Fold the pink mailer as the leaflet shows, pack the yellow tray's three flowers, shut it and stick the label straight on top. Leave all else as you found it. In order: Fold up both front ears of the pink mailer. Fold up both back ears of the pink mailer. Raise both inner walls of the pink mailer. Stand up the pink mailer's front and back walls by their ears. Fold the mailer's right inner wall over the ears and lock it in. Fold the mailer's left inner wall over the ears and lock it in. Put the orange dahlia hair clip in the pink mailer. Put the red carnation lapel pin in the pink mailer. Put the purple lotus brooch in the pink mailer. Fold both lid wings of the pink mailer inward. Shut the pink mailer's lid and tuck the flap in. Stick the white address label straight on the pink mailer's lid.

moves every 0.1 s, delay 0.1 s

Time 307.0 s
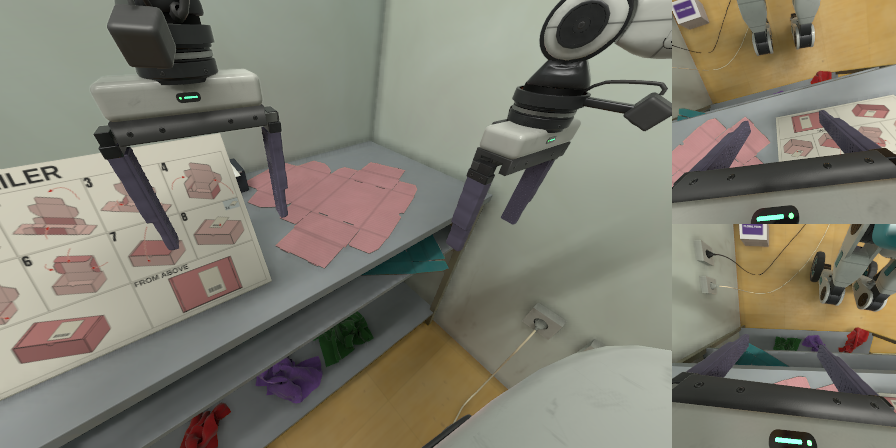C539 R558567328500600500412500452128e613498276 L461553314500600500412500452128e418498254 E471538

hold
E510504
E536513
E567525
E591533
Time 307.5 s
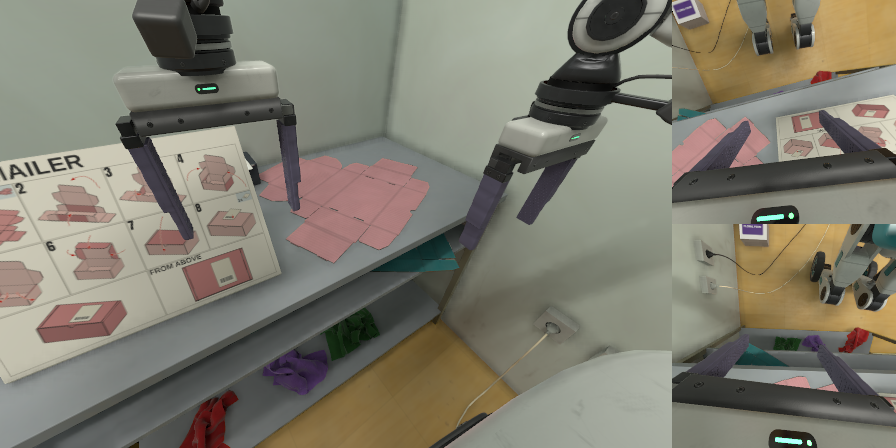C539 R562567325500600500410500456128e615497271 L465552315500600500410500456128e419498257 E474539

E595535
E577528
hold
hold
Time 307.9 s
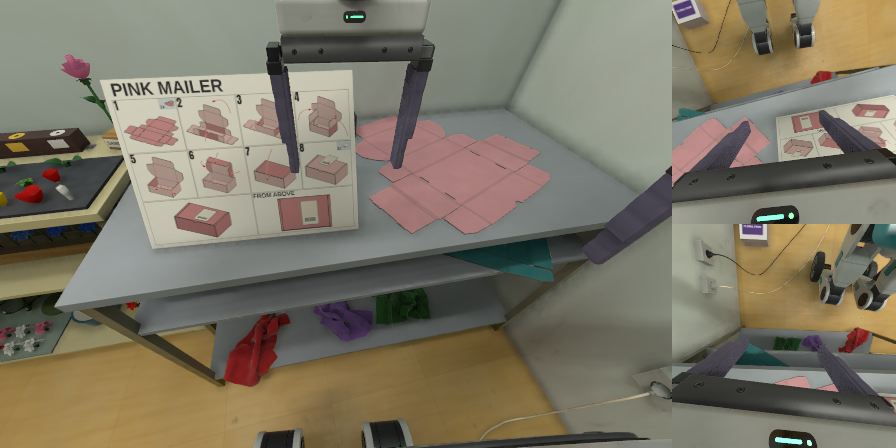C547 R594564295500600500400500492128e622494226 L500550322500600500400500493128e436495285 E496547

hold
hold
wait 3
R500499500 L500499500
R500495500e500495500 L500495500e500495500
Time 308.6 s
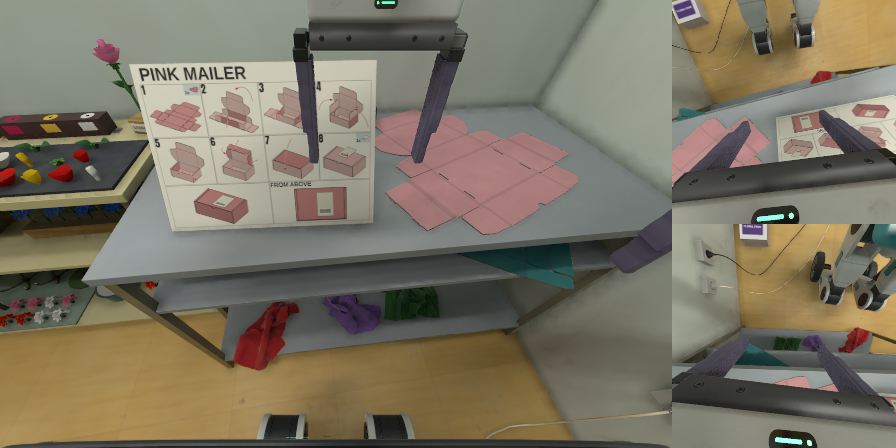C549 R598563289500600500400500500128e622494217 L506549322500600500400500500128e440494290 E500549

R500489500e500489500 L500489500e500489500
R500483500e500483500 L500483500e500483500
R500478500e500480500 L500478500e501479500
R500473500e499477500 L500473500e501477499
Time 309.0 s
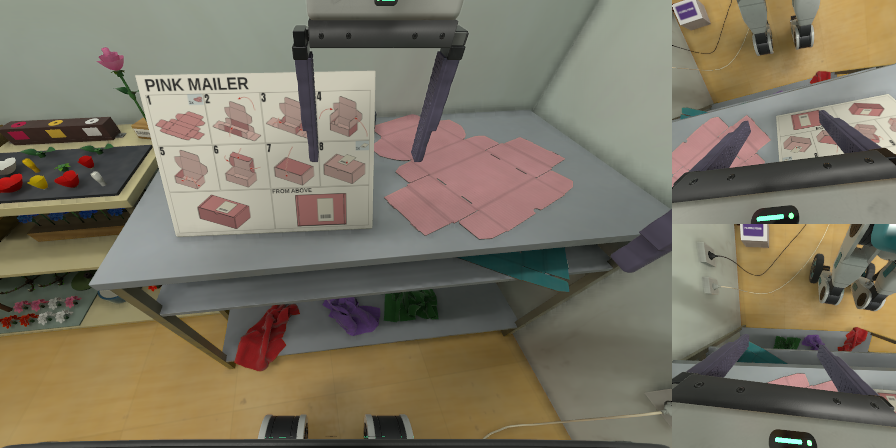C549 R598563289500600500400500500128e621495217 L506548322500600500400500500128e440495290 E500549

R500475500e499478500 L500475500e501478499
R500479500e500479500 L500479500e500480500
R500481500e500480500 L500481500e500480500
R500482500e500481500 L500482500e500480500
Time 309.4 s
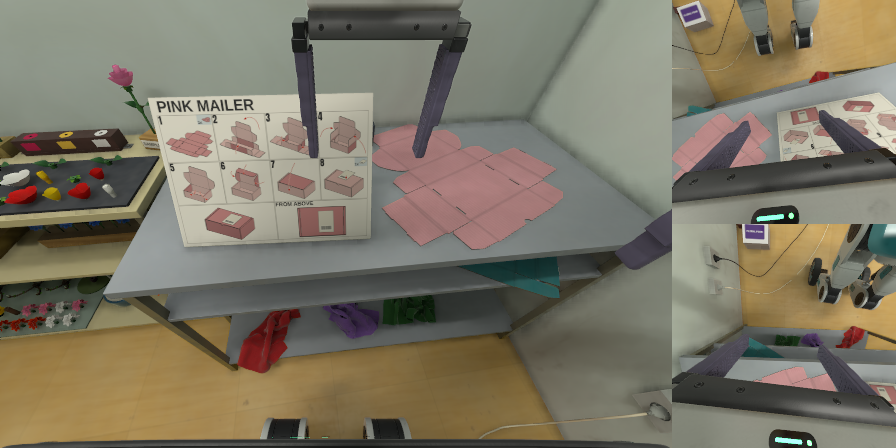C549 R598561289500600500400500500128e621493217 L506547322500600500400500500128e440494289 E500549

R500481500e500481500 L500481500e500481500
R500480500e500480500 L500480500e500480500
R500480500e500480500 L500480500e500480500
R500481500e500480500 L500481500e500480500
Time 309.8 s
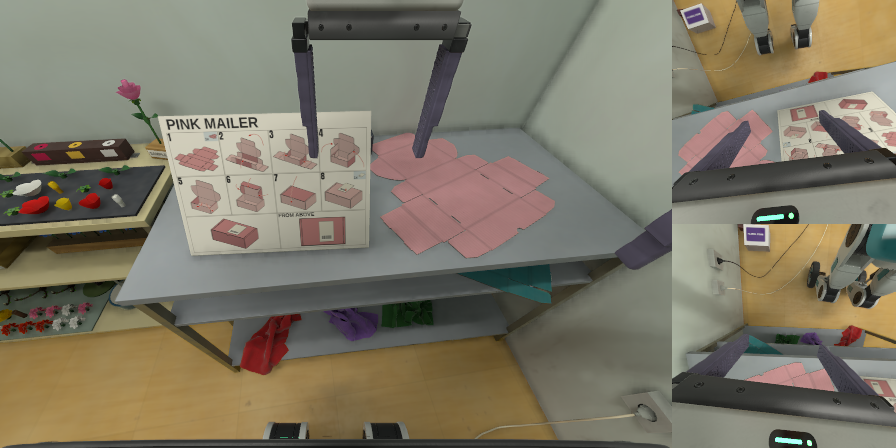C549 R598561289500600500400500500128e621495217 L506547322500600500400500500128e440495289 E500549

R500481500e500480500 L500481500e500480500
R500480500e500480500 L500480500e500480500
R500481500e501481500 L500481500e500481500
R500483500e501481500 L500482500e499481501
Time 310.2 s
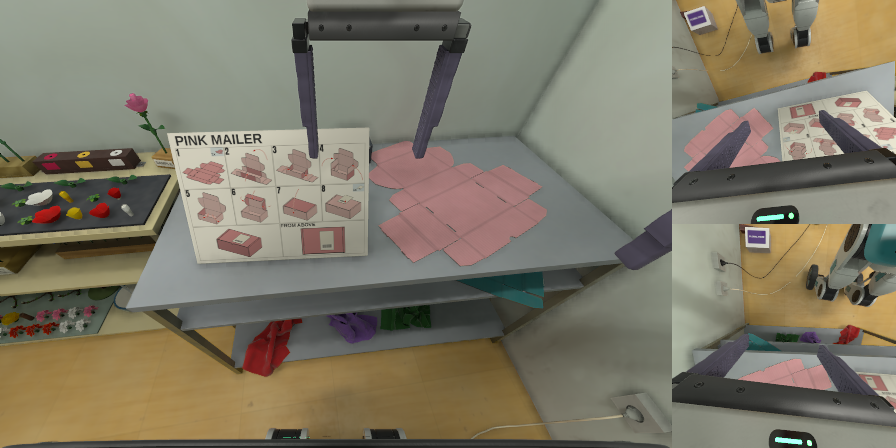C549 R598561289500600500400500500128e621493217 L506547322500600500400500500128e440493289 E500549

R500486500e501481500 L500486500e498482502
R500491500e501488500 L500492500e498488501
hold
hold
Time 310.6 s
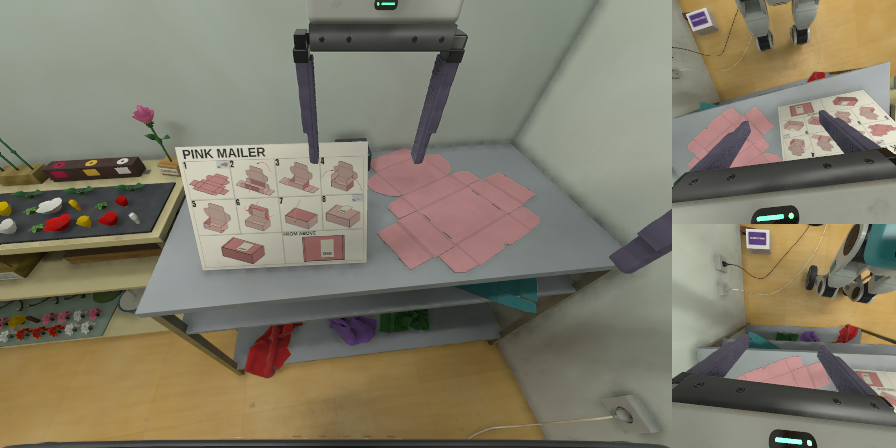C549 R598563289500600500400500500128e622494217 L507549322500600500400500500128e440494290 E500549

hold
hold
hold
R500500500 B500500498
B500500492
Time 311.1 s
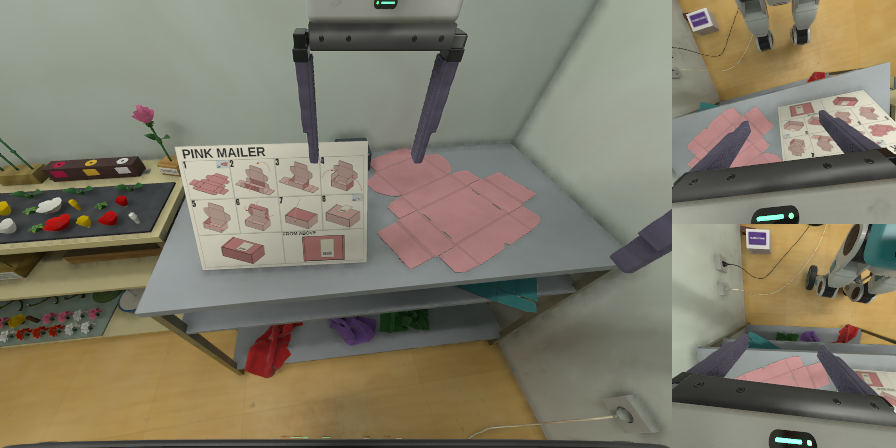C549 R598563289500600500400500500128e622494217 L506549322500600500400500500128e440494290 E500549

B500500483
B500500473
B500500464
R501500499 L501500500 B500500455
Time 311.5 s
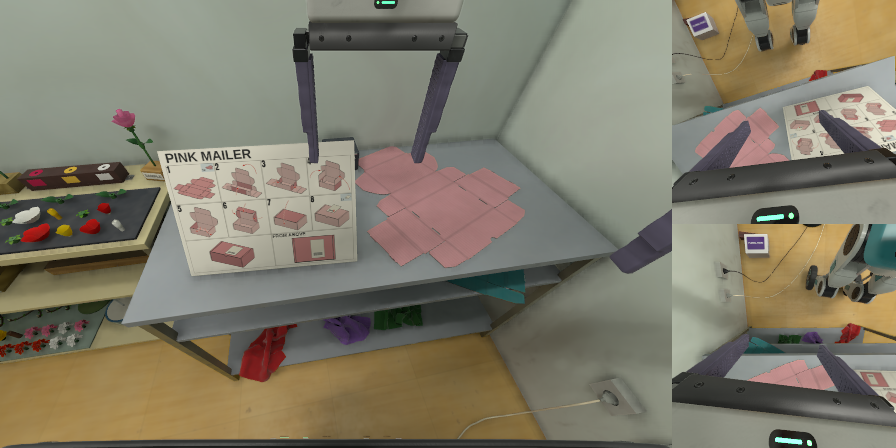C549 R598563289500600500400500500128e622494217 L507549322500600500400500500128e440494290 E500549

B500500447
B500500440
L501499499 B500500434
B500500429
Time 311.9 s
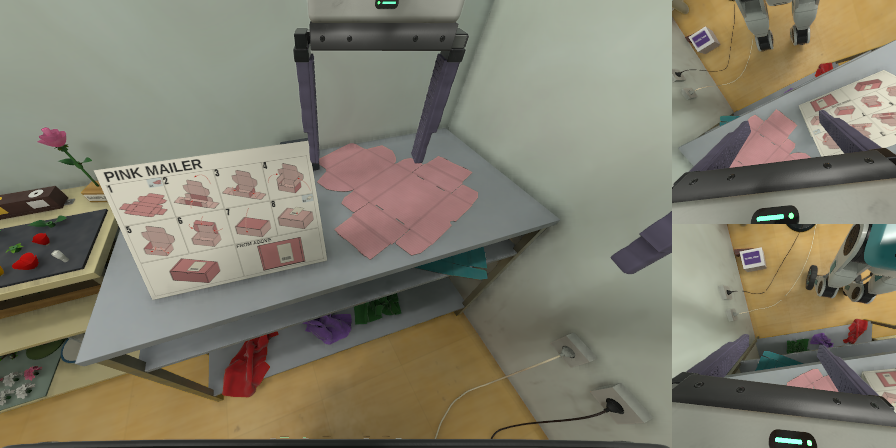C549 R598563288500600500400500500128e622494220 L507549322500600500400500500128e438494288 E500549

B500500425
B500500422
B500500420
R500500499 L500500500 B500500420
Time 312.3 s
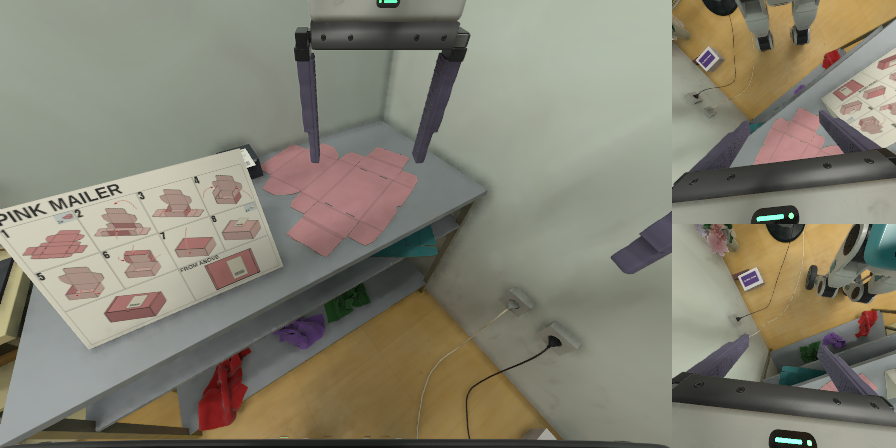C549 R598563288500600500400500500128e622494221 L507549322500600500400500500128e438494288 E500549

B500500420
B500500422
B500500425
B500500429
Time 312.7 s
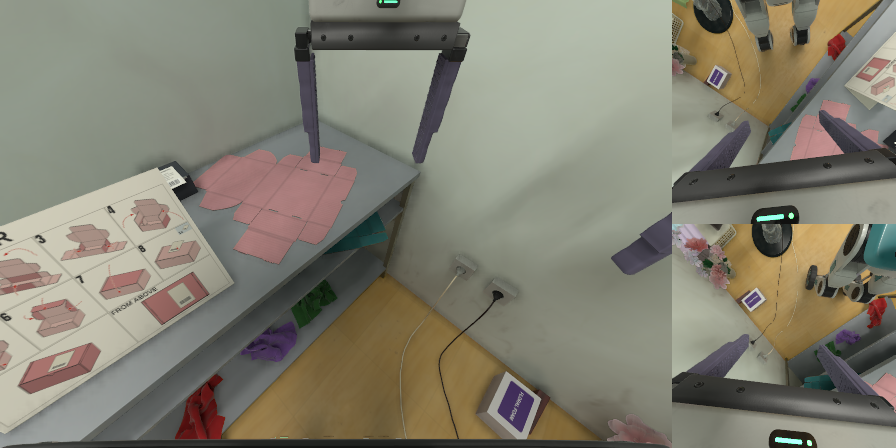C549 R598563288500600500400500500128e622494220 L507549322500600500400500500128e438494288 E500549

B500500434
B500500441
B500500448
R500499501 B500500456
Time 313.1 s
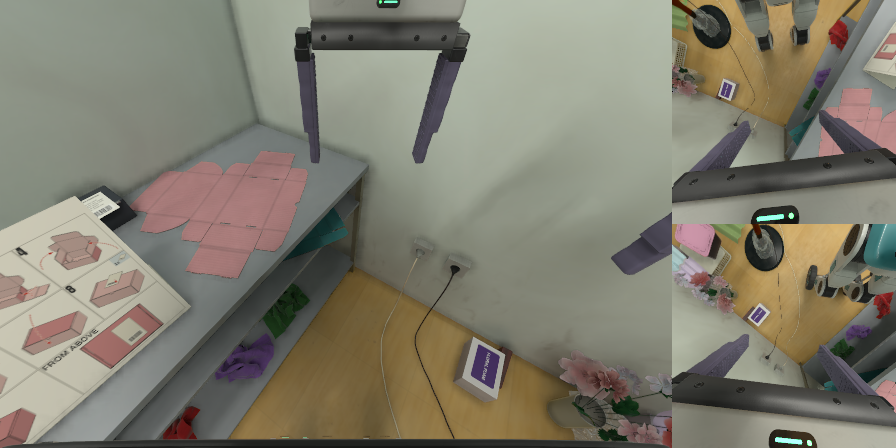C549 R598563288500600500400500500128e622494217 L507549322500600500400500500128e440494290 E500549

B500500464
L499500501 B500500473
R499500500 B500500482
R499500501 L498500500 B500500492
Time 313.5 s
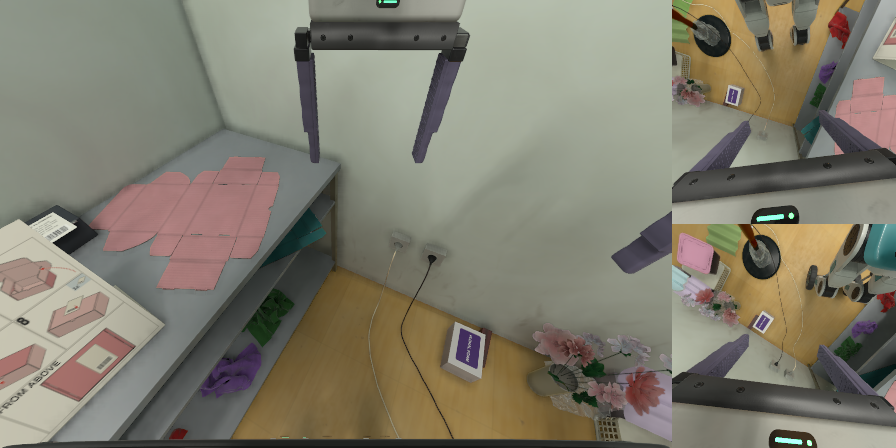C549 R598563288500600500400500500128e622494218 L507549322500600500400500500128e439494289 E500549

L499500500 B505500498
B516500500
B530500500
B542500500
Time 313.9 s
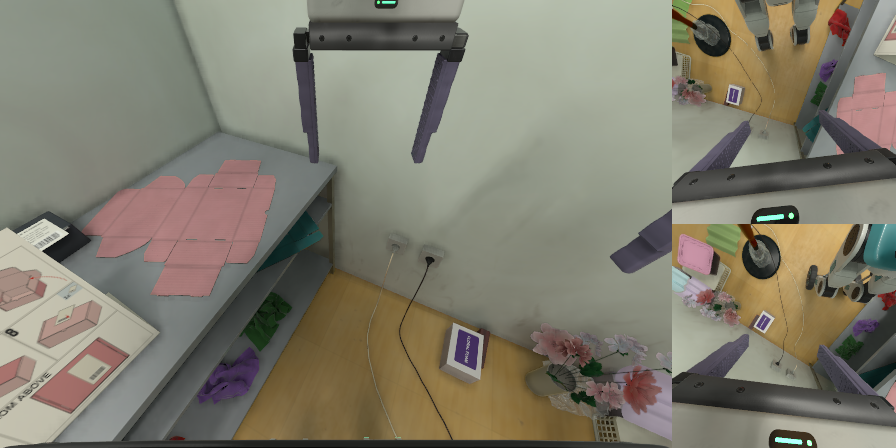C549 R598563289500600501400500500128e622494216 L507549322500600501400500500128e440494289 E500549

B552500499
B558500499
B561500499
B561500499
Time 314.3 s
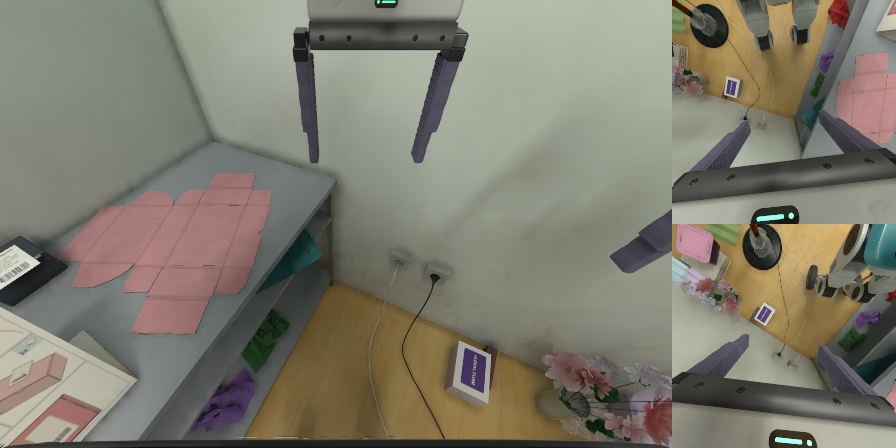C549 R598563289500600500400500500128e622494214 L507549322500600500400500500128e440494286 E500549

B559500499
B553500499
B544500499
B532500500
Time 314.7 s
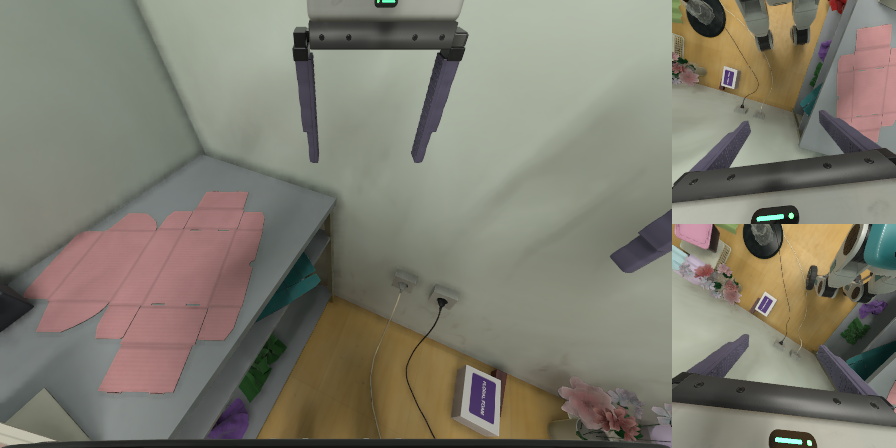C549 R598563288500600500400500500128e622494214 L507549322500600500400500500128e440494287 E500549

B520500500
hold
B501500503
B499500506
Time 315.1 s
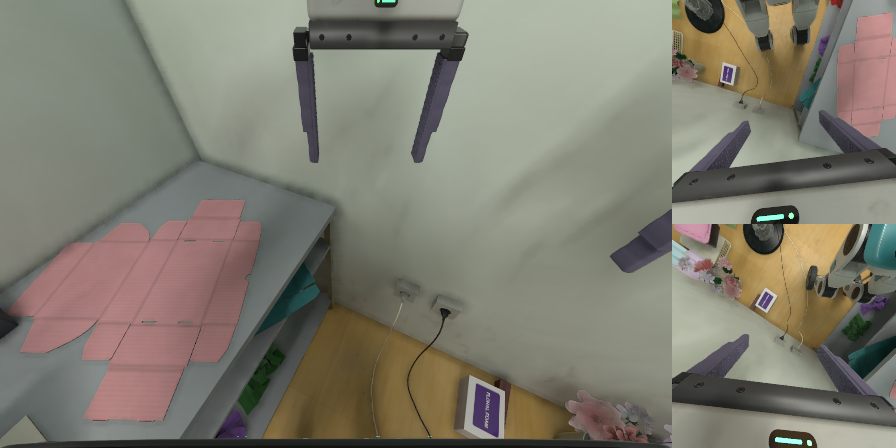C549 R598563288500600500400500500128e622494217 L507549322500600500400500500128e440494289 E500549

B500500505
B501500503
B501500502
B501500503
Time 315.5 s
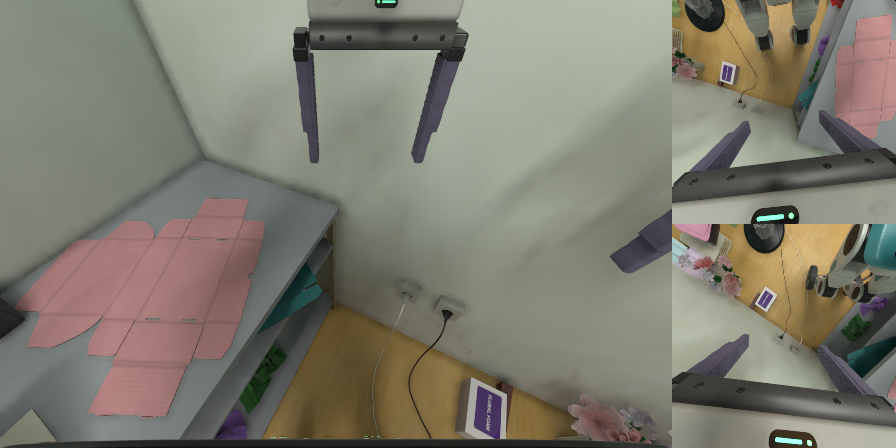C549 R598563289500600500400500500128e622494217 L507549322500600500400500500128e440494290 E500549

B501500505
B502500507
B502500509
B502500510
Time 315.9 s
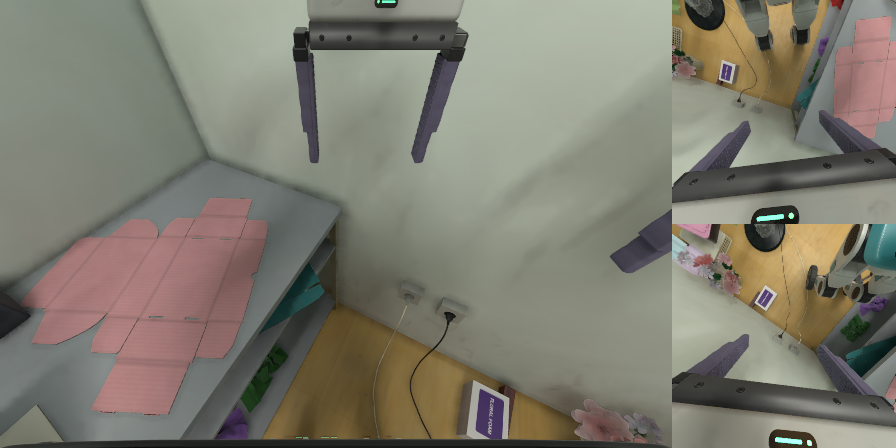C549 R598563289500600500400500500128e622494217 L507549322500600500400500500128e440494290 E500549

B502500511
B502500513
B502500514
B503500515
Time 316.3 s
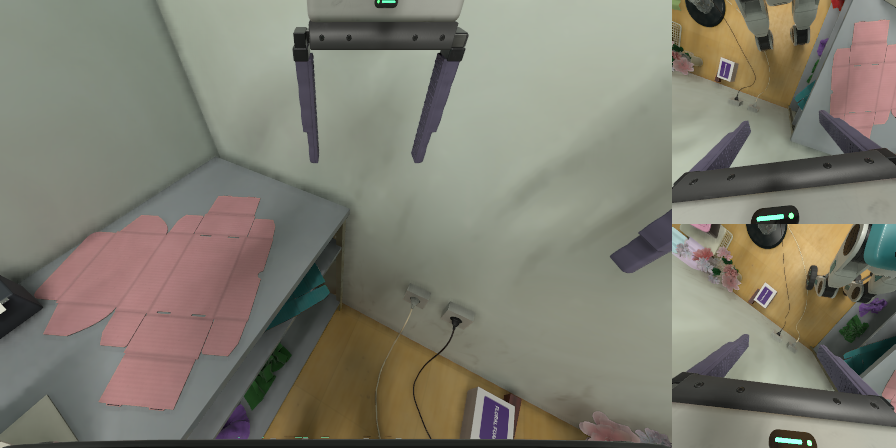C549 R598563289500600500400500500128e622494216 L507549322500600500400500500128e440494290 E500549

B503500516
B503500516
B503500516
B503500517
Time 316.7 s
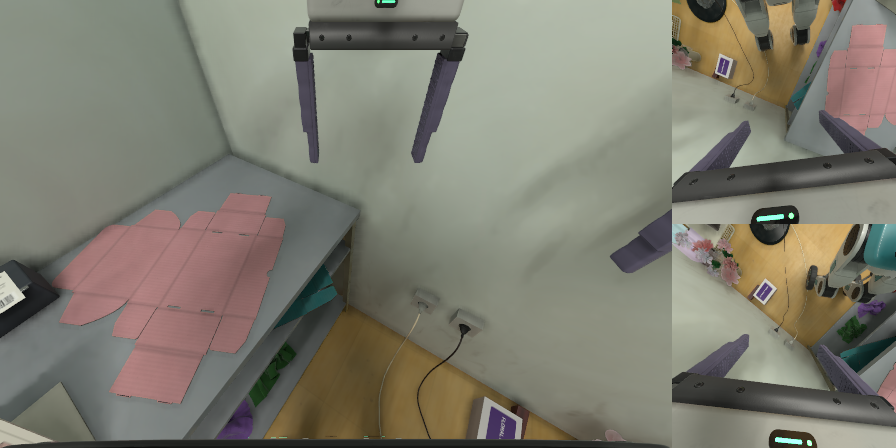C549 R598563289500600500400500500128e622494216 L507549322500600500400500500128e440494290 E500549

B503500518
B503500518
B503500517
B503500517
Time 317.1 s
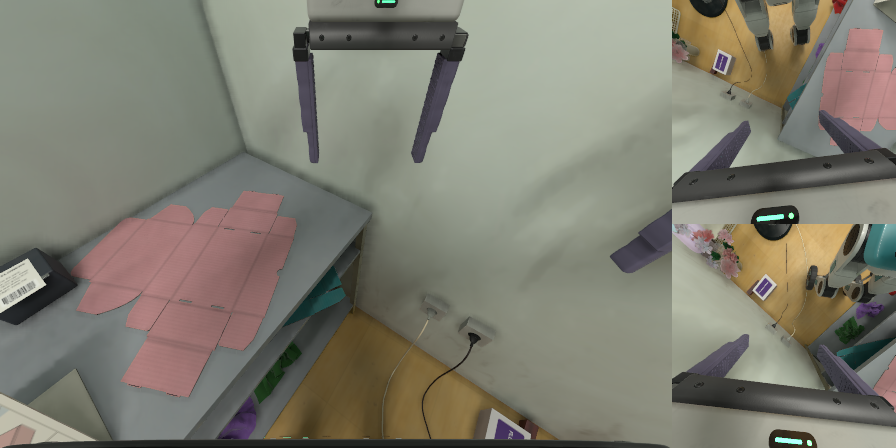C549 R598563289500600500400500500128e622494216 L507549322500600500400500500128e440494290 E500549

B503500516
B502500516
B502500515
B502500514
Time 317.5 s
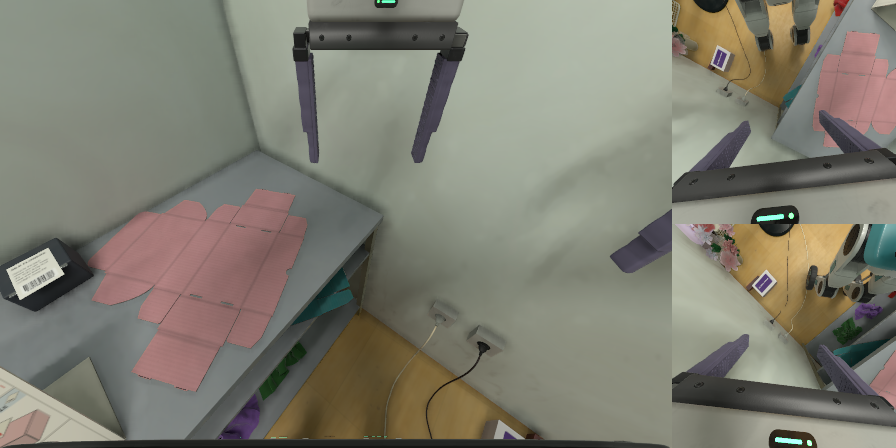C549 R598563289500600500400500500128e622494216 L507549322500600500400500500128e440494290 E500549

B503500513
B502500512
B502500511
B502500509
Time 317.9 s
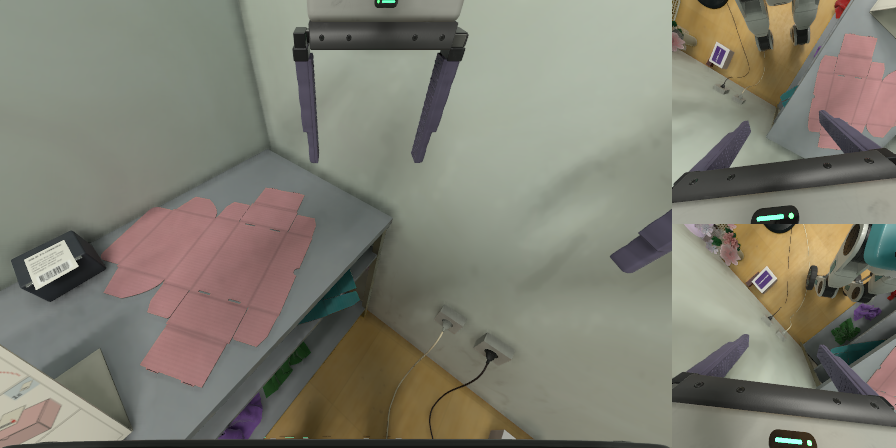C549 R598563289500600500400500500128e622494216 L507549322500600500400500500128e440494290 E500549

B502500507
B501500506
B500500505
hold
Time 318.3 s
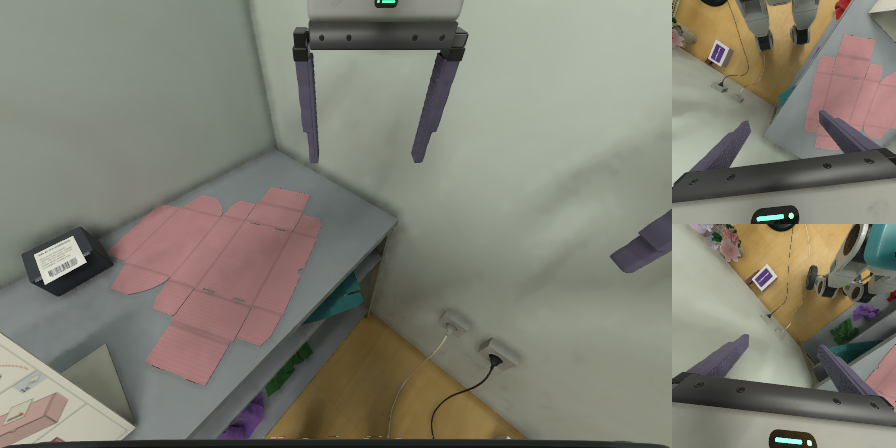C549 R598563289500600500400500500128e622494217 L507549322500600500400500500128e440494290 E500549

hold
B501500501
hold
B500500501
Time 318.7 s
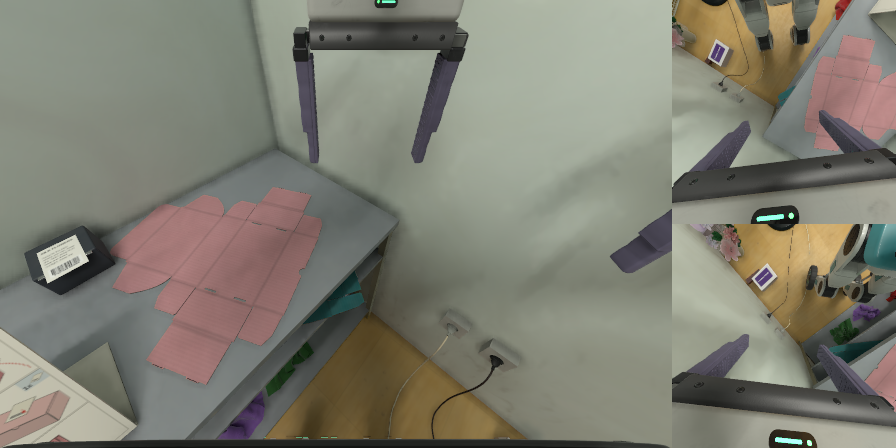C549 R598563289500600500400500500128e622494217 L507549322500600500400500500128e440494290 E500549

B500500502
B500500503
B501500503
B501500504
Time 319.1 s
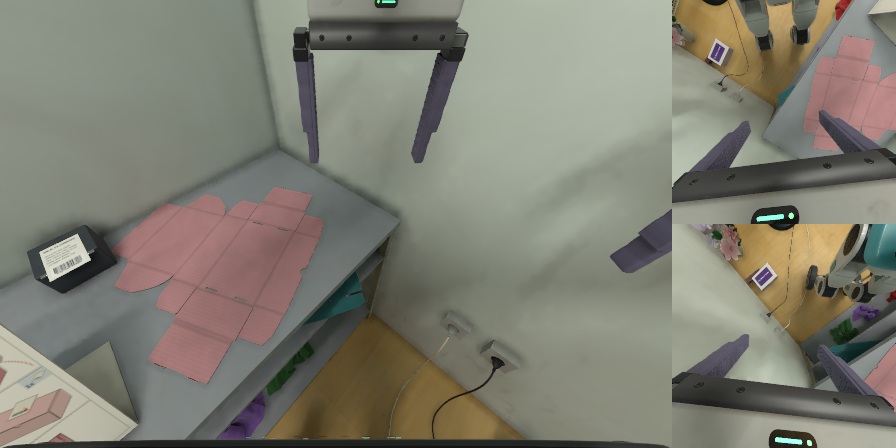C549 R598563289500600500400500500128e622494217 L507549322500600500400500500128e440494290 E500549

B501500505
B501500505
B501500505
B501500505
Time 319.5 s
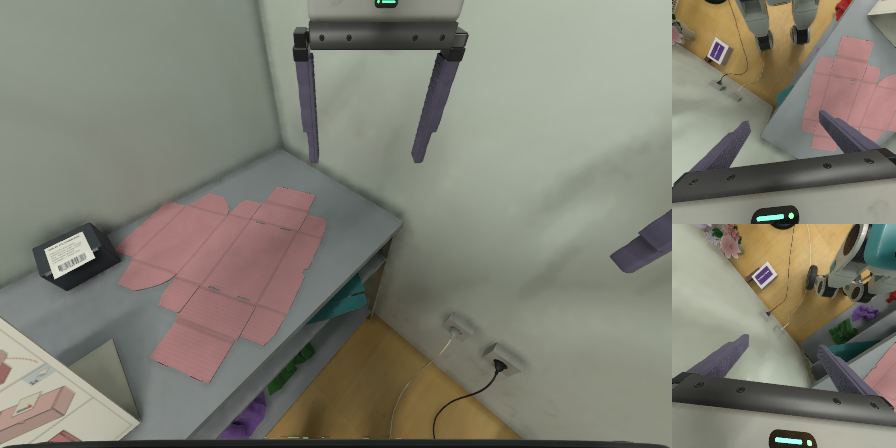C549 R598563289500600500400500500128e622494217 L507549322500600500400500500128e440494290 E500549

B501500506
B501500507
B501500507
B501500507
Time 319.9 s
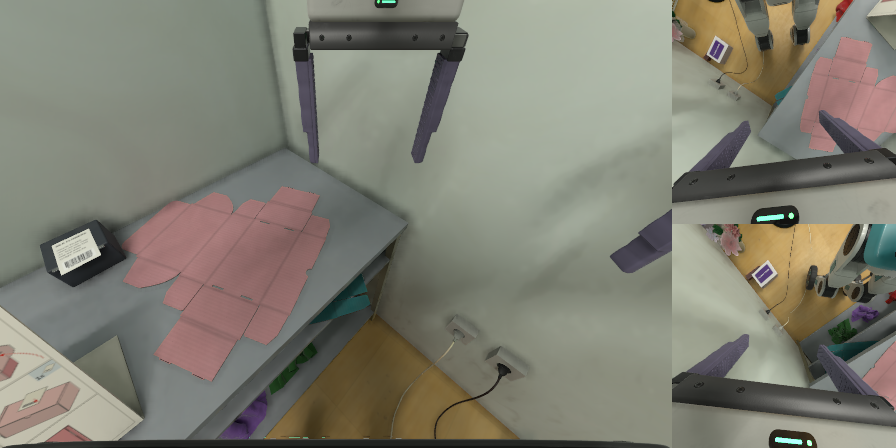C549 R598563289500600500400500500128e622494217 L507549322500600500400500500128e440494290 E500549

B501500508
B501500508
B502500508
B502500509
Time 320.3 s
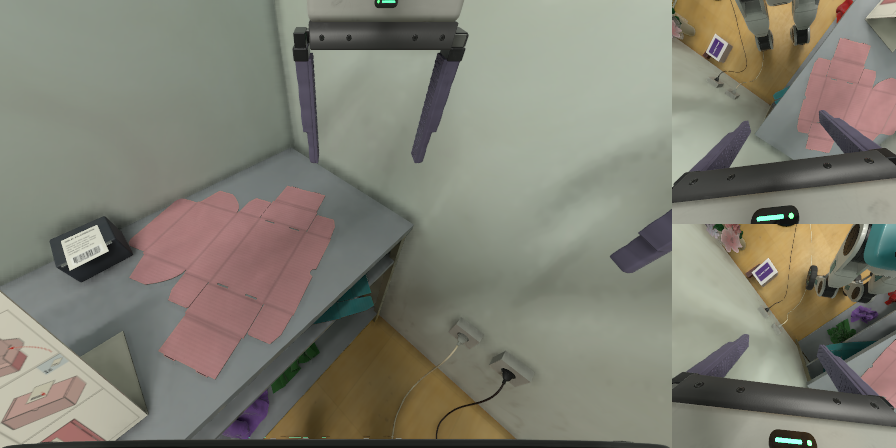C549 R598563289500600500400500500128e622494217 L507549322500600500400500500128e440494290 E500549

B502500509
B501500509
B501500509
B501500509
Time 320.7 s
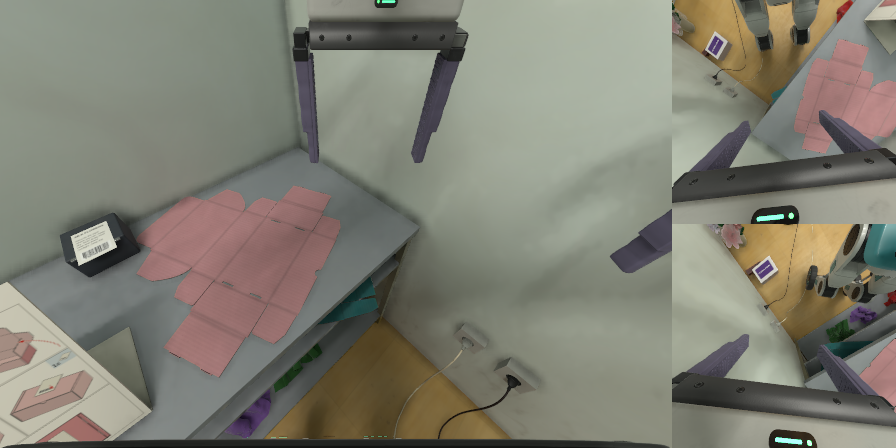C549 R598563289500600500400500500128e622494217 L507549322500600500400500500128e440494290 E500549

B502500508
B502500508
B502500509
B501500509
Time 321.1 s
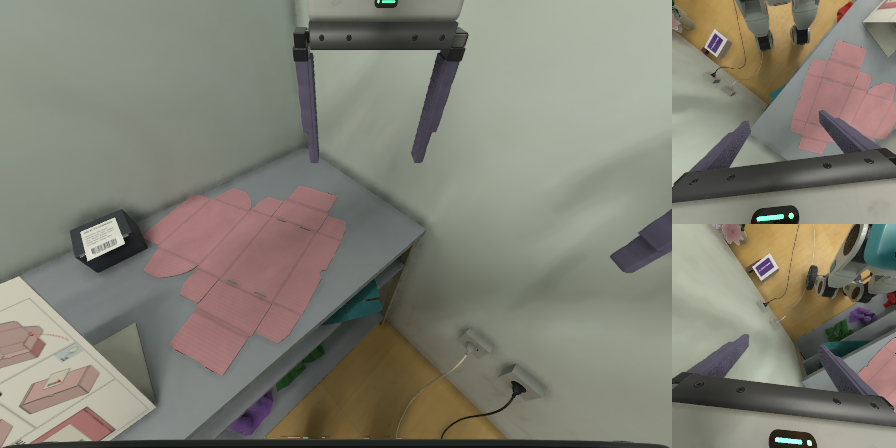C549 R598563289500600500400500500128e622494217 L507549322500600500400500500128e440494290 E500549

B501500509
B501500508
B502500508
B502500508
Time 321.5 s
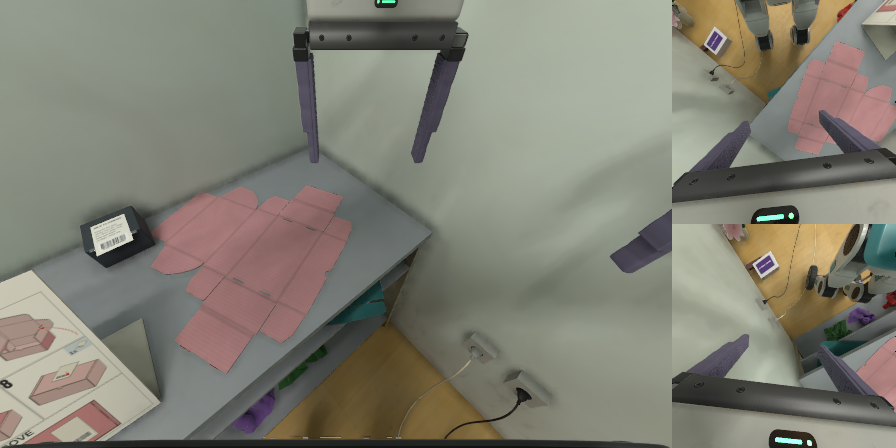C549 R598563289500600500400500500128e622494217 L507549322500600500400500500128e440494290 E500549

B501500508
B501500507
B501500506
B501500506
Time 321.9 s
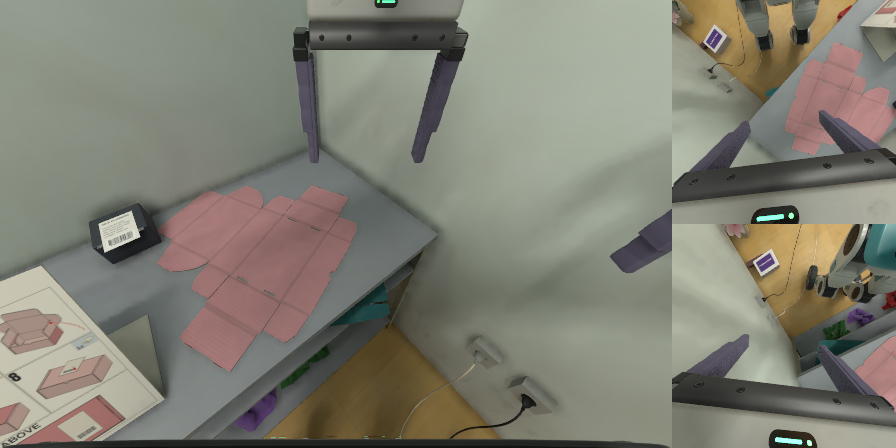C549 R598563289500600500400500500128e622494217 L507549322500600500400500500128e440494290 E500549

B501500506
B501500506
B501500505
B501500504
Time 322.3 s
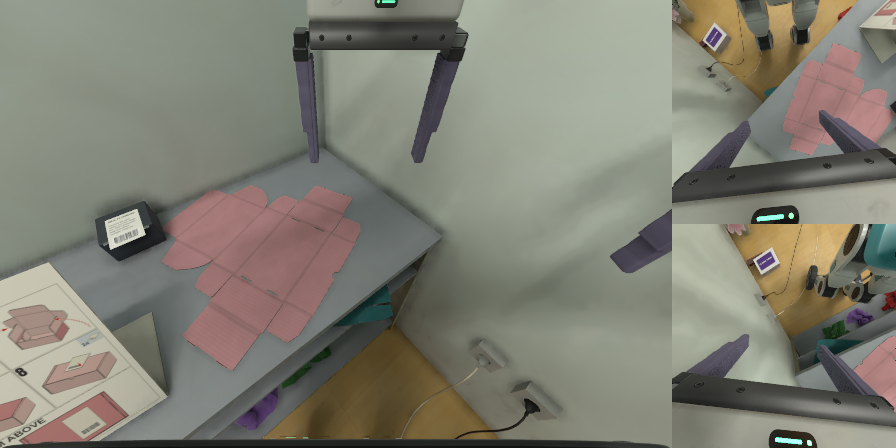C549 R598563289500600500400500500128e622494217 L507549322500600500400500500128e440494290 E500549

B501500504
B500500503
B500500503
hold
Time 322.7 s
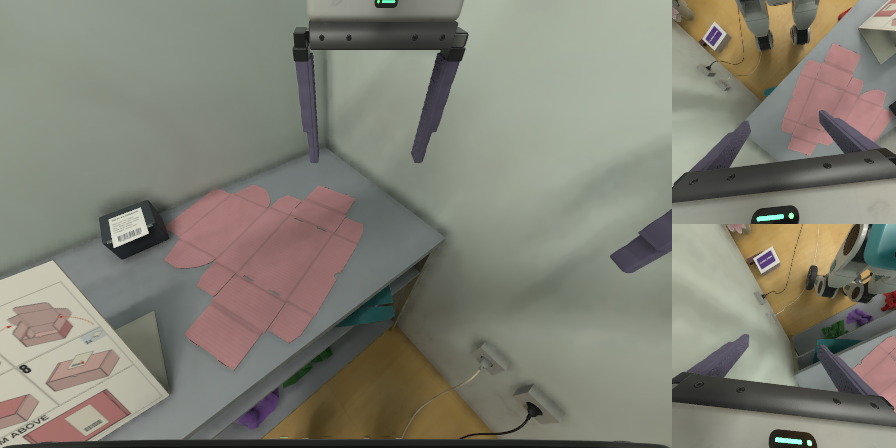C549 R598563289500600500400500500128e622494217 L507549322500600500400500500128e440494290 E500549

B501500502
hold
hold
B500500502
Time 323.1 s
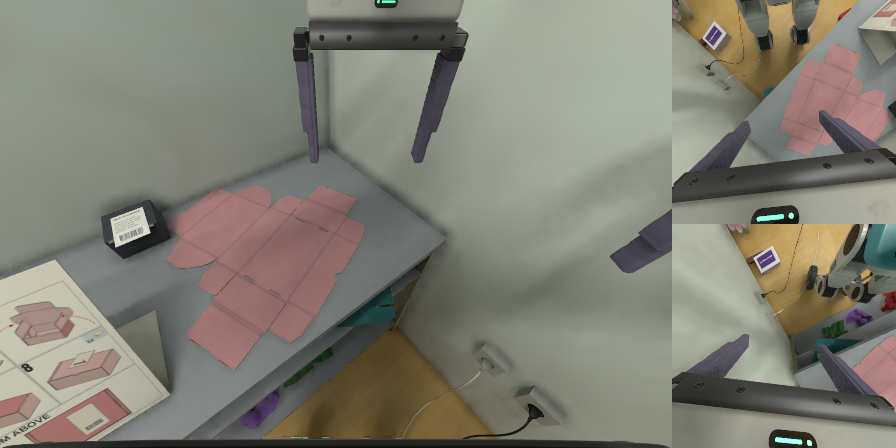C549 R598563289500600500400500500128e622494217 L507549322500600500400500500128e440494290 E500549

B501500506
B502500510
B502500513
B502500515
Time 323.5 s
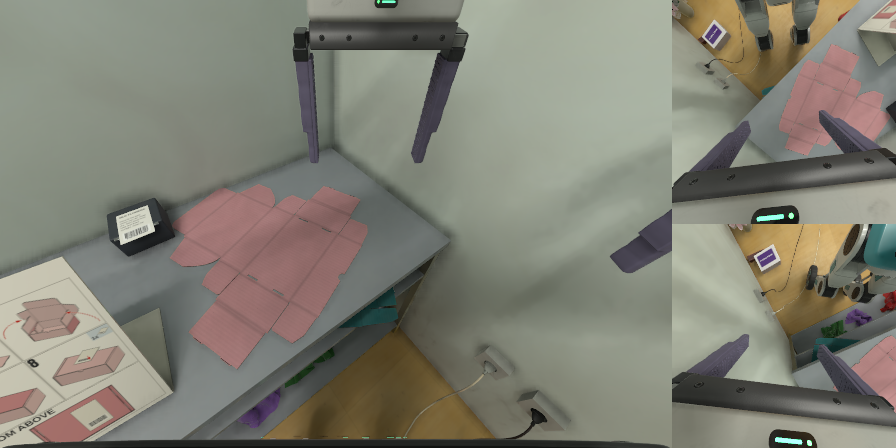C549 R598563289500600500400500500128e622494217 L507549322500600500400500500128e440494290 E500549

B502500514
B502500512
B502500508
B501500504
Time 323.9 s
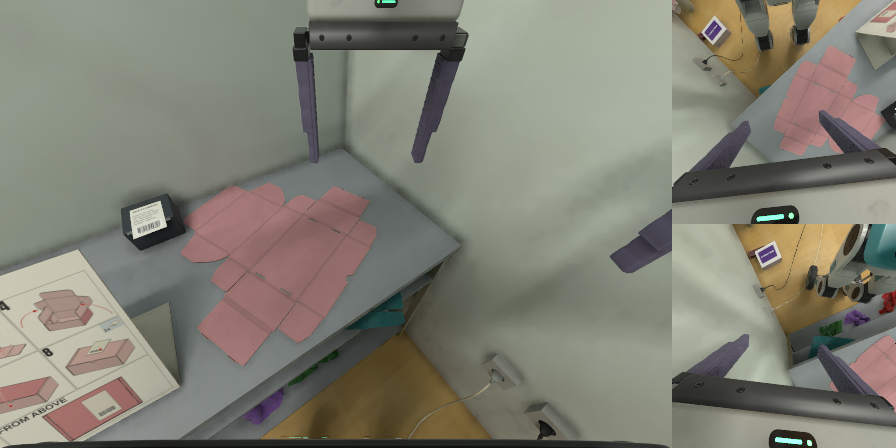C549 R598563289500600500400500500128e622494217 L507549322500600500400500500128e440494290 E500549

hold
hold
hold
hold
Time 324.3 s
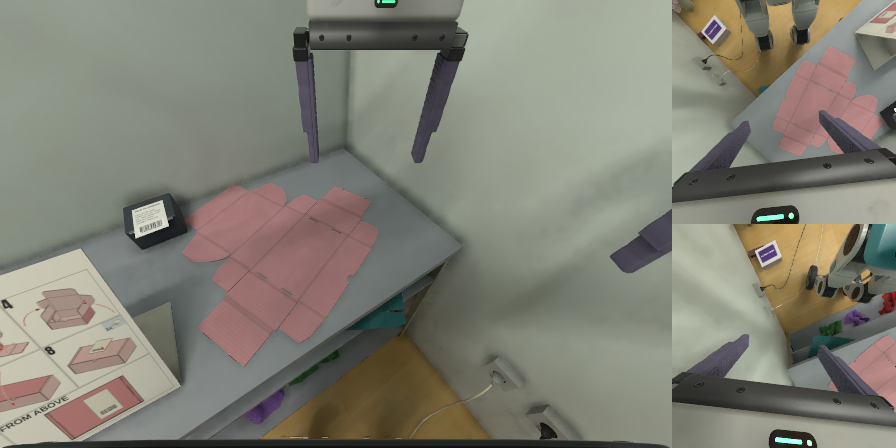C549 R598563289500600500400500500128e622494217 L507549322500600500400500500128e440494290 E500549

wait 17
R500501499500501501500
hold
R500502498501502502500
R499503498501503503500
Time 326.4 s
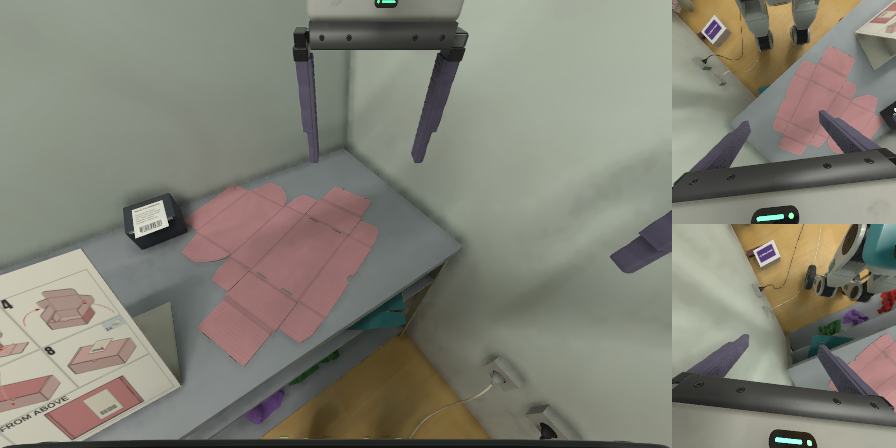C549 R598563288499600500400499501128e622494217 L507549322500600500400500500128e440494290 E500549

R498504497501504504500e506512494
R497505497501504505500e508516493
R496506497502504506500e508517491
R495506498502504507500e508518493
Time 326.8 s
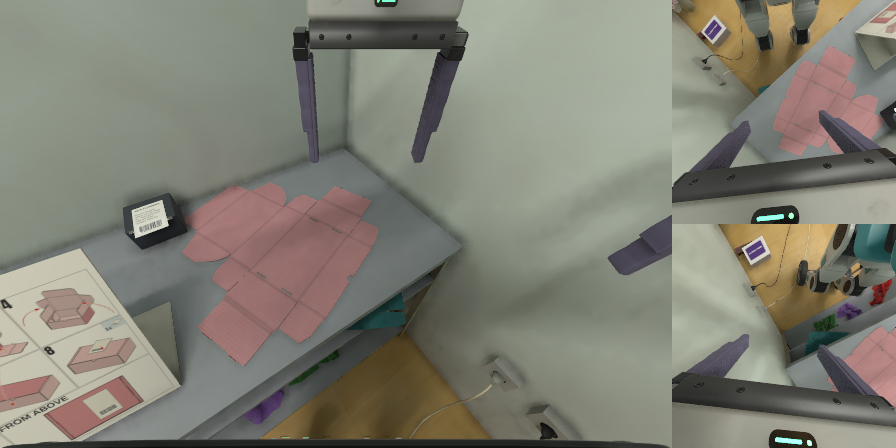C549 R597565287492600503401492507128e624499214 L507549322500600500400500500128e440494290 E500549

R493507498501504507500e508519495
R490508498501504508500e508521496
R487508499501504509500e508523497
R484508500501503509500e508524499
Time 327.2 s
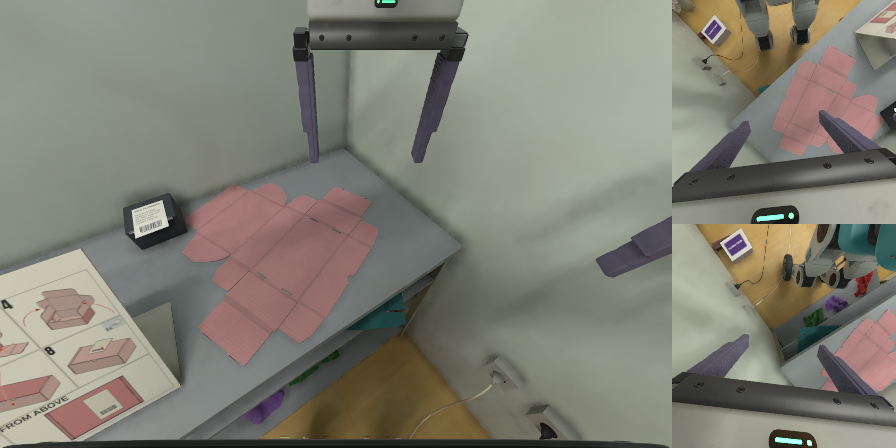C549 R594568286482598505402482512128e628508211 L507549322500600500400500500128e440494290 E500549

R482508501500502509500e509526501
R479507502500501509500e508525505
R476506502500500509500e507525508
R474505503500499509500e507527511
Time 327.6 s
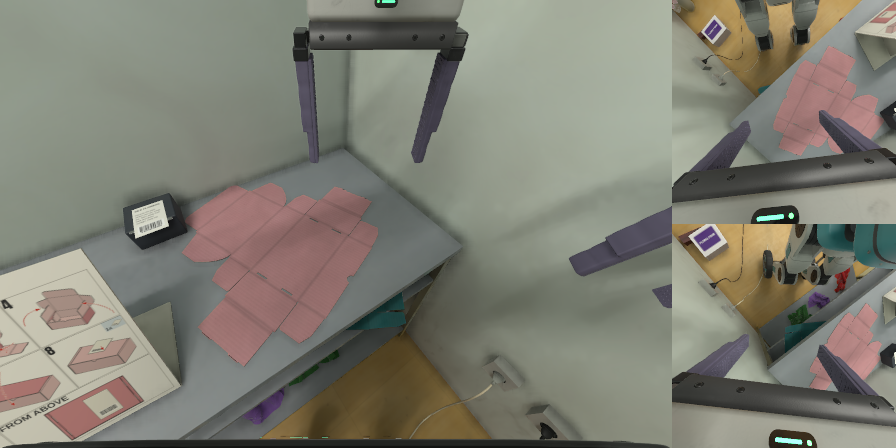C549 R585572287467594507407466515128e631519211 L507549322500600500400500500128e440494290 E500549

R472504503500498508500e506526515
R470502503499497507500e505521518
R469501502499496506500e504517521
R469500502499495505500e503514523
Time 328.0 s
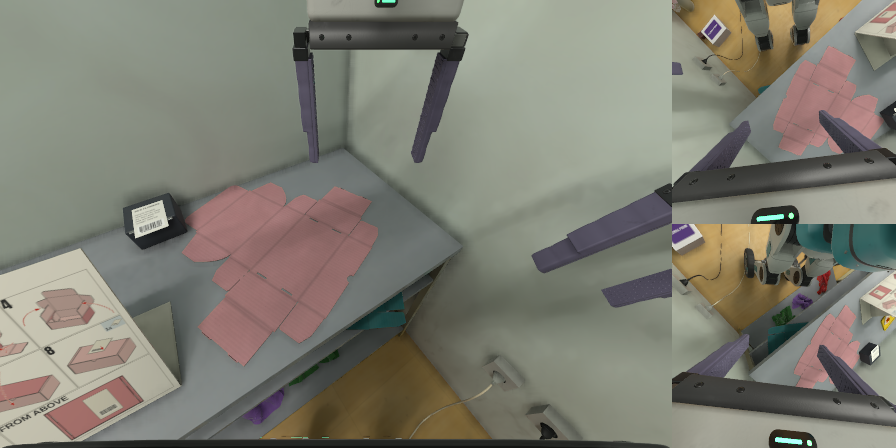C549 R572573288456590505411456512128e634529218 L506549322500600500400500500128e440494290 E500549

R469498501499495504500e502510525
R470498499499494502500
R473498498499494500500
R475497497499494498500e498498526 Le499500500
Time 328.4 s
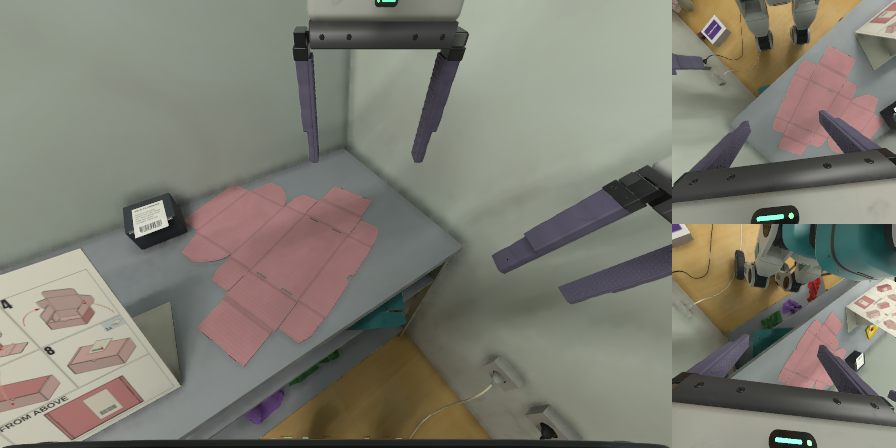C549 R559572288453588500412453505128e634534229 L507549322500600500400500500128e440494290 E500549

R478497496499494497500e495491526
R479497494499494495500e495487526
R482498494500494493500e494484525
R487499494500496493500e494481519
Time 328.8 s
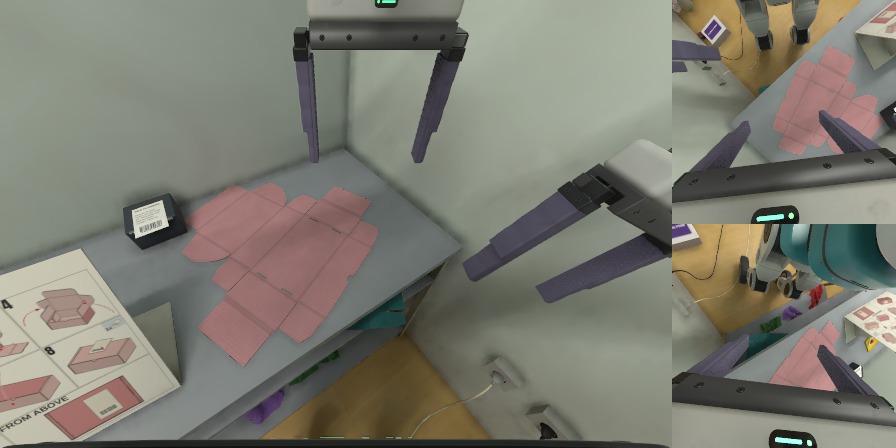C549 R550572286458591495409458499128e633532240 L507549322500600500400500500128e440494290 E500549

R492500495500497492500e493479517
R496500495501498491500e493480514
R499500496501499491500e493479510
R501500497501499491500e493478508
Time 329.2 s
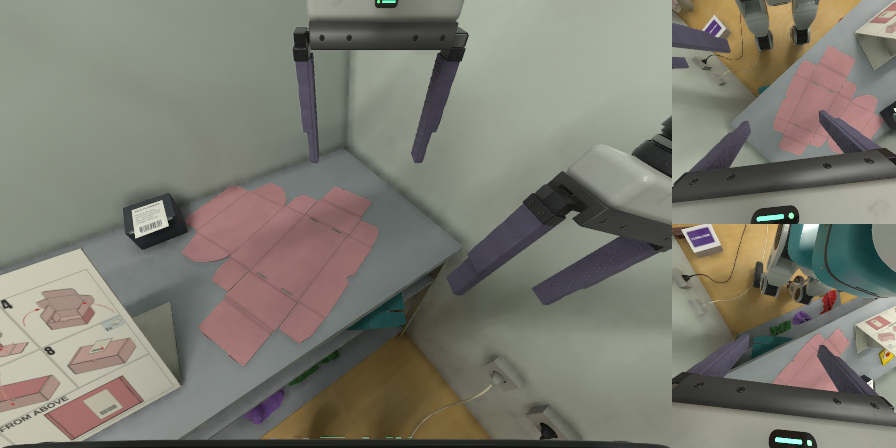C549 R547572284469595494405469495128e630523248 L507549322500600500400500500128e440494290 E500549

R503500497501500491500e492478507
R505500498501501491500e492478504
R507500498502502491500e493479501
R507499499502502492500e493481500
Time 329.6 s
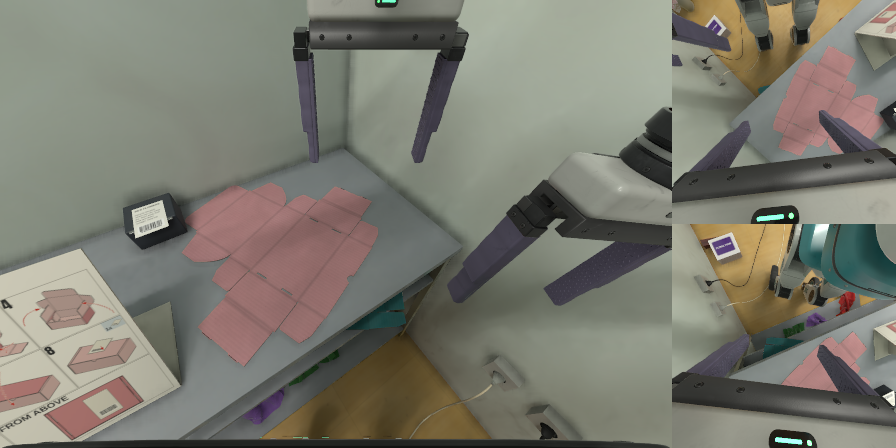C549 R549572283484599496401484495128e626513251 L507549322500600500400500500128e440494290 E500549

R508499499501502493500e494482498
R508499499501502494500e494485498
R507499500502502494500e495487498
R506499500501502495500e496489498
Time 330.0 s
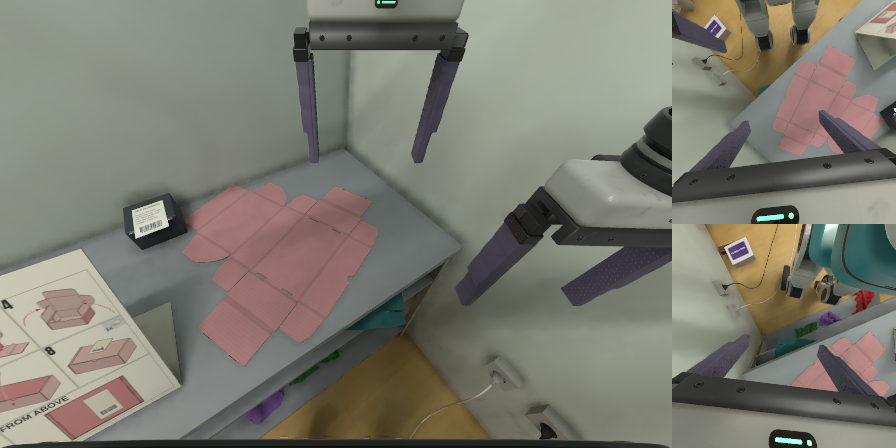C549 R552571282493600498400493497128e624506250 L507549322500600500400500500128e440494290 E500549

R505499500501502496500e496491498
R503499500e497494498
R502499500
R501500500500500499500
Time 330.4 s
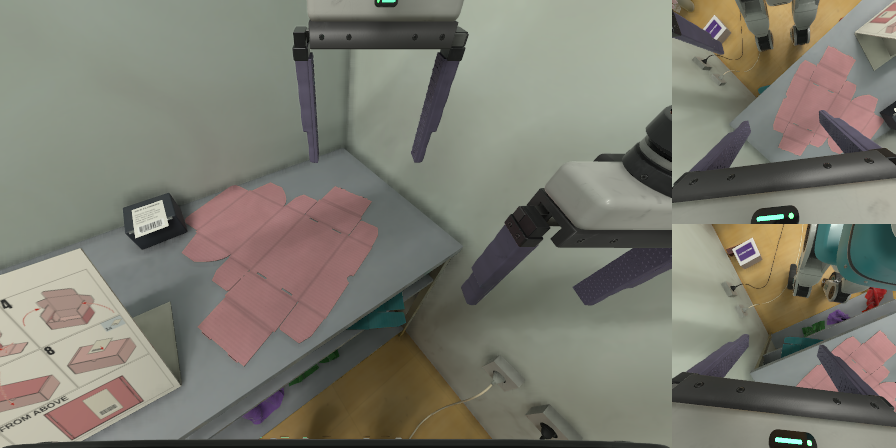C549 R554571282499600500400499500128e622502250 L507549322500600500400500500128e440494290 E500549

hold
R500500500500500500500
hold
R500500500
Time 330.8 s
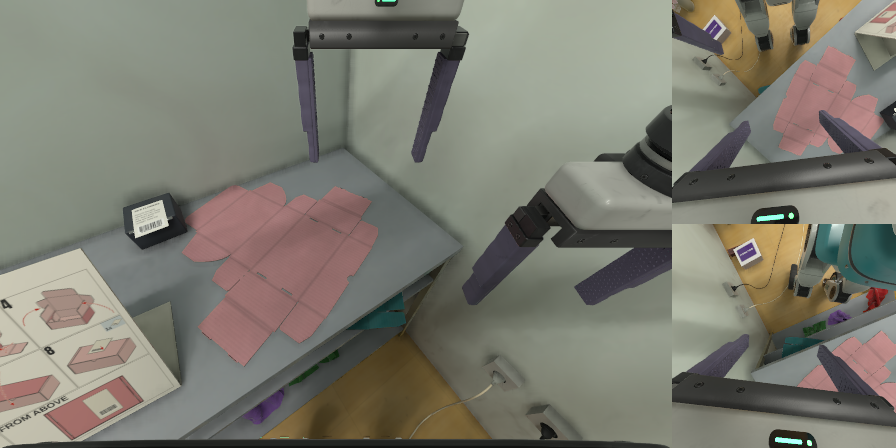C549 R554571282500600500400500500128e622502250 L507549322500600500400500500128e440494290 E500549

B500500501
B500500503
B500500505
B500500507
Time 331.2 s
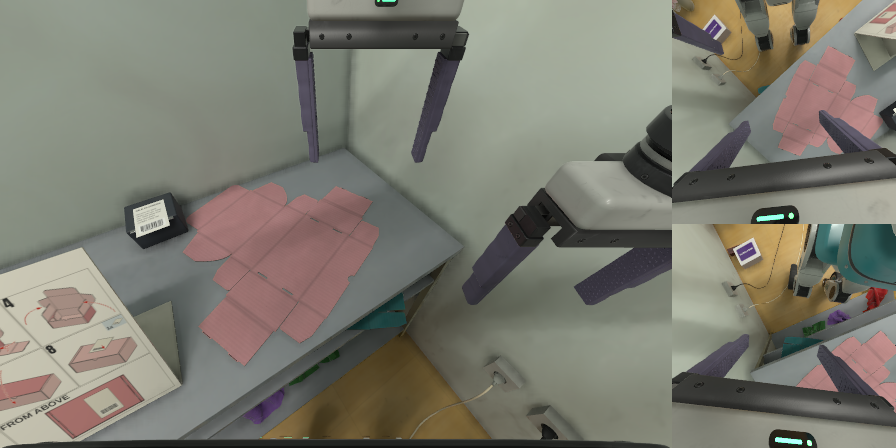C549 R554571282500600500400500500128e622502249 L507549322500600500400500500128e440494290 E500549

B500500509
B500500511
B500500513
B500500515
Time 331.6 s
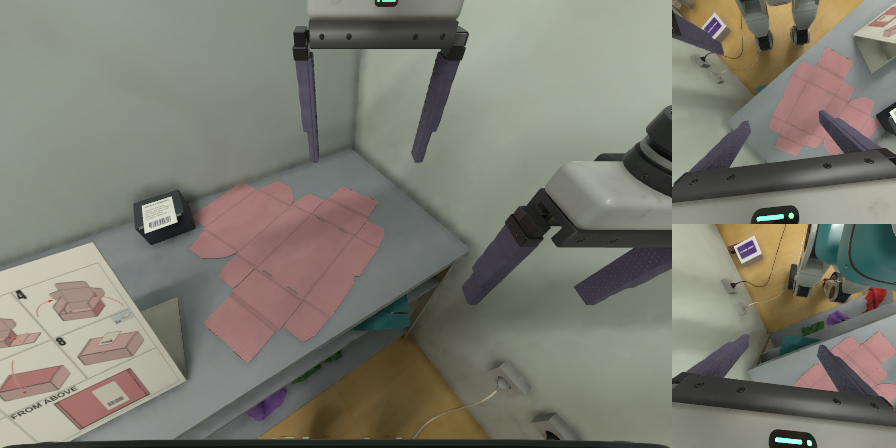C549 R554571282500600500400500500128e622502249 L507549322500600500400500500128e440494290 E500549

B500500516
B500500516
B500500516
B500500517
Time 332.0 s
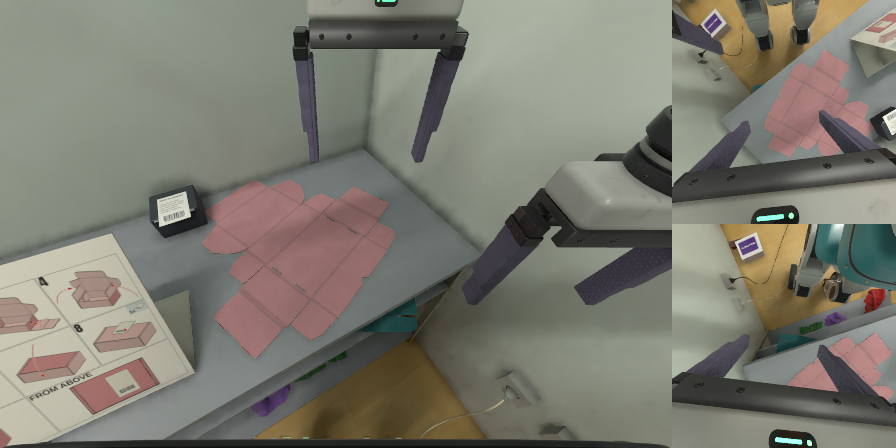C549 R554571282500600500400500500128e622502250 L507549322500600500400500500128e440494290 E500549

B500500517
B500500516
B500500515
B500500514
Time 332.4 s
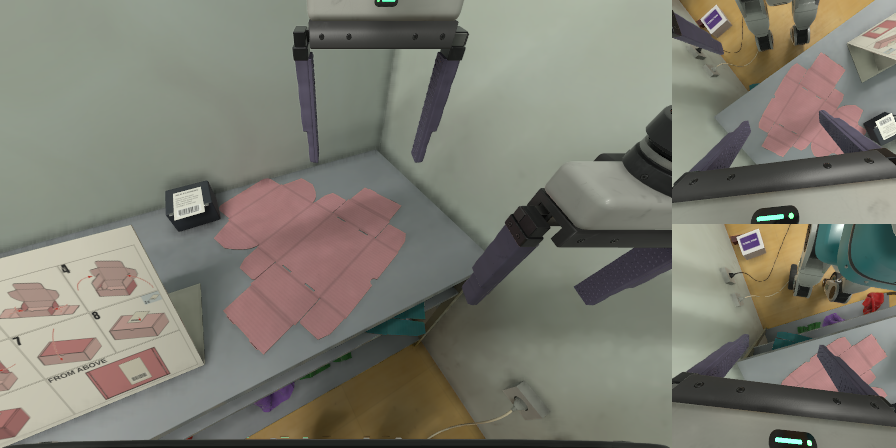C549 R554571282500600500400500500128e622502249 L507549322500600500400500500128e440494290 E500549

B500500513
B500500512
B500500510
B500500508
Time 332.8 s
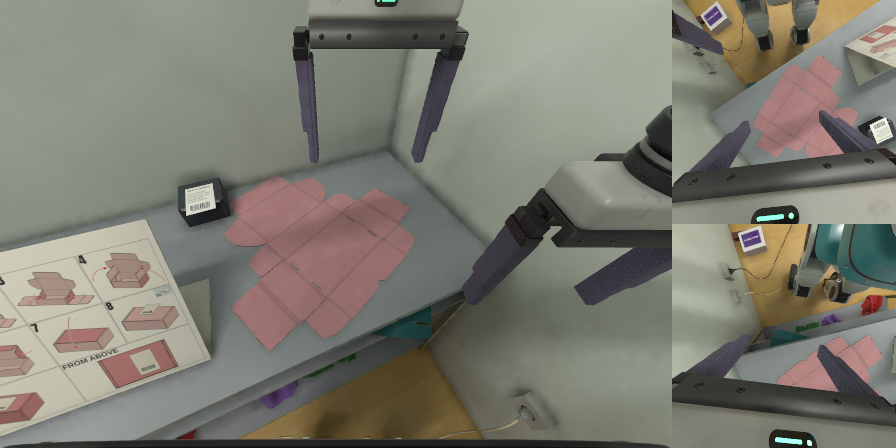C549 R554571282500600500400500500128e622502249 L507549322500600500400500500128e440494290 E500549

B500500505
B500500503
hold
B500500502
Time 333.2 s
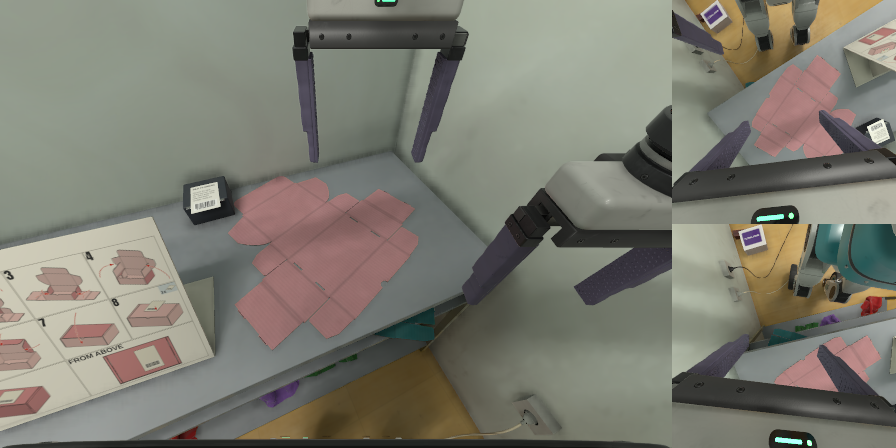C549 R554571282500600500400500500128e622502250 L507549322500600500400500500128e440494290 E500549

B500500503
hold
hold
hold
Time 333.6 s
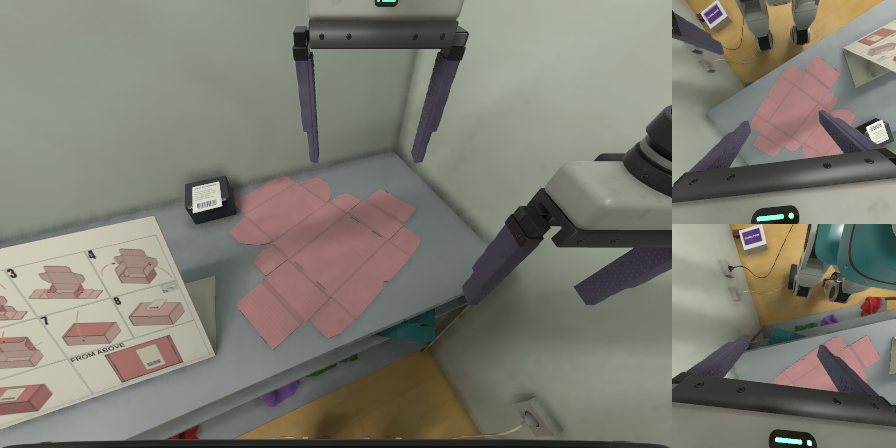C549 R554571282500600500400500500128e622502250 L507549322500600500400500500128e440494290 E500549

hold
L501500500
L502501498499498499500
L504502497498496497500
L507502496497494495500
L509503494496492494500
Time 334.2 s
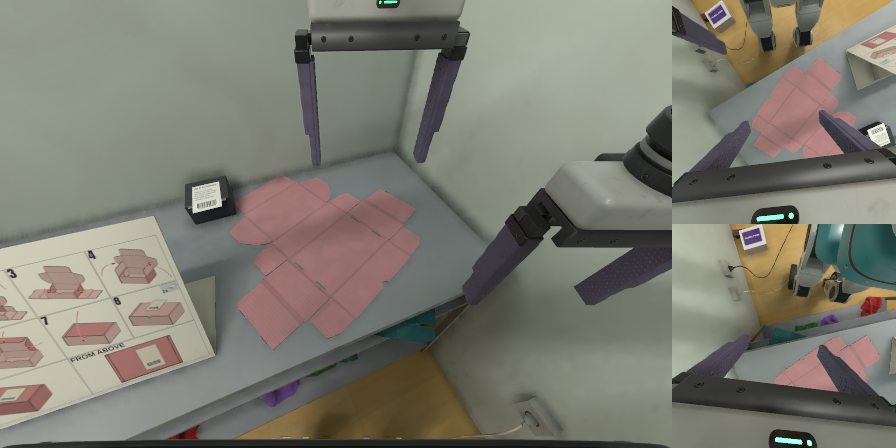C549 R554571282500600500400500500128e622502250 L508549321502600499400502497128e439495290 E500549

L511503491495490493500
L513502489494488492500e493500500
L515502489493486491500e492500500
L517501488491484490500e491503502
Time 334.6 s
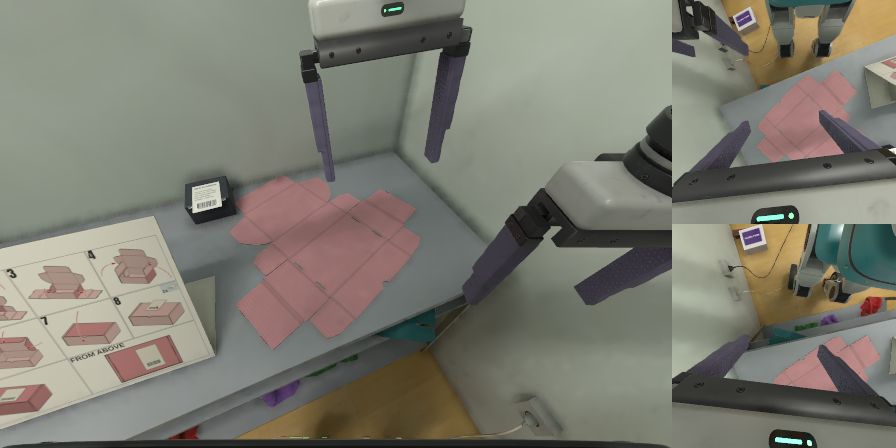C549 R554571282500600500400500500128e622502250 L512550318511599493402510484128e437496291 E500549

L519499486488482490500e490505503
L520497484486479490500e488506503
L521495483483477489500e486507503
L522492483481476489500e485508503
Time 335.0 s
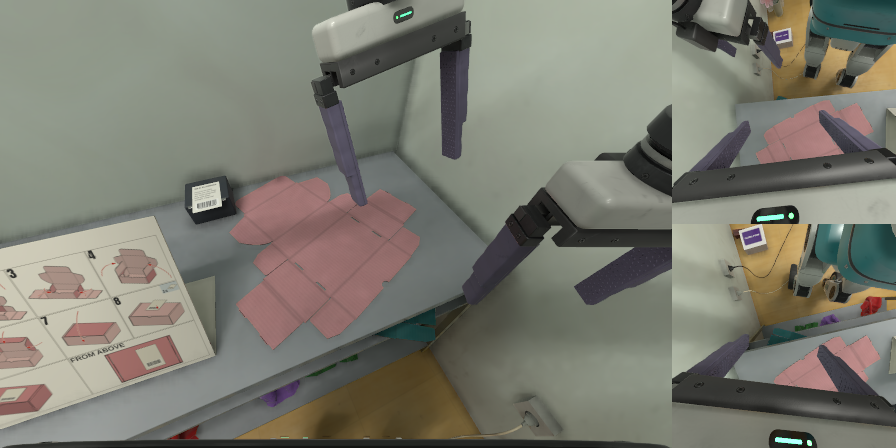C549 R554571282500600500400500500128e622502250 L519550312528595484412519457128e432497292 E500549

L522488484478475489500e485508503
L522484484475473490500
L521482485471472491500
L520478487468472491500
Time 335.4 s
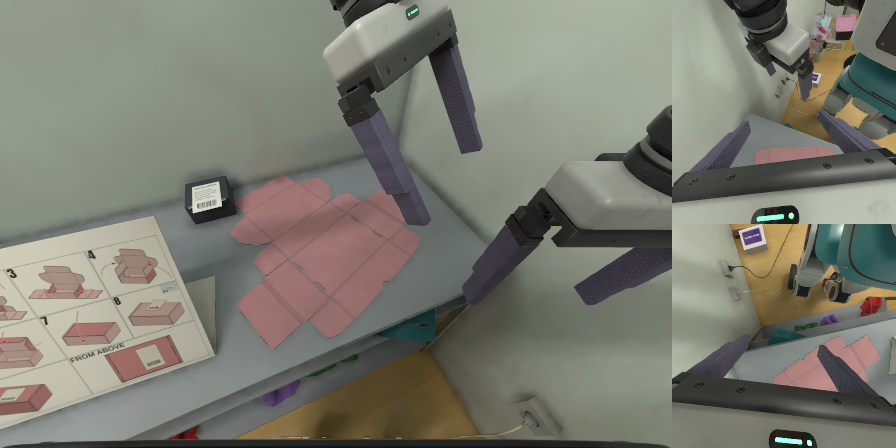C549 R554571282500600500400500500128e622502250 L530545304554579471442510419128e426500293 E500549

L518475491465471492500
L516472495462471493500
L515472498458472495500
L519475501456472498500
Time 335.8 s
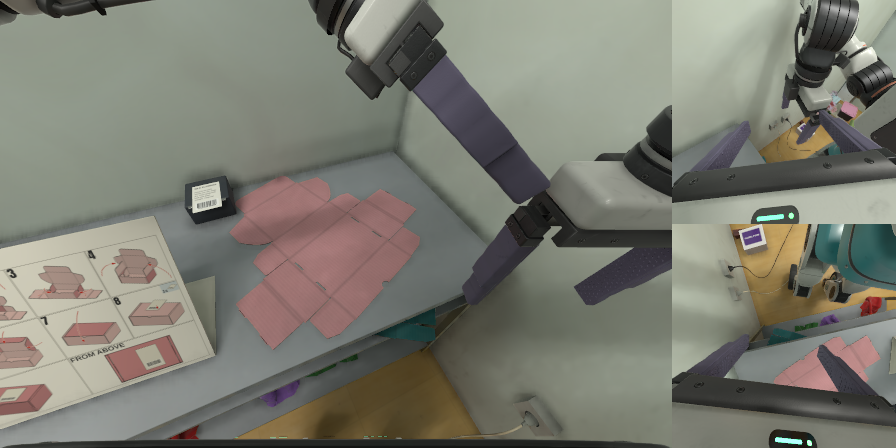C549 R554571282500600500400500500128e622502250 L538534300577554465481467408128e418505293 E500549

L522480505454473500500e497499499
L523484508451474501500
L522489511448474502500
L520495514445474503500
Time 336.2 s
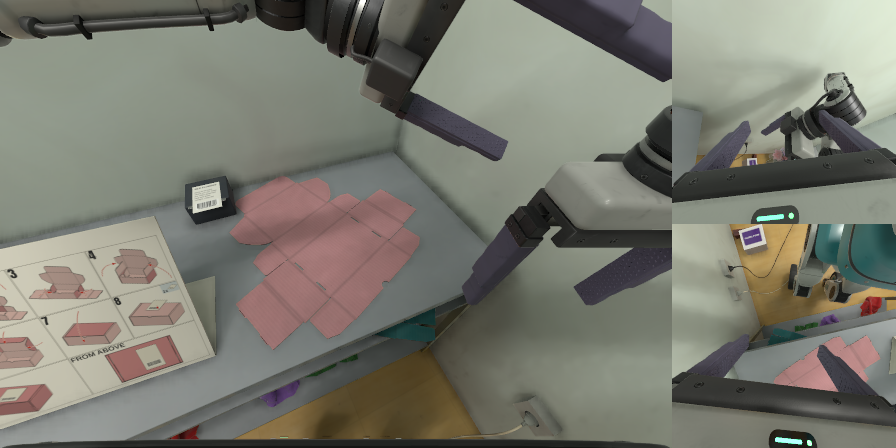C549 R554571282500600500400500500128e622502250 L547525302591529471512414450128e416506293 E500549

L517502517443474503500
L513510521443474504500
L509519524443474504500
L504527526443473504500
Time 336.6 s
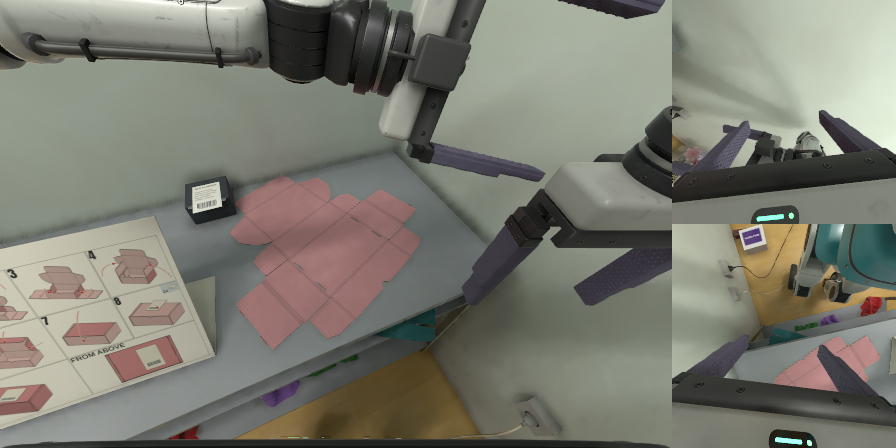C549 R554571282500600500400500500128e622502250 L555526309598517490519410539128e417506294 E500549

L498536526444472505500
L492543524445471506500
L487550520447470506500
L481555515450469506500e503499500
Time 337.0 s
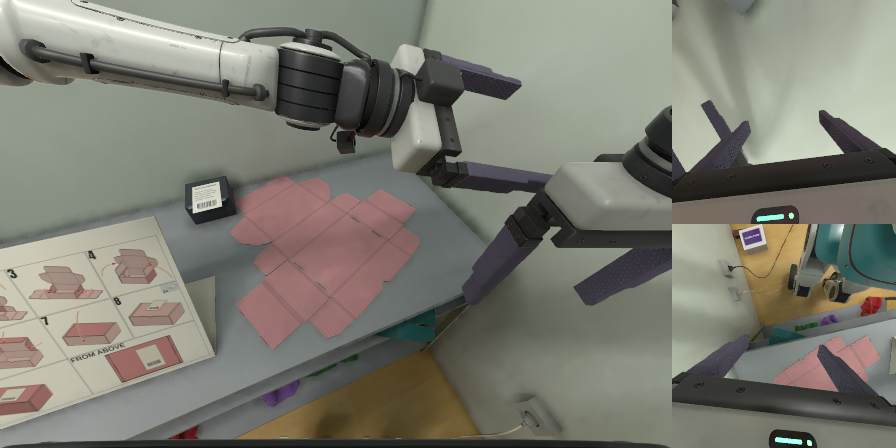C549 R554571282500600500400500500128e622502250 L554541320596526515493473596128e419505294 E500549

L476559510452468506500e503498500
L471559504455468507500e504496499
L466559498459467508500e504496499
L462557493462467509500e504496499
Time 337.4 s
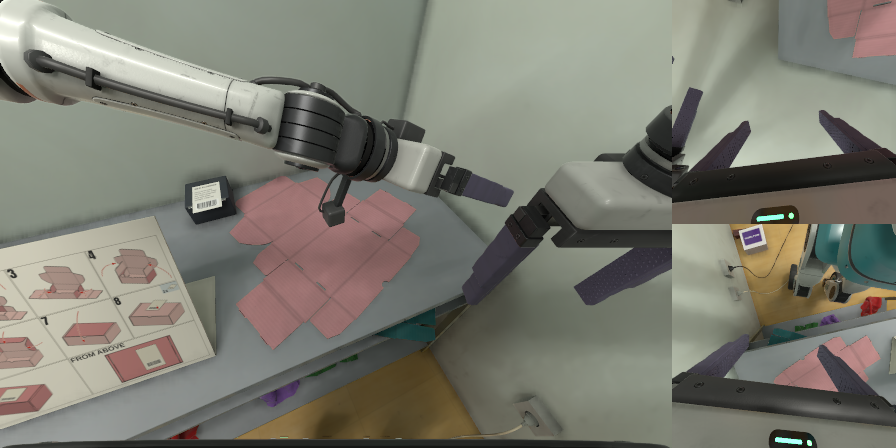C549 R554571282500600500400500500128e622502250 L544566325581551530448538576128e420506294 E500549

L459554488465467509500e503497500
L457549483469468510500e503498500
L457545479473470511500e504498500
L458539477476471511500e504498500
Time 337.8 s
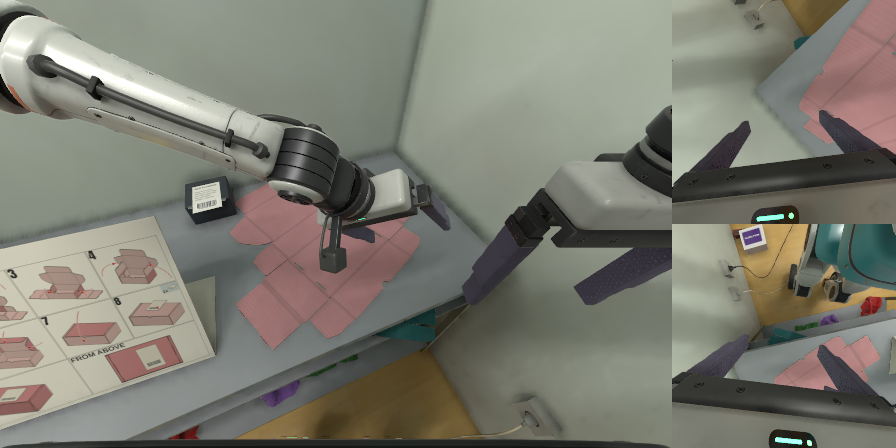C549 R554571282500600500400500500128e622502250 L526590320556577530418555515128e421505294 E500549

L458533476479472511500e503499500
L460528475482475512500e503499500
L463523476484478511500e503499500
L466518477487480510500e502499500
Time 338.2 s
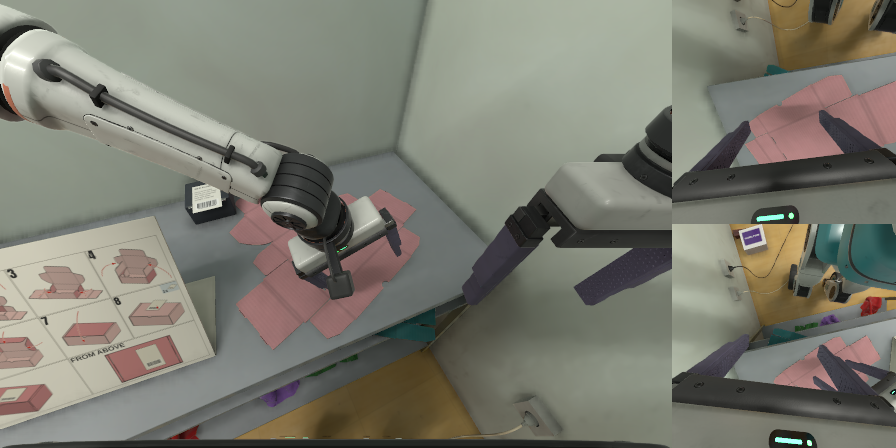C549 R554571282500600500400500500128e622502250 L508605310531593521415537463128e422505294 E500549

L470514479489482510500
L474511481491485509500
L479508485493488507500
L484505488495491506500
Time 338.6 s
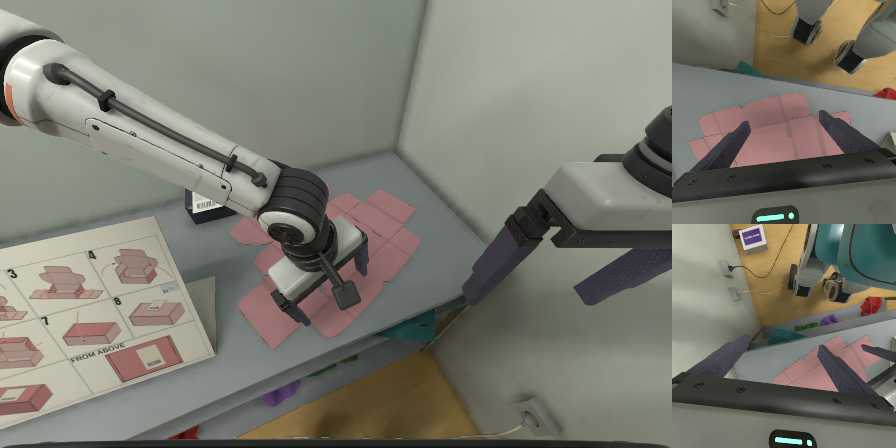C549 R554571282500600500400500500128e622502250 L496611301515598511424519438128e422505294 E500549

L489503491497494505500
L494502495498496503500
hold
L499500500500500500500
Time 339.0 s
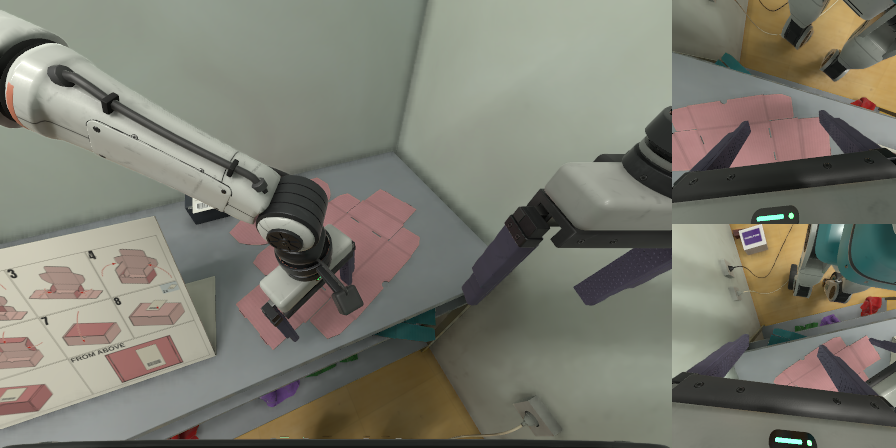C549 R554571282500600500400500500128e622502250 L489613296505600506432508428128e423504294 E500549

hold
hold
R496501509500497500460 L500500500500500500460
R492501519500494500460 L500500500500500500460
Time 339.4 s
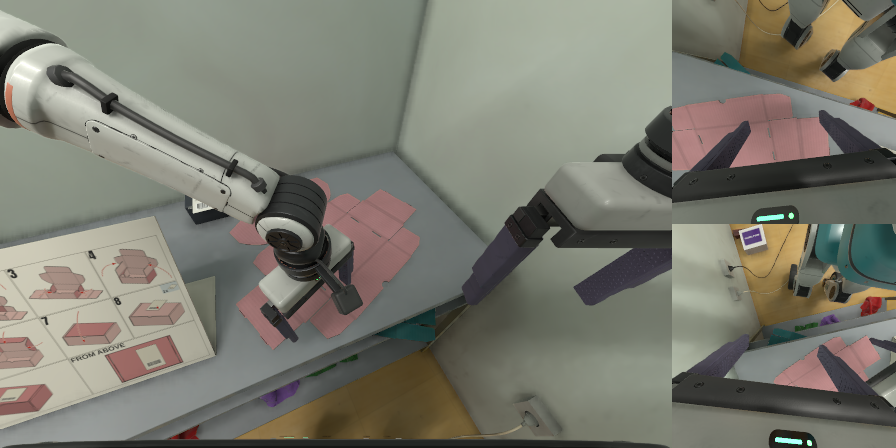C549 R554571282500600500400500500128e622502250 L489613296505600506432508427128e423504294 E500549

R487502532500490500460 L500500501500500500460
R483502541500487500460
R480502546500485500460e473490533
R480503548501485500460e471493532 L500501500500500500460
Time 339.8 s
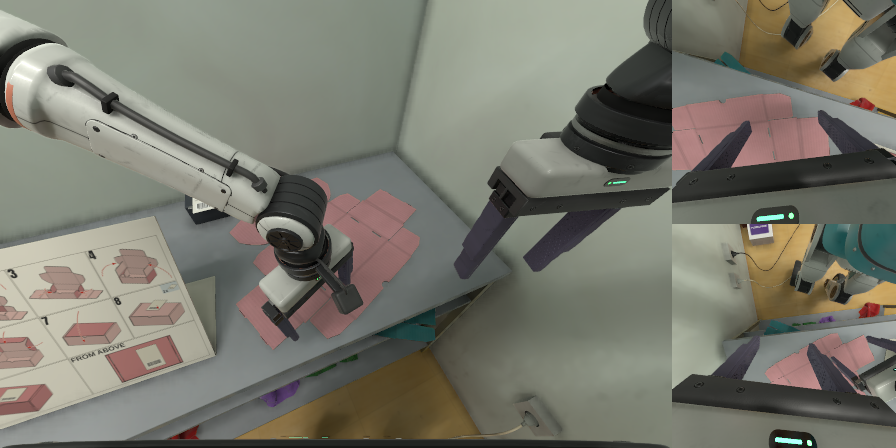C549 R549572295500600499401500486088e615498260 L489613296505600506432508427113e423504294 E500549

R480503548501485500460e472498532 L500500500500500500460
R481504548501485501480e472502531 L500500500500500500460
R484510547501485501500e474507529 L500500500500500500460
R488516546501486501500e476512528 L500500499500500500460
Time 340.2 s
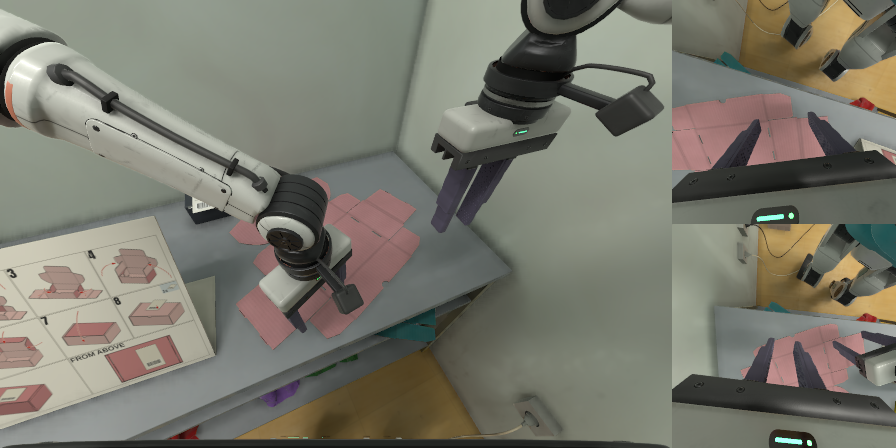C549 R540573316500600499407500464036e602497274 L489613296505600506432508427087e423504294 E500549

R494524543501487501500e481517525 L500500500500500500471
R500532539500489501500e486522522
R507539533500491501500e492525518
R511542528500492502500e496525514
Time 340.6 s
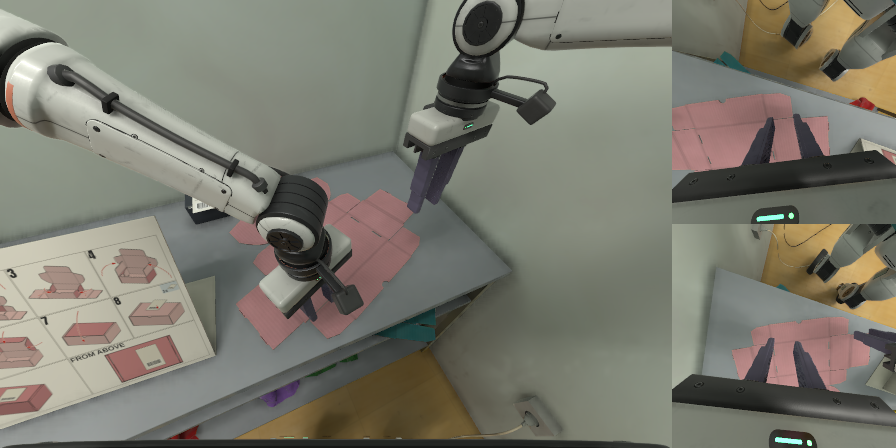C549 R537583334499600498416498446036e593504286 L489613296505600506432508427036e423504294 E500549

R512543526500492502500
R512543525500493502500 L500501500
R513544525500494501500 L500507500
R513543524500493501500 L500515500
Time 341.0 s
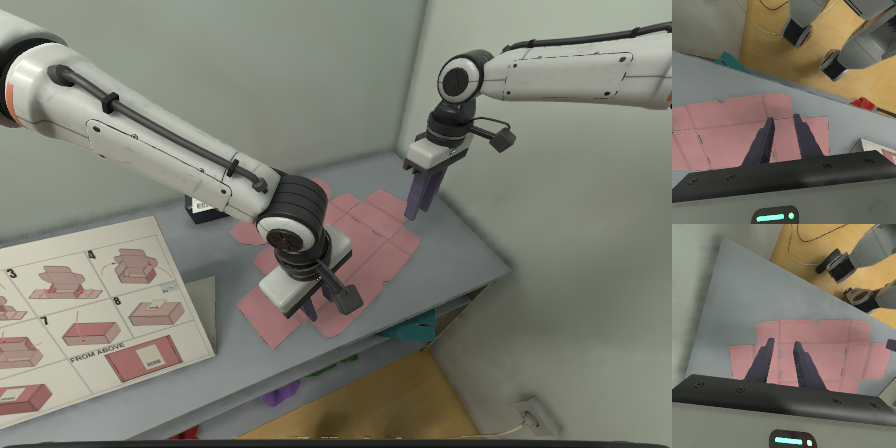C549 R542602346497600496423495437036e590516292 L489613296505600506432508427036e423504294 E500549

R512543524500493501500e487529511 L500525500
R512542524500494501500e483529511 L500533500
R510539519500495501500e484529509 L500533500
R507535513500496501500e486527506 L500529500e503525508
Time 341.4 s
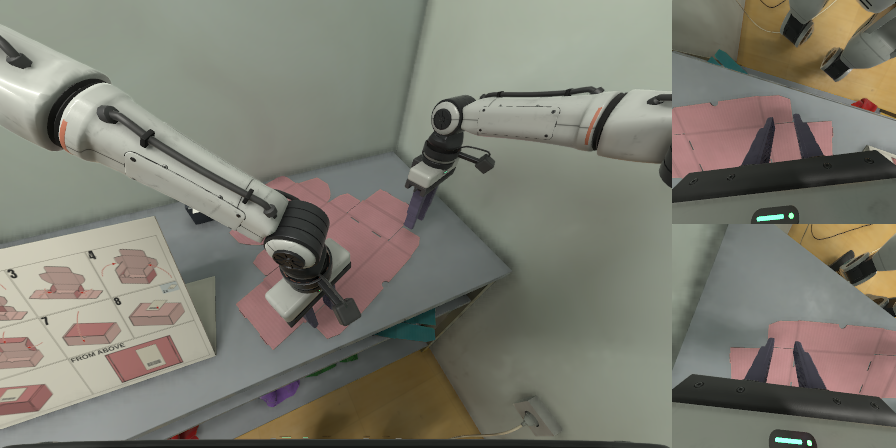C549 R547621356495600494429493430036e584530297 L489623296505600506432508427036e426511297 E500549

R503528507e490520503 L500523500e496528507
R500522503 L500517500e493526505
R500512501 L500509500
hold
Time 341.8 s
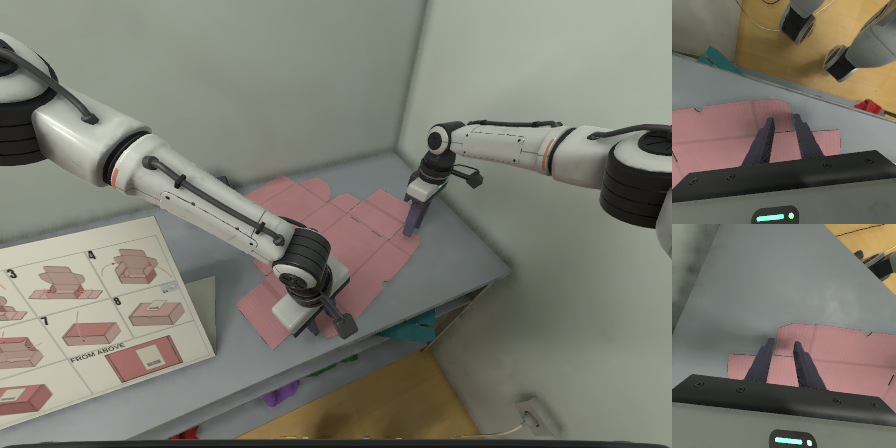C549 R549633360494600494432492427036e579540299 L489634296505600506432508427036e426521300 E500549

hold
R500500500
L500500500
R500502500 L501502500e497505501
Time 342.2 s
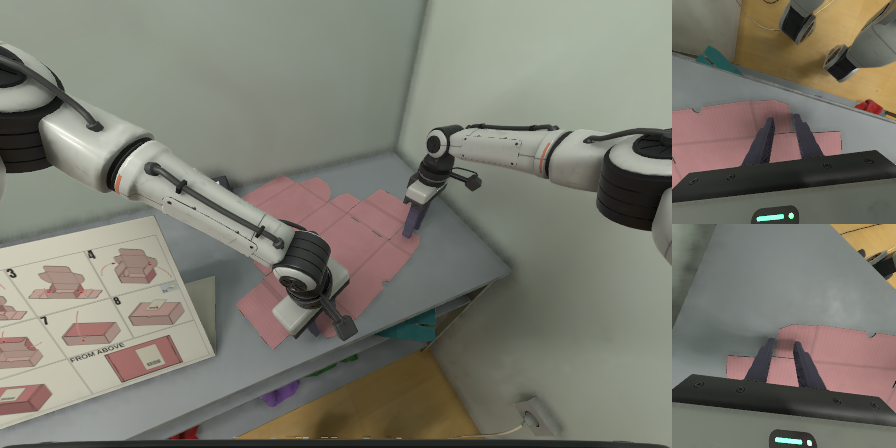C549 R549634360495600494432492427036e579540299 L489634296505600506432508427036e426522300 E500549

R500504500 L501504500e497510501
R500505500 L500505500e495511501
R500505500 L500505500e495511501
R500504500 L501504500
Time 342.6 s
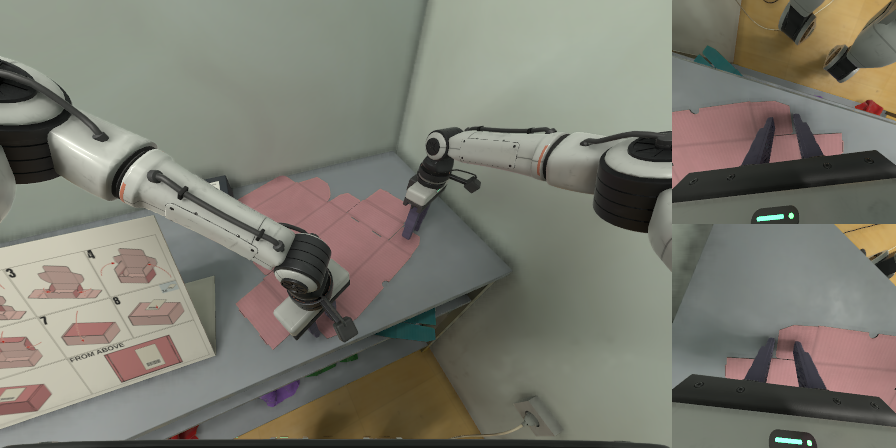C549 R549636360495600494432492427036e579541299 L489636296505600506432508427036e425526301 E500549

R500504500 L500504500
R500504500 L500504500
R500504500 L500504500
R500500500 L500500500
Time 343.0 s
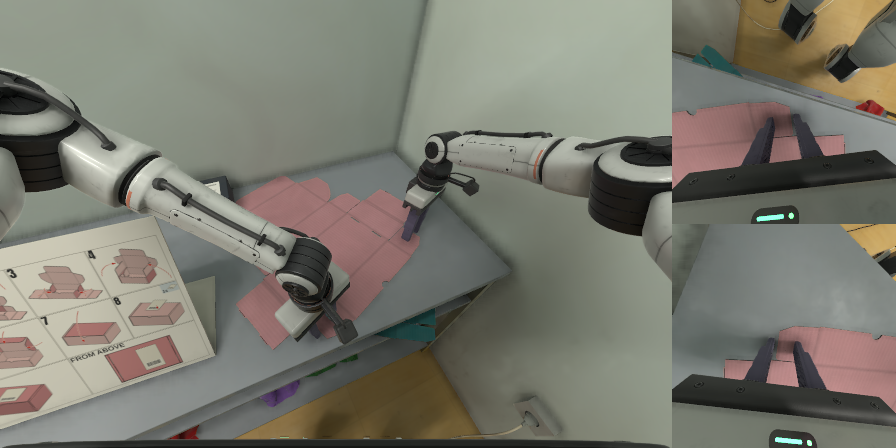C549 R549638360495600494432492427036e579542299 L489638296505600506432508427036e424528301 E500549

hold
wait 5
R500501500 L500501500
R499503500 L500502500
R497503498 L502502502
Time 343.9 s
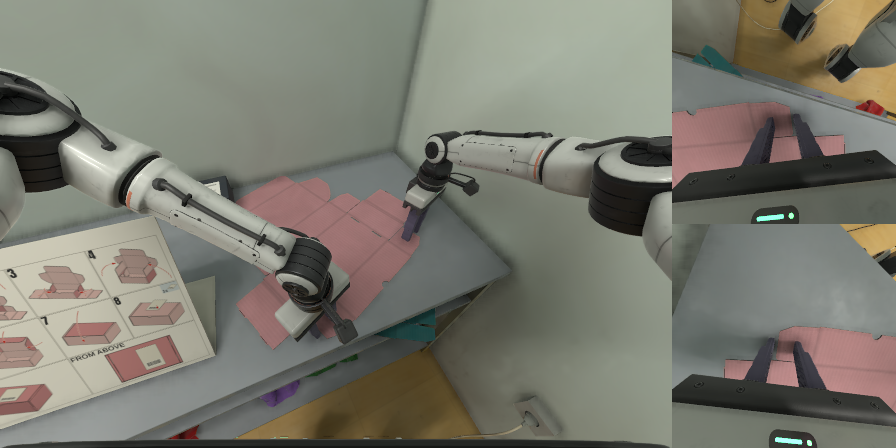C549 R549638360495600494432492427036e579542299 L489638296505600506432508427036e424528301 E500549

R495503495 L504502505
R494503493 L506502507
R493502492 L506502506
R495501491499501501500 L503501504
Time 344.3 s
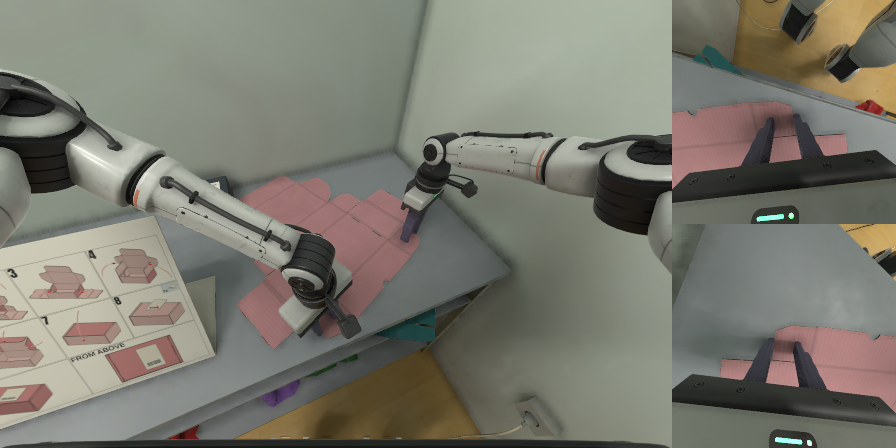C549 R548638359496600495432494427037e579542299 L491638297504600505432506427036e425529301 E500549

R495500488498502501500 L501499503501502498500
R496500482498504502500 L497499501501504498500
R496500476498506502500 L493499499502506498500
R497500470498508502500 L490499498502509498500
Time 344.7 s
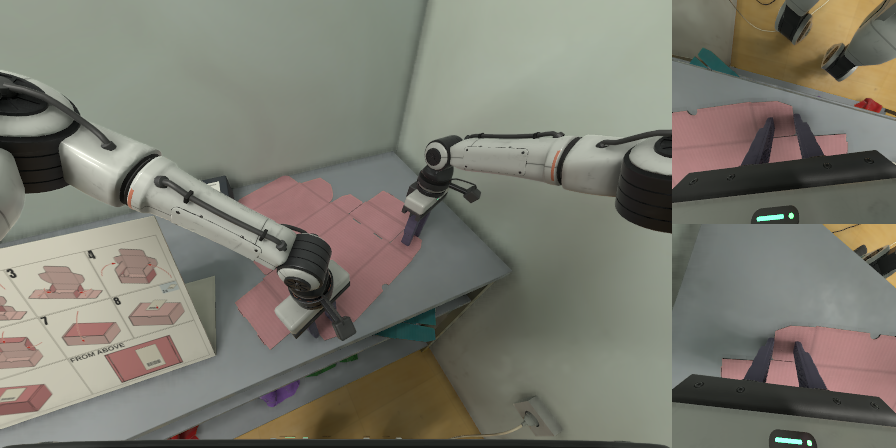C549 R549637355496600496428494431037e583539298 L488638296504600504429506430037e424529301 E500549

R497501465498510502500e522487490 L488499497501510499500e492498497
R496501462498511502500 L486499497501511499500e486495496
R495501459498512502500 L485499497502512498500e480499495
R494500458497512502500e524499485 L485499497502513498500e476505494
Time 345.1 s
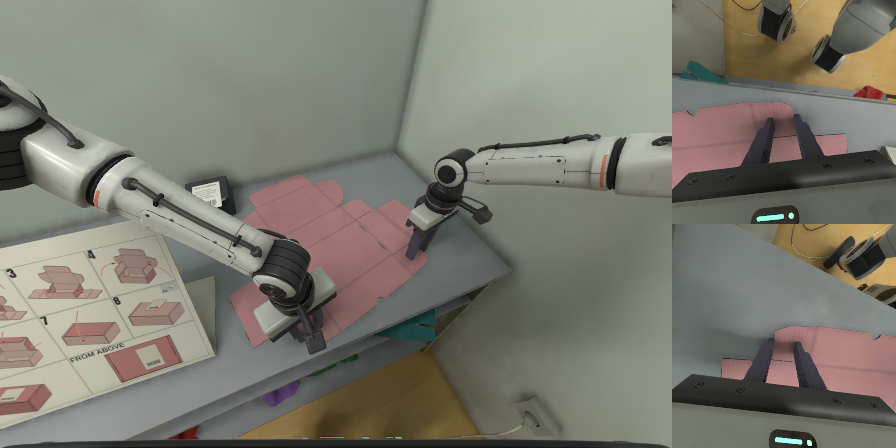C549 R550637342495600498419494442037e593533293 L481638293505600503419506442037e418527299 E500549

R493500459497512502500 L486499498501513498500e477504493
R493502461498512502500 L488499499501512498500e481501493
R491500464498511502500e515500489 L490499500502511498500e482504493
R491500469498509502500e514506490 L492499500502509498500e483507493
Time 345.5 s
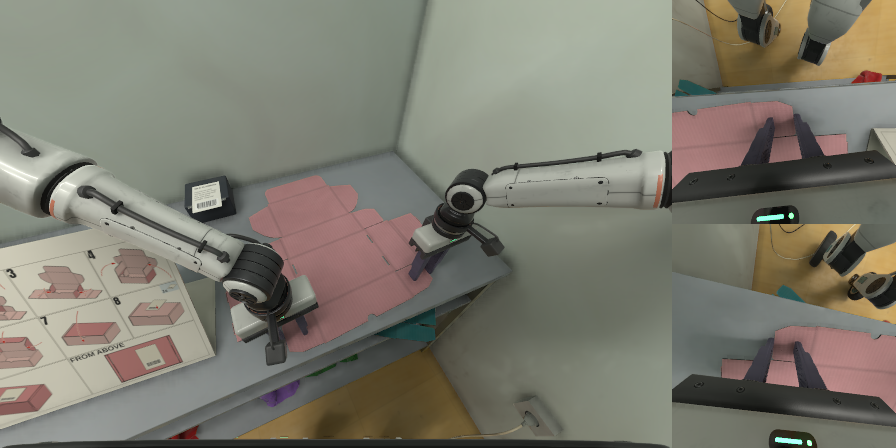C549 R549637327494600499409494458037e602531288 L473638291506600502410506458037e409528297 E500549

R491500474498507502500e510506492 L495499501501508498500e485506494
R492501481498505502500 L499500502501506498500
R492503487498503503500 L501502502501504498500
hold
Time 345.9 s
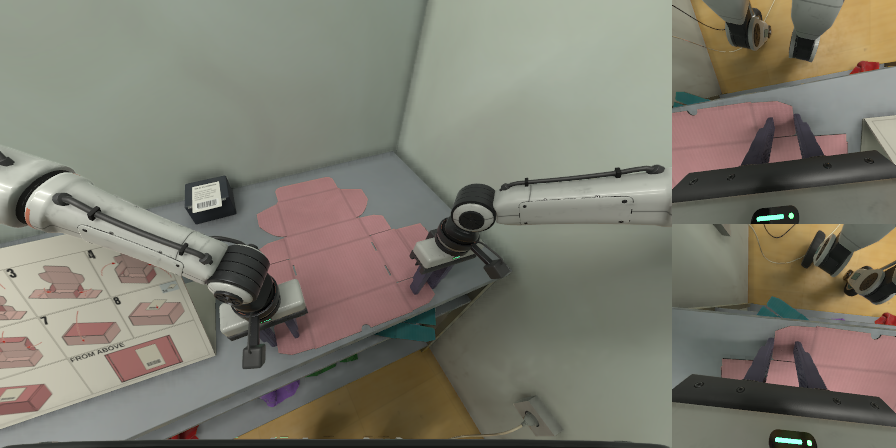C549 R549637319495600499406495466037e607533284 L469638290506600502406506466037e403530294 E500549

hold
R493502495498500502500
hold
hold
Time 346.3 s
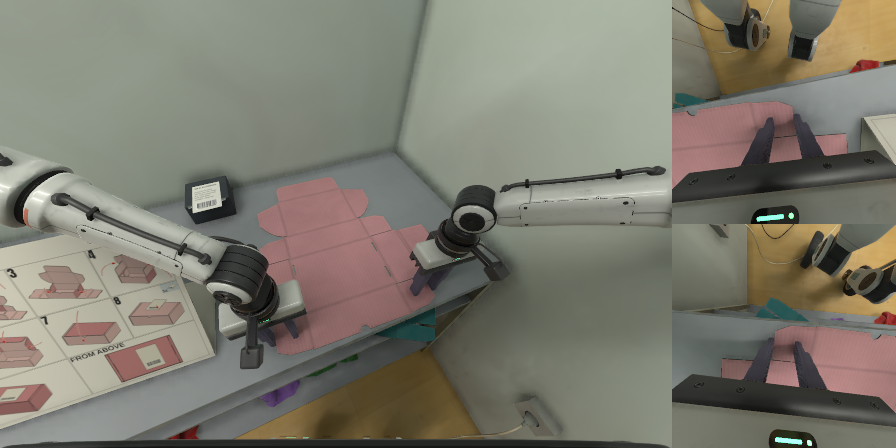C549 R548638318495600499406495468037e607533284 L469638290505600502406506468037e402530294 E500549

R493500496499500500500 L505500503500500500500
R493498496500500498500 L505497503499500503500
R493495496501500495500 L506495503499500506500
R493493496502500493500 L507493503498500507500
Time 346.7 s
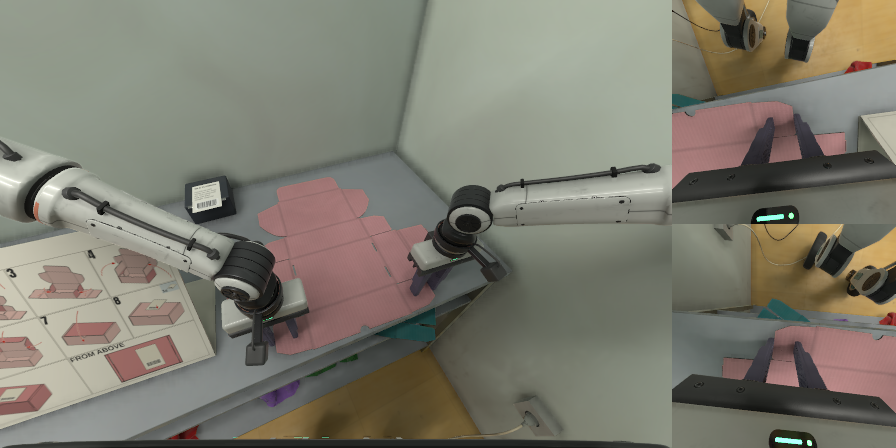C549 R548637318498600500405498468037e606532285 L469637290502600500405502468037e405529295 E500549

R492491496501500496500 L508490503499500504500
R490489496 L509487504501501499500
R488484495498499506500 L512483504503501494500
R486481495497499510500 L514480505504500490500
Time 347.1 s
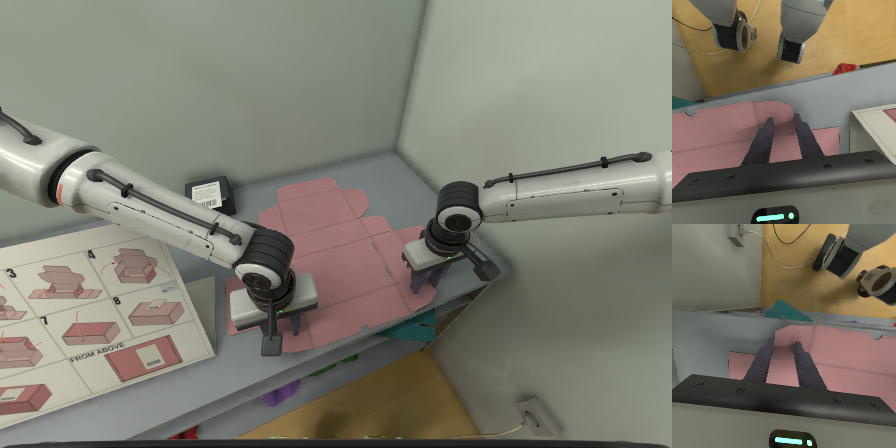C549 R547632317507600503405507468037e602529288 L470632290493600498406493468037e411526297 E500549

R486483494496500510500 L514482506504500490500
R488490495497500508500 L512489505503500491500
R498505499497500507500 L502503501502500493500e486501494
R508517502497500507500 L493515498502500494500
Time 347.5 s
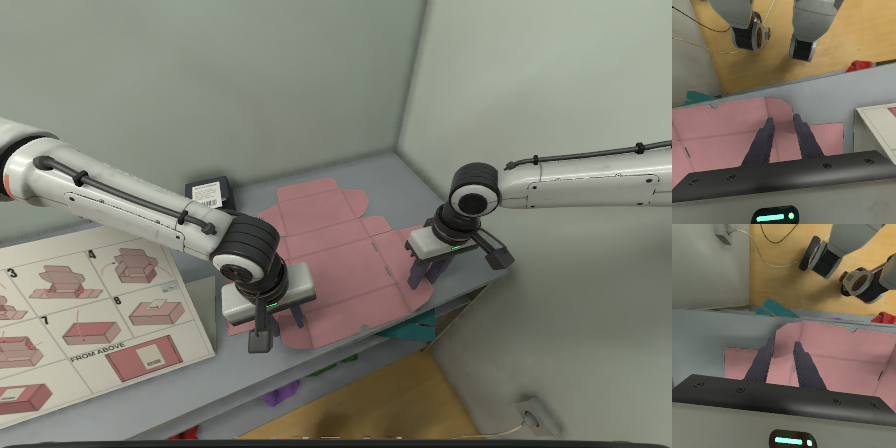C549 R544626316496600499405496468037e606527284 L473626292504600502406504467036e405523295 E500549

R512518503496500511500 L489516497503501489500
R511512503495500516500e521514480 L489511497505501483500e443528467
R506511502495500517500 L494511497506500483500e445537463
R500513500495500514500e509510492 L500513499505499486500e464533470
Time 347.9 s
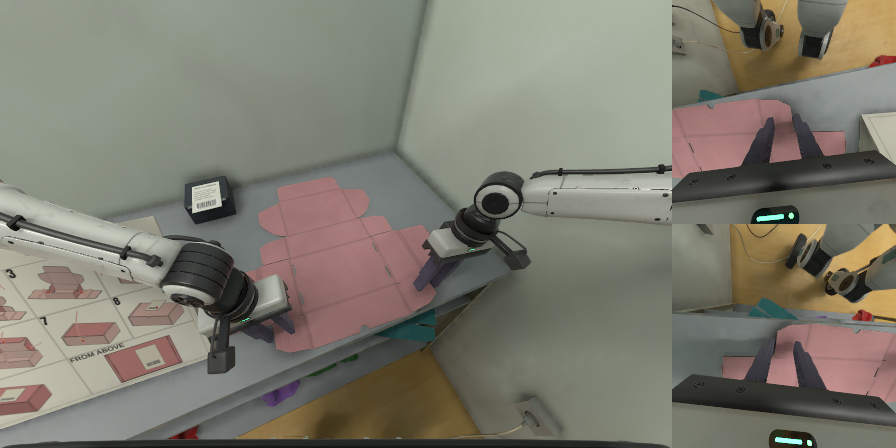C549 R549632318479597493408478468036e613533278 L468632290521597507408522469036e390530286 E500549

R495510498497500509500e503511497 L506509502503500491500e484520484
R491502497499500504500 L509501504
R489492495 L511492503501500499500
R487484496 L513484504
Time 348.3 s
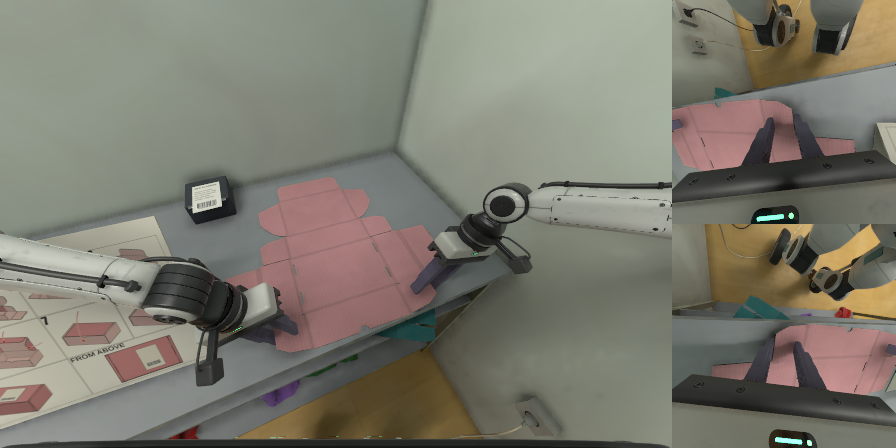C549 R547635317468594489411466469036e615538276 L470635291531594511411533470036e381539279 E500549

R482481494 L518480506
R481482493 L520482507
R479483493 L521484507
R478487492 L522487507
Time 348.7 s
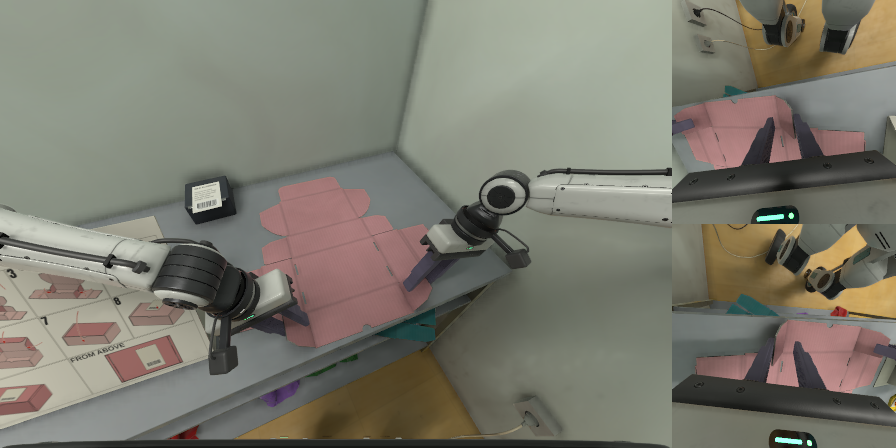C549 R540627314468594489411466469036e615534277 L477627293532594511411534470036e385536283 E500549

R476492492 L524492508e523493517
R475497492e489495511 L525497509
R476503492e486498513 L525503509
R476509492e486502513 L523509508
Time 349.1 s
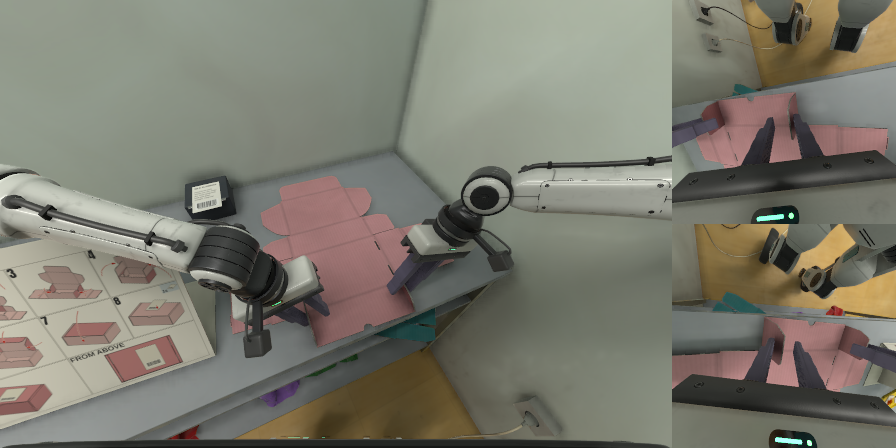C549 R529624311468594489411466469036e611532281 L488624297532594511411534470036e395533290 E500549

R479515493 L520515506
R483518494 L517518506
R488519496 L513519504
R492515497 L508516503
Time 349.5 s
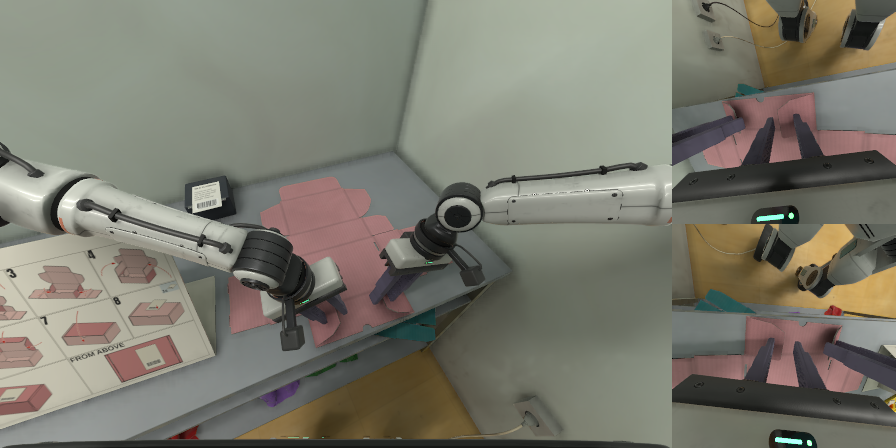C549 R521629308468594489411466469036e605534286 L495629299532594511411534470036e404538295 E500549

R499501500 L501502500
R505487502 L494487499
R513480504 L487479496
R519479506 L481478494
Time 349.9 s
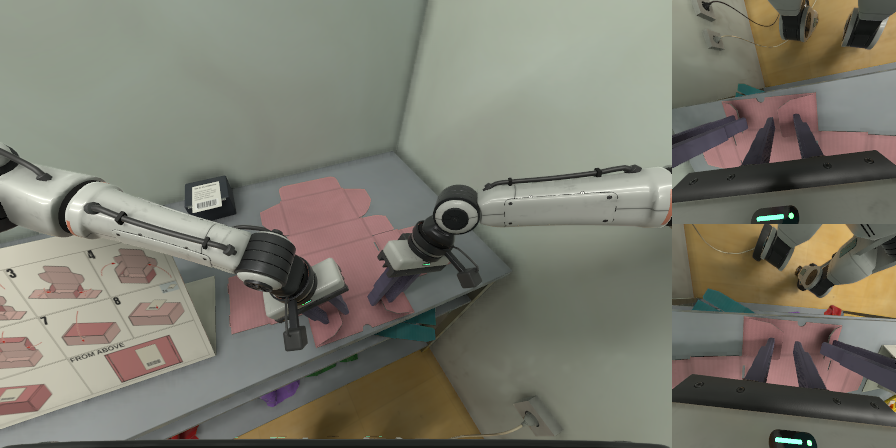C549 R521629308468594489411466469036e604535287 L496629299532594511411534470036e405539295 E500549

R523480508501500497500e511486489 L478480492498500503500e484479492
R523481508502500493500e505482494 L477482492497500507500
R518479508503500488500e496477501 L480480496496500512500
R513478512504500485500 L482478502495500515500
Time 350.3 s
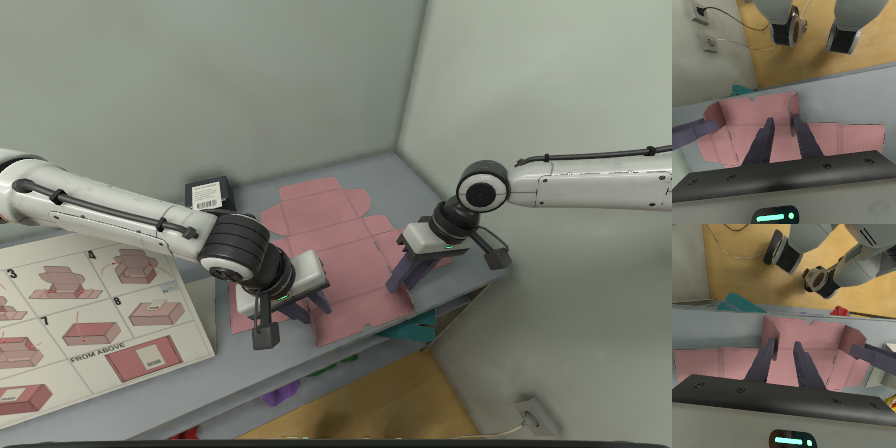C549 R531620311474596491409473469036e609529282 L486621296526596509409527469036e398531292 E500549

R508485527504500487500 L478484516495500513500
R505495543503500491500 L471494530497500509500
R502504549502500495500 L468504538498500505500
R500511549501500497500e474508518 L469511539499500503500
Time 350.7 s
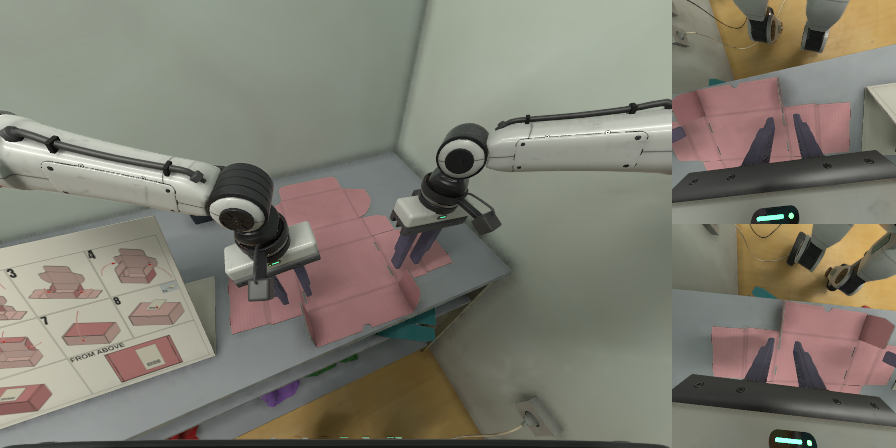C549 R534615325491600496406490468036e601523287 L475615305509600503406510468036e400523292 E500549

R499516548e472513518 L472516539
R498519548e471519517 L473519539
R497520548e468521516 L473520539
R497520547 L474519538
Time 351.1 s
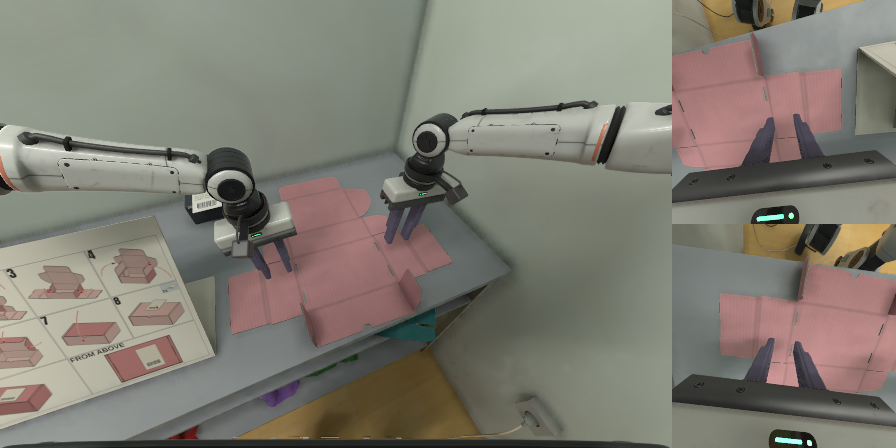C549 R533622346493600496406492468036e589529295 L463622322508600502406508468036e395528290 E500549

R497519544 L476518535
R498518540 L478517533
R499515534 L482514528
R499512527 L486510521
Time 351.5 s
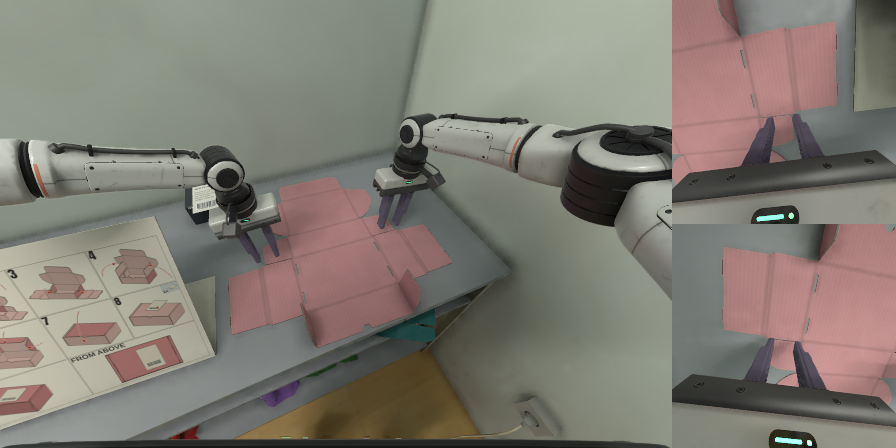C549 R532630364492600496406491468036e571541301 L453630337508600502406508468036e394534290 E500549

R499508517 L491506513e503501502
hold
hold
hold
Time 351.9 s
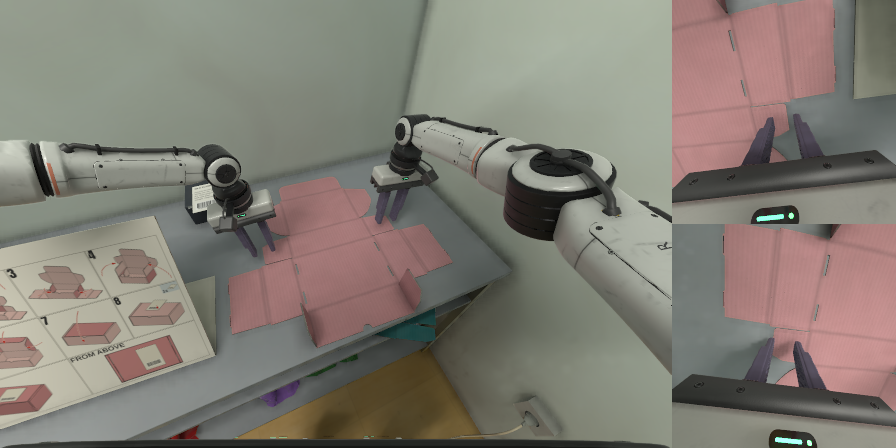C549 R532632369492600497406492468036e558547302 L450632342508600503406508468036e396535291 E500549

R501501501
R504504499501500500500 L503503498
R506507496 L506506495
R507509496 L507509494
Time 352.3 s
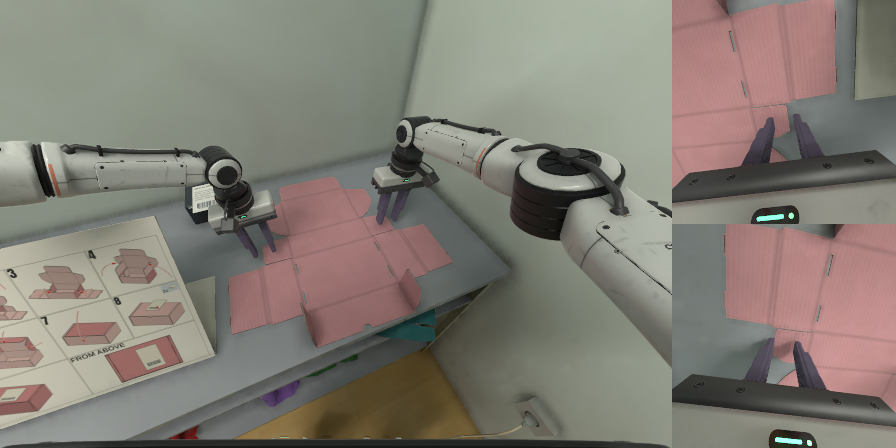C549 R533633369493600498406492468036e560547302 L450633341508600503406508468036e396536291 E500549

R505510497 L505510496
R502510498500499499500 L502511498
R500509500 L500509500
R497506500 L502505501
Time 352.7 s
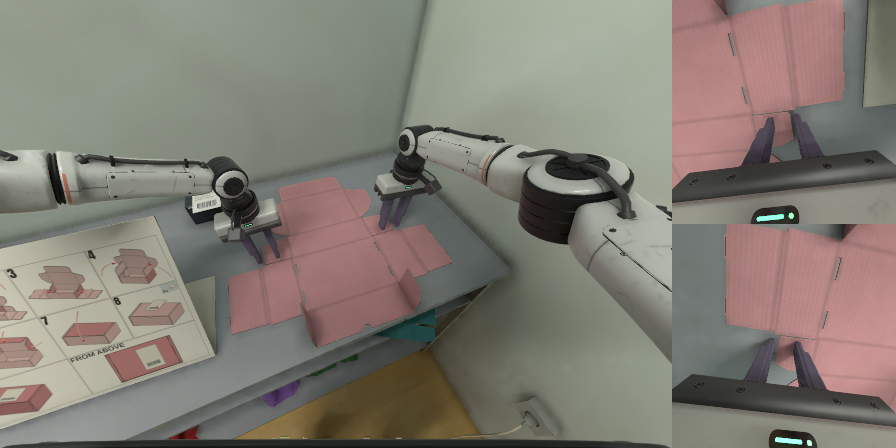C549 R535637368493600498406493467036e563548301 L452637340508600503406508468036e397538291 E500549

R494503498 L506502502
R491503497500500501500 L509502503
R491503497 L510502504500500500500
R495502497500501501500 L511501506500501499500
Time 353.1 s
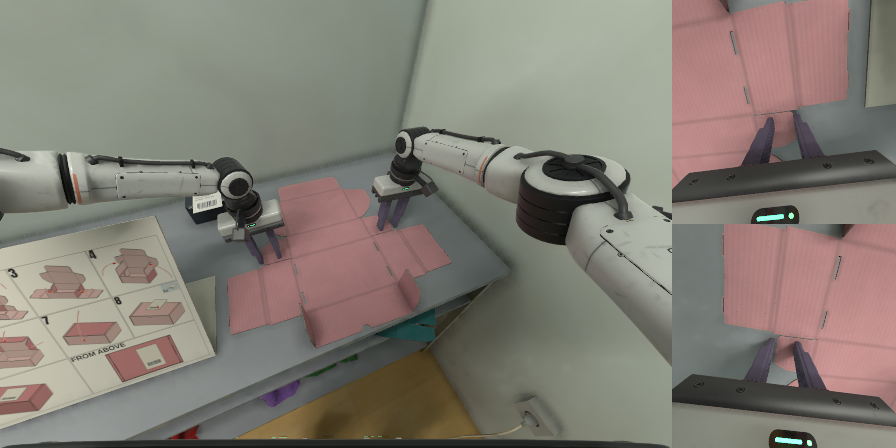C549 R533638368494600499406494467036e562549302 L453638340506600502406507468036e399538293 E500549

R500500496499503501500 L509499508500502498500
R505500495499505502500 L512499512501505498500
R509500494499507502500e518491498 L515499517501507499500
R513500493500508502500 L519499520501509499500
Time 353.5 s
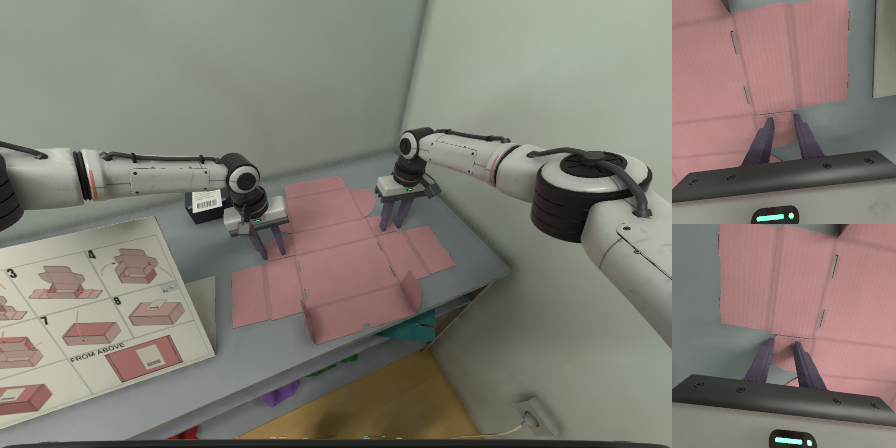C549 R537638367494600499404494473036e566548301 L456638344506600501404506473036e402539294 E500549

R515500491499509502500 L521499522501510498500
R515500490499510502500 L522499523501511498500
R514500491499510501500 L522499523500511498500
R512500491499509501500 L522499520501510498500
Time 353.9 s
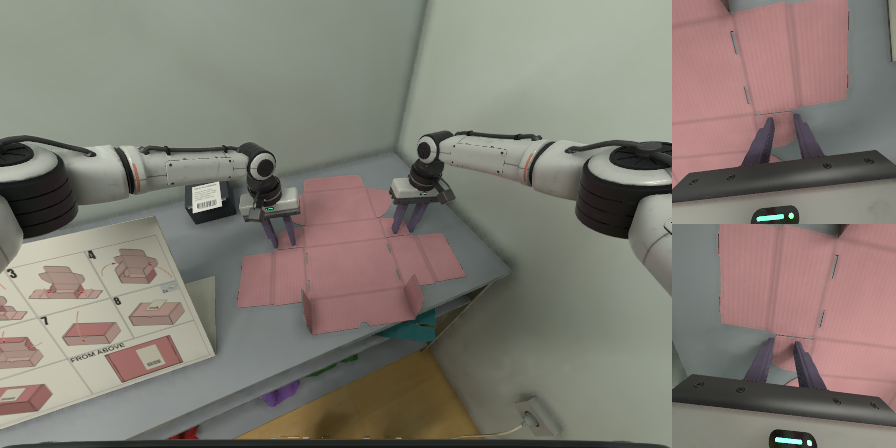C549 R545638364494600500401494487036e577544300 L462638353506600500401506487036e412543298 E500549

R510501492499508502500 L520500516501508498500
R505502494500506502500 L516501511501506498500
R501503496500504501500 L513502507501504499500
R498501497499501499500 L510500504500502501500
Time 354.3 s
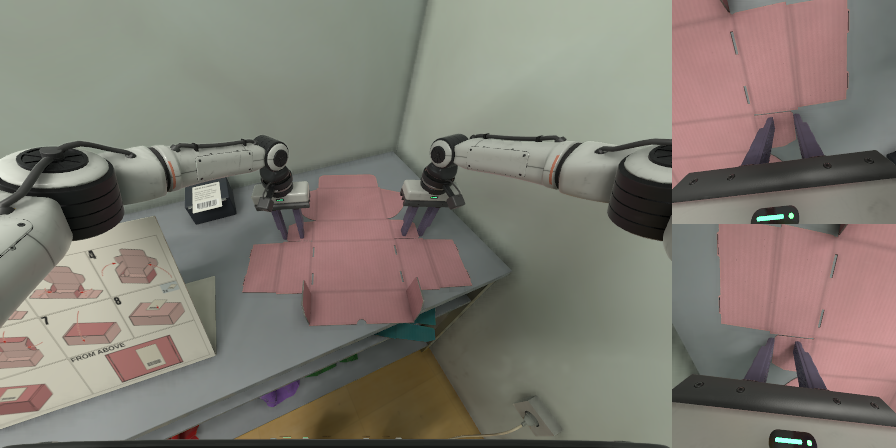C549 R551638362494600501400494498036e584542298 L467638359506600500400506497036e422546301 E500549

R496498498499500497500 L509498502500501503500
R494496499500500493500 L507495500500500506500
R493493499500500492500 L507492500500500508500
R492490499500500495500 L508490500500500505500e516490502
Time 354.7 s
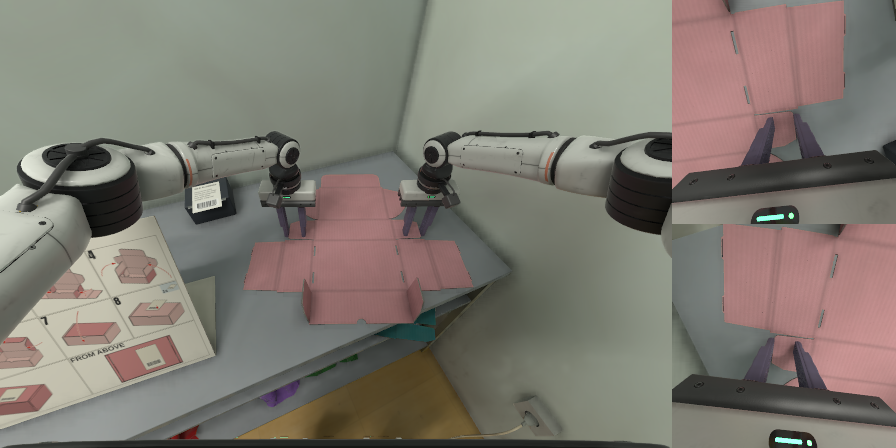C549 R552637361501600501400501499036e582541298 L467637360499600500400499498036e428545301 E500549

R490488500 L510488499
R488484500500499505500 L512483499500501495500
R485481499499499509500 L514480499500501490500
R485482499499500510500 L515482500500500490500
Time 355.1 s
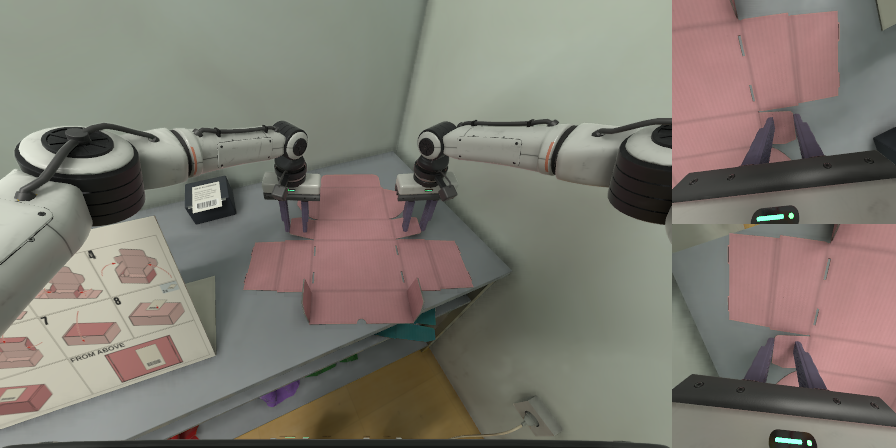C549 R550631361504600501400504499037e581537299 L469630360496600500400496499036e431541302 E500549

R487488499500500509500 L512489500500500491500
R498504499500500507500e509501498 L502504499500500493500
R508516500499500506500 L492516499500500494500
R512517500499499511500 L488517499500500489500
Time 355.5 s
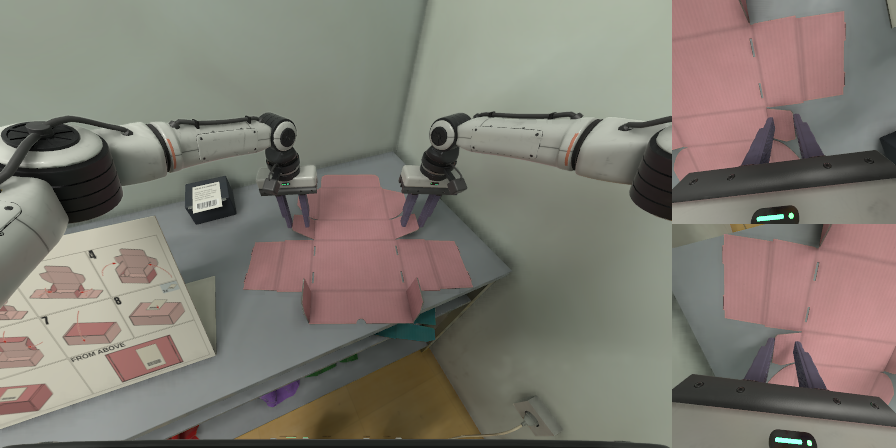C549 R549628361494600501400494499036e585536298 L470628360506600500400506498036e425540302 E500549

R511512500500499517500 L489511499500501483500
R507511500500500518500 L493510499500500483500
R500512500500501515500 L500512500500500485500
R494509500500500509500 L506509501500500490500
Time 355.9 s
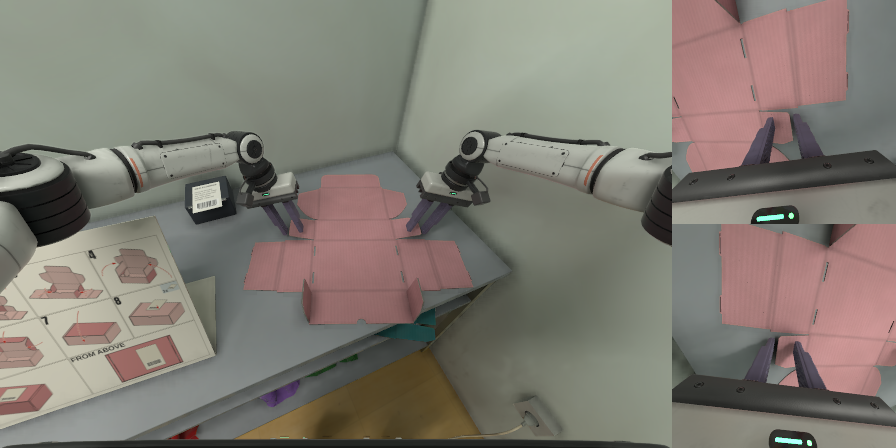C549 R552634361472596500404472498036e592543294 L467634359527596500404527499036e412546298 E500549

R491502500500500504500 L509502500
R488492499 L512491500500500499500
R487484500 L513484500
R481480500 L519481500e506488503
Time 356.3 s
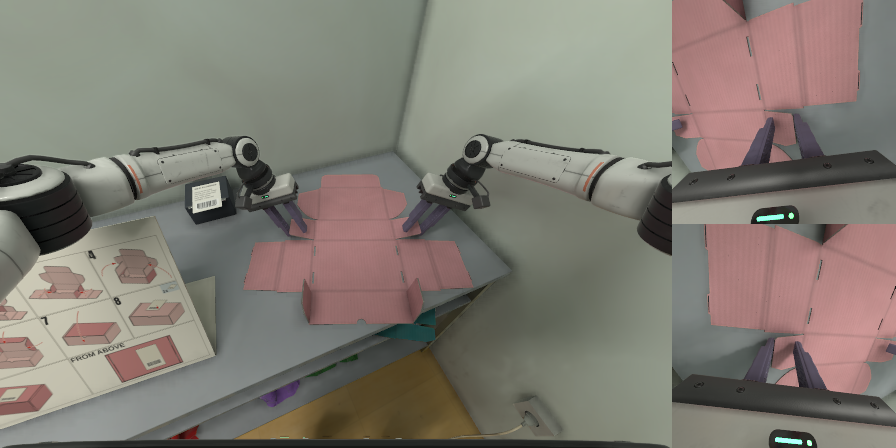C549 R550634361467594500406467499036e593546293 L469634360533594500406533499036e411549297 E500549

R477482499 L523482500e510489505
R477484499e494488504 L523484500e511490504
R476487499e492488504 L524487500
R474492500 L526491500
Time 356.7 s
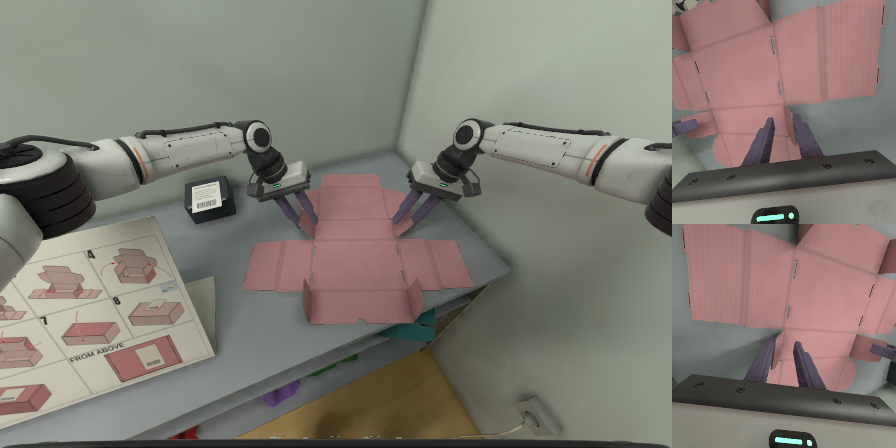C549 R540625361466594500406466499036e592541294 L479625360533594500406533499036e415544299 E500549

R474498500 L526497500
R474504500 L526504500
R475509500 L525510501
R478515500 L522515500
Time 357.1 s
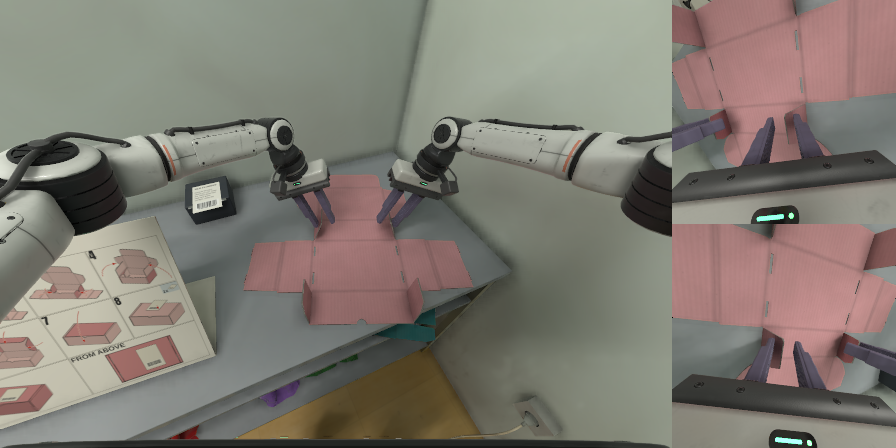C549 R530625361467594500406467498036e586540297 L489625360533594500406533499036e423544301 E500549

R482518500 L518518501
R487519500 L513519500
R492515500 L508516500
R498502500 L501502500
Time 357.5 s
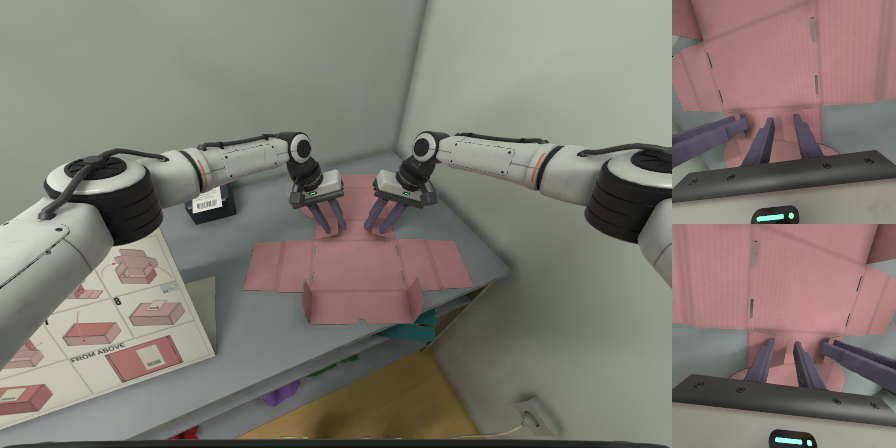C549 R522632360467594500406467499036e580545298 L497632360533594500406533499036e432549301 E500549

R505487500 L495487500
R513479500e514485498 L487479500e482484500
R520479500e516484495 L481478500
R524481500500500497500 L476480500500500503500
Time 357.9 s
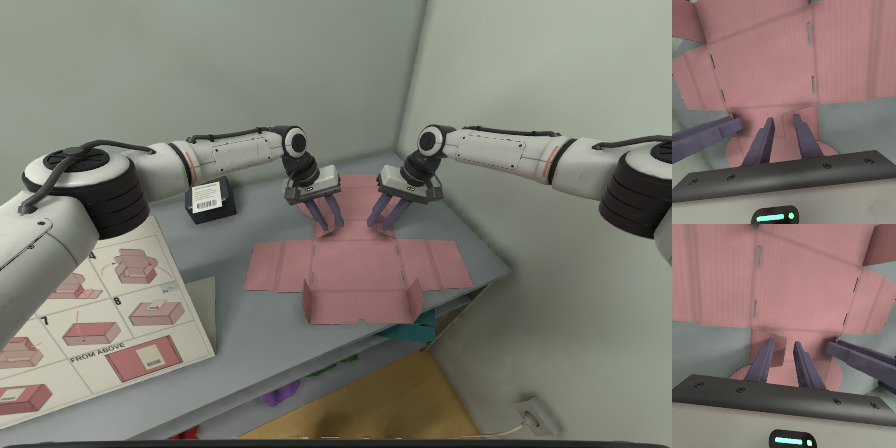C549 R525627360466594500406466498036e582542298 L494627360533594500406533499036e429547301 E500549

R525482500500500493500 L475482500500500507500
R520480499500500488500 L479481498499500511500
R516478495500500485500 L484478494499500515500
R518484480500500487500 L483484479500500514500
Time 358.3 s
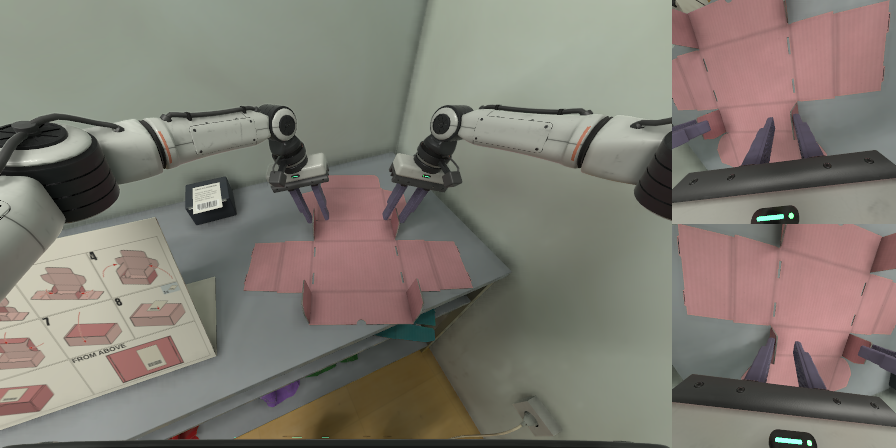C549 R535619360479598501402479498036e586536297 L484619359522598500402522499036e424540301 E500549

R523494466500500490540e523477487 L478494466500500511540
R530506464500500493540 L470506464500500507540e466486491
R535515470499500496540 L465515470499500504540
R539522478499500498540 L461521477499500502532
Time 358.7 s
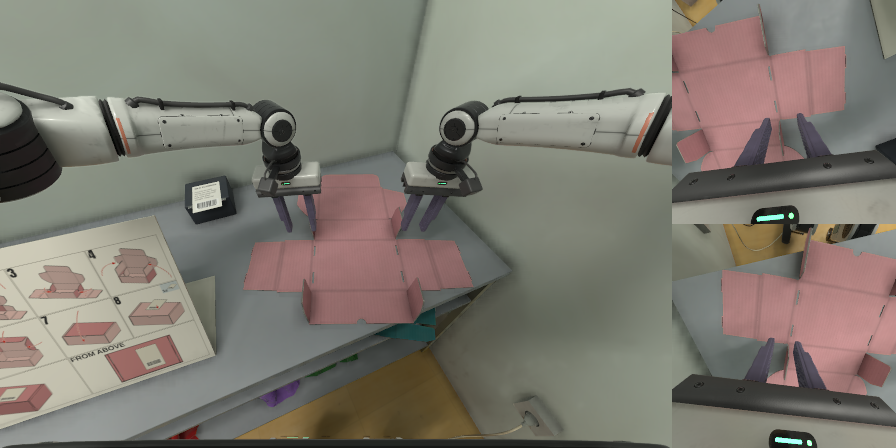C549 R544617349492600502400492498036e594526292 L475617348508600501400508499048e415530299 E500549

R541525483499500498540 L460525482499500502500
R541525485499500498523 L460525483
R538523486e519506485 L462523484
R530519488500500499500 L470518488500500501500
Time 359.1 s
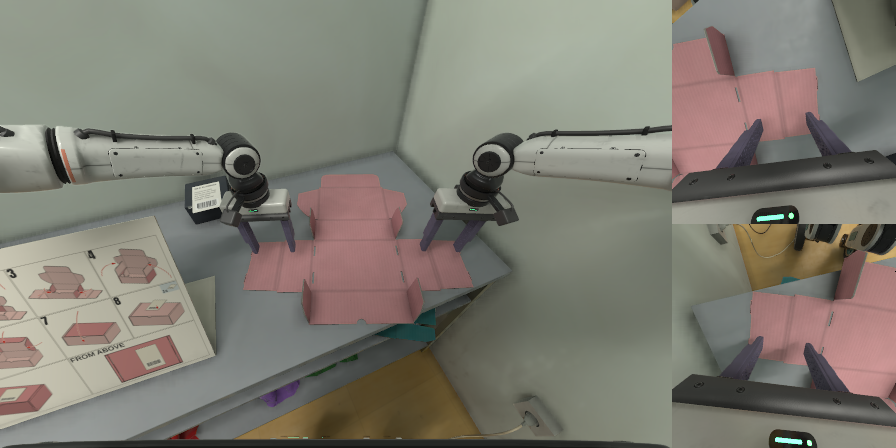C549 R564628339495600500400495499076e606530284 L456628338505600500400505498080e401533293 E500549

R521512493 L479513492
R511506497500500499500 L490506496
L497502499
hold
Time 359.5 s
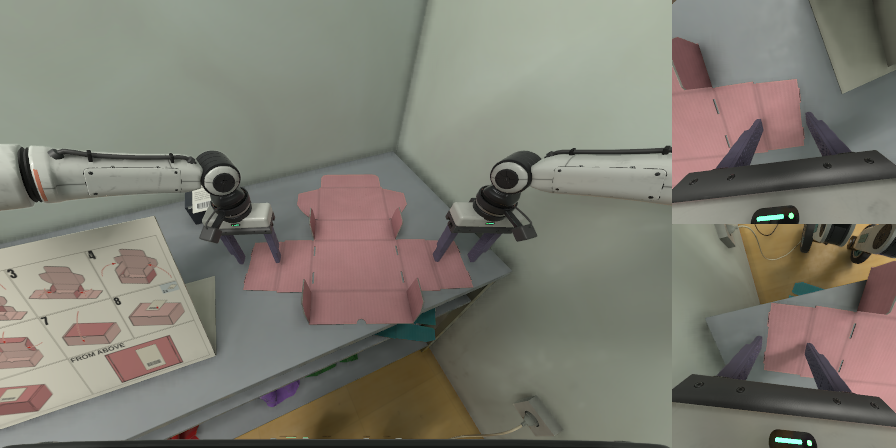C549 R571633337496600501400496499080e611531280 L448632335504600500400504498080e393535289 E500549

R500500500
hold
hold
R500506499 L501506499e503499502
R500511499499500500500 L501512499
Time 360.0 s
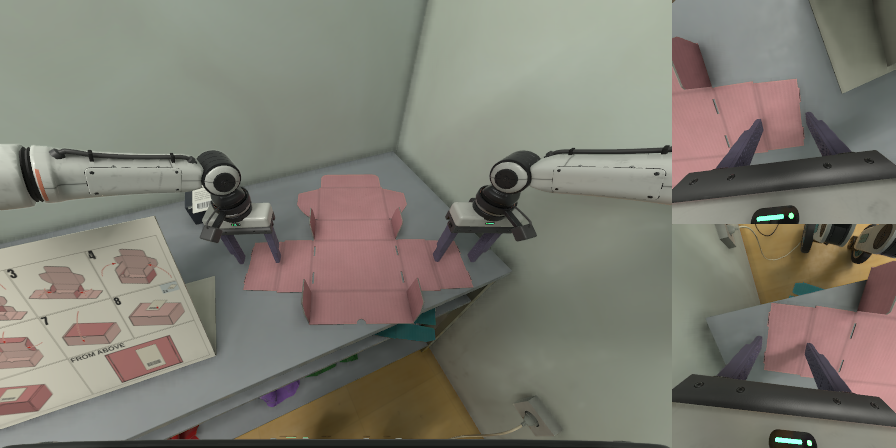C549 R571633337496600501400496499080e611531280 L449633335504600500400504498080e394535290 E500549

R500513500 L501514500
R499512500 L501513500
R496507500 L503507500500500501500
R494503500 L505502500
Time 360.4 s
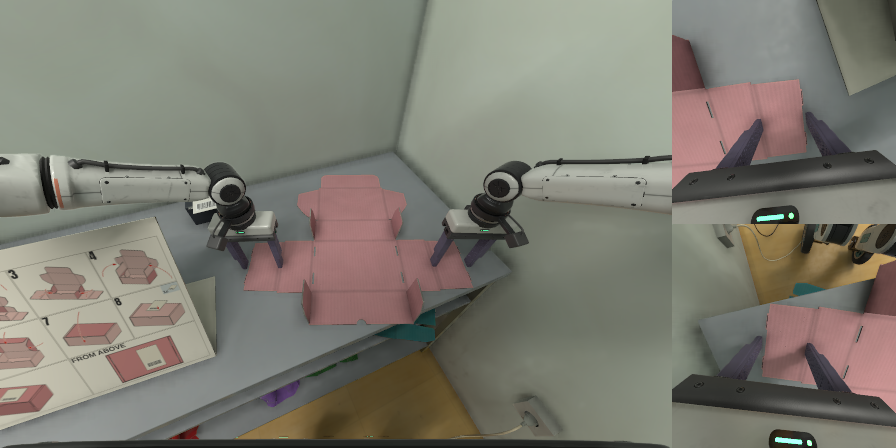C549 R571638337496600500400496499080e610534282 L449638335504600500400504498080e395537291 E500549

R492502500 L507502500
R490502500 L508501500
R492500500500499498500 L506499500499500502500
R493498500500499495500e493500506 L506497500499500505500
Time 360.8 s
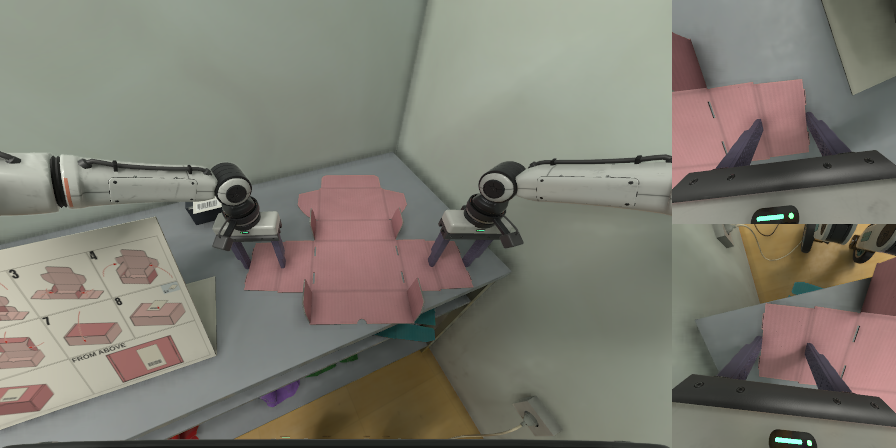C549 R570638337498600500400498499080e609534283 L451638335502600500400502498081e397538292 E500549

R493496500500500492500e491502508 L507495500500501508500
R492493500500500492500 L507493500500501508500
R491489500 L509489500
R489484500500499503500 L511484500500500498500
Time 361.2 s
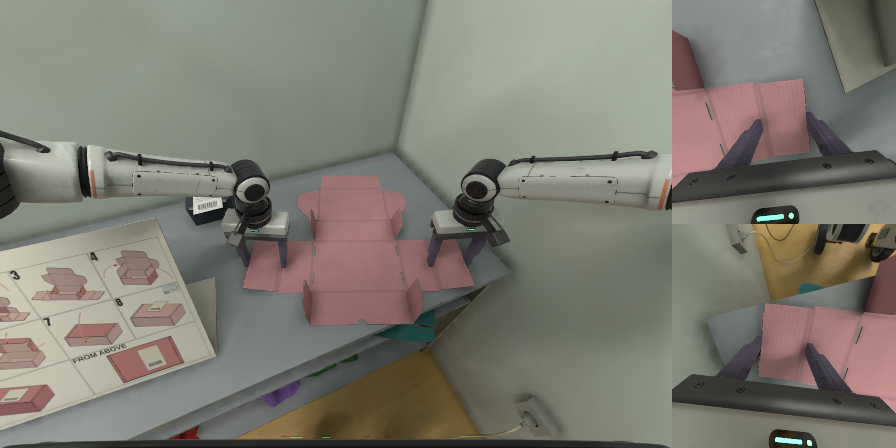C549 R569637337510600500400510499081e605534286 L451637335490600499400490499081e404536295 E500549

R486479500500499507500 L514479500500500493500
R484478500500499510500 L516477500501501490500
R482480500500500511500 L517480500500501489500
R484485500500500509500 L515485500500500491500
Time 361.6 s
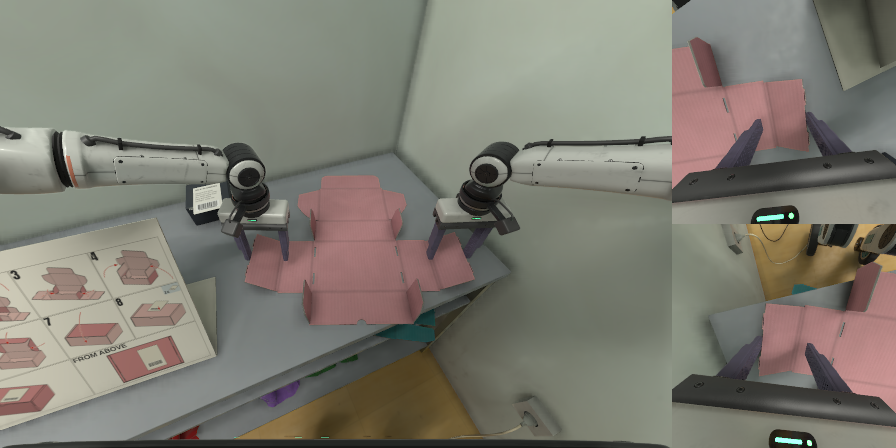C549 R566629337505600500400505499081e607531284 L454629335495600500400495498081e401533294 E500549

R494497500500499506500 L506497500500500494500
R504509500 L497508500
R509519500 L491518500
R510522500 L490521500e493509496
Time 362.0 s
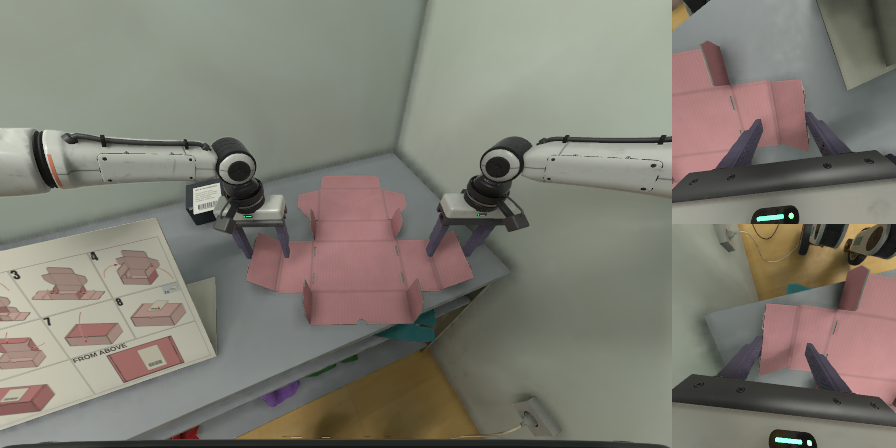C549 R565626337498600500400498498081e610531282 L455627335502600500400502498081e398533292 E500549

R511518500e503507498 L489518500e493505495
R511513500e502501498 L489513500500500498500
R508511500e502503498 L492512500
R501514499e499508502 L498513499
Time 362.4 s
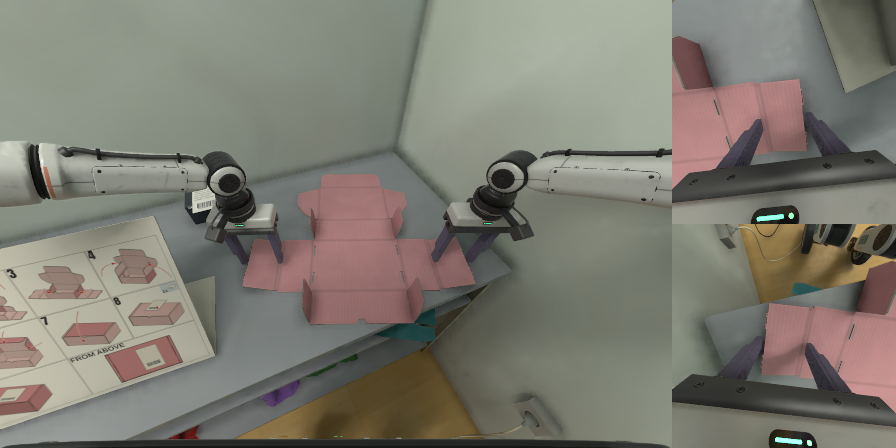C549 R571633337496600500400496498080e611533281 L449634335503600500400503499080e395534291 E500549

R496510500e496505504 L505508500
R492501501 L509502500
R490490500 L509491500
R489481500 L510481501
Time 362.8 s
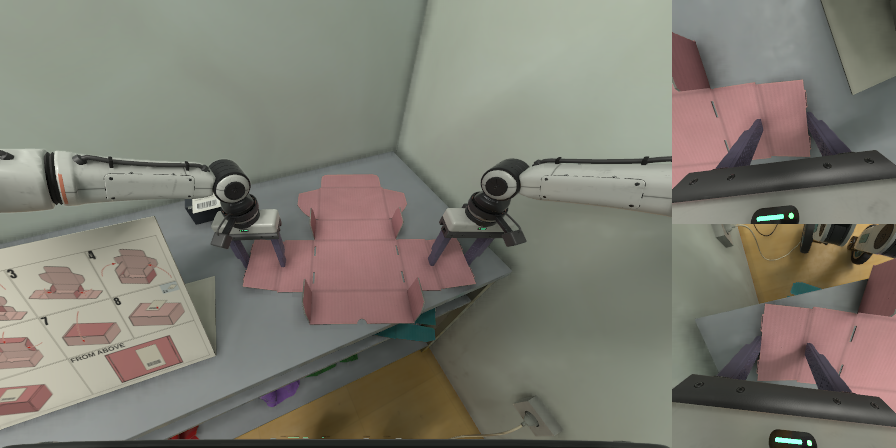C549 R569636336497600500400497498080e610535281 L451636334503600500400503498081e397537291 E500549

R485478500 L515477500
R481478500 L519478500
R477482500 L523482500
R474487500 L526487500
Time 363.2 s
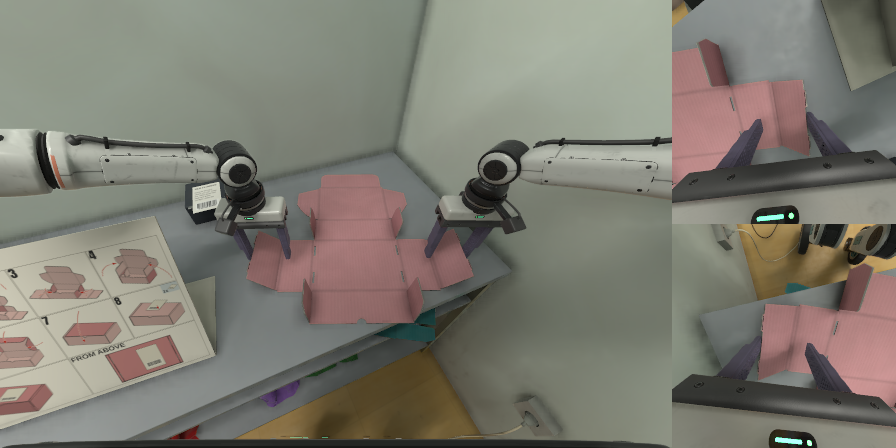C549 R564627337497600500400497498081e609531282 L456627335502600500400502498081e399533293 E500549

R471495499e487495510 L530495500e518496509
R473505499 L528504500
R482518500 L518518501
R492529500 L507529500
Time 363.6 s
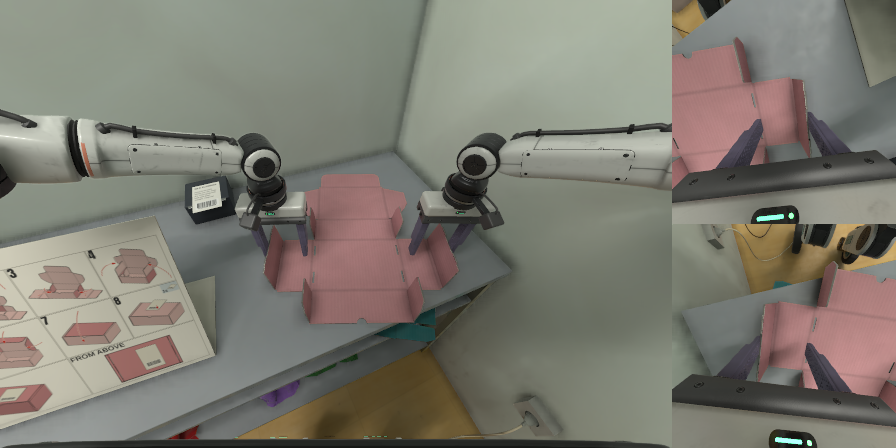C549 R553626336497600500400497498080e604529286 L467626335503600500400503499080e406531296 E500549

R498531500 L502532500
R499527500 L501526500
R497516500 L503515500
R495505500 L505505500
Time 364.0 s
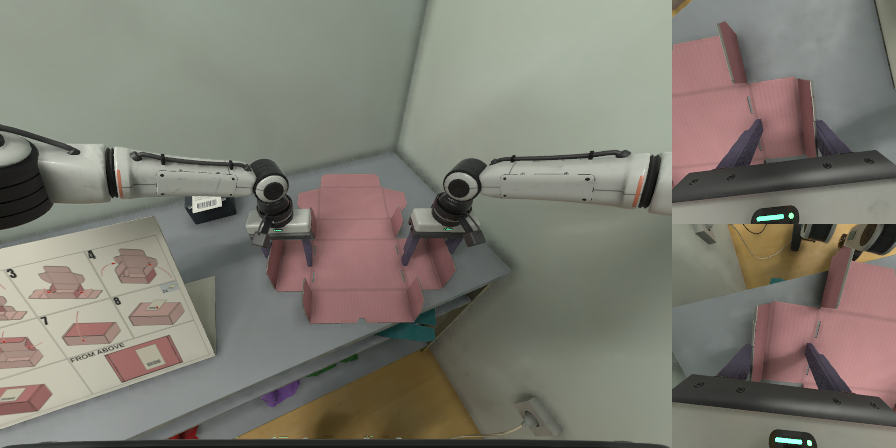C549 R552638336496600500400496498080e601536288 L468638335503600500400503498080e409538297 E500549

hold
L503502500
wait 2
R495502500 L504502500
R493502500 L506502500
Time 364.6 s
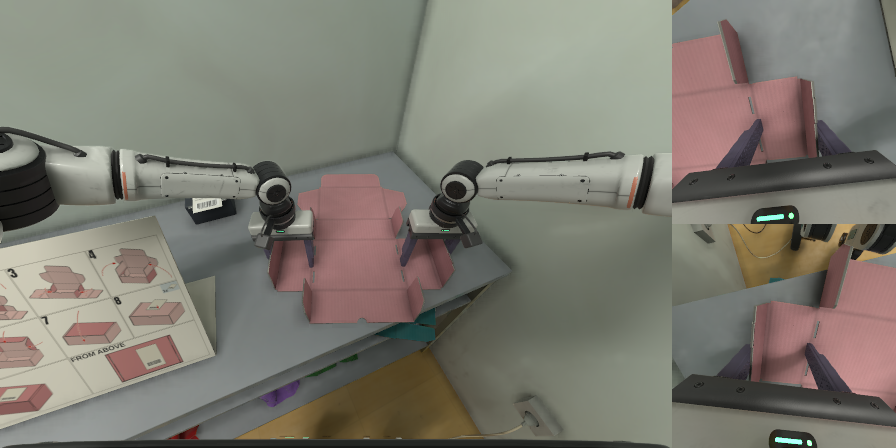C549 R551638337497600500400497498080e601536289 L469638335503600500400503498080e410539298 E500549

R490501501e495498504 L504500500
R487500502500499501500e493498505 L501499499500499499500
R482499504500498501500e489501508 L495499498500498499500
R478499505500497502500e487501509 L491499498500498499500
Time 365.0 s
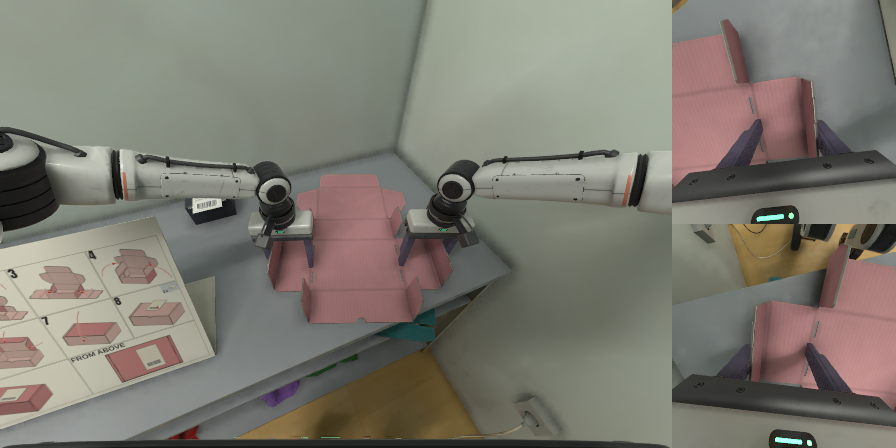C549 R550638337497600500400497498081e599536290 L469638335503600500400503498081e409539298 E500549

R474500506500496502500 L487499497500497499500
R471500507500496502500 L484499497500496498500e485495494
R469500507500495502500 L483499496500496498500
R470500508500495502500 L484499497500496498500
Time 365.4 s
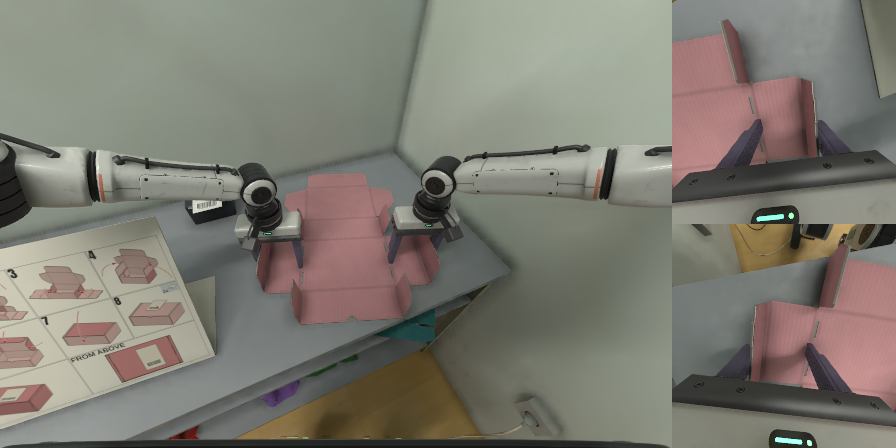C549 R542638340498600500400498493081e593537294 L461638334502600500400502493081e404537295 E500549

R472500507500496502500 L486499497500496498500
R475500506500496502500 L489499498500497498500
R479501503 L493500499500498499500
R484502501500498502500 L497501500
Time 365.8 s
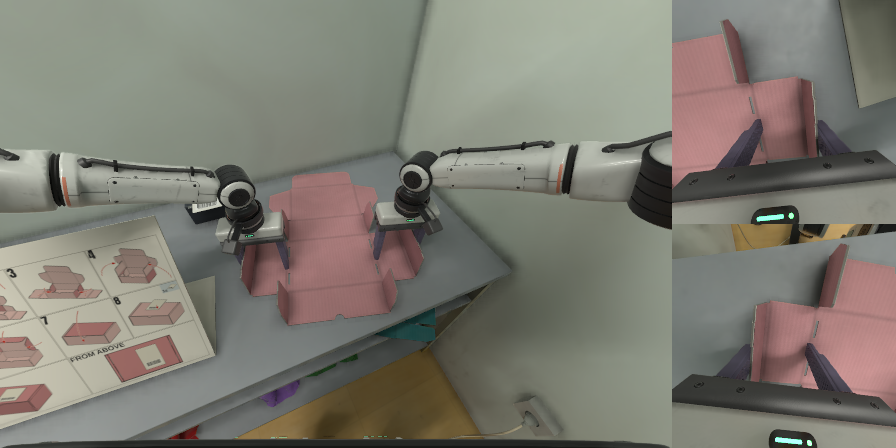C549 R534637343498600499401498488081e585538297 L453638332502600500401503487081e397536292 E500549

R488500500500499499500 L501499500499499501500
R491498499501499496500 L504497500499500504500
R492495499501500493500 L506494501499500507500
R492493499501500492500e481490506 L507492501499500508500
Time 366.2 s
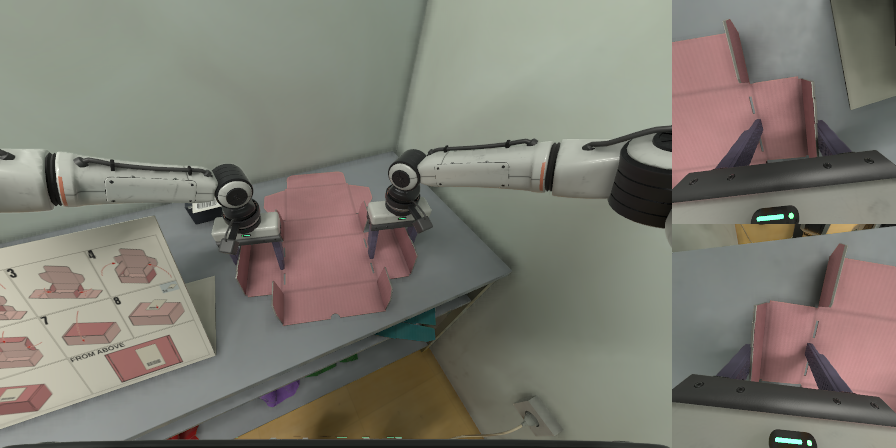C549 R531637344502600500401502486081e581538299 L450637332498600500401498486081e398536292 E500549

R490488499e487489503 L509488501
R489484498500499502500e499489500 L511484501
R486480497499499506500 L513479502501501494500
R484477497499500509500 L515477502501501491500
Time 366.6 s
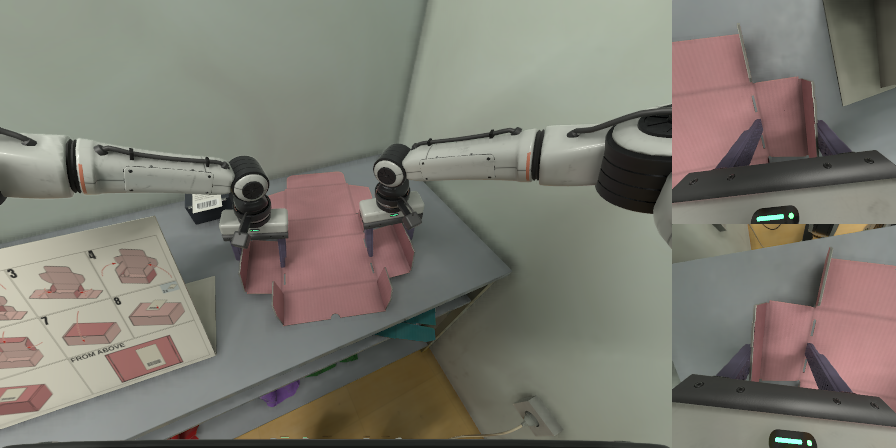C549 R530633343510599501402510486081e576534300 L451633332489599498402489485081e403533295 E500549

R482477497499500510500 L518477503502500490500
R480479497499500509500 L520479503501500492500e496491497
R477482497499500506500 L523481503501500494500e504490501
R475486497499499504500 L525485504501500496500
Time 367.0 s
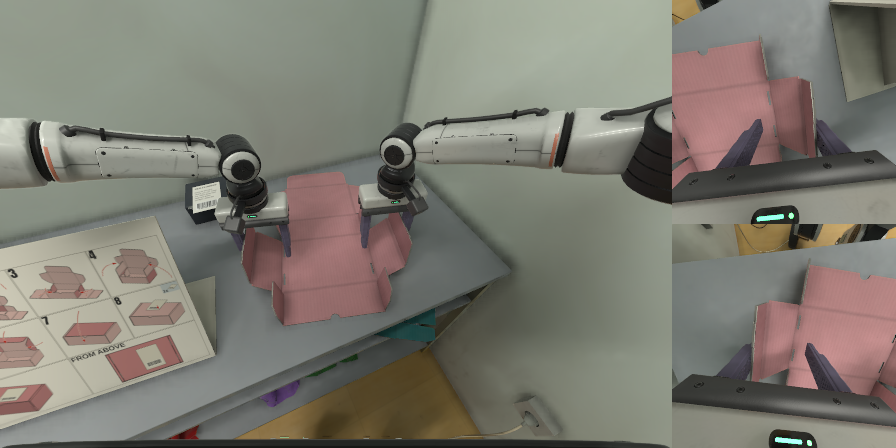C549 R525624343501600500401501486081e580531299 L456624333499600500401499485081e400529293 E500549

R475490497 L524490504
R482493498 L518494503
R499499500 L501499500
R516505502 L484505498500500499500
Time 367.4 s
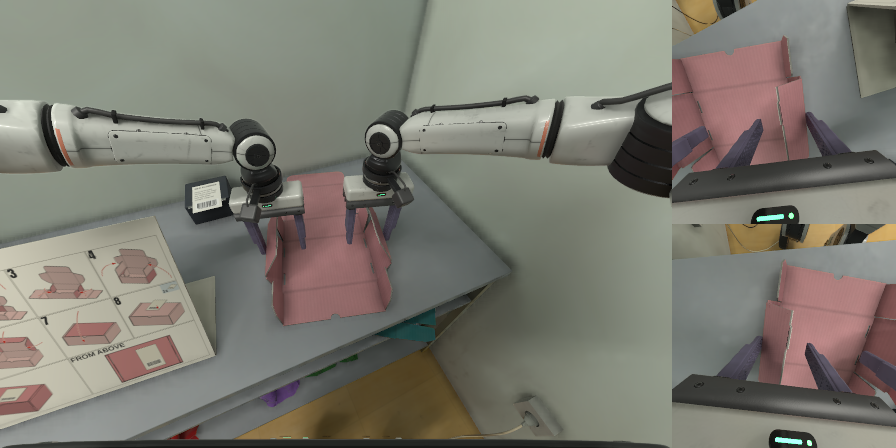C549 R515618341497600499401497485080e575529300 L466618334503600500401503486080e405527295 E500549

R526513503e518504495 L474513497
R528517504e517505495 L472517496
R528510504 L472510495
R527498504 L473498496
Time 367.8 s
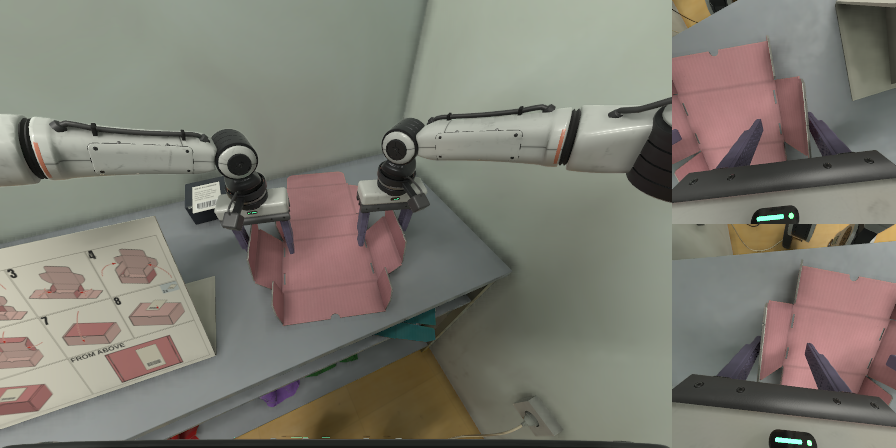C549 R522622342496600499401496485080e582531298 L459622333504600500401504486080e397529291 E500549

R520481502 L480481497
R513466502 L487466498e489481489
R510458502e509479493 L491458499
R509458501e507478493 L492458498
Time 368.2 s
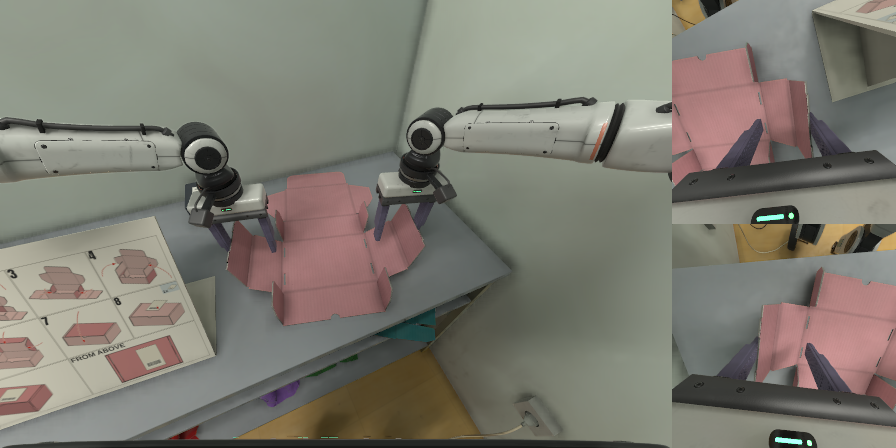C549 R532618344496600499401496485080e589528295 L449618331504600501401504486080e390526286 E500549

R507467501e505482494 L493467499
R505478500 L495478499
R503489501 L497489500
hold
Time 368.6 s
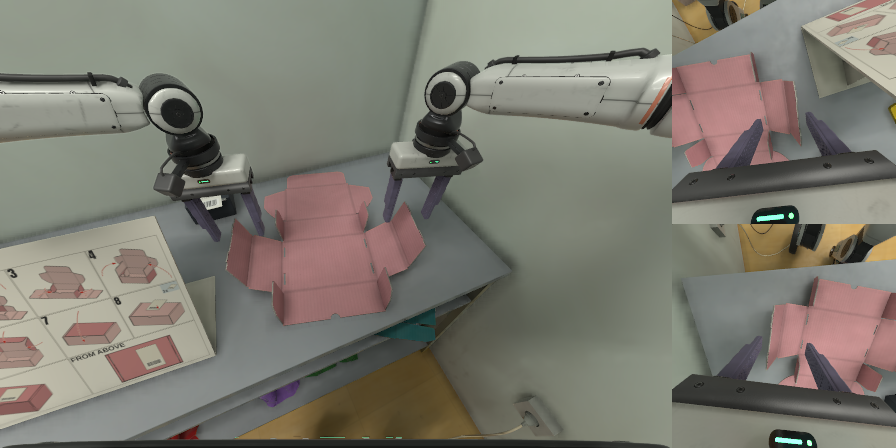C549 R536602344496600499401496485080e591520293 L445602331504600501401504486080e387519282 E500549

hold
hold
R491501499500501500540 L503500496500507500520
R481502498501501499540 L506500491500515501500
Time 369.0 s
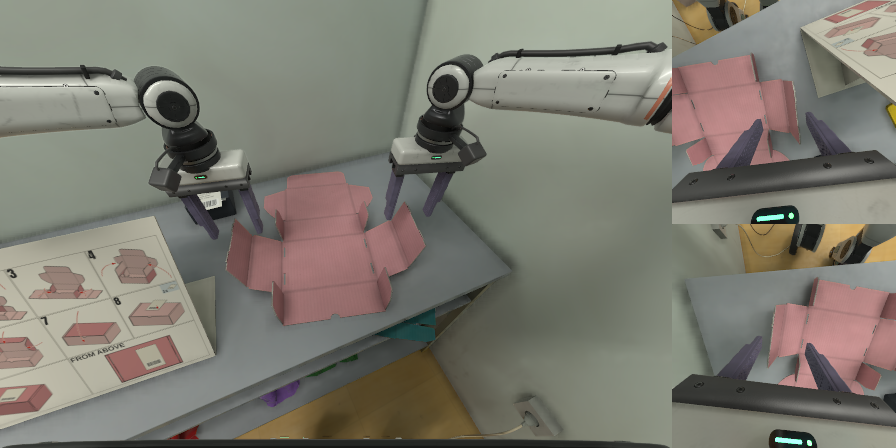C549 R536600344496600499401496485080e591520293 L445600331504600500401504486080e387519282 E500549

R469504497501500498540 L509501485500523502500
R460507496500500497540 L511501481500530502500
R455510495500500498539 L513503479501534502500
R454512495501500499500e463503511 L514506480501535502500
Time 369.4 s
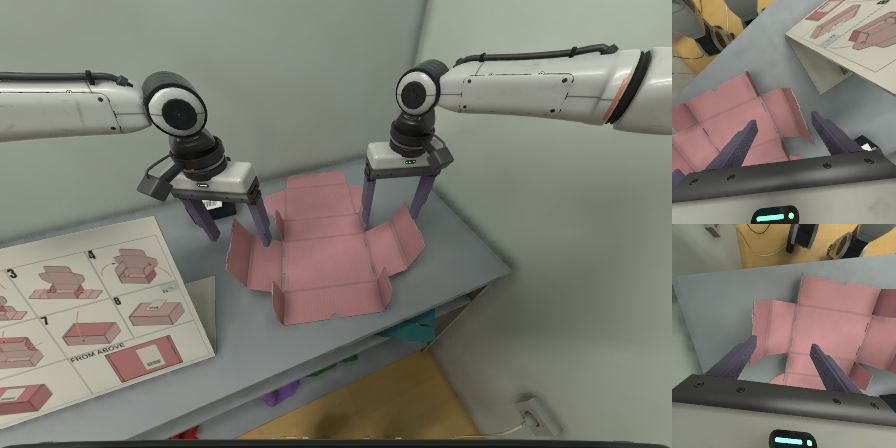C549 R526602343498600500401498486099e582521297 L448600326502600500401502512100e387519283 E500549

R454515494e462505509 L516510481501536501500e506501505
R456518494e463510508 L517515482501536501500e507502506
R463527495500500499500e466516506 L516518482501535501500
R472535496e469519505 L517519483501535501500
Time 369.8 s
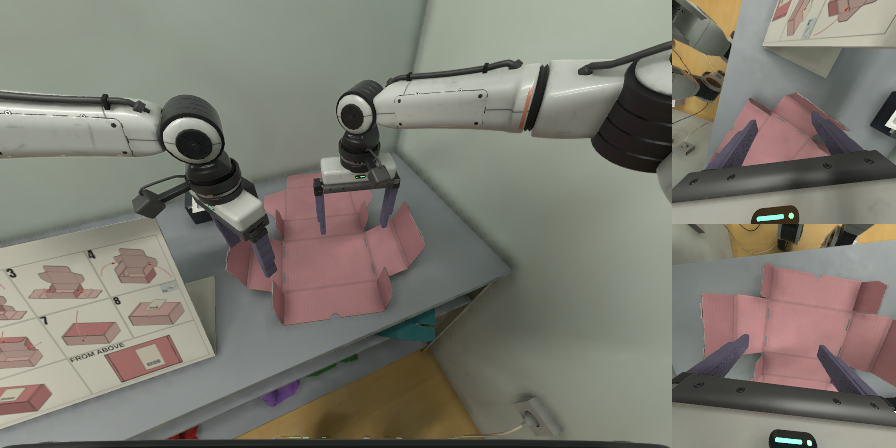C549 R504608340500600500401500486128e565523301 L455604317499600502426498567100e390520285 E500549

R483542498501500498500 L517519484501535501500
R493543500501500498500 L516518484501533501500
R498534500501500498500 L513515487501526501500
R500523500 L509510491501518500500
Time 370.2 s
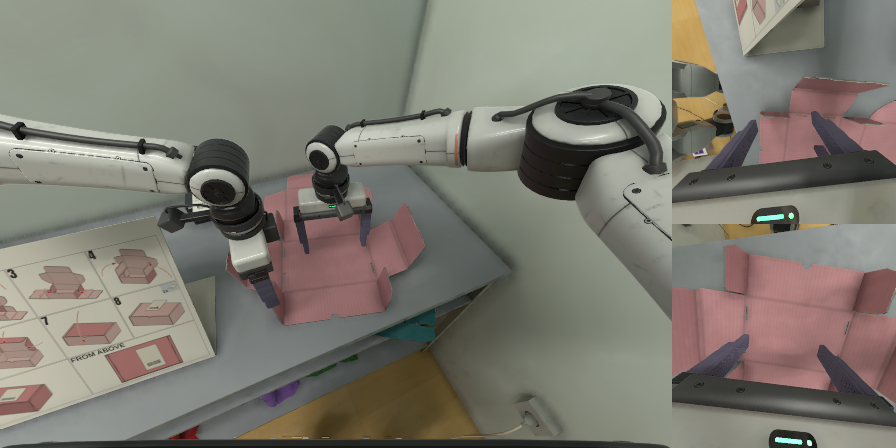C549 R495626339504600500401504486128e554534302 L463613309499600504469496595100e394523288 E500549

R500512500 L504505496501509500500
hold
hold
hold
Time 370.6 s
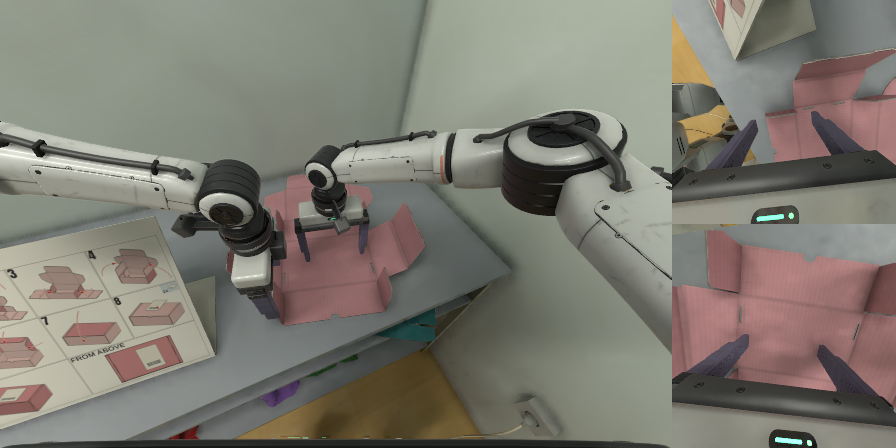C549 R495632339505600501401505486128e552538302 L465616307499600505486494599100e396525290 E500549

R500508500500500499500 L500507500
R500516500 L500515500499499499500
R500518499 L500522500
R501515500 L500526501e504511504
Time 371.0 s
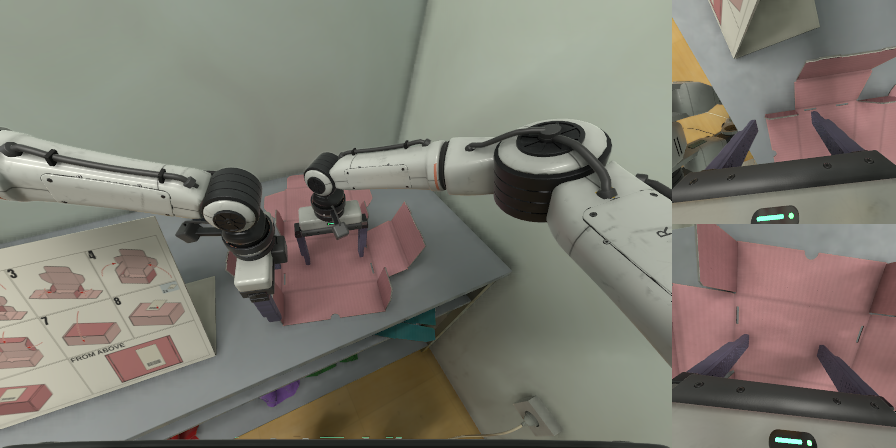C549 R495636339506600501401506486128e551540302 L465619307499600505485495599100e396527290 E500549

R501517499 L500525500
R502521499 L499520501
R502521499 L499511504
L499504508
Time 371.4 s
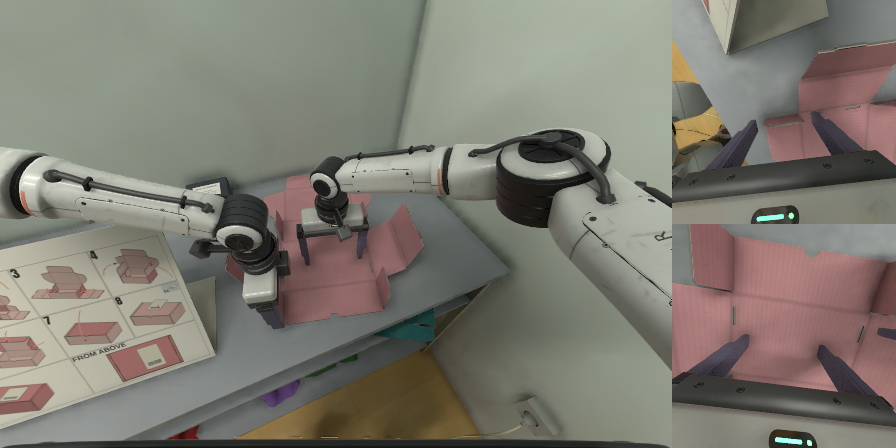C549 R494638340500600501401500486127e552542303 L465630307499600505485495599100e397532293 E500549

R503520498 L499501510
L498501510
L498501509
L498500509
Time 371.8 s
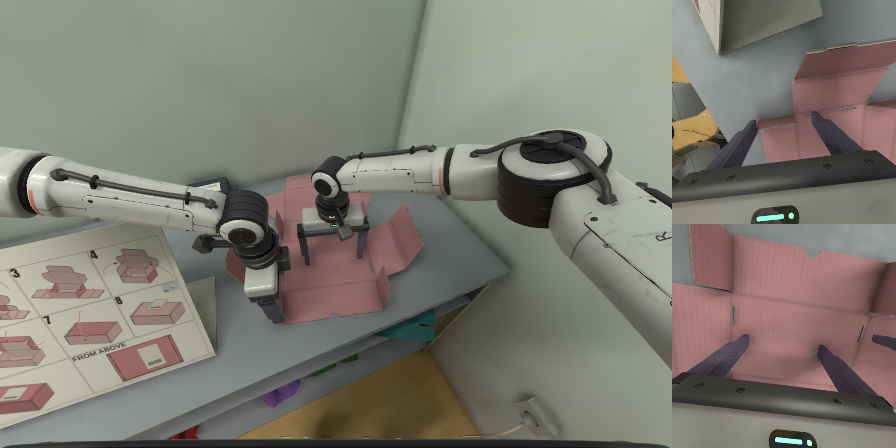C549 R494638340500600501401500486127e553542303 L464630310499600505485495599100e397533293 E500549

L498495512
L498490516499500500500
L498485520499500499500
L497482523499500499500
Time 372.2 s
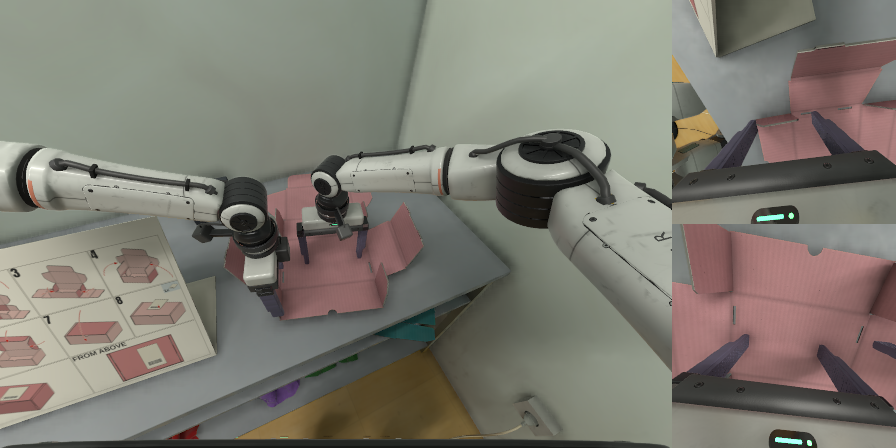C549 R494638341500600501401500487127e552542303 L464627314500600502485498599101e397532293 E500549

L495482527499500500500
L495485531499500500500
L496491534499500500500
L496496534499500500500e510498505
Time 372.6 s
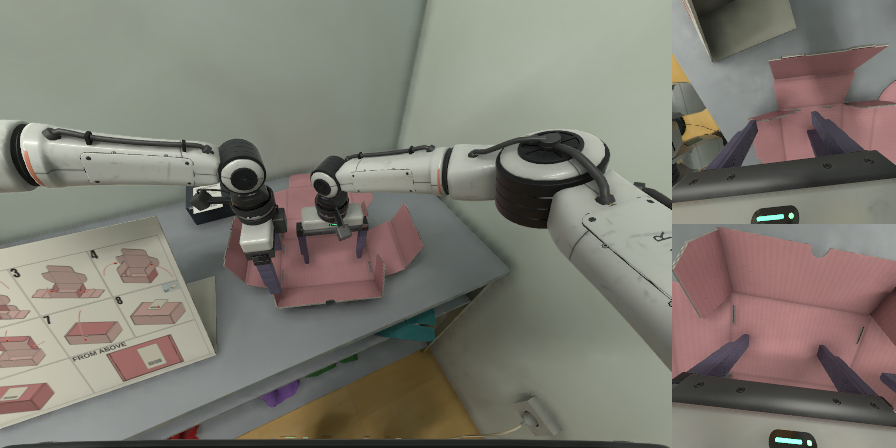C549 R494638341500600502401500487127e552542303 L463620321501600498485502599101e398530293 E500549

L496502533500500500500
L496507533500500500500
R505520495 L496511529500500500500
L496512522
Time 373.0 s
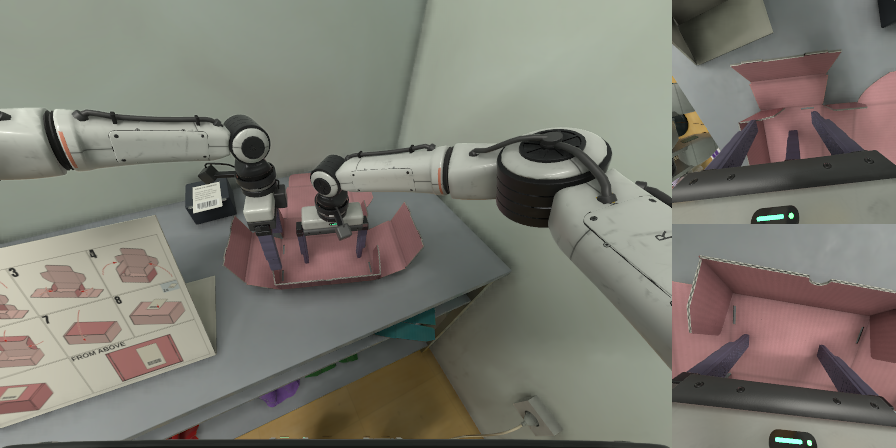C549 R494637341500600502401500487127e552542303 L462619336501600493485507599100e403530295 E500549

L497505508
L498496499
L497489507
L495487522501500500528
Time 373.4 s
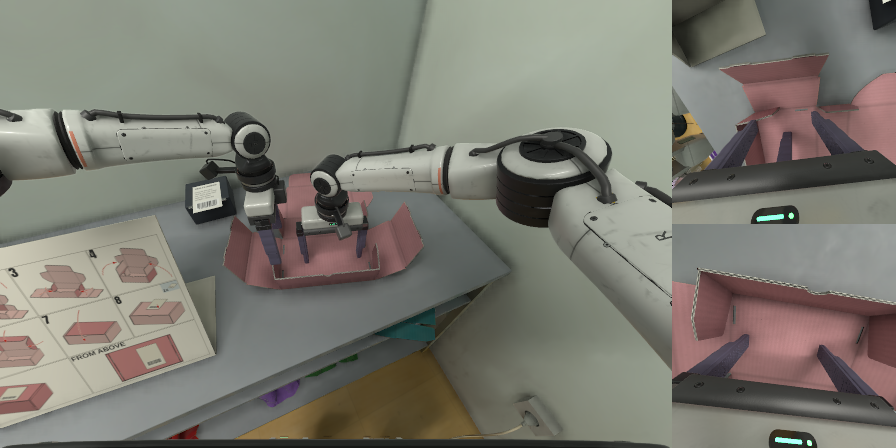C549 R494637341500600501401500487127e552542303 L461618338501600494485506599100e404531296 E500549

L494493537e517499507
L494500544501500500500e525503510
Re485506499 L494503538
L496504527
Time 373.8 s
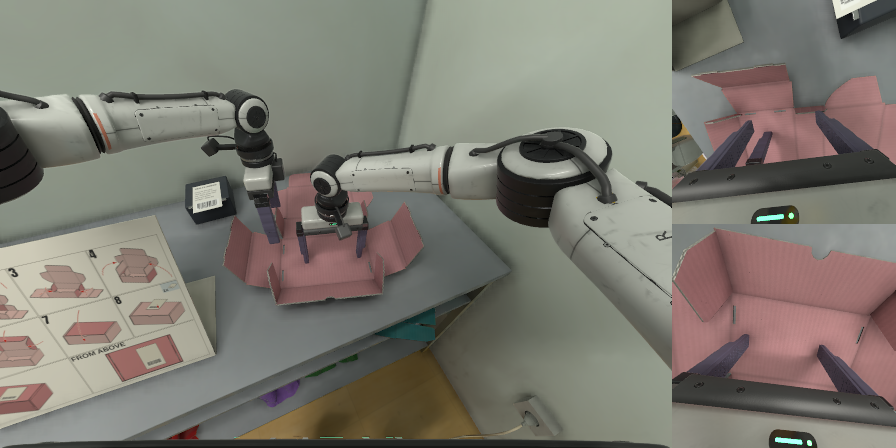C549 R494637341500600501401500487127e552542303 L458615353501600495485505599126e411531299 E500549

L498503516501500500500
hold
hold
hold
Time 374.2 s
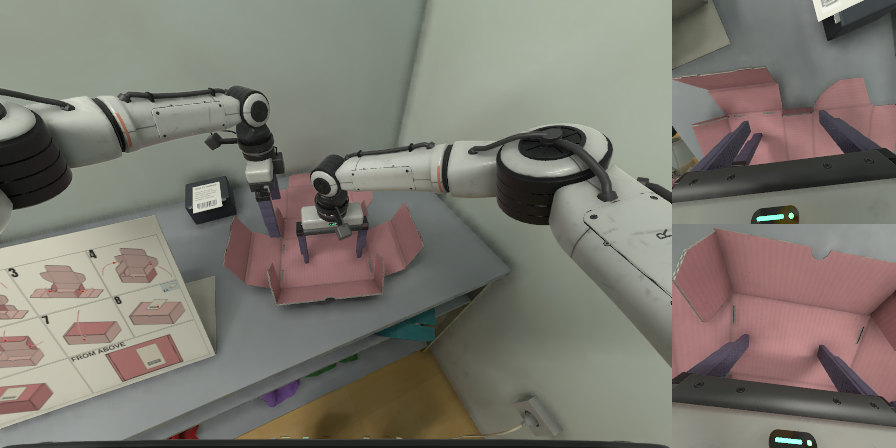C549 R494638341500600501401500487127e552541303 L457615358501600496485504599128e416533300 E500549

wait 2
L499502502
L499503503
hold
L500503503
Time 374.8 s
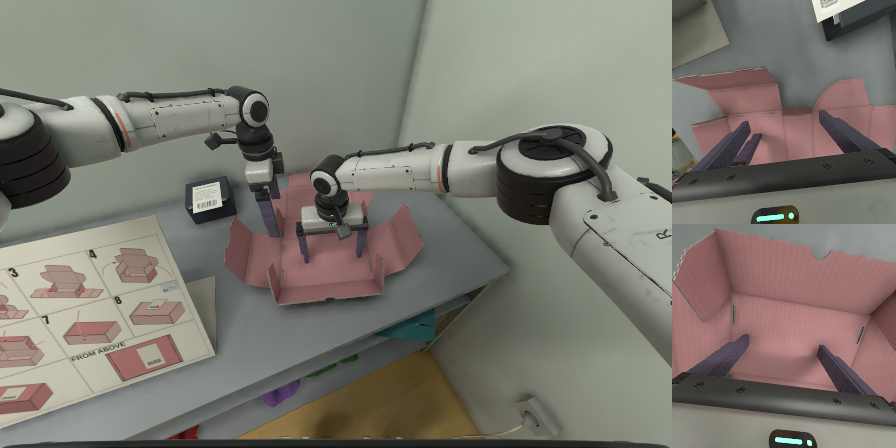C549 R494638341500600501401500487127e552541303 L457616358501600496485504599128e416533300 E500549

hold
hold
L499507505500502500500
L499514509500503500500
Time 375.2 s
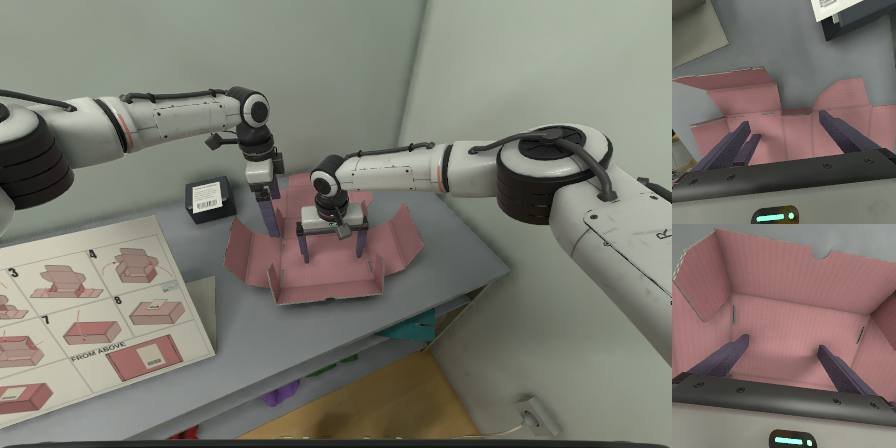C549 R494638341500600501401500487127e552541303 L457616359501600496485504599128e416533300 E500549

L499523507500502500500
L499529504
L500529502
L501523501
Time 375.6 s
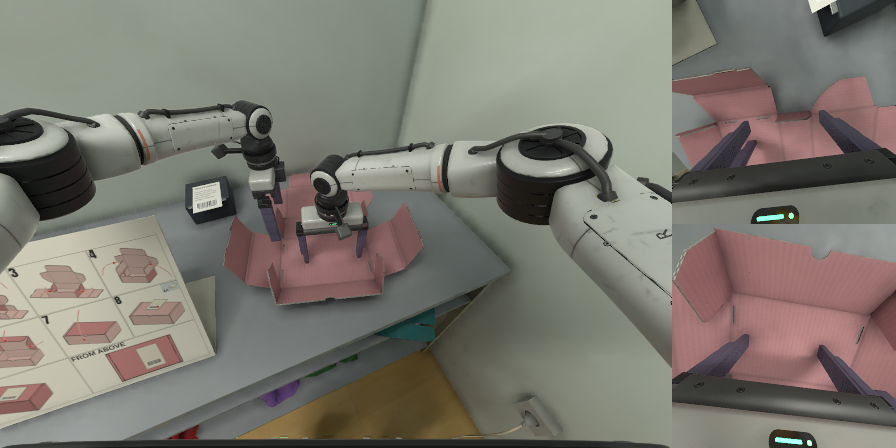C549 R494638341500600501401500487127e552541303 L457624361501600496488504599128e419539301 E500549

L500514499
L500506496
L500502494
L500501493
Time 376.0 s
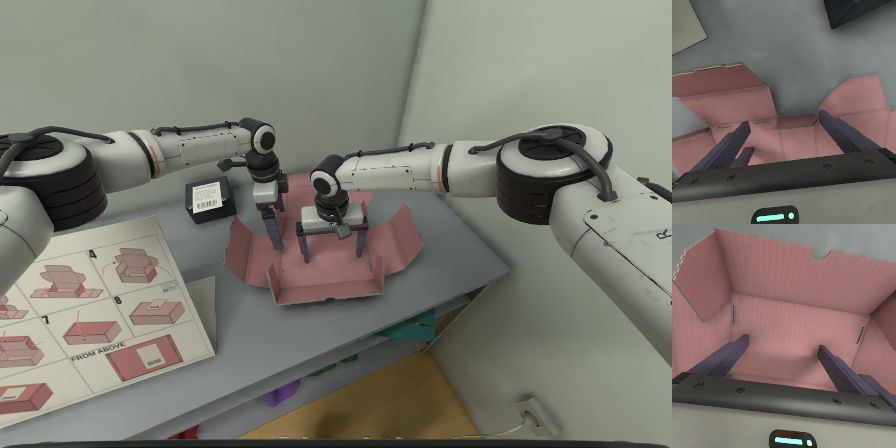C549 R494638341500600501401500487127e552541303 L457630359501600497488503599128e419542301 E500549

L500502494
L501502492
L502497490497501500500
L502491487495501500500
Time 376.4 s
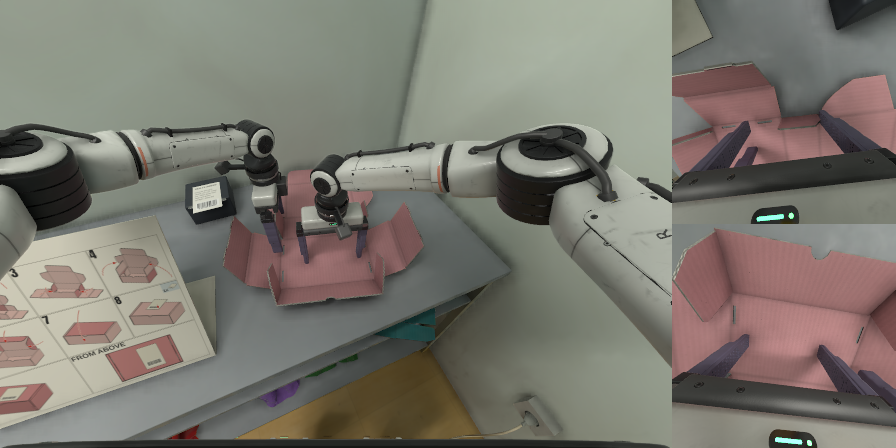C549 R494637341500600501401500487127e552541303 L457630357501600498488502599128e415541300 E500549

L502485484493500499500e496488499
L503482480492500499500
R499501503500500500500 L500504506501500500500
hold
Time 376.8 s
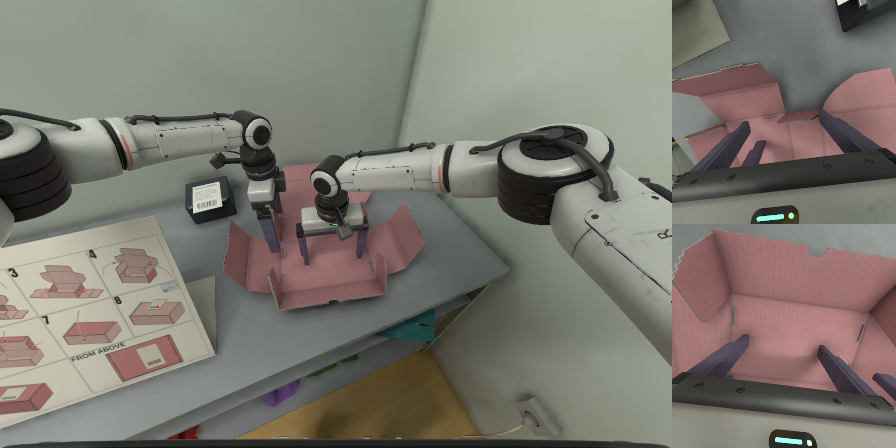C549 R494638340500600500401500485127e552541303 L458624353501600494488506599128e413536299 E500549

hold
R500502499
L500500499
hold
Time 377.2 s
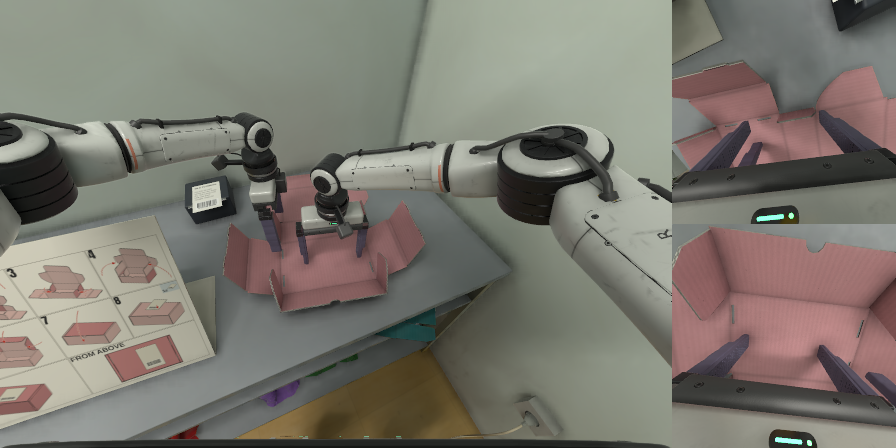C549 R494637340500600500401500485128e552541302 L458626355501600496488504599128e414538299 E500549

L500502500
R501499498501499497500 L499505501500498500500
R503497497501497494500 L497508502500496501500
R502499496 L496509503500496501500
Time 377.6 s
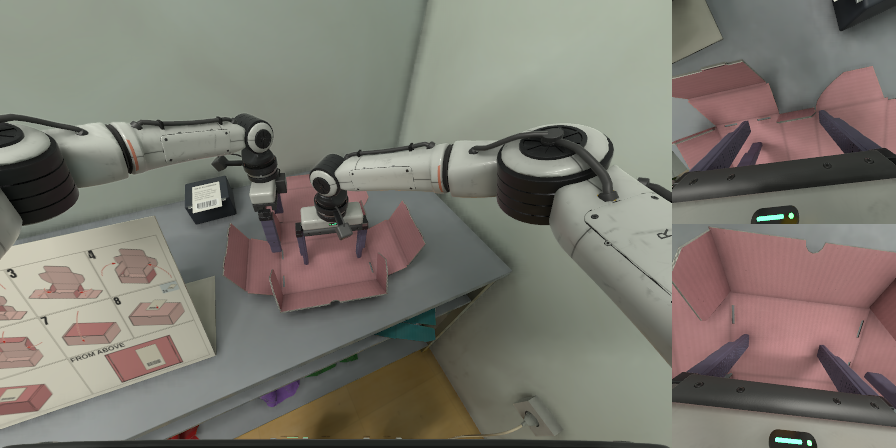C549 R494637340501600501401502485128e552541302 L458627355501600496487504599128e414539299 E500549

R502504496 L497508502501497500500
R501512497 L499505501501498500500
R501517497
R501518498
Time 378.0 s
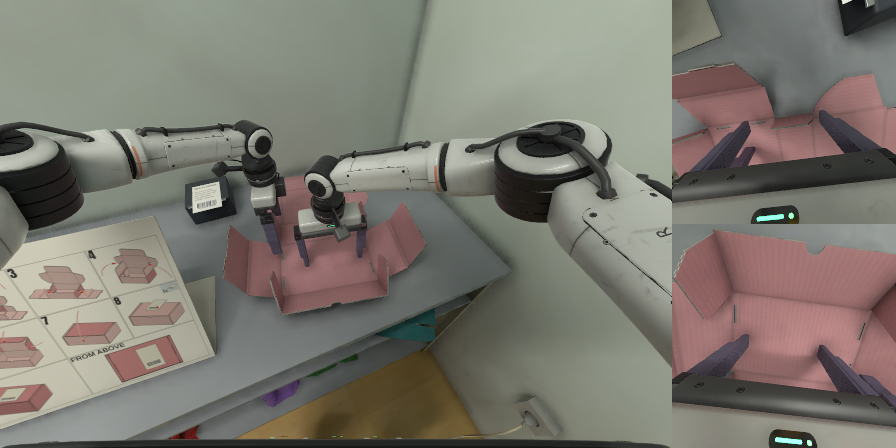C549 R494637339504600502402504483127e551540303 L456630355501600497482503598128e414540299 E500549

hold
hold
hold
R503517497 L500502498
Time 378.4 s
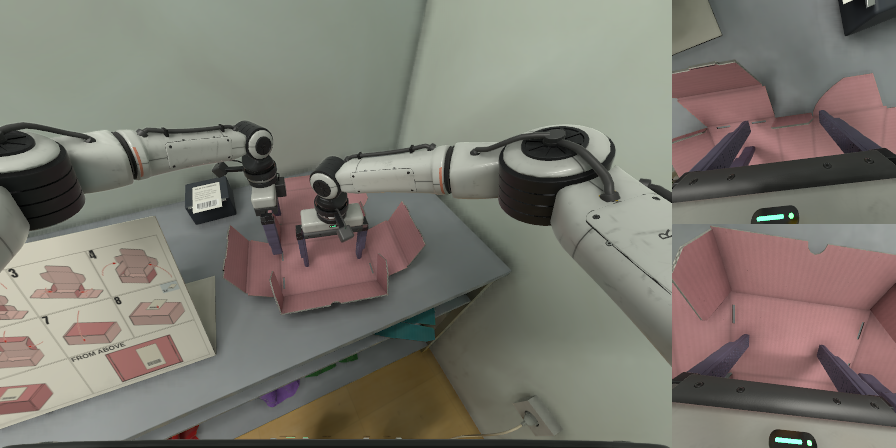C549 R494638339500600501402500483127e553541303 L456630356501600497482503598128e414540300 E500549

R504518498 L501502494
L501501492
L501501492499499500500
L500502492
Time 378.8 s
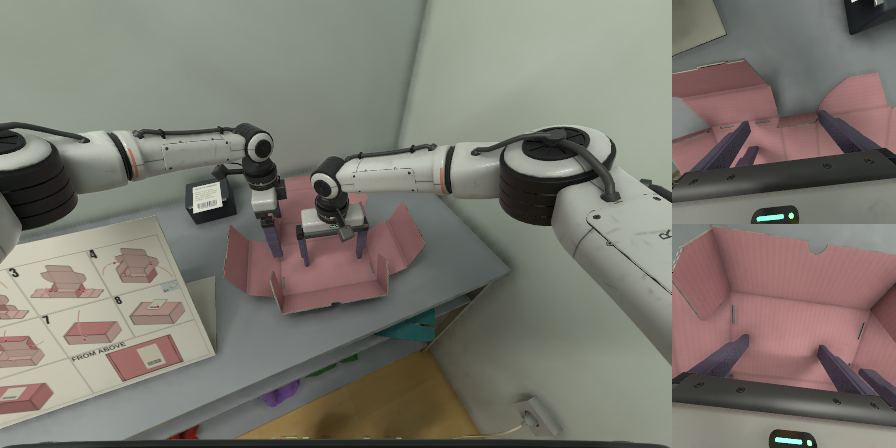C549 R494638340500600501402500483127e553542303 L457630353501600497482503598128e412540299 E500549

L501502490
L502497488497500499500
L503492485495500499500
R504518499 L504486482493500499500
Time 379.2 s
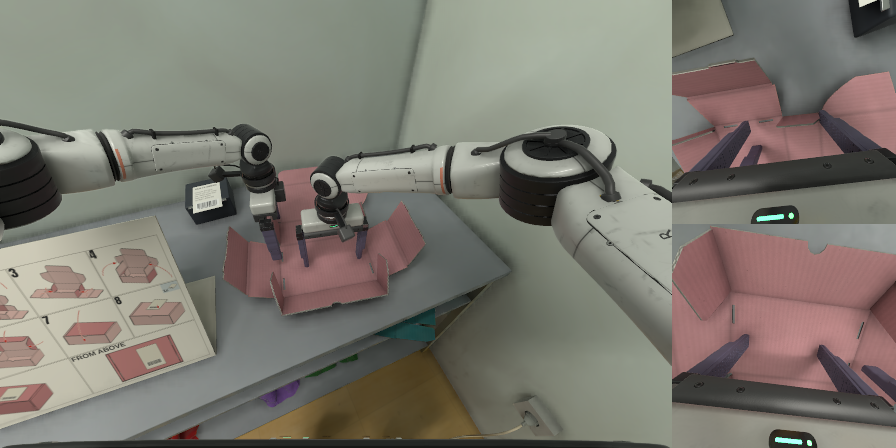C549 R494638339500600500402500482127e553541303 L457629351500600499481501598128e409538298 E500549

L505483479492501499500
L506483476491501499500
L506485472491500498500
L507490470491500498500e495493498
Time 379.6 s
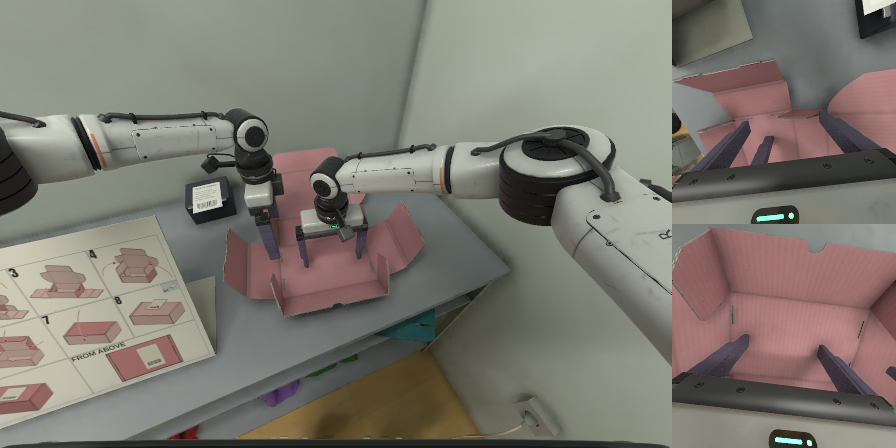C549 R494638339500600500402500481127e553542303 L458619344501600493481507598128e407534297 E500549

L507495468491500499500
L507501468
L507507469495500499500
L505511473
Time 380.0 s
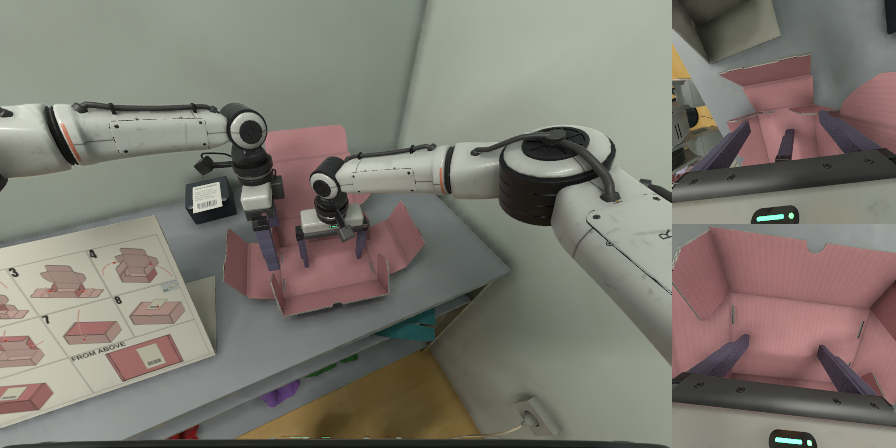C549 R494638339500600501402500481127e553541303 L461615332502599487481514597128e403531295 E500549

L504513479498500500500
L501513487500500500500
L498512494502501500500
L496512498502500501500
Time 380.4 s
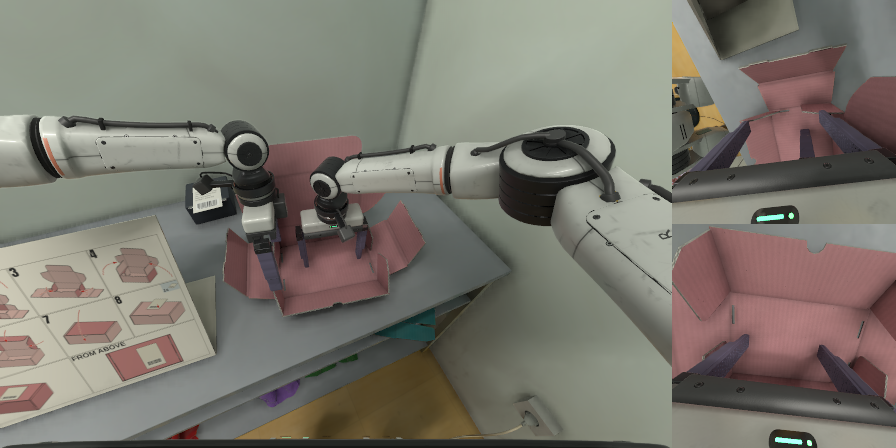C549 R494638339500600501402500481127e553542303 L463617324502599488481512598128e400531294 E500549

L496512499501500501500e500499500
L496511505502500501500
L496509511
L496507516503499501500
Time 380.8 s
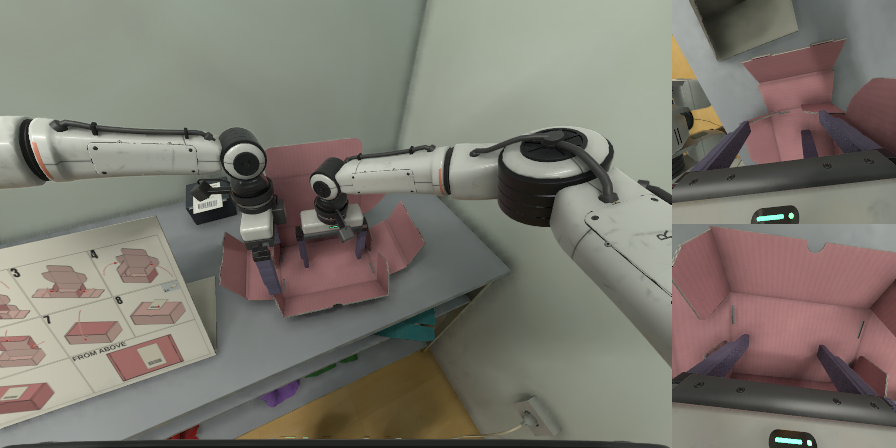C549 R494638340500600501402500481127e553542303 L462618323501600492482508598128e399530294 E500549

L497507518505499501500
L497508518505500500500
L497510514505500500490
L497512509
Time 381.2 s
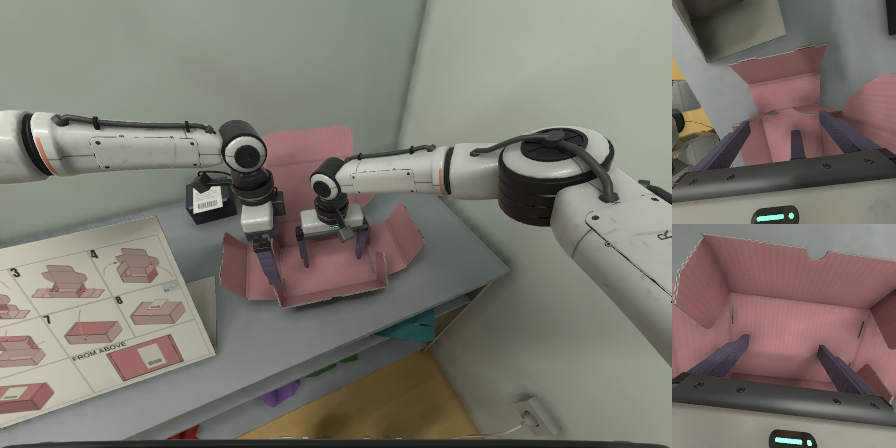C549 R494638339500600501402500481127e553542303 L462617329501600497482503598128e400530294 E500549

L498513505502499501480
L499514502
L500513501501500500490
L500514500
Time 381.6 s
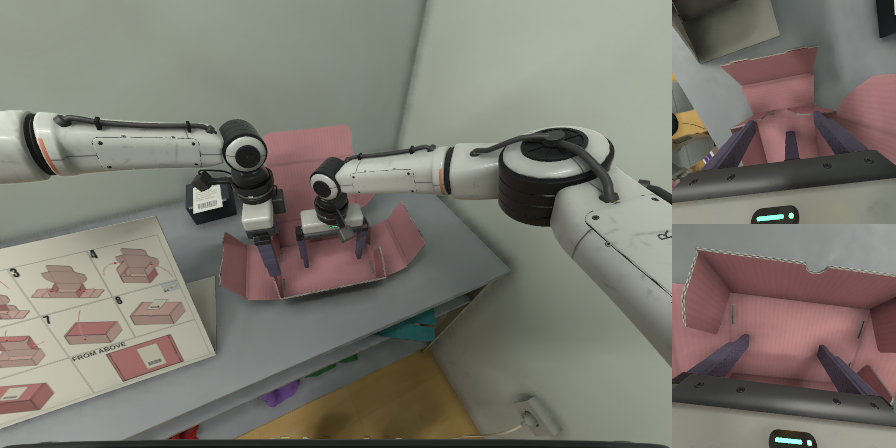C549 R494638339500600501402500481127e553542303 L461617331500600499482501598108e400530294 E500549

L499514500501500500489
L499515500502499500500
L500514500503499500490
L500515499502500500500
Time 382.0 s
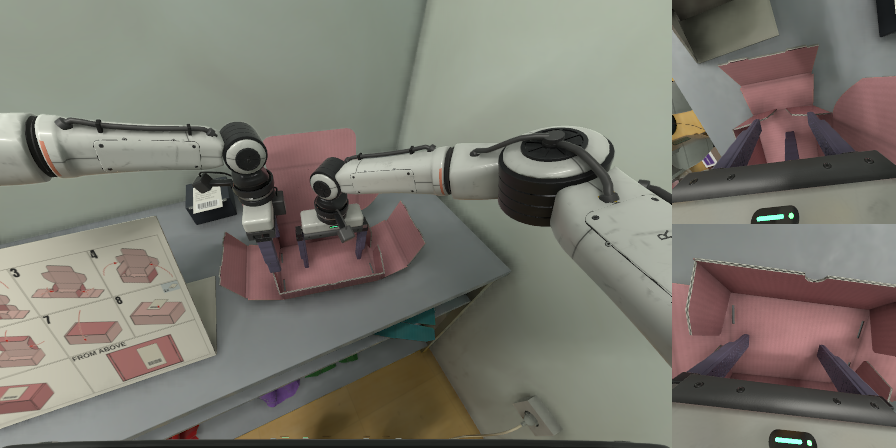C549 R494638339500600501402500481127e553542303 L461618332500600500482499598086e400530294 E500549

L500515499501500500490
L499516498
L499516499500499500490
L499516498
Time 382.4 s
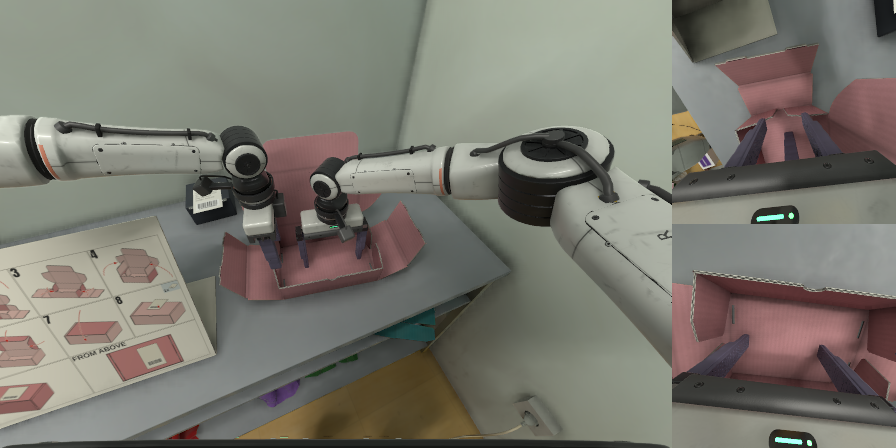C549 R494638339500600501402500481127e553542303 L461619332500600503482497598066e399530294 E500549

L499513498500500500491
hold
hold
hold
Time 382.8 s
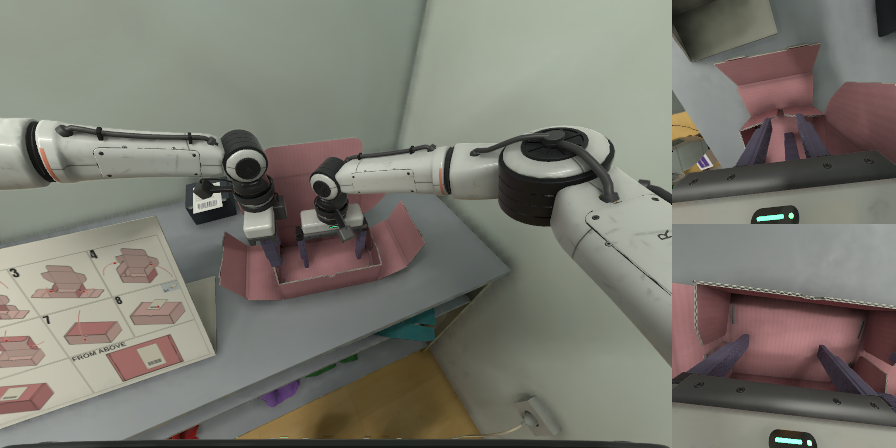C549 R494638339500600501402500481127e553542303 L461620331500600503482496598046e399531294 E500549

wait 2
R504508498500500495500
R505497497500499496460
R506483497500498498460e505483501 L499511498e500503500
R506467500501498500460 Le502502501
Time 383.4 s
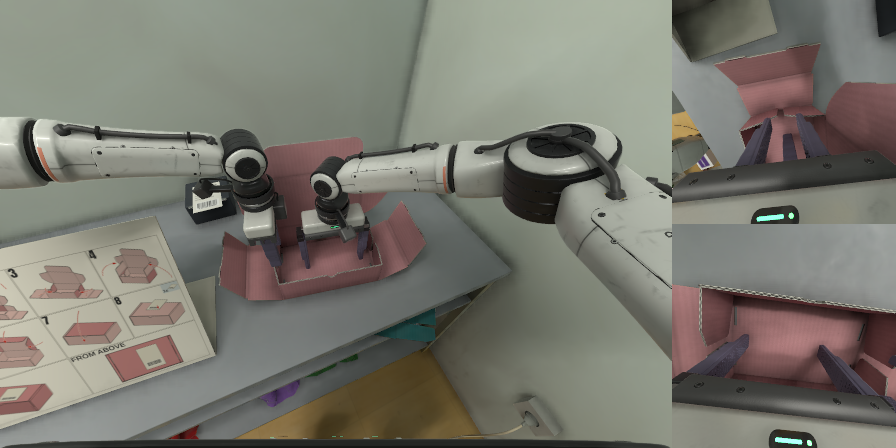C549 R495636337501600500402501480128e554541303 L461620331500600503482497598046e399530293 E500549

R508456502500499500460
R512451503499500500460
R520453505499500501460
R529459507499500503460e532476494
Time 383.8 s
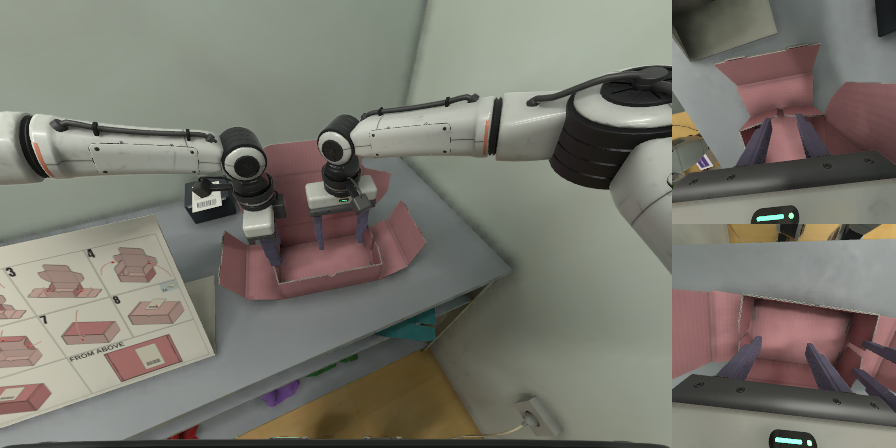C549 R500616338500600501402500478071e561528302 L461619331500600504482496598046e400529293 E500549

R540473510498500504476
R547486511498500505500
R551493511498500505500
R552494512498500505500e541502485
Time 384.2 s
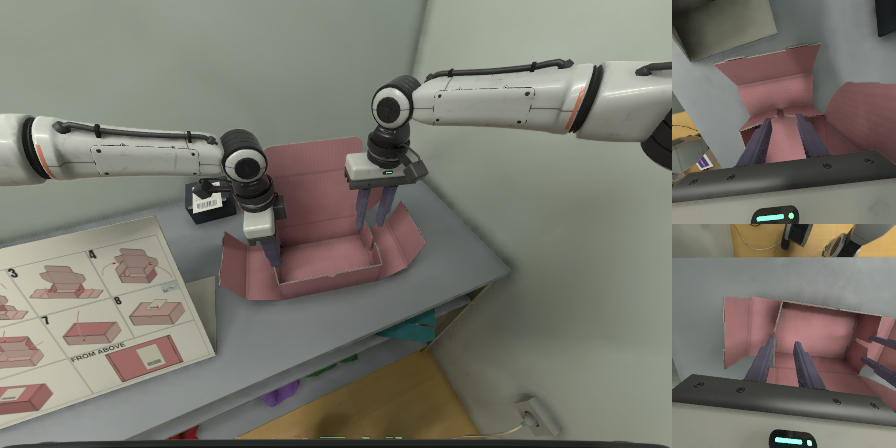C549 R518605342493600499403493478036e578523299 L461620331500600504482496598046e400529293 E500549

R552495512498500506500e538504484
R552497513498500506500e533505484
R551502512498500506500
R549507511499500506500
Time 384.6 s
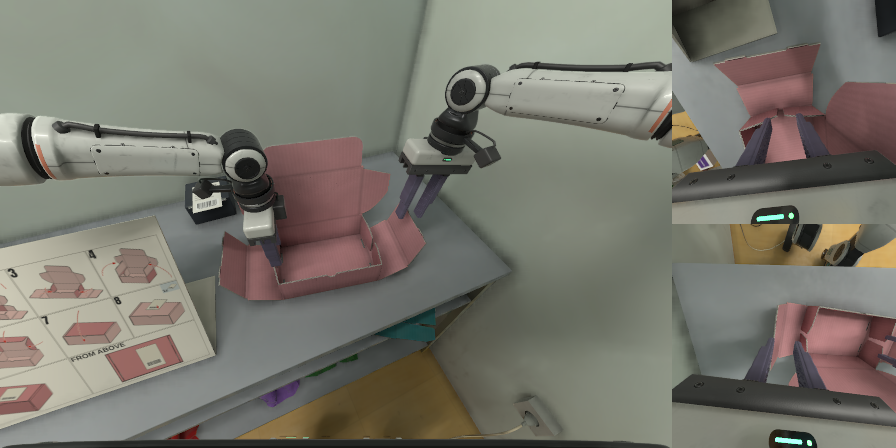C549 R541603347484599497404484479036e595524292 L461620331500600504482496598046e400529293 E500549

R539517509499500506500
R525527507499500505500
R507535503
R495539500499500501500e495516504
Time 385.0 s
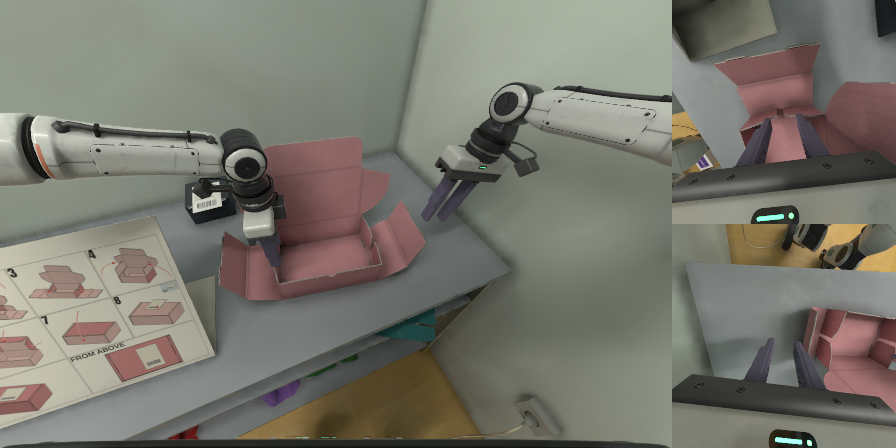C549 R555609350476597495405475479036e603531287 L461620331500600504482496598046e399529293 E500549

R488537499e492512505
R484530498500500500512
R478517496502500500500
R475504494503500501524
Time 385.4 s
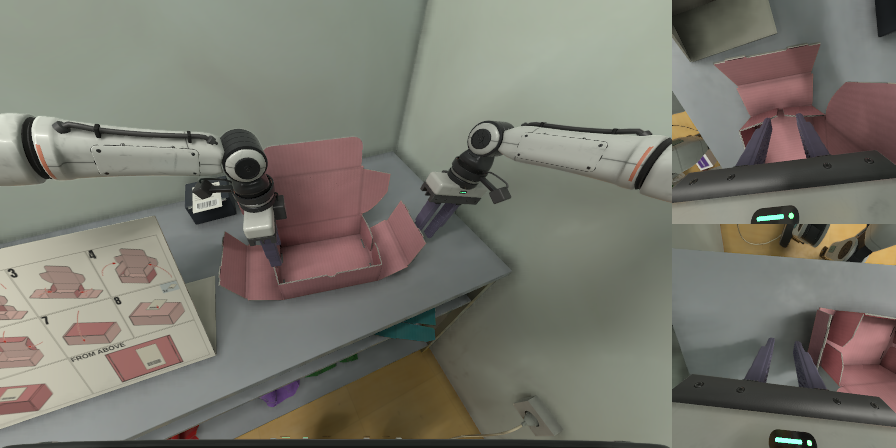C549 R549625349475597495406474479036e600538290 L461620331500600504482496598046e400529293 E500549

R481492492508500503500
R486486491513500505500
R480484488513499509500
R471483487510498512500
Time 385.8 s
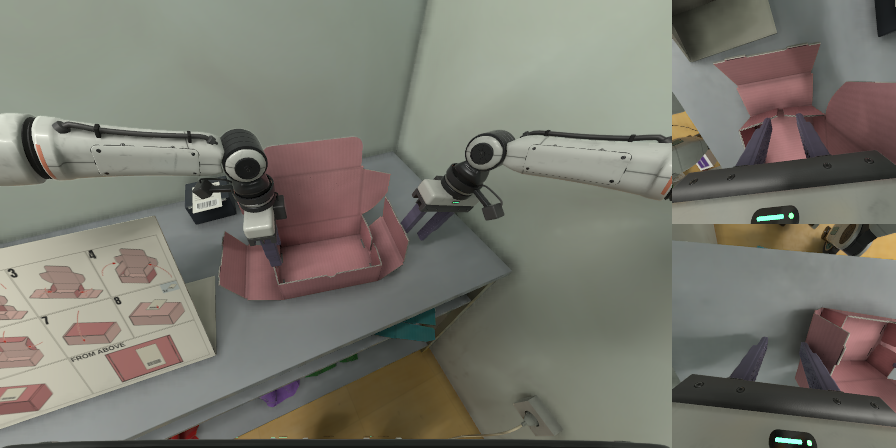C549 R541621346469595509407472475060e606536286 L461620331500600504482496598046e400529293 E500549

R466488487508498513500e515502487
R465494486507497512500e509503491
R468500484505497510500
R472504483503498507500
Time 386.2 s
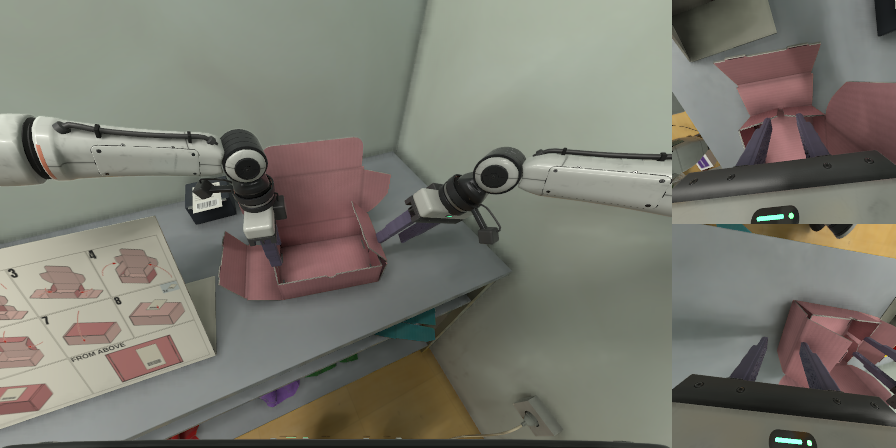C549 R527616339452586519414460467060e612536279 L461620331500600504482496598046e400529293 E500549

R476507488502499501500
R478509494501501495496
R481511497501503489500
R487512499503505485492
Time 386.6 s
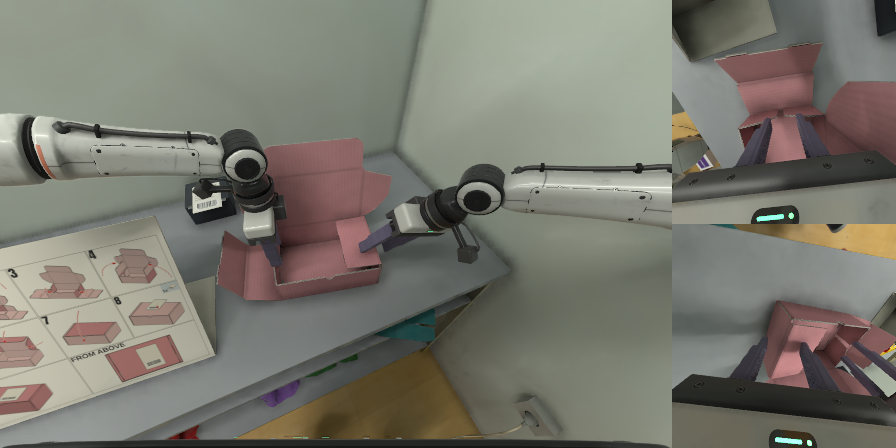C549 R518618335451585521415460466060e610537282 L461620331500600504482496598046e399529293 E500549

R494511502504507483500e468486524
R499510504503507483500
R501511505503506484500
R501512504503505487500
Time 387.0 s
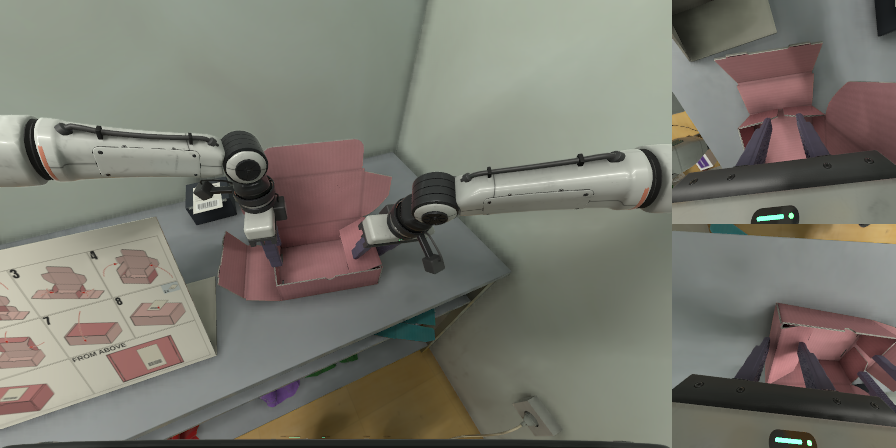C549 R515623334474592529405482473052e597533292 L462620331500600504482496598046e400530293 E500549

R501509503502503491500
R501507502501502494488
R503509502501502495500
R504511502501501497476
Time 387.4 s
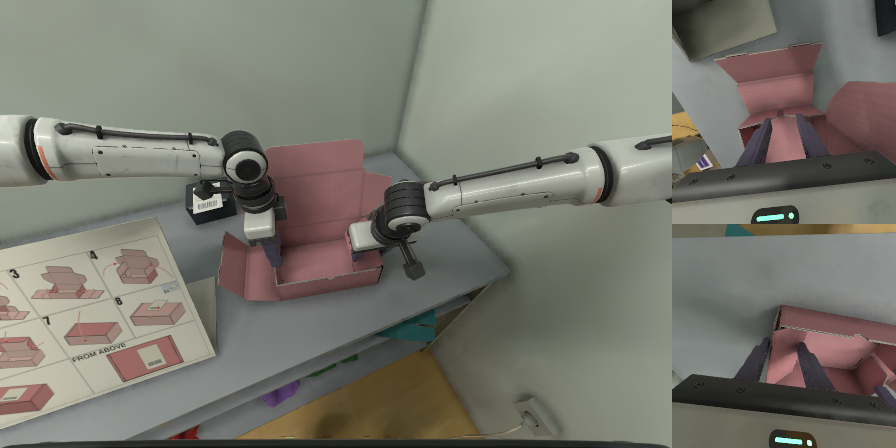C549 R515627335491594533403498478051e588533296 L462620331500600504482496598046e400529293 E500549

R506511502
R505513501499500500490
R507514501499500499488
R506514501498499500489
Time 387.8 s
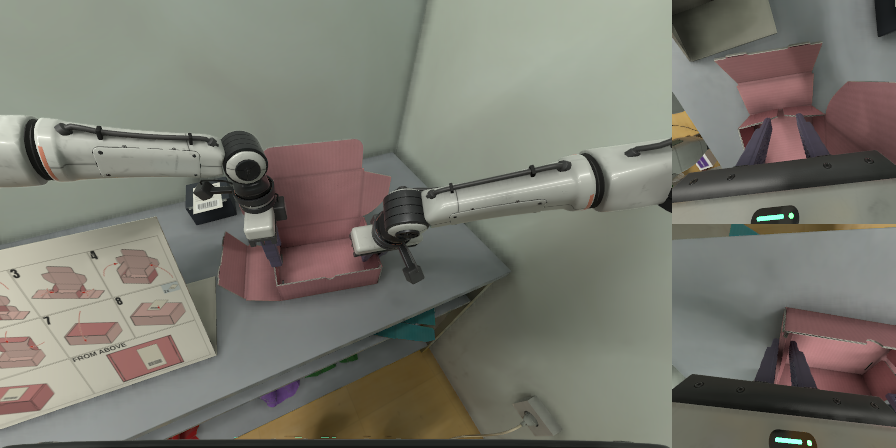C549 R517629337493593535402500479019e588534297 L461620331500600504482496598046e400530293 E500549

R506512501
R504512500
R504515500
R504517500
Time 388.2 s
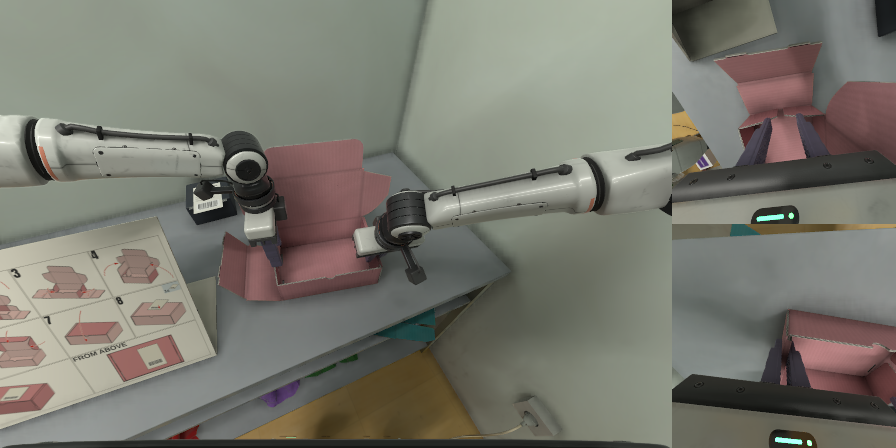C549 R519631337493593535402500479009e589535297 L462620331500600504482496598046e400530294 E500549

R504518500
R504518500
hold
hold
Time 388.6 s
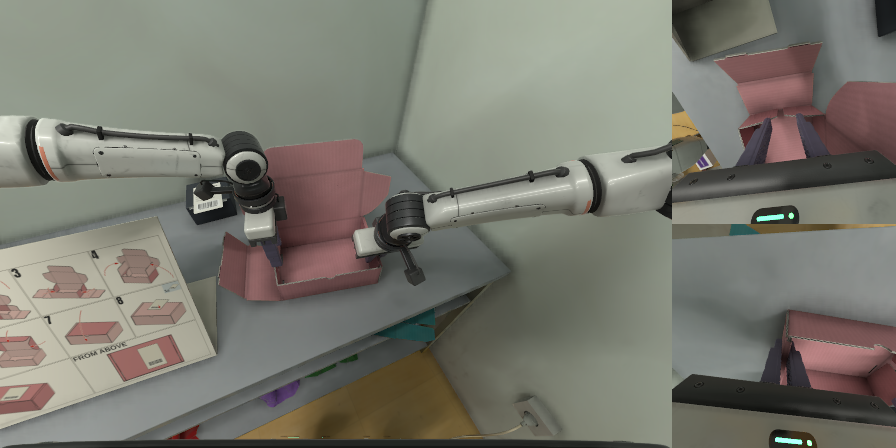C549 R519632337493593535402500479009e589536297 L462620332500600504482496598046e400530294 E500549

hold
hold
L498504495497499500500
L498497492496498500540
L501490491497492500540
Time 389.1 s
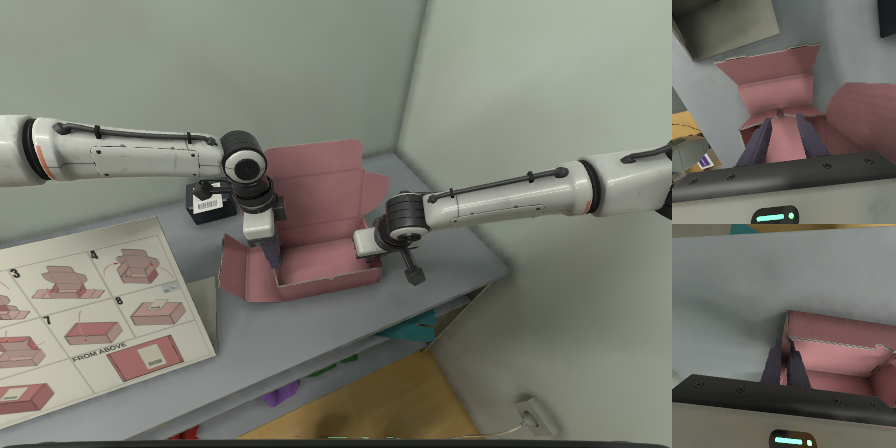C549 R519632337493593535402500479009e589536296 L461620330500600502481498598046e400529293 E500549

L503485492499485500540
L505484492499475499540
L507486492499467499533
L508492497499464498500
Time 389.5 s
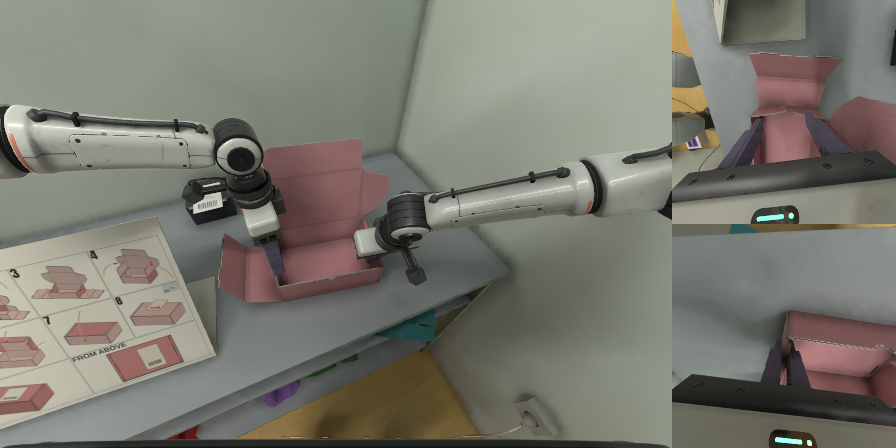C549 R519632337492593535402500478009e589536296 L462614326500600500459500591078e398527292 E500549

L509497502499463497500
L509500506498463496500e503498501
Re498503501 L511502508498463495500
L517502512499463495500
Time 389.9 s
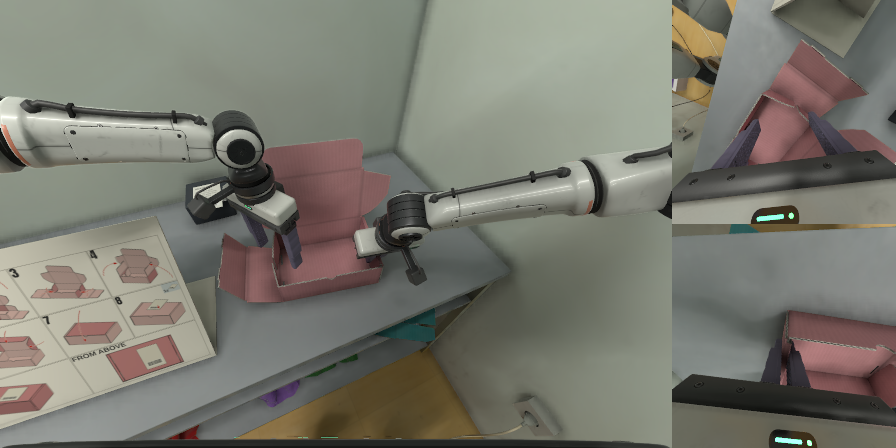C549 R519632337492593535402500478009e589536296 L466611326505600500414504550090e399525292 E500549

L525503516498464495500
L536505522498467494500
L545507526498471494500
L549508525498477495500e540507515
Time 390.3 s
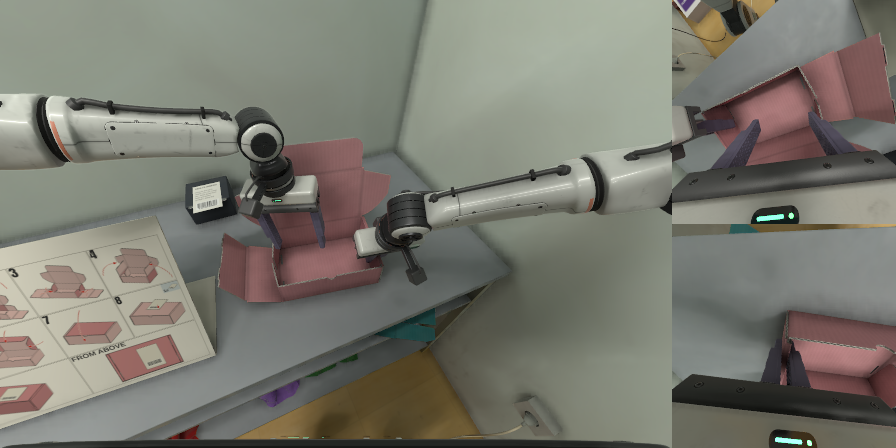C549 R519632337492593535402500478009e589535296 L479612334513599502401513500090e405527296 E500549

L551507521499484496500
L548507516500492498500
L542509511
L525514507
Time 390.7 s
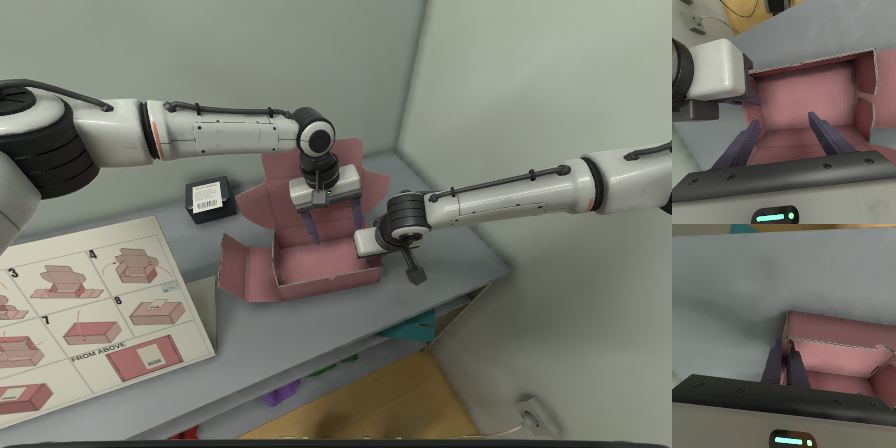C549 R519632337492593535402500478009e589535296 L500615341516599503403517480090e424531302 E500549

L509518503
L500518501
L498515501
L497513500
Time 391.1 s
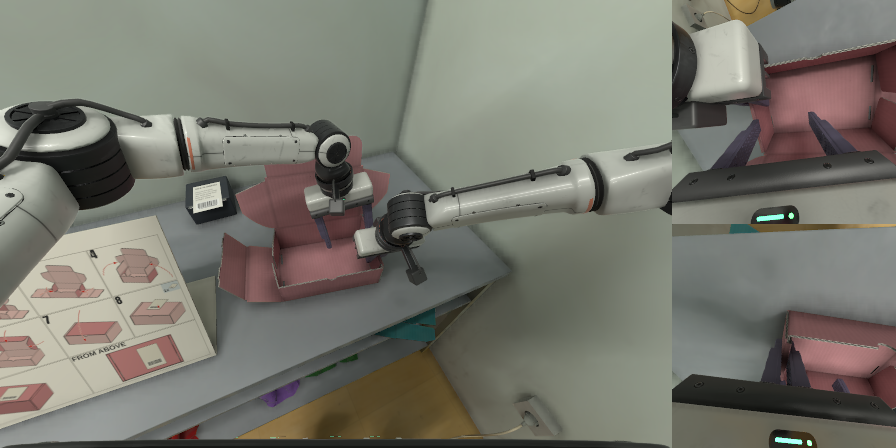C549 R519632337492593535402500478009e589535297 L505620342518598504404518480090e431536303 E500549

L497512500
hold
hold
L496519499e508504501
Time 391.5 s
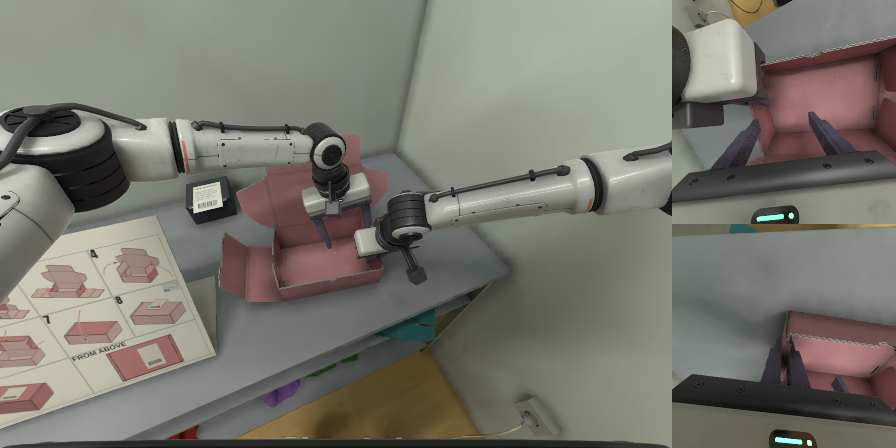C549 R519632337492593535402500478009e589535297 L505621343520598505404521481090e429536303 E500549

R503513499 L495525499e506507500
R503515499 L494526499e507508500
R503516499
R503517499
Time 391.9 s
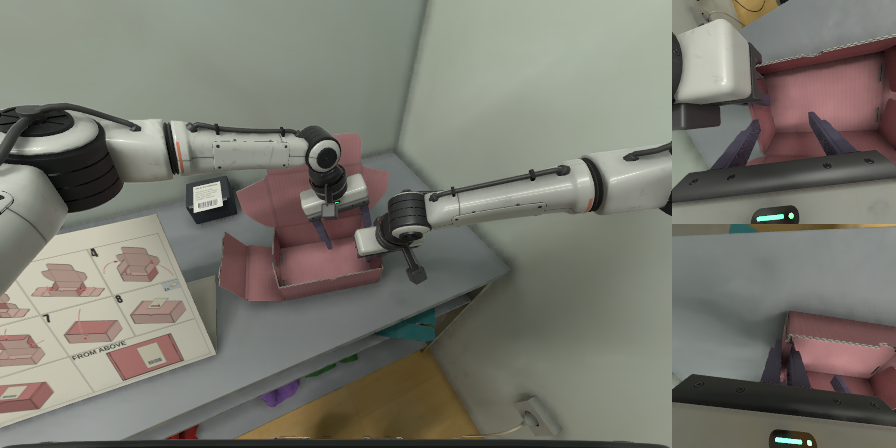C549 R519632338492593535402500478009e589536297 L505622343524597506405524481090e427537303 E500549

R503517499
R503518499
hold
R503518498
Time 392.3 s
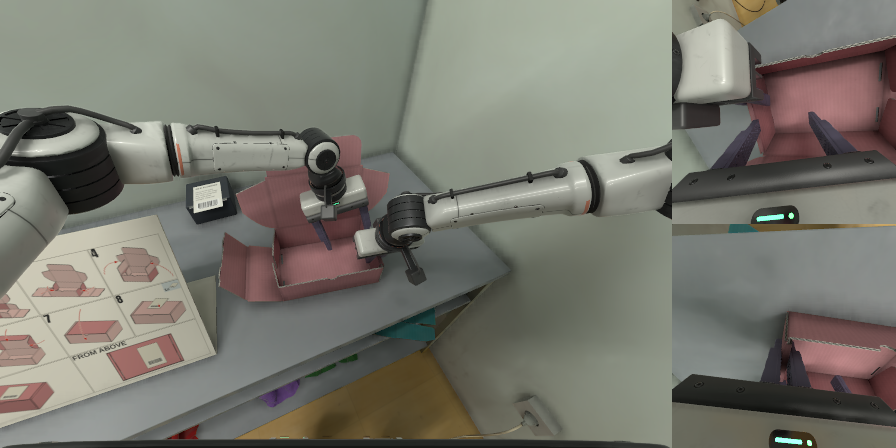C549 R519633338492593535402500478009e589536297 L505622343524597506405524481090e427537303 E500549

R503519498 L495520499
R503517498 L496514499
R503514498 L497506499
R503512498 L499497500
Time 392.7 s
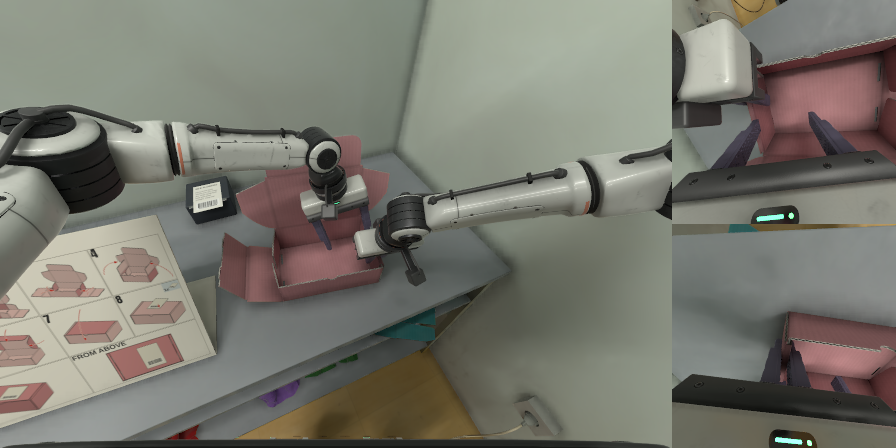C549 R519633338492593535402500478009e589536297 L504622343522597505405523481090e427537303 E500549

R503510498 L501489500
L501490500
L500496501
hold
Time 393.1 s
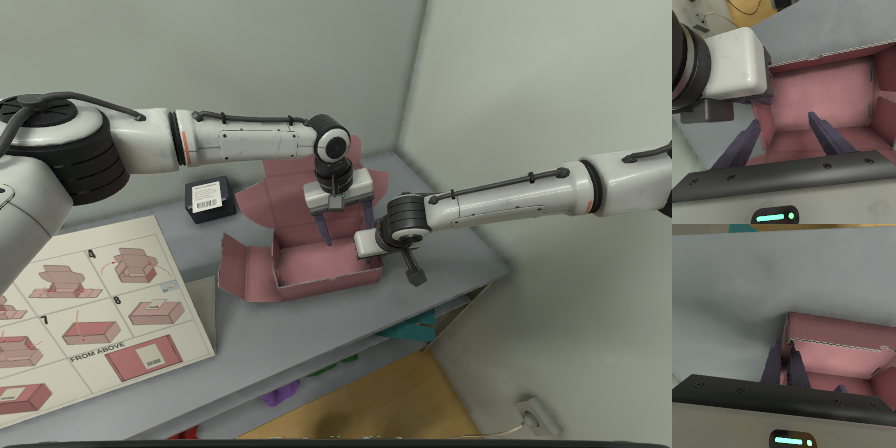C549 R519633337492593535402500478009e589536296 L504618342517598504404518481090e430534302 E500549

hold
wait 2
L500501500
hold
hold
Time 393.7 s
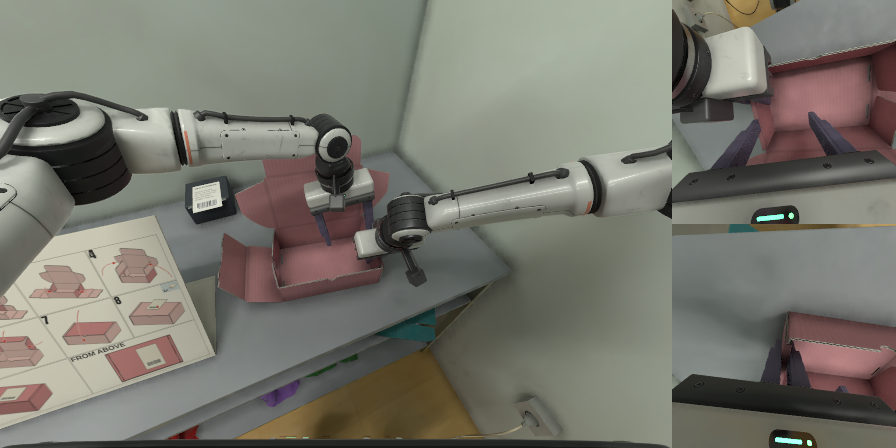C549 R519633337492593535402500478009e589536296 L504618342517599504403517481090e431534302 E500549

L501501501
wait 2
R505508498498501499500 L493497499499500500460
R508506499498502499500 L485493498499501500460
R512505499499504499500 L476487497500502499460e476488497
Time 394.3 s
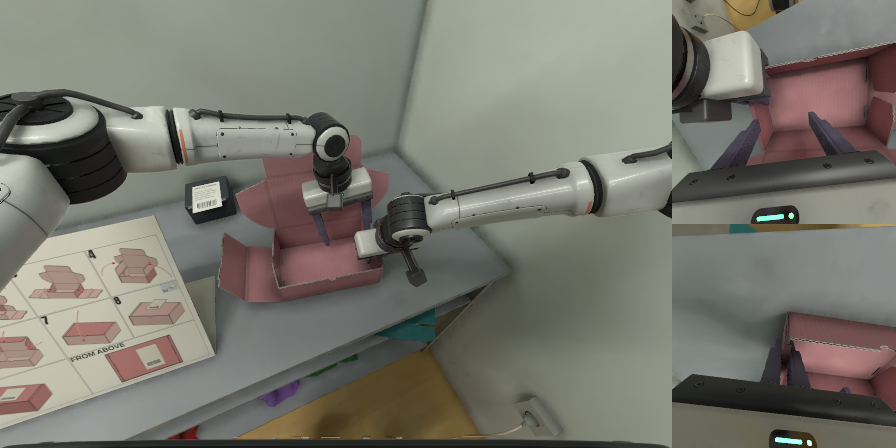C549 R519633337492593535402500479009e589536296 L502617341517599503403517481090e429533302 E500549

R514505499499505500500 L471483496500504499500
R516505500499506500500 L468482498500505500461
R519505500499507499500 L469484501499506501500
R520505500499508499500e509499496 L470487504499507501500
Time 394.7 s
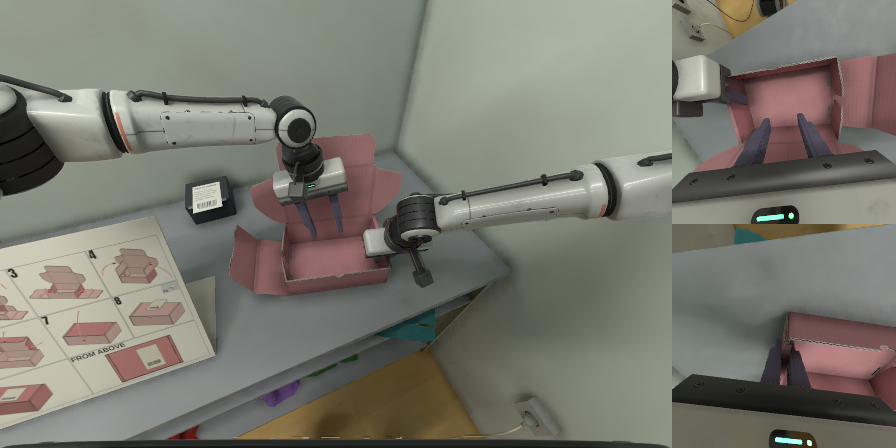C549 R524633337494593535401500485009e592536294 L492611340518598503403518486050e417529300 E500549

R521505500499508500500e509499496 L470490507499508501500
R521505500499508500500 L468493509499508502500
R520505500499508500500 L466494510500507502500
R517505500499507499500 L464495510500506501500
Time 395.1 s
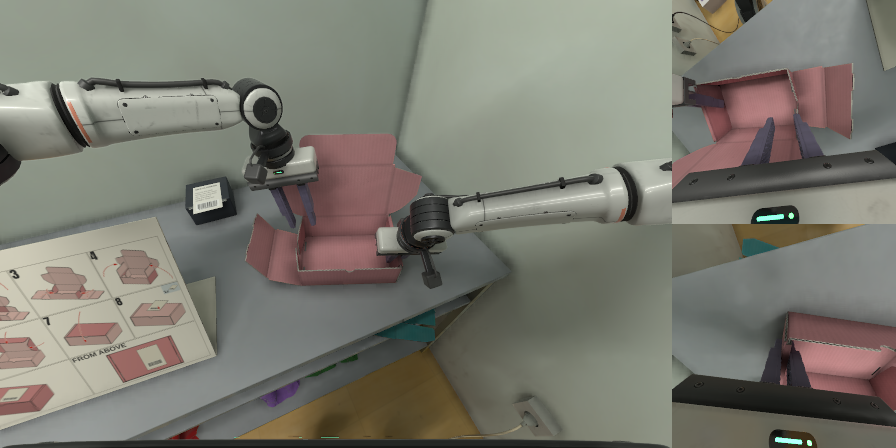C549 R533634338499594535400500498009e596536292 L476606343516599500401516498036e409528297 E500549

R514505500499506499500 L461495511500505501500
R510507500499504500500 L458498509500503499500e478500489
R508509499499503500500 L455501507500502497500e474501486
R505510498 L453504506499501496500
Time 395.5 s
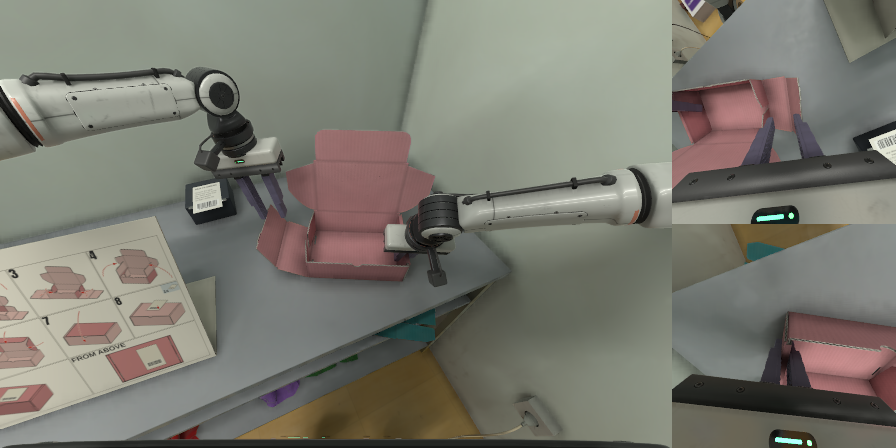C549 R538633338501594535400499505009e599536291 L458603347517599499402517505036e400527293 E500549

L454506505499500495500
L463506503500500496500
L474504502500500497500
L487502501
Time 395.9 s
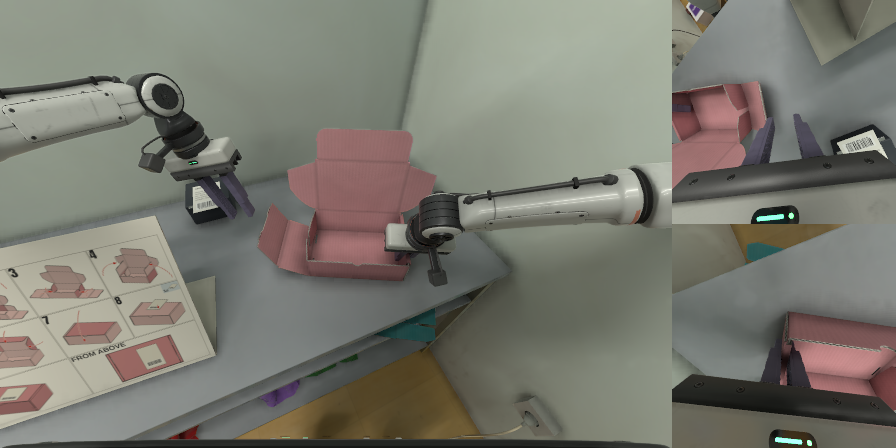C549 R538633338502594535400500506009e599536290 L442605349523597499403523505036e388531286 E500549

hold
hold
hold
hold
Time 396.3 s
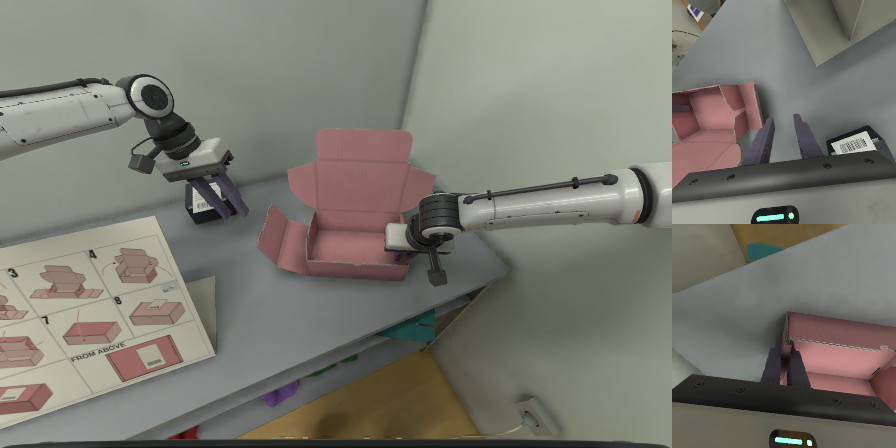C549 R538633338502594535400500506009e599536290 L438605349525597499403525505036e386531284 E500549

hold
L502500502
hold
L501500501
hold
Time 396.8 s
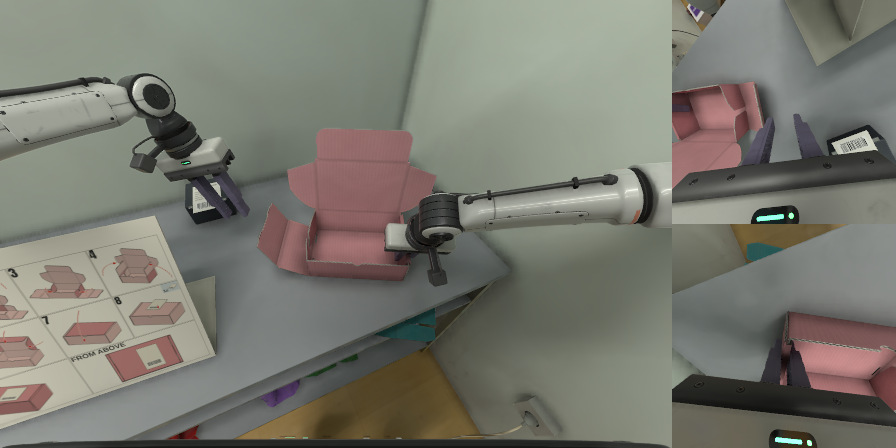C549 R538633338502594535400500506009e599536290 L439605349524597499403524505036e387531284 E500549

hold
L502510501
L504521500
L507531500500500499500
L508536500e504513504
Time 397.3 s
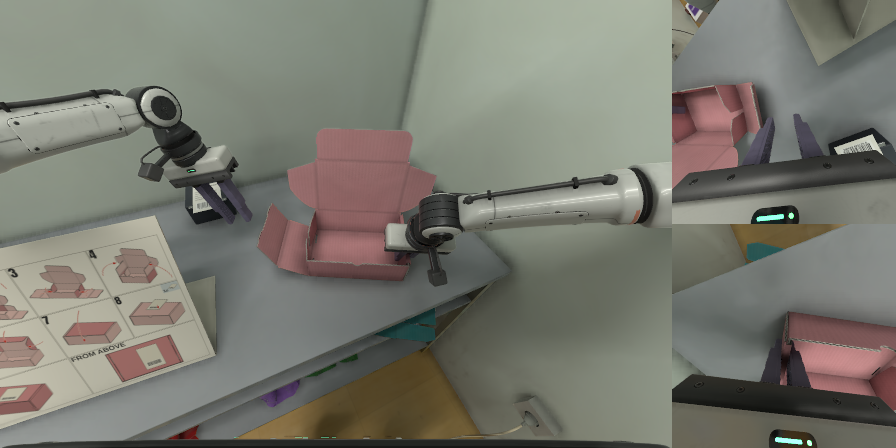C549 R538633338502594535400500506009e599536291 L439609349524597498403524505036e387533285 E500549

L508539500e507515506
Re498501501 L509537500e508515506
L516526500500500499500e508511505
L523512499501500499512
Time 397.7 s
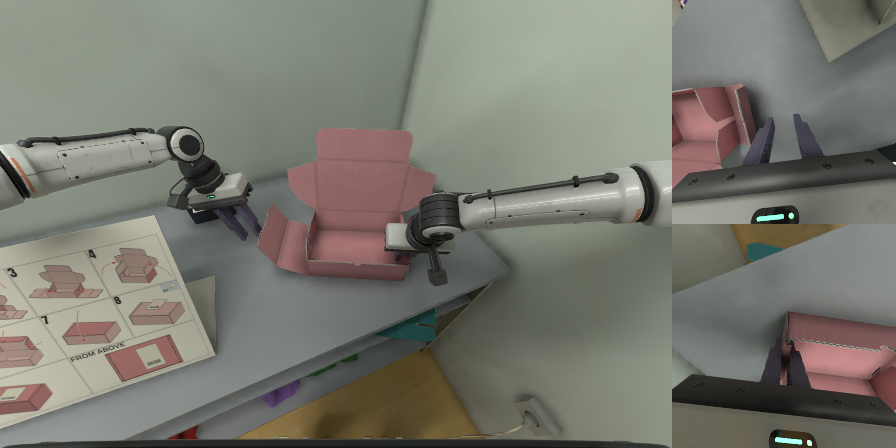C549 R538633338502594535400500506009e599535291 L443625348525597498403525505036e390539287 E500549

L526501498502500500500
L524493497505500500524
L522484495510500498500
L521478493513500495500
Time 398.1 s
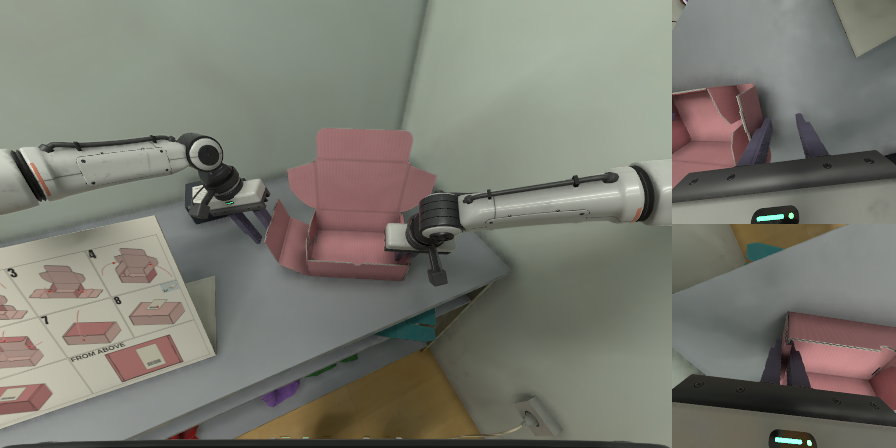C549 R538633338502594535400500506009e599535291 L453627347526597502404526506044e392540289 E500549

L526479492513501492500
L531484493511502490500e488497490
L534490493509503490500e493499494
L535495492508503490500
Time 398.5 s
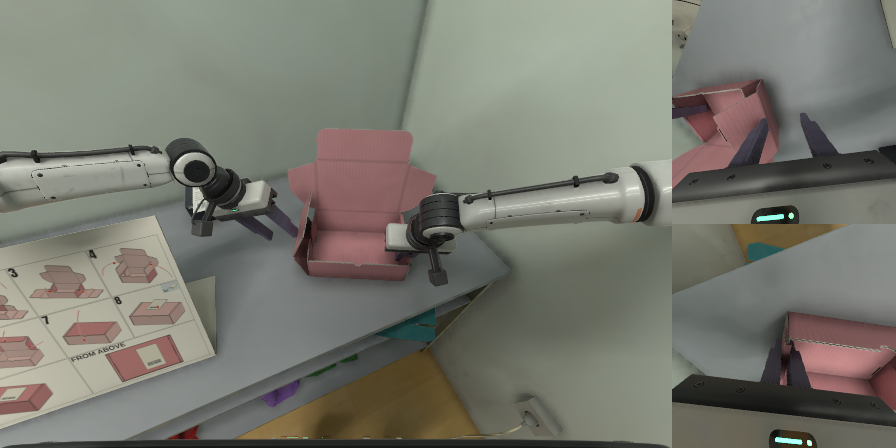C549 R538633338502594535400500506009e599535291 L466617344538590522407535514060e385537283 E500549

L533500490506503492500
L530504489504502494500
L526507492502501499500
L522509496501499505496
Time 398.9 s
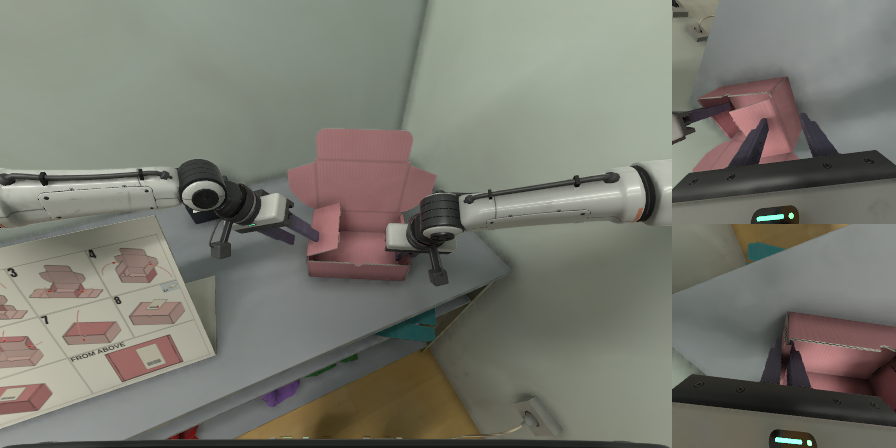C549 R539633338502593535400500506009e599535291 L479617339548583528412543520060e385539283 E500549

L517511500500496511500
L512511502500495516492
L506511503500494518500e539489524
L501510504501493518500
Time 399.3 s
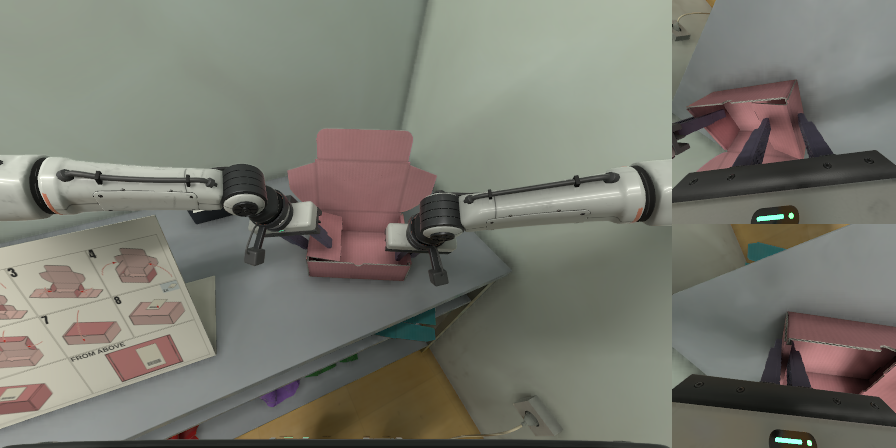C549 R538633338502593535400500506009e599535291 L486621339531590531405527515052e396538291 E500549

L499511504501494516500
L499511504501495513500
L499509502501497509500
L499508501500498506488
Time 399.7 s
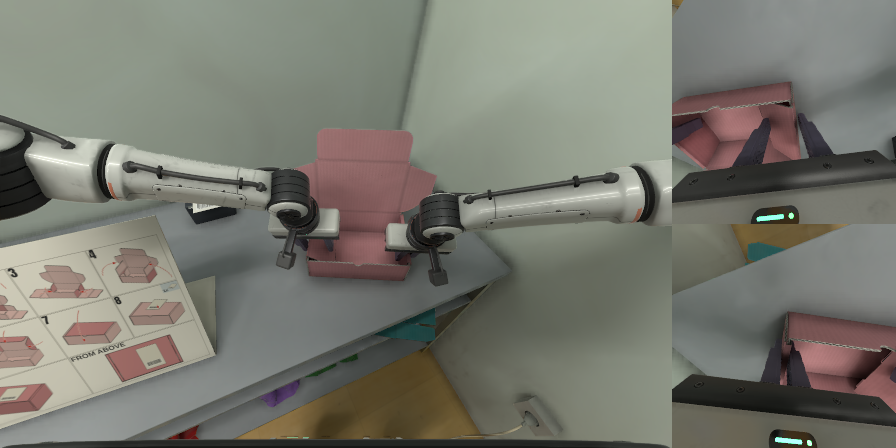C549 R538633338502593535400500506009e599535291 L486625340508594534400506507052e411535298 E500549

L498509501500498504500
L496511501500499503476
L494512501
L493511502500500501490
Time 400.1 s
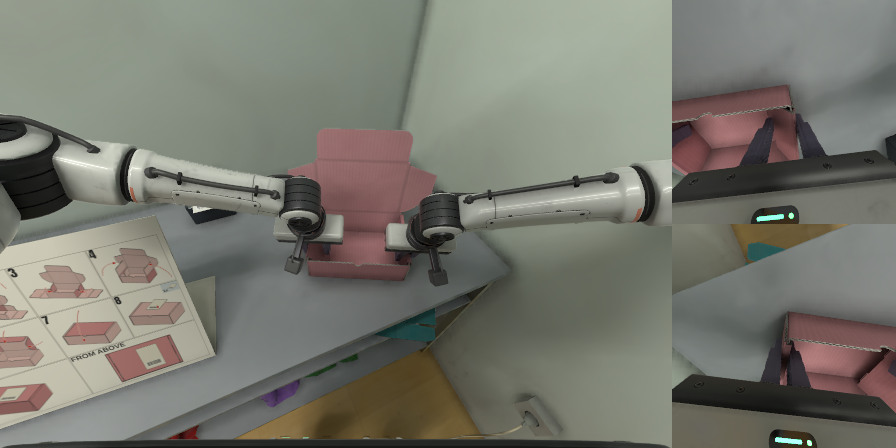C549 R538633338502593535400500506009e599535291 L485628340502594534400501505040e415537300 E500549

L495512501499500500490
L492512501499500500480
L492510501
L494509501
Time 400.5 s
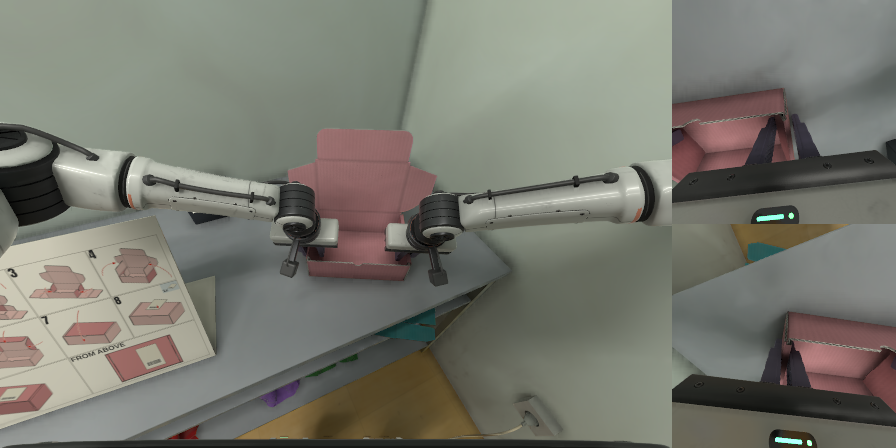C549 R538633339502593535400500506009e599535291 L482631340503594534400501506030e414538299 E500549

L495509501
L499508501
L499509501e503500501
L499510501e503500501
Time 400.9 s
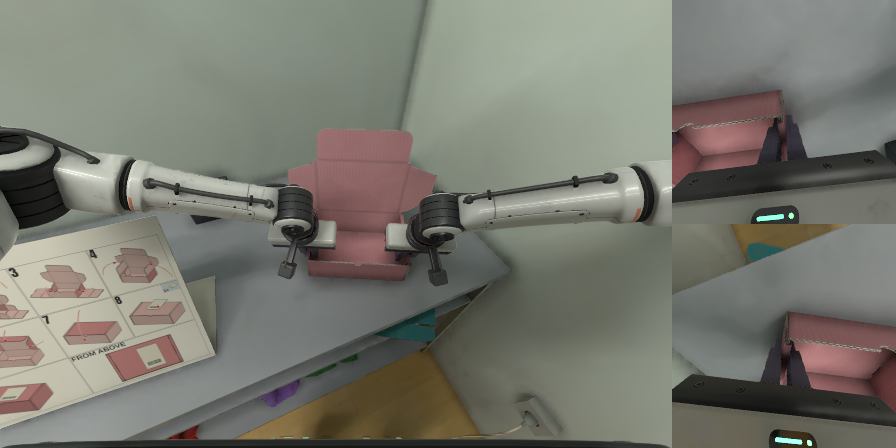C549 R538633339502593535400500506009e599535291 L481632340502594534400500506009e413539299 E500549

Le501505500
hold
hold
hold
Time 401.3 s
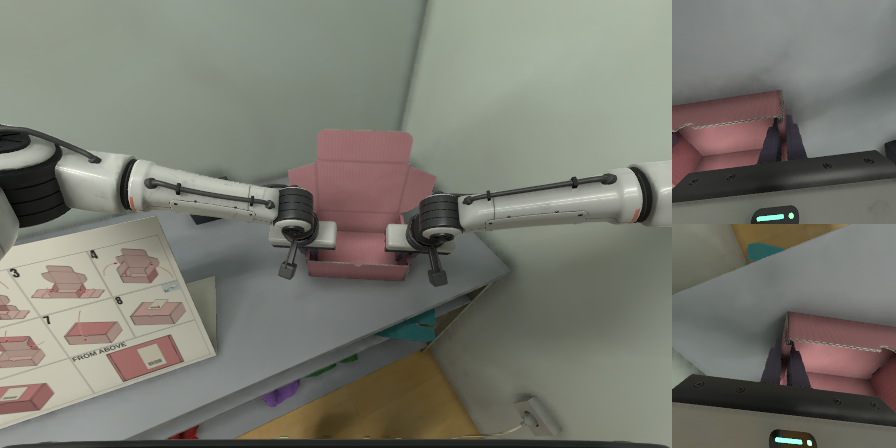C549 R538634339502593535400500506009e599535291 L481633340502594534400500506009e414539300 E500549

R502508498499500500531
R502506498
hold
R500502500499500500500
R499491500498500500500
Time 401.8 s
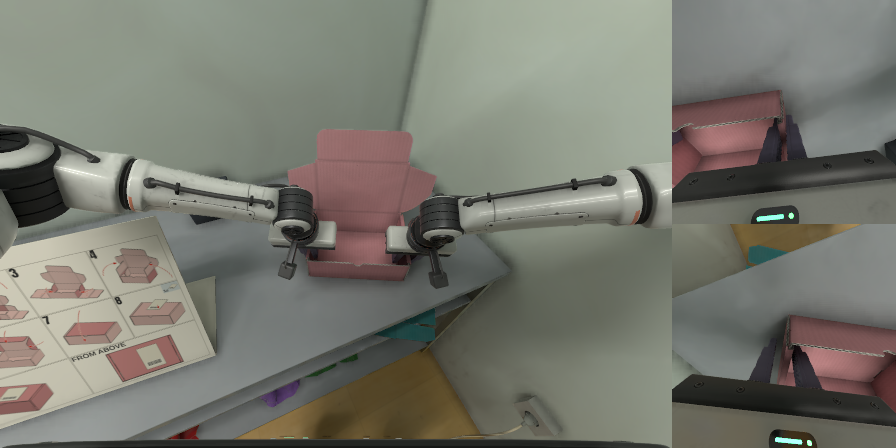C549 R539635338502594535400500506028e599536291 L481633340502594534400500506009e413539299 E500549

R498480499497500500500
R498467497495500500500
R496459497494500501540
R487462502492499503540
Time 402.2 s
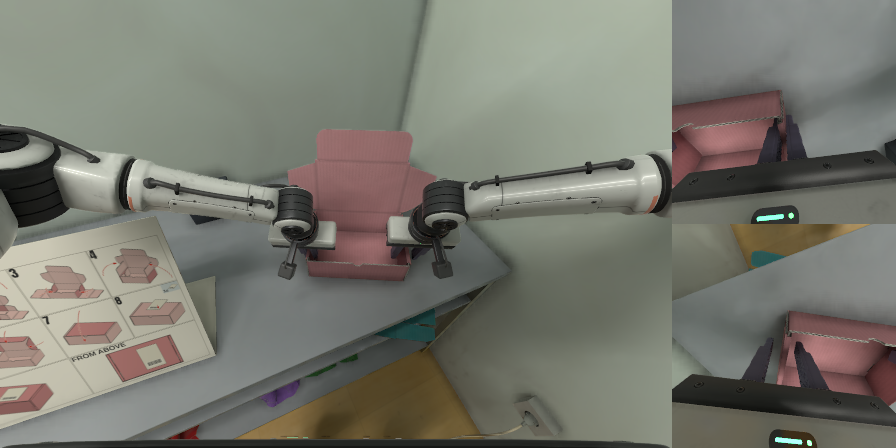C549 R538626337502595531400500506040e600531290 L481633340502594534400500506009e413539299 E500549

R476472509489499505540
R464486516488499507540e473498516
R456496521488499508522e464505520
R452501522489499509500
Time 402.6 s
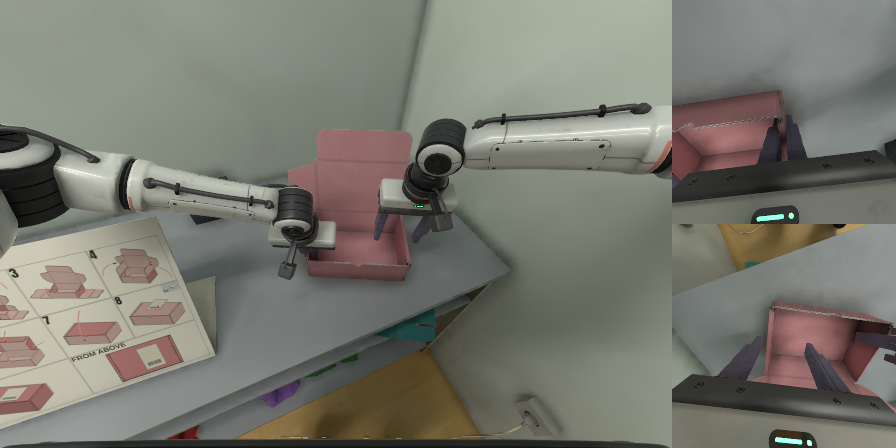C549 R531613339497598519400495506079e594526293 L481633340502594534400500506009e413539299 E500549

R451503521490499509500
R451506516494499506500
R452508510497500503500
R461512506e464507507
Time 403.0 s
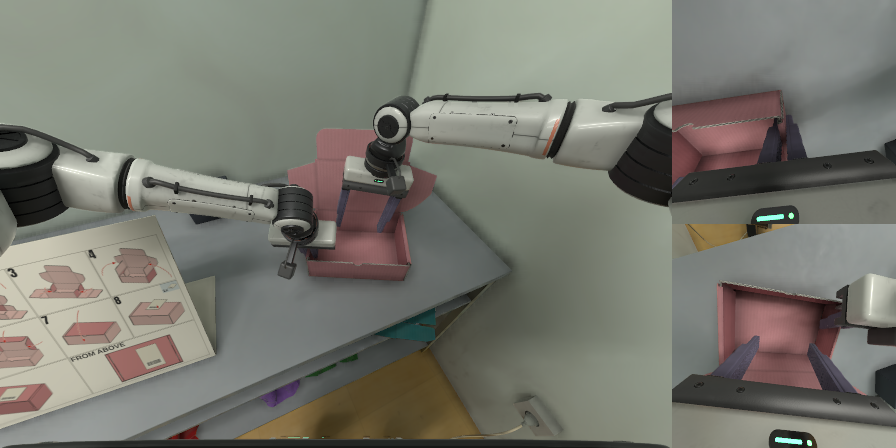C549 R507613347484599502402483505090e576533301 L481632340502594534400500506009e413539299 E500549

R472514504
R486516503
R498517502
R502516502
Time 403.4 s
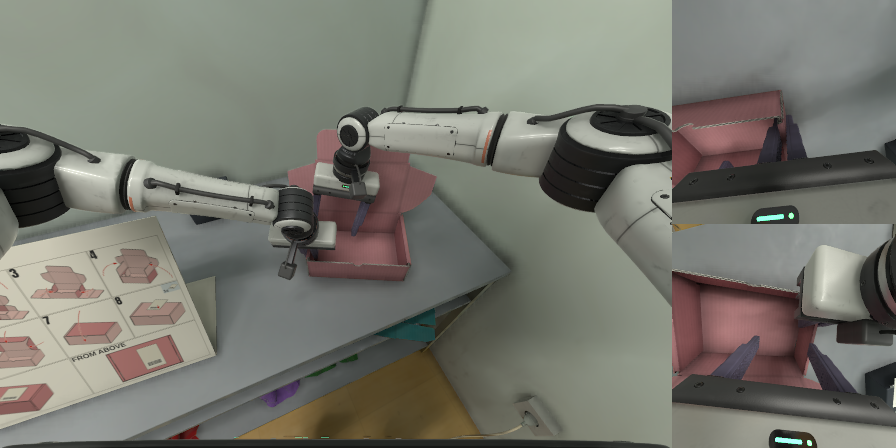C549 R494619349483599501402483506090e563537303 L481633340502594534400500506009e414539299 E500549

R504517501
R504517501
hold
hold
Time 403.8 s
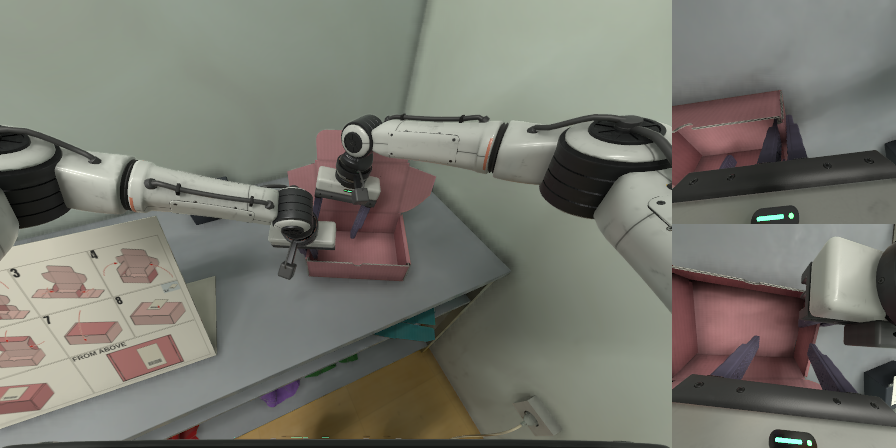C549 R494621350479598502402479506090e565539303 L481633341502594534400500506009e413539300 E500549

R504515500
hold
hold
hold
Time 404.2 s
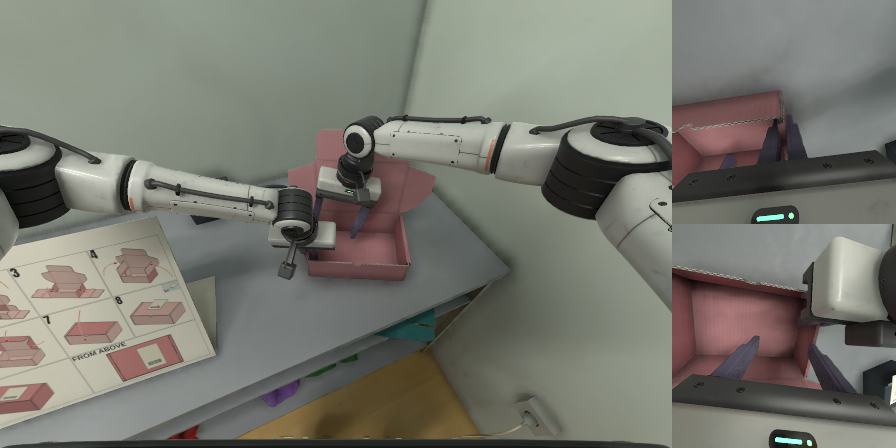C549 R494621350478598502403478505090e566539303 L481633341502594534400500506009e413539300 E500549

R505518500 L500510501
R505522500 L500511501
R505522500 L500512501
L500513501
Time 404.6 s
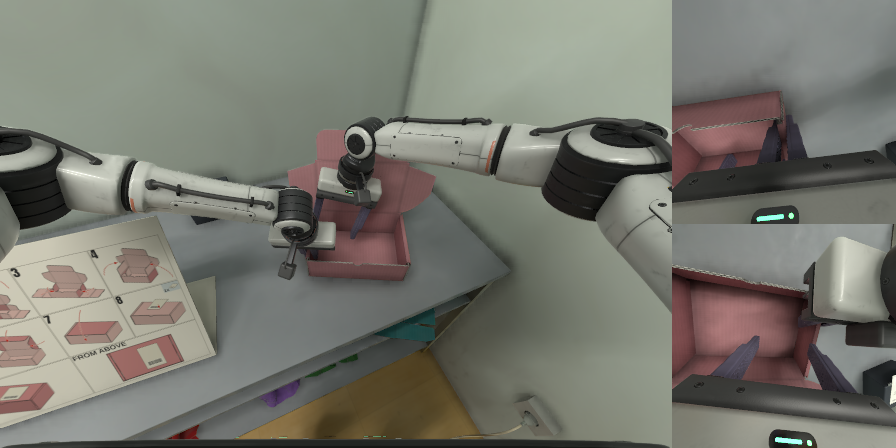C549 R494622350478597502403477505090e566540303 L481634341502594534400500506009e413540300 E500549

L499514501
L499515500
L499516500
L499517500
L499518500
R505518500
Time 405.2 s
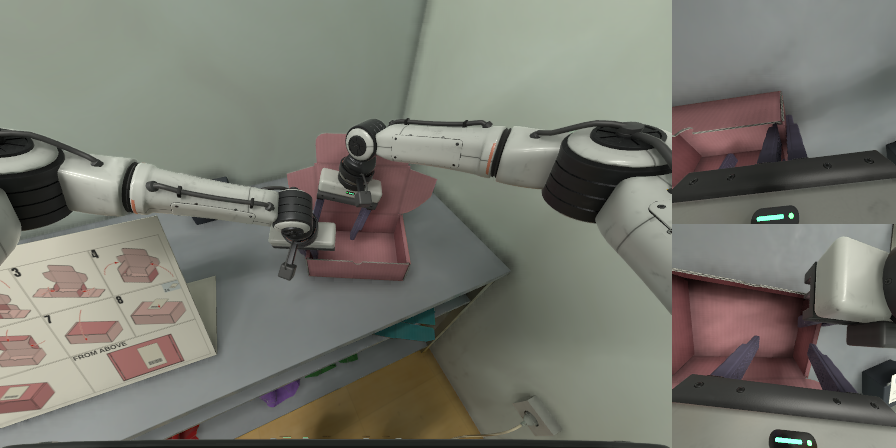C549 R494622350476597502403476505090e566540303 L481634341502594535400500506009e413540300 E500549

R504513500 L499516500
R503506500 L499514500
R502498500 L499512500
R500491500 L499511500
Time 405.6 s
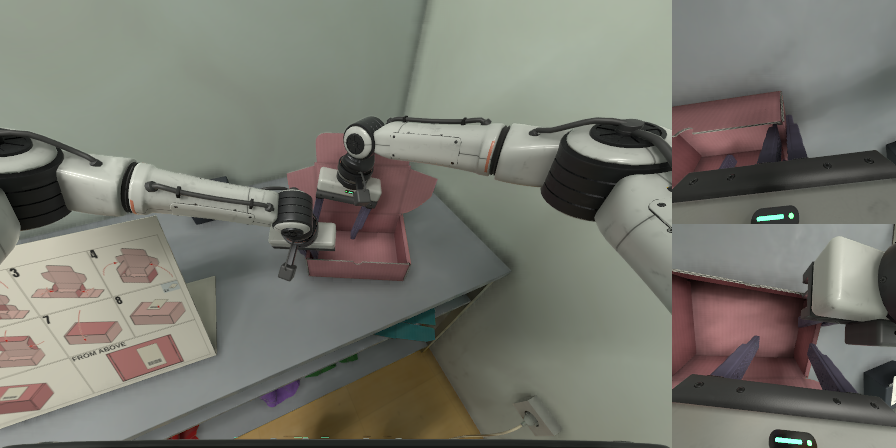C549 R494621349479598501402479506090e566539303 L481634340502594535400500506009e413540299 E500549

R499492501
R500496502
hold
hold
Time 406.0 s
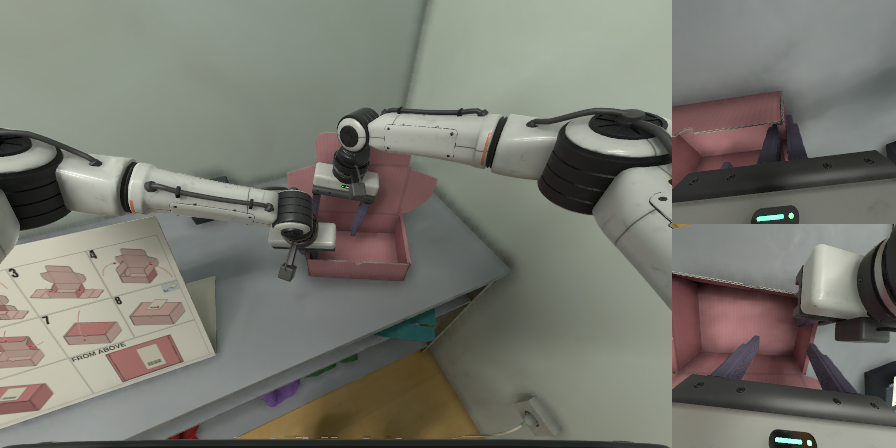C549 R494618349482598501402482506090e564537303 L481634340502594535400500506009e413540299 E500549

hold
hold
R500502502
R500503502
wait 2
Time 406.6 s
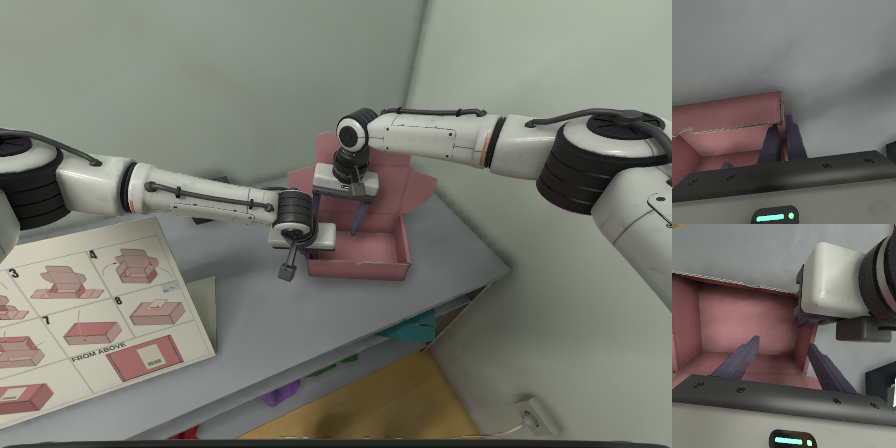C549 R494619349483598501402483506090e564537303 L481634340502594535400500506009e413540299 E500549

hold
R497499500 L496508498
R493497497500499500500 L492506496499499500500
R486497493500498500500 L485506491499498501500
R481499490500498500500e489496501 L480506487499498501500
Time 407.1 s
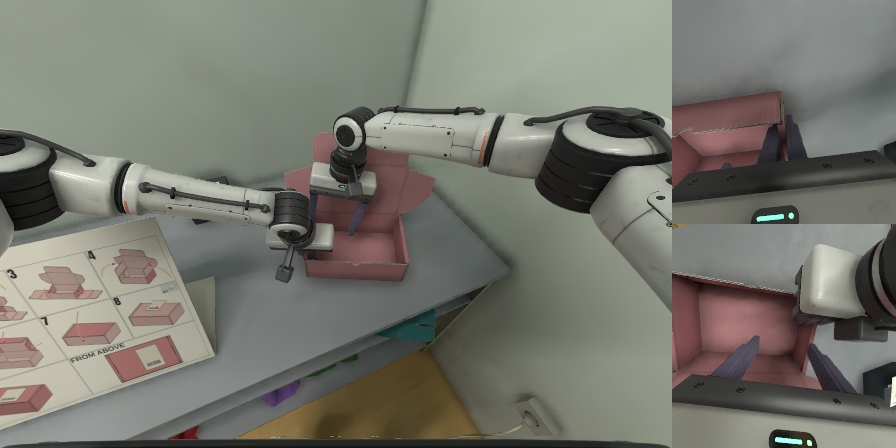C549 R492618348483598501402483505090e563537302 L479634339502594535400500505009e412540298 E500549

R478501488500498500500e487497501 L477506485499498500500
R477501487500497500500e485499501 L475506484499497500500
R477501488500497500500e484501501 L476506485499497500500
R479501490500498500500e487501500 L478506486499498501500
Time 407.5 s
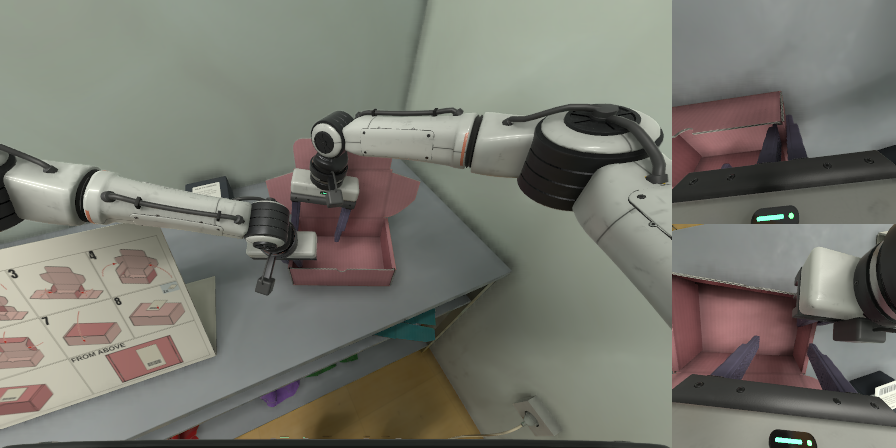C549 R483618342483598501402483501090e557536303 L470634333501594535400501501009e404539295 E500549

R485503492e489501500 L483508489499498501500
R491504495500499500500 L489510492499499500531
R496504498 L493509495
L495507496499500501500
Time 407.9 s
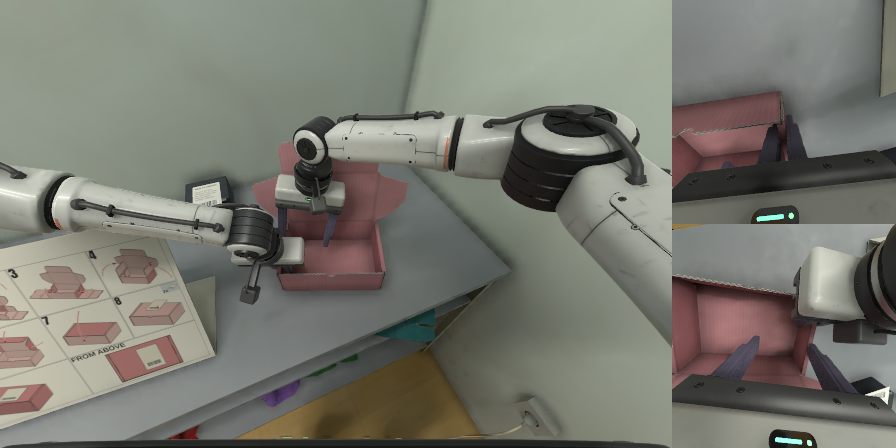C549 R477619339483599500401483499090e552536303 L465634330500594535400501499009e398538293 E500549

hold
hold
hold
R500500500
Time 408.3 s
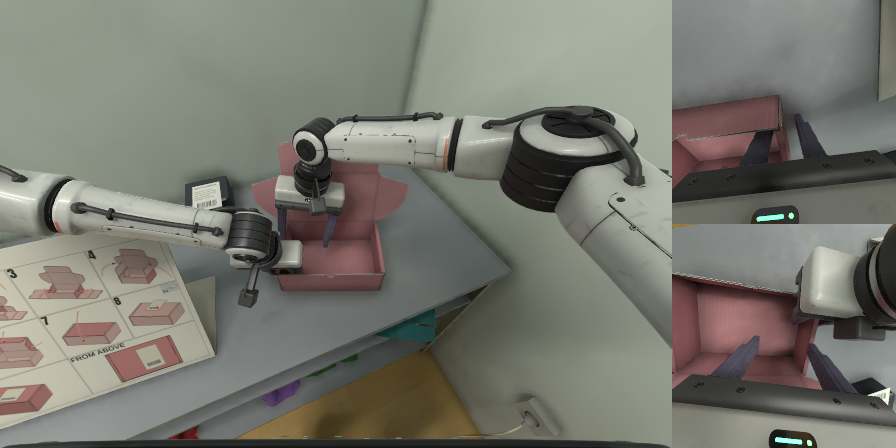C549 R477619339483599500401483499090e552536302 L464635329499594534400500499040e398539292 E500549

hold
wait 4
R500500499 L499500499
hold
hold
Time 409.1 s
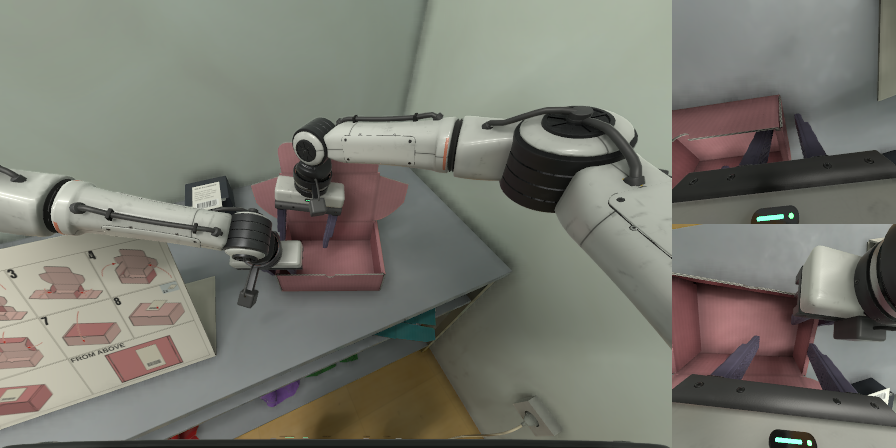C549 R477619339483599500401483499090e552536302 L464635329500594534400500499040e398539292 E500549

R500500500
hold
R501499500500500500460 L500498500
R508495500500500500460 L500490500499500500500e501490501
R517491500500499499460 L501479499497500500500
R530485499500498498500 L502465498495500500500
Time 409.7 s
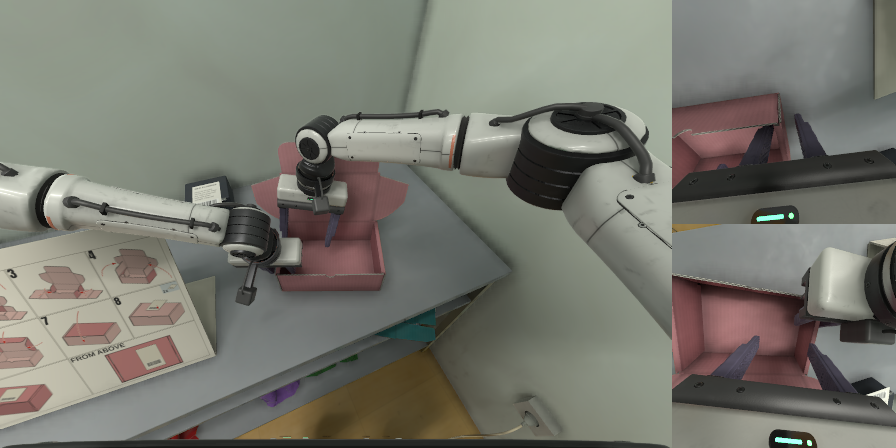C549 R479617339483599500401483499081e554536302 L464632329500594533400500499040e398537292 E500549

R539480497500496497460 L501456498493501500500
R544479494500490496480e534483496 L497458499491508501500
R546481491500484495500e533483494 L491467502490516503500
R547483489501478494500e535484491 L485479505490524503500
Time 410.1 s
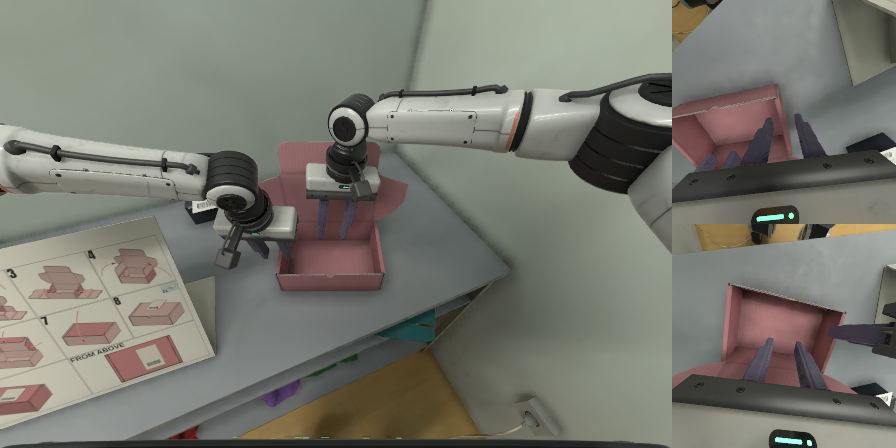C549 R496609337488599500402488488030e567530302 L463615328501597522400499507040e395527290 E500549

R547484487501474494500e533486490 L481489506489530504500
R546483487501471494500 L478493508489533504500
R543482489501469494500 L475494510490534504540
R534480494501467495500 L467497514493534503540
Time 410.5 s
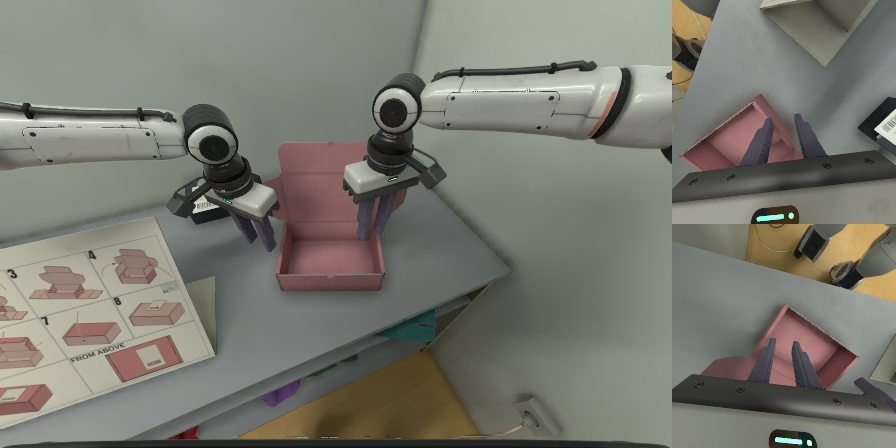C549 R517602332496600499414496450030e583524297 L454609331502600506413499550040e392525287 E500549

R524477499501466497500 L459499520496533502540
R516476502500465499500e510490493 L453501523498531501540e489503492
R512476504500465499500 L452502523500529501519e489504492
R511476505500466499500 L451503520501525501500e487503489
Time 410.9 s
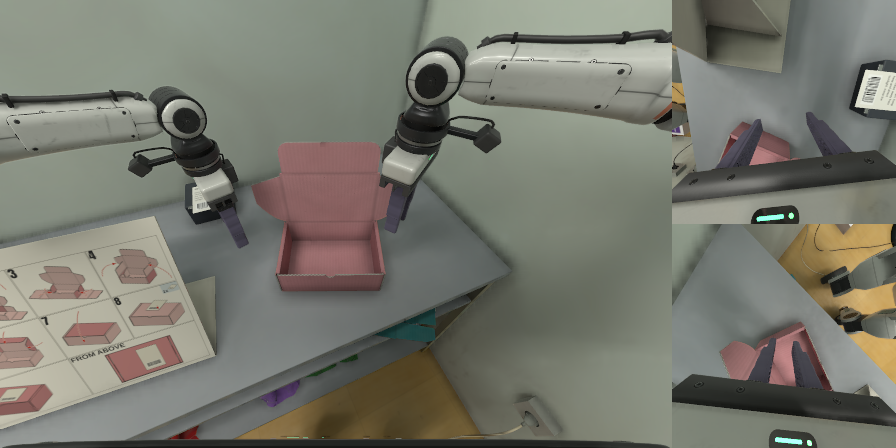C549 R526593331499600500444500417030e591520293 L439609338501600499442501581082e388527285 E500549

R510476507499466500500 L450504515501521501500
R508478519499470500500 L448504510501517500500
R506482532499477500500 L447504505500512500500
R501489541499487500500 L447505502500508501500
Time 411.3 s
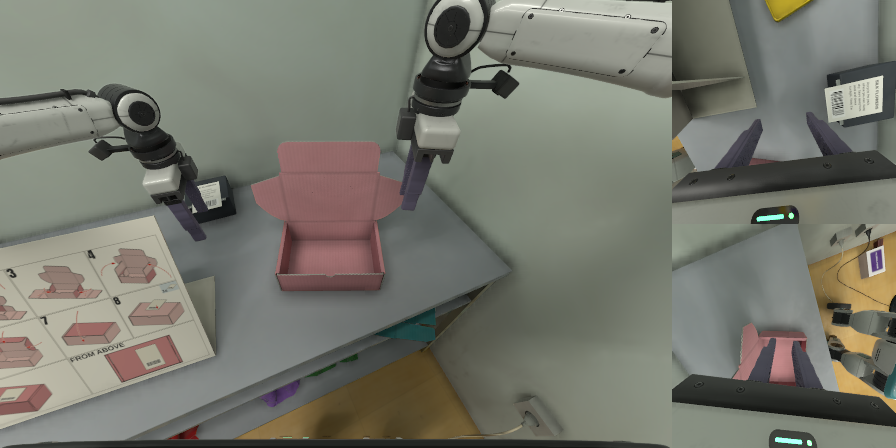C549 R530581338500600499494499400030e591517292 L414610345501600499473501596083e382529280 E500549

R498495544e467500513 L448505499501506501500e485502486
R498497536 L448507497501505500500e486502484
R499498525 L448508496500504500500
R500500513501500499500 L449510494500504501500
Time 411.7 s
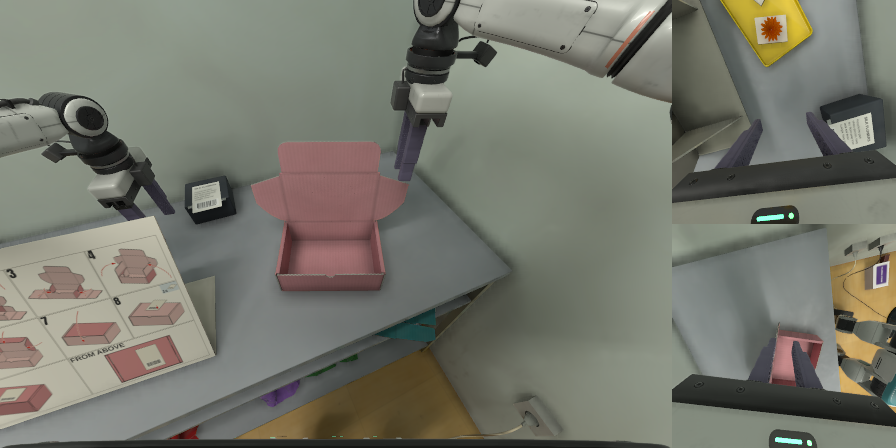C549 R530578354499600498502498400030e579518297 L391613345501600500481500598083e376531273 E500549

L450513492
L451516490
L451518489500501500500
L452519489e496507495
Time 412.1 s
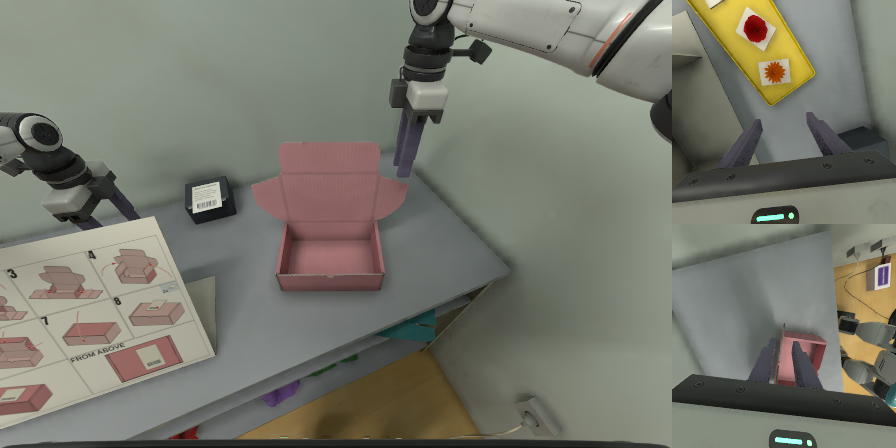C549 R530579356500600498502498400030e576518298 L369619341500600500484500599083e372535268 E500549

L456519489
L465514491
L476510493
L488505497
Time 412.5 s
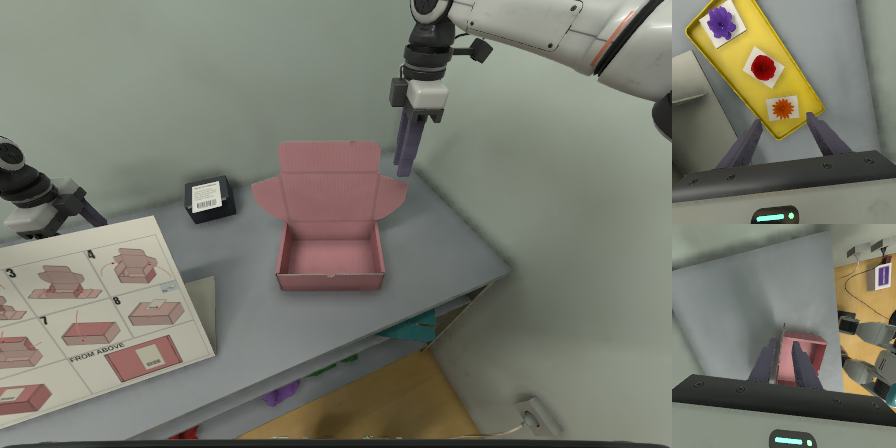C549 R530578356500600498502498400030e576518298 L352626336501600500485500599083e371539267 E500549

hold
hold
hold
L494507500500501501500
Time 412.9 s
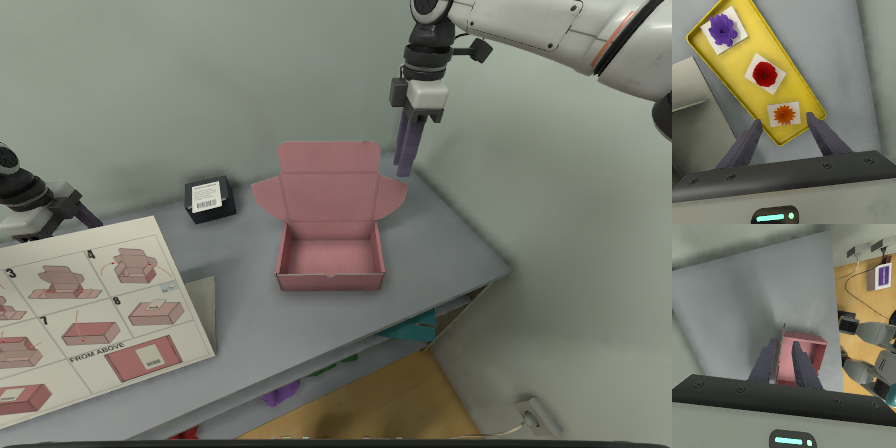C549 R530578356500600498502498400030e576518298 L350627336500600500485500599083e371539267 E500549

L489515500
L492518501
L496516501
L499515500
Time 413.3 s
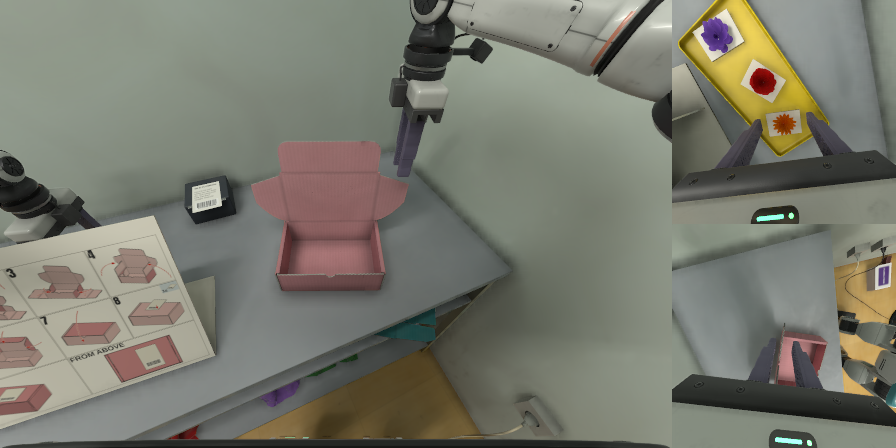C549 R530578356500600498502498400030e576518298 L347633336500600500486500599083e373543269 E500549

L500513500
L500508500
hold
hold
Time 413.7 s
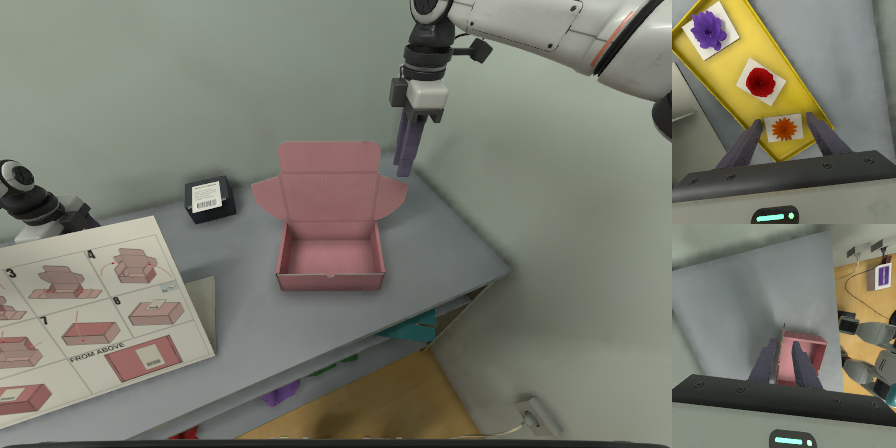C549 R530578356500600498502498400030e576518298 L346637336500600500486500599083e374546271 E500549

L500501500500501500497
hold
L500501500500500500500
L500501500500500500497
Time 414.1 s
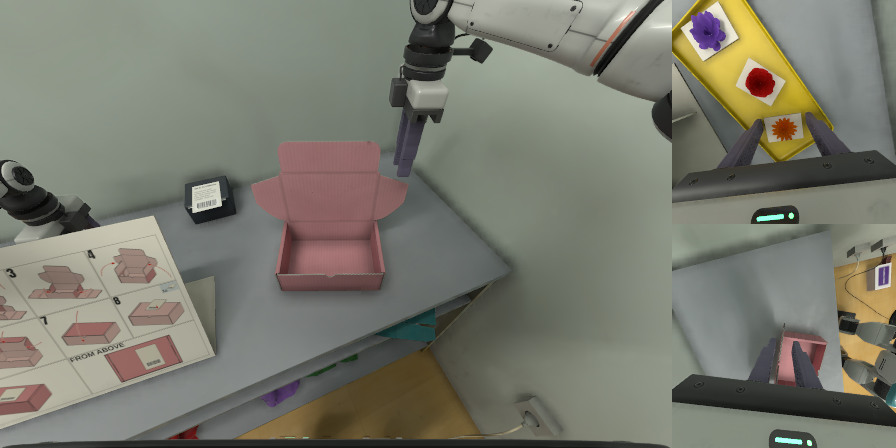C549 R530578356500600498502498400030e576518298 L346637336500600500487500599080e374546271 E500549

hold
L500500500500500500497
hold
L500500500500500500497
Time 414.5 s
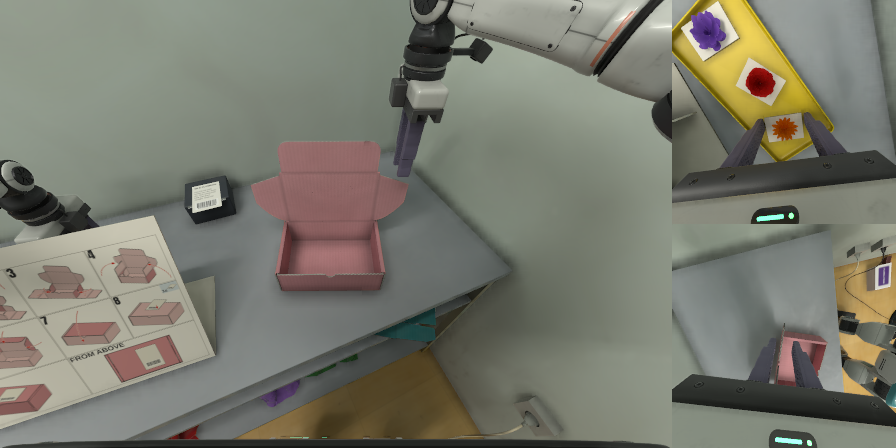C549 R530578356500600498502498400030e576518298 L347637336500600500487500599074e374546270 E500549

hold
L500501500500500500497
hold
L500501500500500500497
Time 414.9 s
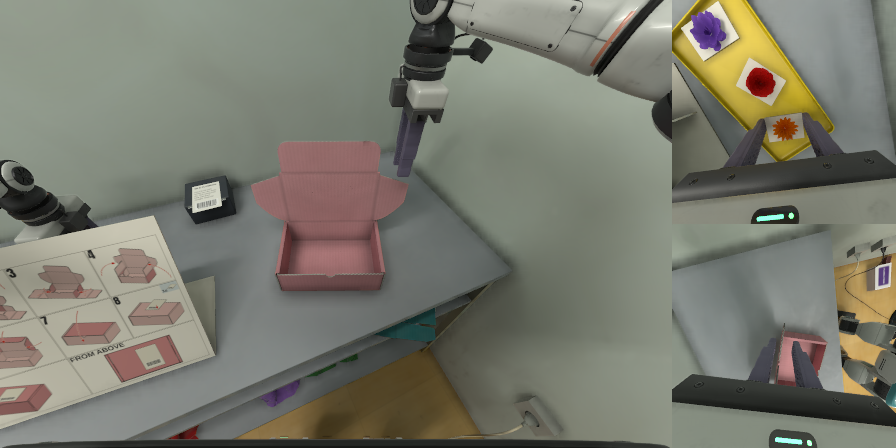C549 R530578356500600498502498400030e576518298 L347637336500600500487500599068e374546270 E500549

hold
hold
L499501500500500500496
L499501500500500500509
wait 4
L500491500
L501480500
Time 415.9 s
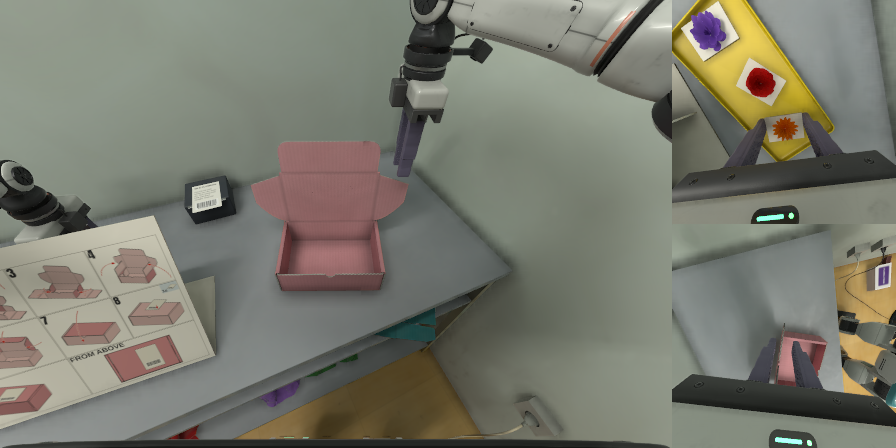C549 R530578356500600498502498400030e576518298 L346637336500600500487500599067e374546271 E500549

L505468502e493482493
L513464504e494479492
L527468508500501500500e496483496
L539476512500502500500e500487501
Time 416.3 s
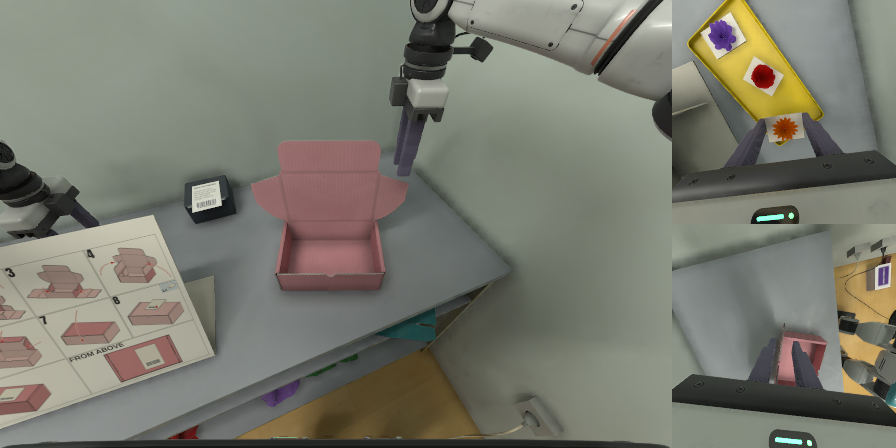C549 R530578356500600498502498400030e576518298 L349625337500600500487500599067e371538267 E500549

Re501498499 L545482514499502500500e504489506
L548485514499502500500e507491509
L549487513500502500500e507492509
L549487512500502499500
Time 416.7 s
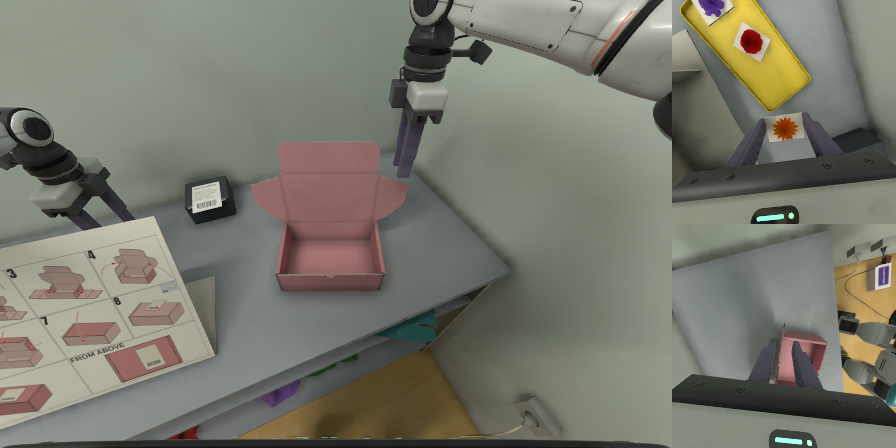C549 R530579356500600498502498400030e576517298 L370616343499600500490500599067e373534269 E500549

L550489510500502499500
R500500501 L551491509500502500500
L551492509500502500500
L551493507500502499500e515492516
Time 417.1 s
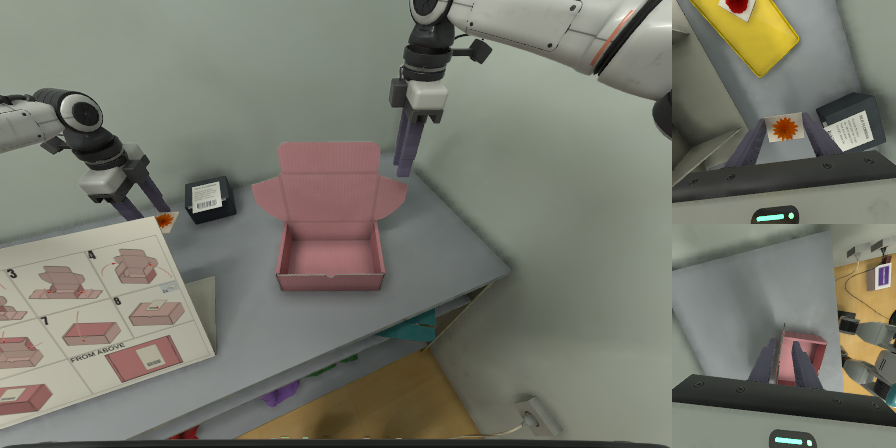C549 R530578356500600498502498400030e576517298 L392611348499600500493500600067e377532274 E500549

L551494503500502499500
L551495499500502500500
L550496491500502500500
L548498484500502499500
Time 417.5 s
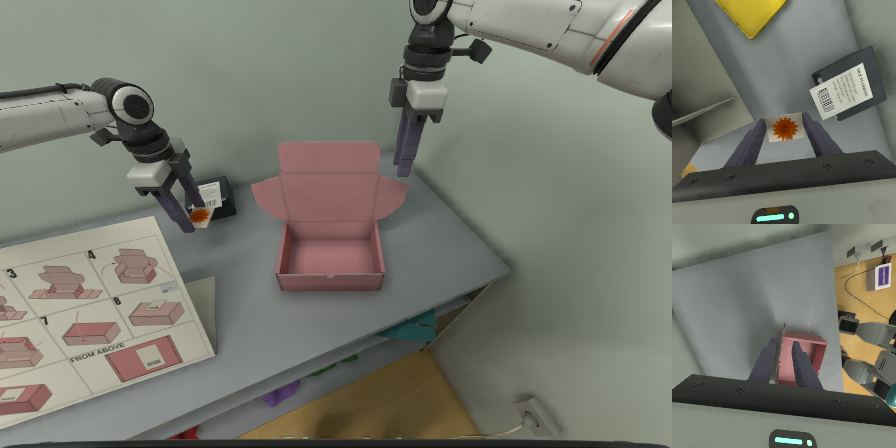C549 R530578356500600498502498400030e576517298 L415609348499600501496499600067e383529281 E500549

L545500477e505495504
L545501474499501499500e506493504
L545501474
L546501476499501500500
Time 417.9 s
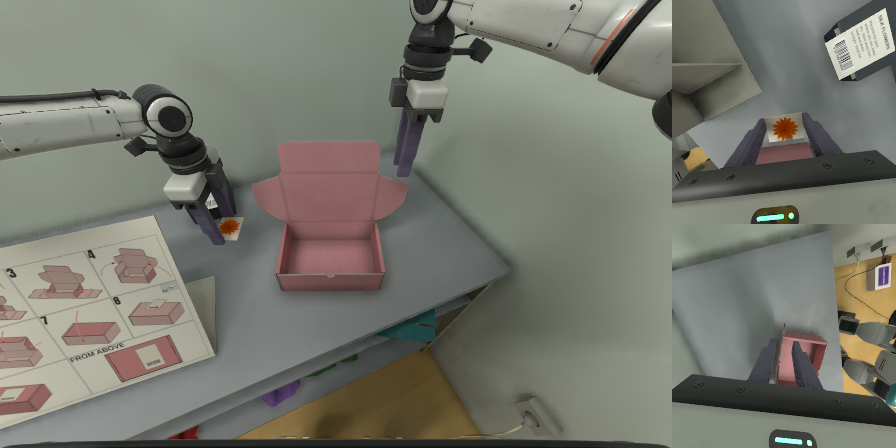C549 R530578356500600498502498400030e576517298 L432608340499600501498499600067e386527283 E500549

L548503482
L550504490
L551504497e533500521
L551504501e536500520
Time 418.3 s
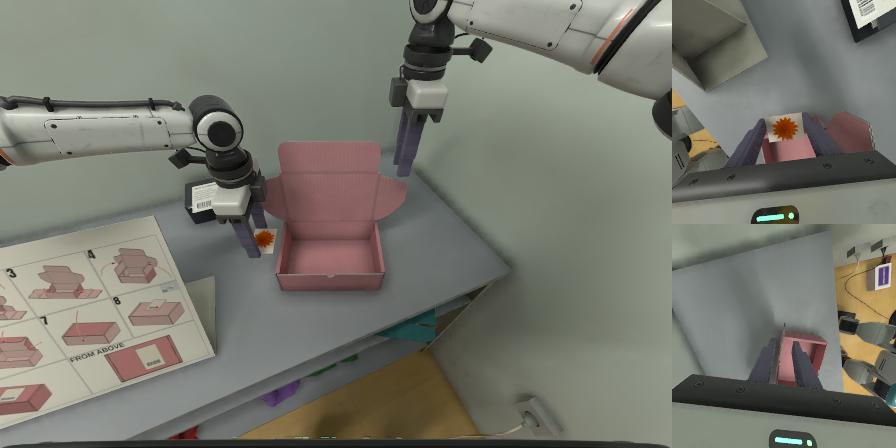C549 R530578356500600498502498400030e576517298 L456610332499600500498500600067e394527289 E500549

L551505502e540502519
L552506503e543503517
L552505503
L551505503
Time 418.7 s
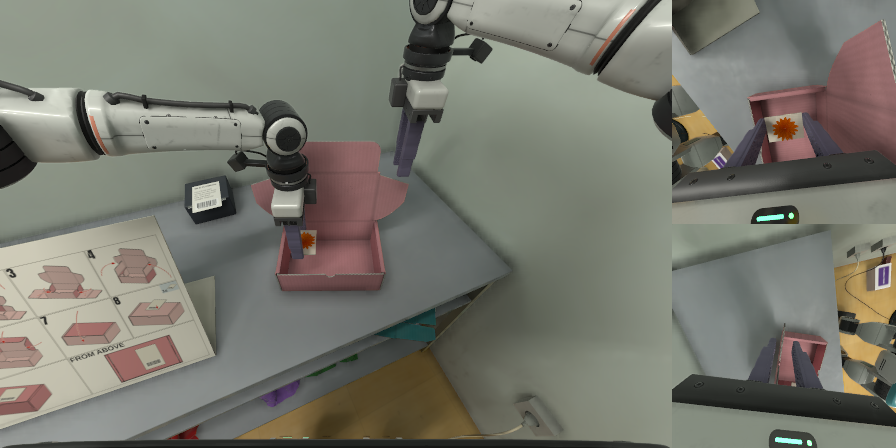C549 R530578356500600498502498400030e576517298 L476612333499600499498501600067e413527298 E500549

L550506503
L546508503
L530514501e528507502
L512518501
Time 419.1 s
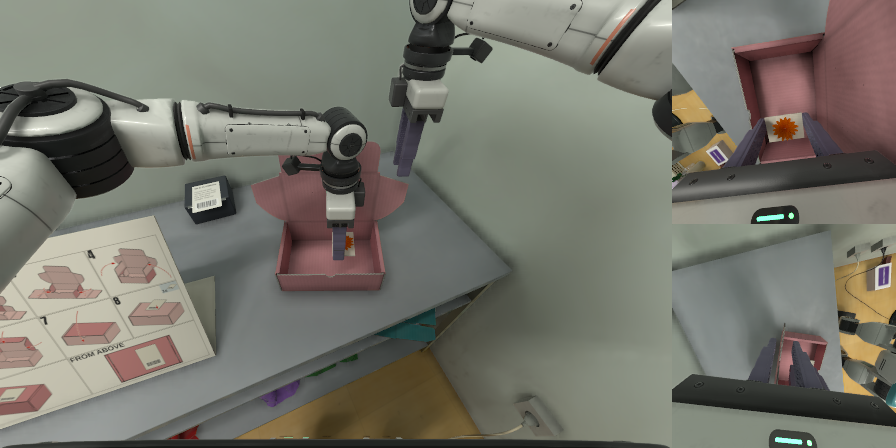C549 R530578356500600498502498400030e576517298 L498614334499600499498501600067e432531302 E500549

L502512501
L499504500
L499500500
hold
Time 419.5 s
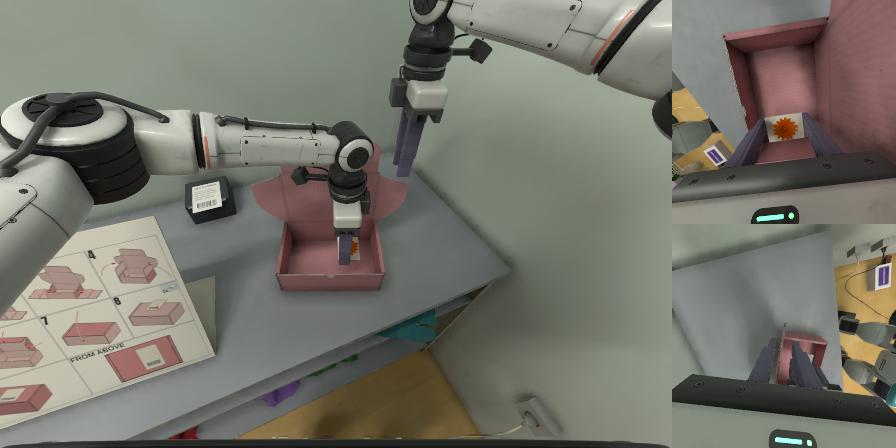C549 R530578356500600498502498400030e576517298 L501620334499600500498500600067e436534302 E500549

L500501500
L500508500
L500518500
L499528500
L499533500
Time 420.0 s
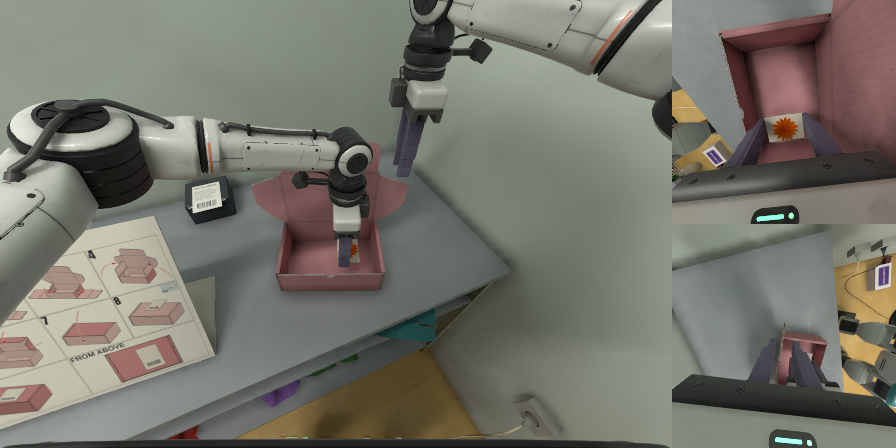C549 R530578356500600498502498400030e576517298 L501623334499600500498500600067e436536302 E500549

L499528500
L499519500
L500514500
L500512500501500500513
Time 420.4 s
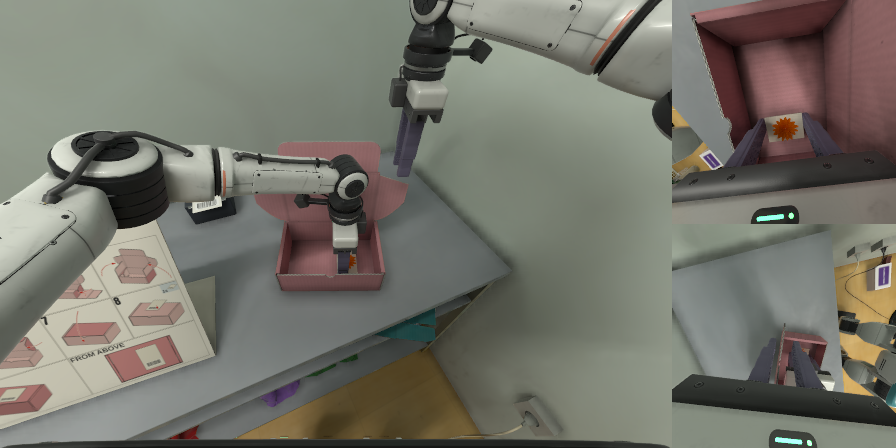C549 R530578356500600498502498400030e576517298 L500634334499600500498500600067e438543302 E500549

L500507500
hold
hold
L500501499
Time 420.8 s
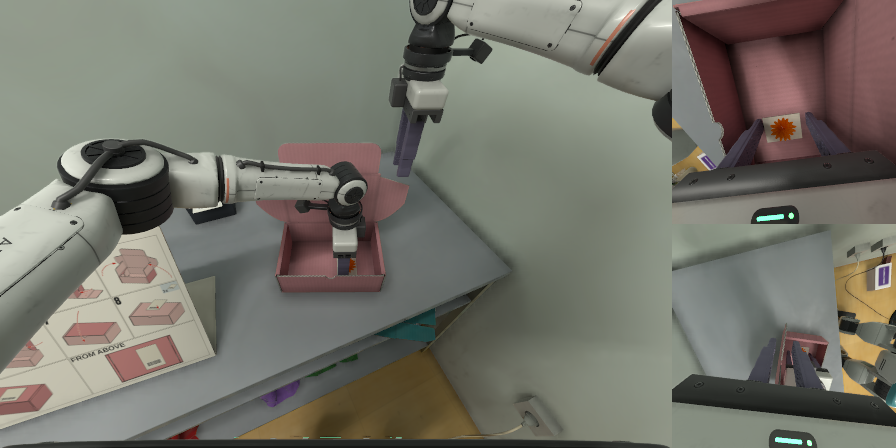C549 R530578356500600498502498400030e576517298 L500638334499600500498500600080e438545302 E500549

L500493499500500500500e500492501
L501481499
L501465501
L498455500500500500503
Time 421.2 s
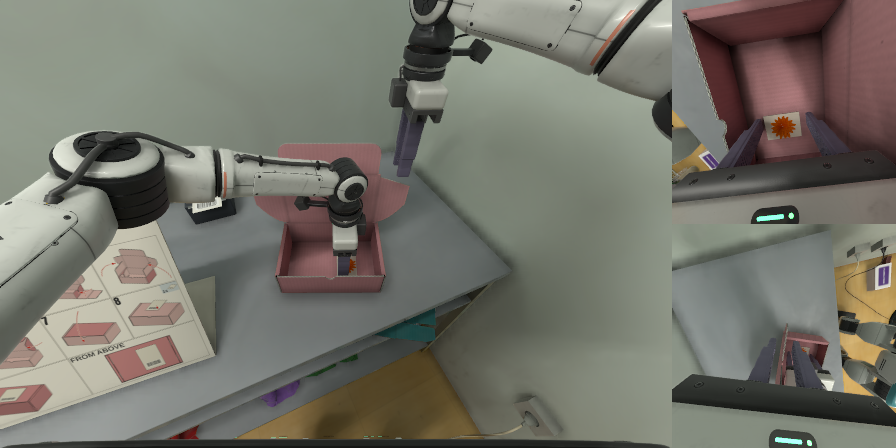C549 R530579356500600498502498400030e576517298 L500634334499600500499500600080e437542302 E500549

L491453500
L481459499500500501500e480472498
L466474498499500502500
L453489497499500502500
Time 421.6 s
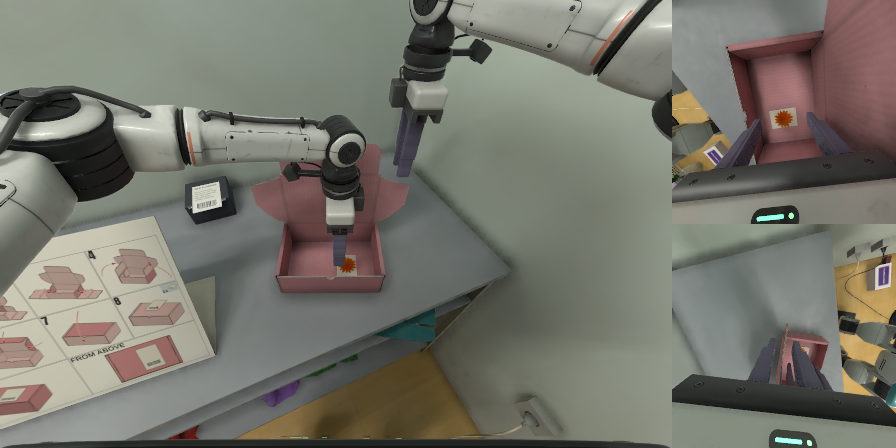C549 R530579356500600498502498400030e576517298 L496615334499600501499499600083e431531302 E500549

L448496497499500502500
L447495498500500503500e460492489
L447495497500500503500e463490487
L447496497499500503500
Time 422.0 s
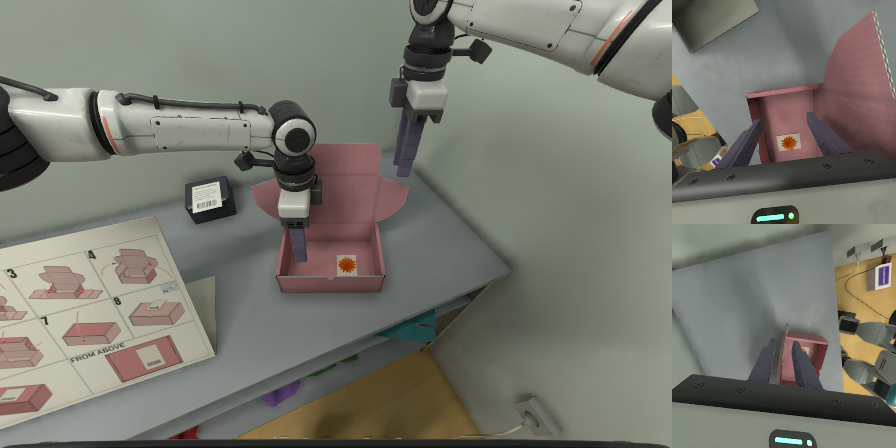C549 R530579356500600498502498400030e576517298 L475611333496600501498499600083e413527298 E500549

L447496498499500503500
L448496501500501503500
L449496507500502502500
L450497514499502502500e478499485
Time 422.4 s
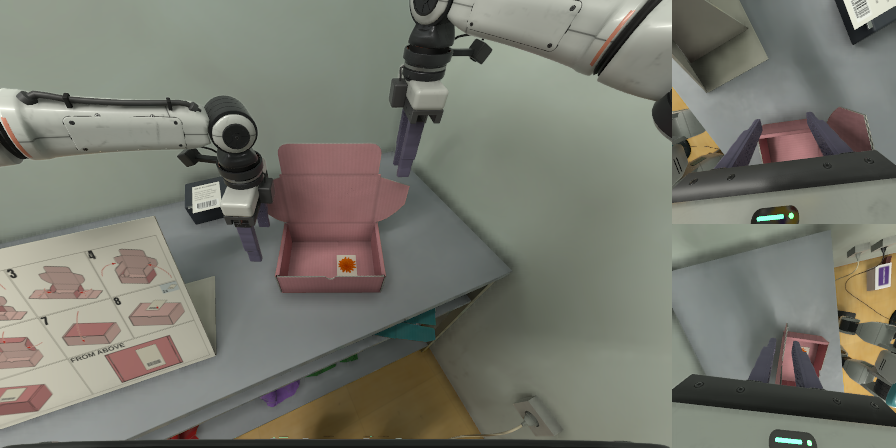C549 R530579356500600498502498400030e576517298 L452609332492600501499499600083e397525290 E500549

L453498522499503501500e485499489
R500500500 L456499526500504501500e489502492
L456499527500505501500e492503494
L454500525500505501500e493505495
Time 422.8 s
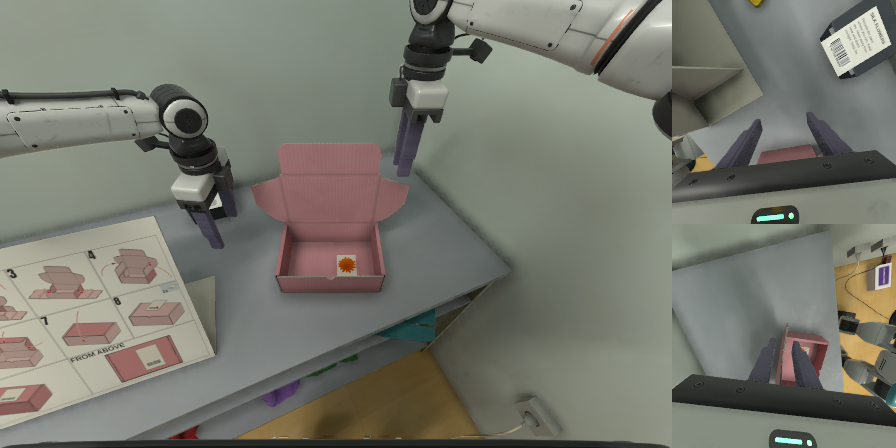C549 R530578356500600498502498400030e576517298 L431608340491600500504500600083e389525285 E500549

L452502519501506500500e489506492
L450503513501507500500e486504488
L449504505501508501500e484505486
L450506498500509501500e483505484
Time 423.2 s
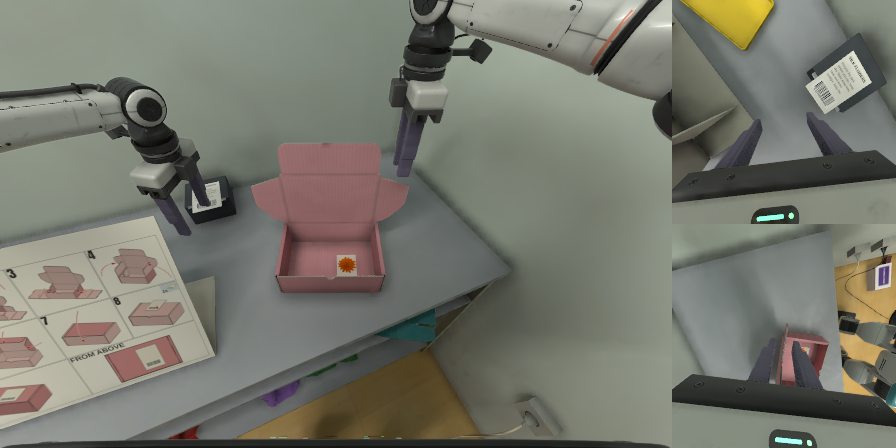C549 R530578356500600498502498400030e576517298 L410609349491600501513500599083e384527281 E500549

L449507494500509500500e482505482
L449508492500509500500e482506480
L450509490500509501500e484505481
L450509489500508501500e486505482
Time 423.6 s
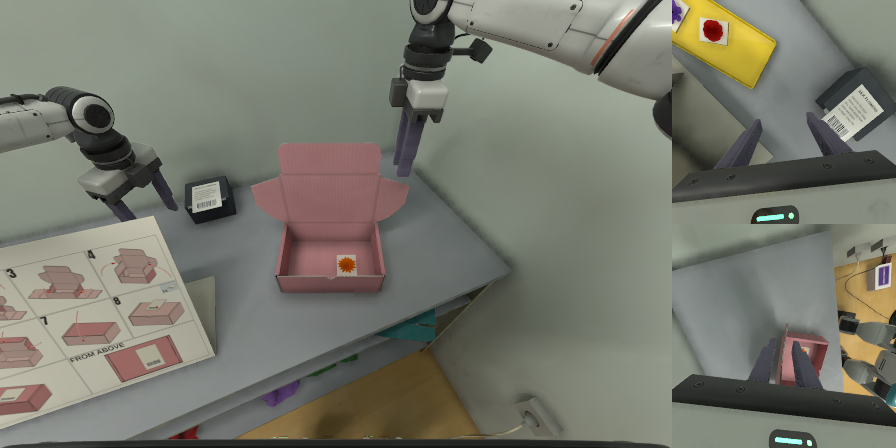C549 R530578356500600498502498400030e576517298 L390611347492600502525500597083e376530274 E500549

L451510487500508500500e486507480
L452511485500508500500e487507480
L452512484501507500500e489504484
L452513483500506501500e491505485
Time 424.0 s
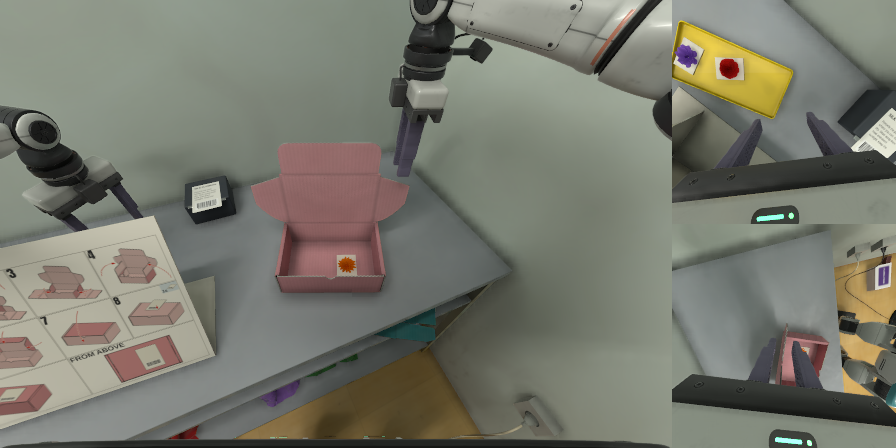C549 R530578356500600498502498400030e576517298 L366616341492600503538500592083e371533266 E500549

L453513482500506501500
L454514482500506500500
L454513482500506500500
L456512483500505501500
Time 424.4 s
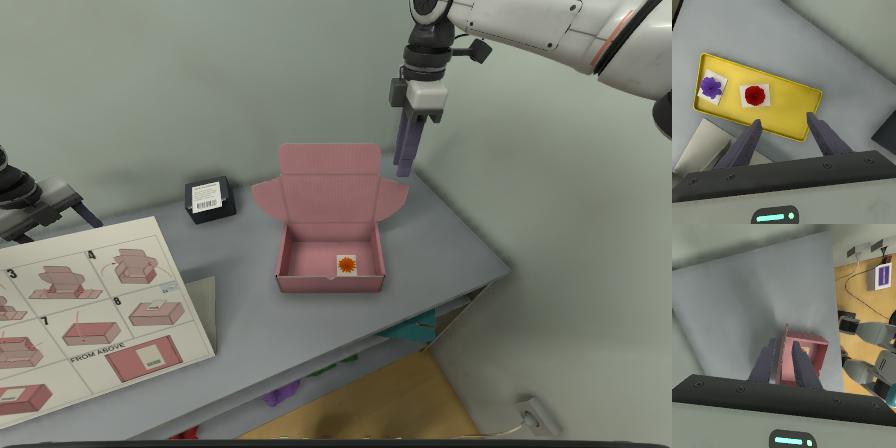C549 R530578356500600498502498400030e576517298 L348621334492600504546500589083e367536260 E500549

L466510486500504501500
L476507491500503500500
L487503495
L497501499
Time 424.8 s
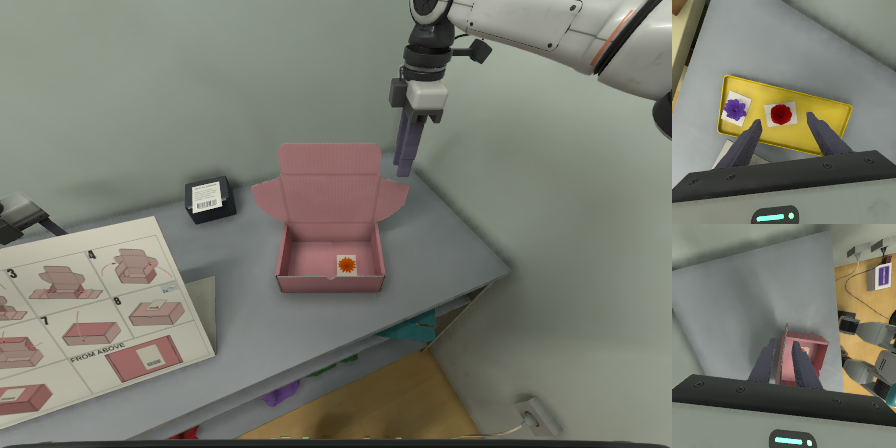C549 R530578356500600498502498400030e576517298 L330626327492600504552500585083e367539259 E500549

hold
hold
L500508501
L501516501
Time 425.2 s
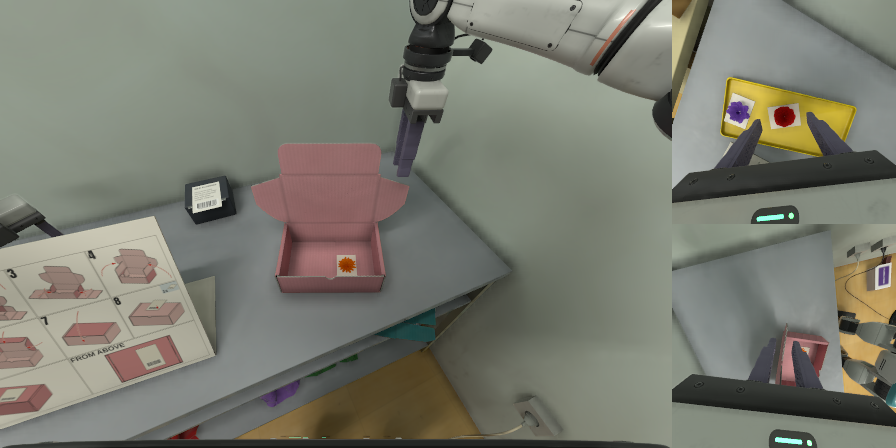C549 R530578356500600498502498400030e576517298 L329627327492600504552500585083e367540259 E500549

L501518500500501500500
L500516500
L500515500
L500513500
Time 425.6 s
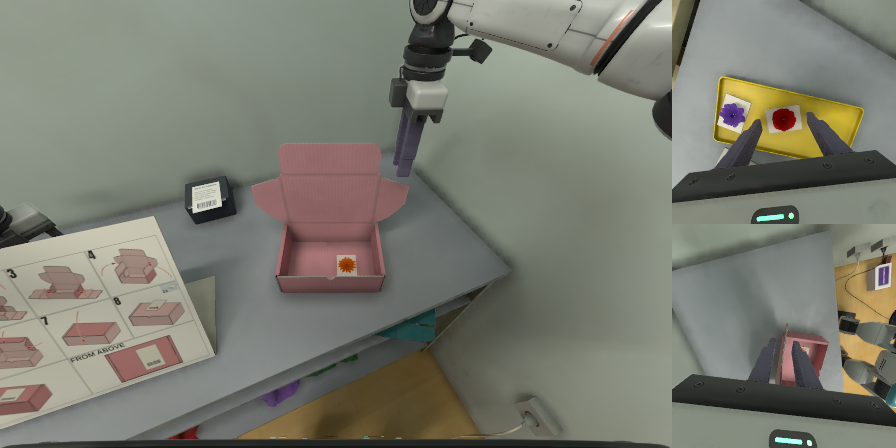C549 R530578356500600498502498400030e576517298 L329634327492600504553500585083e368543261 E500549

L500508500
hold
hold
L500501500500500500497
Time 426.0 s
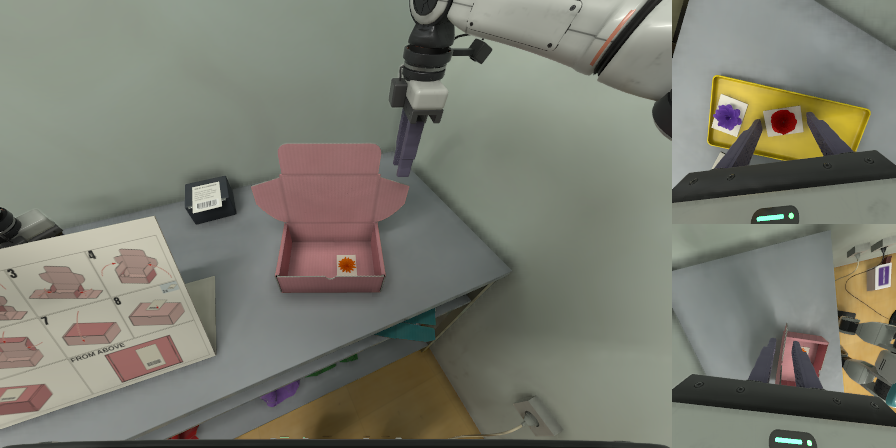C549 R530578356500600498502498400030e576517298 L329637327492600504553500585083e369545262 E500549

hold
hold
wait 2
L500501500500500501497
hold
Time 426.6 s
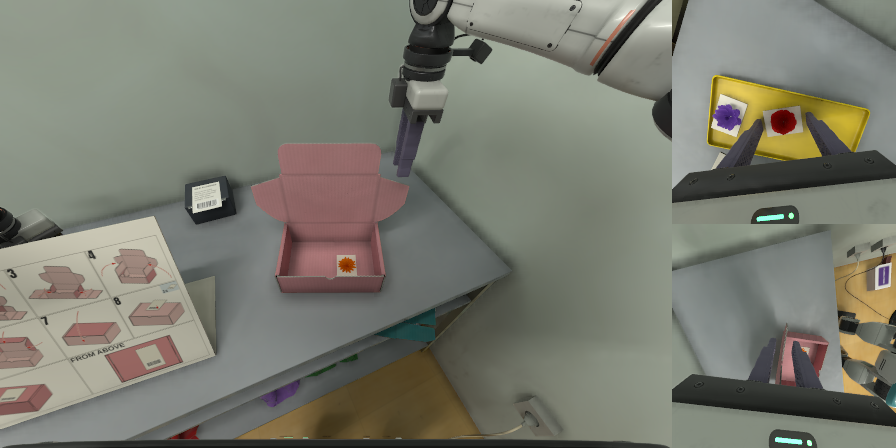C549 R530578356500600498502498400030e576517298 L329637327493600505553500585080e369545262 E500549

L499501500500500500497
hold
L499501500500500500497
L500501500
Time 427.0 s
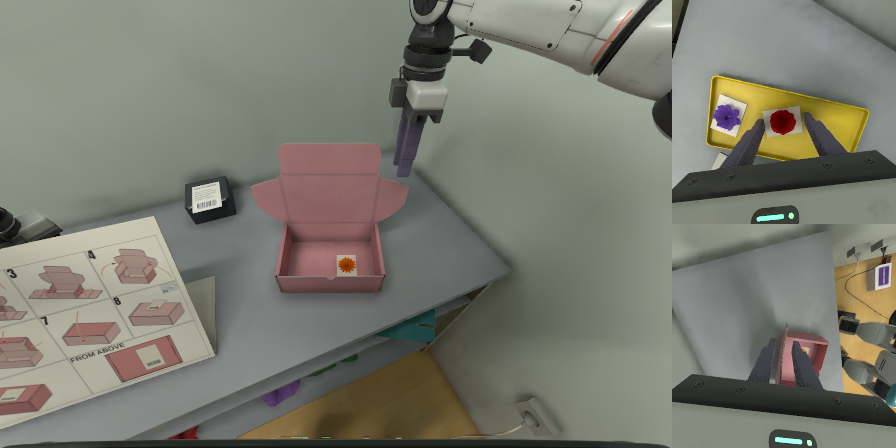C549 R530579356500600498502498400030e576517298 L329637327492600505553500585074e369545262 E500549

L500501500500500500497
hold
L500501500500500500497
hold
hold
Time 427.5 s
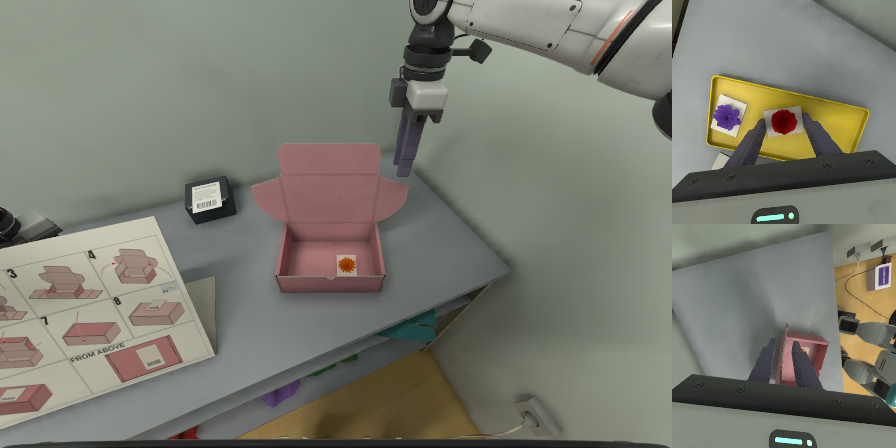C549 R530578356500600498502498400030e576517298 L329637327492600505553500585067e369545262 E500549

L500501500500500500496
L500501500500500500509
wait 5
L500491500e498492498
L501479500e495487495
L507468503500499500500e494484492
L516465506500498500500e494483492
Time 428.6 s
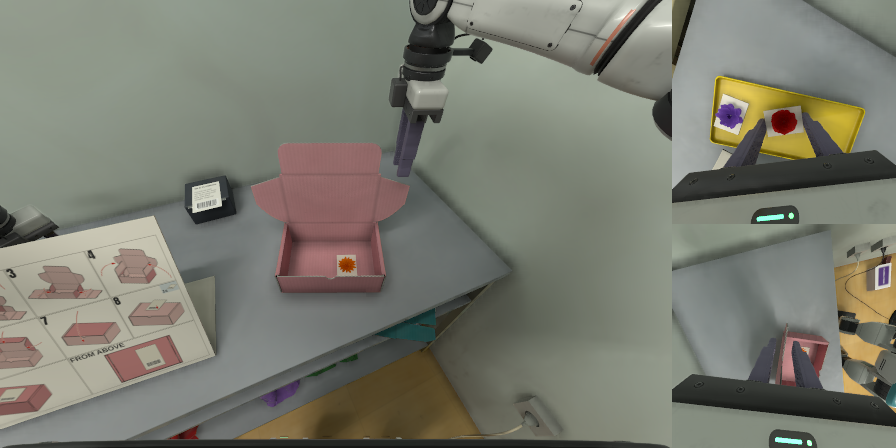C549 R530578356500600498502498400030e576517298 L329634327492600505553500585067e368541260 E500549

L529472511500496500500
L542482516500494500500
L548488519499494500500
L550489519499494499500
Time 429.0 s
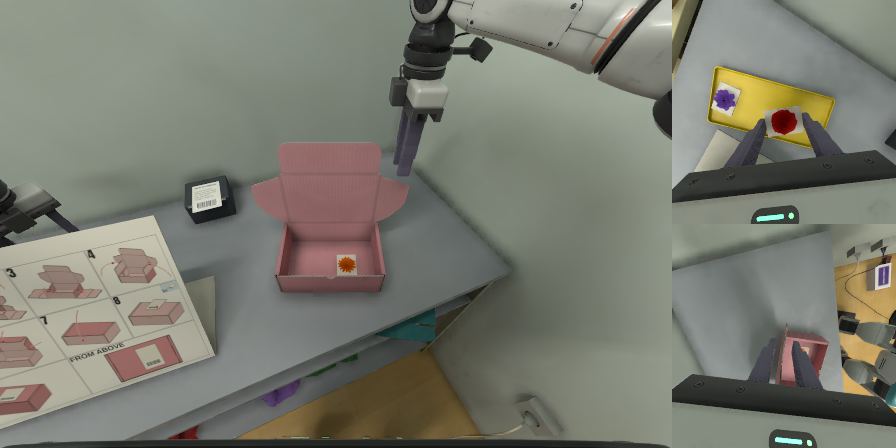C549 R530578356500600498502498400030e576517298 L341621332491599505548500588067e366535258 E500549

L550489519500493499500
L549490518500493500500e510492517
L550490517500493500500e511492517
L551490516500493499500e512493517
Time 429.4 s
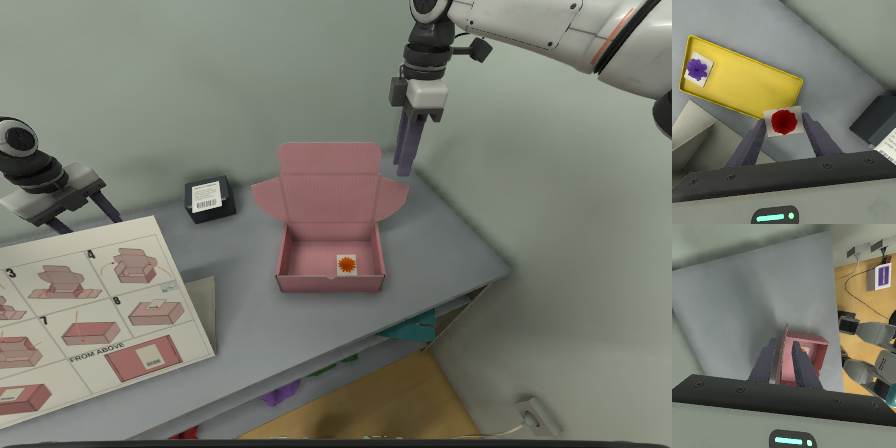C549 R530578356500600498502498400030e576517298 L363616340491600503539500592067e370533264 E500549

L551491513500492499500e513492517
L551492511500492499500
L552492510500491500500
L553493509500491500500
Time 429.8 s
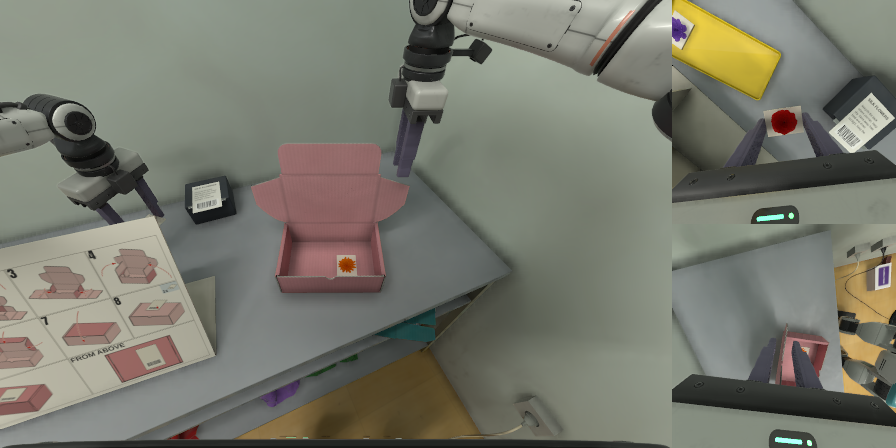C549 R530579356500600498502498400030e576517298 L385612346491600503528500596067e375530272 E500549

L553493506500491499500
L553494502500491499500e519493518
L552495495500492500500e517493515
L551496488500493500500e513493510
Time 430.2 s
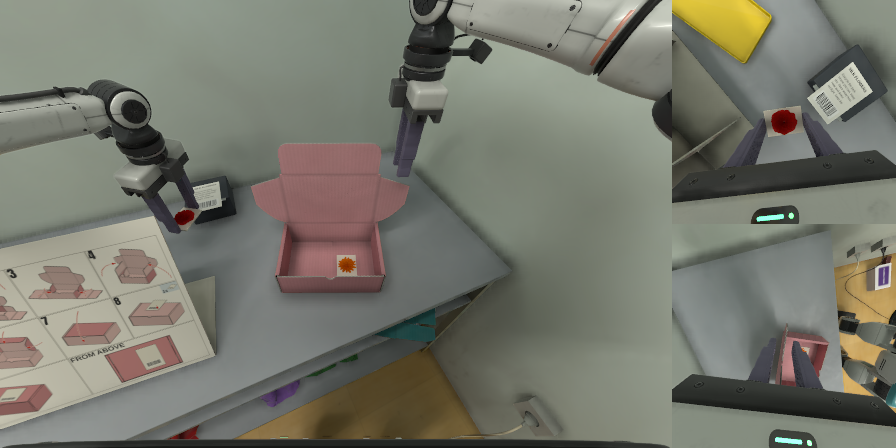C549 R530579356500600498502498400030e576517298 L406609349491600502516500599067e383528281 E500549

L549499480500494499500e509495507
L546501474500494499500e508496506
L545501472500495499500e510495507
L546501473499496500500
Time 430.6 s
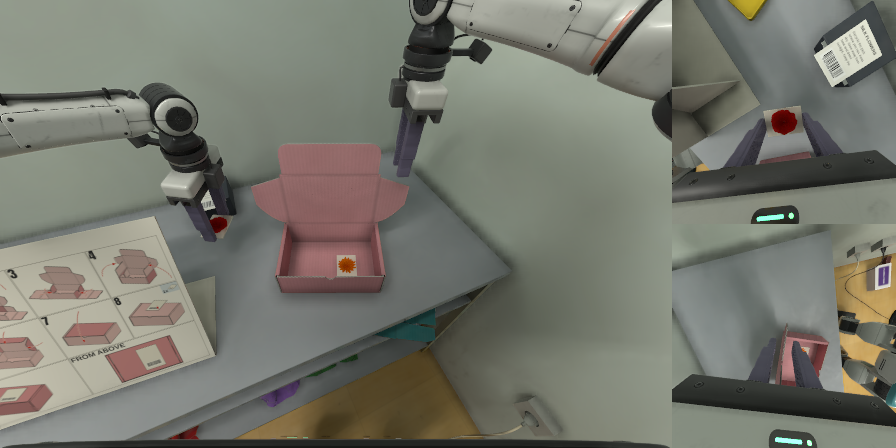C549 R530579356500600498502498400030e576517298 L428608342491600501506500600067e388525284 E500549

L549502479499496500500
L551504486
L552505494500499499500
L553506500e539504520
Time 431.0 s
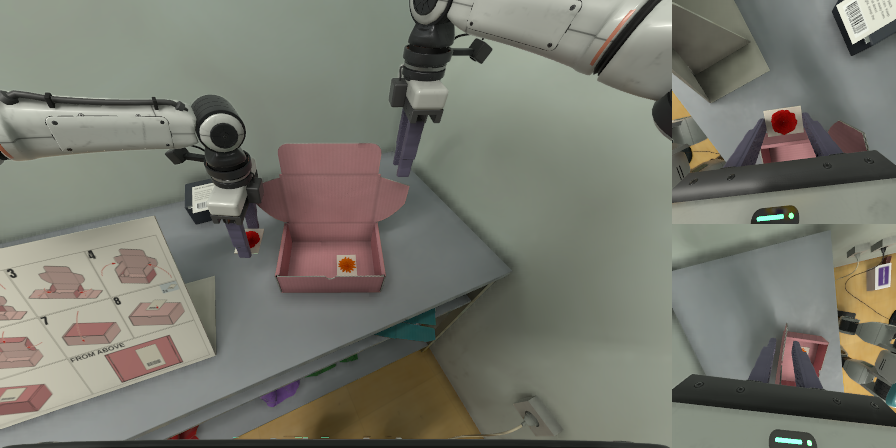C549 R530578356500600498502498400030e576517298 L451609331490600500500500600067e397524291 E500549

L554507503e544504519
L553507503e546503516
L552508503
L548509503
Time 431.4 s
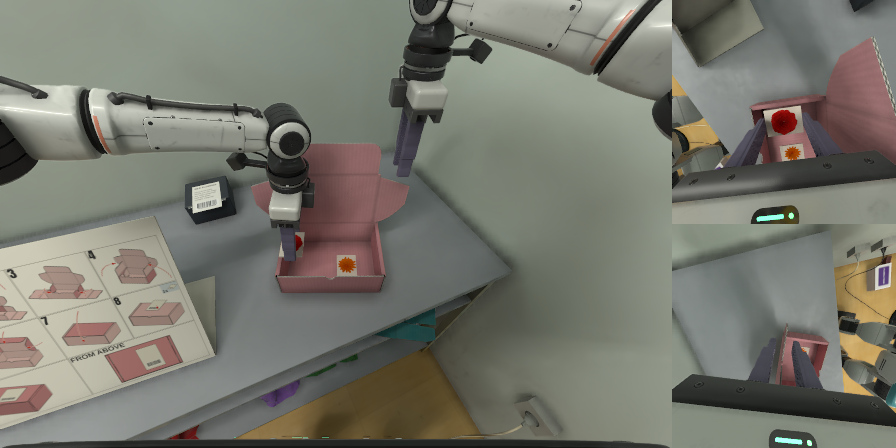C549 R530578356500600498502498400030e576517298 L472612332491600500499500600067e416526299 E500549

L531514502
L513518501
L503513501
L500505501
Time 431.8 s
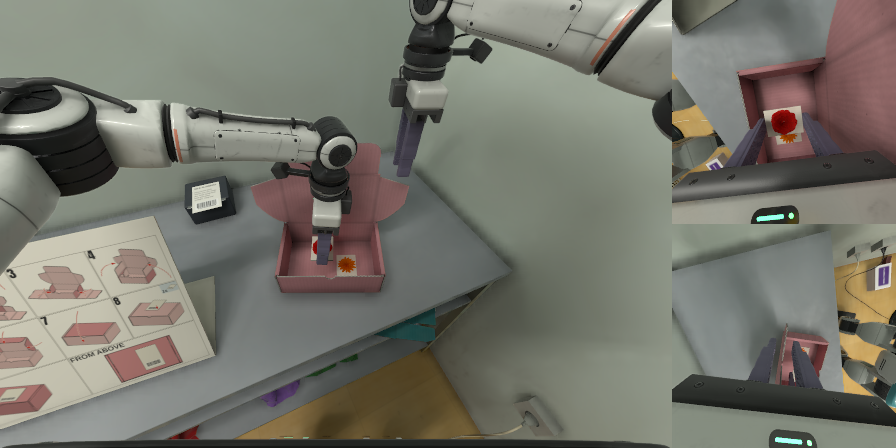C549 R530578356500600498502498400030e575517298 L488617333490600500499500600067e429531302 E500549

hold
hold
L499508499
L500518499
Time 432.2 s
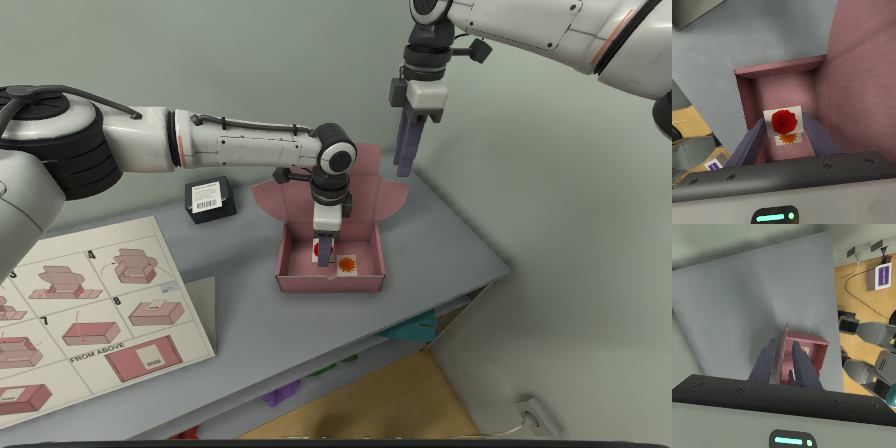C549 R530578356500600498502498400030e576517298 L489620333491600500500500600067e430532302 E500549

L500528498
L501532498e507515501
L501528498500501500500
L500520499
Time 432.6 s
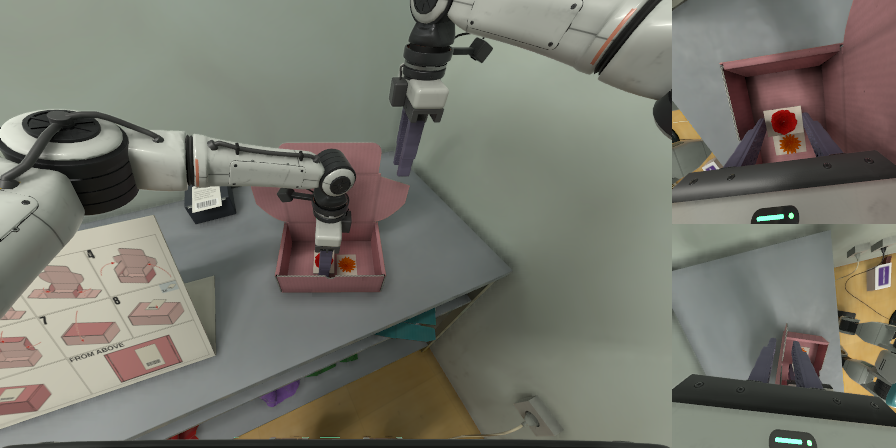C549 R530578356500600498502498400030e576517298 L489631332491600500500500600067e431537302 E500549

L499514500
L500512500500500500513
L500507500
hold
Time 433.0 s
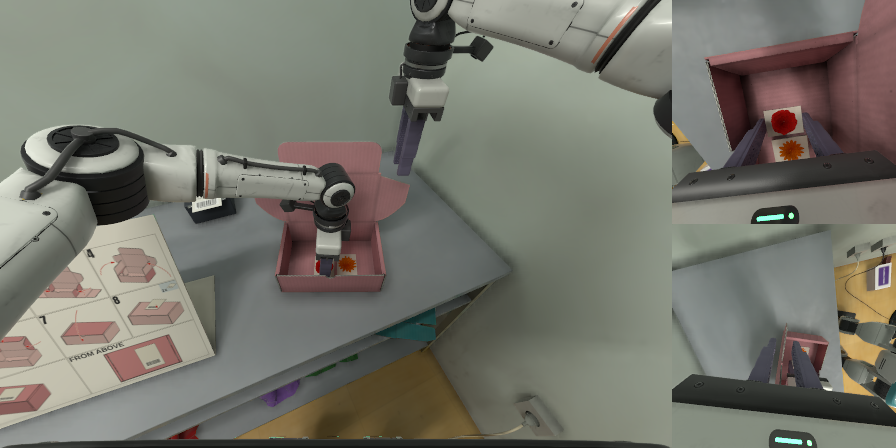C549 R530578356500600498502498400030e576517298 L489637332491600500500500600068e432541302 E500549

hold
hold
hold
L499502500
L499493500
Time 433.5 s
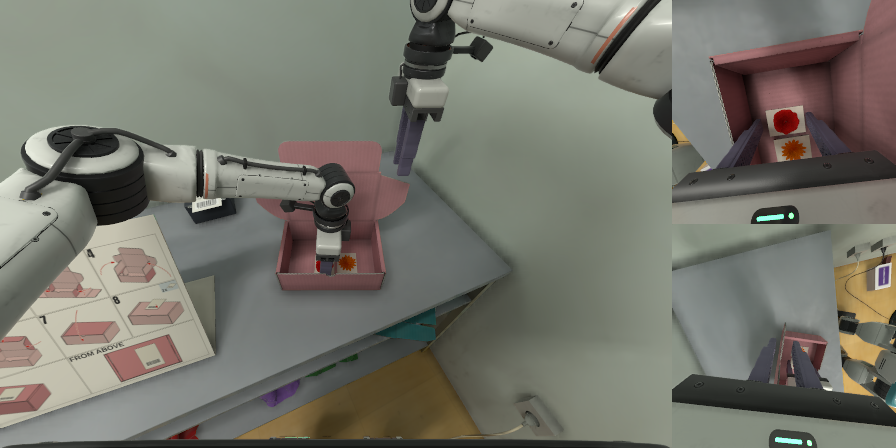C549 R530578356500600498502498400030e576517298 L489637332491600500500500600080e432541302 E500549

L499482500
L500465501
L499455500500500500497e492472499
L492453499500500501500e489469498
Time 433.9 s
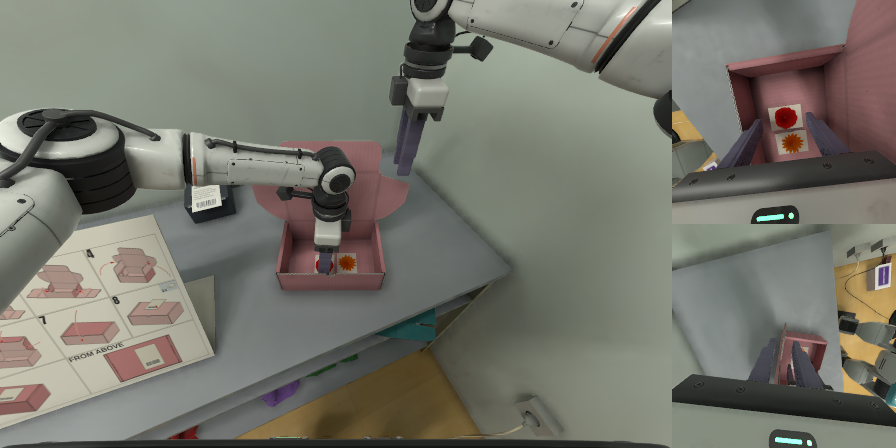C549 R530578356500600498502498400030e576517298 L489629332491600500500500600080e431537302 E500549

L481459498500500503500
L466473498500500505500
L452487498500500506500
L446493498500500507500e468489491
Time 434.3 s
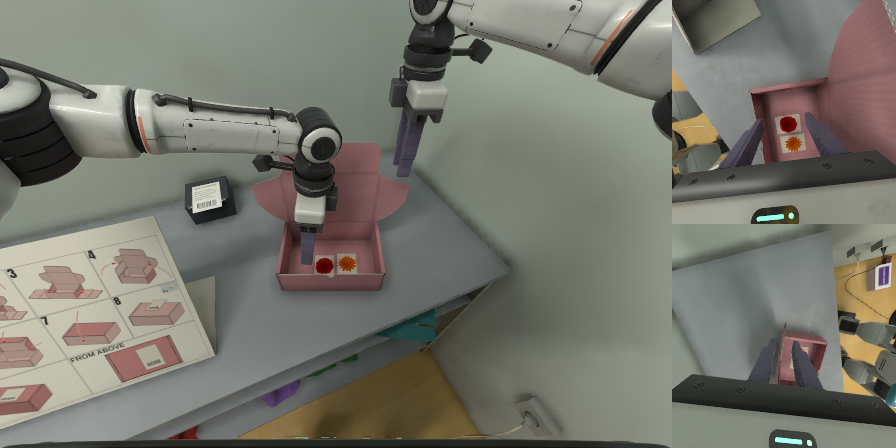C549 R530578356500600498502498400030e576517298 L478612331486599501500499600077e423527300 E500549

L446494498500500507500e471488490
L447494499500500507500
L447494501500499507500
L448495508500498505500
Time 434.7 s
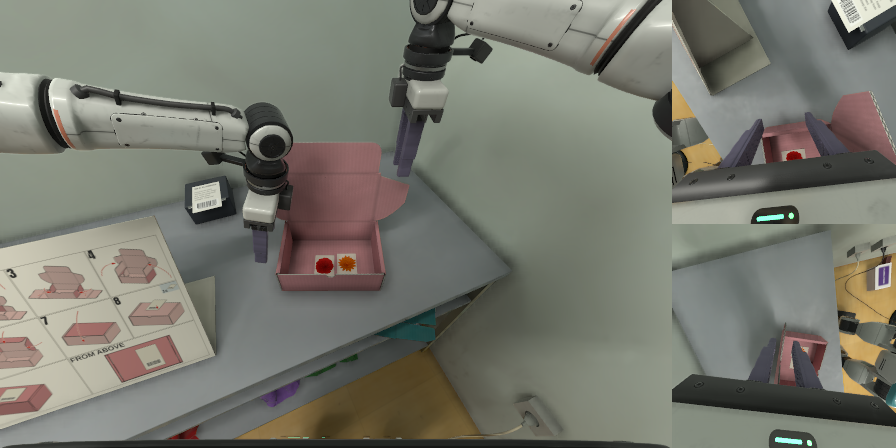C549 R530578356500600498502498400030e576517298 L457609331478597502501498600077e409522296 E500549

L451496516500497503500
L453498523500497502500e483500491
L456499527500497502500e489501494
L456499528500496501500e491502495
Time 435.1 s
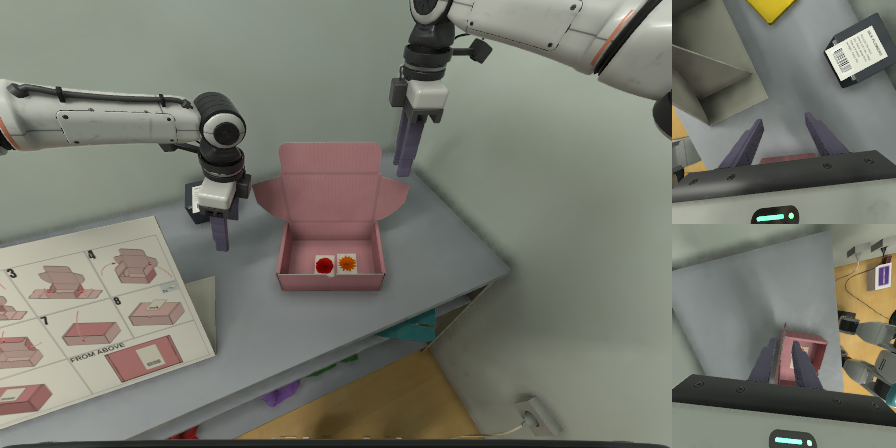C549 R530578356500600498502498400030e576517298 L435608337473596501497498600077e398522291 E500549

L455500525500495500500
L453501520501495500500
L451503513501495501500
L450505505500493501500
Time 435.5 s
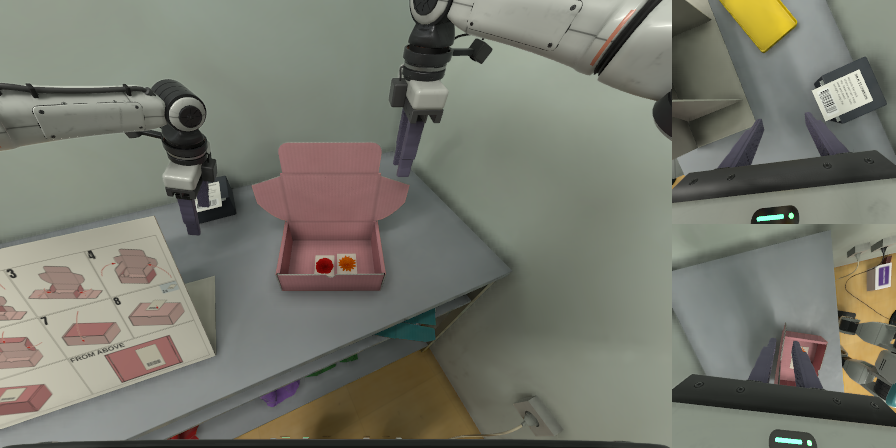C549 R530578356500600498502498400030e576517298 L413608348473596498489499599077e393524288 E500549

L449506499500493500500e482502486
L449507494501493500500
L449507492501492501500
L450508489500492501500
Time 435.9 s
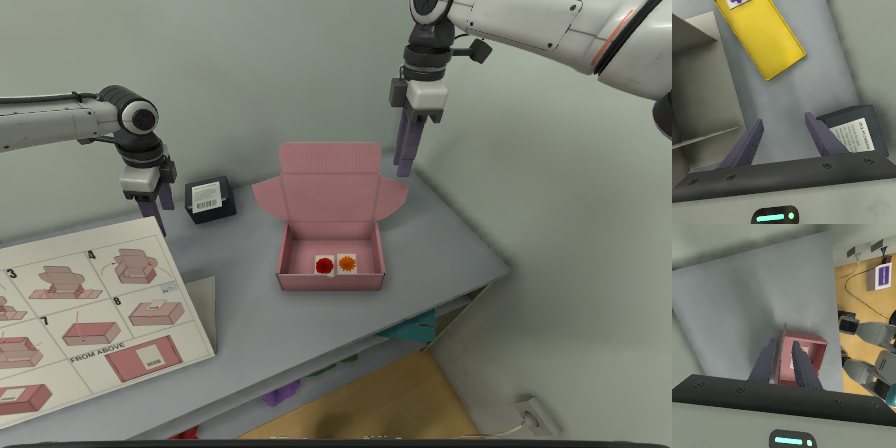C549 R530578356500600498502498400030e576517298 L390611347473596495478498598077e385526282 E500549

L451508487500494500500
L452508484500494500500
L452508482500495500500e484503482
L453509479500496501500e484502480
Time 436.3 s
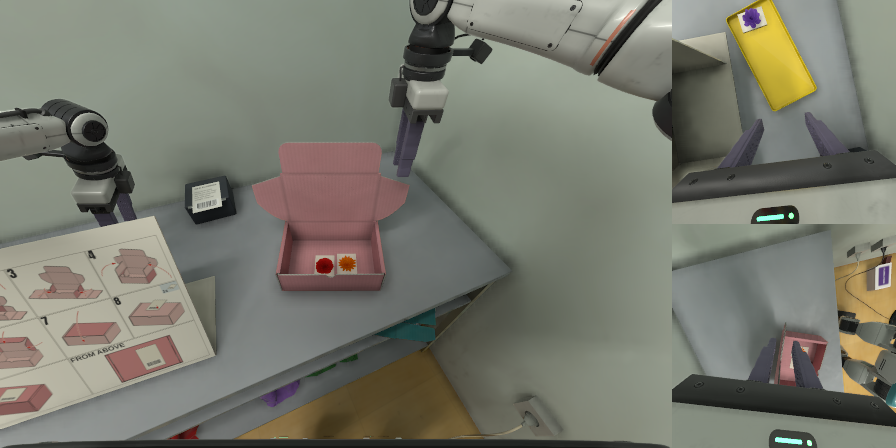C549 R530578356500600498502498400030e576517298 L369614341474596493469499595077e378529275 E500549

L454509477501496501500e483504478
L455509476500496500500e485506478
L455509476500496500500e487506479
L456509475500497500500e489504482
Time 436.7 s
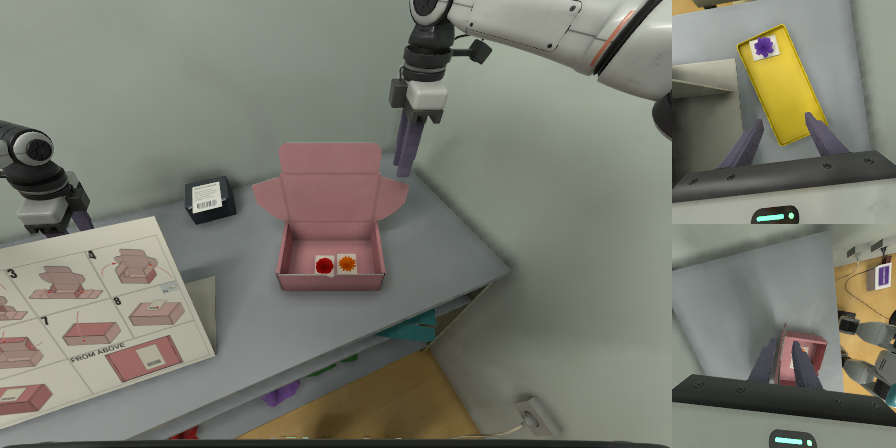C549 R530579356500600498502498400030e576517298 L349618331474596491463498593077e371531266 E500549

L455509475500497501500
L455509476500497501500
L456509476500497500500
L456509476500496500500
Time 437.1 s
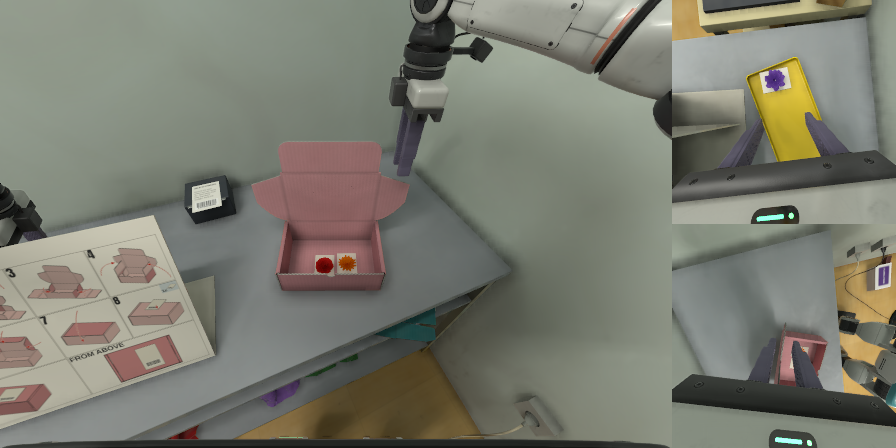C549 R530578356500600498502498400030e576517298 L331621321474596490459498591077e366533258 E500549

L458509477500496501500
L467507482
L477504488500499500500
L488502493500499500500
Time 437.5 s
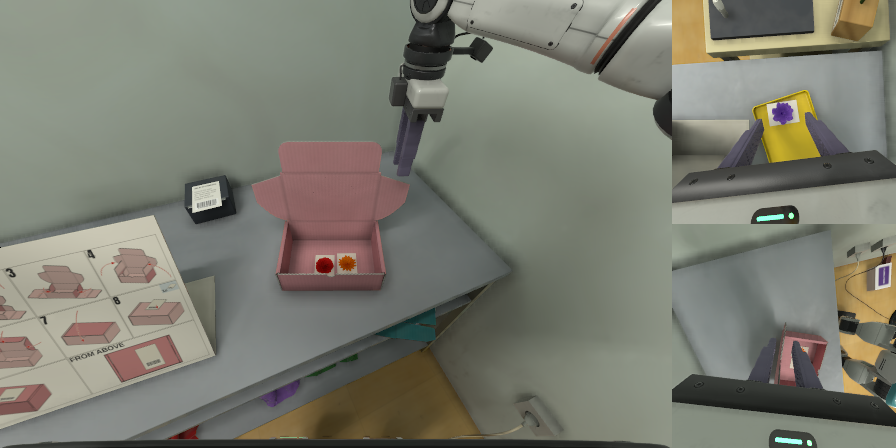C549 R530578356500600498502498400030e576517298 L314625311474596489455498589077e365537256 E500549

hold
hold
hold
L498508500500500500503
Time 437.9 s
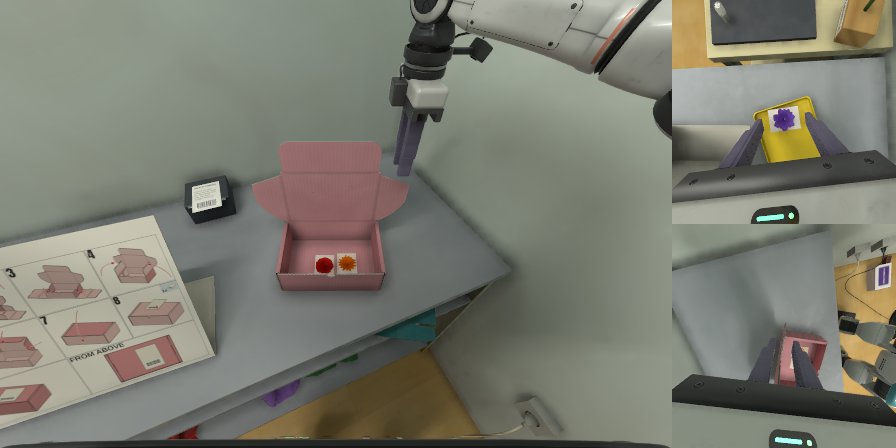C549 R530578356500600498502498400030e576517298 L311626310475596489454498589077e365538256 E500549

L496515499500499500500
L497517499
L499516499
L500515500
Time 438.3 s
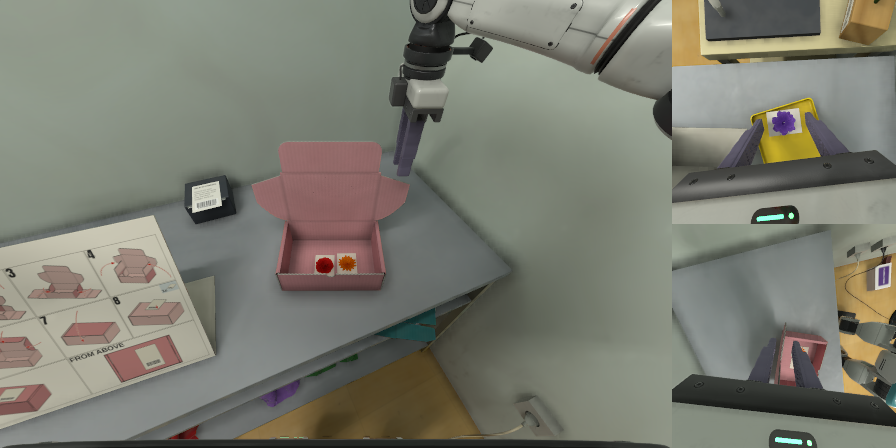C549 R530578356500600498502498400030e576517298 L310632309475596488453498588077e367540258 E500549

L500513500
L500508500
hold
hold
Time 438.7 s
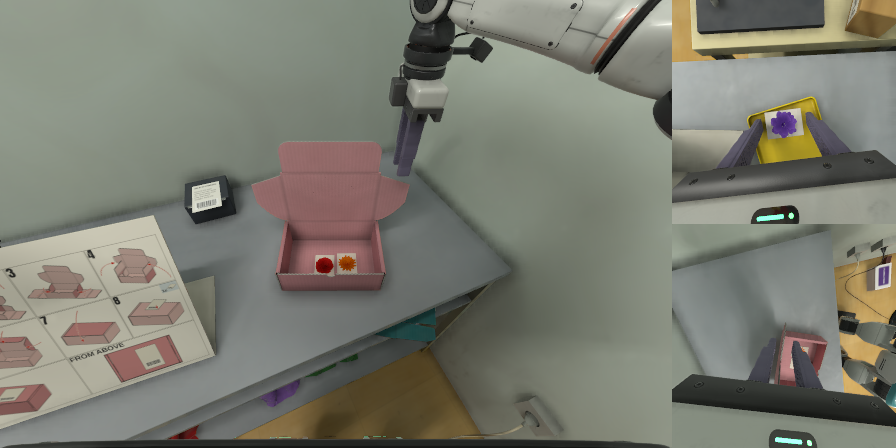C549 R530578356500600498502498400030e576517298 L310636309475596488453499588080e368543260 E500549

L500501500500500500497
hold
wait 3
L500501501500500500497
hold
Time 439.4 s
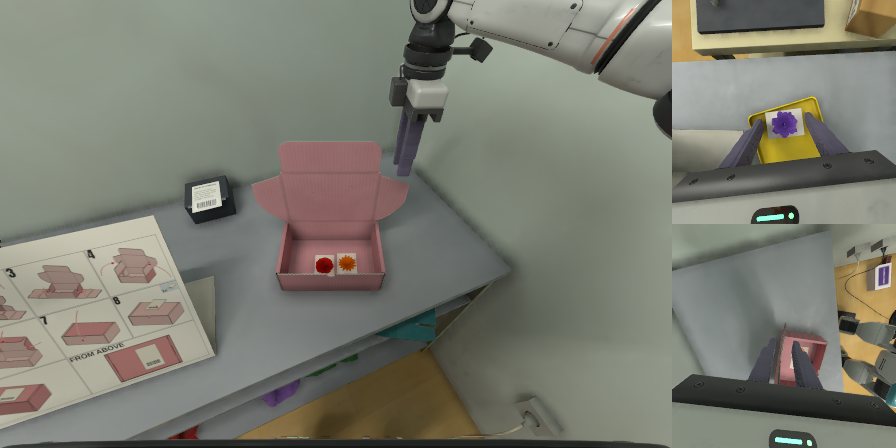C549 R530578356500600498502498400030e576517298 L310636309475596488453499588077e368543260 E500549

L500500501501500500497
hold
L499501500500500500497
hold
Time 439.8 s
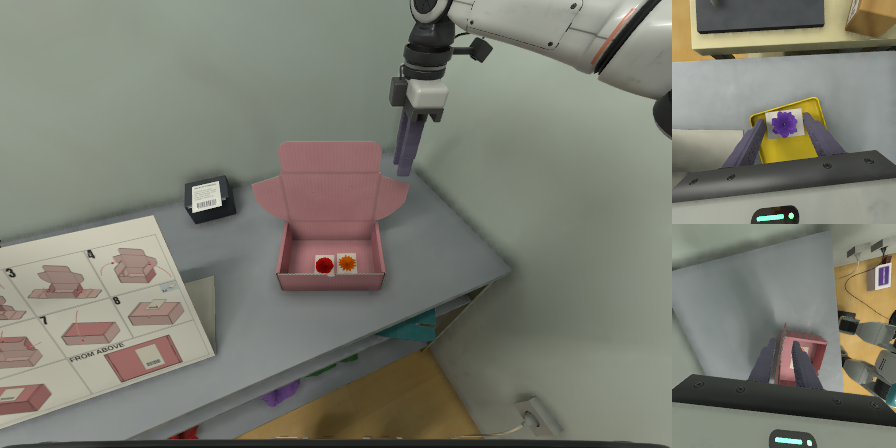C549 R530578356500600498502498400030e576517298 L310636309475596488453498588071e368543260 E500549

L500501500500500500497
hold
hold
hold
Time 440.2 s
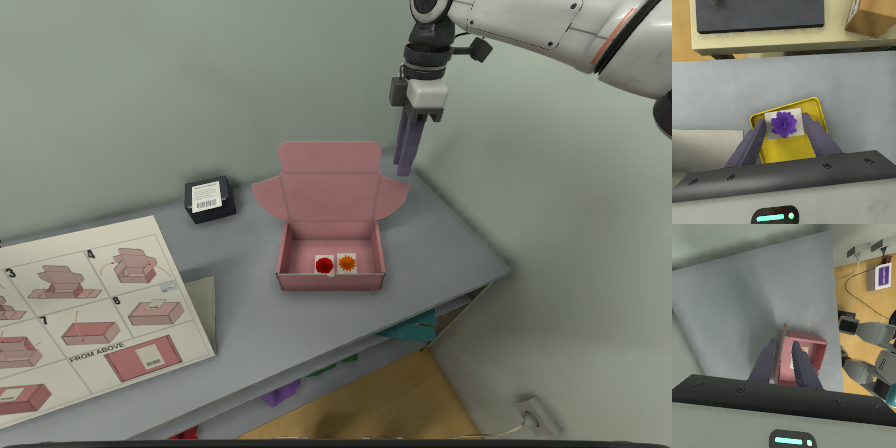C549 R530578356500600498502498400030e576517298 L310636309475596488453499588067e368543260 E500549

hold
L500490500e498490498
L501479501e496484492
L506469503
L514466507500501500500
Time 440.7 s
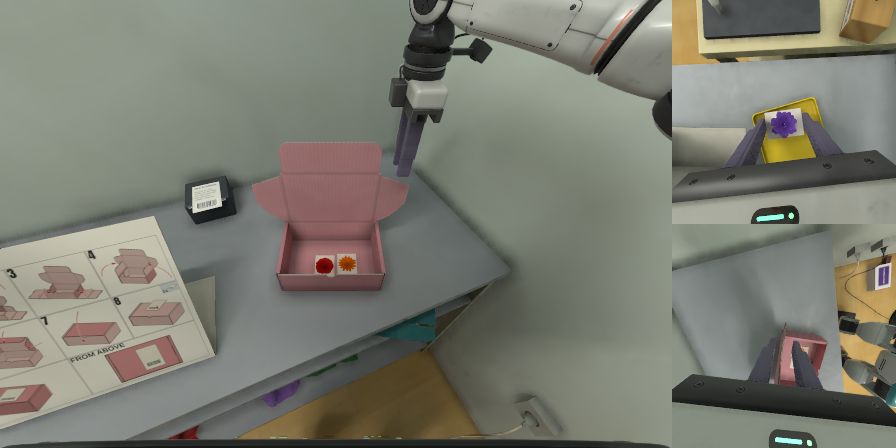C549 R530578356500600498502498400030e576517298 L310630309475596488453498588067e367540259 E500549

L528474516500502500500
L540485523500503500500
L546492526500504500500
L547493526500504500500
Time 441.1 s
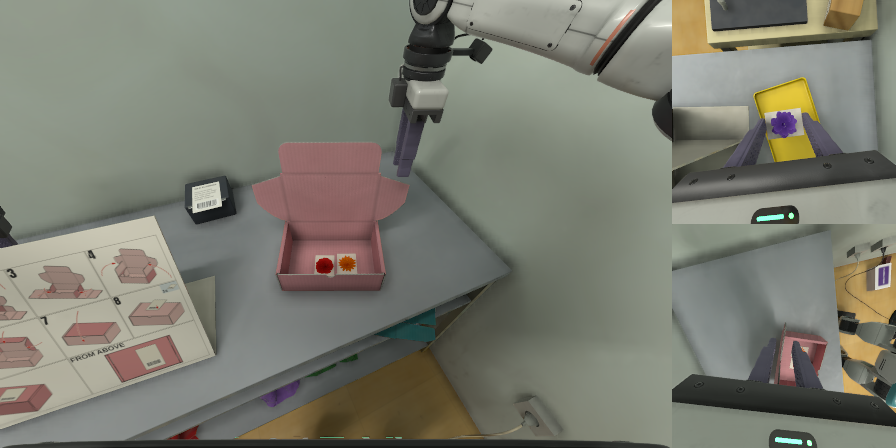C549 R530578356500600498502498400030e576517298 L324620317474596490457498590067e365534256 E500549

L546493525499503500500e509491516
L546493526499503500500
L547493526500503500500
L547494525500504499500
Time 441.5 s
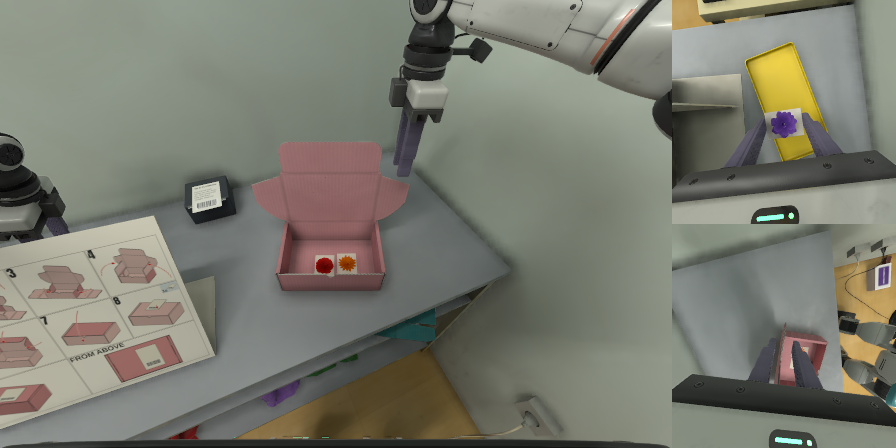C549 R530578356500600498502498400030e576517298 L344617329473596491462498592067e368531262 E500549

L546494525500504499500
L547493525500504499500e517495524
L548493523500504499500e518492522
L548492521500505500500
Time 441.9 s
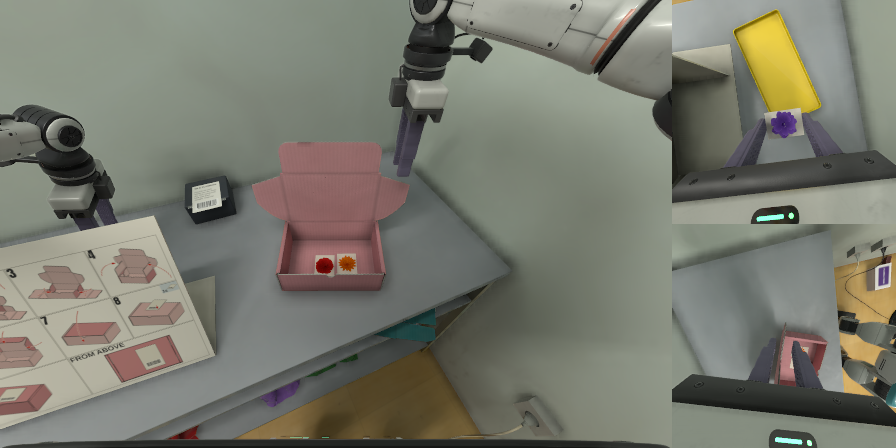C549 R530578356500600498502498400030e576517298 L365614339473596492467498594067e375530271 E500549

L549493517500506500500
L551493514500506500500
L552493512500507499500e519493517
L552493510500508499500
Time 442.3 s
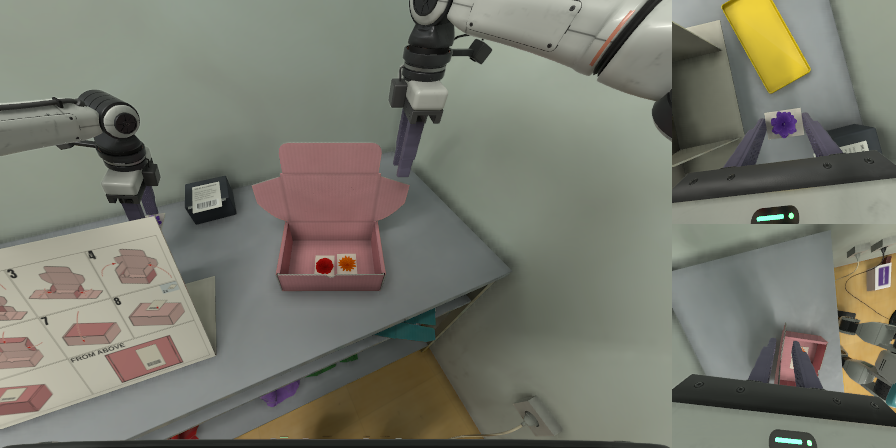C549 R530579356500600498502498400030e576517298 L387611347472596495475498597067e383528280 E500549

L552492507500508500500
L552493504500508500500
L552495497500507500500
L551497490500506499500e516491509
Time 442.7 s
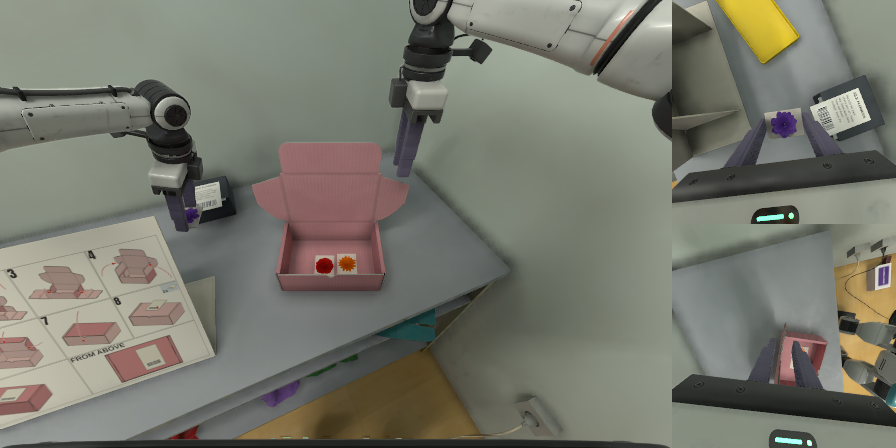C549 R530579356500600498502498400030e576517298 L410608349472596498487498599067e391525287 E500549

L548498481500505499500e512491506
L546499475500505500500e510494505
L545500472500504500500e511497506
L545501473500503499500e515497508
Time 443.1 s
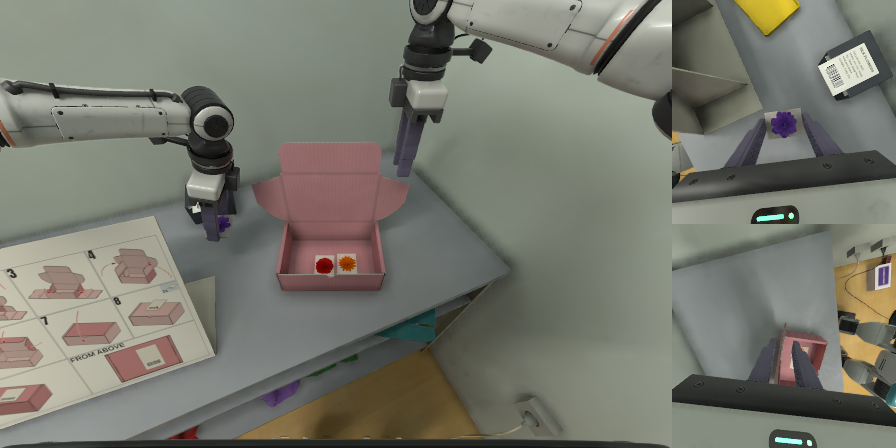C549 R530578356500600498502498400030e576517298 L431607340471596501496498600067e397522290 E500549

L547503477499503499500e522498511
L550505484
L551507492499501500500
L552509499500501500500
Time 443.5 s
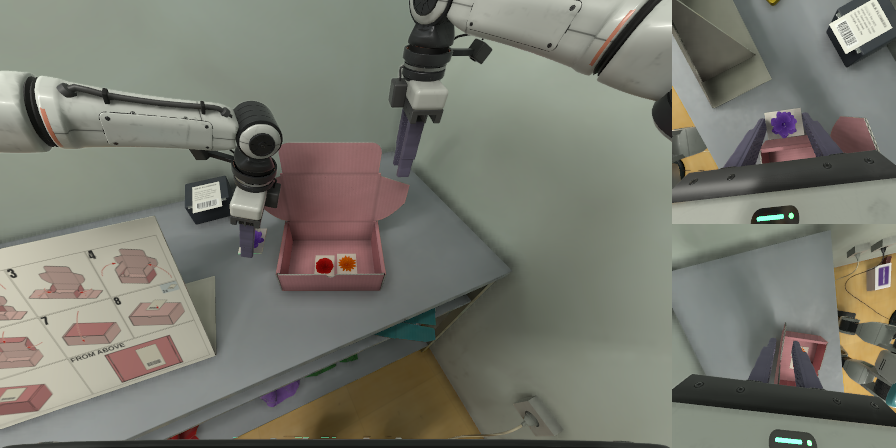C549 R530578356500600498502498400030e576517298 L452609332472596501499498600067e406521295 E500549

L552511502e546510514
L548512503e543510510
L530516503e529511506
L512519502
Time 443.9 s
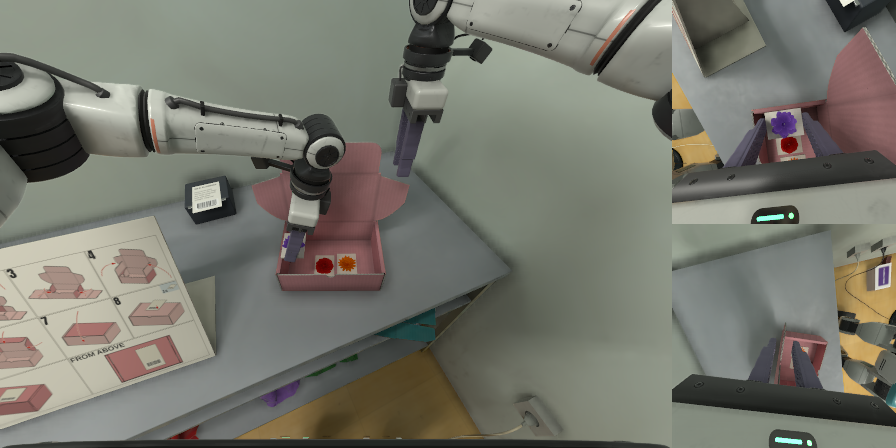C549 R530578356500600498502498400030e575517298 L473614332471596501500498600067e426525301 E500549

L502513501
L500505500
hold
hold
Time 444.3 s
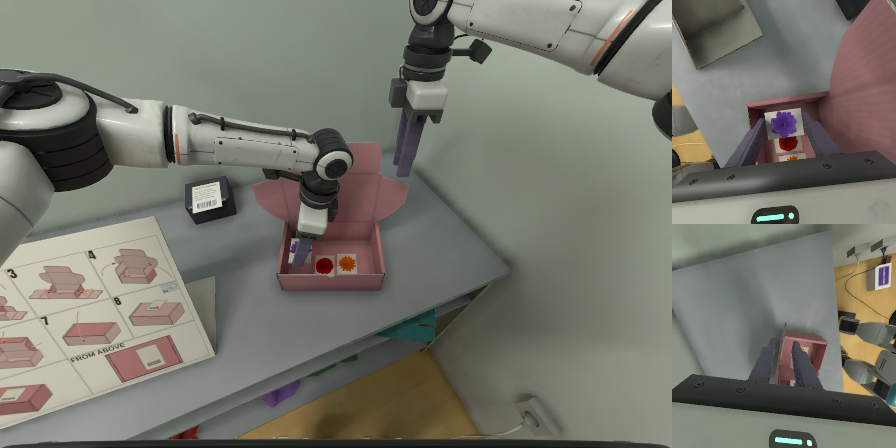C549 R530579356500600498502498400030e576517298 L475619333472596502500498600067e429529302 E500549

hold
hold
L500508501
L500518502
L500528502
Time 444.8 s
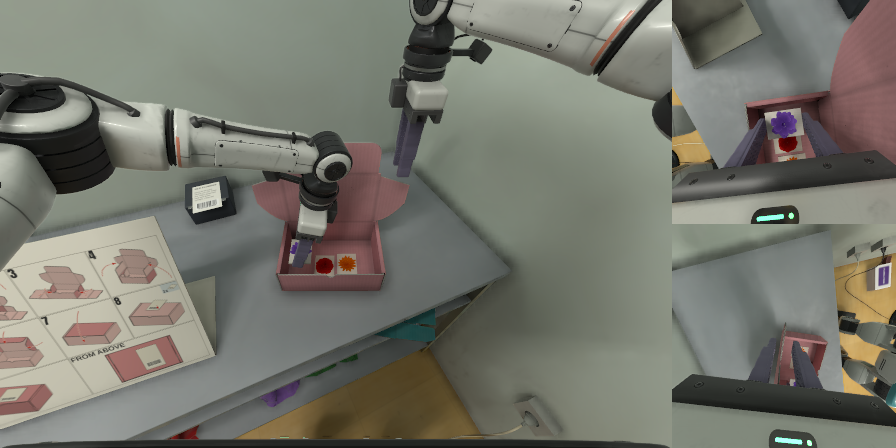C549 R530579356500600498502498400030e576517298 L475621333472596502500498600067e429530302 E500549

L500533502
L500528501
L500520501e504510500
L500515501e504506500
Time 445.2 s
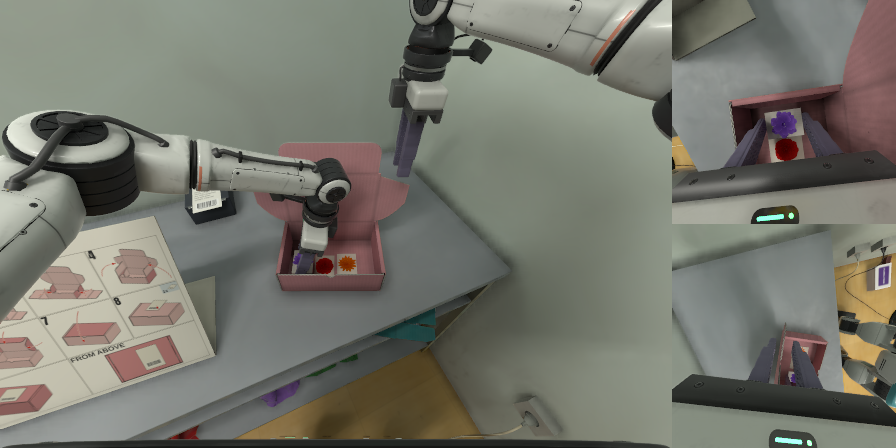C549 R530579356500600498502498400030e576517298 L475633334472596501500498600067e432538302 E500549

L500512500500500500512
L500506500
hold
hold
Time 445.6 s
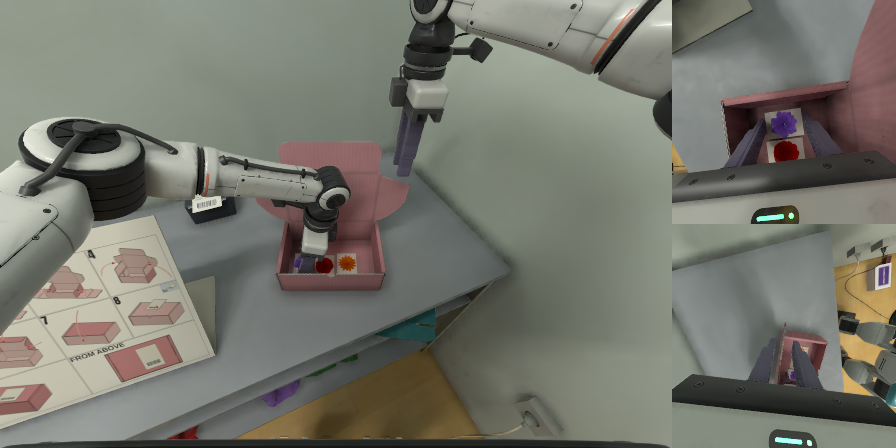C549 R530578356500600498502498400030e576517298 L475636334472596501500498600075e433539302 E500549

L500501499
L500494499
L500483499
L500468500
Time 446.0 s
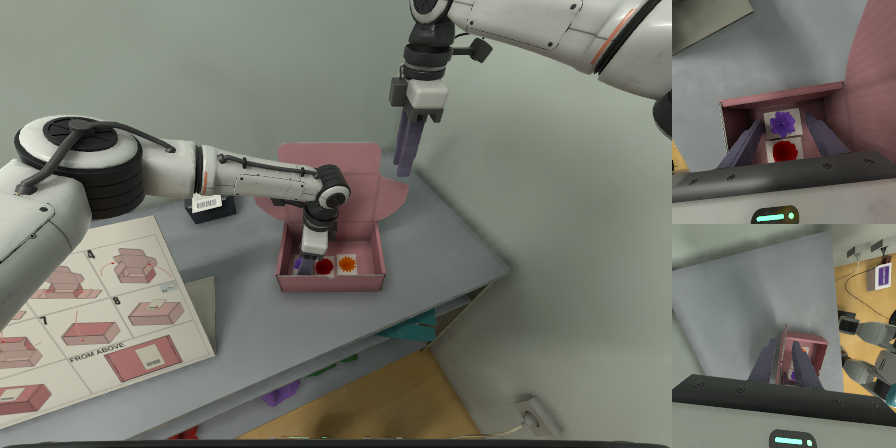C549 R530578356500600498502498400030e576517298 L474636334472596501500499600079e433539302 E500549

L500457500500500500497
L499452501500500499496e491471498
L496453500500500498500e487470496
L487455500499500495500e474473493
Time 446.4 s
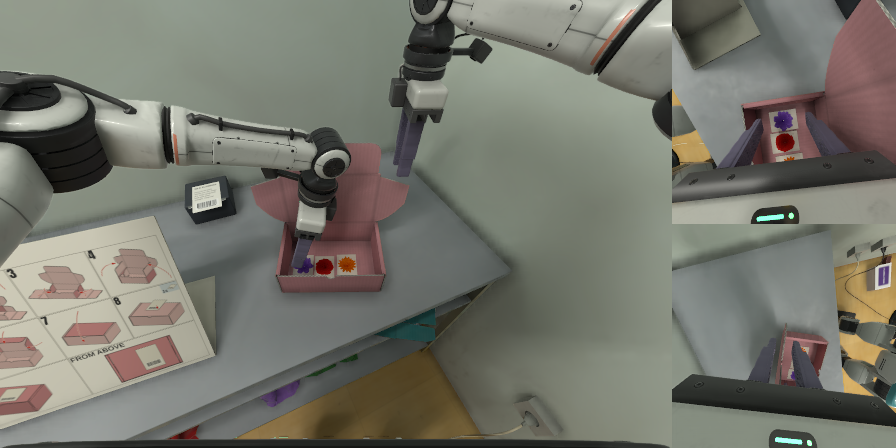C549 R530578356500600498502498400030e576517298 L474616334473596502500498600079e429529302 E500549

L479458500499500493497
L476460500499500491500
L475461500499500490497
L475460501499500490500
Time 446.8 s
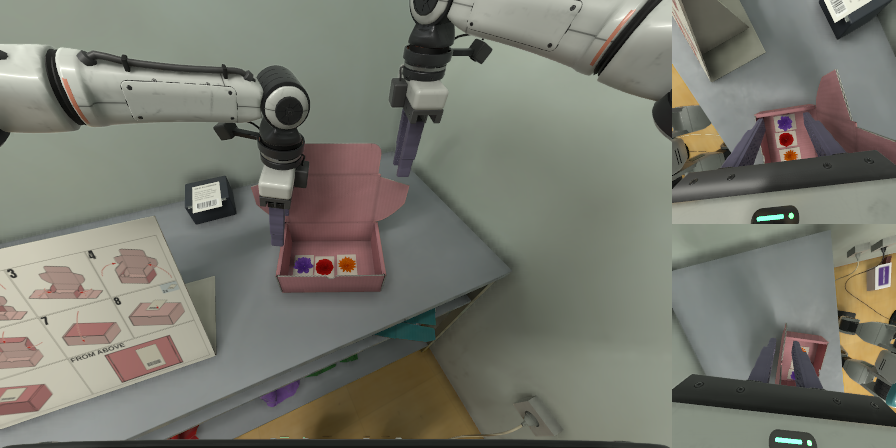C549 R530578356500600498502498400030e576517298 L466598334485599502500498600069e414519297 E500549

L476462503499500491497
L481468515498500492500
L487475529498500494497e500495498
L494485539e518497508
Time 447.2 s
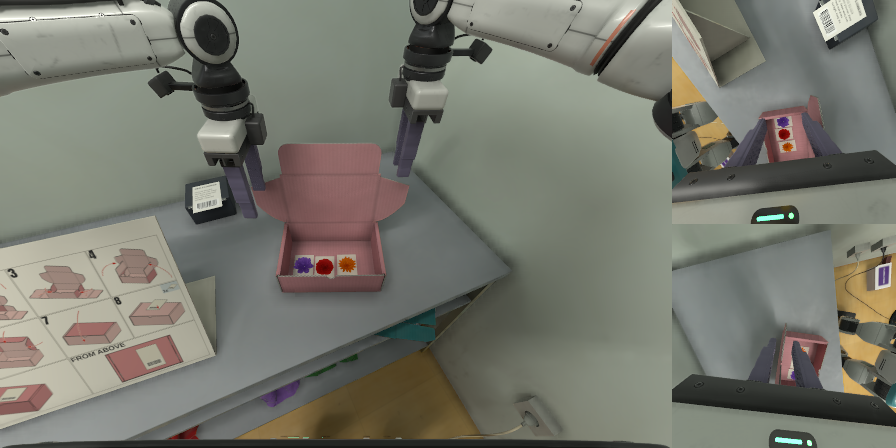C549 R530578356500600498502498400030e576517298 L456582338498600500500500600063e400516290 E500549

L500493543499500500497e530501514
L502497535
L501499524501499501497
L500500513
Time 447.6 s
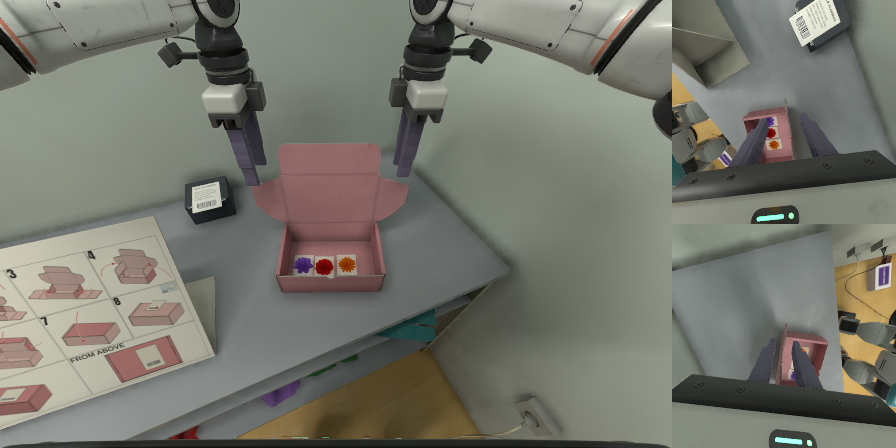C549 R530579356500600498502498400030e576517298 L456579354500600498500502600057e410516295 E500549

L501501504501500500497
hold
L500500500500500500497
hold
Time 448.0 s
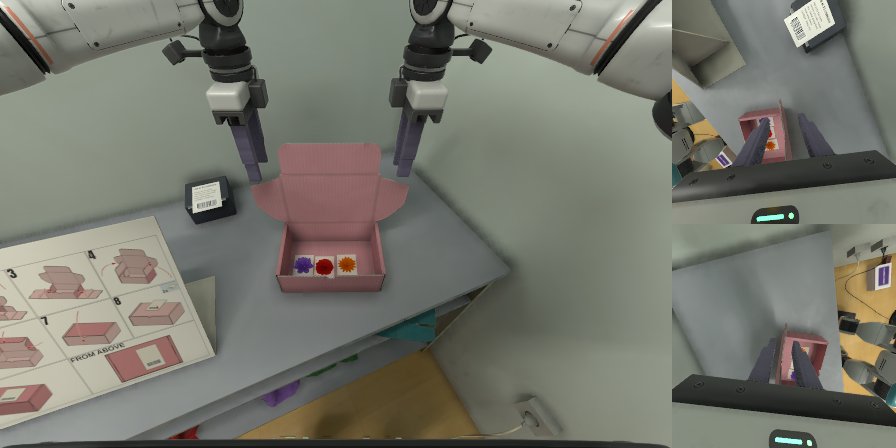C549 R530578356500600498502498400030e576517298 L456579356500600499500501600051e412516296 E500549

L500500500500500500497
hold
L500500500500500500497
hold
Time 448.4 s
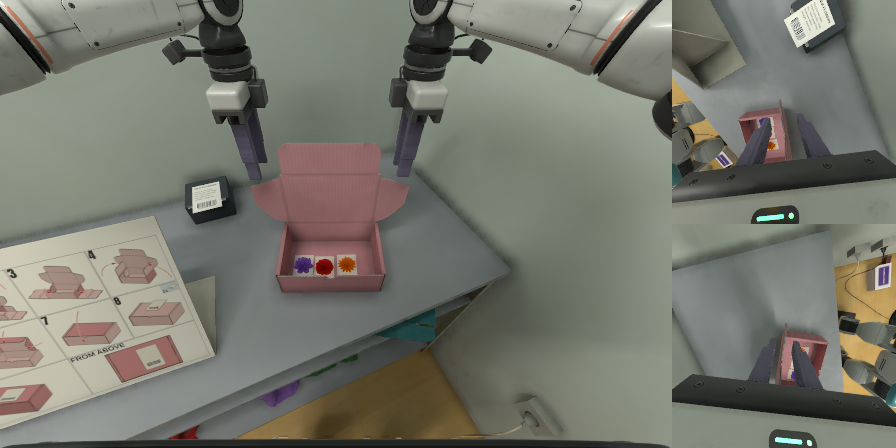C549 R530578356500600498502498400030e576517298 L456579356500600499500501600045e413516296 E500549

L500500500500500500497
hold
L500500500500500500497
hold
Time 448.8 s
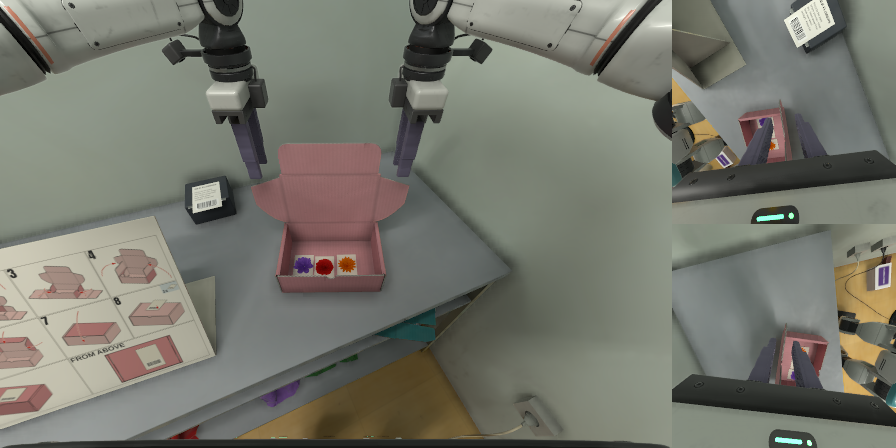C549 R530578356500600498502498400030e576517298 L456579356500600499500501600039e413516296 E500549

L500500500500500500497
hold
R500503499 L500503499500500500494
R502510498 L500509496501499500500
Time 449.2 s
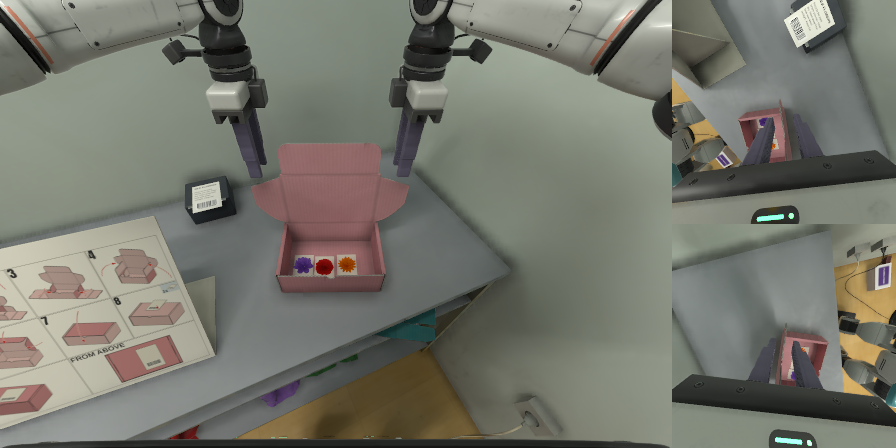C549 R530579356500600498502498400030e576517298 L456579356500600499500501600030e413516296 E500549

R503518498501501500500 L500517495
R501526499 L500525497
R500527500 L501527499
R499524500 L501524500
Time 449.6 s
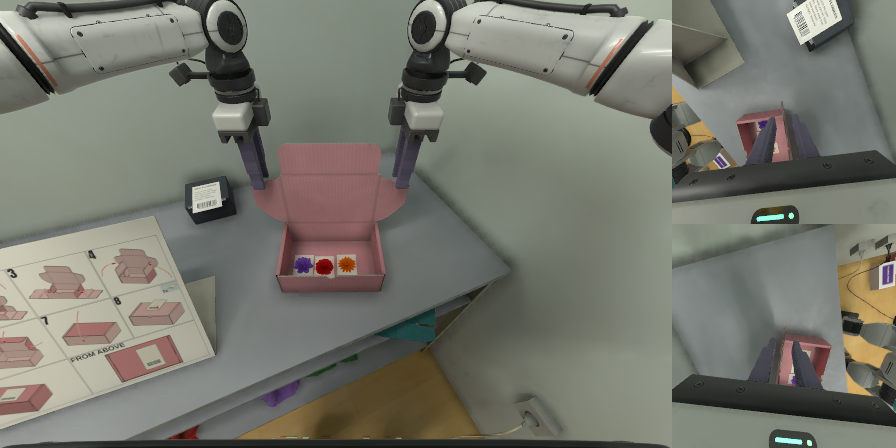C549 R531586356500600499501499400030e578521298 L456586355500600500499500600030e410519296 E500549

R499515500 L500515500
R500507500 L500506500
hold
hold
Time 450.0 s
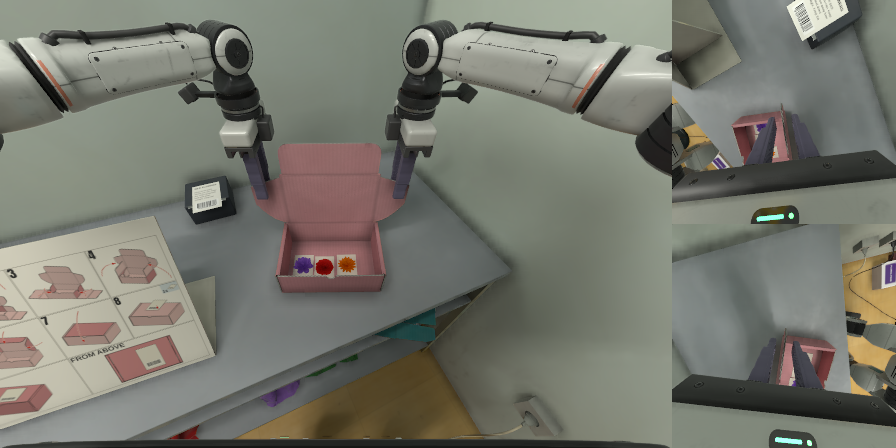C549 R531593356500600499501499400030e579524298 L456593355500600500499500600030e409523296 E500549

R500500500500500500480 L500500500500500500480
hold
hold
hold
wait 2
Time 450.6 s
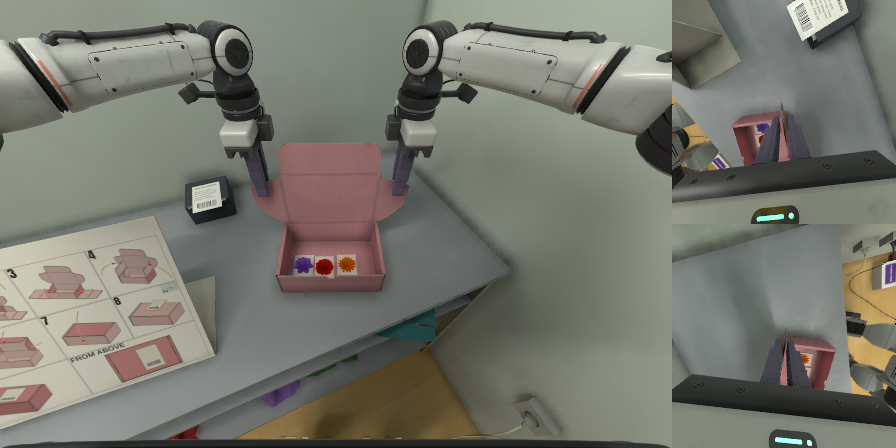C549 R531593356500600499501499400010e579524298 L456593355500600500499500600015e409523296 E500549

hold
hold
R500500500500500500497 L500500500500500500497
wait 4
R500500500500500500497
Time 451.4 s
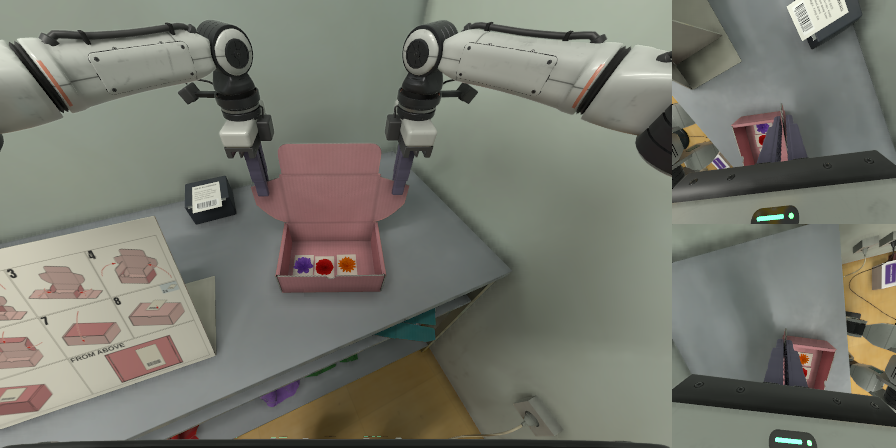C549 R531593356500600499501499400004e579524298 L456593355500600500499500600009e409523296 E500549

hold
L501500500500500500497
Le501495499
hold
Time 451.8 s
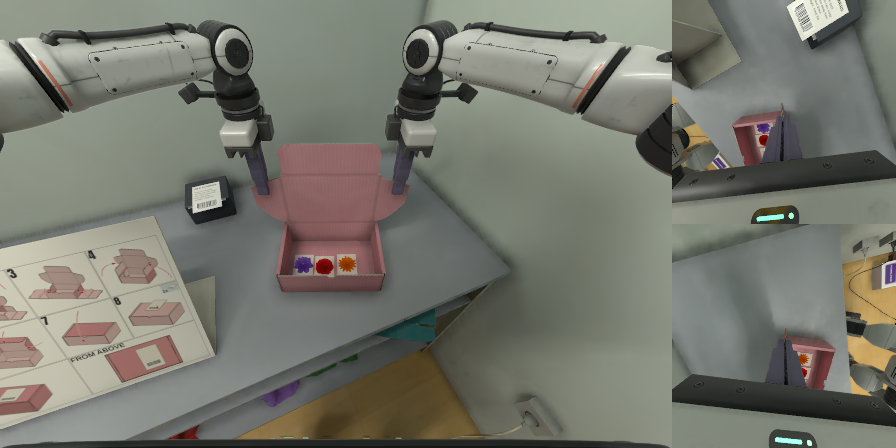C549 R531593356500600499501499400001e579524298 L456593354500600499499501600002e409523296 E500549

R499500499500501500506 L500500499500499500500
R499500498500505500500 L501500498500495500500
R499500496500510500500 L501500497500490500506
R498500495500514500500 L502500495500485500500
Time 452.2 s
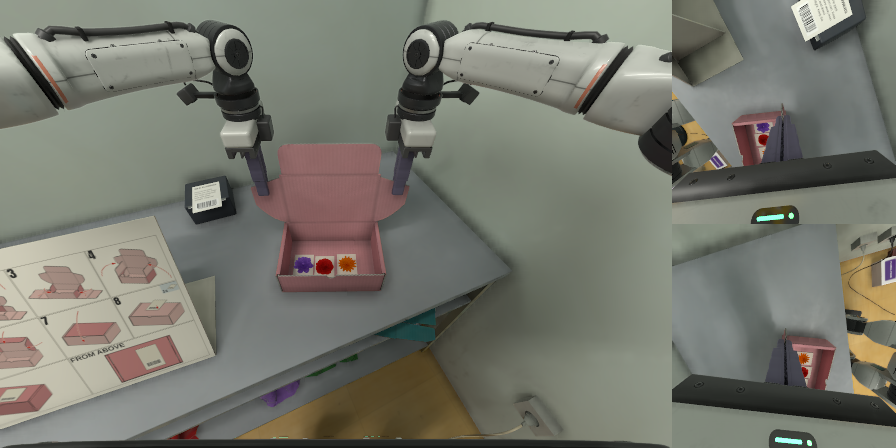C549 R531593355500600499496499400002e579524298 L456593354500600499493501600002e409521296 E500549

R498500494500517500500 L502500494500482500500
R498500493500519500500 L502500493501481500500
R497500493500520500500e503495498 L503500493500481500500
R496500493500520500500e502494498 L503500494500481500500
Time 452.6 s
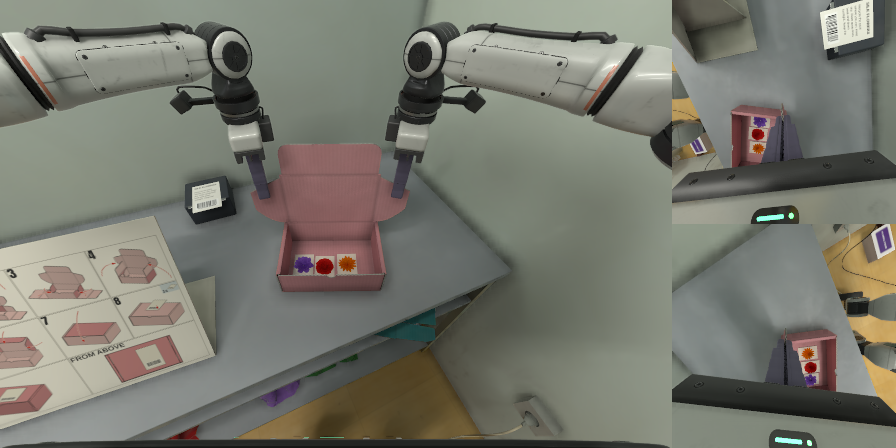C549 R530593352500600500470500405002e581524298 L457593351500600500468500595002e407521295 E500549

R496500494500519500500 L504500494500481500500
R496500494499519500500 L504500494500481500500
R495500494499519500500 L505500494500481500500
R495500494500519500500 L505500494500480500500e500495499
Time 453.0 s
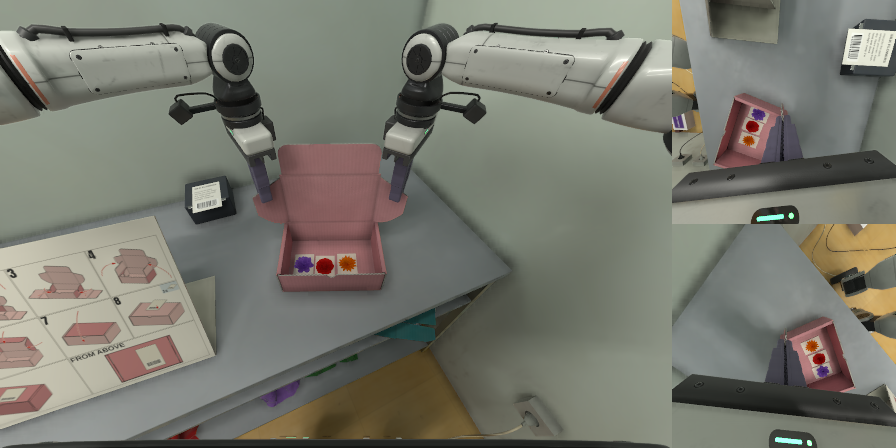C549 R529593350500600500447500415002e582522297 L458593349500600500446500584002e406520294 E500549

R494500494500519500500 L506501494501480500500e501493499
R494500494500519500500 L506501495501481500500
R494500494501519501500 L506501495501481500500
R494500495501519501500 L506501495501481500500
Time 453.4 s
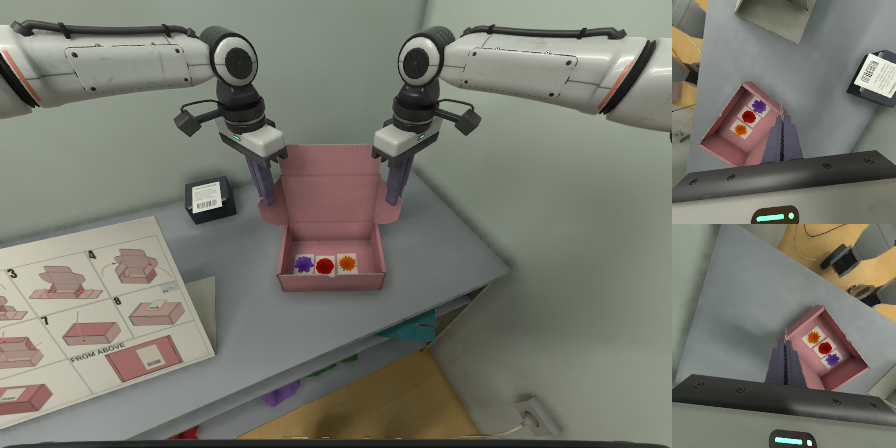C549 R527593347500600501423501436002e583522297 L460593346500600501421499562002e406518294 E500549

R493500495501519501500e498495500 L506501495501481500500
R493500495501519501500e498495500 L506501496501481499500
R493500495501519501500e500496499 L507501496502481499500
R493501496502519501500e500496499 L507501496502481499500
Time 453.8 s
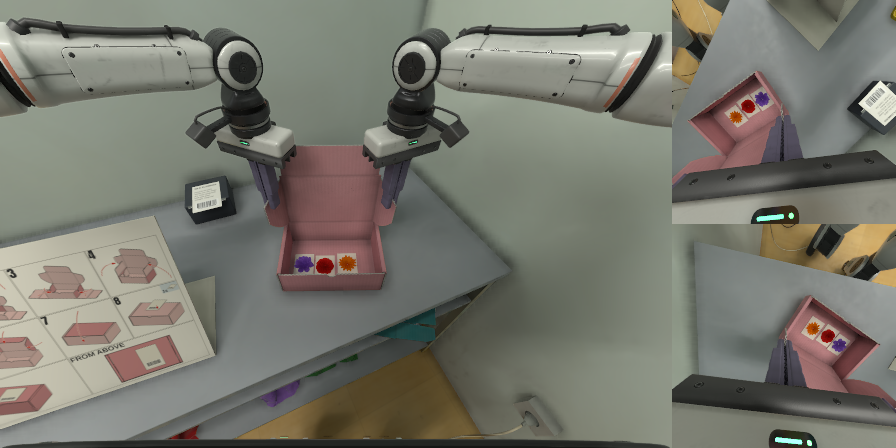C549 R524593345500600503408501461002e583520296 L463593344500600503407499537002e406517294 E500549

R493501495503518501500 L507502495503482499500
R493502494504518502500 L506503494505482499500
R493503494506517502500 L506503494507483498500
R494503493507517502500 L507504494508483498500e496493496
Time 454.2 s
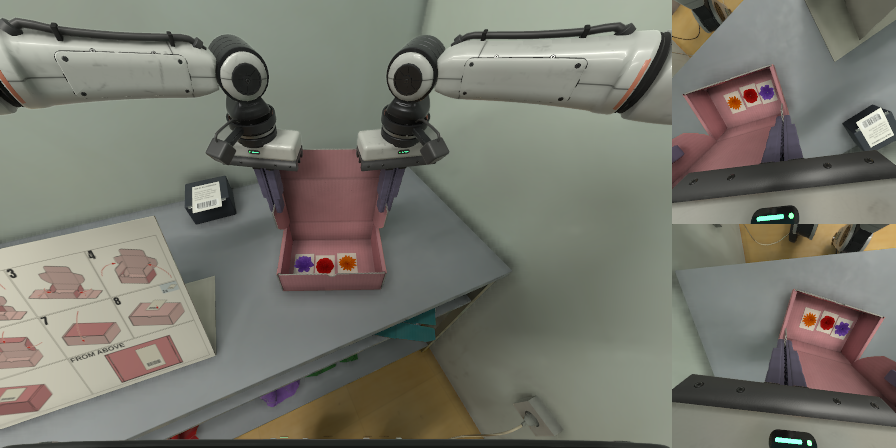C549 R521594343500600509401501488002e584518296 L466594342500600509400499510002e406515293 E500549

R495505492509515502500 L506506492510486498500e495492495
R497508489513509502500 L503509489514491499500e490491492
R499510486517504501500 L501511487517495499500
R500511486517503501500 L500513487518497500500
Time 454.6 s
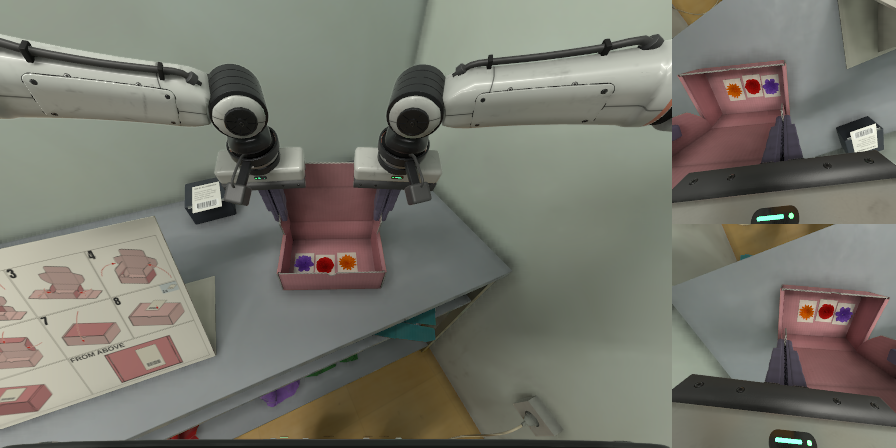C549 R519597338500596528400498505002e587516293 L468597338499596528400502493002e402512290 E500549

R500513488518502501500 L500514488518498500500
R500514489518501500500 L499515489518499500500
R500514489518501500500 L499516489518499500500
R501515491518501500500e490512508 L499516490518499501500
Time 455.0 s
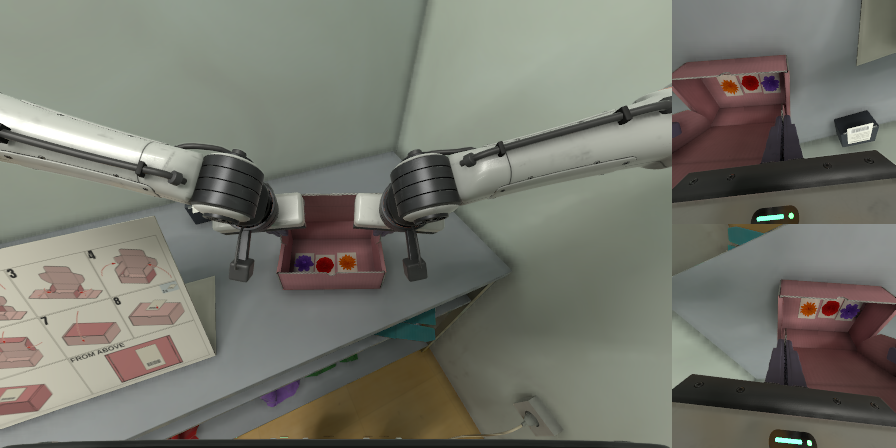C549 R519603333499585553400496506002e590517293 L468602332499585553400504492002e400512289 E500549

R501515492518500500500 L499517492518499501500
R501516493518501500500 L499517494518500500500
R499514495516501500500 L499516495517499500500e515538514
R499510496512500501500 L499512496513499500500e511537509
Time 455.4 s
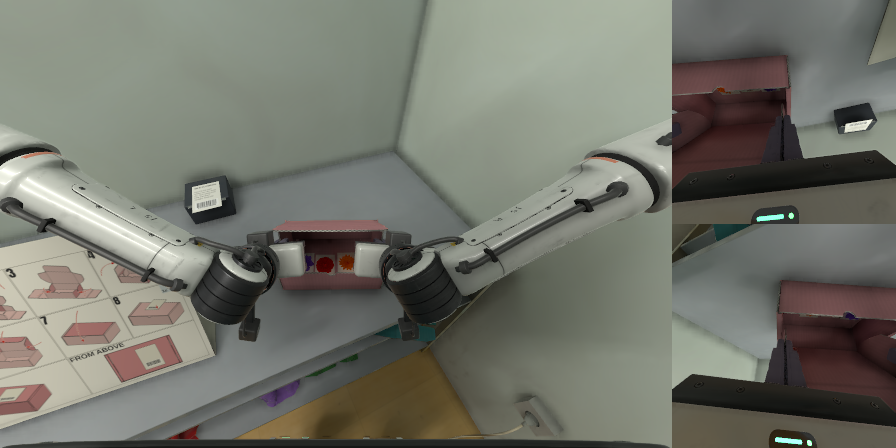C549 R519609329499567575400494504002e584525297 L468609329499567575400506494002e406522295 E500549

R500506497507500501500 L500507498508499500500e506524505
R500503499503500500500
L499501501
R499500500 L499501501
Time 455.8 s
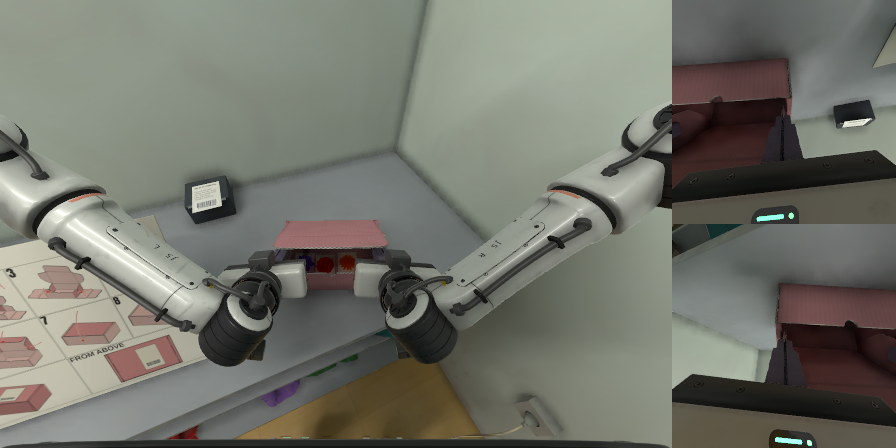C549 R520611328499559581400493504002e579532299 L468611328499559581400507494002e409532297 E500549

hold
L499501500500500500516
hold
hold
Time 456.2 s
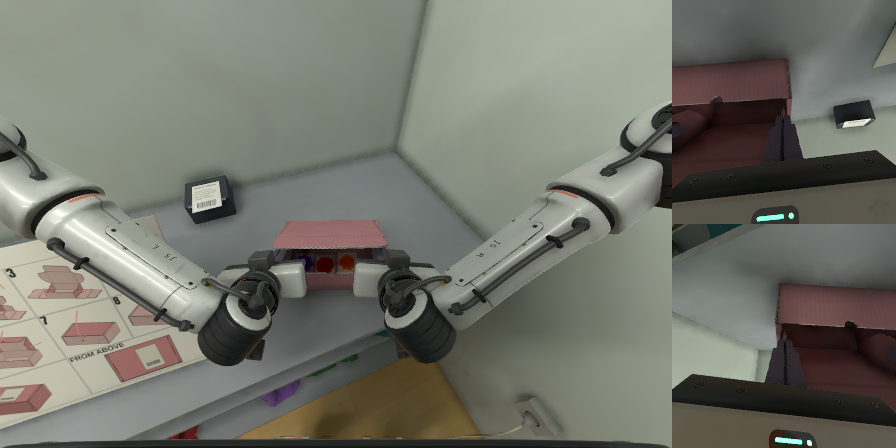C549 R519611328499559581400493504002e579532299 L468611328499559581400507494002e409532297 E500549

hold
hold
hold
L500499499498500500500
L500498494494500501500
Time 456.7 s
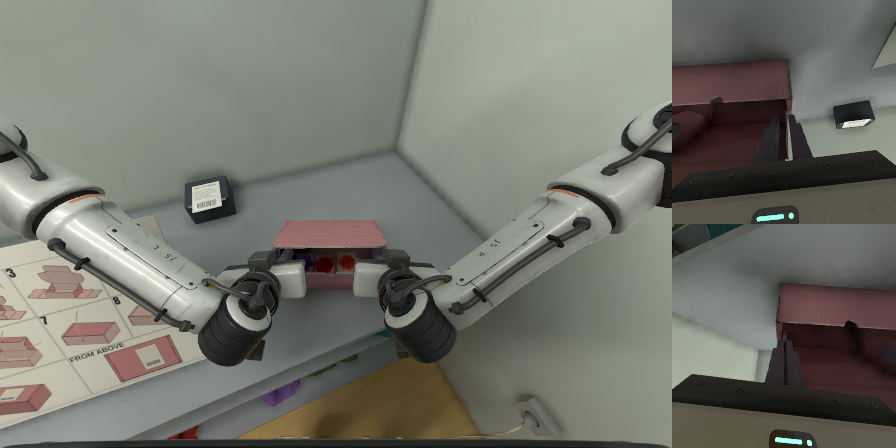C549 R519611328499559580400493504002e579532299 L468612328499559581400507494018e409532297 E500549

L500498488487500501500
L500497482480501501500
L495495481476502502500e478470486
L484494486474504503500e470468478
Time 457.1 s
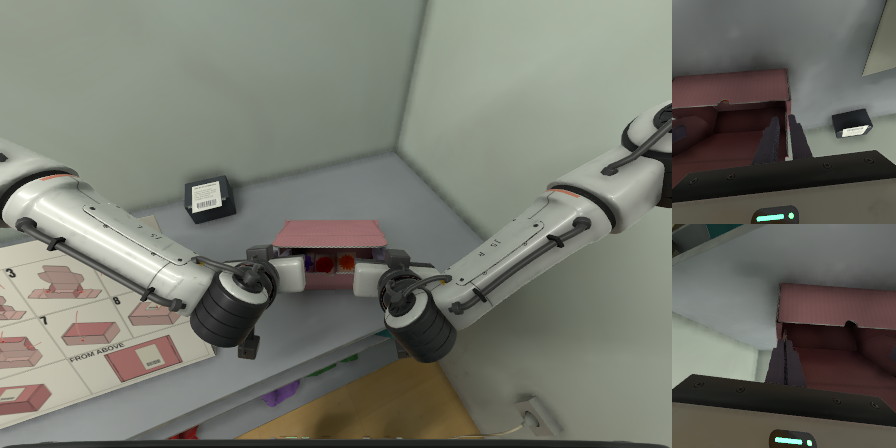C549 R519611328499559580400493504002e579532299 L468611324498570572400505493018e405527295 E500549

L477493494475508504500
L476490503476514505500
L478485510479520507500
L482479514482525508500
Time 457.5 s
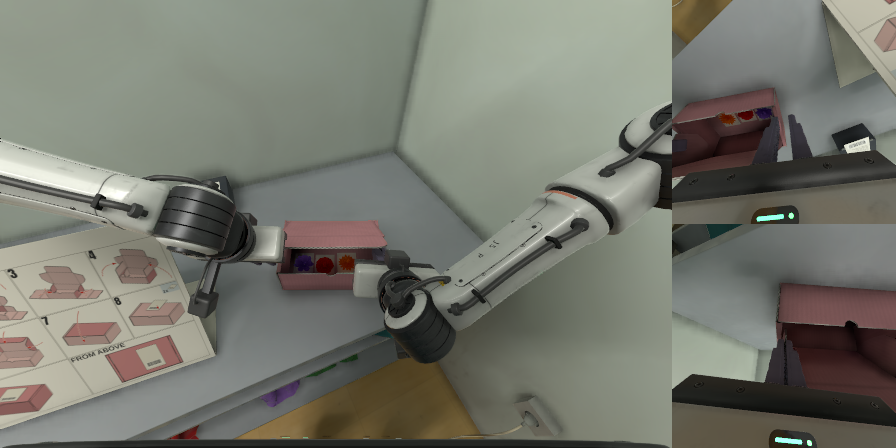C549 R519612328499559581400493504002e579532299 L459608320500593538400497506018e391515284 E500549

L487473511485529508500
L493465505489533507500
L499461500491535506540
L506461500492536505540
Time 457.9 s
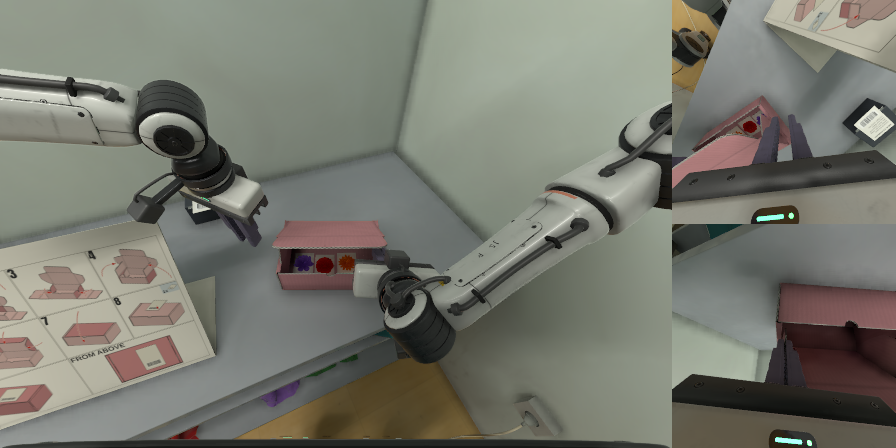C549 R519612328499559580400494504002e579532299 L454598325500598518409493541018e389510280 E500549

L515466500493537504540
L528473501495537504540e527489514
L539482502496534503540e536490519
L548491505497529502540e542496522
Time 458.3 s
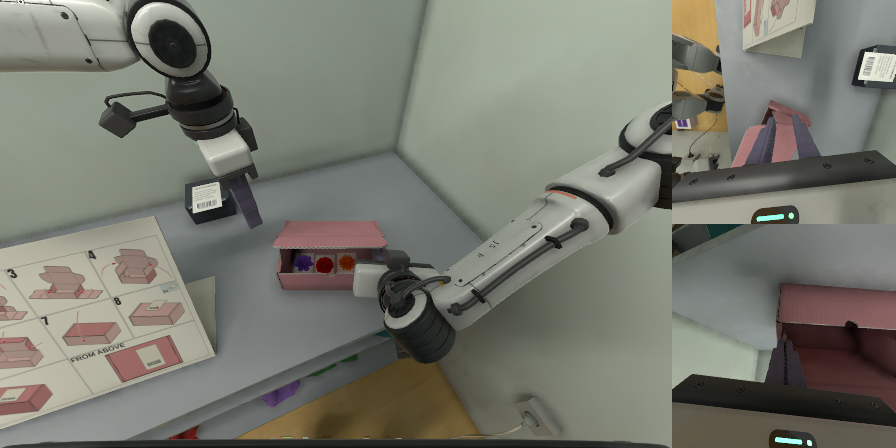C549 R519612328499559581400494504002e579532299 L460580325500600506450495587041e396506283 E500549

L551499507497523501540e546502523
L552504507498519500540e547505521
L547505507499516500524e541506515
L535504506499512500500e533506510
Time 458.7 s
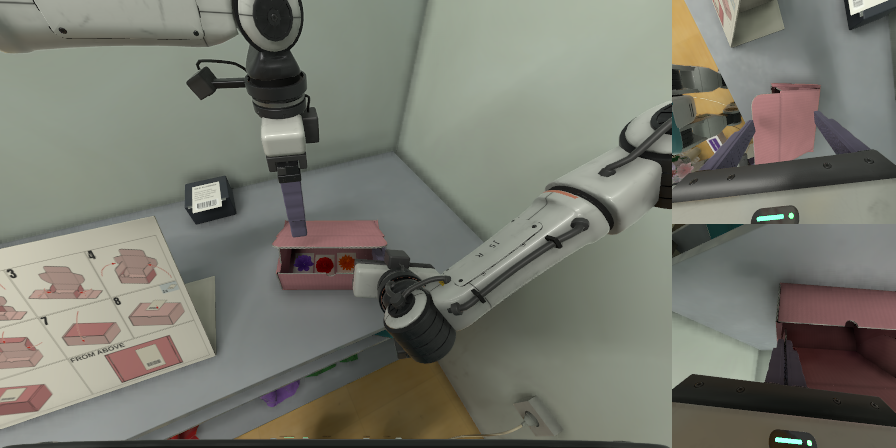C549 R519612328499559580400494504002e579532299 L479578327499600501482499598110e415506293 E500549

L522502504500507499500
L509501502
hold
L499500500500500500500
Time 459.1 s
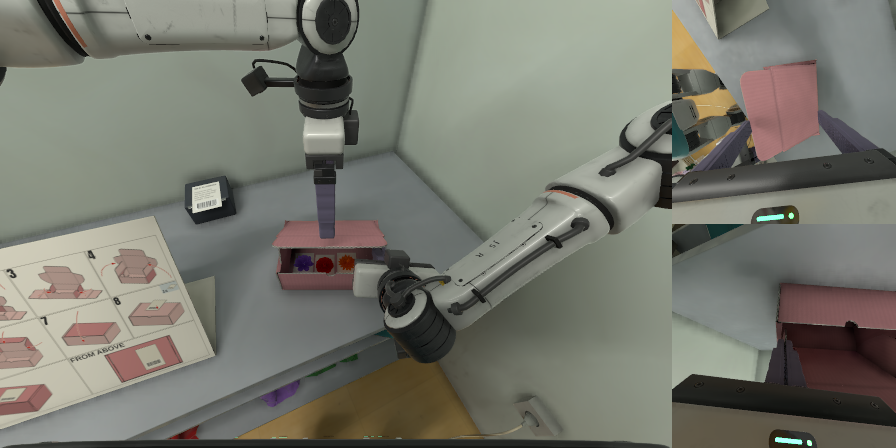C549 R519612328499559580400494504002e579532299 L493580329500600500498500600124e425508296 E500549

hold
hold
L500505501
R500500500500500501516 L499510502
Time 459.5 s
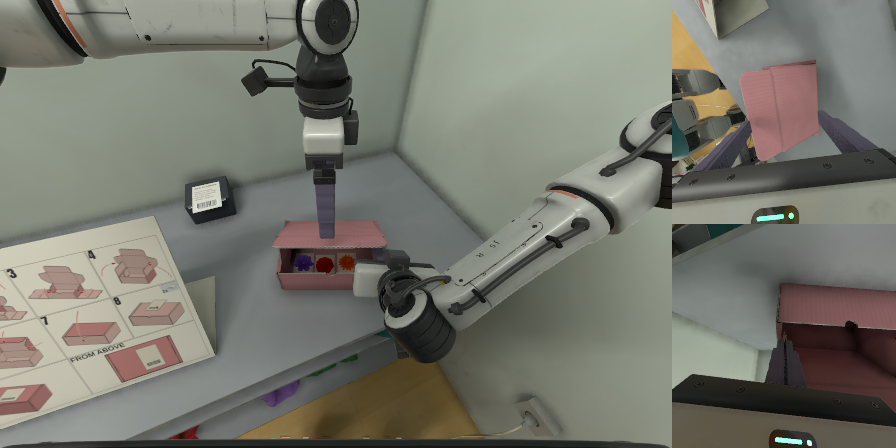C549 R519612328499559580400493504002e579532299 L492580329500600500498500600124e425508296 E500549

L498512502500501500500
L499511502
R500499496496500500500 L500507501
R500498492491500499500
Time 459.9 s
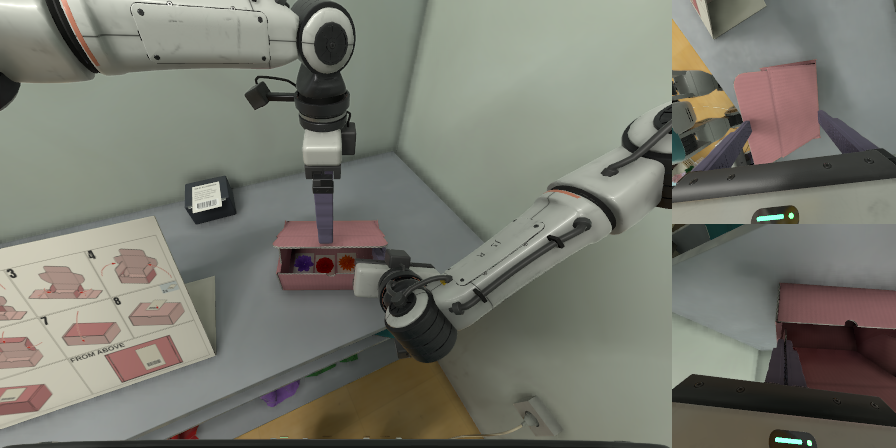C549 R519612328499560580400493504008e579532299 L492585330500600500499500600124e425510297 E500549

R500497486485499499500
R502496483479498498500e518474490
R509495485476496497500e525470484
R516494490476495497500e529473480
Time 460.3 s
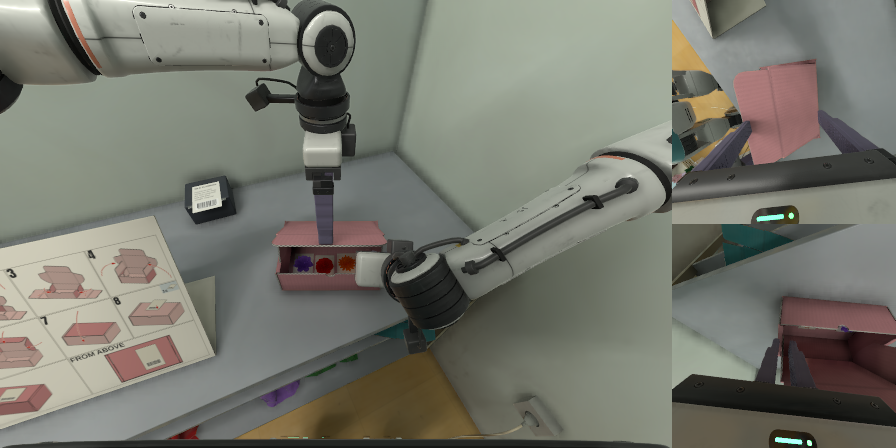C549 R520610322500578562400497503018e584525297 L492585330500600500499500600124e425510297 E500549

R523492498476495497500 L500500500
R527489507476494497512
R525488516478490496500
R517489519482484497500
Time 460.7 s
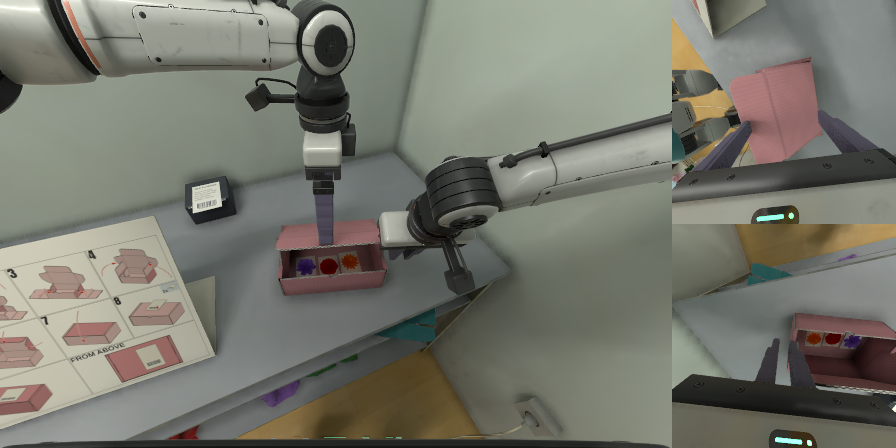C549 R530606323499595532400501494018e598515288 L492585330500600500499500600124e425511297 E500549

R509494514488476497500
R505501508493469496500
R503504506495466496500
R502504507496465496500e495505505
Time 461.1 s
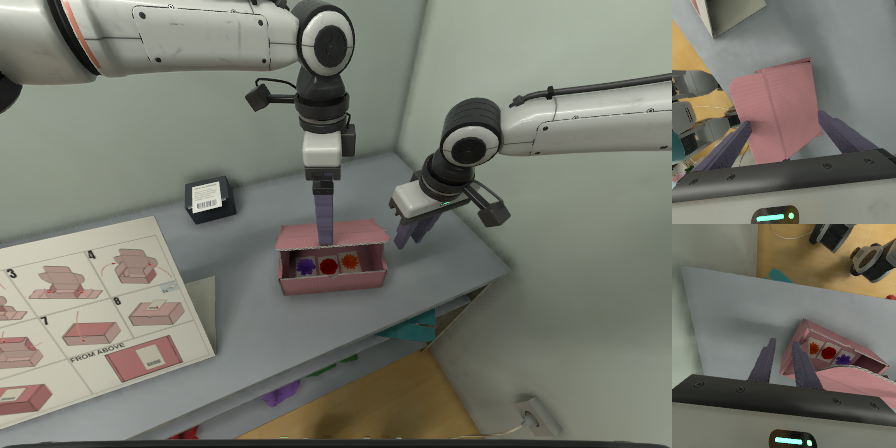C549 R534604328496599516407502462030e601516286 L492585330500600500499500600124e425511297 E500549

R502504506496465496500e495504505
R501504507497466497540e494506506
R496507508497466498540e491508508
R490511509498465498540e485511512
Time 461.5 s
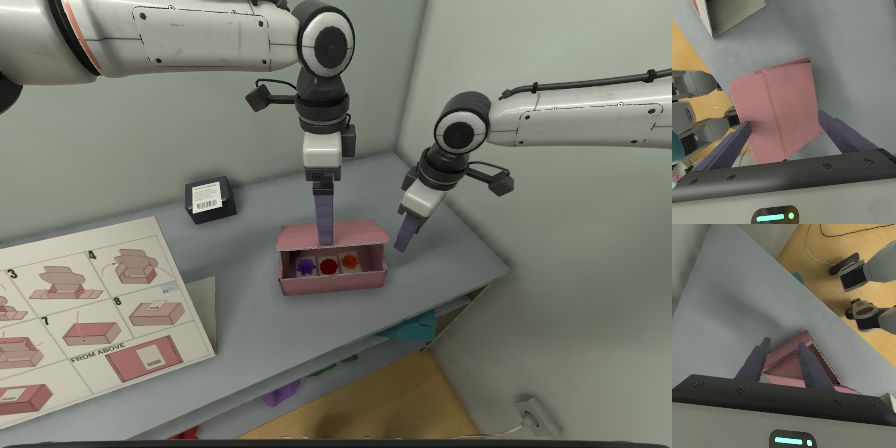C549 R534606332495600506443502418062e599519288 L492585330500600500499500600124e425511297 E500549

R484514511498466499540e481512514
R481514512499468500500e479512514
R484512509499474500500
R489509506500482500500
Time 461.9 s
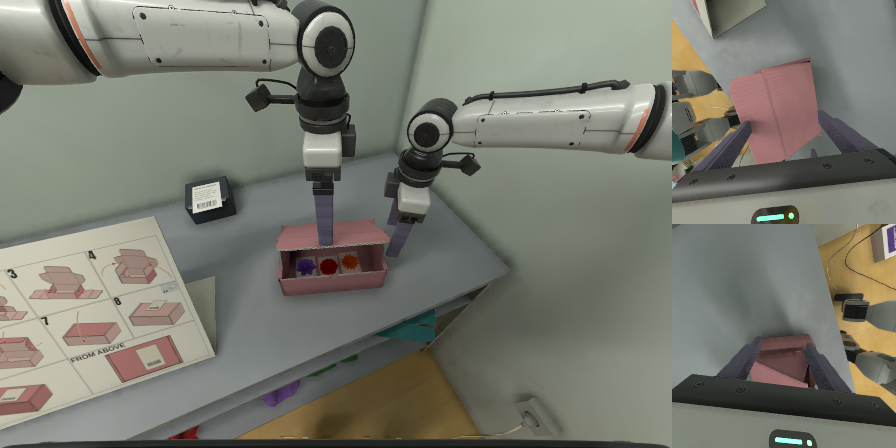C549 R527612336495600500489500401091e591524294 L492585330500600500499500600124e425511297 E500549

R494504503500491500500
hold
R500500500
hold
hold
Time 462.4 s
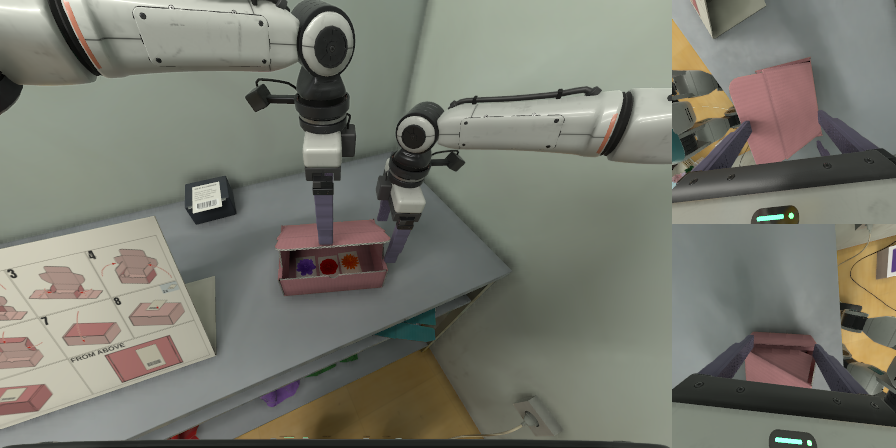C549 R525614337495600499501499400110e587526296 L492585330500600500499500600124e425511297 E500549

hold
R500502501500498500500
R499505502500496500500
R498507503501494501500
R498509504501494501500 L500502499
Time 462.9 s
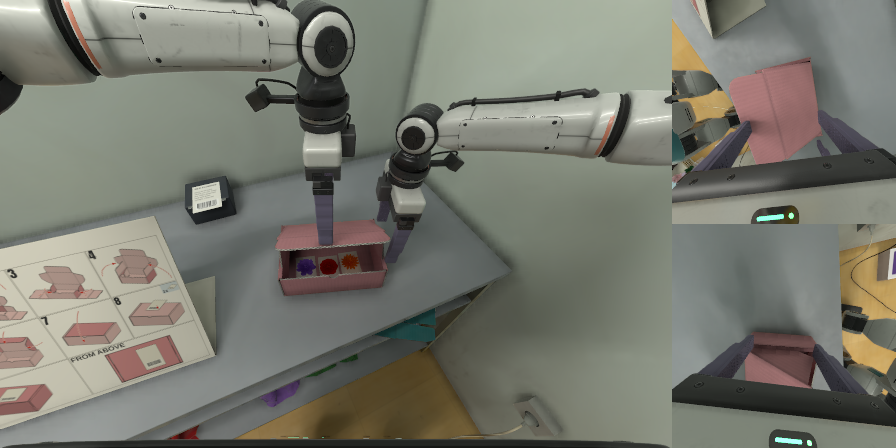C549 R525614338495600499503499400110e587527296 L492585330500600500499500600124e425511297 E500549

R499511503500496500500 L502509494501498500500
R499513501 L504518488502496500500
R500513500 L506527483502494500500e500503501
R500515499 L508534480502494500500e503505502
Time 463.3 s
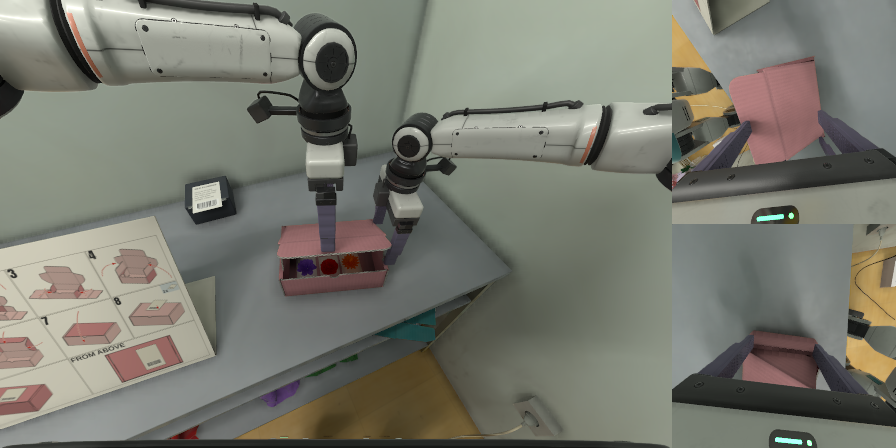C549 R524618339494600499510500401110e586529297 L492587328500600501497499600124e424512297 E500549

R501516499 L509539483504496500500e505508503
L509541487506499500500e509511504
L508541492508500500500e512510504
L505539496509500501500
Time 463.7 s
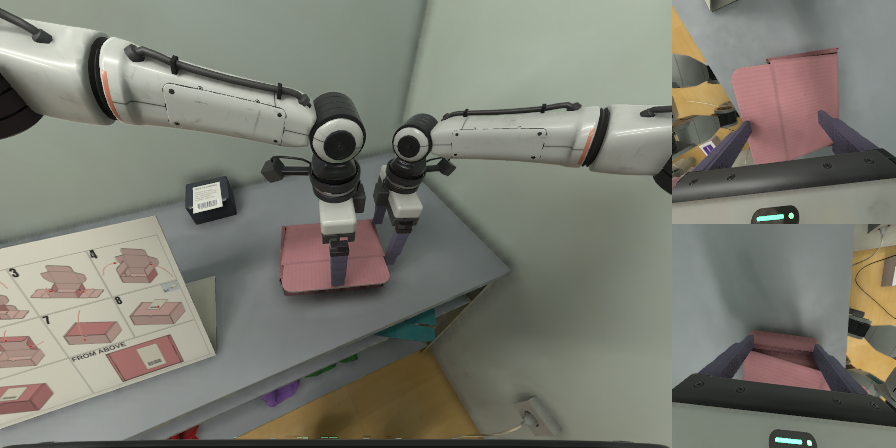C549 R524618340494600499510500401110e586530297 L496605320499600508490492599124e427515299 E500549

L502533502513500502500
L500526507516500502500
L499518512517500501500
R501516499 L499513513515500501500
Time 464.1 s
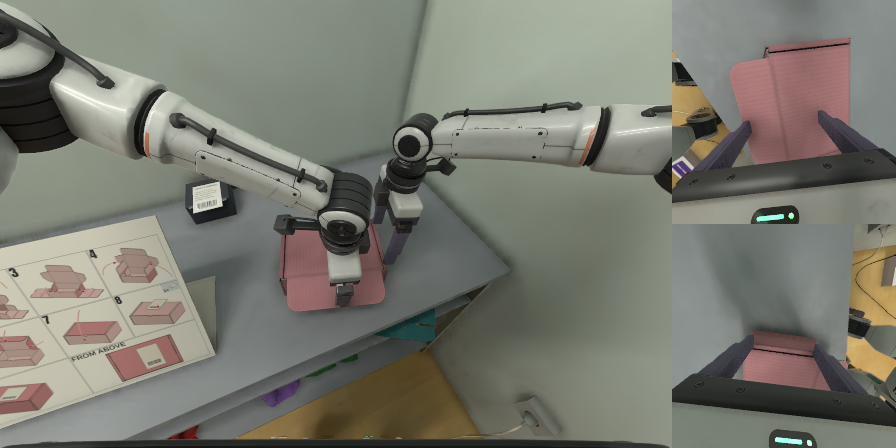C549 R524618340494600499510500401110e586530297 L497619319497596527491473596124e434517301 E500549

L500508503509500501500
L501505489
L501505482501499500500e510498499
L501502484
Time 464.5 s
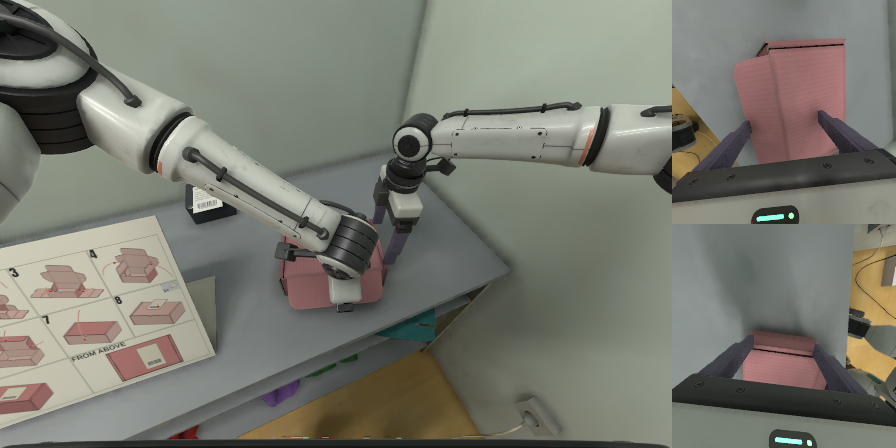C549 R524618340494600499510500401110e586530297 L497622320496592540491460591124e439518301 E500549

L500499500
L499496516
L497490528496500500500
L497485530491500500500
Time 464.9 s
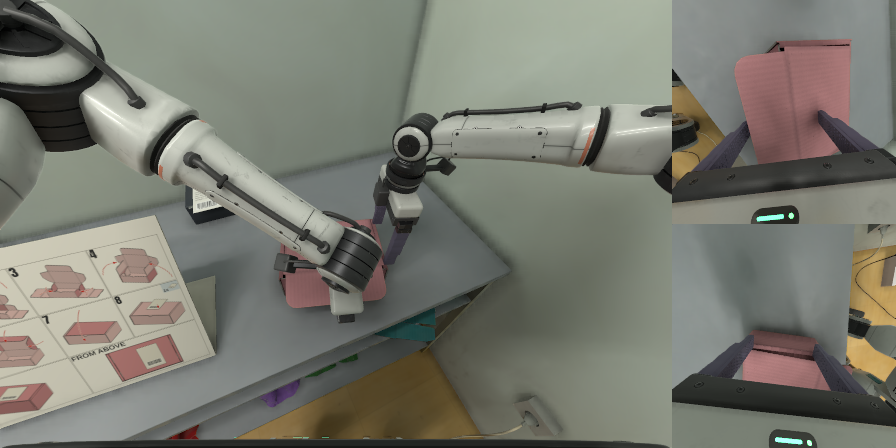C549 R524618340494600499510500401110e586530297 L498622316496591541491459591124e440517300 E500549

L497481530489500499500
L497480533489500498500
L497489540489499499500
L497500539489498499500
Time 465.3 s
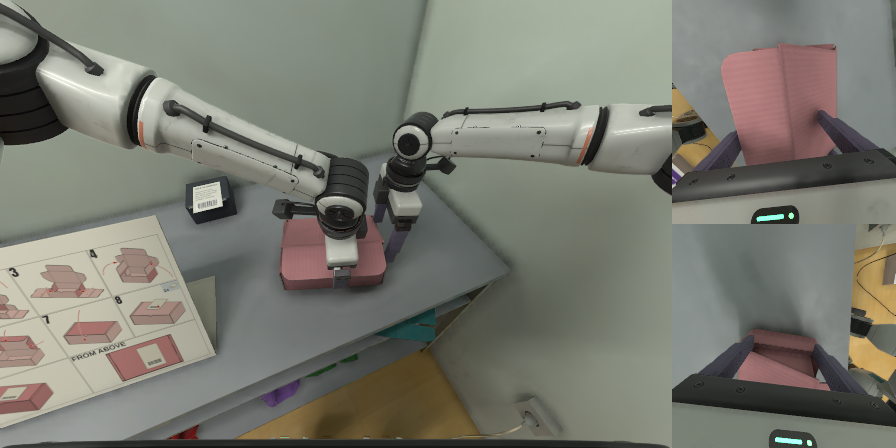C549 R524618341493600500509500400110e586530298 L496613328498596527492473596125e432515300 E500549

L499500516491498499500
L501490490493499499500e498495499
L502482479495499499500
L503479478495499500500
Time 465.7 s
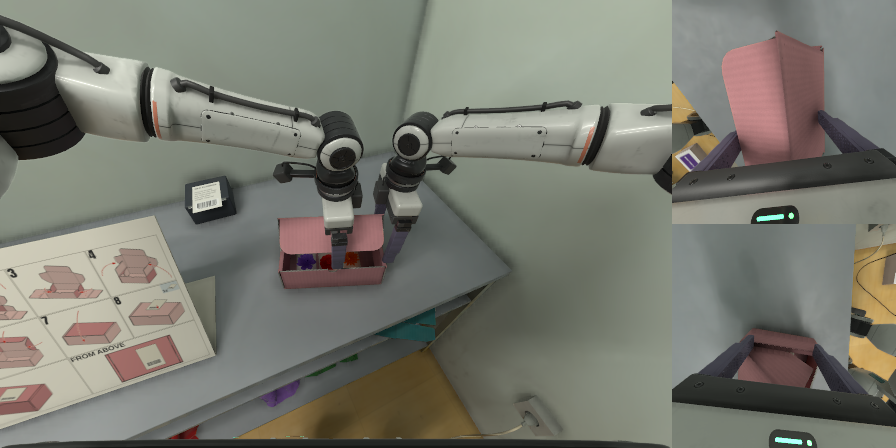C549 R524618340493600500509500400110e586530297 L496610334499599514491486599124e430518300 E500549

L502477480495500500500
L502475480496500500460
L502471477497500500460
L503468475499500500460e496477491
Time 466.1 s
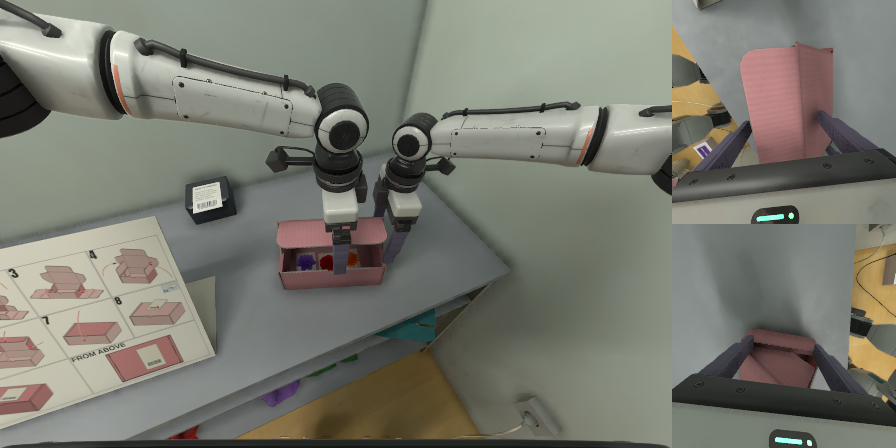C549 R524618340493600500509500400110e586530297 L497600325499600508490491599124e428513299 E500549

L502470488
L500475503501500501500
L499486508
L500496504500500500500
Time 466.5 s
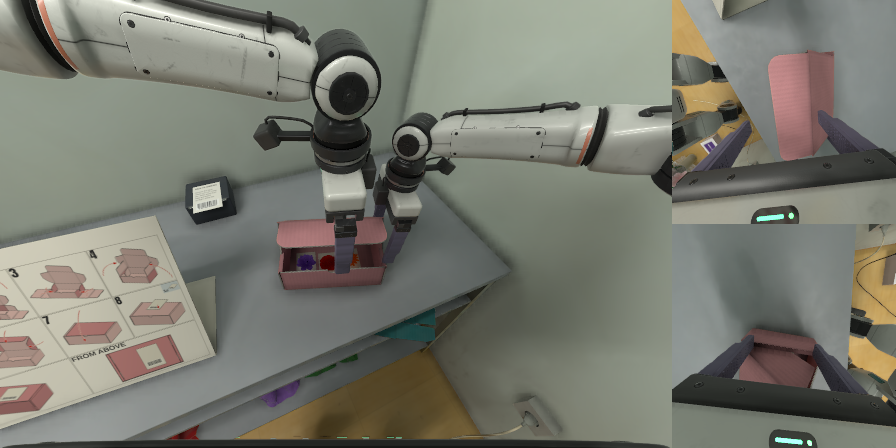C549 R524618340493600500509500400110e586530297 L497587319499600509490491599124e427505295 E500549

L501501502500500500460
L500501502500500500468
hold
L500501501
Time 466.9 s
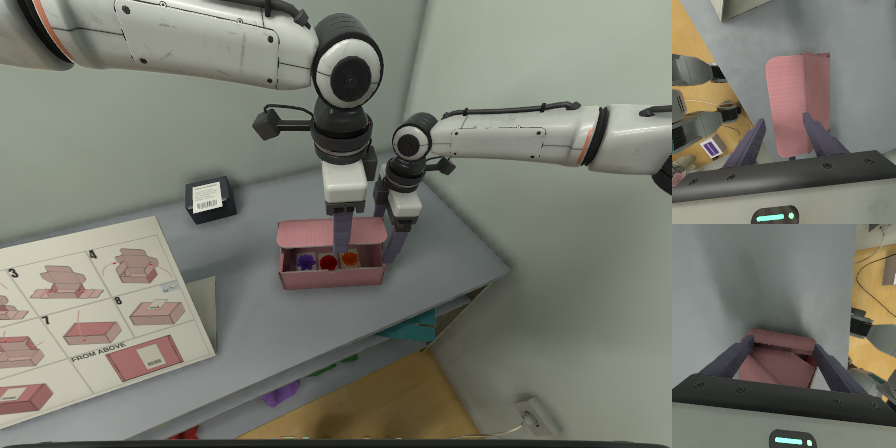C549 R524618340493600500509500400110e586530297 L497585320499600509490491599069e427505295 E500549

hold
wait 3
L501502502
L501502503
hold
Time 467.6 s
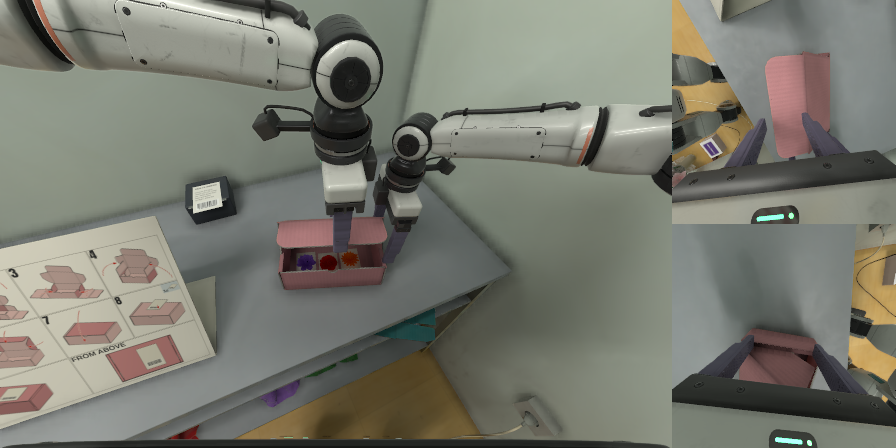C549 R524618340493600500509500400110e586530297 L497586320499600509490491599066e427505295 E500549

hold
hold
R502518495 L499502506
R502520495 L499503512500501500500
L498504518499502500500
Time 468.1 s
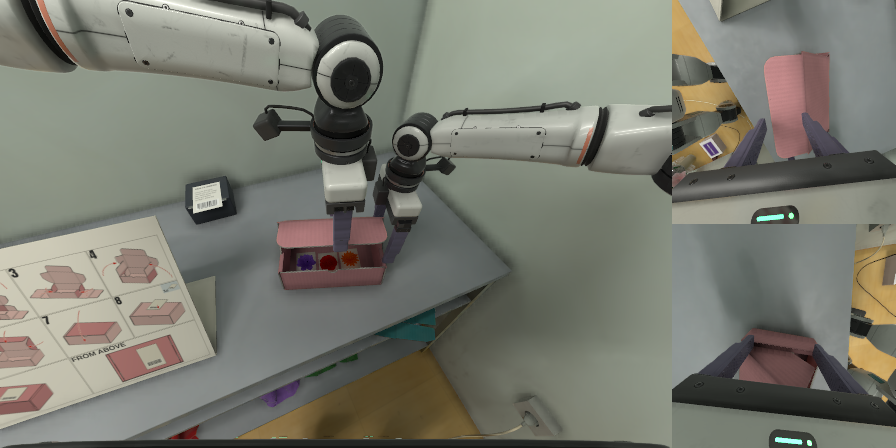C549 R524618340493600500509500400110e586530297 L497586320499600509490491599066e427505296 E500549

L498507520499503500500
L499515513e502507503
L500522504e501506502
L500524504501500500500
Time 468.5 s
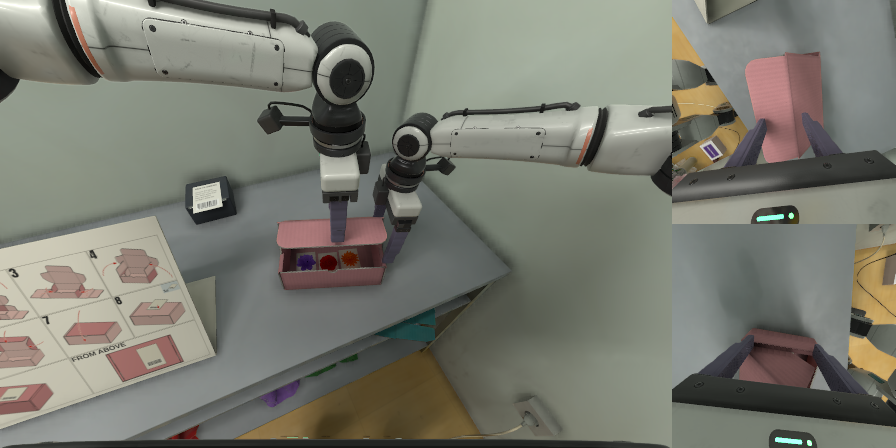C549 R524618340493600500509500400110e586530297 L497589327499600508493492599066e428509297 E500549

L500524509502500500500
L500523514503500500500
L499522518505500500500
L499526517508500500500
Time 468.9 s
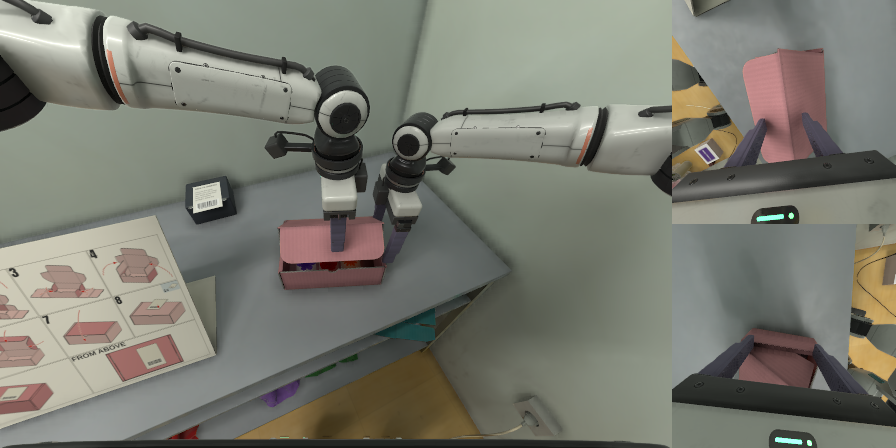C549 R524618341493600500509500400110e586530298 L496599330499599510494490599067e429513299 E500549

L499530513511500501500
L500525507513500501500e508498500
L500517501514499501500
L500513498515499501500
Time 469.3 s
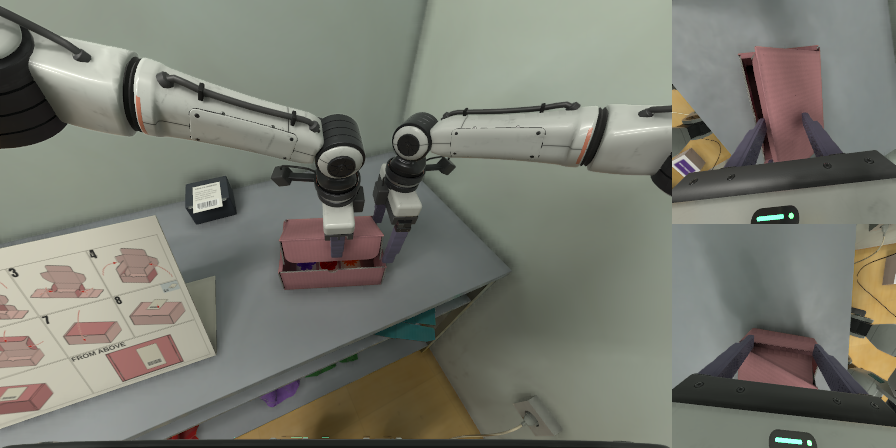C549 R524618341493600500509500400110e586530297 L496610334499597524494476597067e430515300 E500549

L501512494513500501500
L502506483
L502500474500500500500
L502503477492500500500
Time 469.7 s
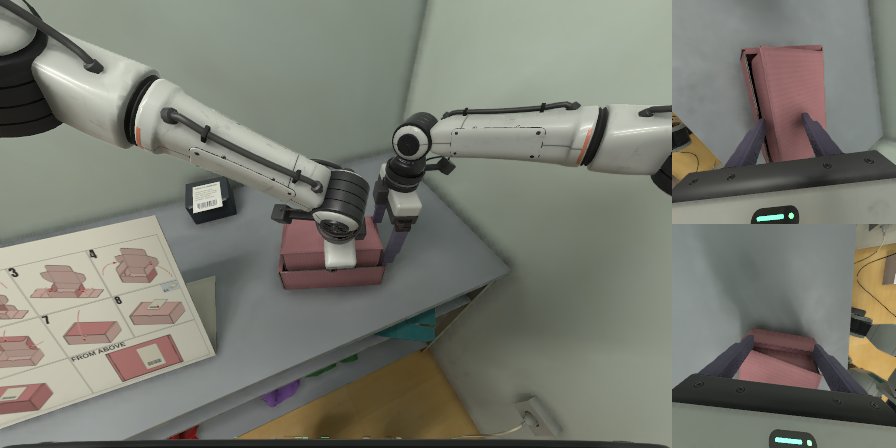C549 R524618341493600500509500400110e586530297 L497614329498592540494460591067e434513299 E500549

L501511485486500500500
R503520496 L501515492486500499500
L501515495489500499500e497511503
L501515498
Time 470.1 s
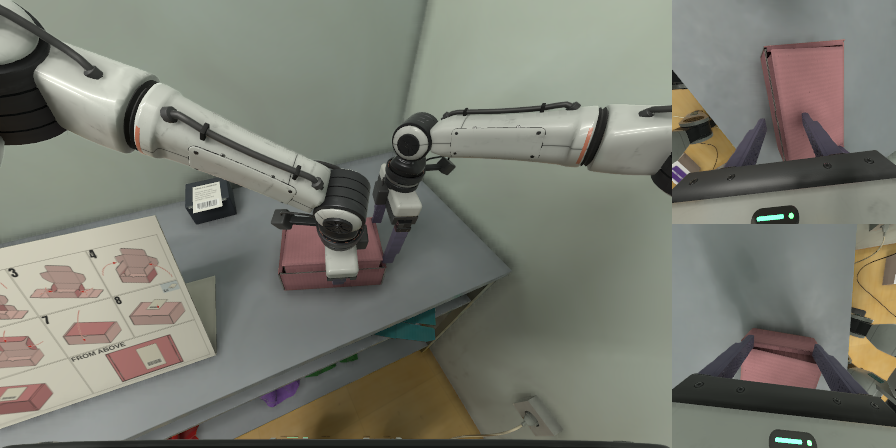C549 R524618340493600500510500400110e586530297 L497617321498597526494474596066e432516300 E500549

L500515500498500500500
L500510501
hold
hold
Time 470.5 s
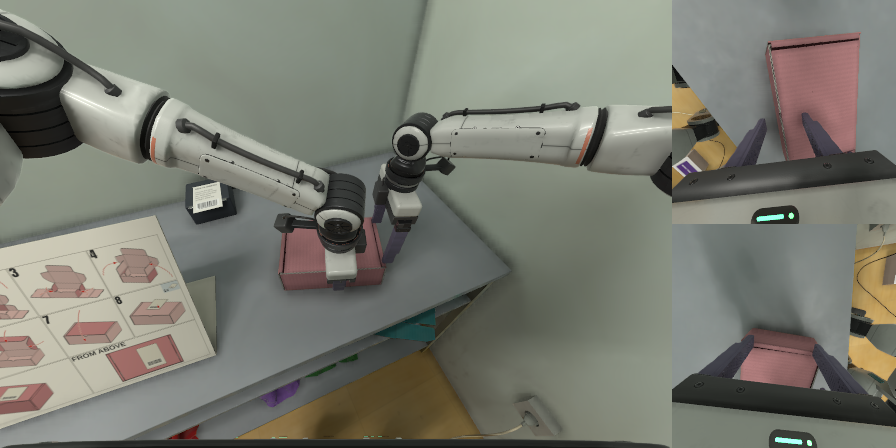C549 R524618341493600500510500400110e586530298 L497621321499598522493478597066e433519301 E500549

L500494500
L499484501499500500470
L492472506501498502500
L481469511503495504500
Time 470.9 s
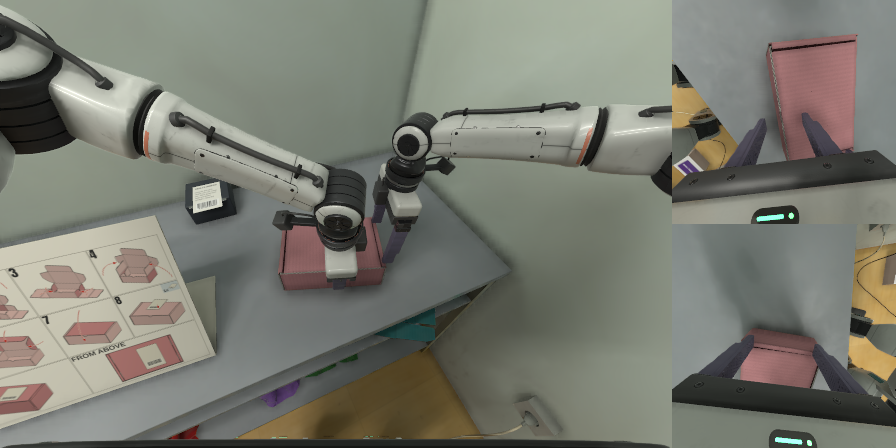C549 R524618340493600500510500400110e586530297 L497618320499598522493478597066e432517300 E500549

L468481518506493507500e490481493
L456496524508491509500e492486494
L451502526510490510500e493491496
L450503527510490511500e494494497
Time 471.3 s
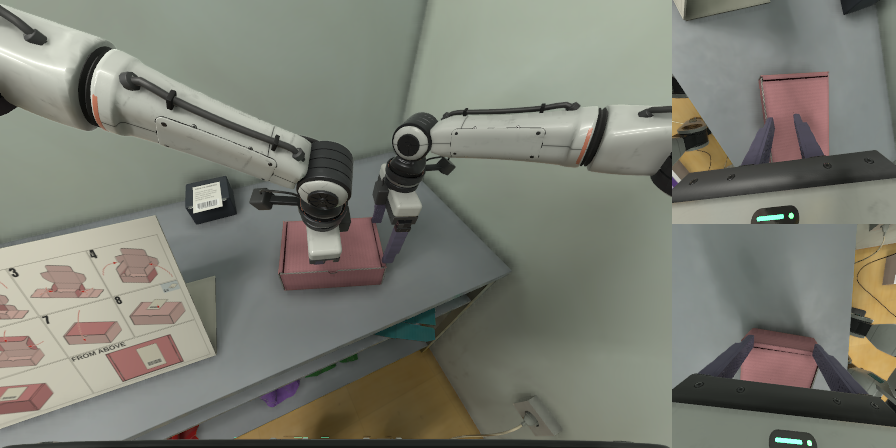C549 R524618341493600500510500400110e586530297 L484609327488595529486469594036e427509297 E500549

L450502527510490511500e496496498
L450502526510490511500e490504500
L450502526510490511500e481517503
L450503525510490510500e478530505
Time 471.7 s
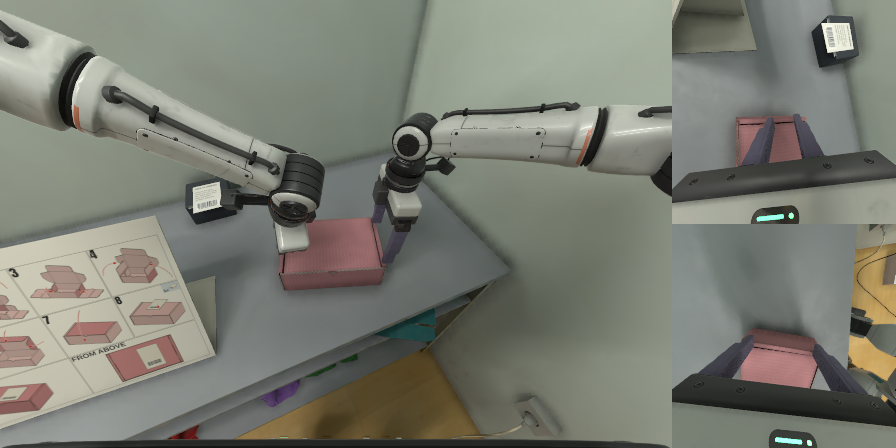C549 R524618341493600500510500400110e586530297 L462610338468586540479452585036e424509297 E500549

L451502525510490510500e479528503
L451502525510491511500e483527502
L451501525510491511500e485526501
L451502524510490510500e487523500
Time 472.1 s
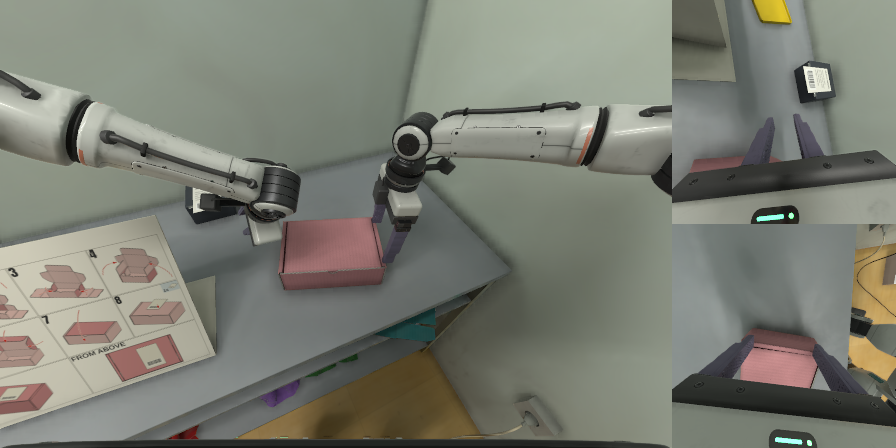C549 R524618341493600500510500400110e586530297 L440610348449573546476437574036e414520298 E500549

L451501524510490510500e492518500
L454501523510491510500e493521500
L464501518508493508500e495518500
L475502512505495506500e498511500
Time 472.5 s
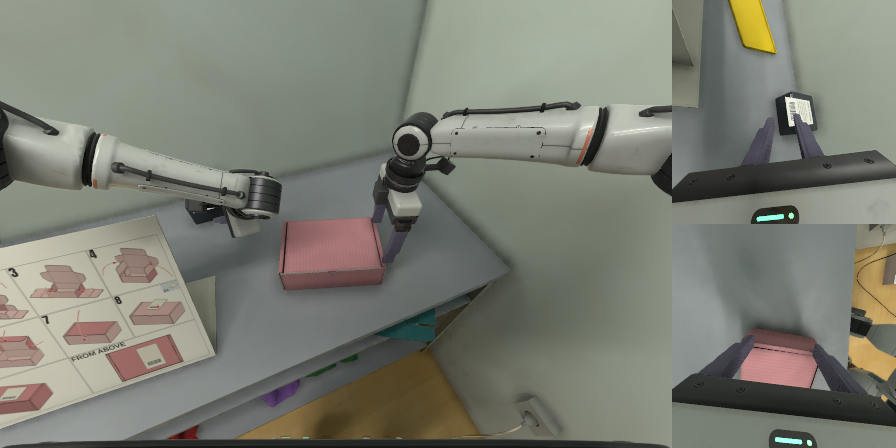C549 R524618340493600500510500400110e586530297 L419610358432557547476423559036e409529298 E500549

R503517496 L489501507e499506500
R503515496 L498501503e500501500
R503512496
R503511495e500500500
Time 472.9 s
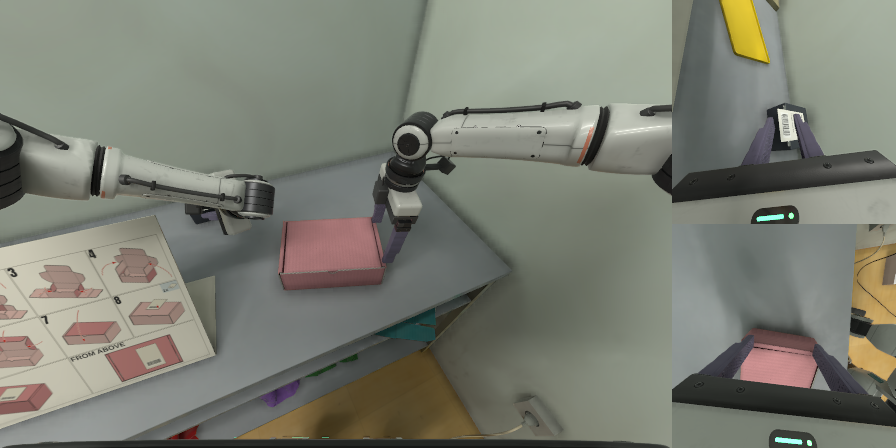C549 R524618340493600500510500400110e586530297 L412610361427551546478419555036e409532297 E500549

R501510494500500499500e500499500 L500501500500500500500
R499510492500501499500 L500501500
R496511490500503499500
R493511489500505499500
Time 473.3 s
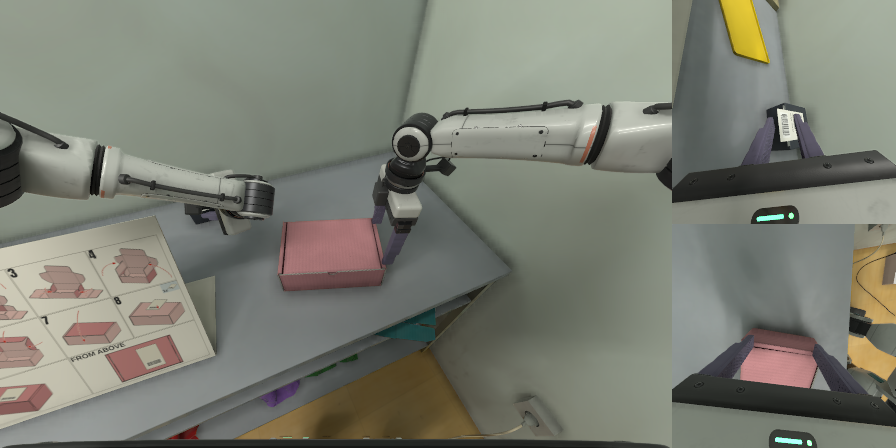C549 R523618339493600500509501400110e586529297 L412610361428551546478419555036e409532297 E500549

R489510486500506499500
R487510484500507499500
R486510484500507499500
R486510484500507499500
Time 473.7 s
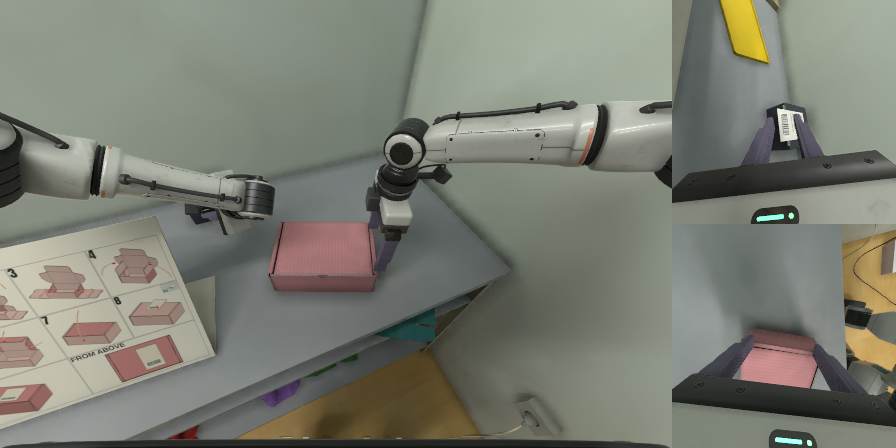C549 R520618335494600500502500400110e585528297 L412610361428551546478419555036e409532297 E500549

R487510485500506500500
R489511487500505500500
R492510490500504499500
R495509493500503499500
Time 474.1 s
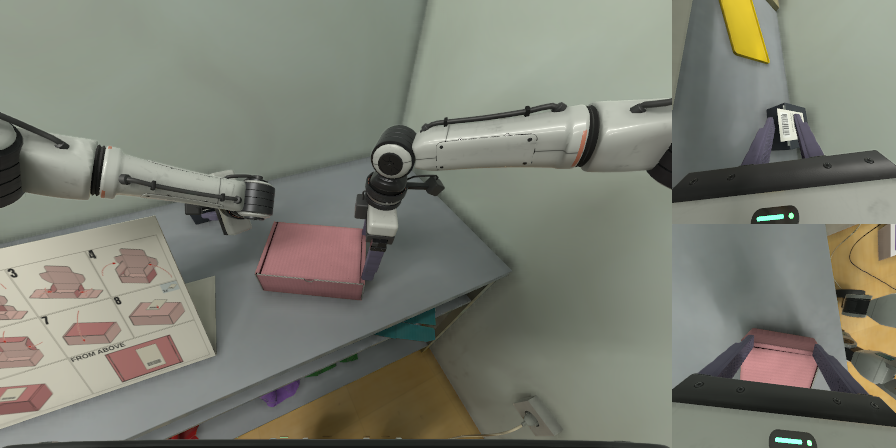C549 R513618329494600501491500400110e582528298 L412610361428551546478419555036e409532297 E500549

R499503496e498495500
R502495499500502499460 L500501501
R502481506500502499460
R500470515501502499460
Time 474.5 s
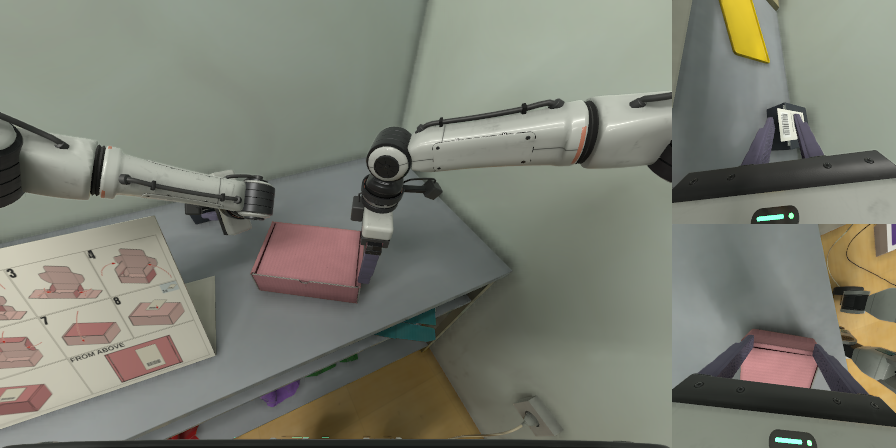C549 R513617327495600501488500401110e581526298 L412610361428551546478419555036e409532297 E500549

R494477527502502498460
R486489536503501497460
R483496539503500497460
R485497537503500497460e465503507
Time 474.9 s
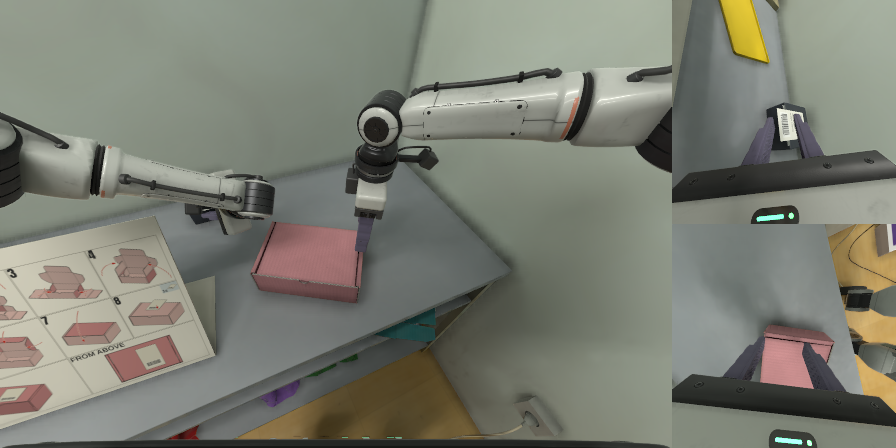C549 R510608338497600503485503401070e575523299 L412610361428551546478419555036e409532297 E500549

R489497529503500498460e472500504
R492498520503500499473
R496499511
hold
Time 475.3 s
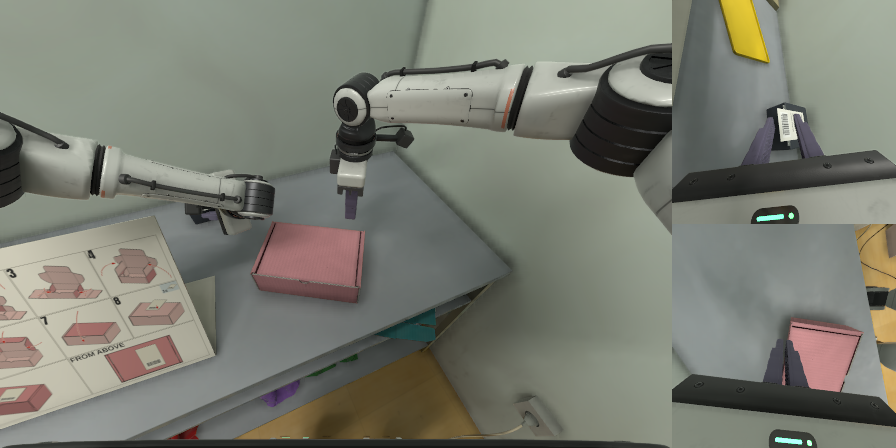C549 R505607350500600506486506401005e563524301 L412610361428551546478419555036e409532297 E500549

hold
R500501500500500500500
hold
hold
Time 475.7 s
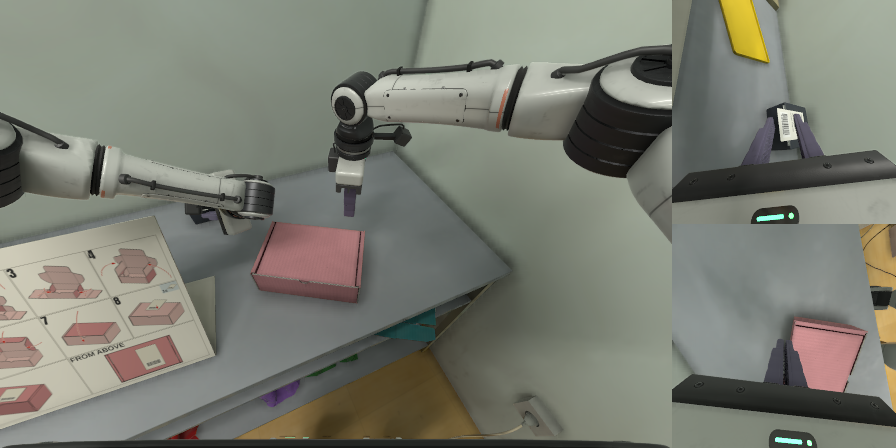C549 R504607352500600507486507401003e562525302 L412610361428551546478419555036e409532297 E500549

hold
hold
L500500499
hold
L500500499
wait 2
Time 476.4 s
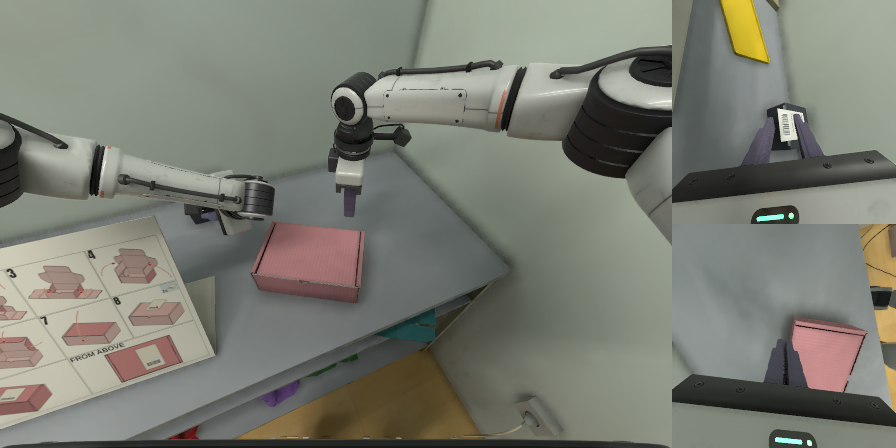C549 R504607352500600507486507401003e562525302 L412610360428551546478419555036e409532297 E500549

hold
L498508505
L495515510e500516501
Re500500500 L494517513e499521500
L493514514
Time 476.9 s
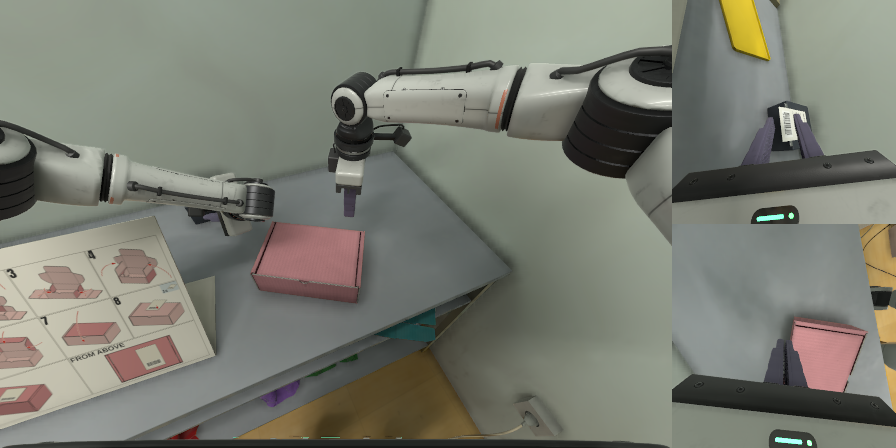C549 R504607352500600507486507401003e562525302 L411613362427551546478419555036e409535297 E500549

L493509515
L494503515
L496497512
L497494508
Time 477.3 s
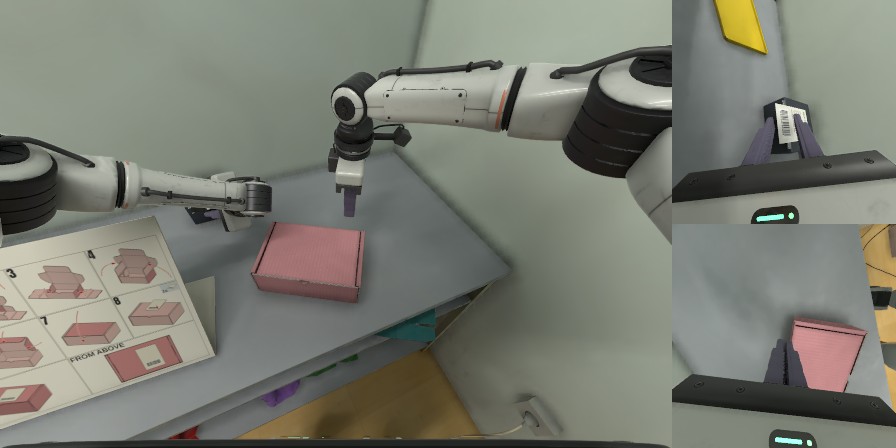C549 R504607352500600507486507401003e562525302 L408617369427551546478419555036e410540297 E500549

hold
L499498502
hold
L500500500500500500464
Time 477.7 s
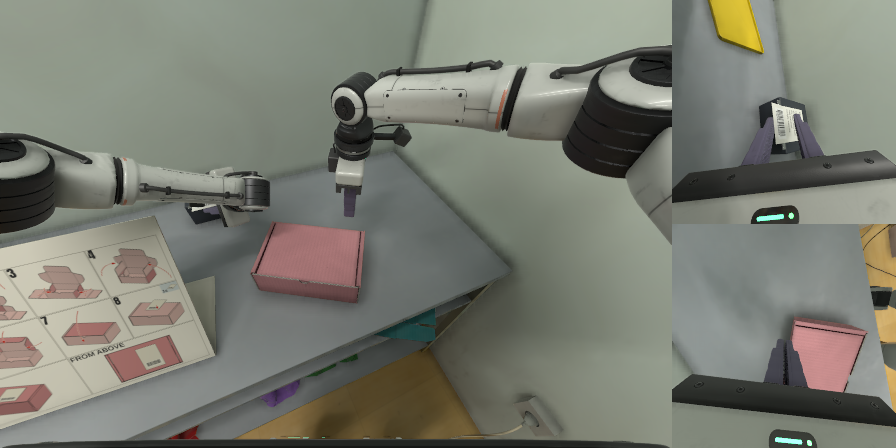C549 R504607352500600507486507401003e562525302 L407616371428551546478419555036e410539297 E500549

hold
hold
L500500500
hold
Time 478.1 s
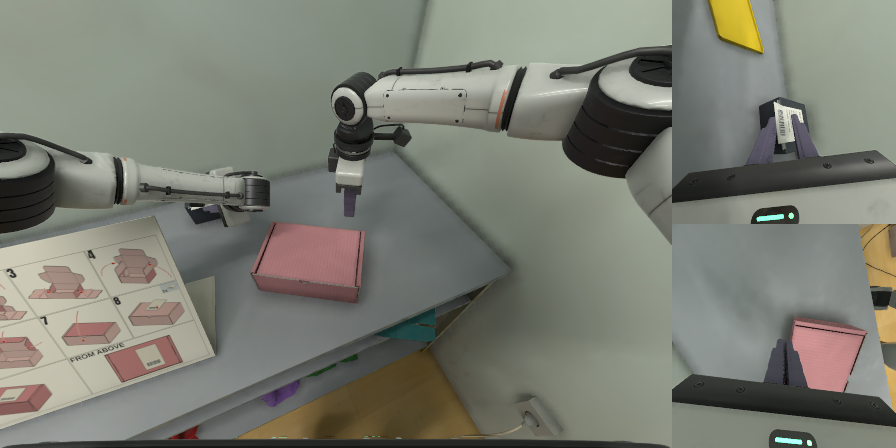C549 R504607352500600507486507401003e562525302 L407616371428551546478419555017e410539297 E500549

hold
hold
hold
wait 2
L500491500
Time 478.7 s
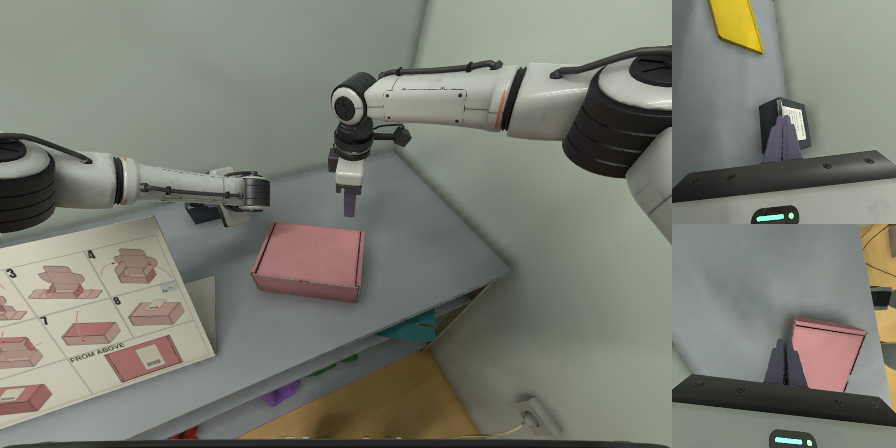C549 R504607352500600507486507401003e562525302 L407616371428551546478419555000e410539297 E500549

L500481500
L500469501
L501462502
L512465495500503500500e495478497
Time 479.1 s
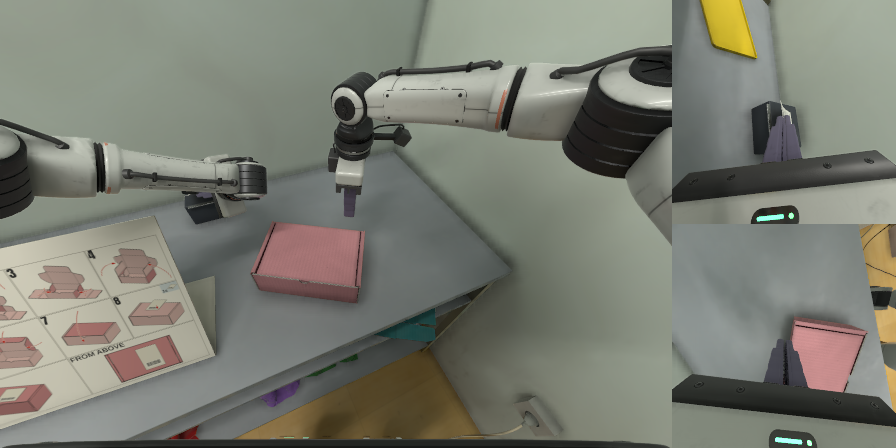C549 R504607352500600507486507401003e562525302 L407605371428551546478419555000e408535297 E500549

L525474485500506500500e499479498
L534485477500507501500
L539495473500507501500
R500500500 L541500471500507500500
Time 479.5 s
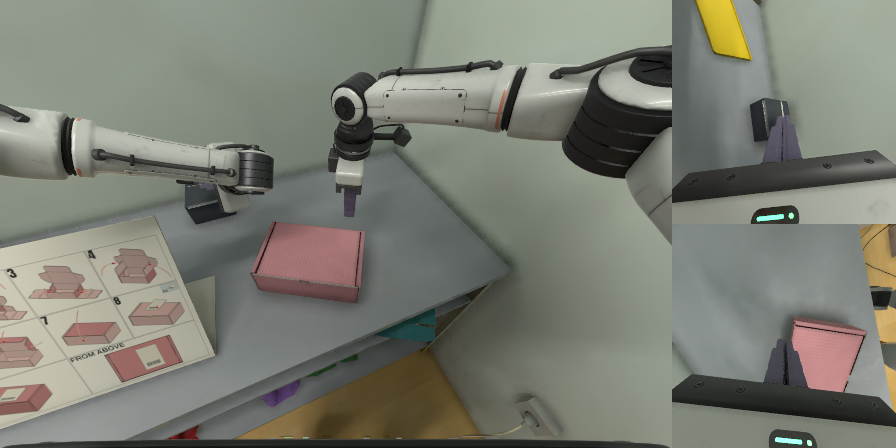C549 R504607352500600507486507401003e562525302 L419596364432551553483419556000e406527296 E500549

L542500471500507500500
L542500470500508500500e518499506
L542501470500508500500e522500507
L542500472500508500500e525499507
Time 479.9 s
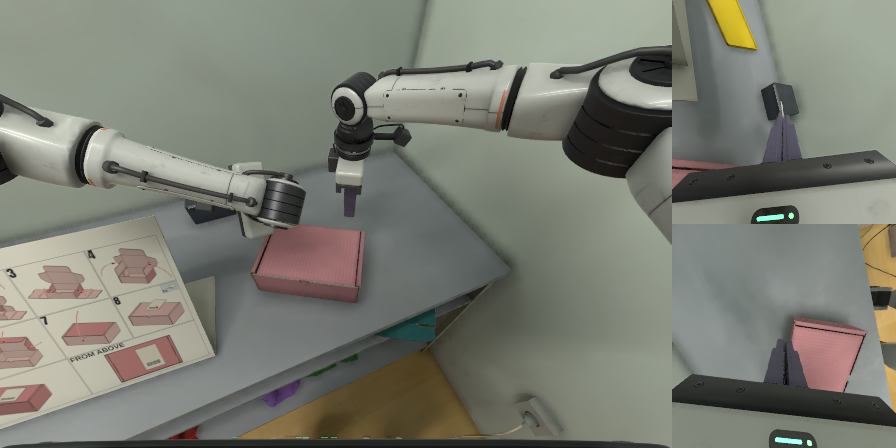C549 R504607352501600507486507401003e562525302 L435596353438551560489419557000e412526298 E500549

L543500473499508500500e532491506
L544500474499508500500e539486505
L545499476500508500500e547480502
L546500480500508500500e549481499
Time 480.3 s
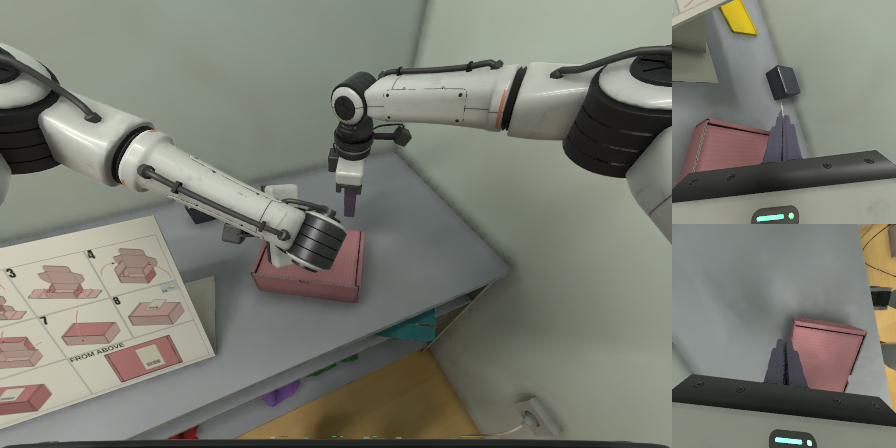C549 R504607352501600507486507401003e562525301 L454595341446551567497419559000e426523300 E500549

L548500483499508500500e547487496
L549500487499508500500e544491494
L548500491500509500500e537496494
L538500494500507499500e525502496
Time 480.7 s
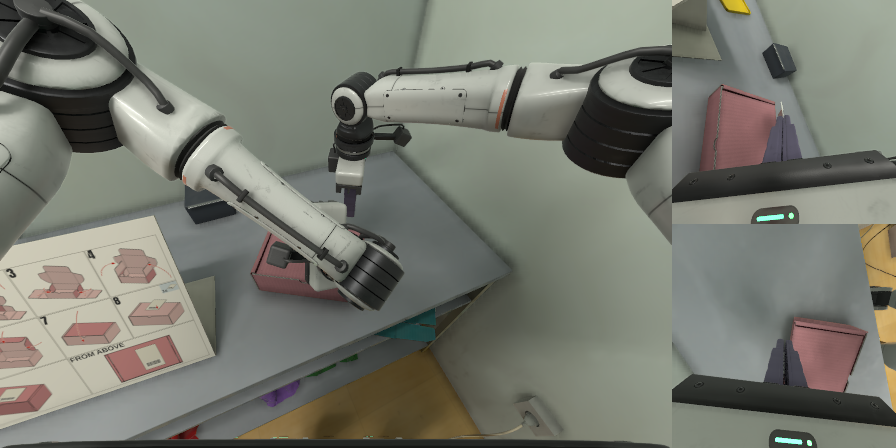C549 R504607352501600507486507401003e562525302 L477595333456551574505419558000e447517299 E500549

L526500496500505499500e516502497
L513500498
hold
hold
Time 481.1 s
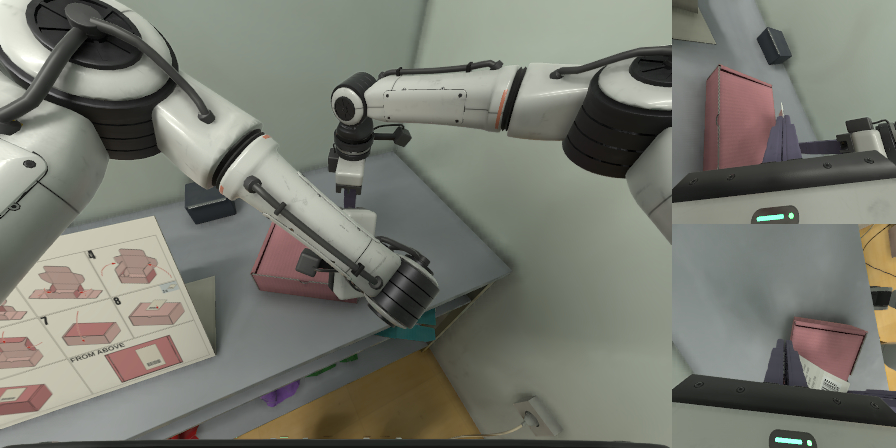C549 R504607352501600507486507401003e562525302 L487595331460551577508419558000e455517297 E500549

L500500501
L500501500
L500507497
L499514493
L498518490
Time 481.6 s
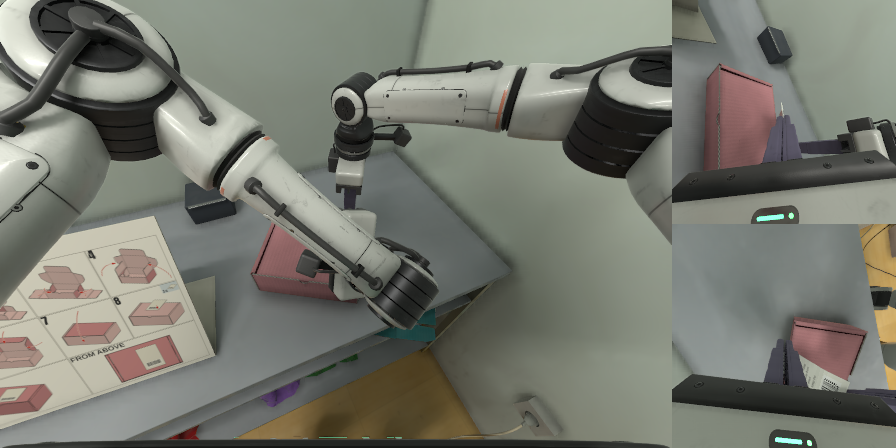C549 R504607352500600507486507401003e562525302 L487597331461551577508419558000e456518298 E500549

R499500499 L498520487
R493502494499500500500 L498520487
R484505487497500500500 L498520489
R474510480496500500500 L499519491
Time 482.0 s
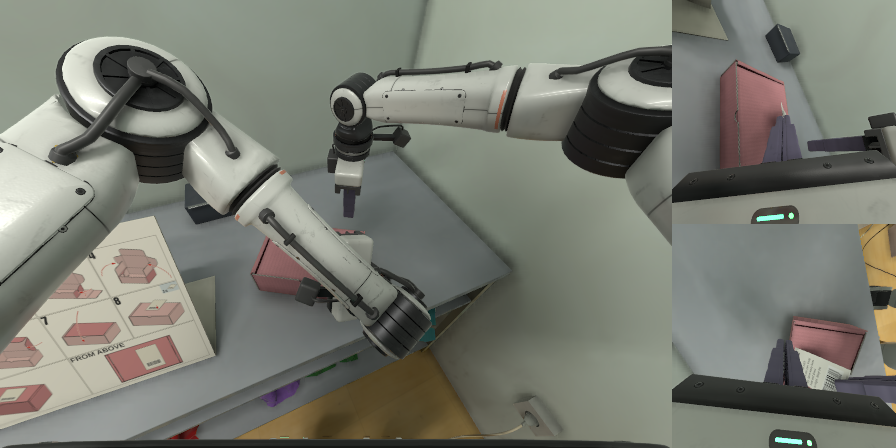C549 R503607351500600507486507401003e561525302 L486605326461551577508419558000e459524298 E500549

R469513476496500500500 L499517493
R472516480497500500500 L499515495
R479518488 L499512497
R489517495 L500507498
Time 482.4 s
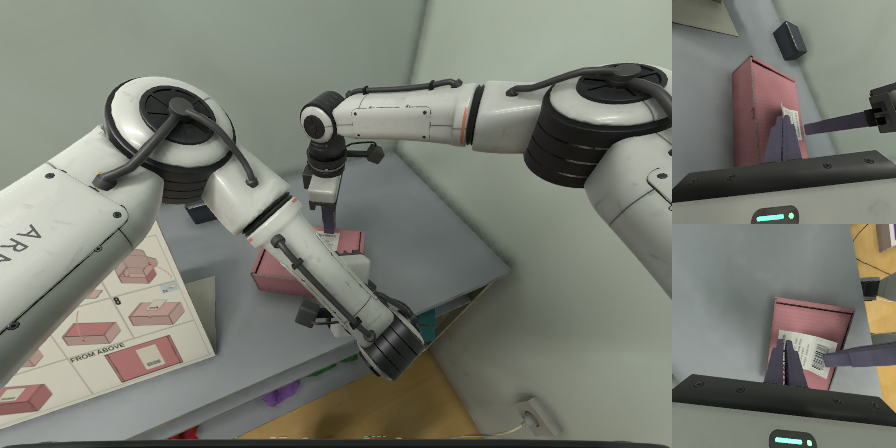C549 R493611342501600501486501401003e553529302 L486612323460551577508419558000e461530298 E500549

R496513499
R500511500
R500509500 L500500500499500500510
R500509500499500500500 L500501500499500500509
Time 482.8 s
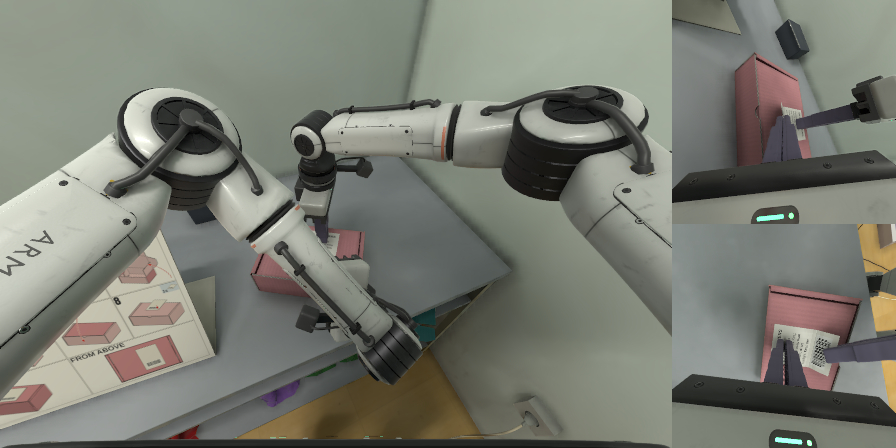C549 R488618341501600501486501401004e550532302 L486614322460551577508419558000e462532298 E500549

Re497502500
hold
hold
hold
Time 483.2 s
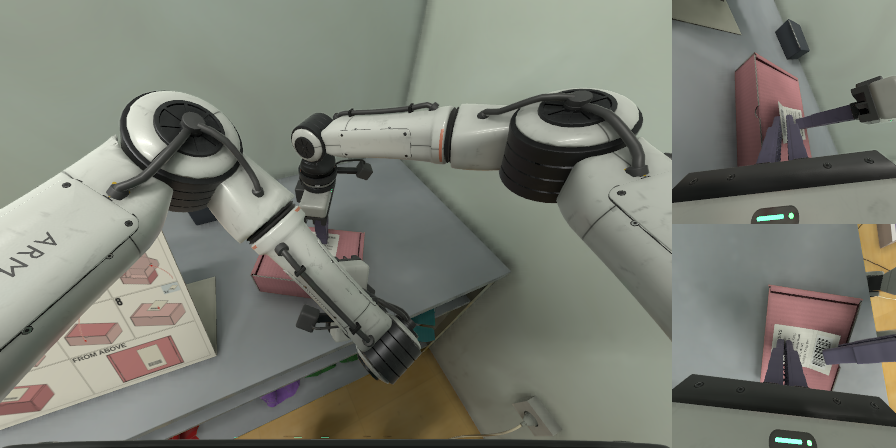C549 R488619341500600500486501401003e550533303 L485615322460551576508419558010e462533298 E500549

R500507500 L500499500
R500499499 L499497494
R500492497 L497495489500501500516
R498491482 L491493489
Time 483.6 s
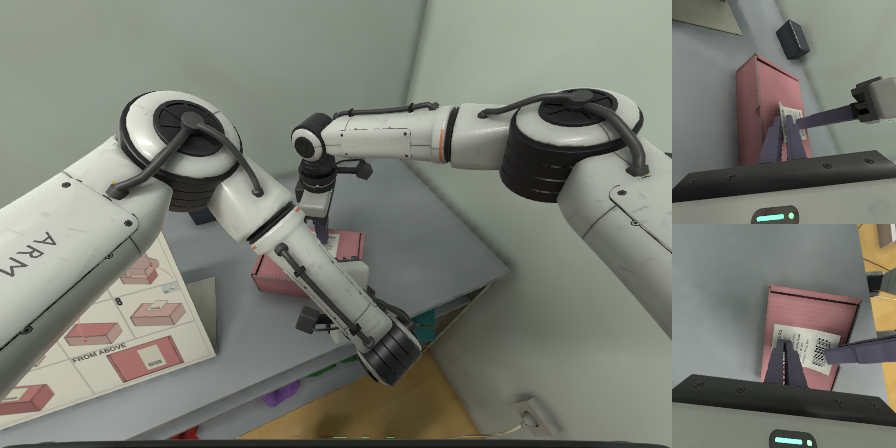C549 R488619341500600500486501401003e550533302 L485615322460551576508419558008e462532298 E500549

R496496469 L484493492500502498500
R496503477e506494499 L472496500500504496500
R498509492e500499500 L460498508500506496500e460479507
R499510500 L455498511499507495500e455475504
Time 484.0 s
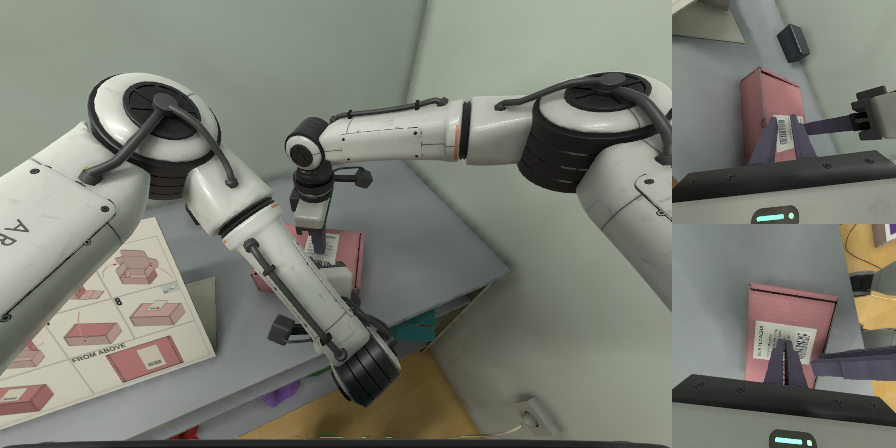C549 R487617332500600501486501401003e553529302 L478612318465552578508419558024e455528300 E500549

R500509500 L454497511499507495500e451474501
L454498510499507495500e446478497
L457498510499507495500e435486493
R501497499 L467499507499505496500e439495491
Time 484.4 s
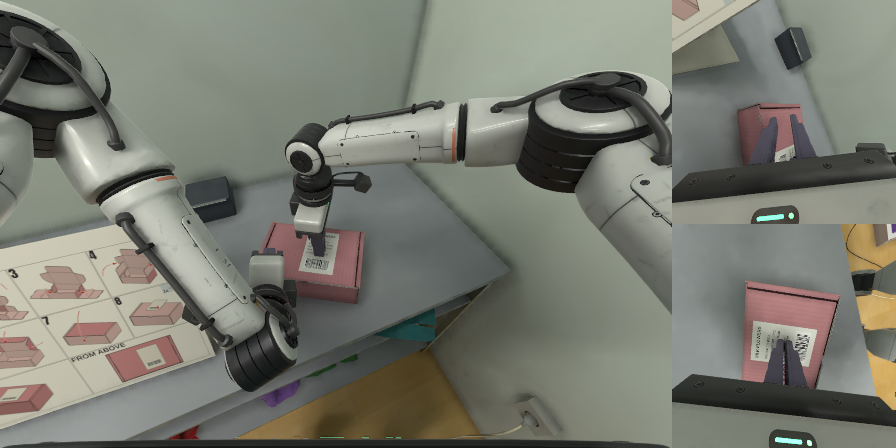C549 R487619332500600501486501401003e552529303 L458611323478555581508419558024e433518300 E500549

R500489498 L477499505499504498500e448506488
R499489490 L489499503e468508492
R498496481 Le490503498
R497501479 L500500500
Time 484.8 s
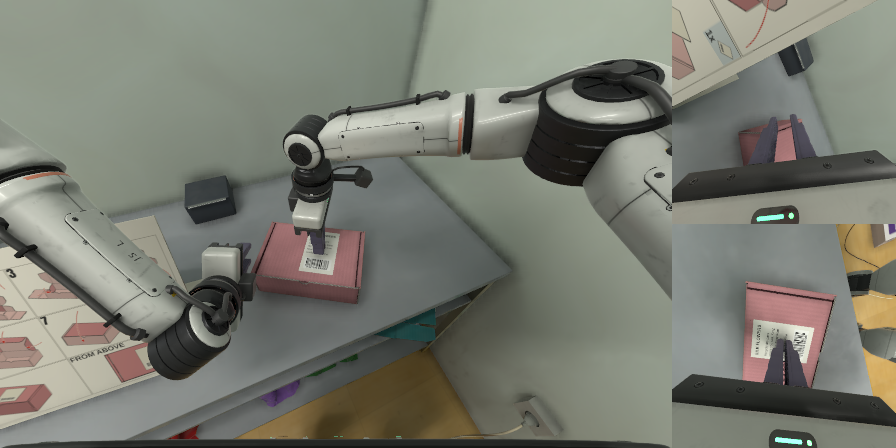C549 R487615329500600500486500401003e554527302 L448610325486557581509419558024e411517296 E500549

R497502482
R498506489
R500509496
R500511499
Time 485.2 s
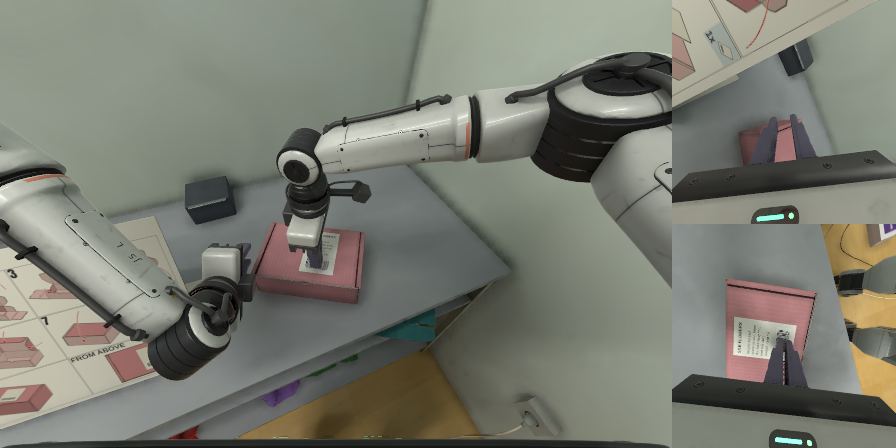C549 R486617322500600500486500401003e554526302 L448610324486557581509419558024e411518296 E500549

R500509500
R500506500
R500506500
hold
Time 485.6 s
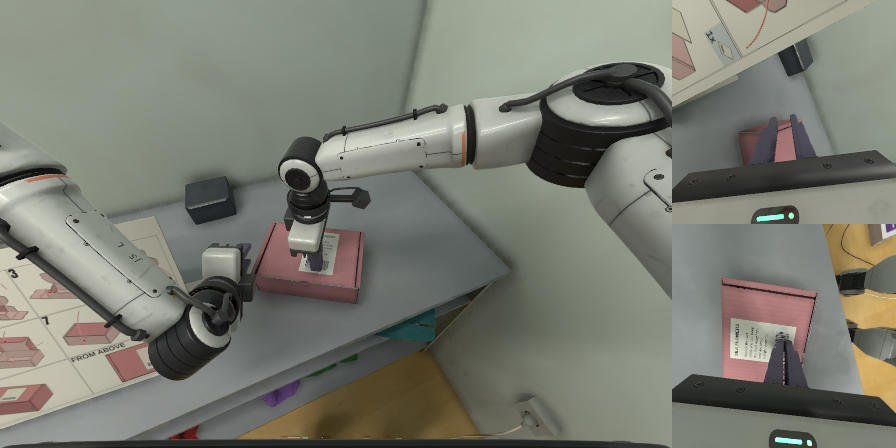C549 R486619322500600501486501401003e554528302 L448610325486557581509419558024e411518296 E500549

hold
R500496500 L499498504498501499536e489494494
R503487500500500500540 L498495507495502498500e476486487
R515476499500500500540 L497491510490504497500e462479475
R529471497500500500540 L497488513487505496500e453477466
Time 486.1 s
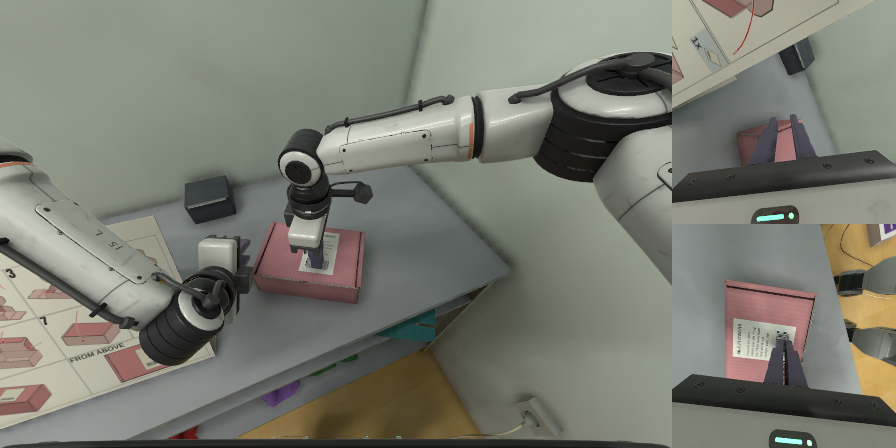C549 R487615322500600500486501401003e555526302 L447608326488562578509423563024e407515293 E500549

R539474496500500500540 L497487515486506495500e455480462
R545478496499500500540 L497487516486507495500e463485464
R546480496499500500533 L498486516486507495500e472489469
R544482496 L498486514487506495500e481492476
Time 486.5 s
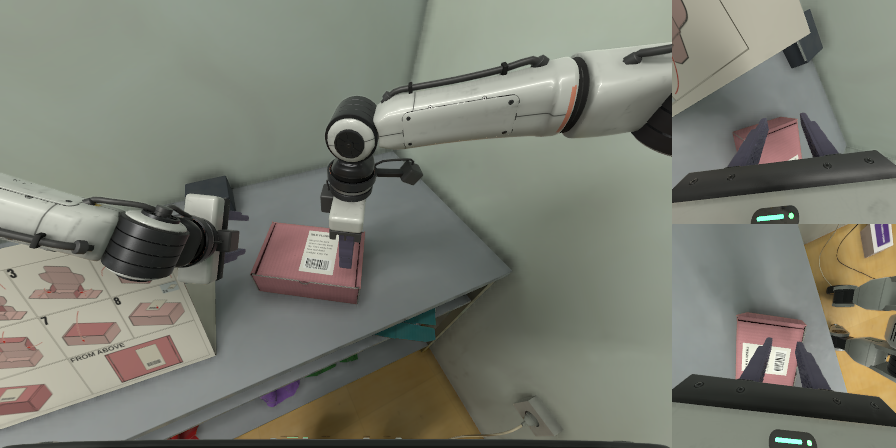C549 R502605320500600501486501401044e571518299 L446604332498575566510435575060e388507278 E500549

R535486497 L499489511490505496500e488497485
R524490498 L499493507493503498500e493501493
R512495499 L499497503496502499500e497500497
L500499501
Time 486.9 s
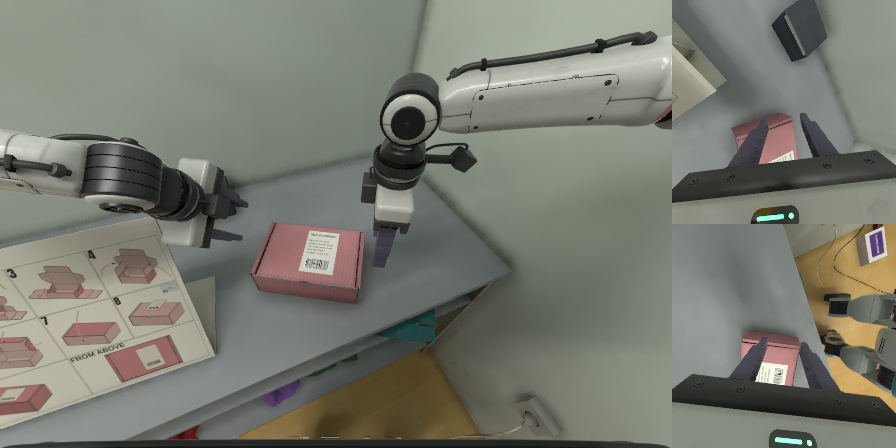C549 R517599319500600501486500401060e586515294 L445598337507584553512446584060e382505271 E500549

hold
hold
hold
hold
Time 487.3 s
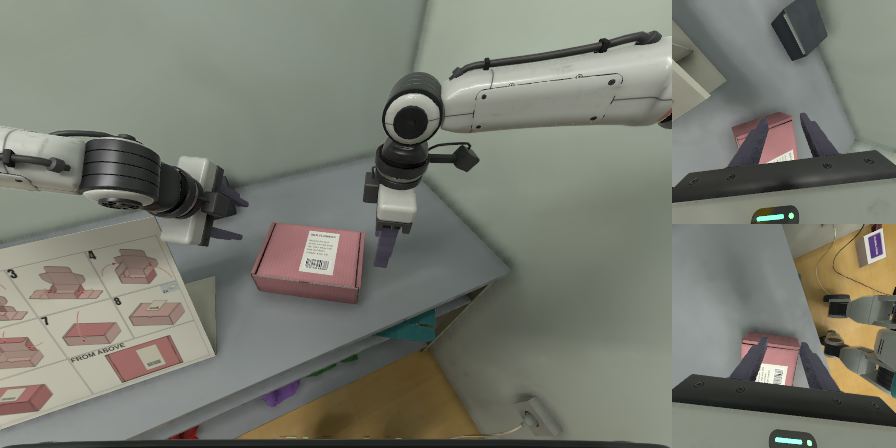C549 R518598319500600500486500401060e587515293 L445598338508585552512447584060e382505270 E500549

hold
hold
hold
hold
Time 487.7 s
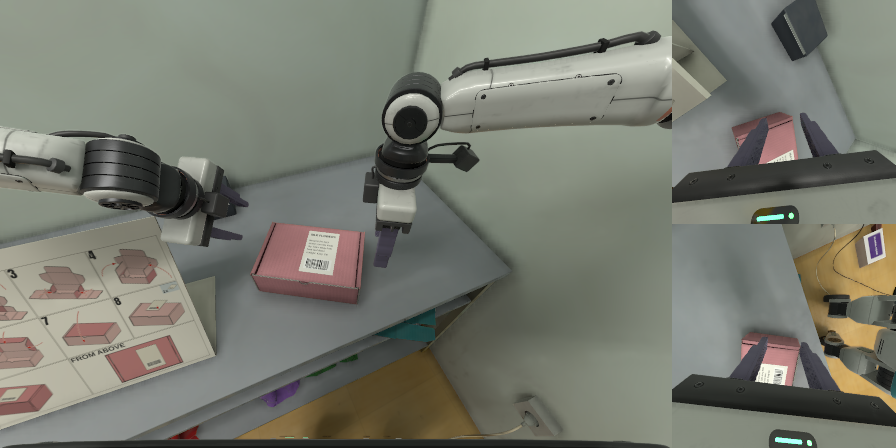C549 R518598319500600500486500401060e587515293 L445598338508585552512447584060e382505270 E500549

hold
hold
hold
hold
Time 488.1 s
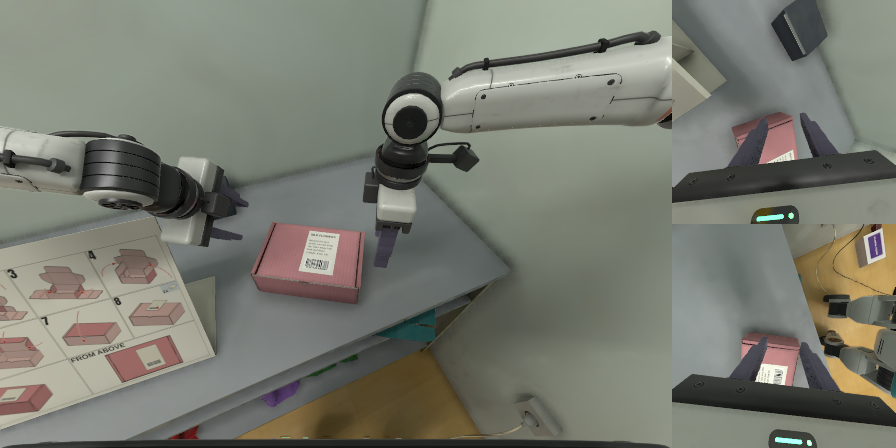C549 R518598319500600500486500401060e587515293 L445598338508585552512447584060e382505270 E500549

done
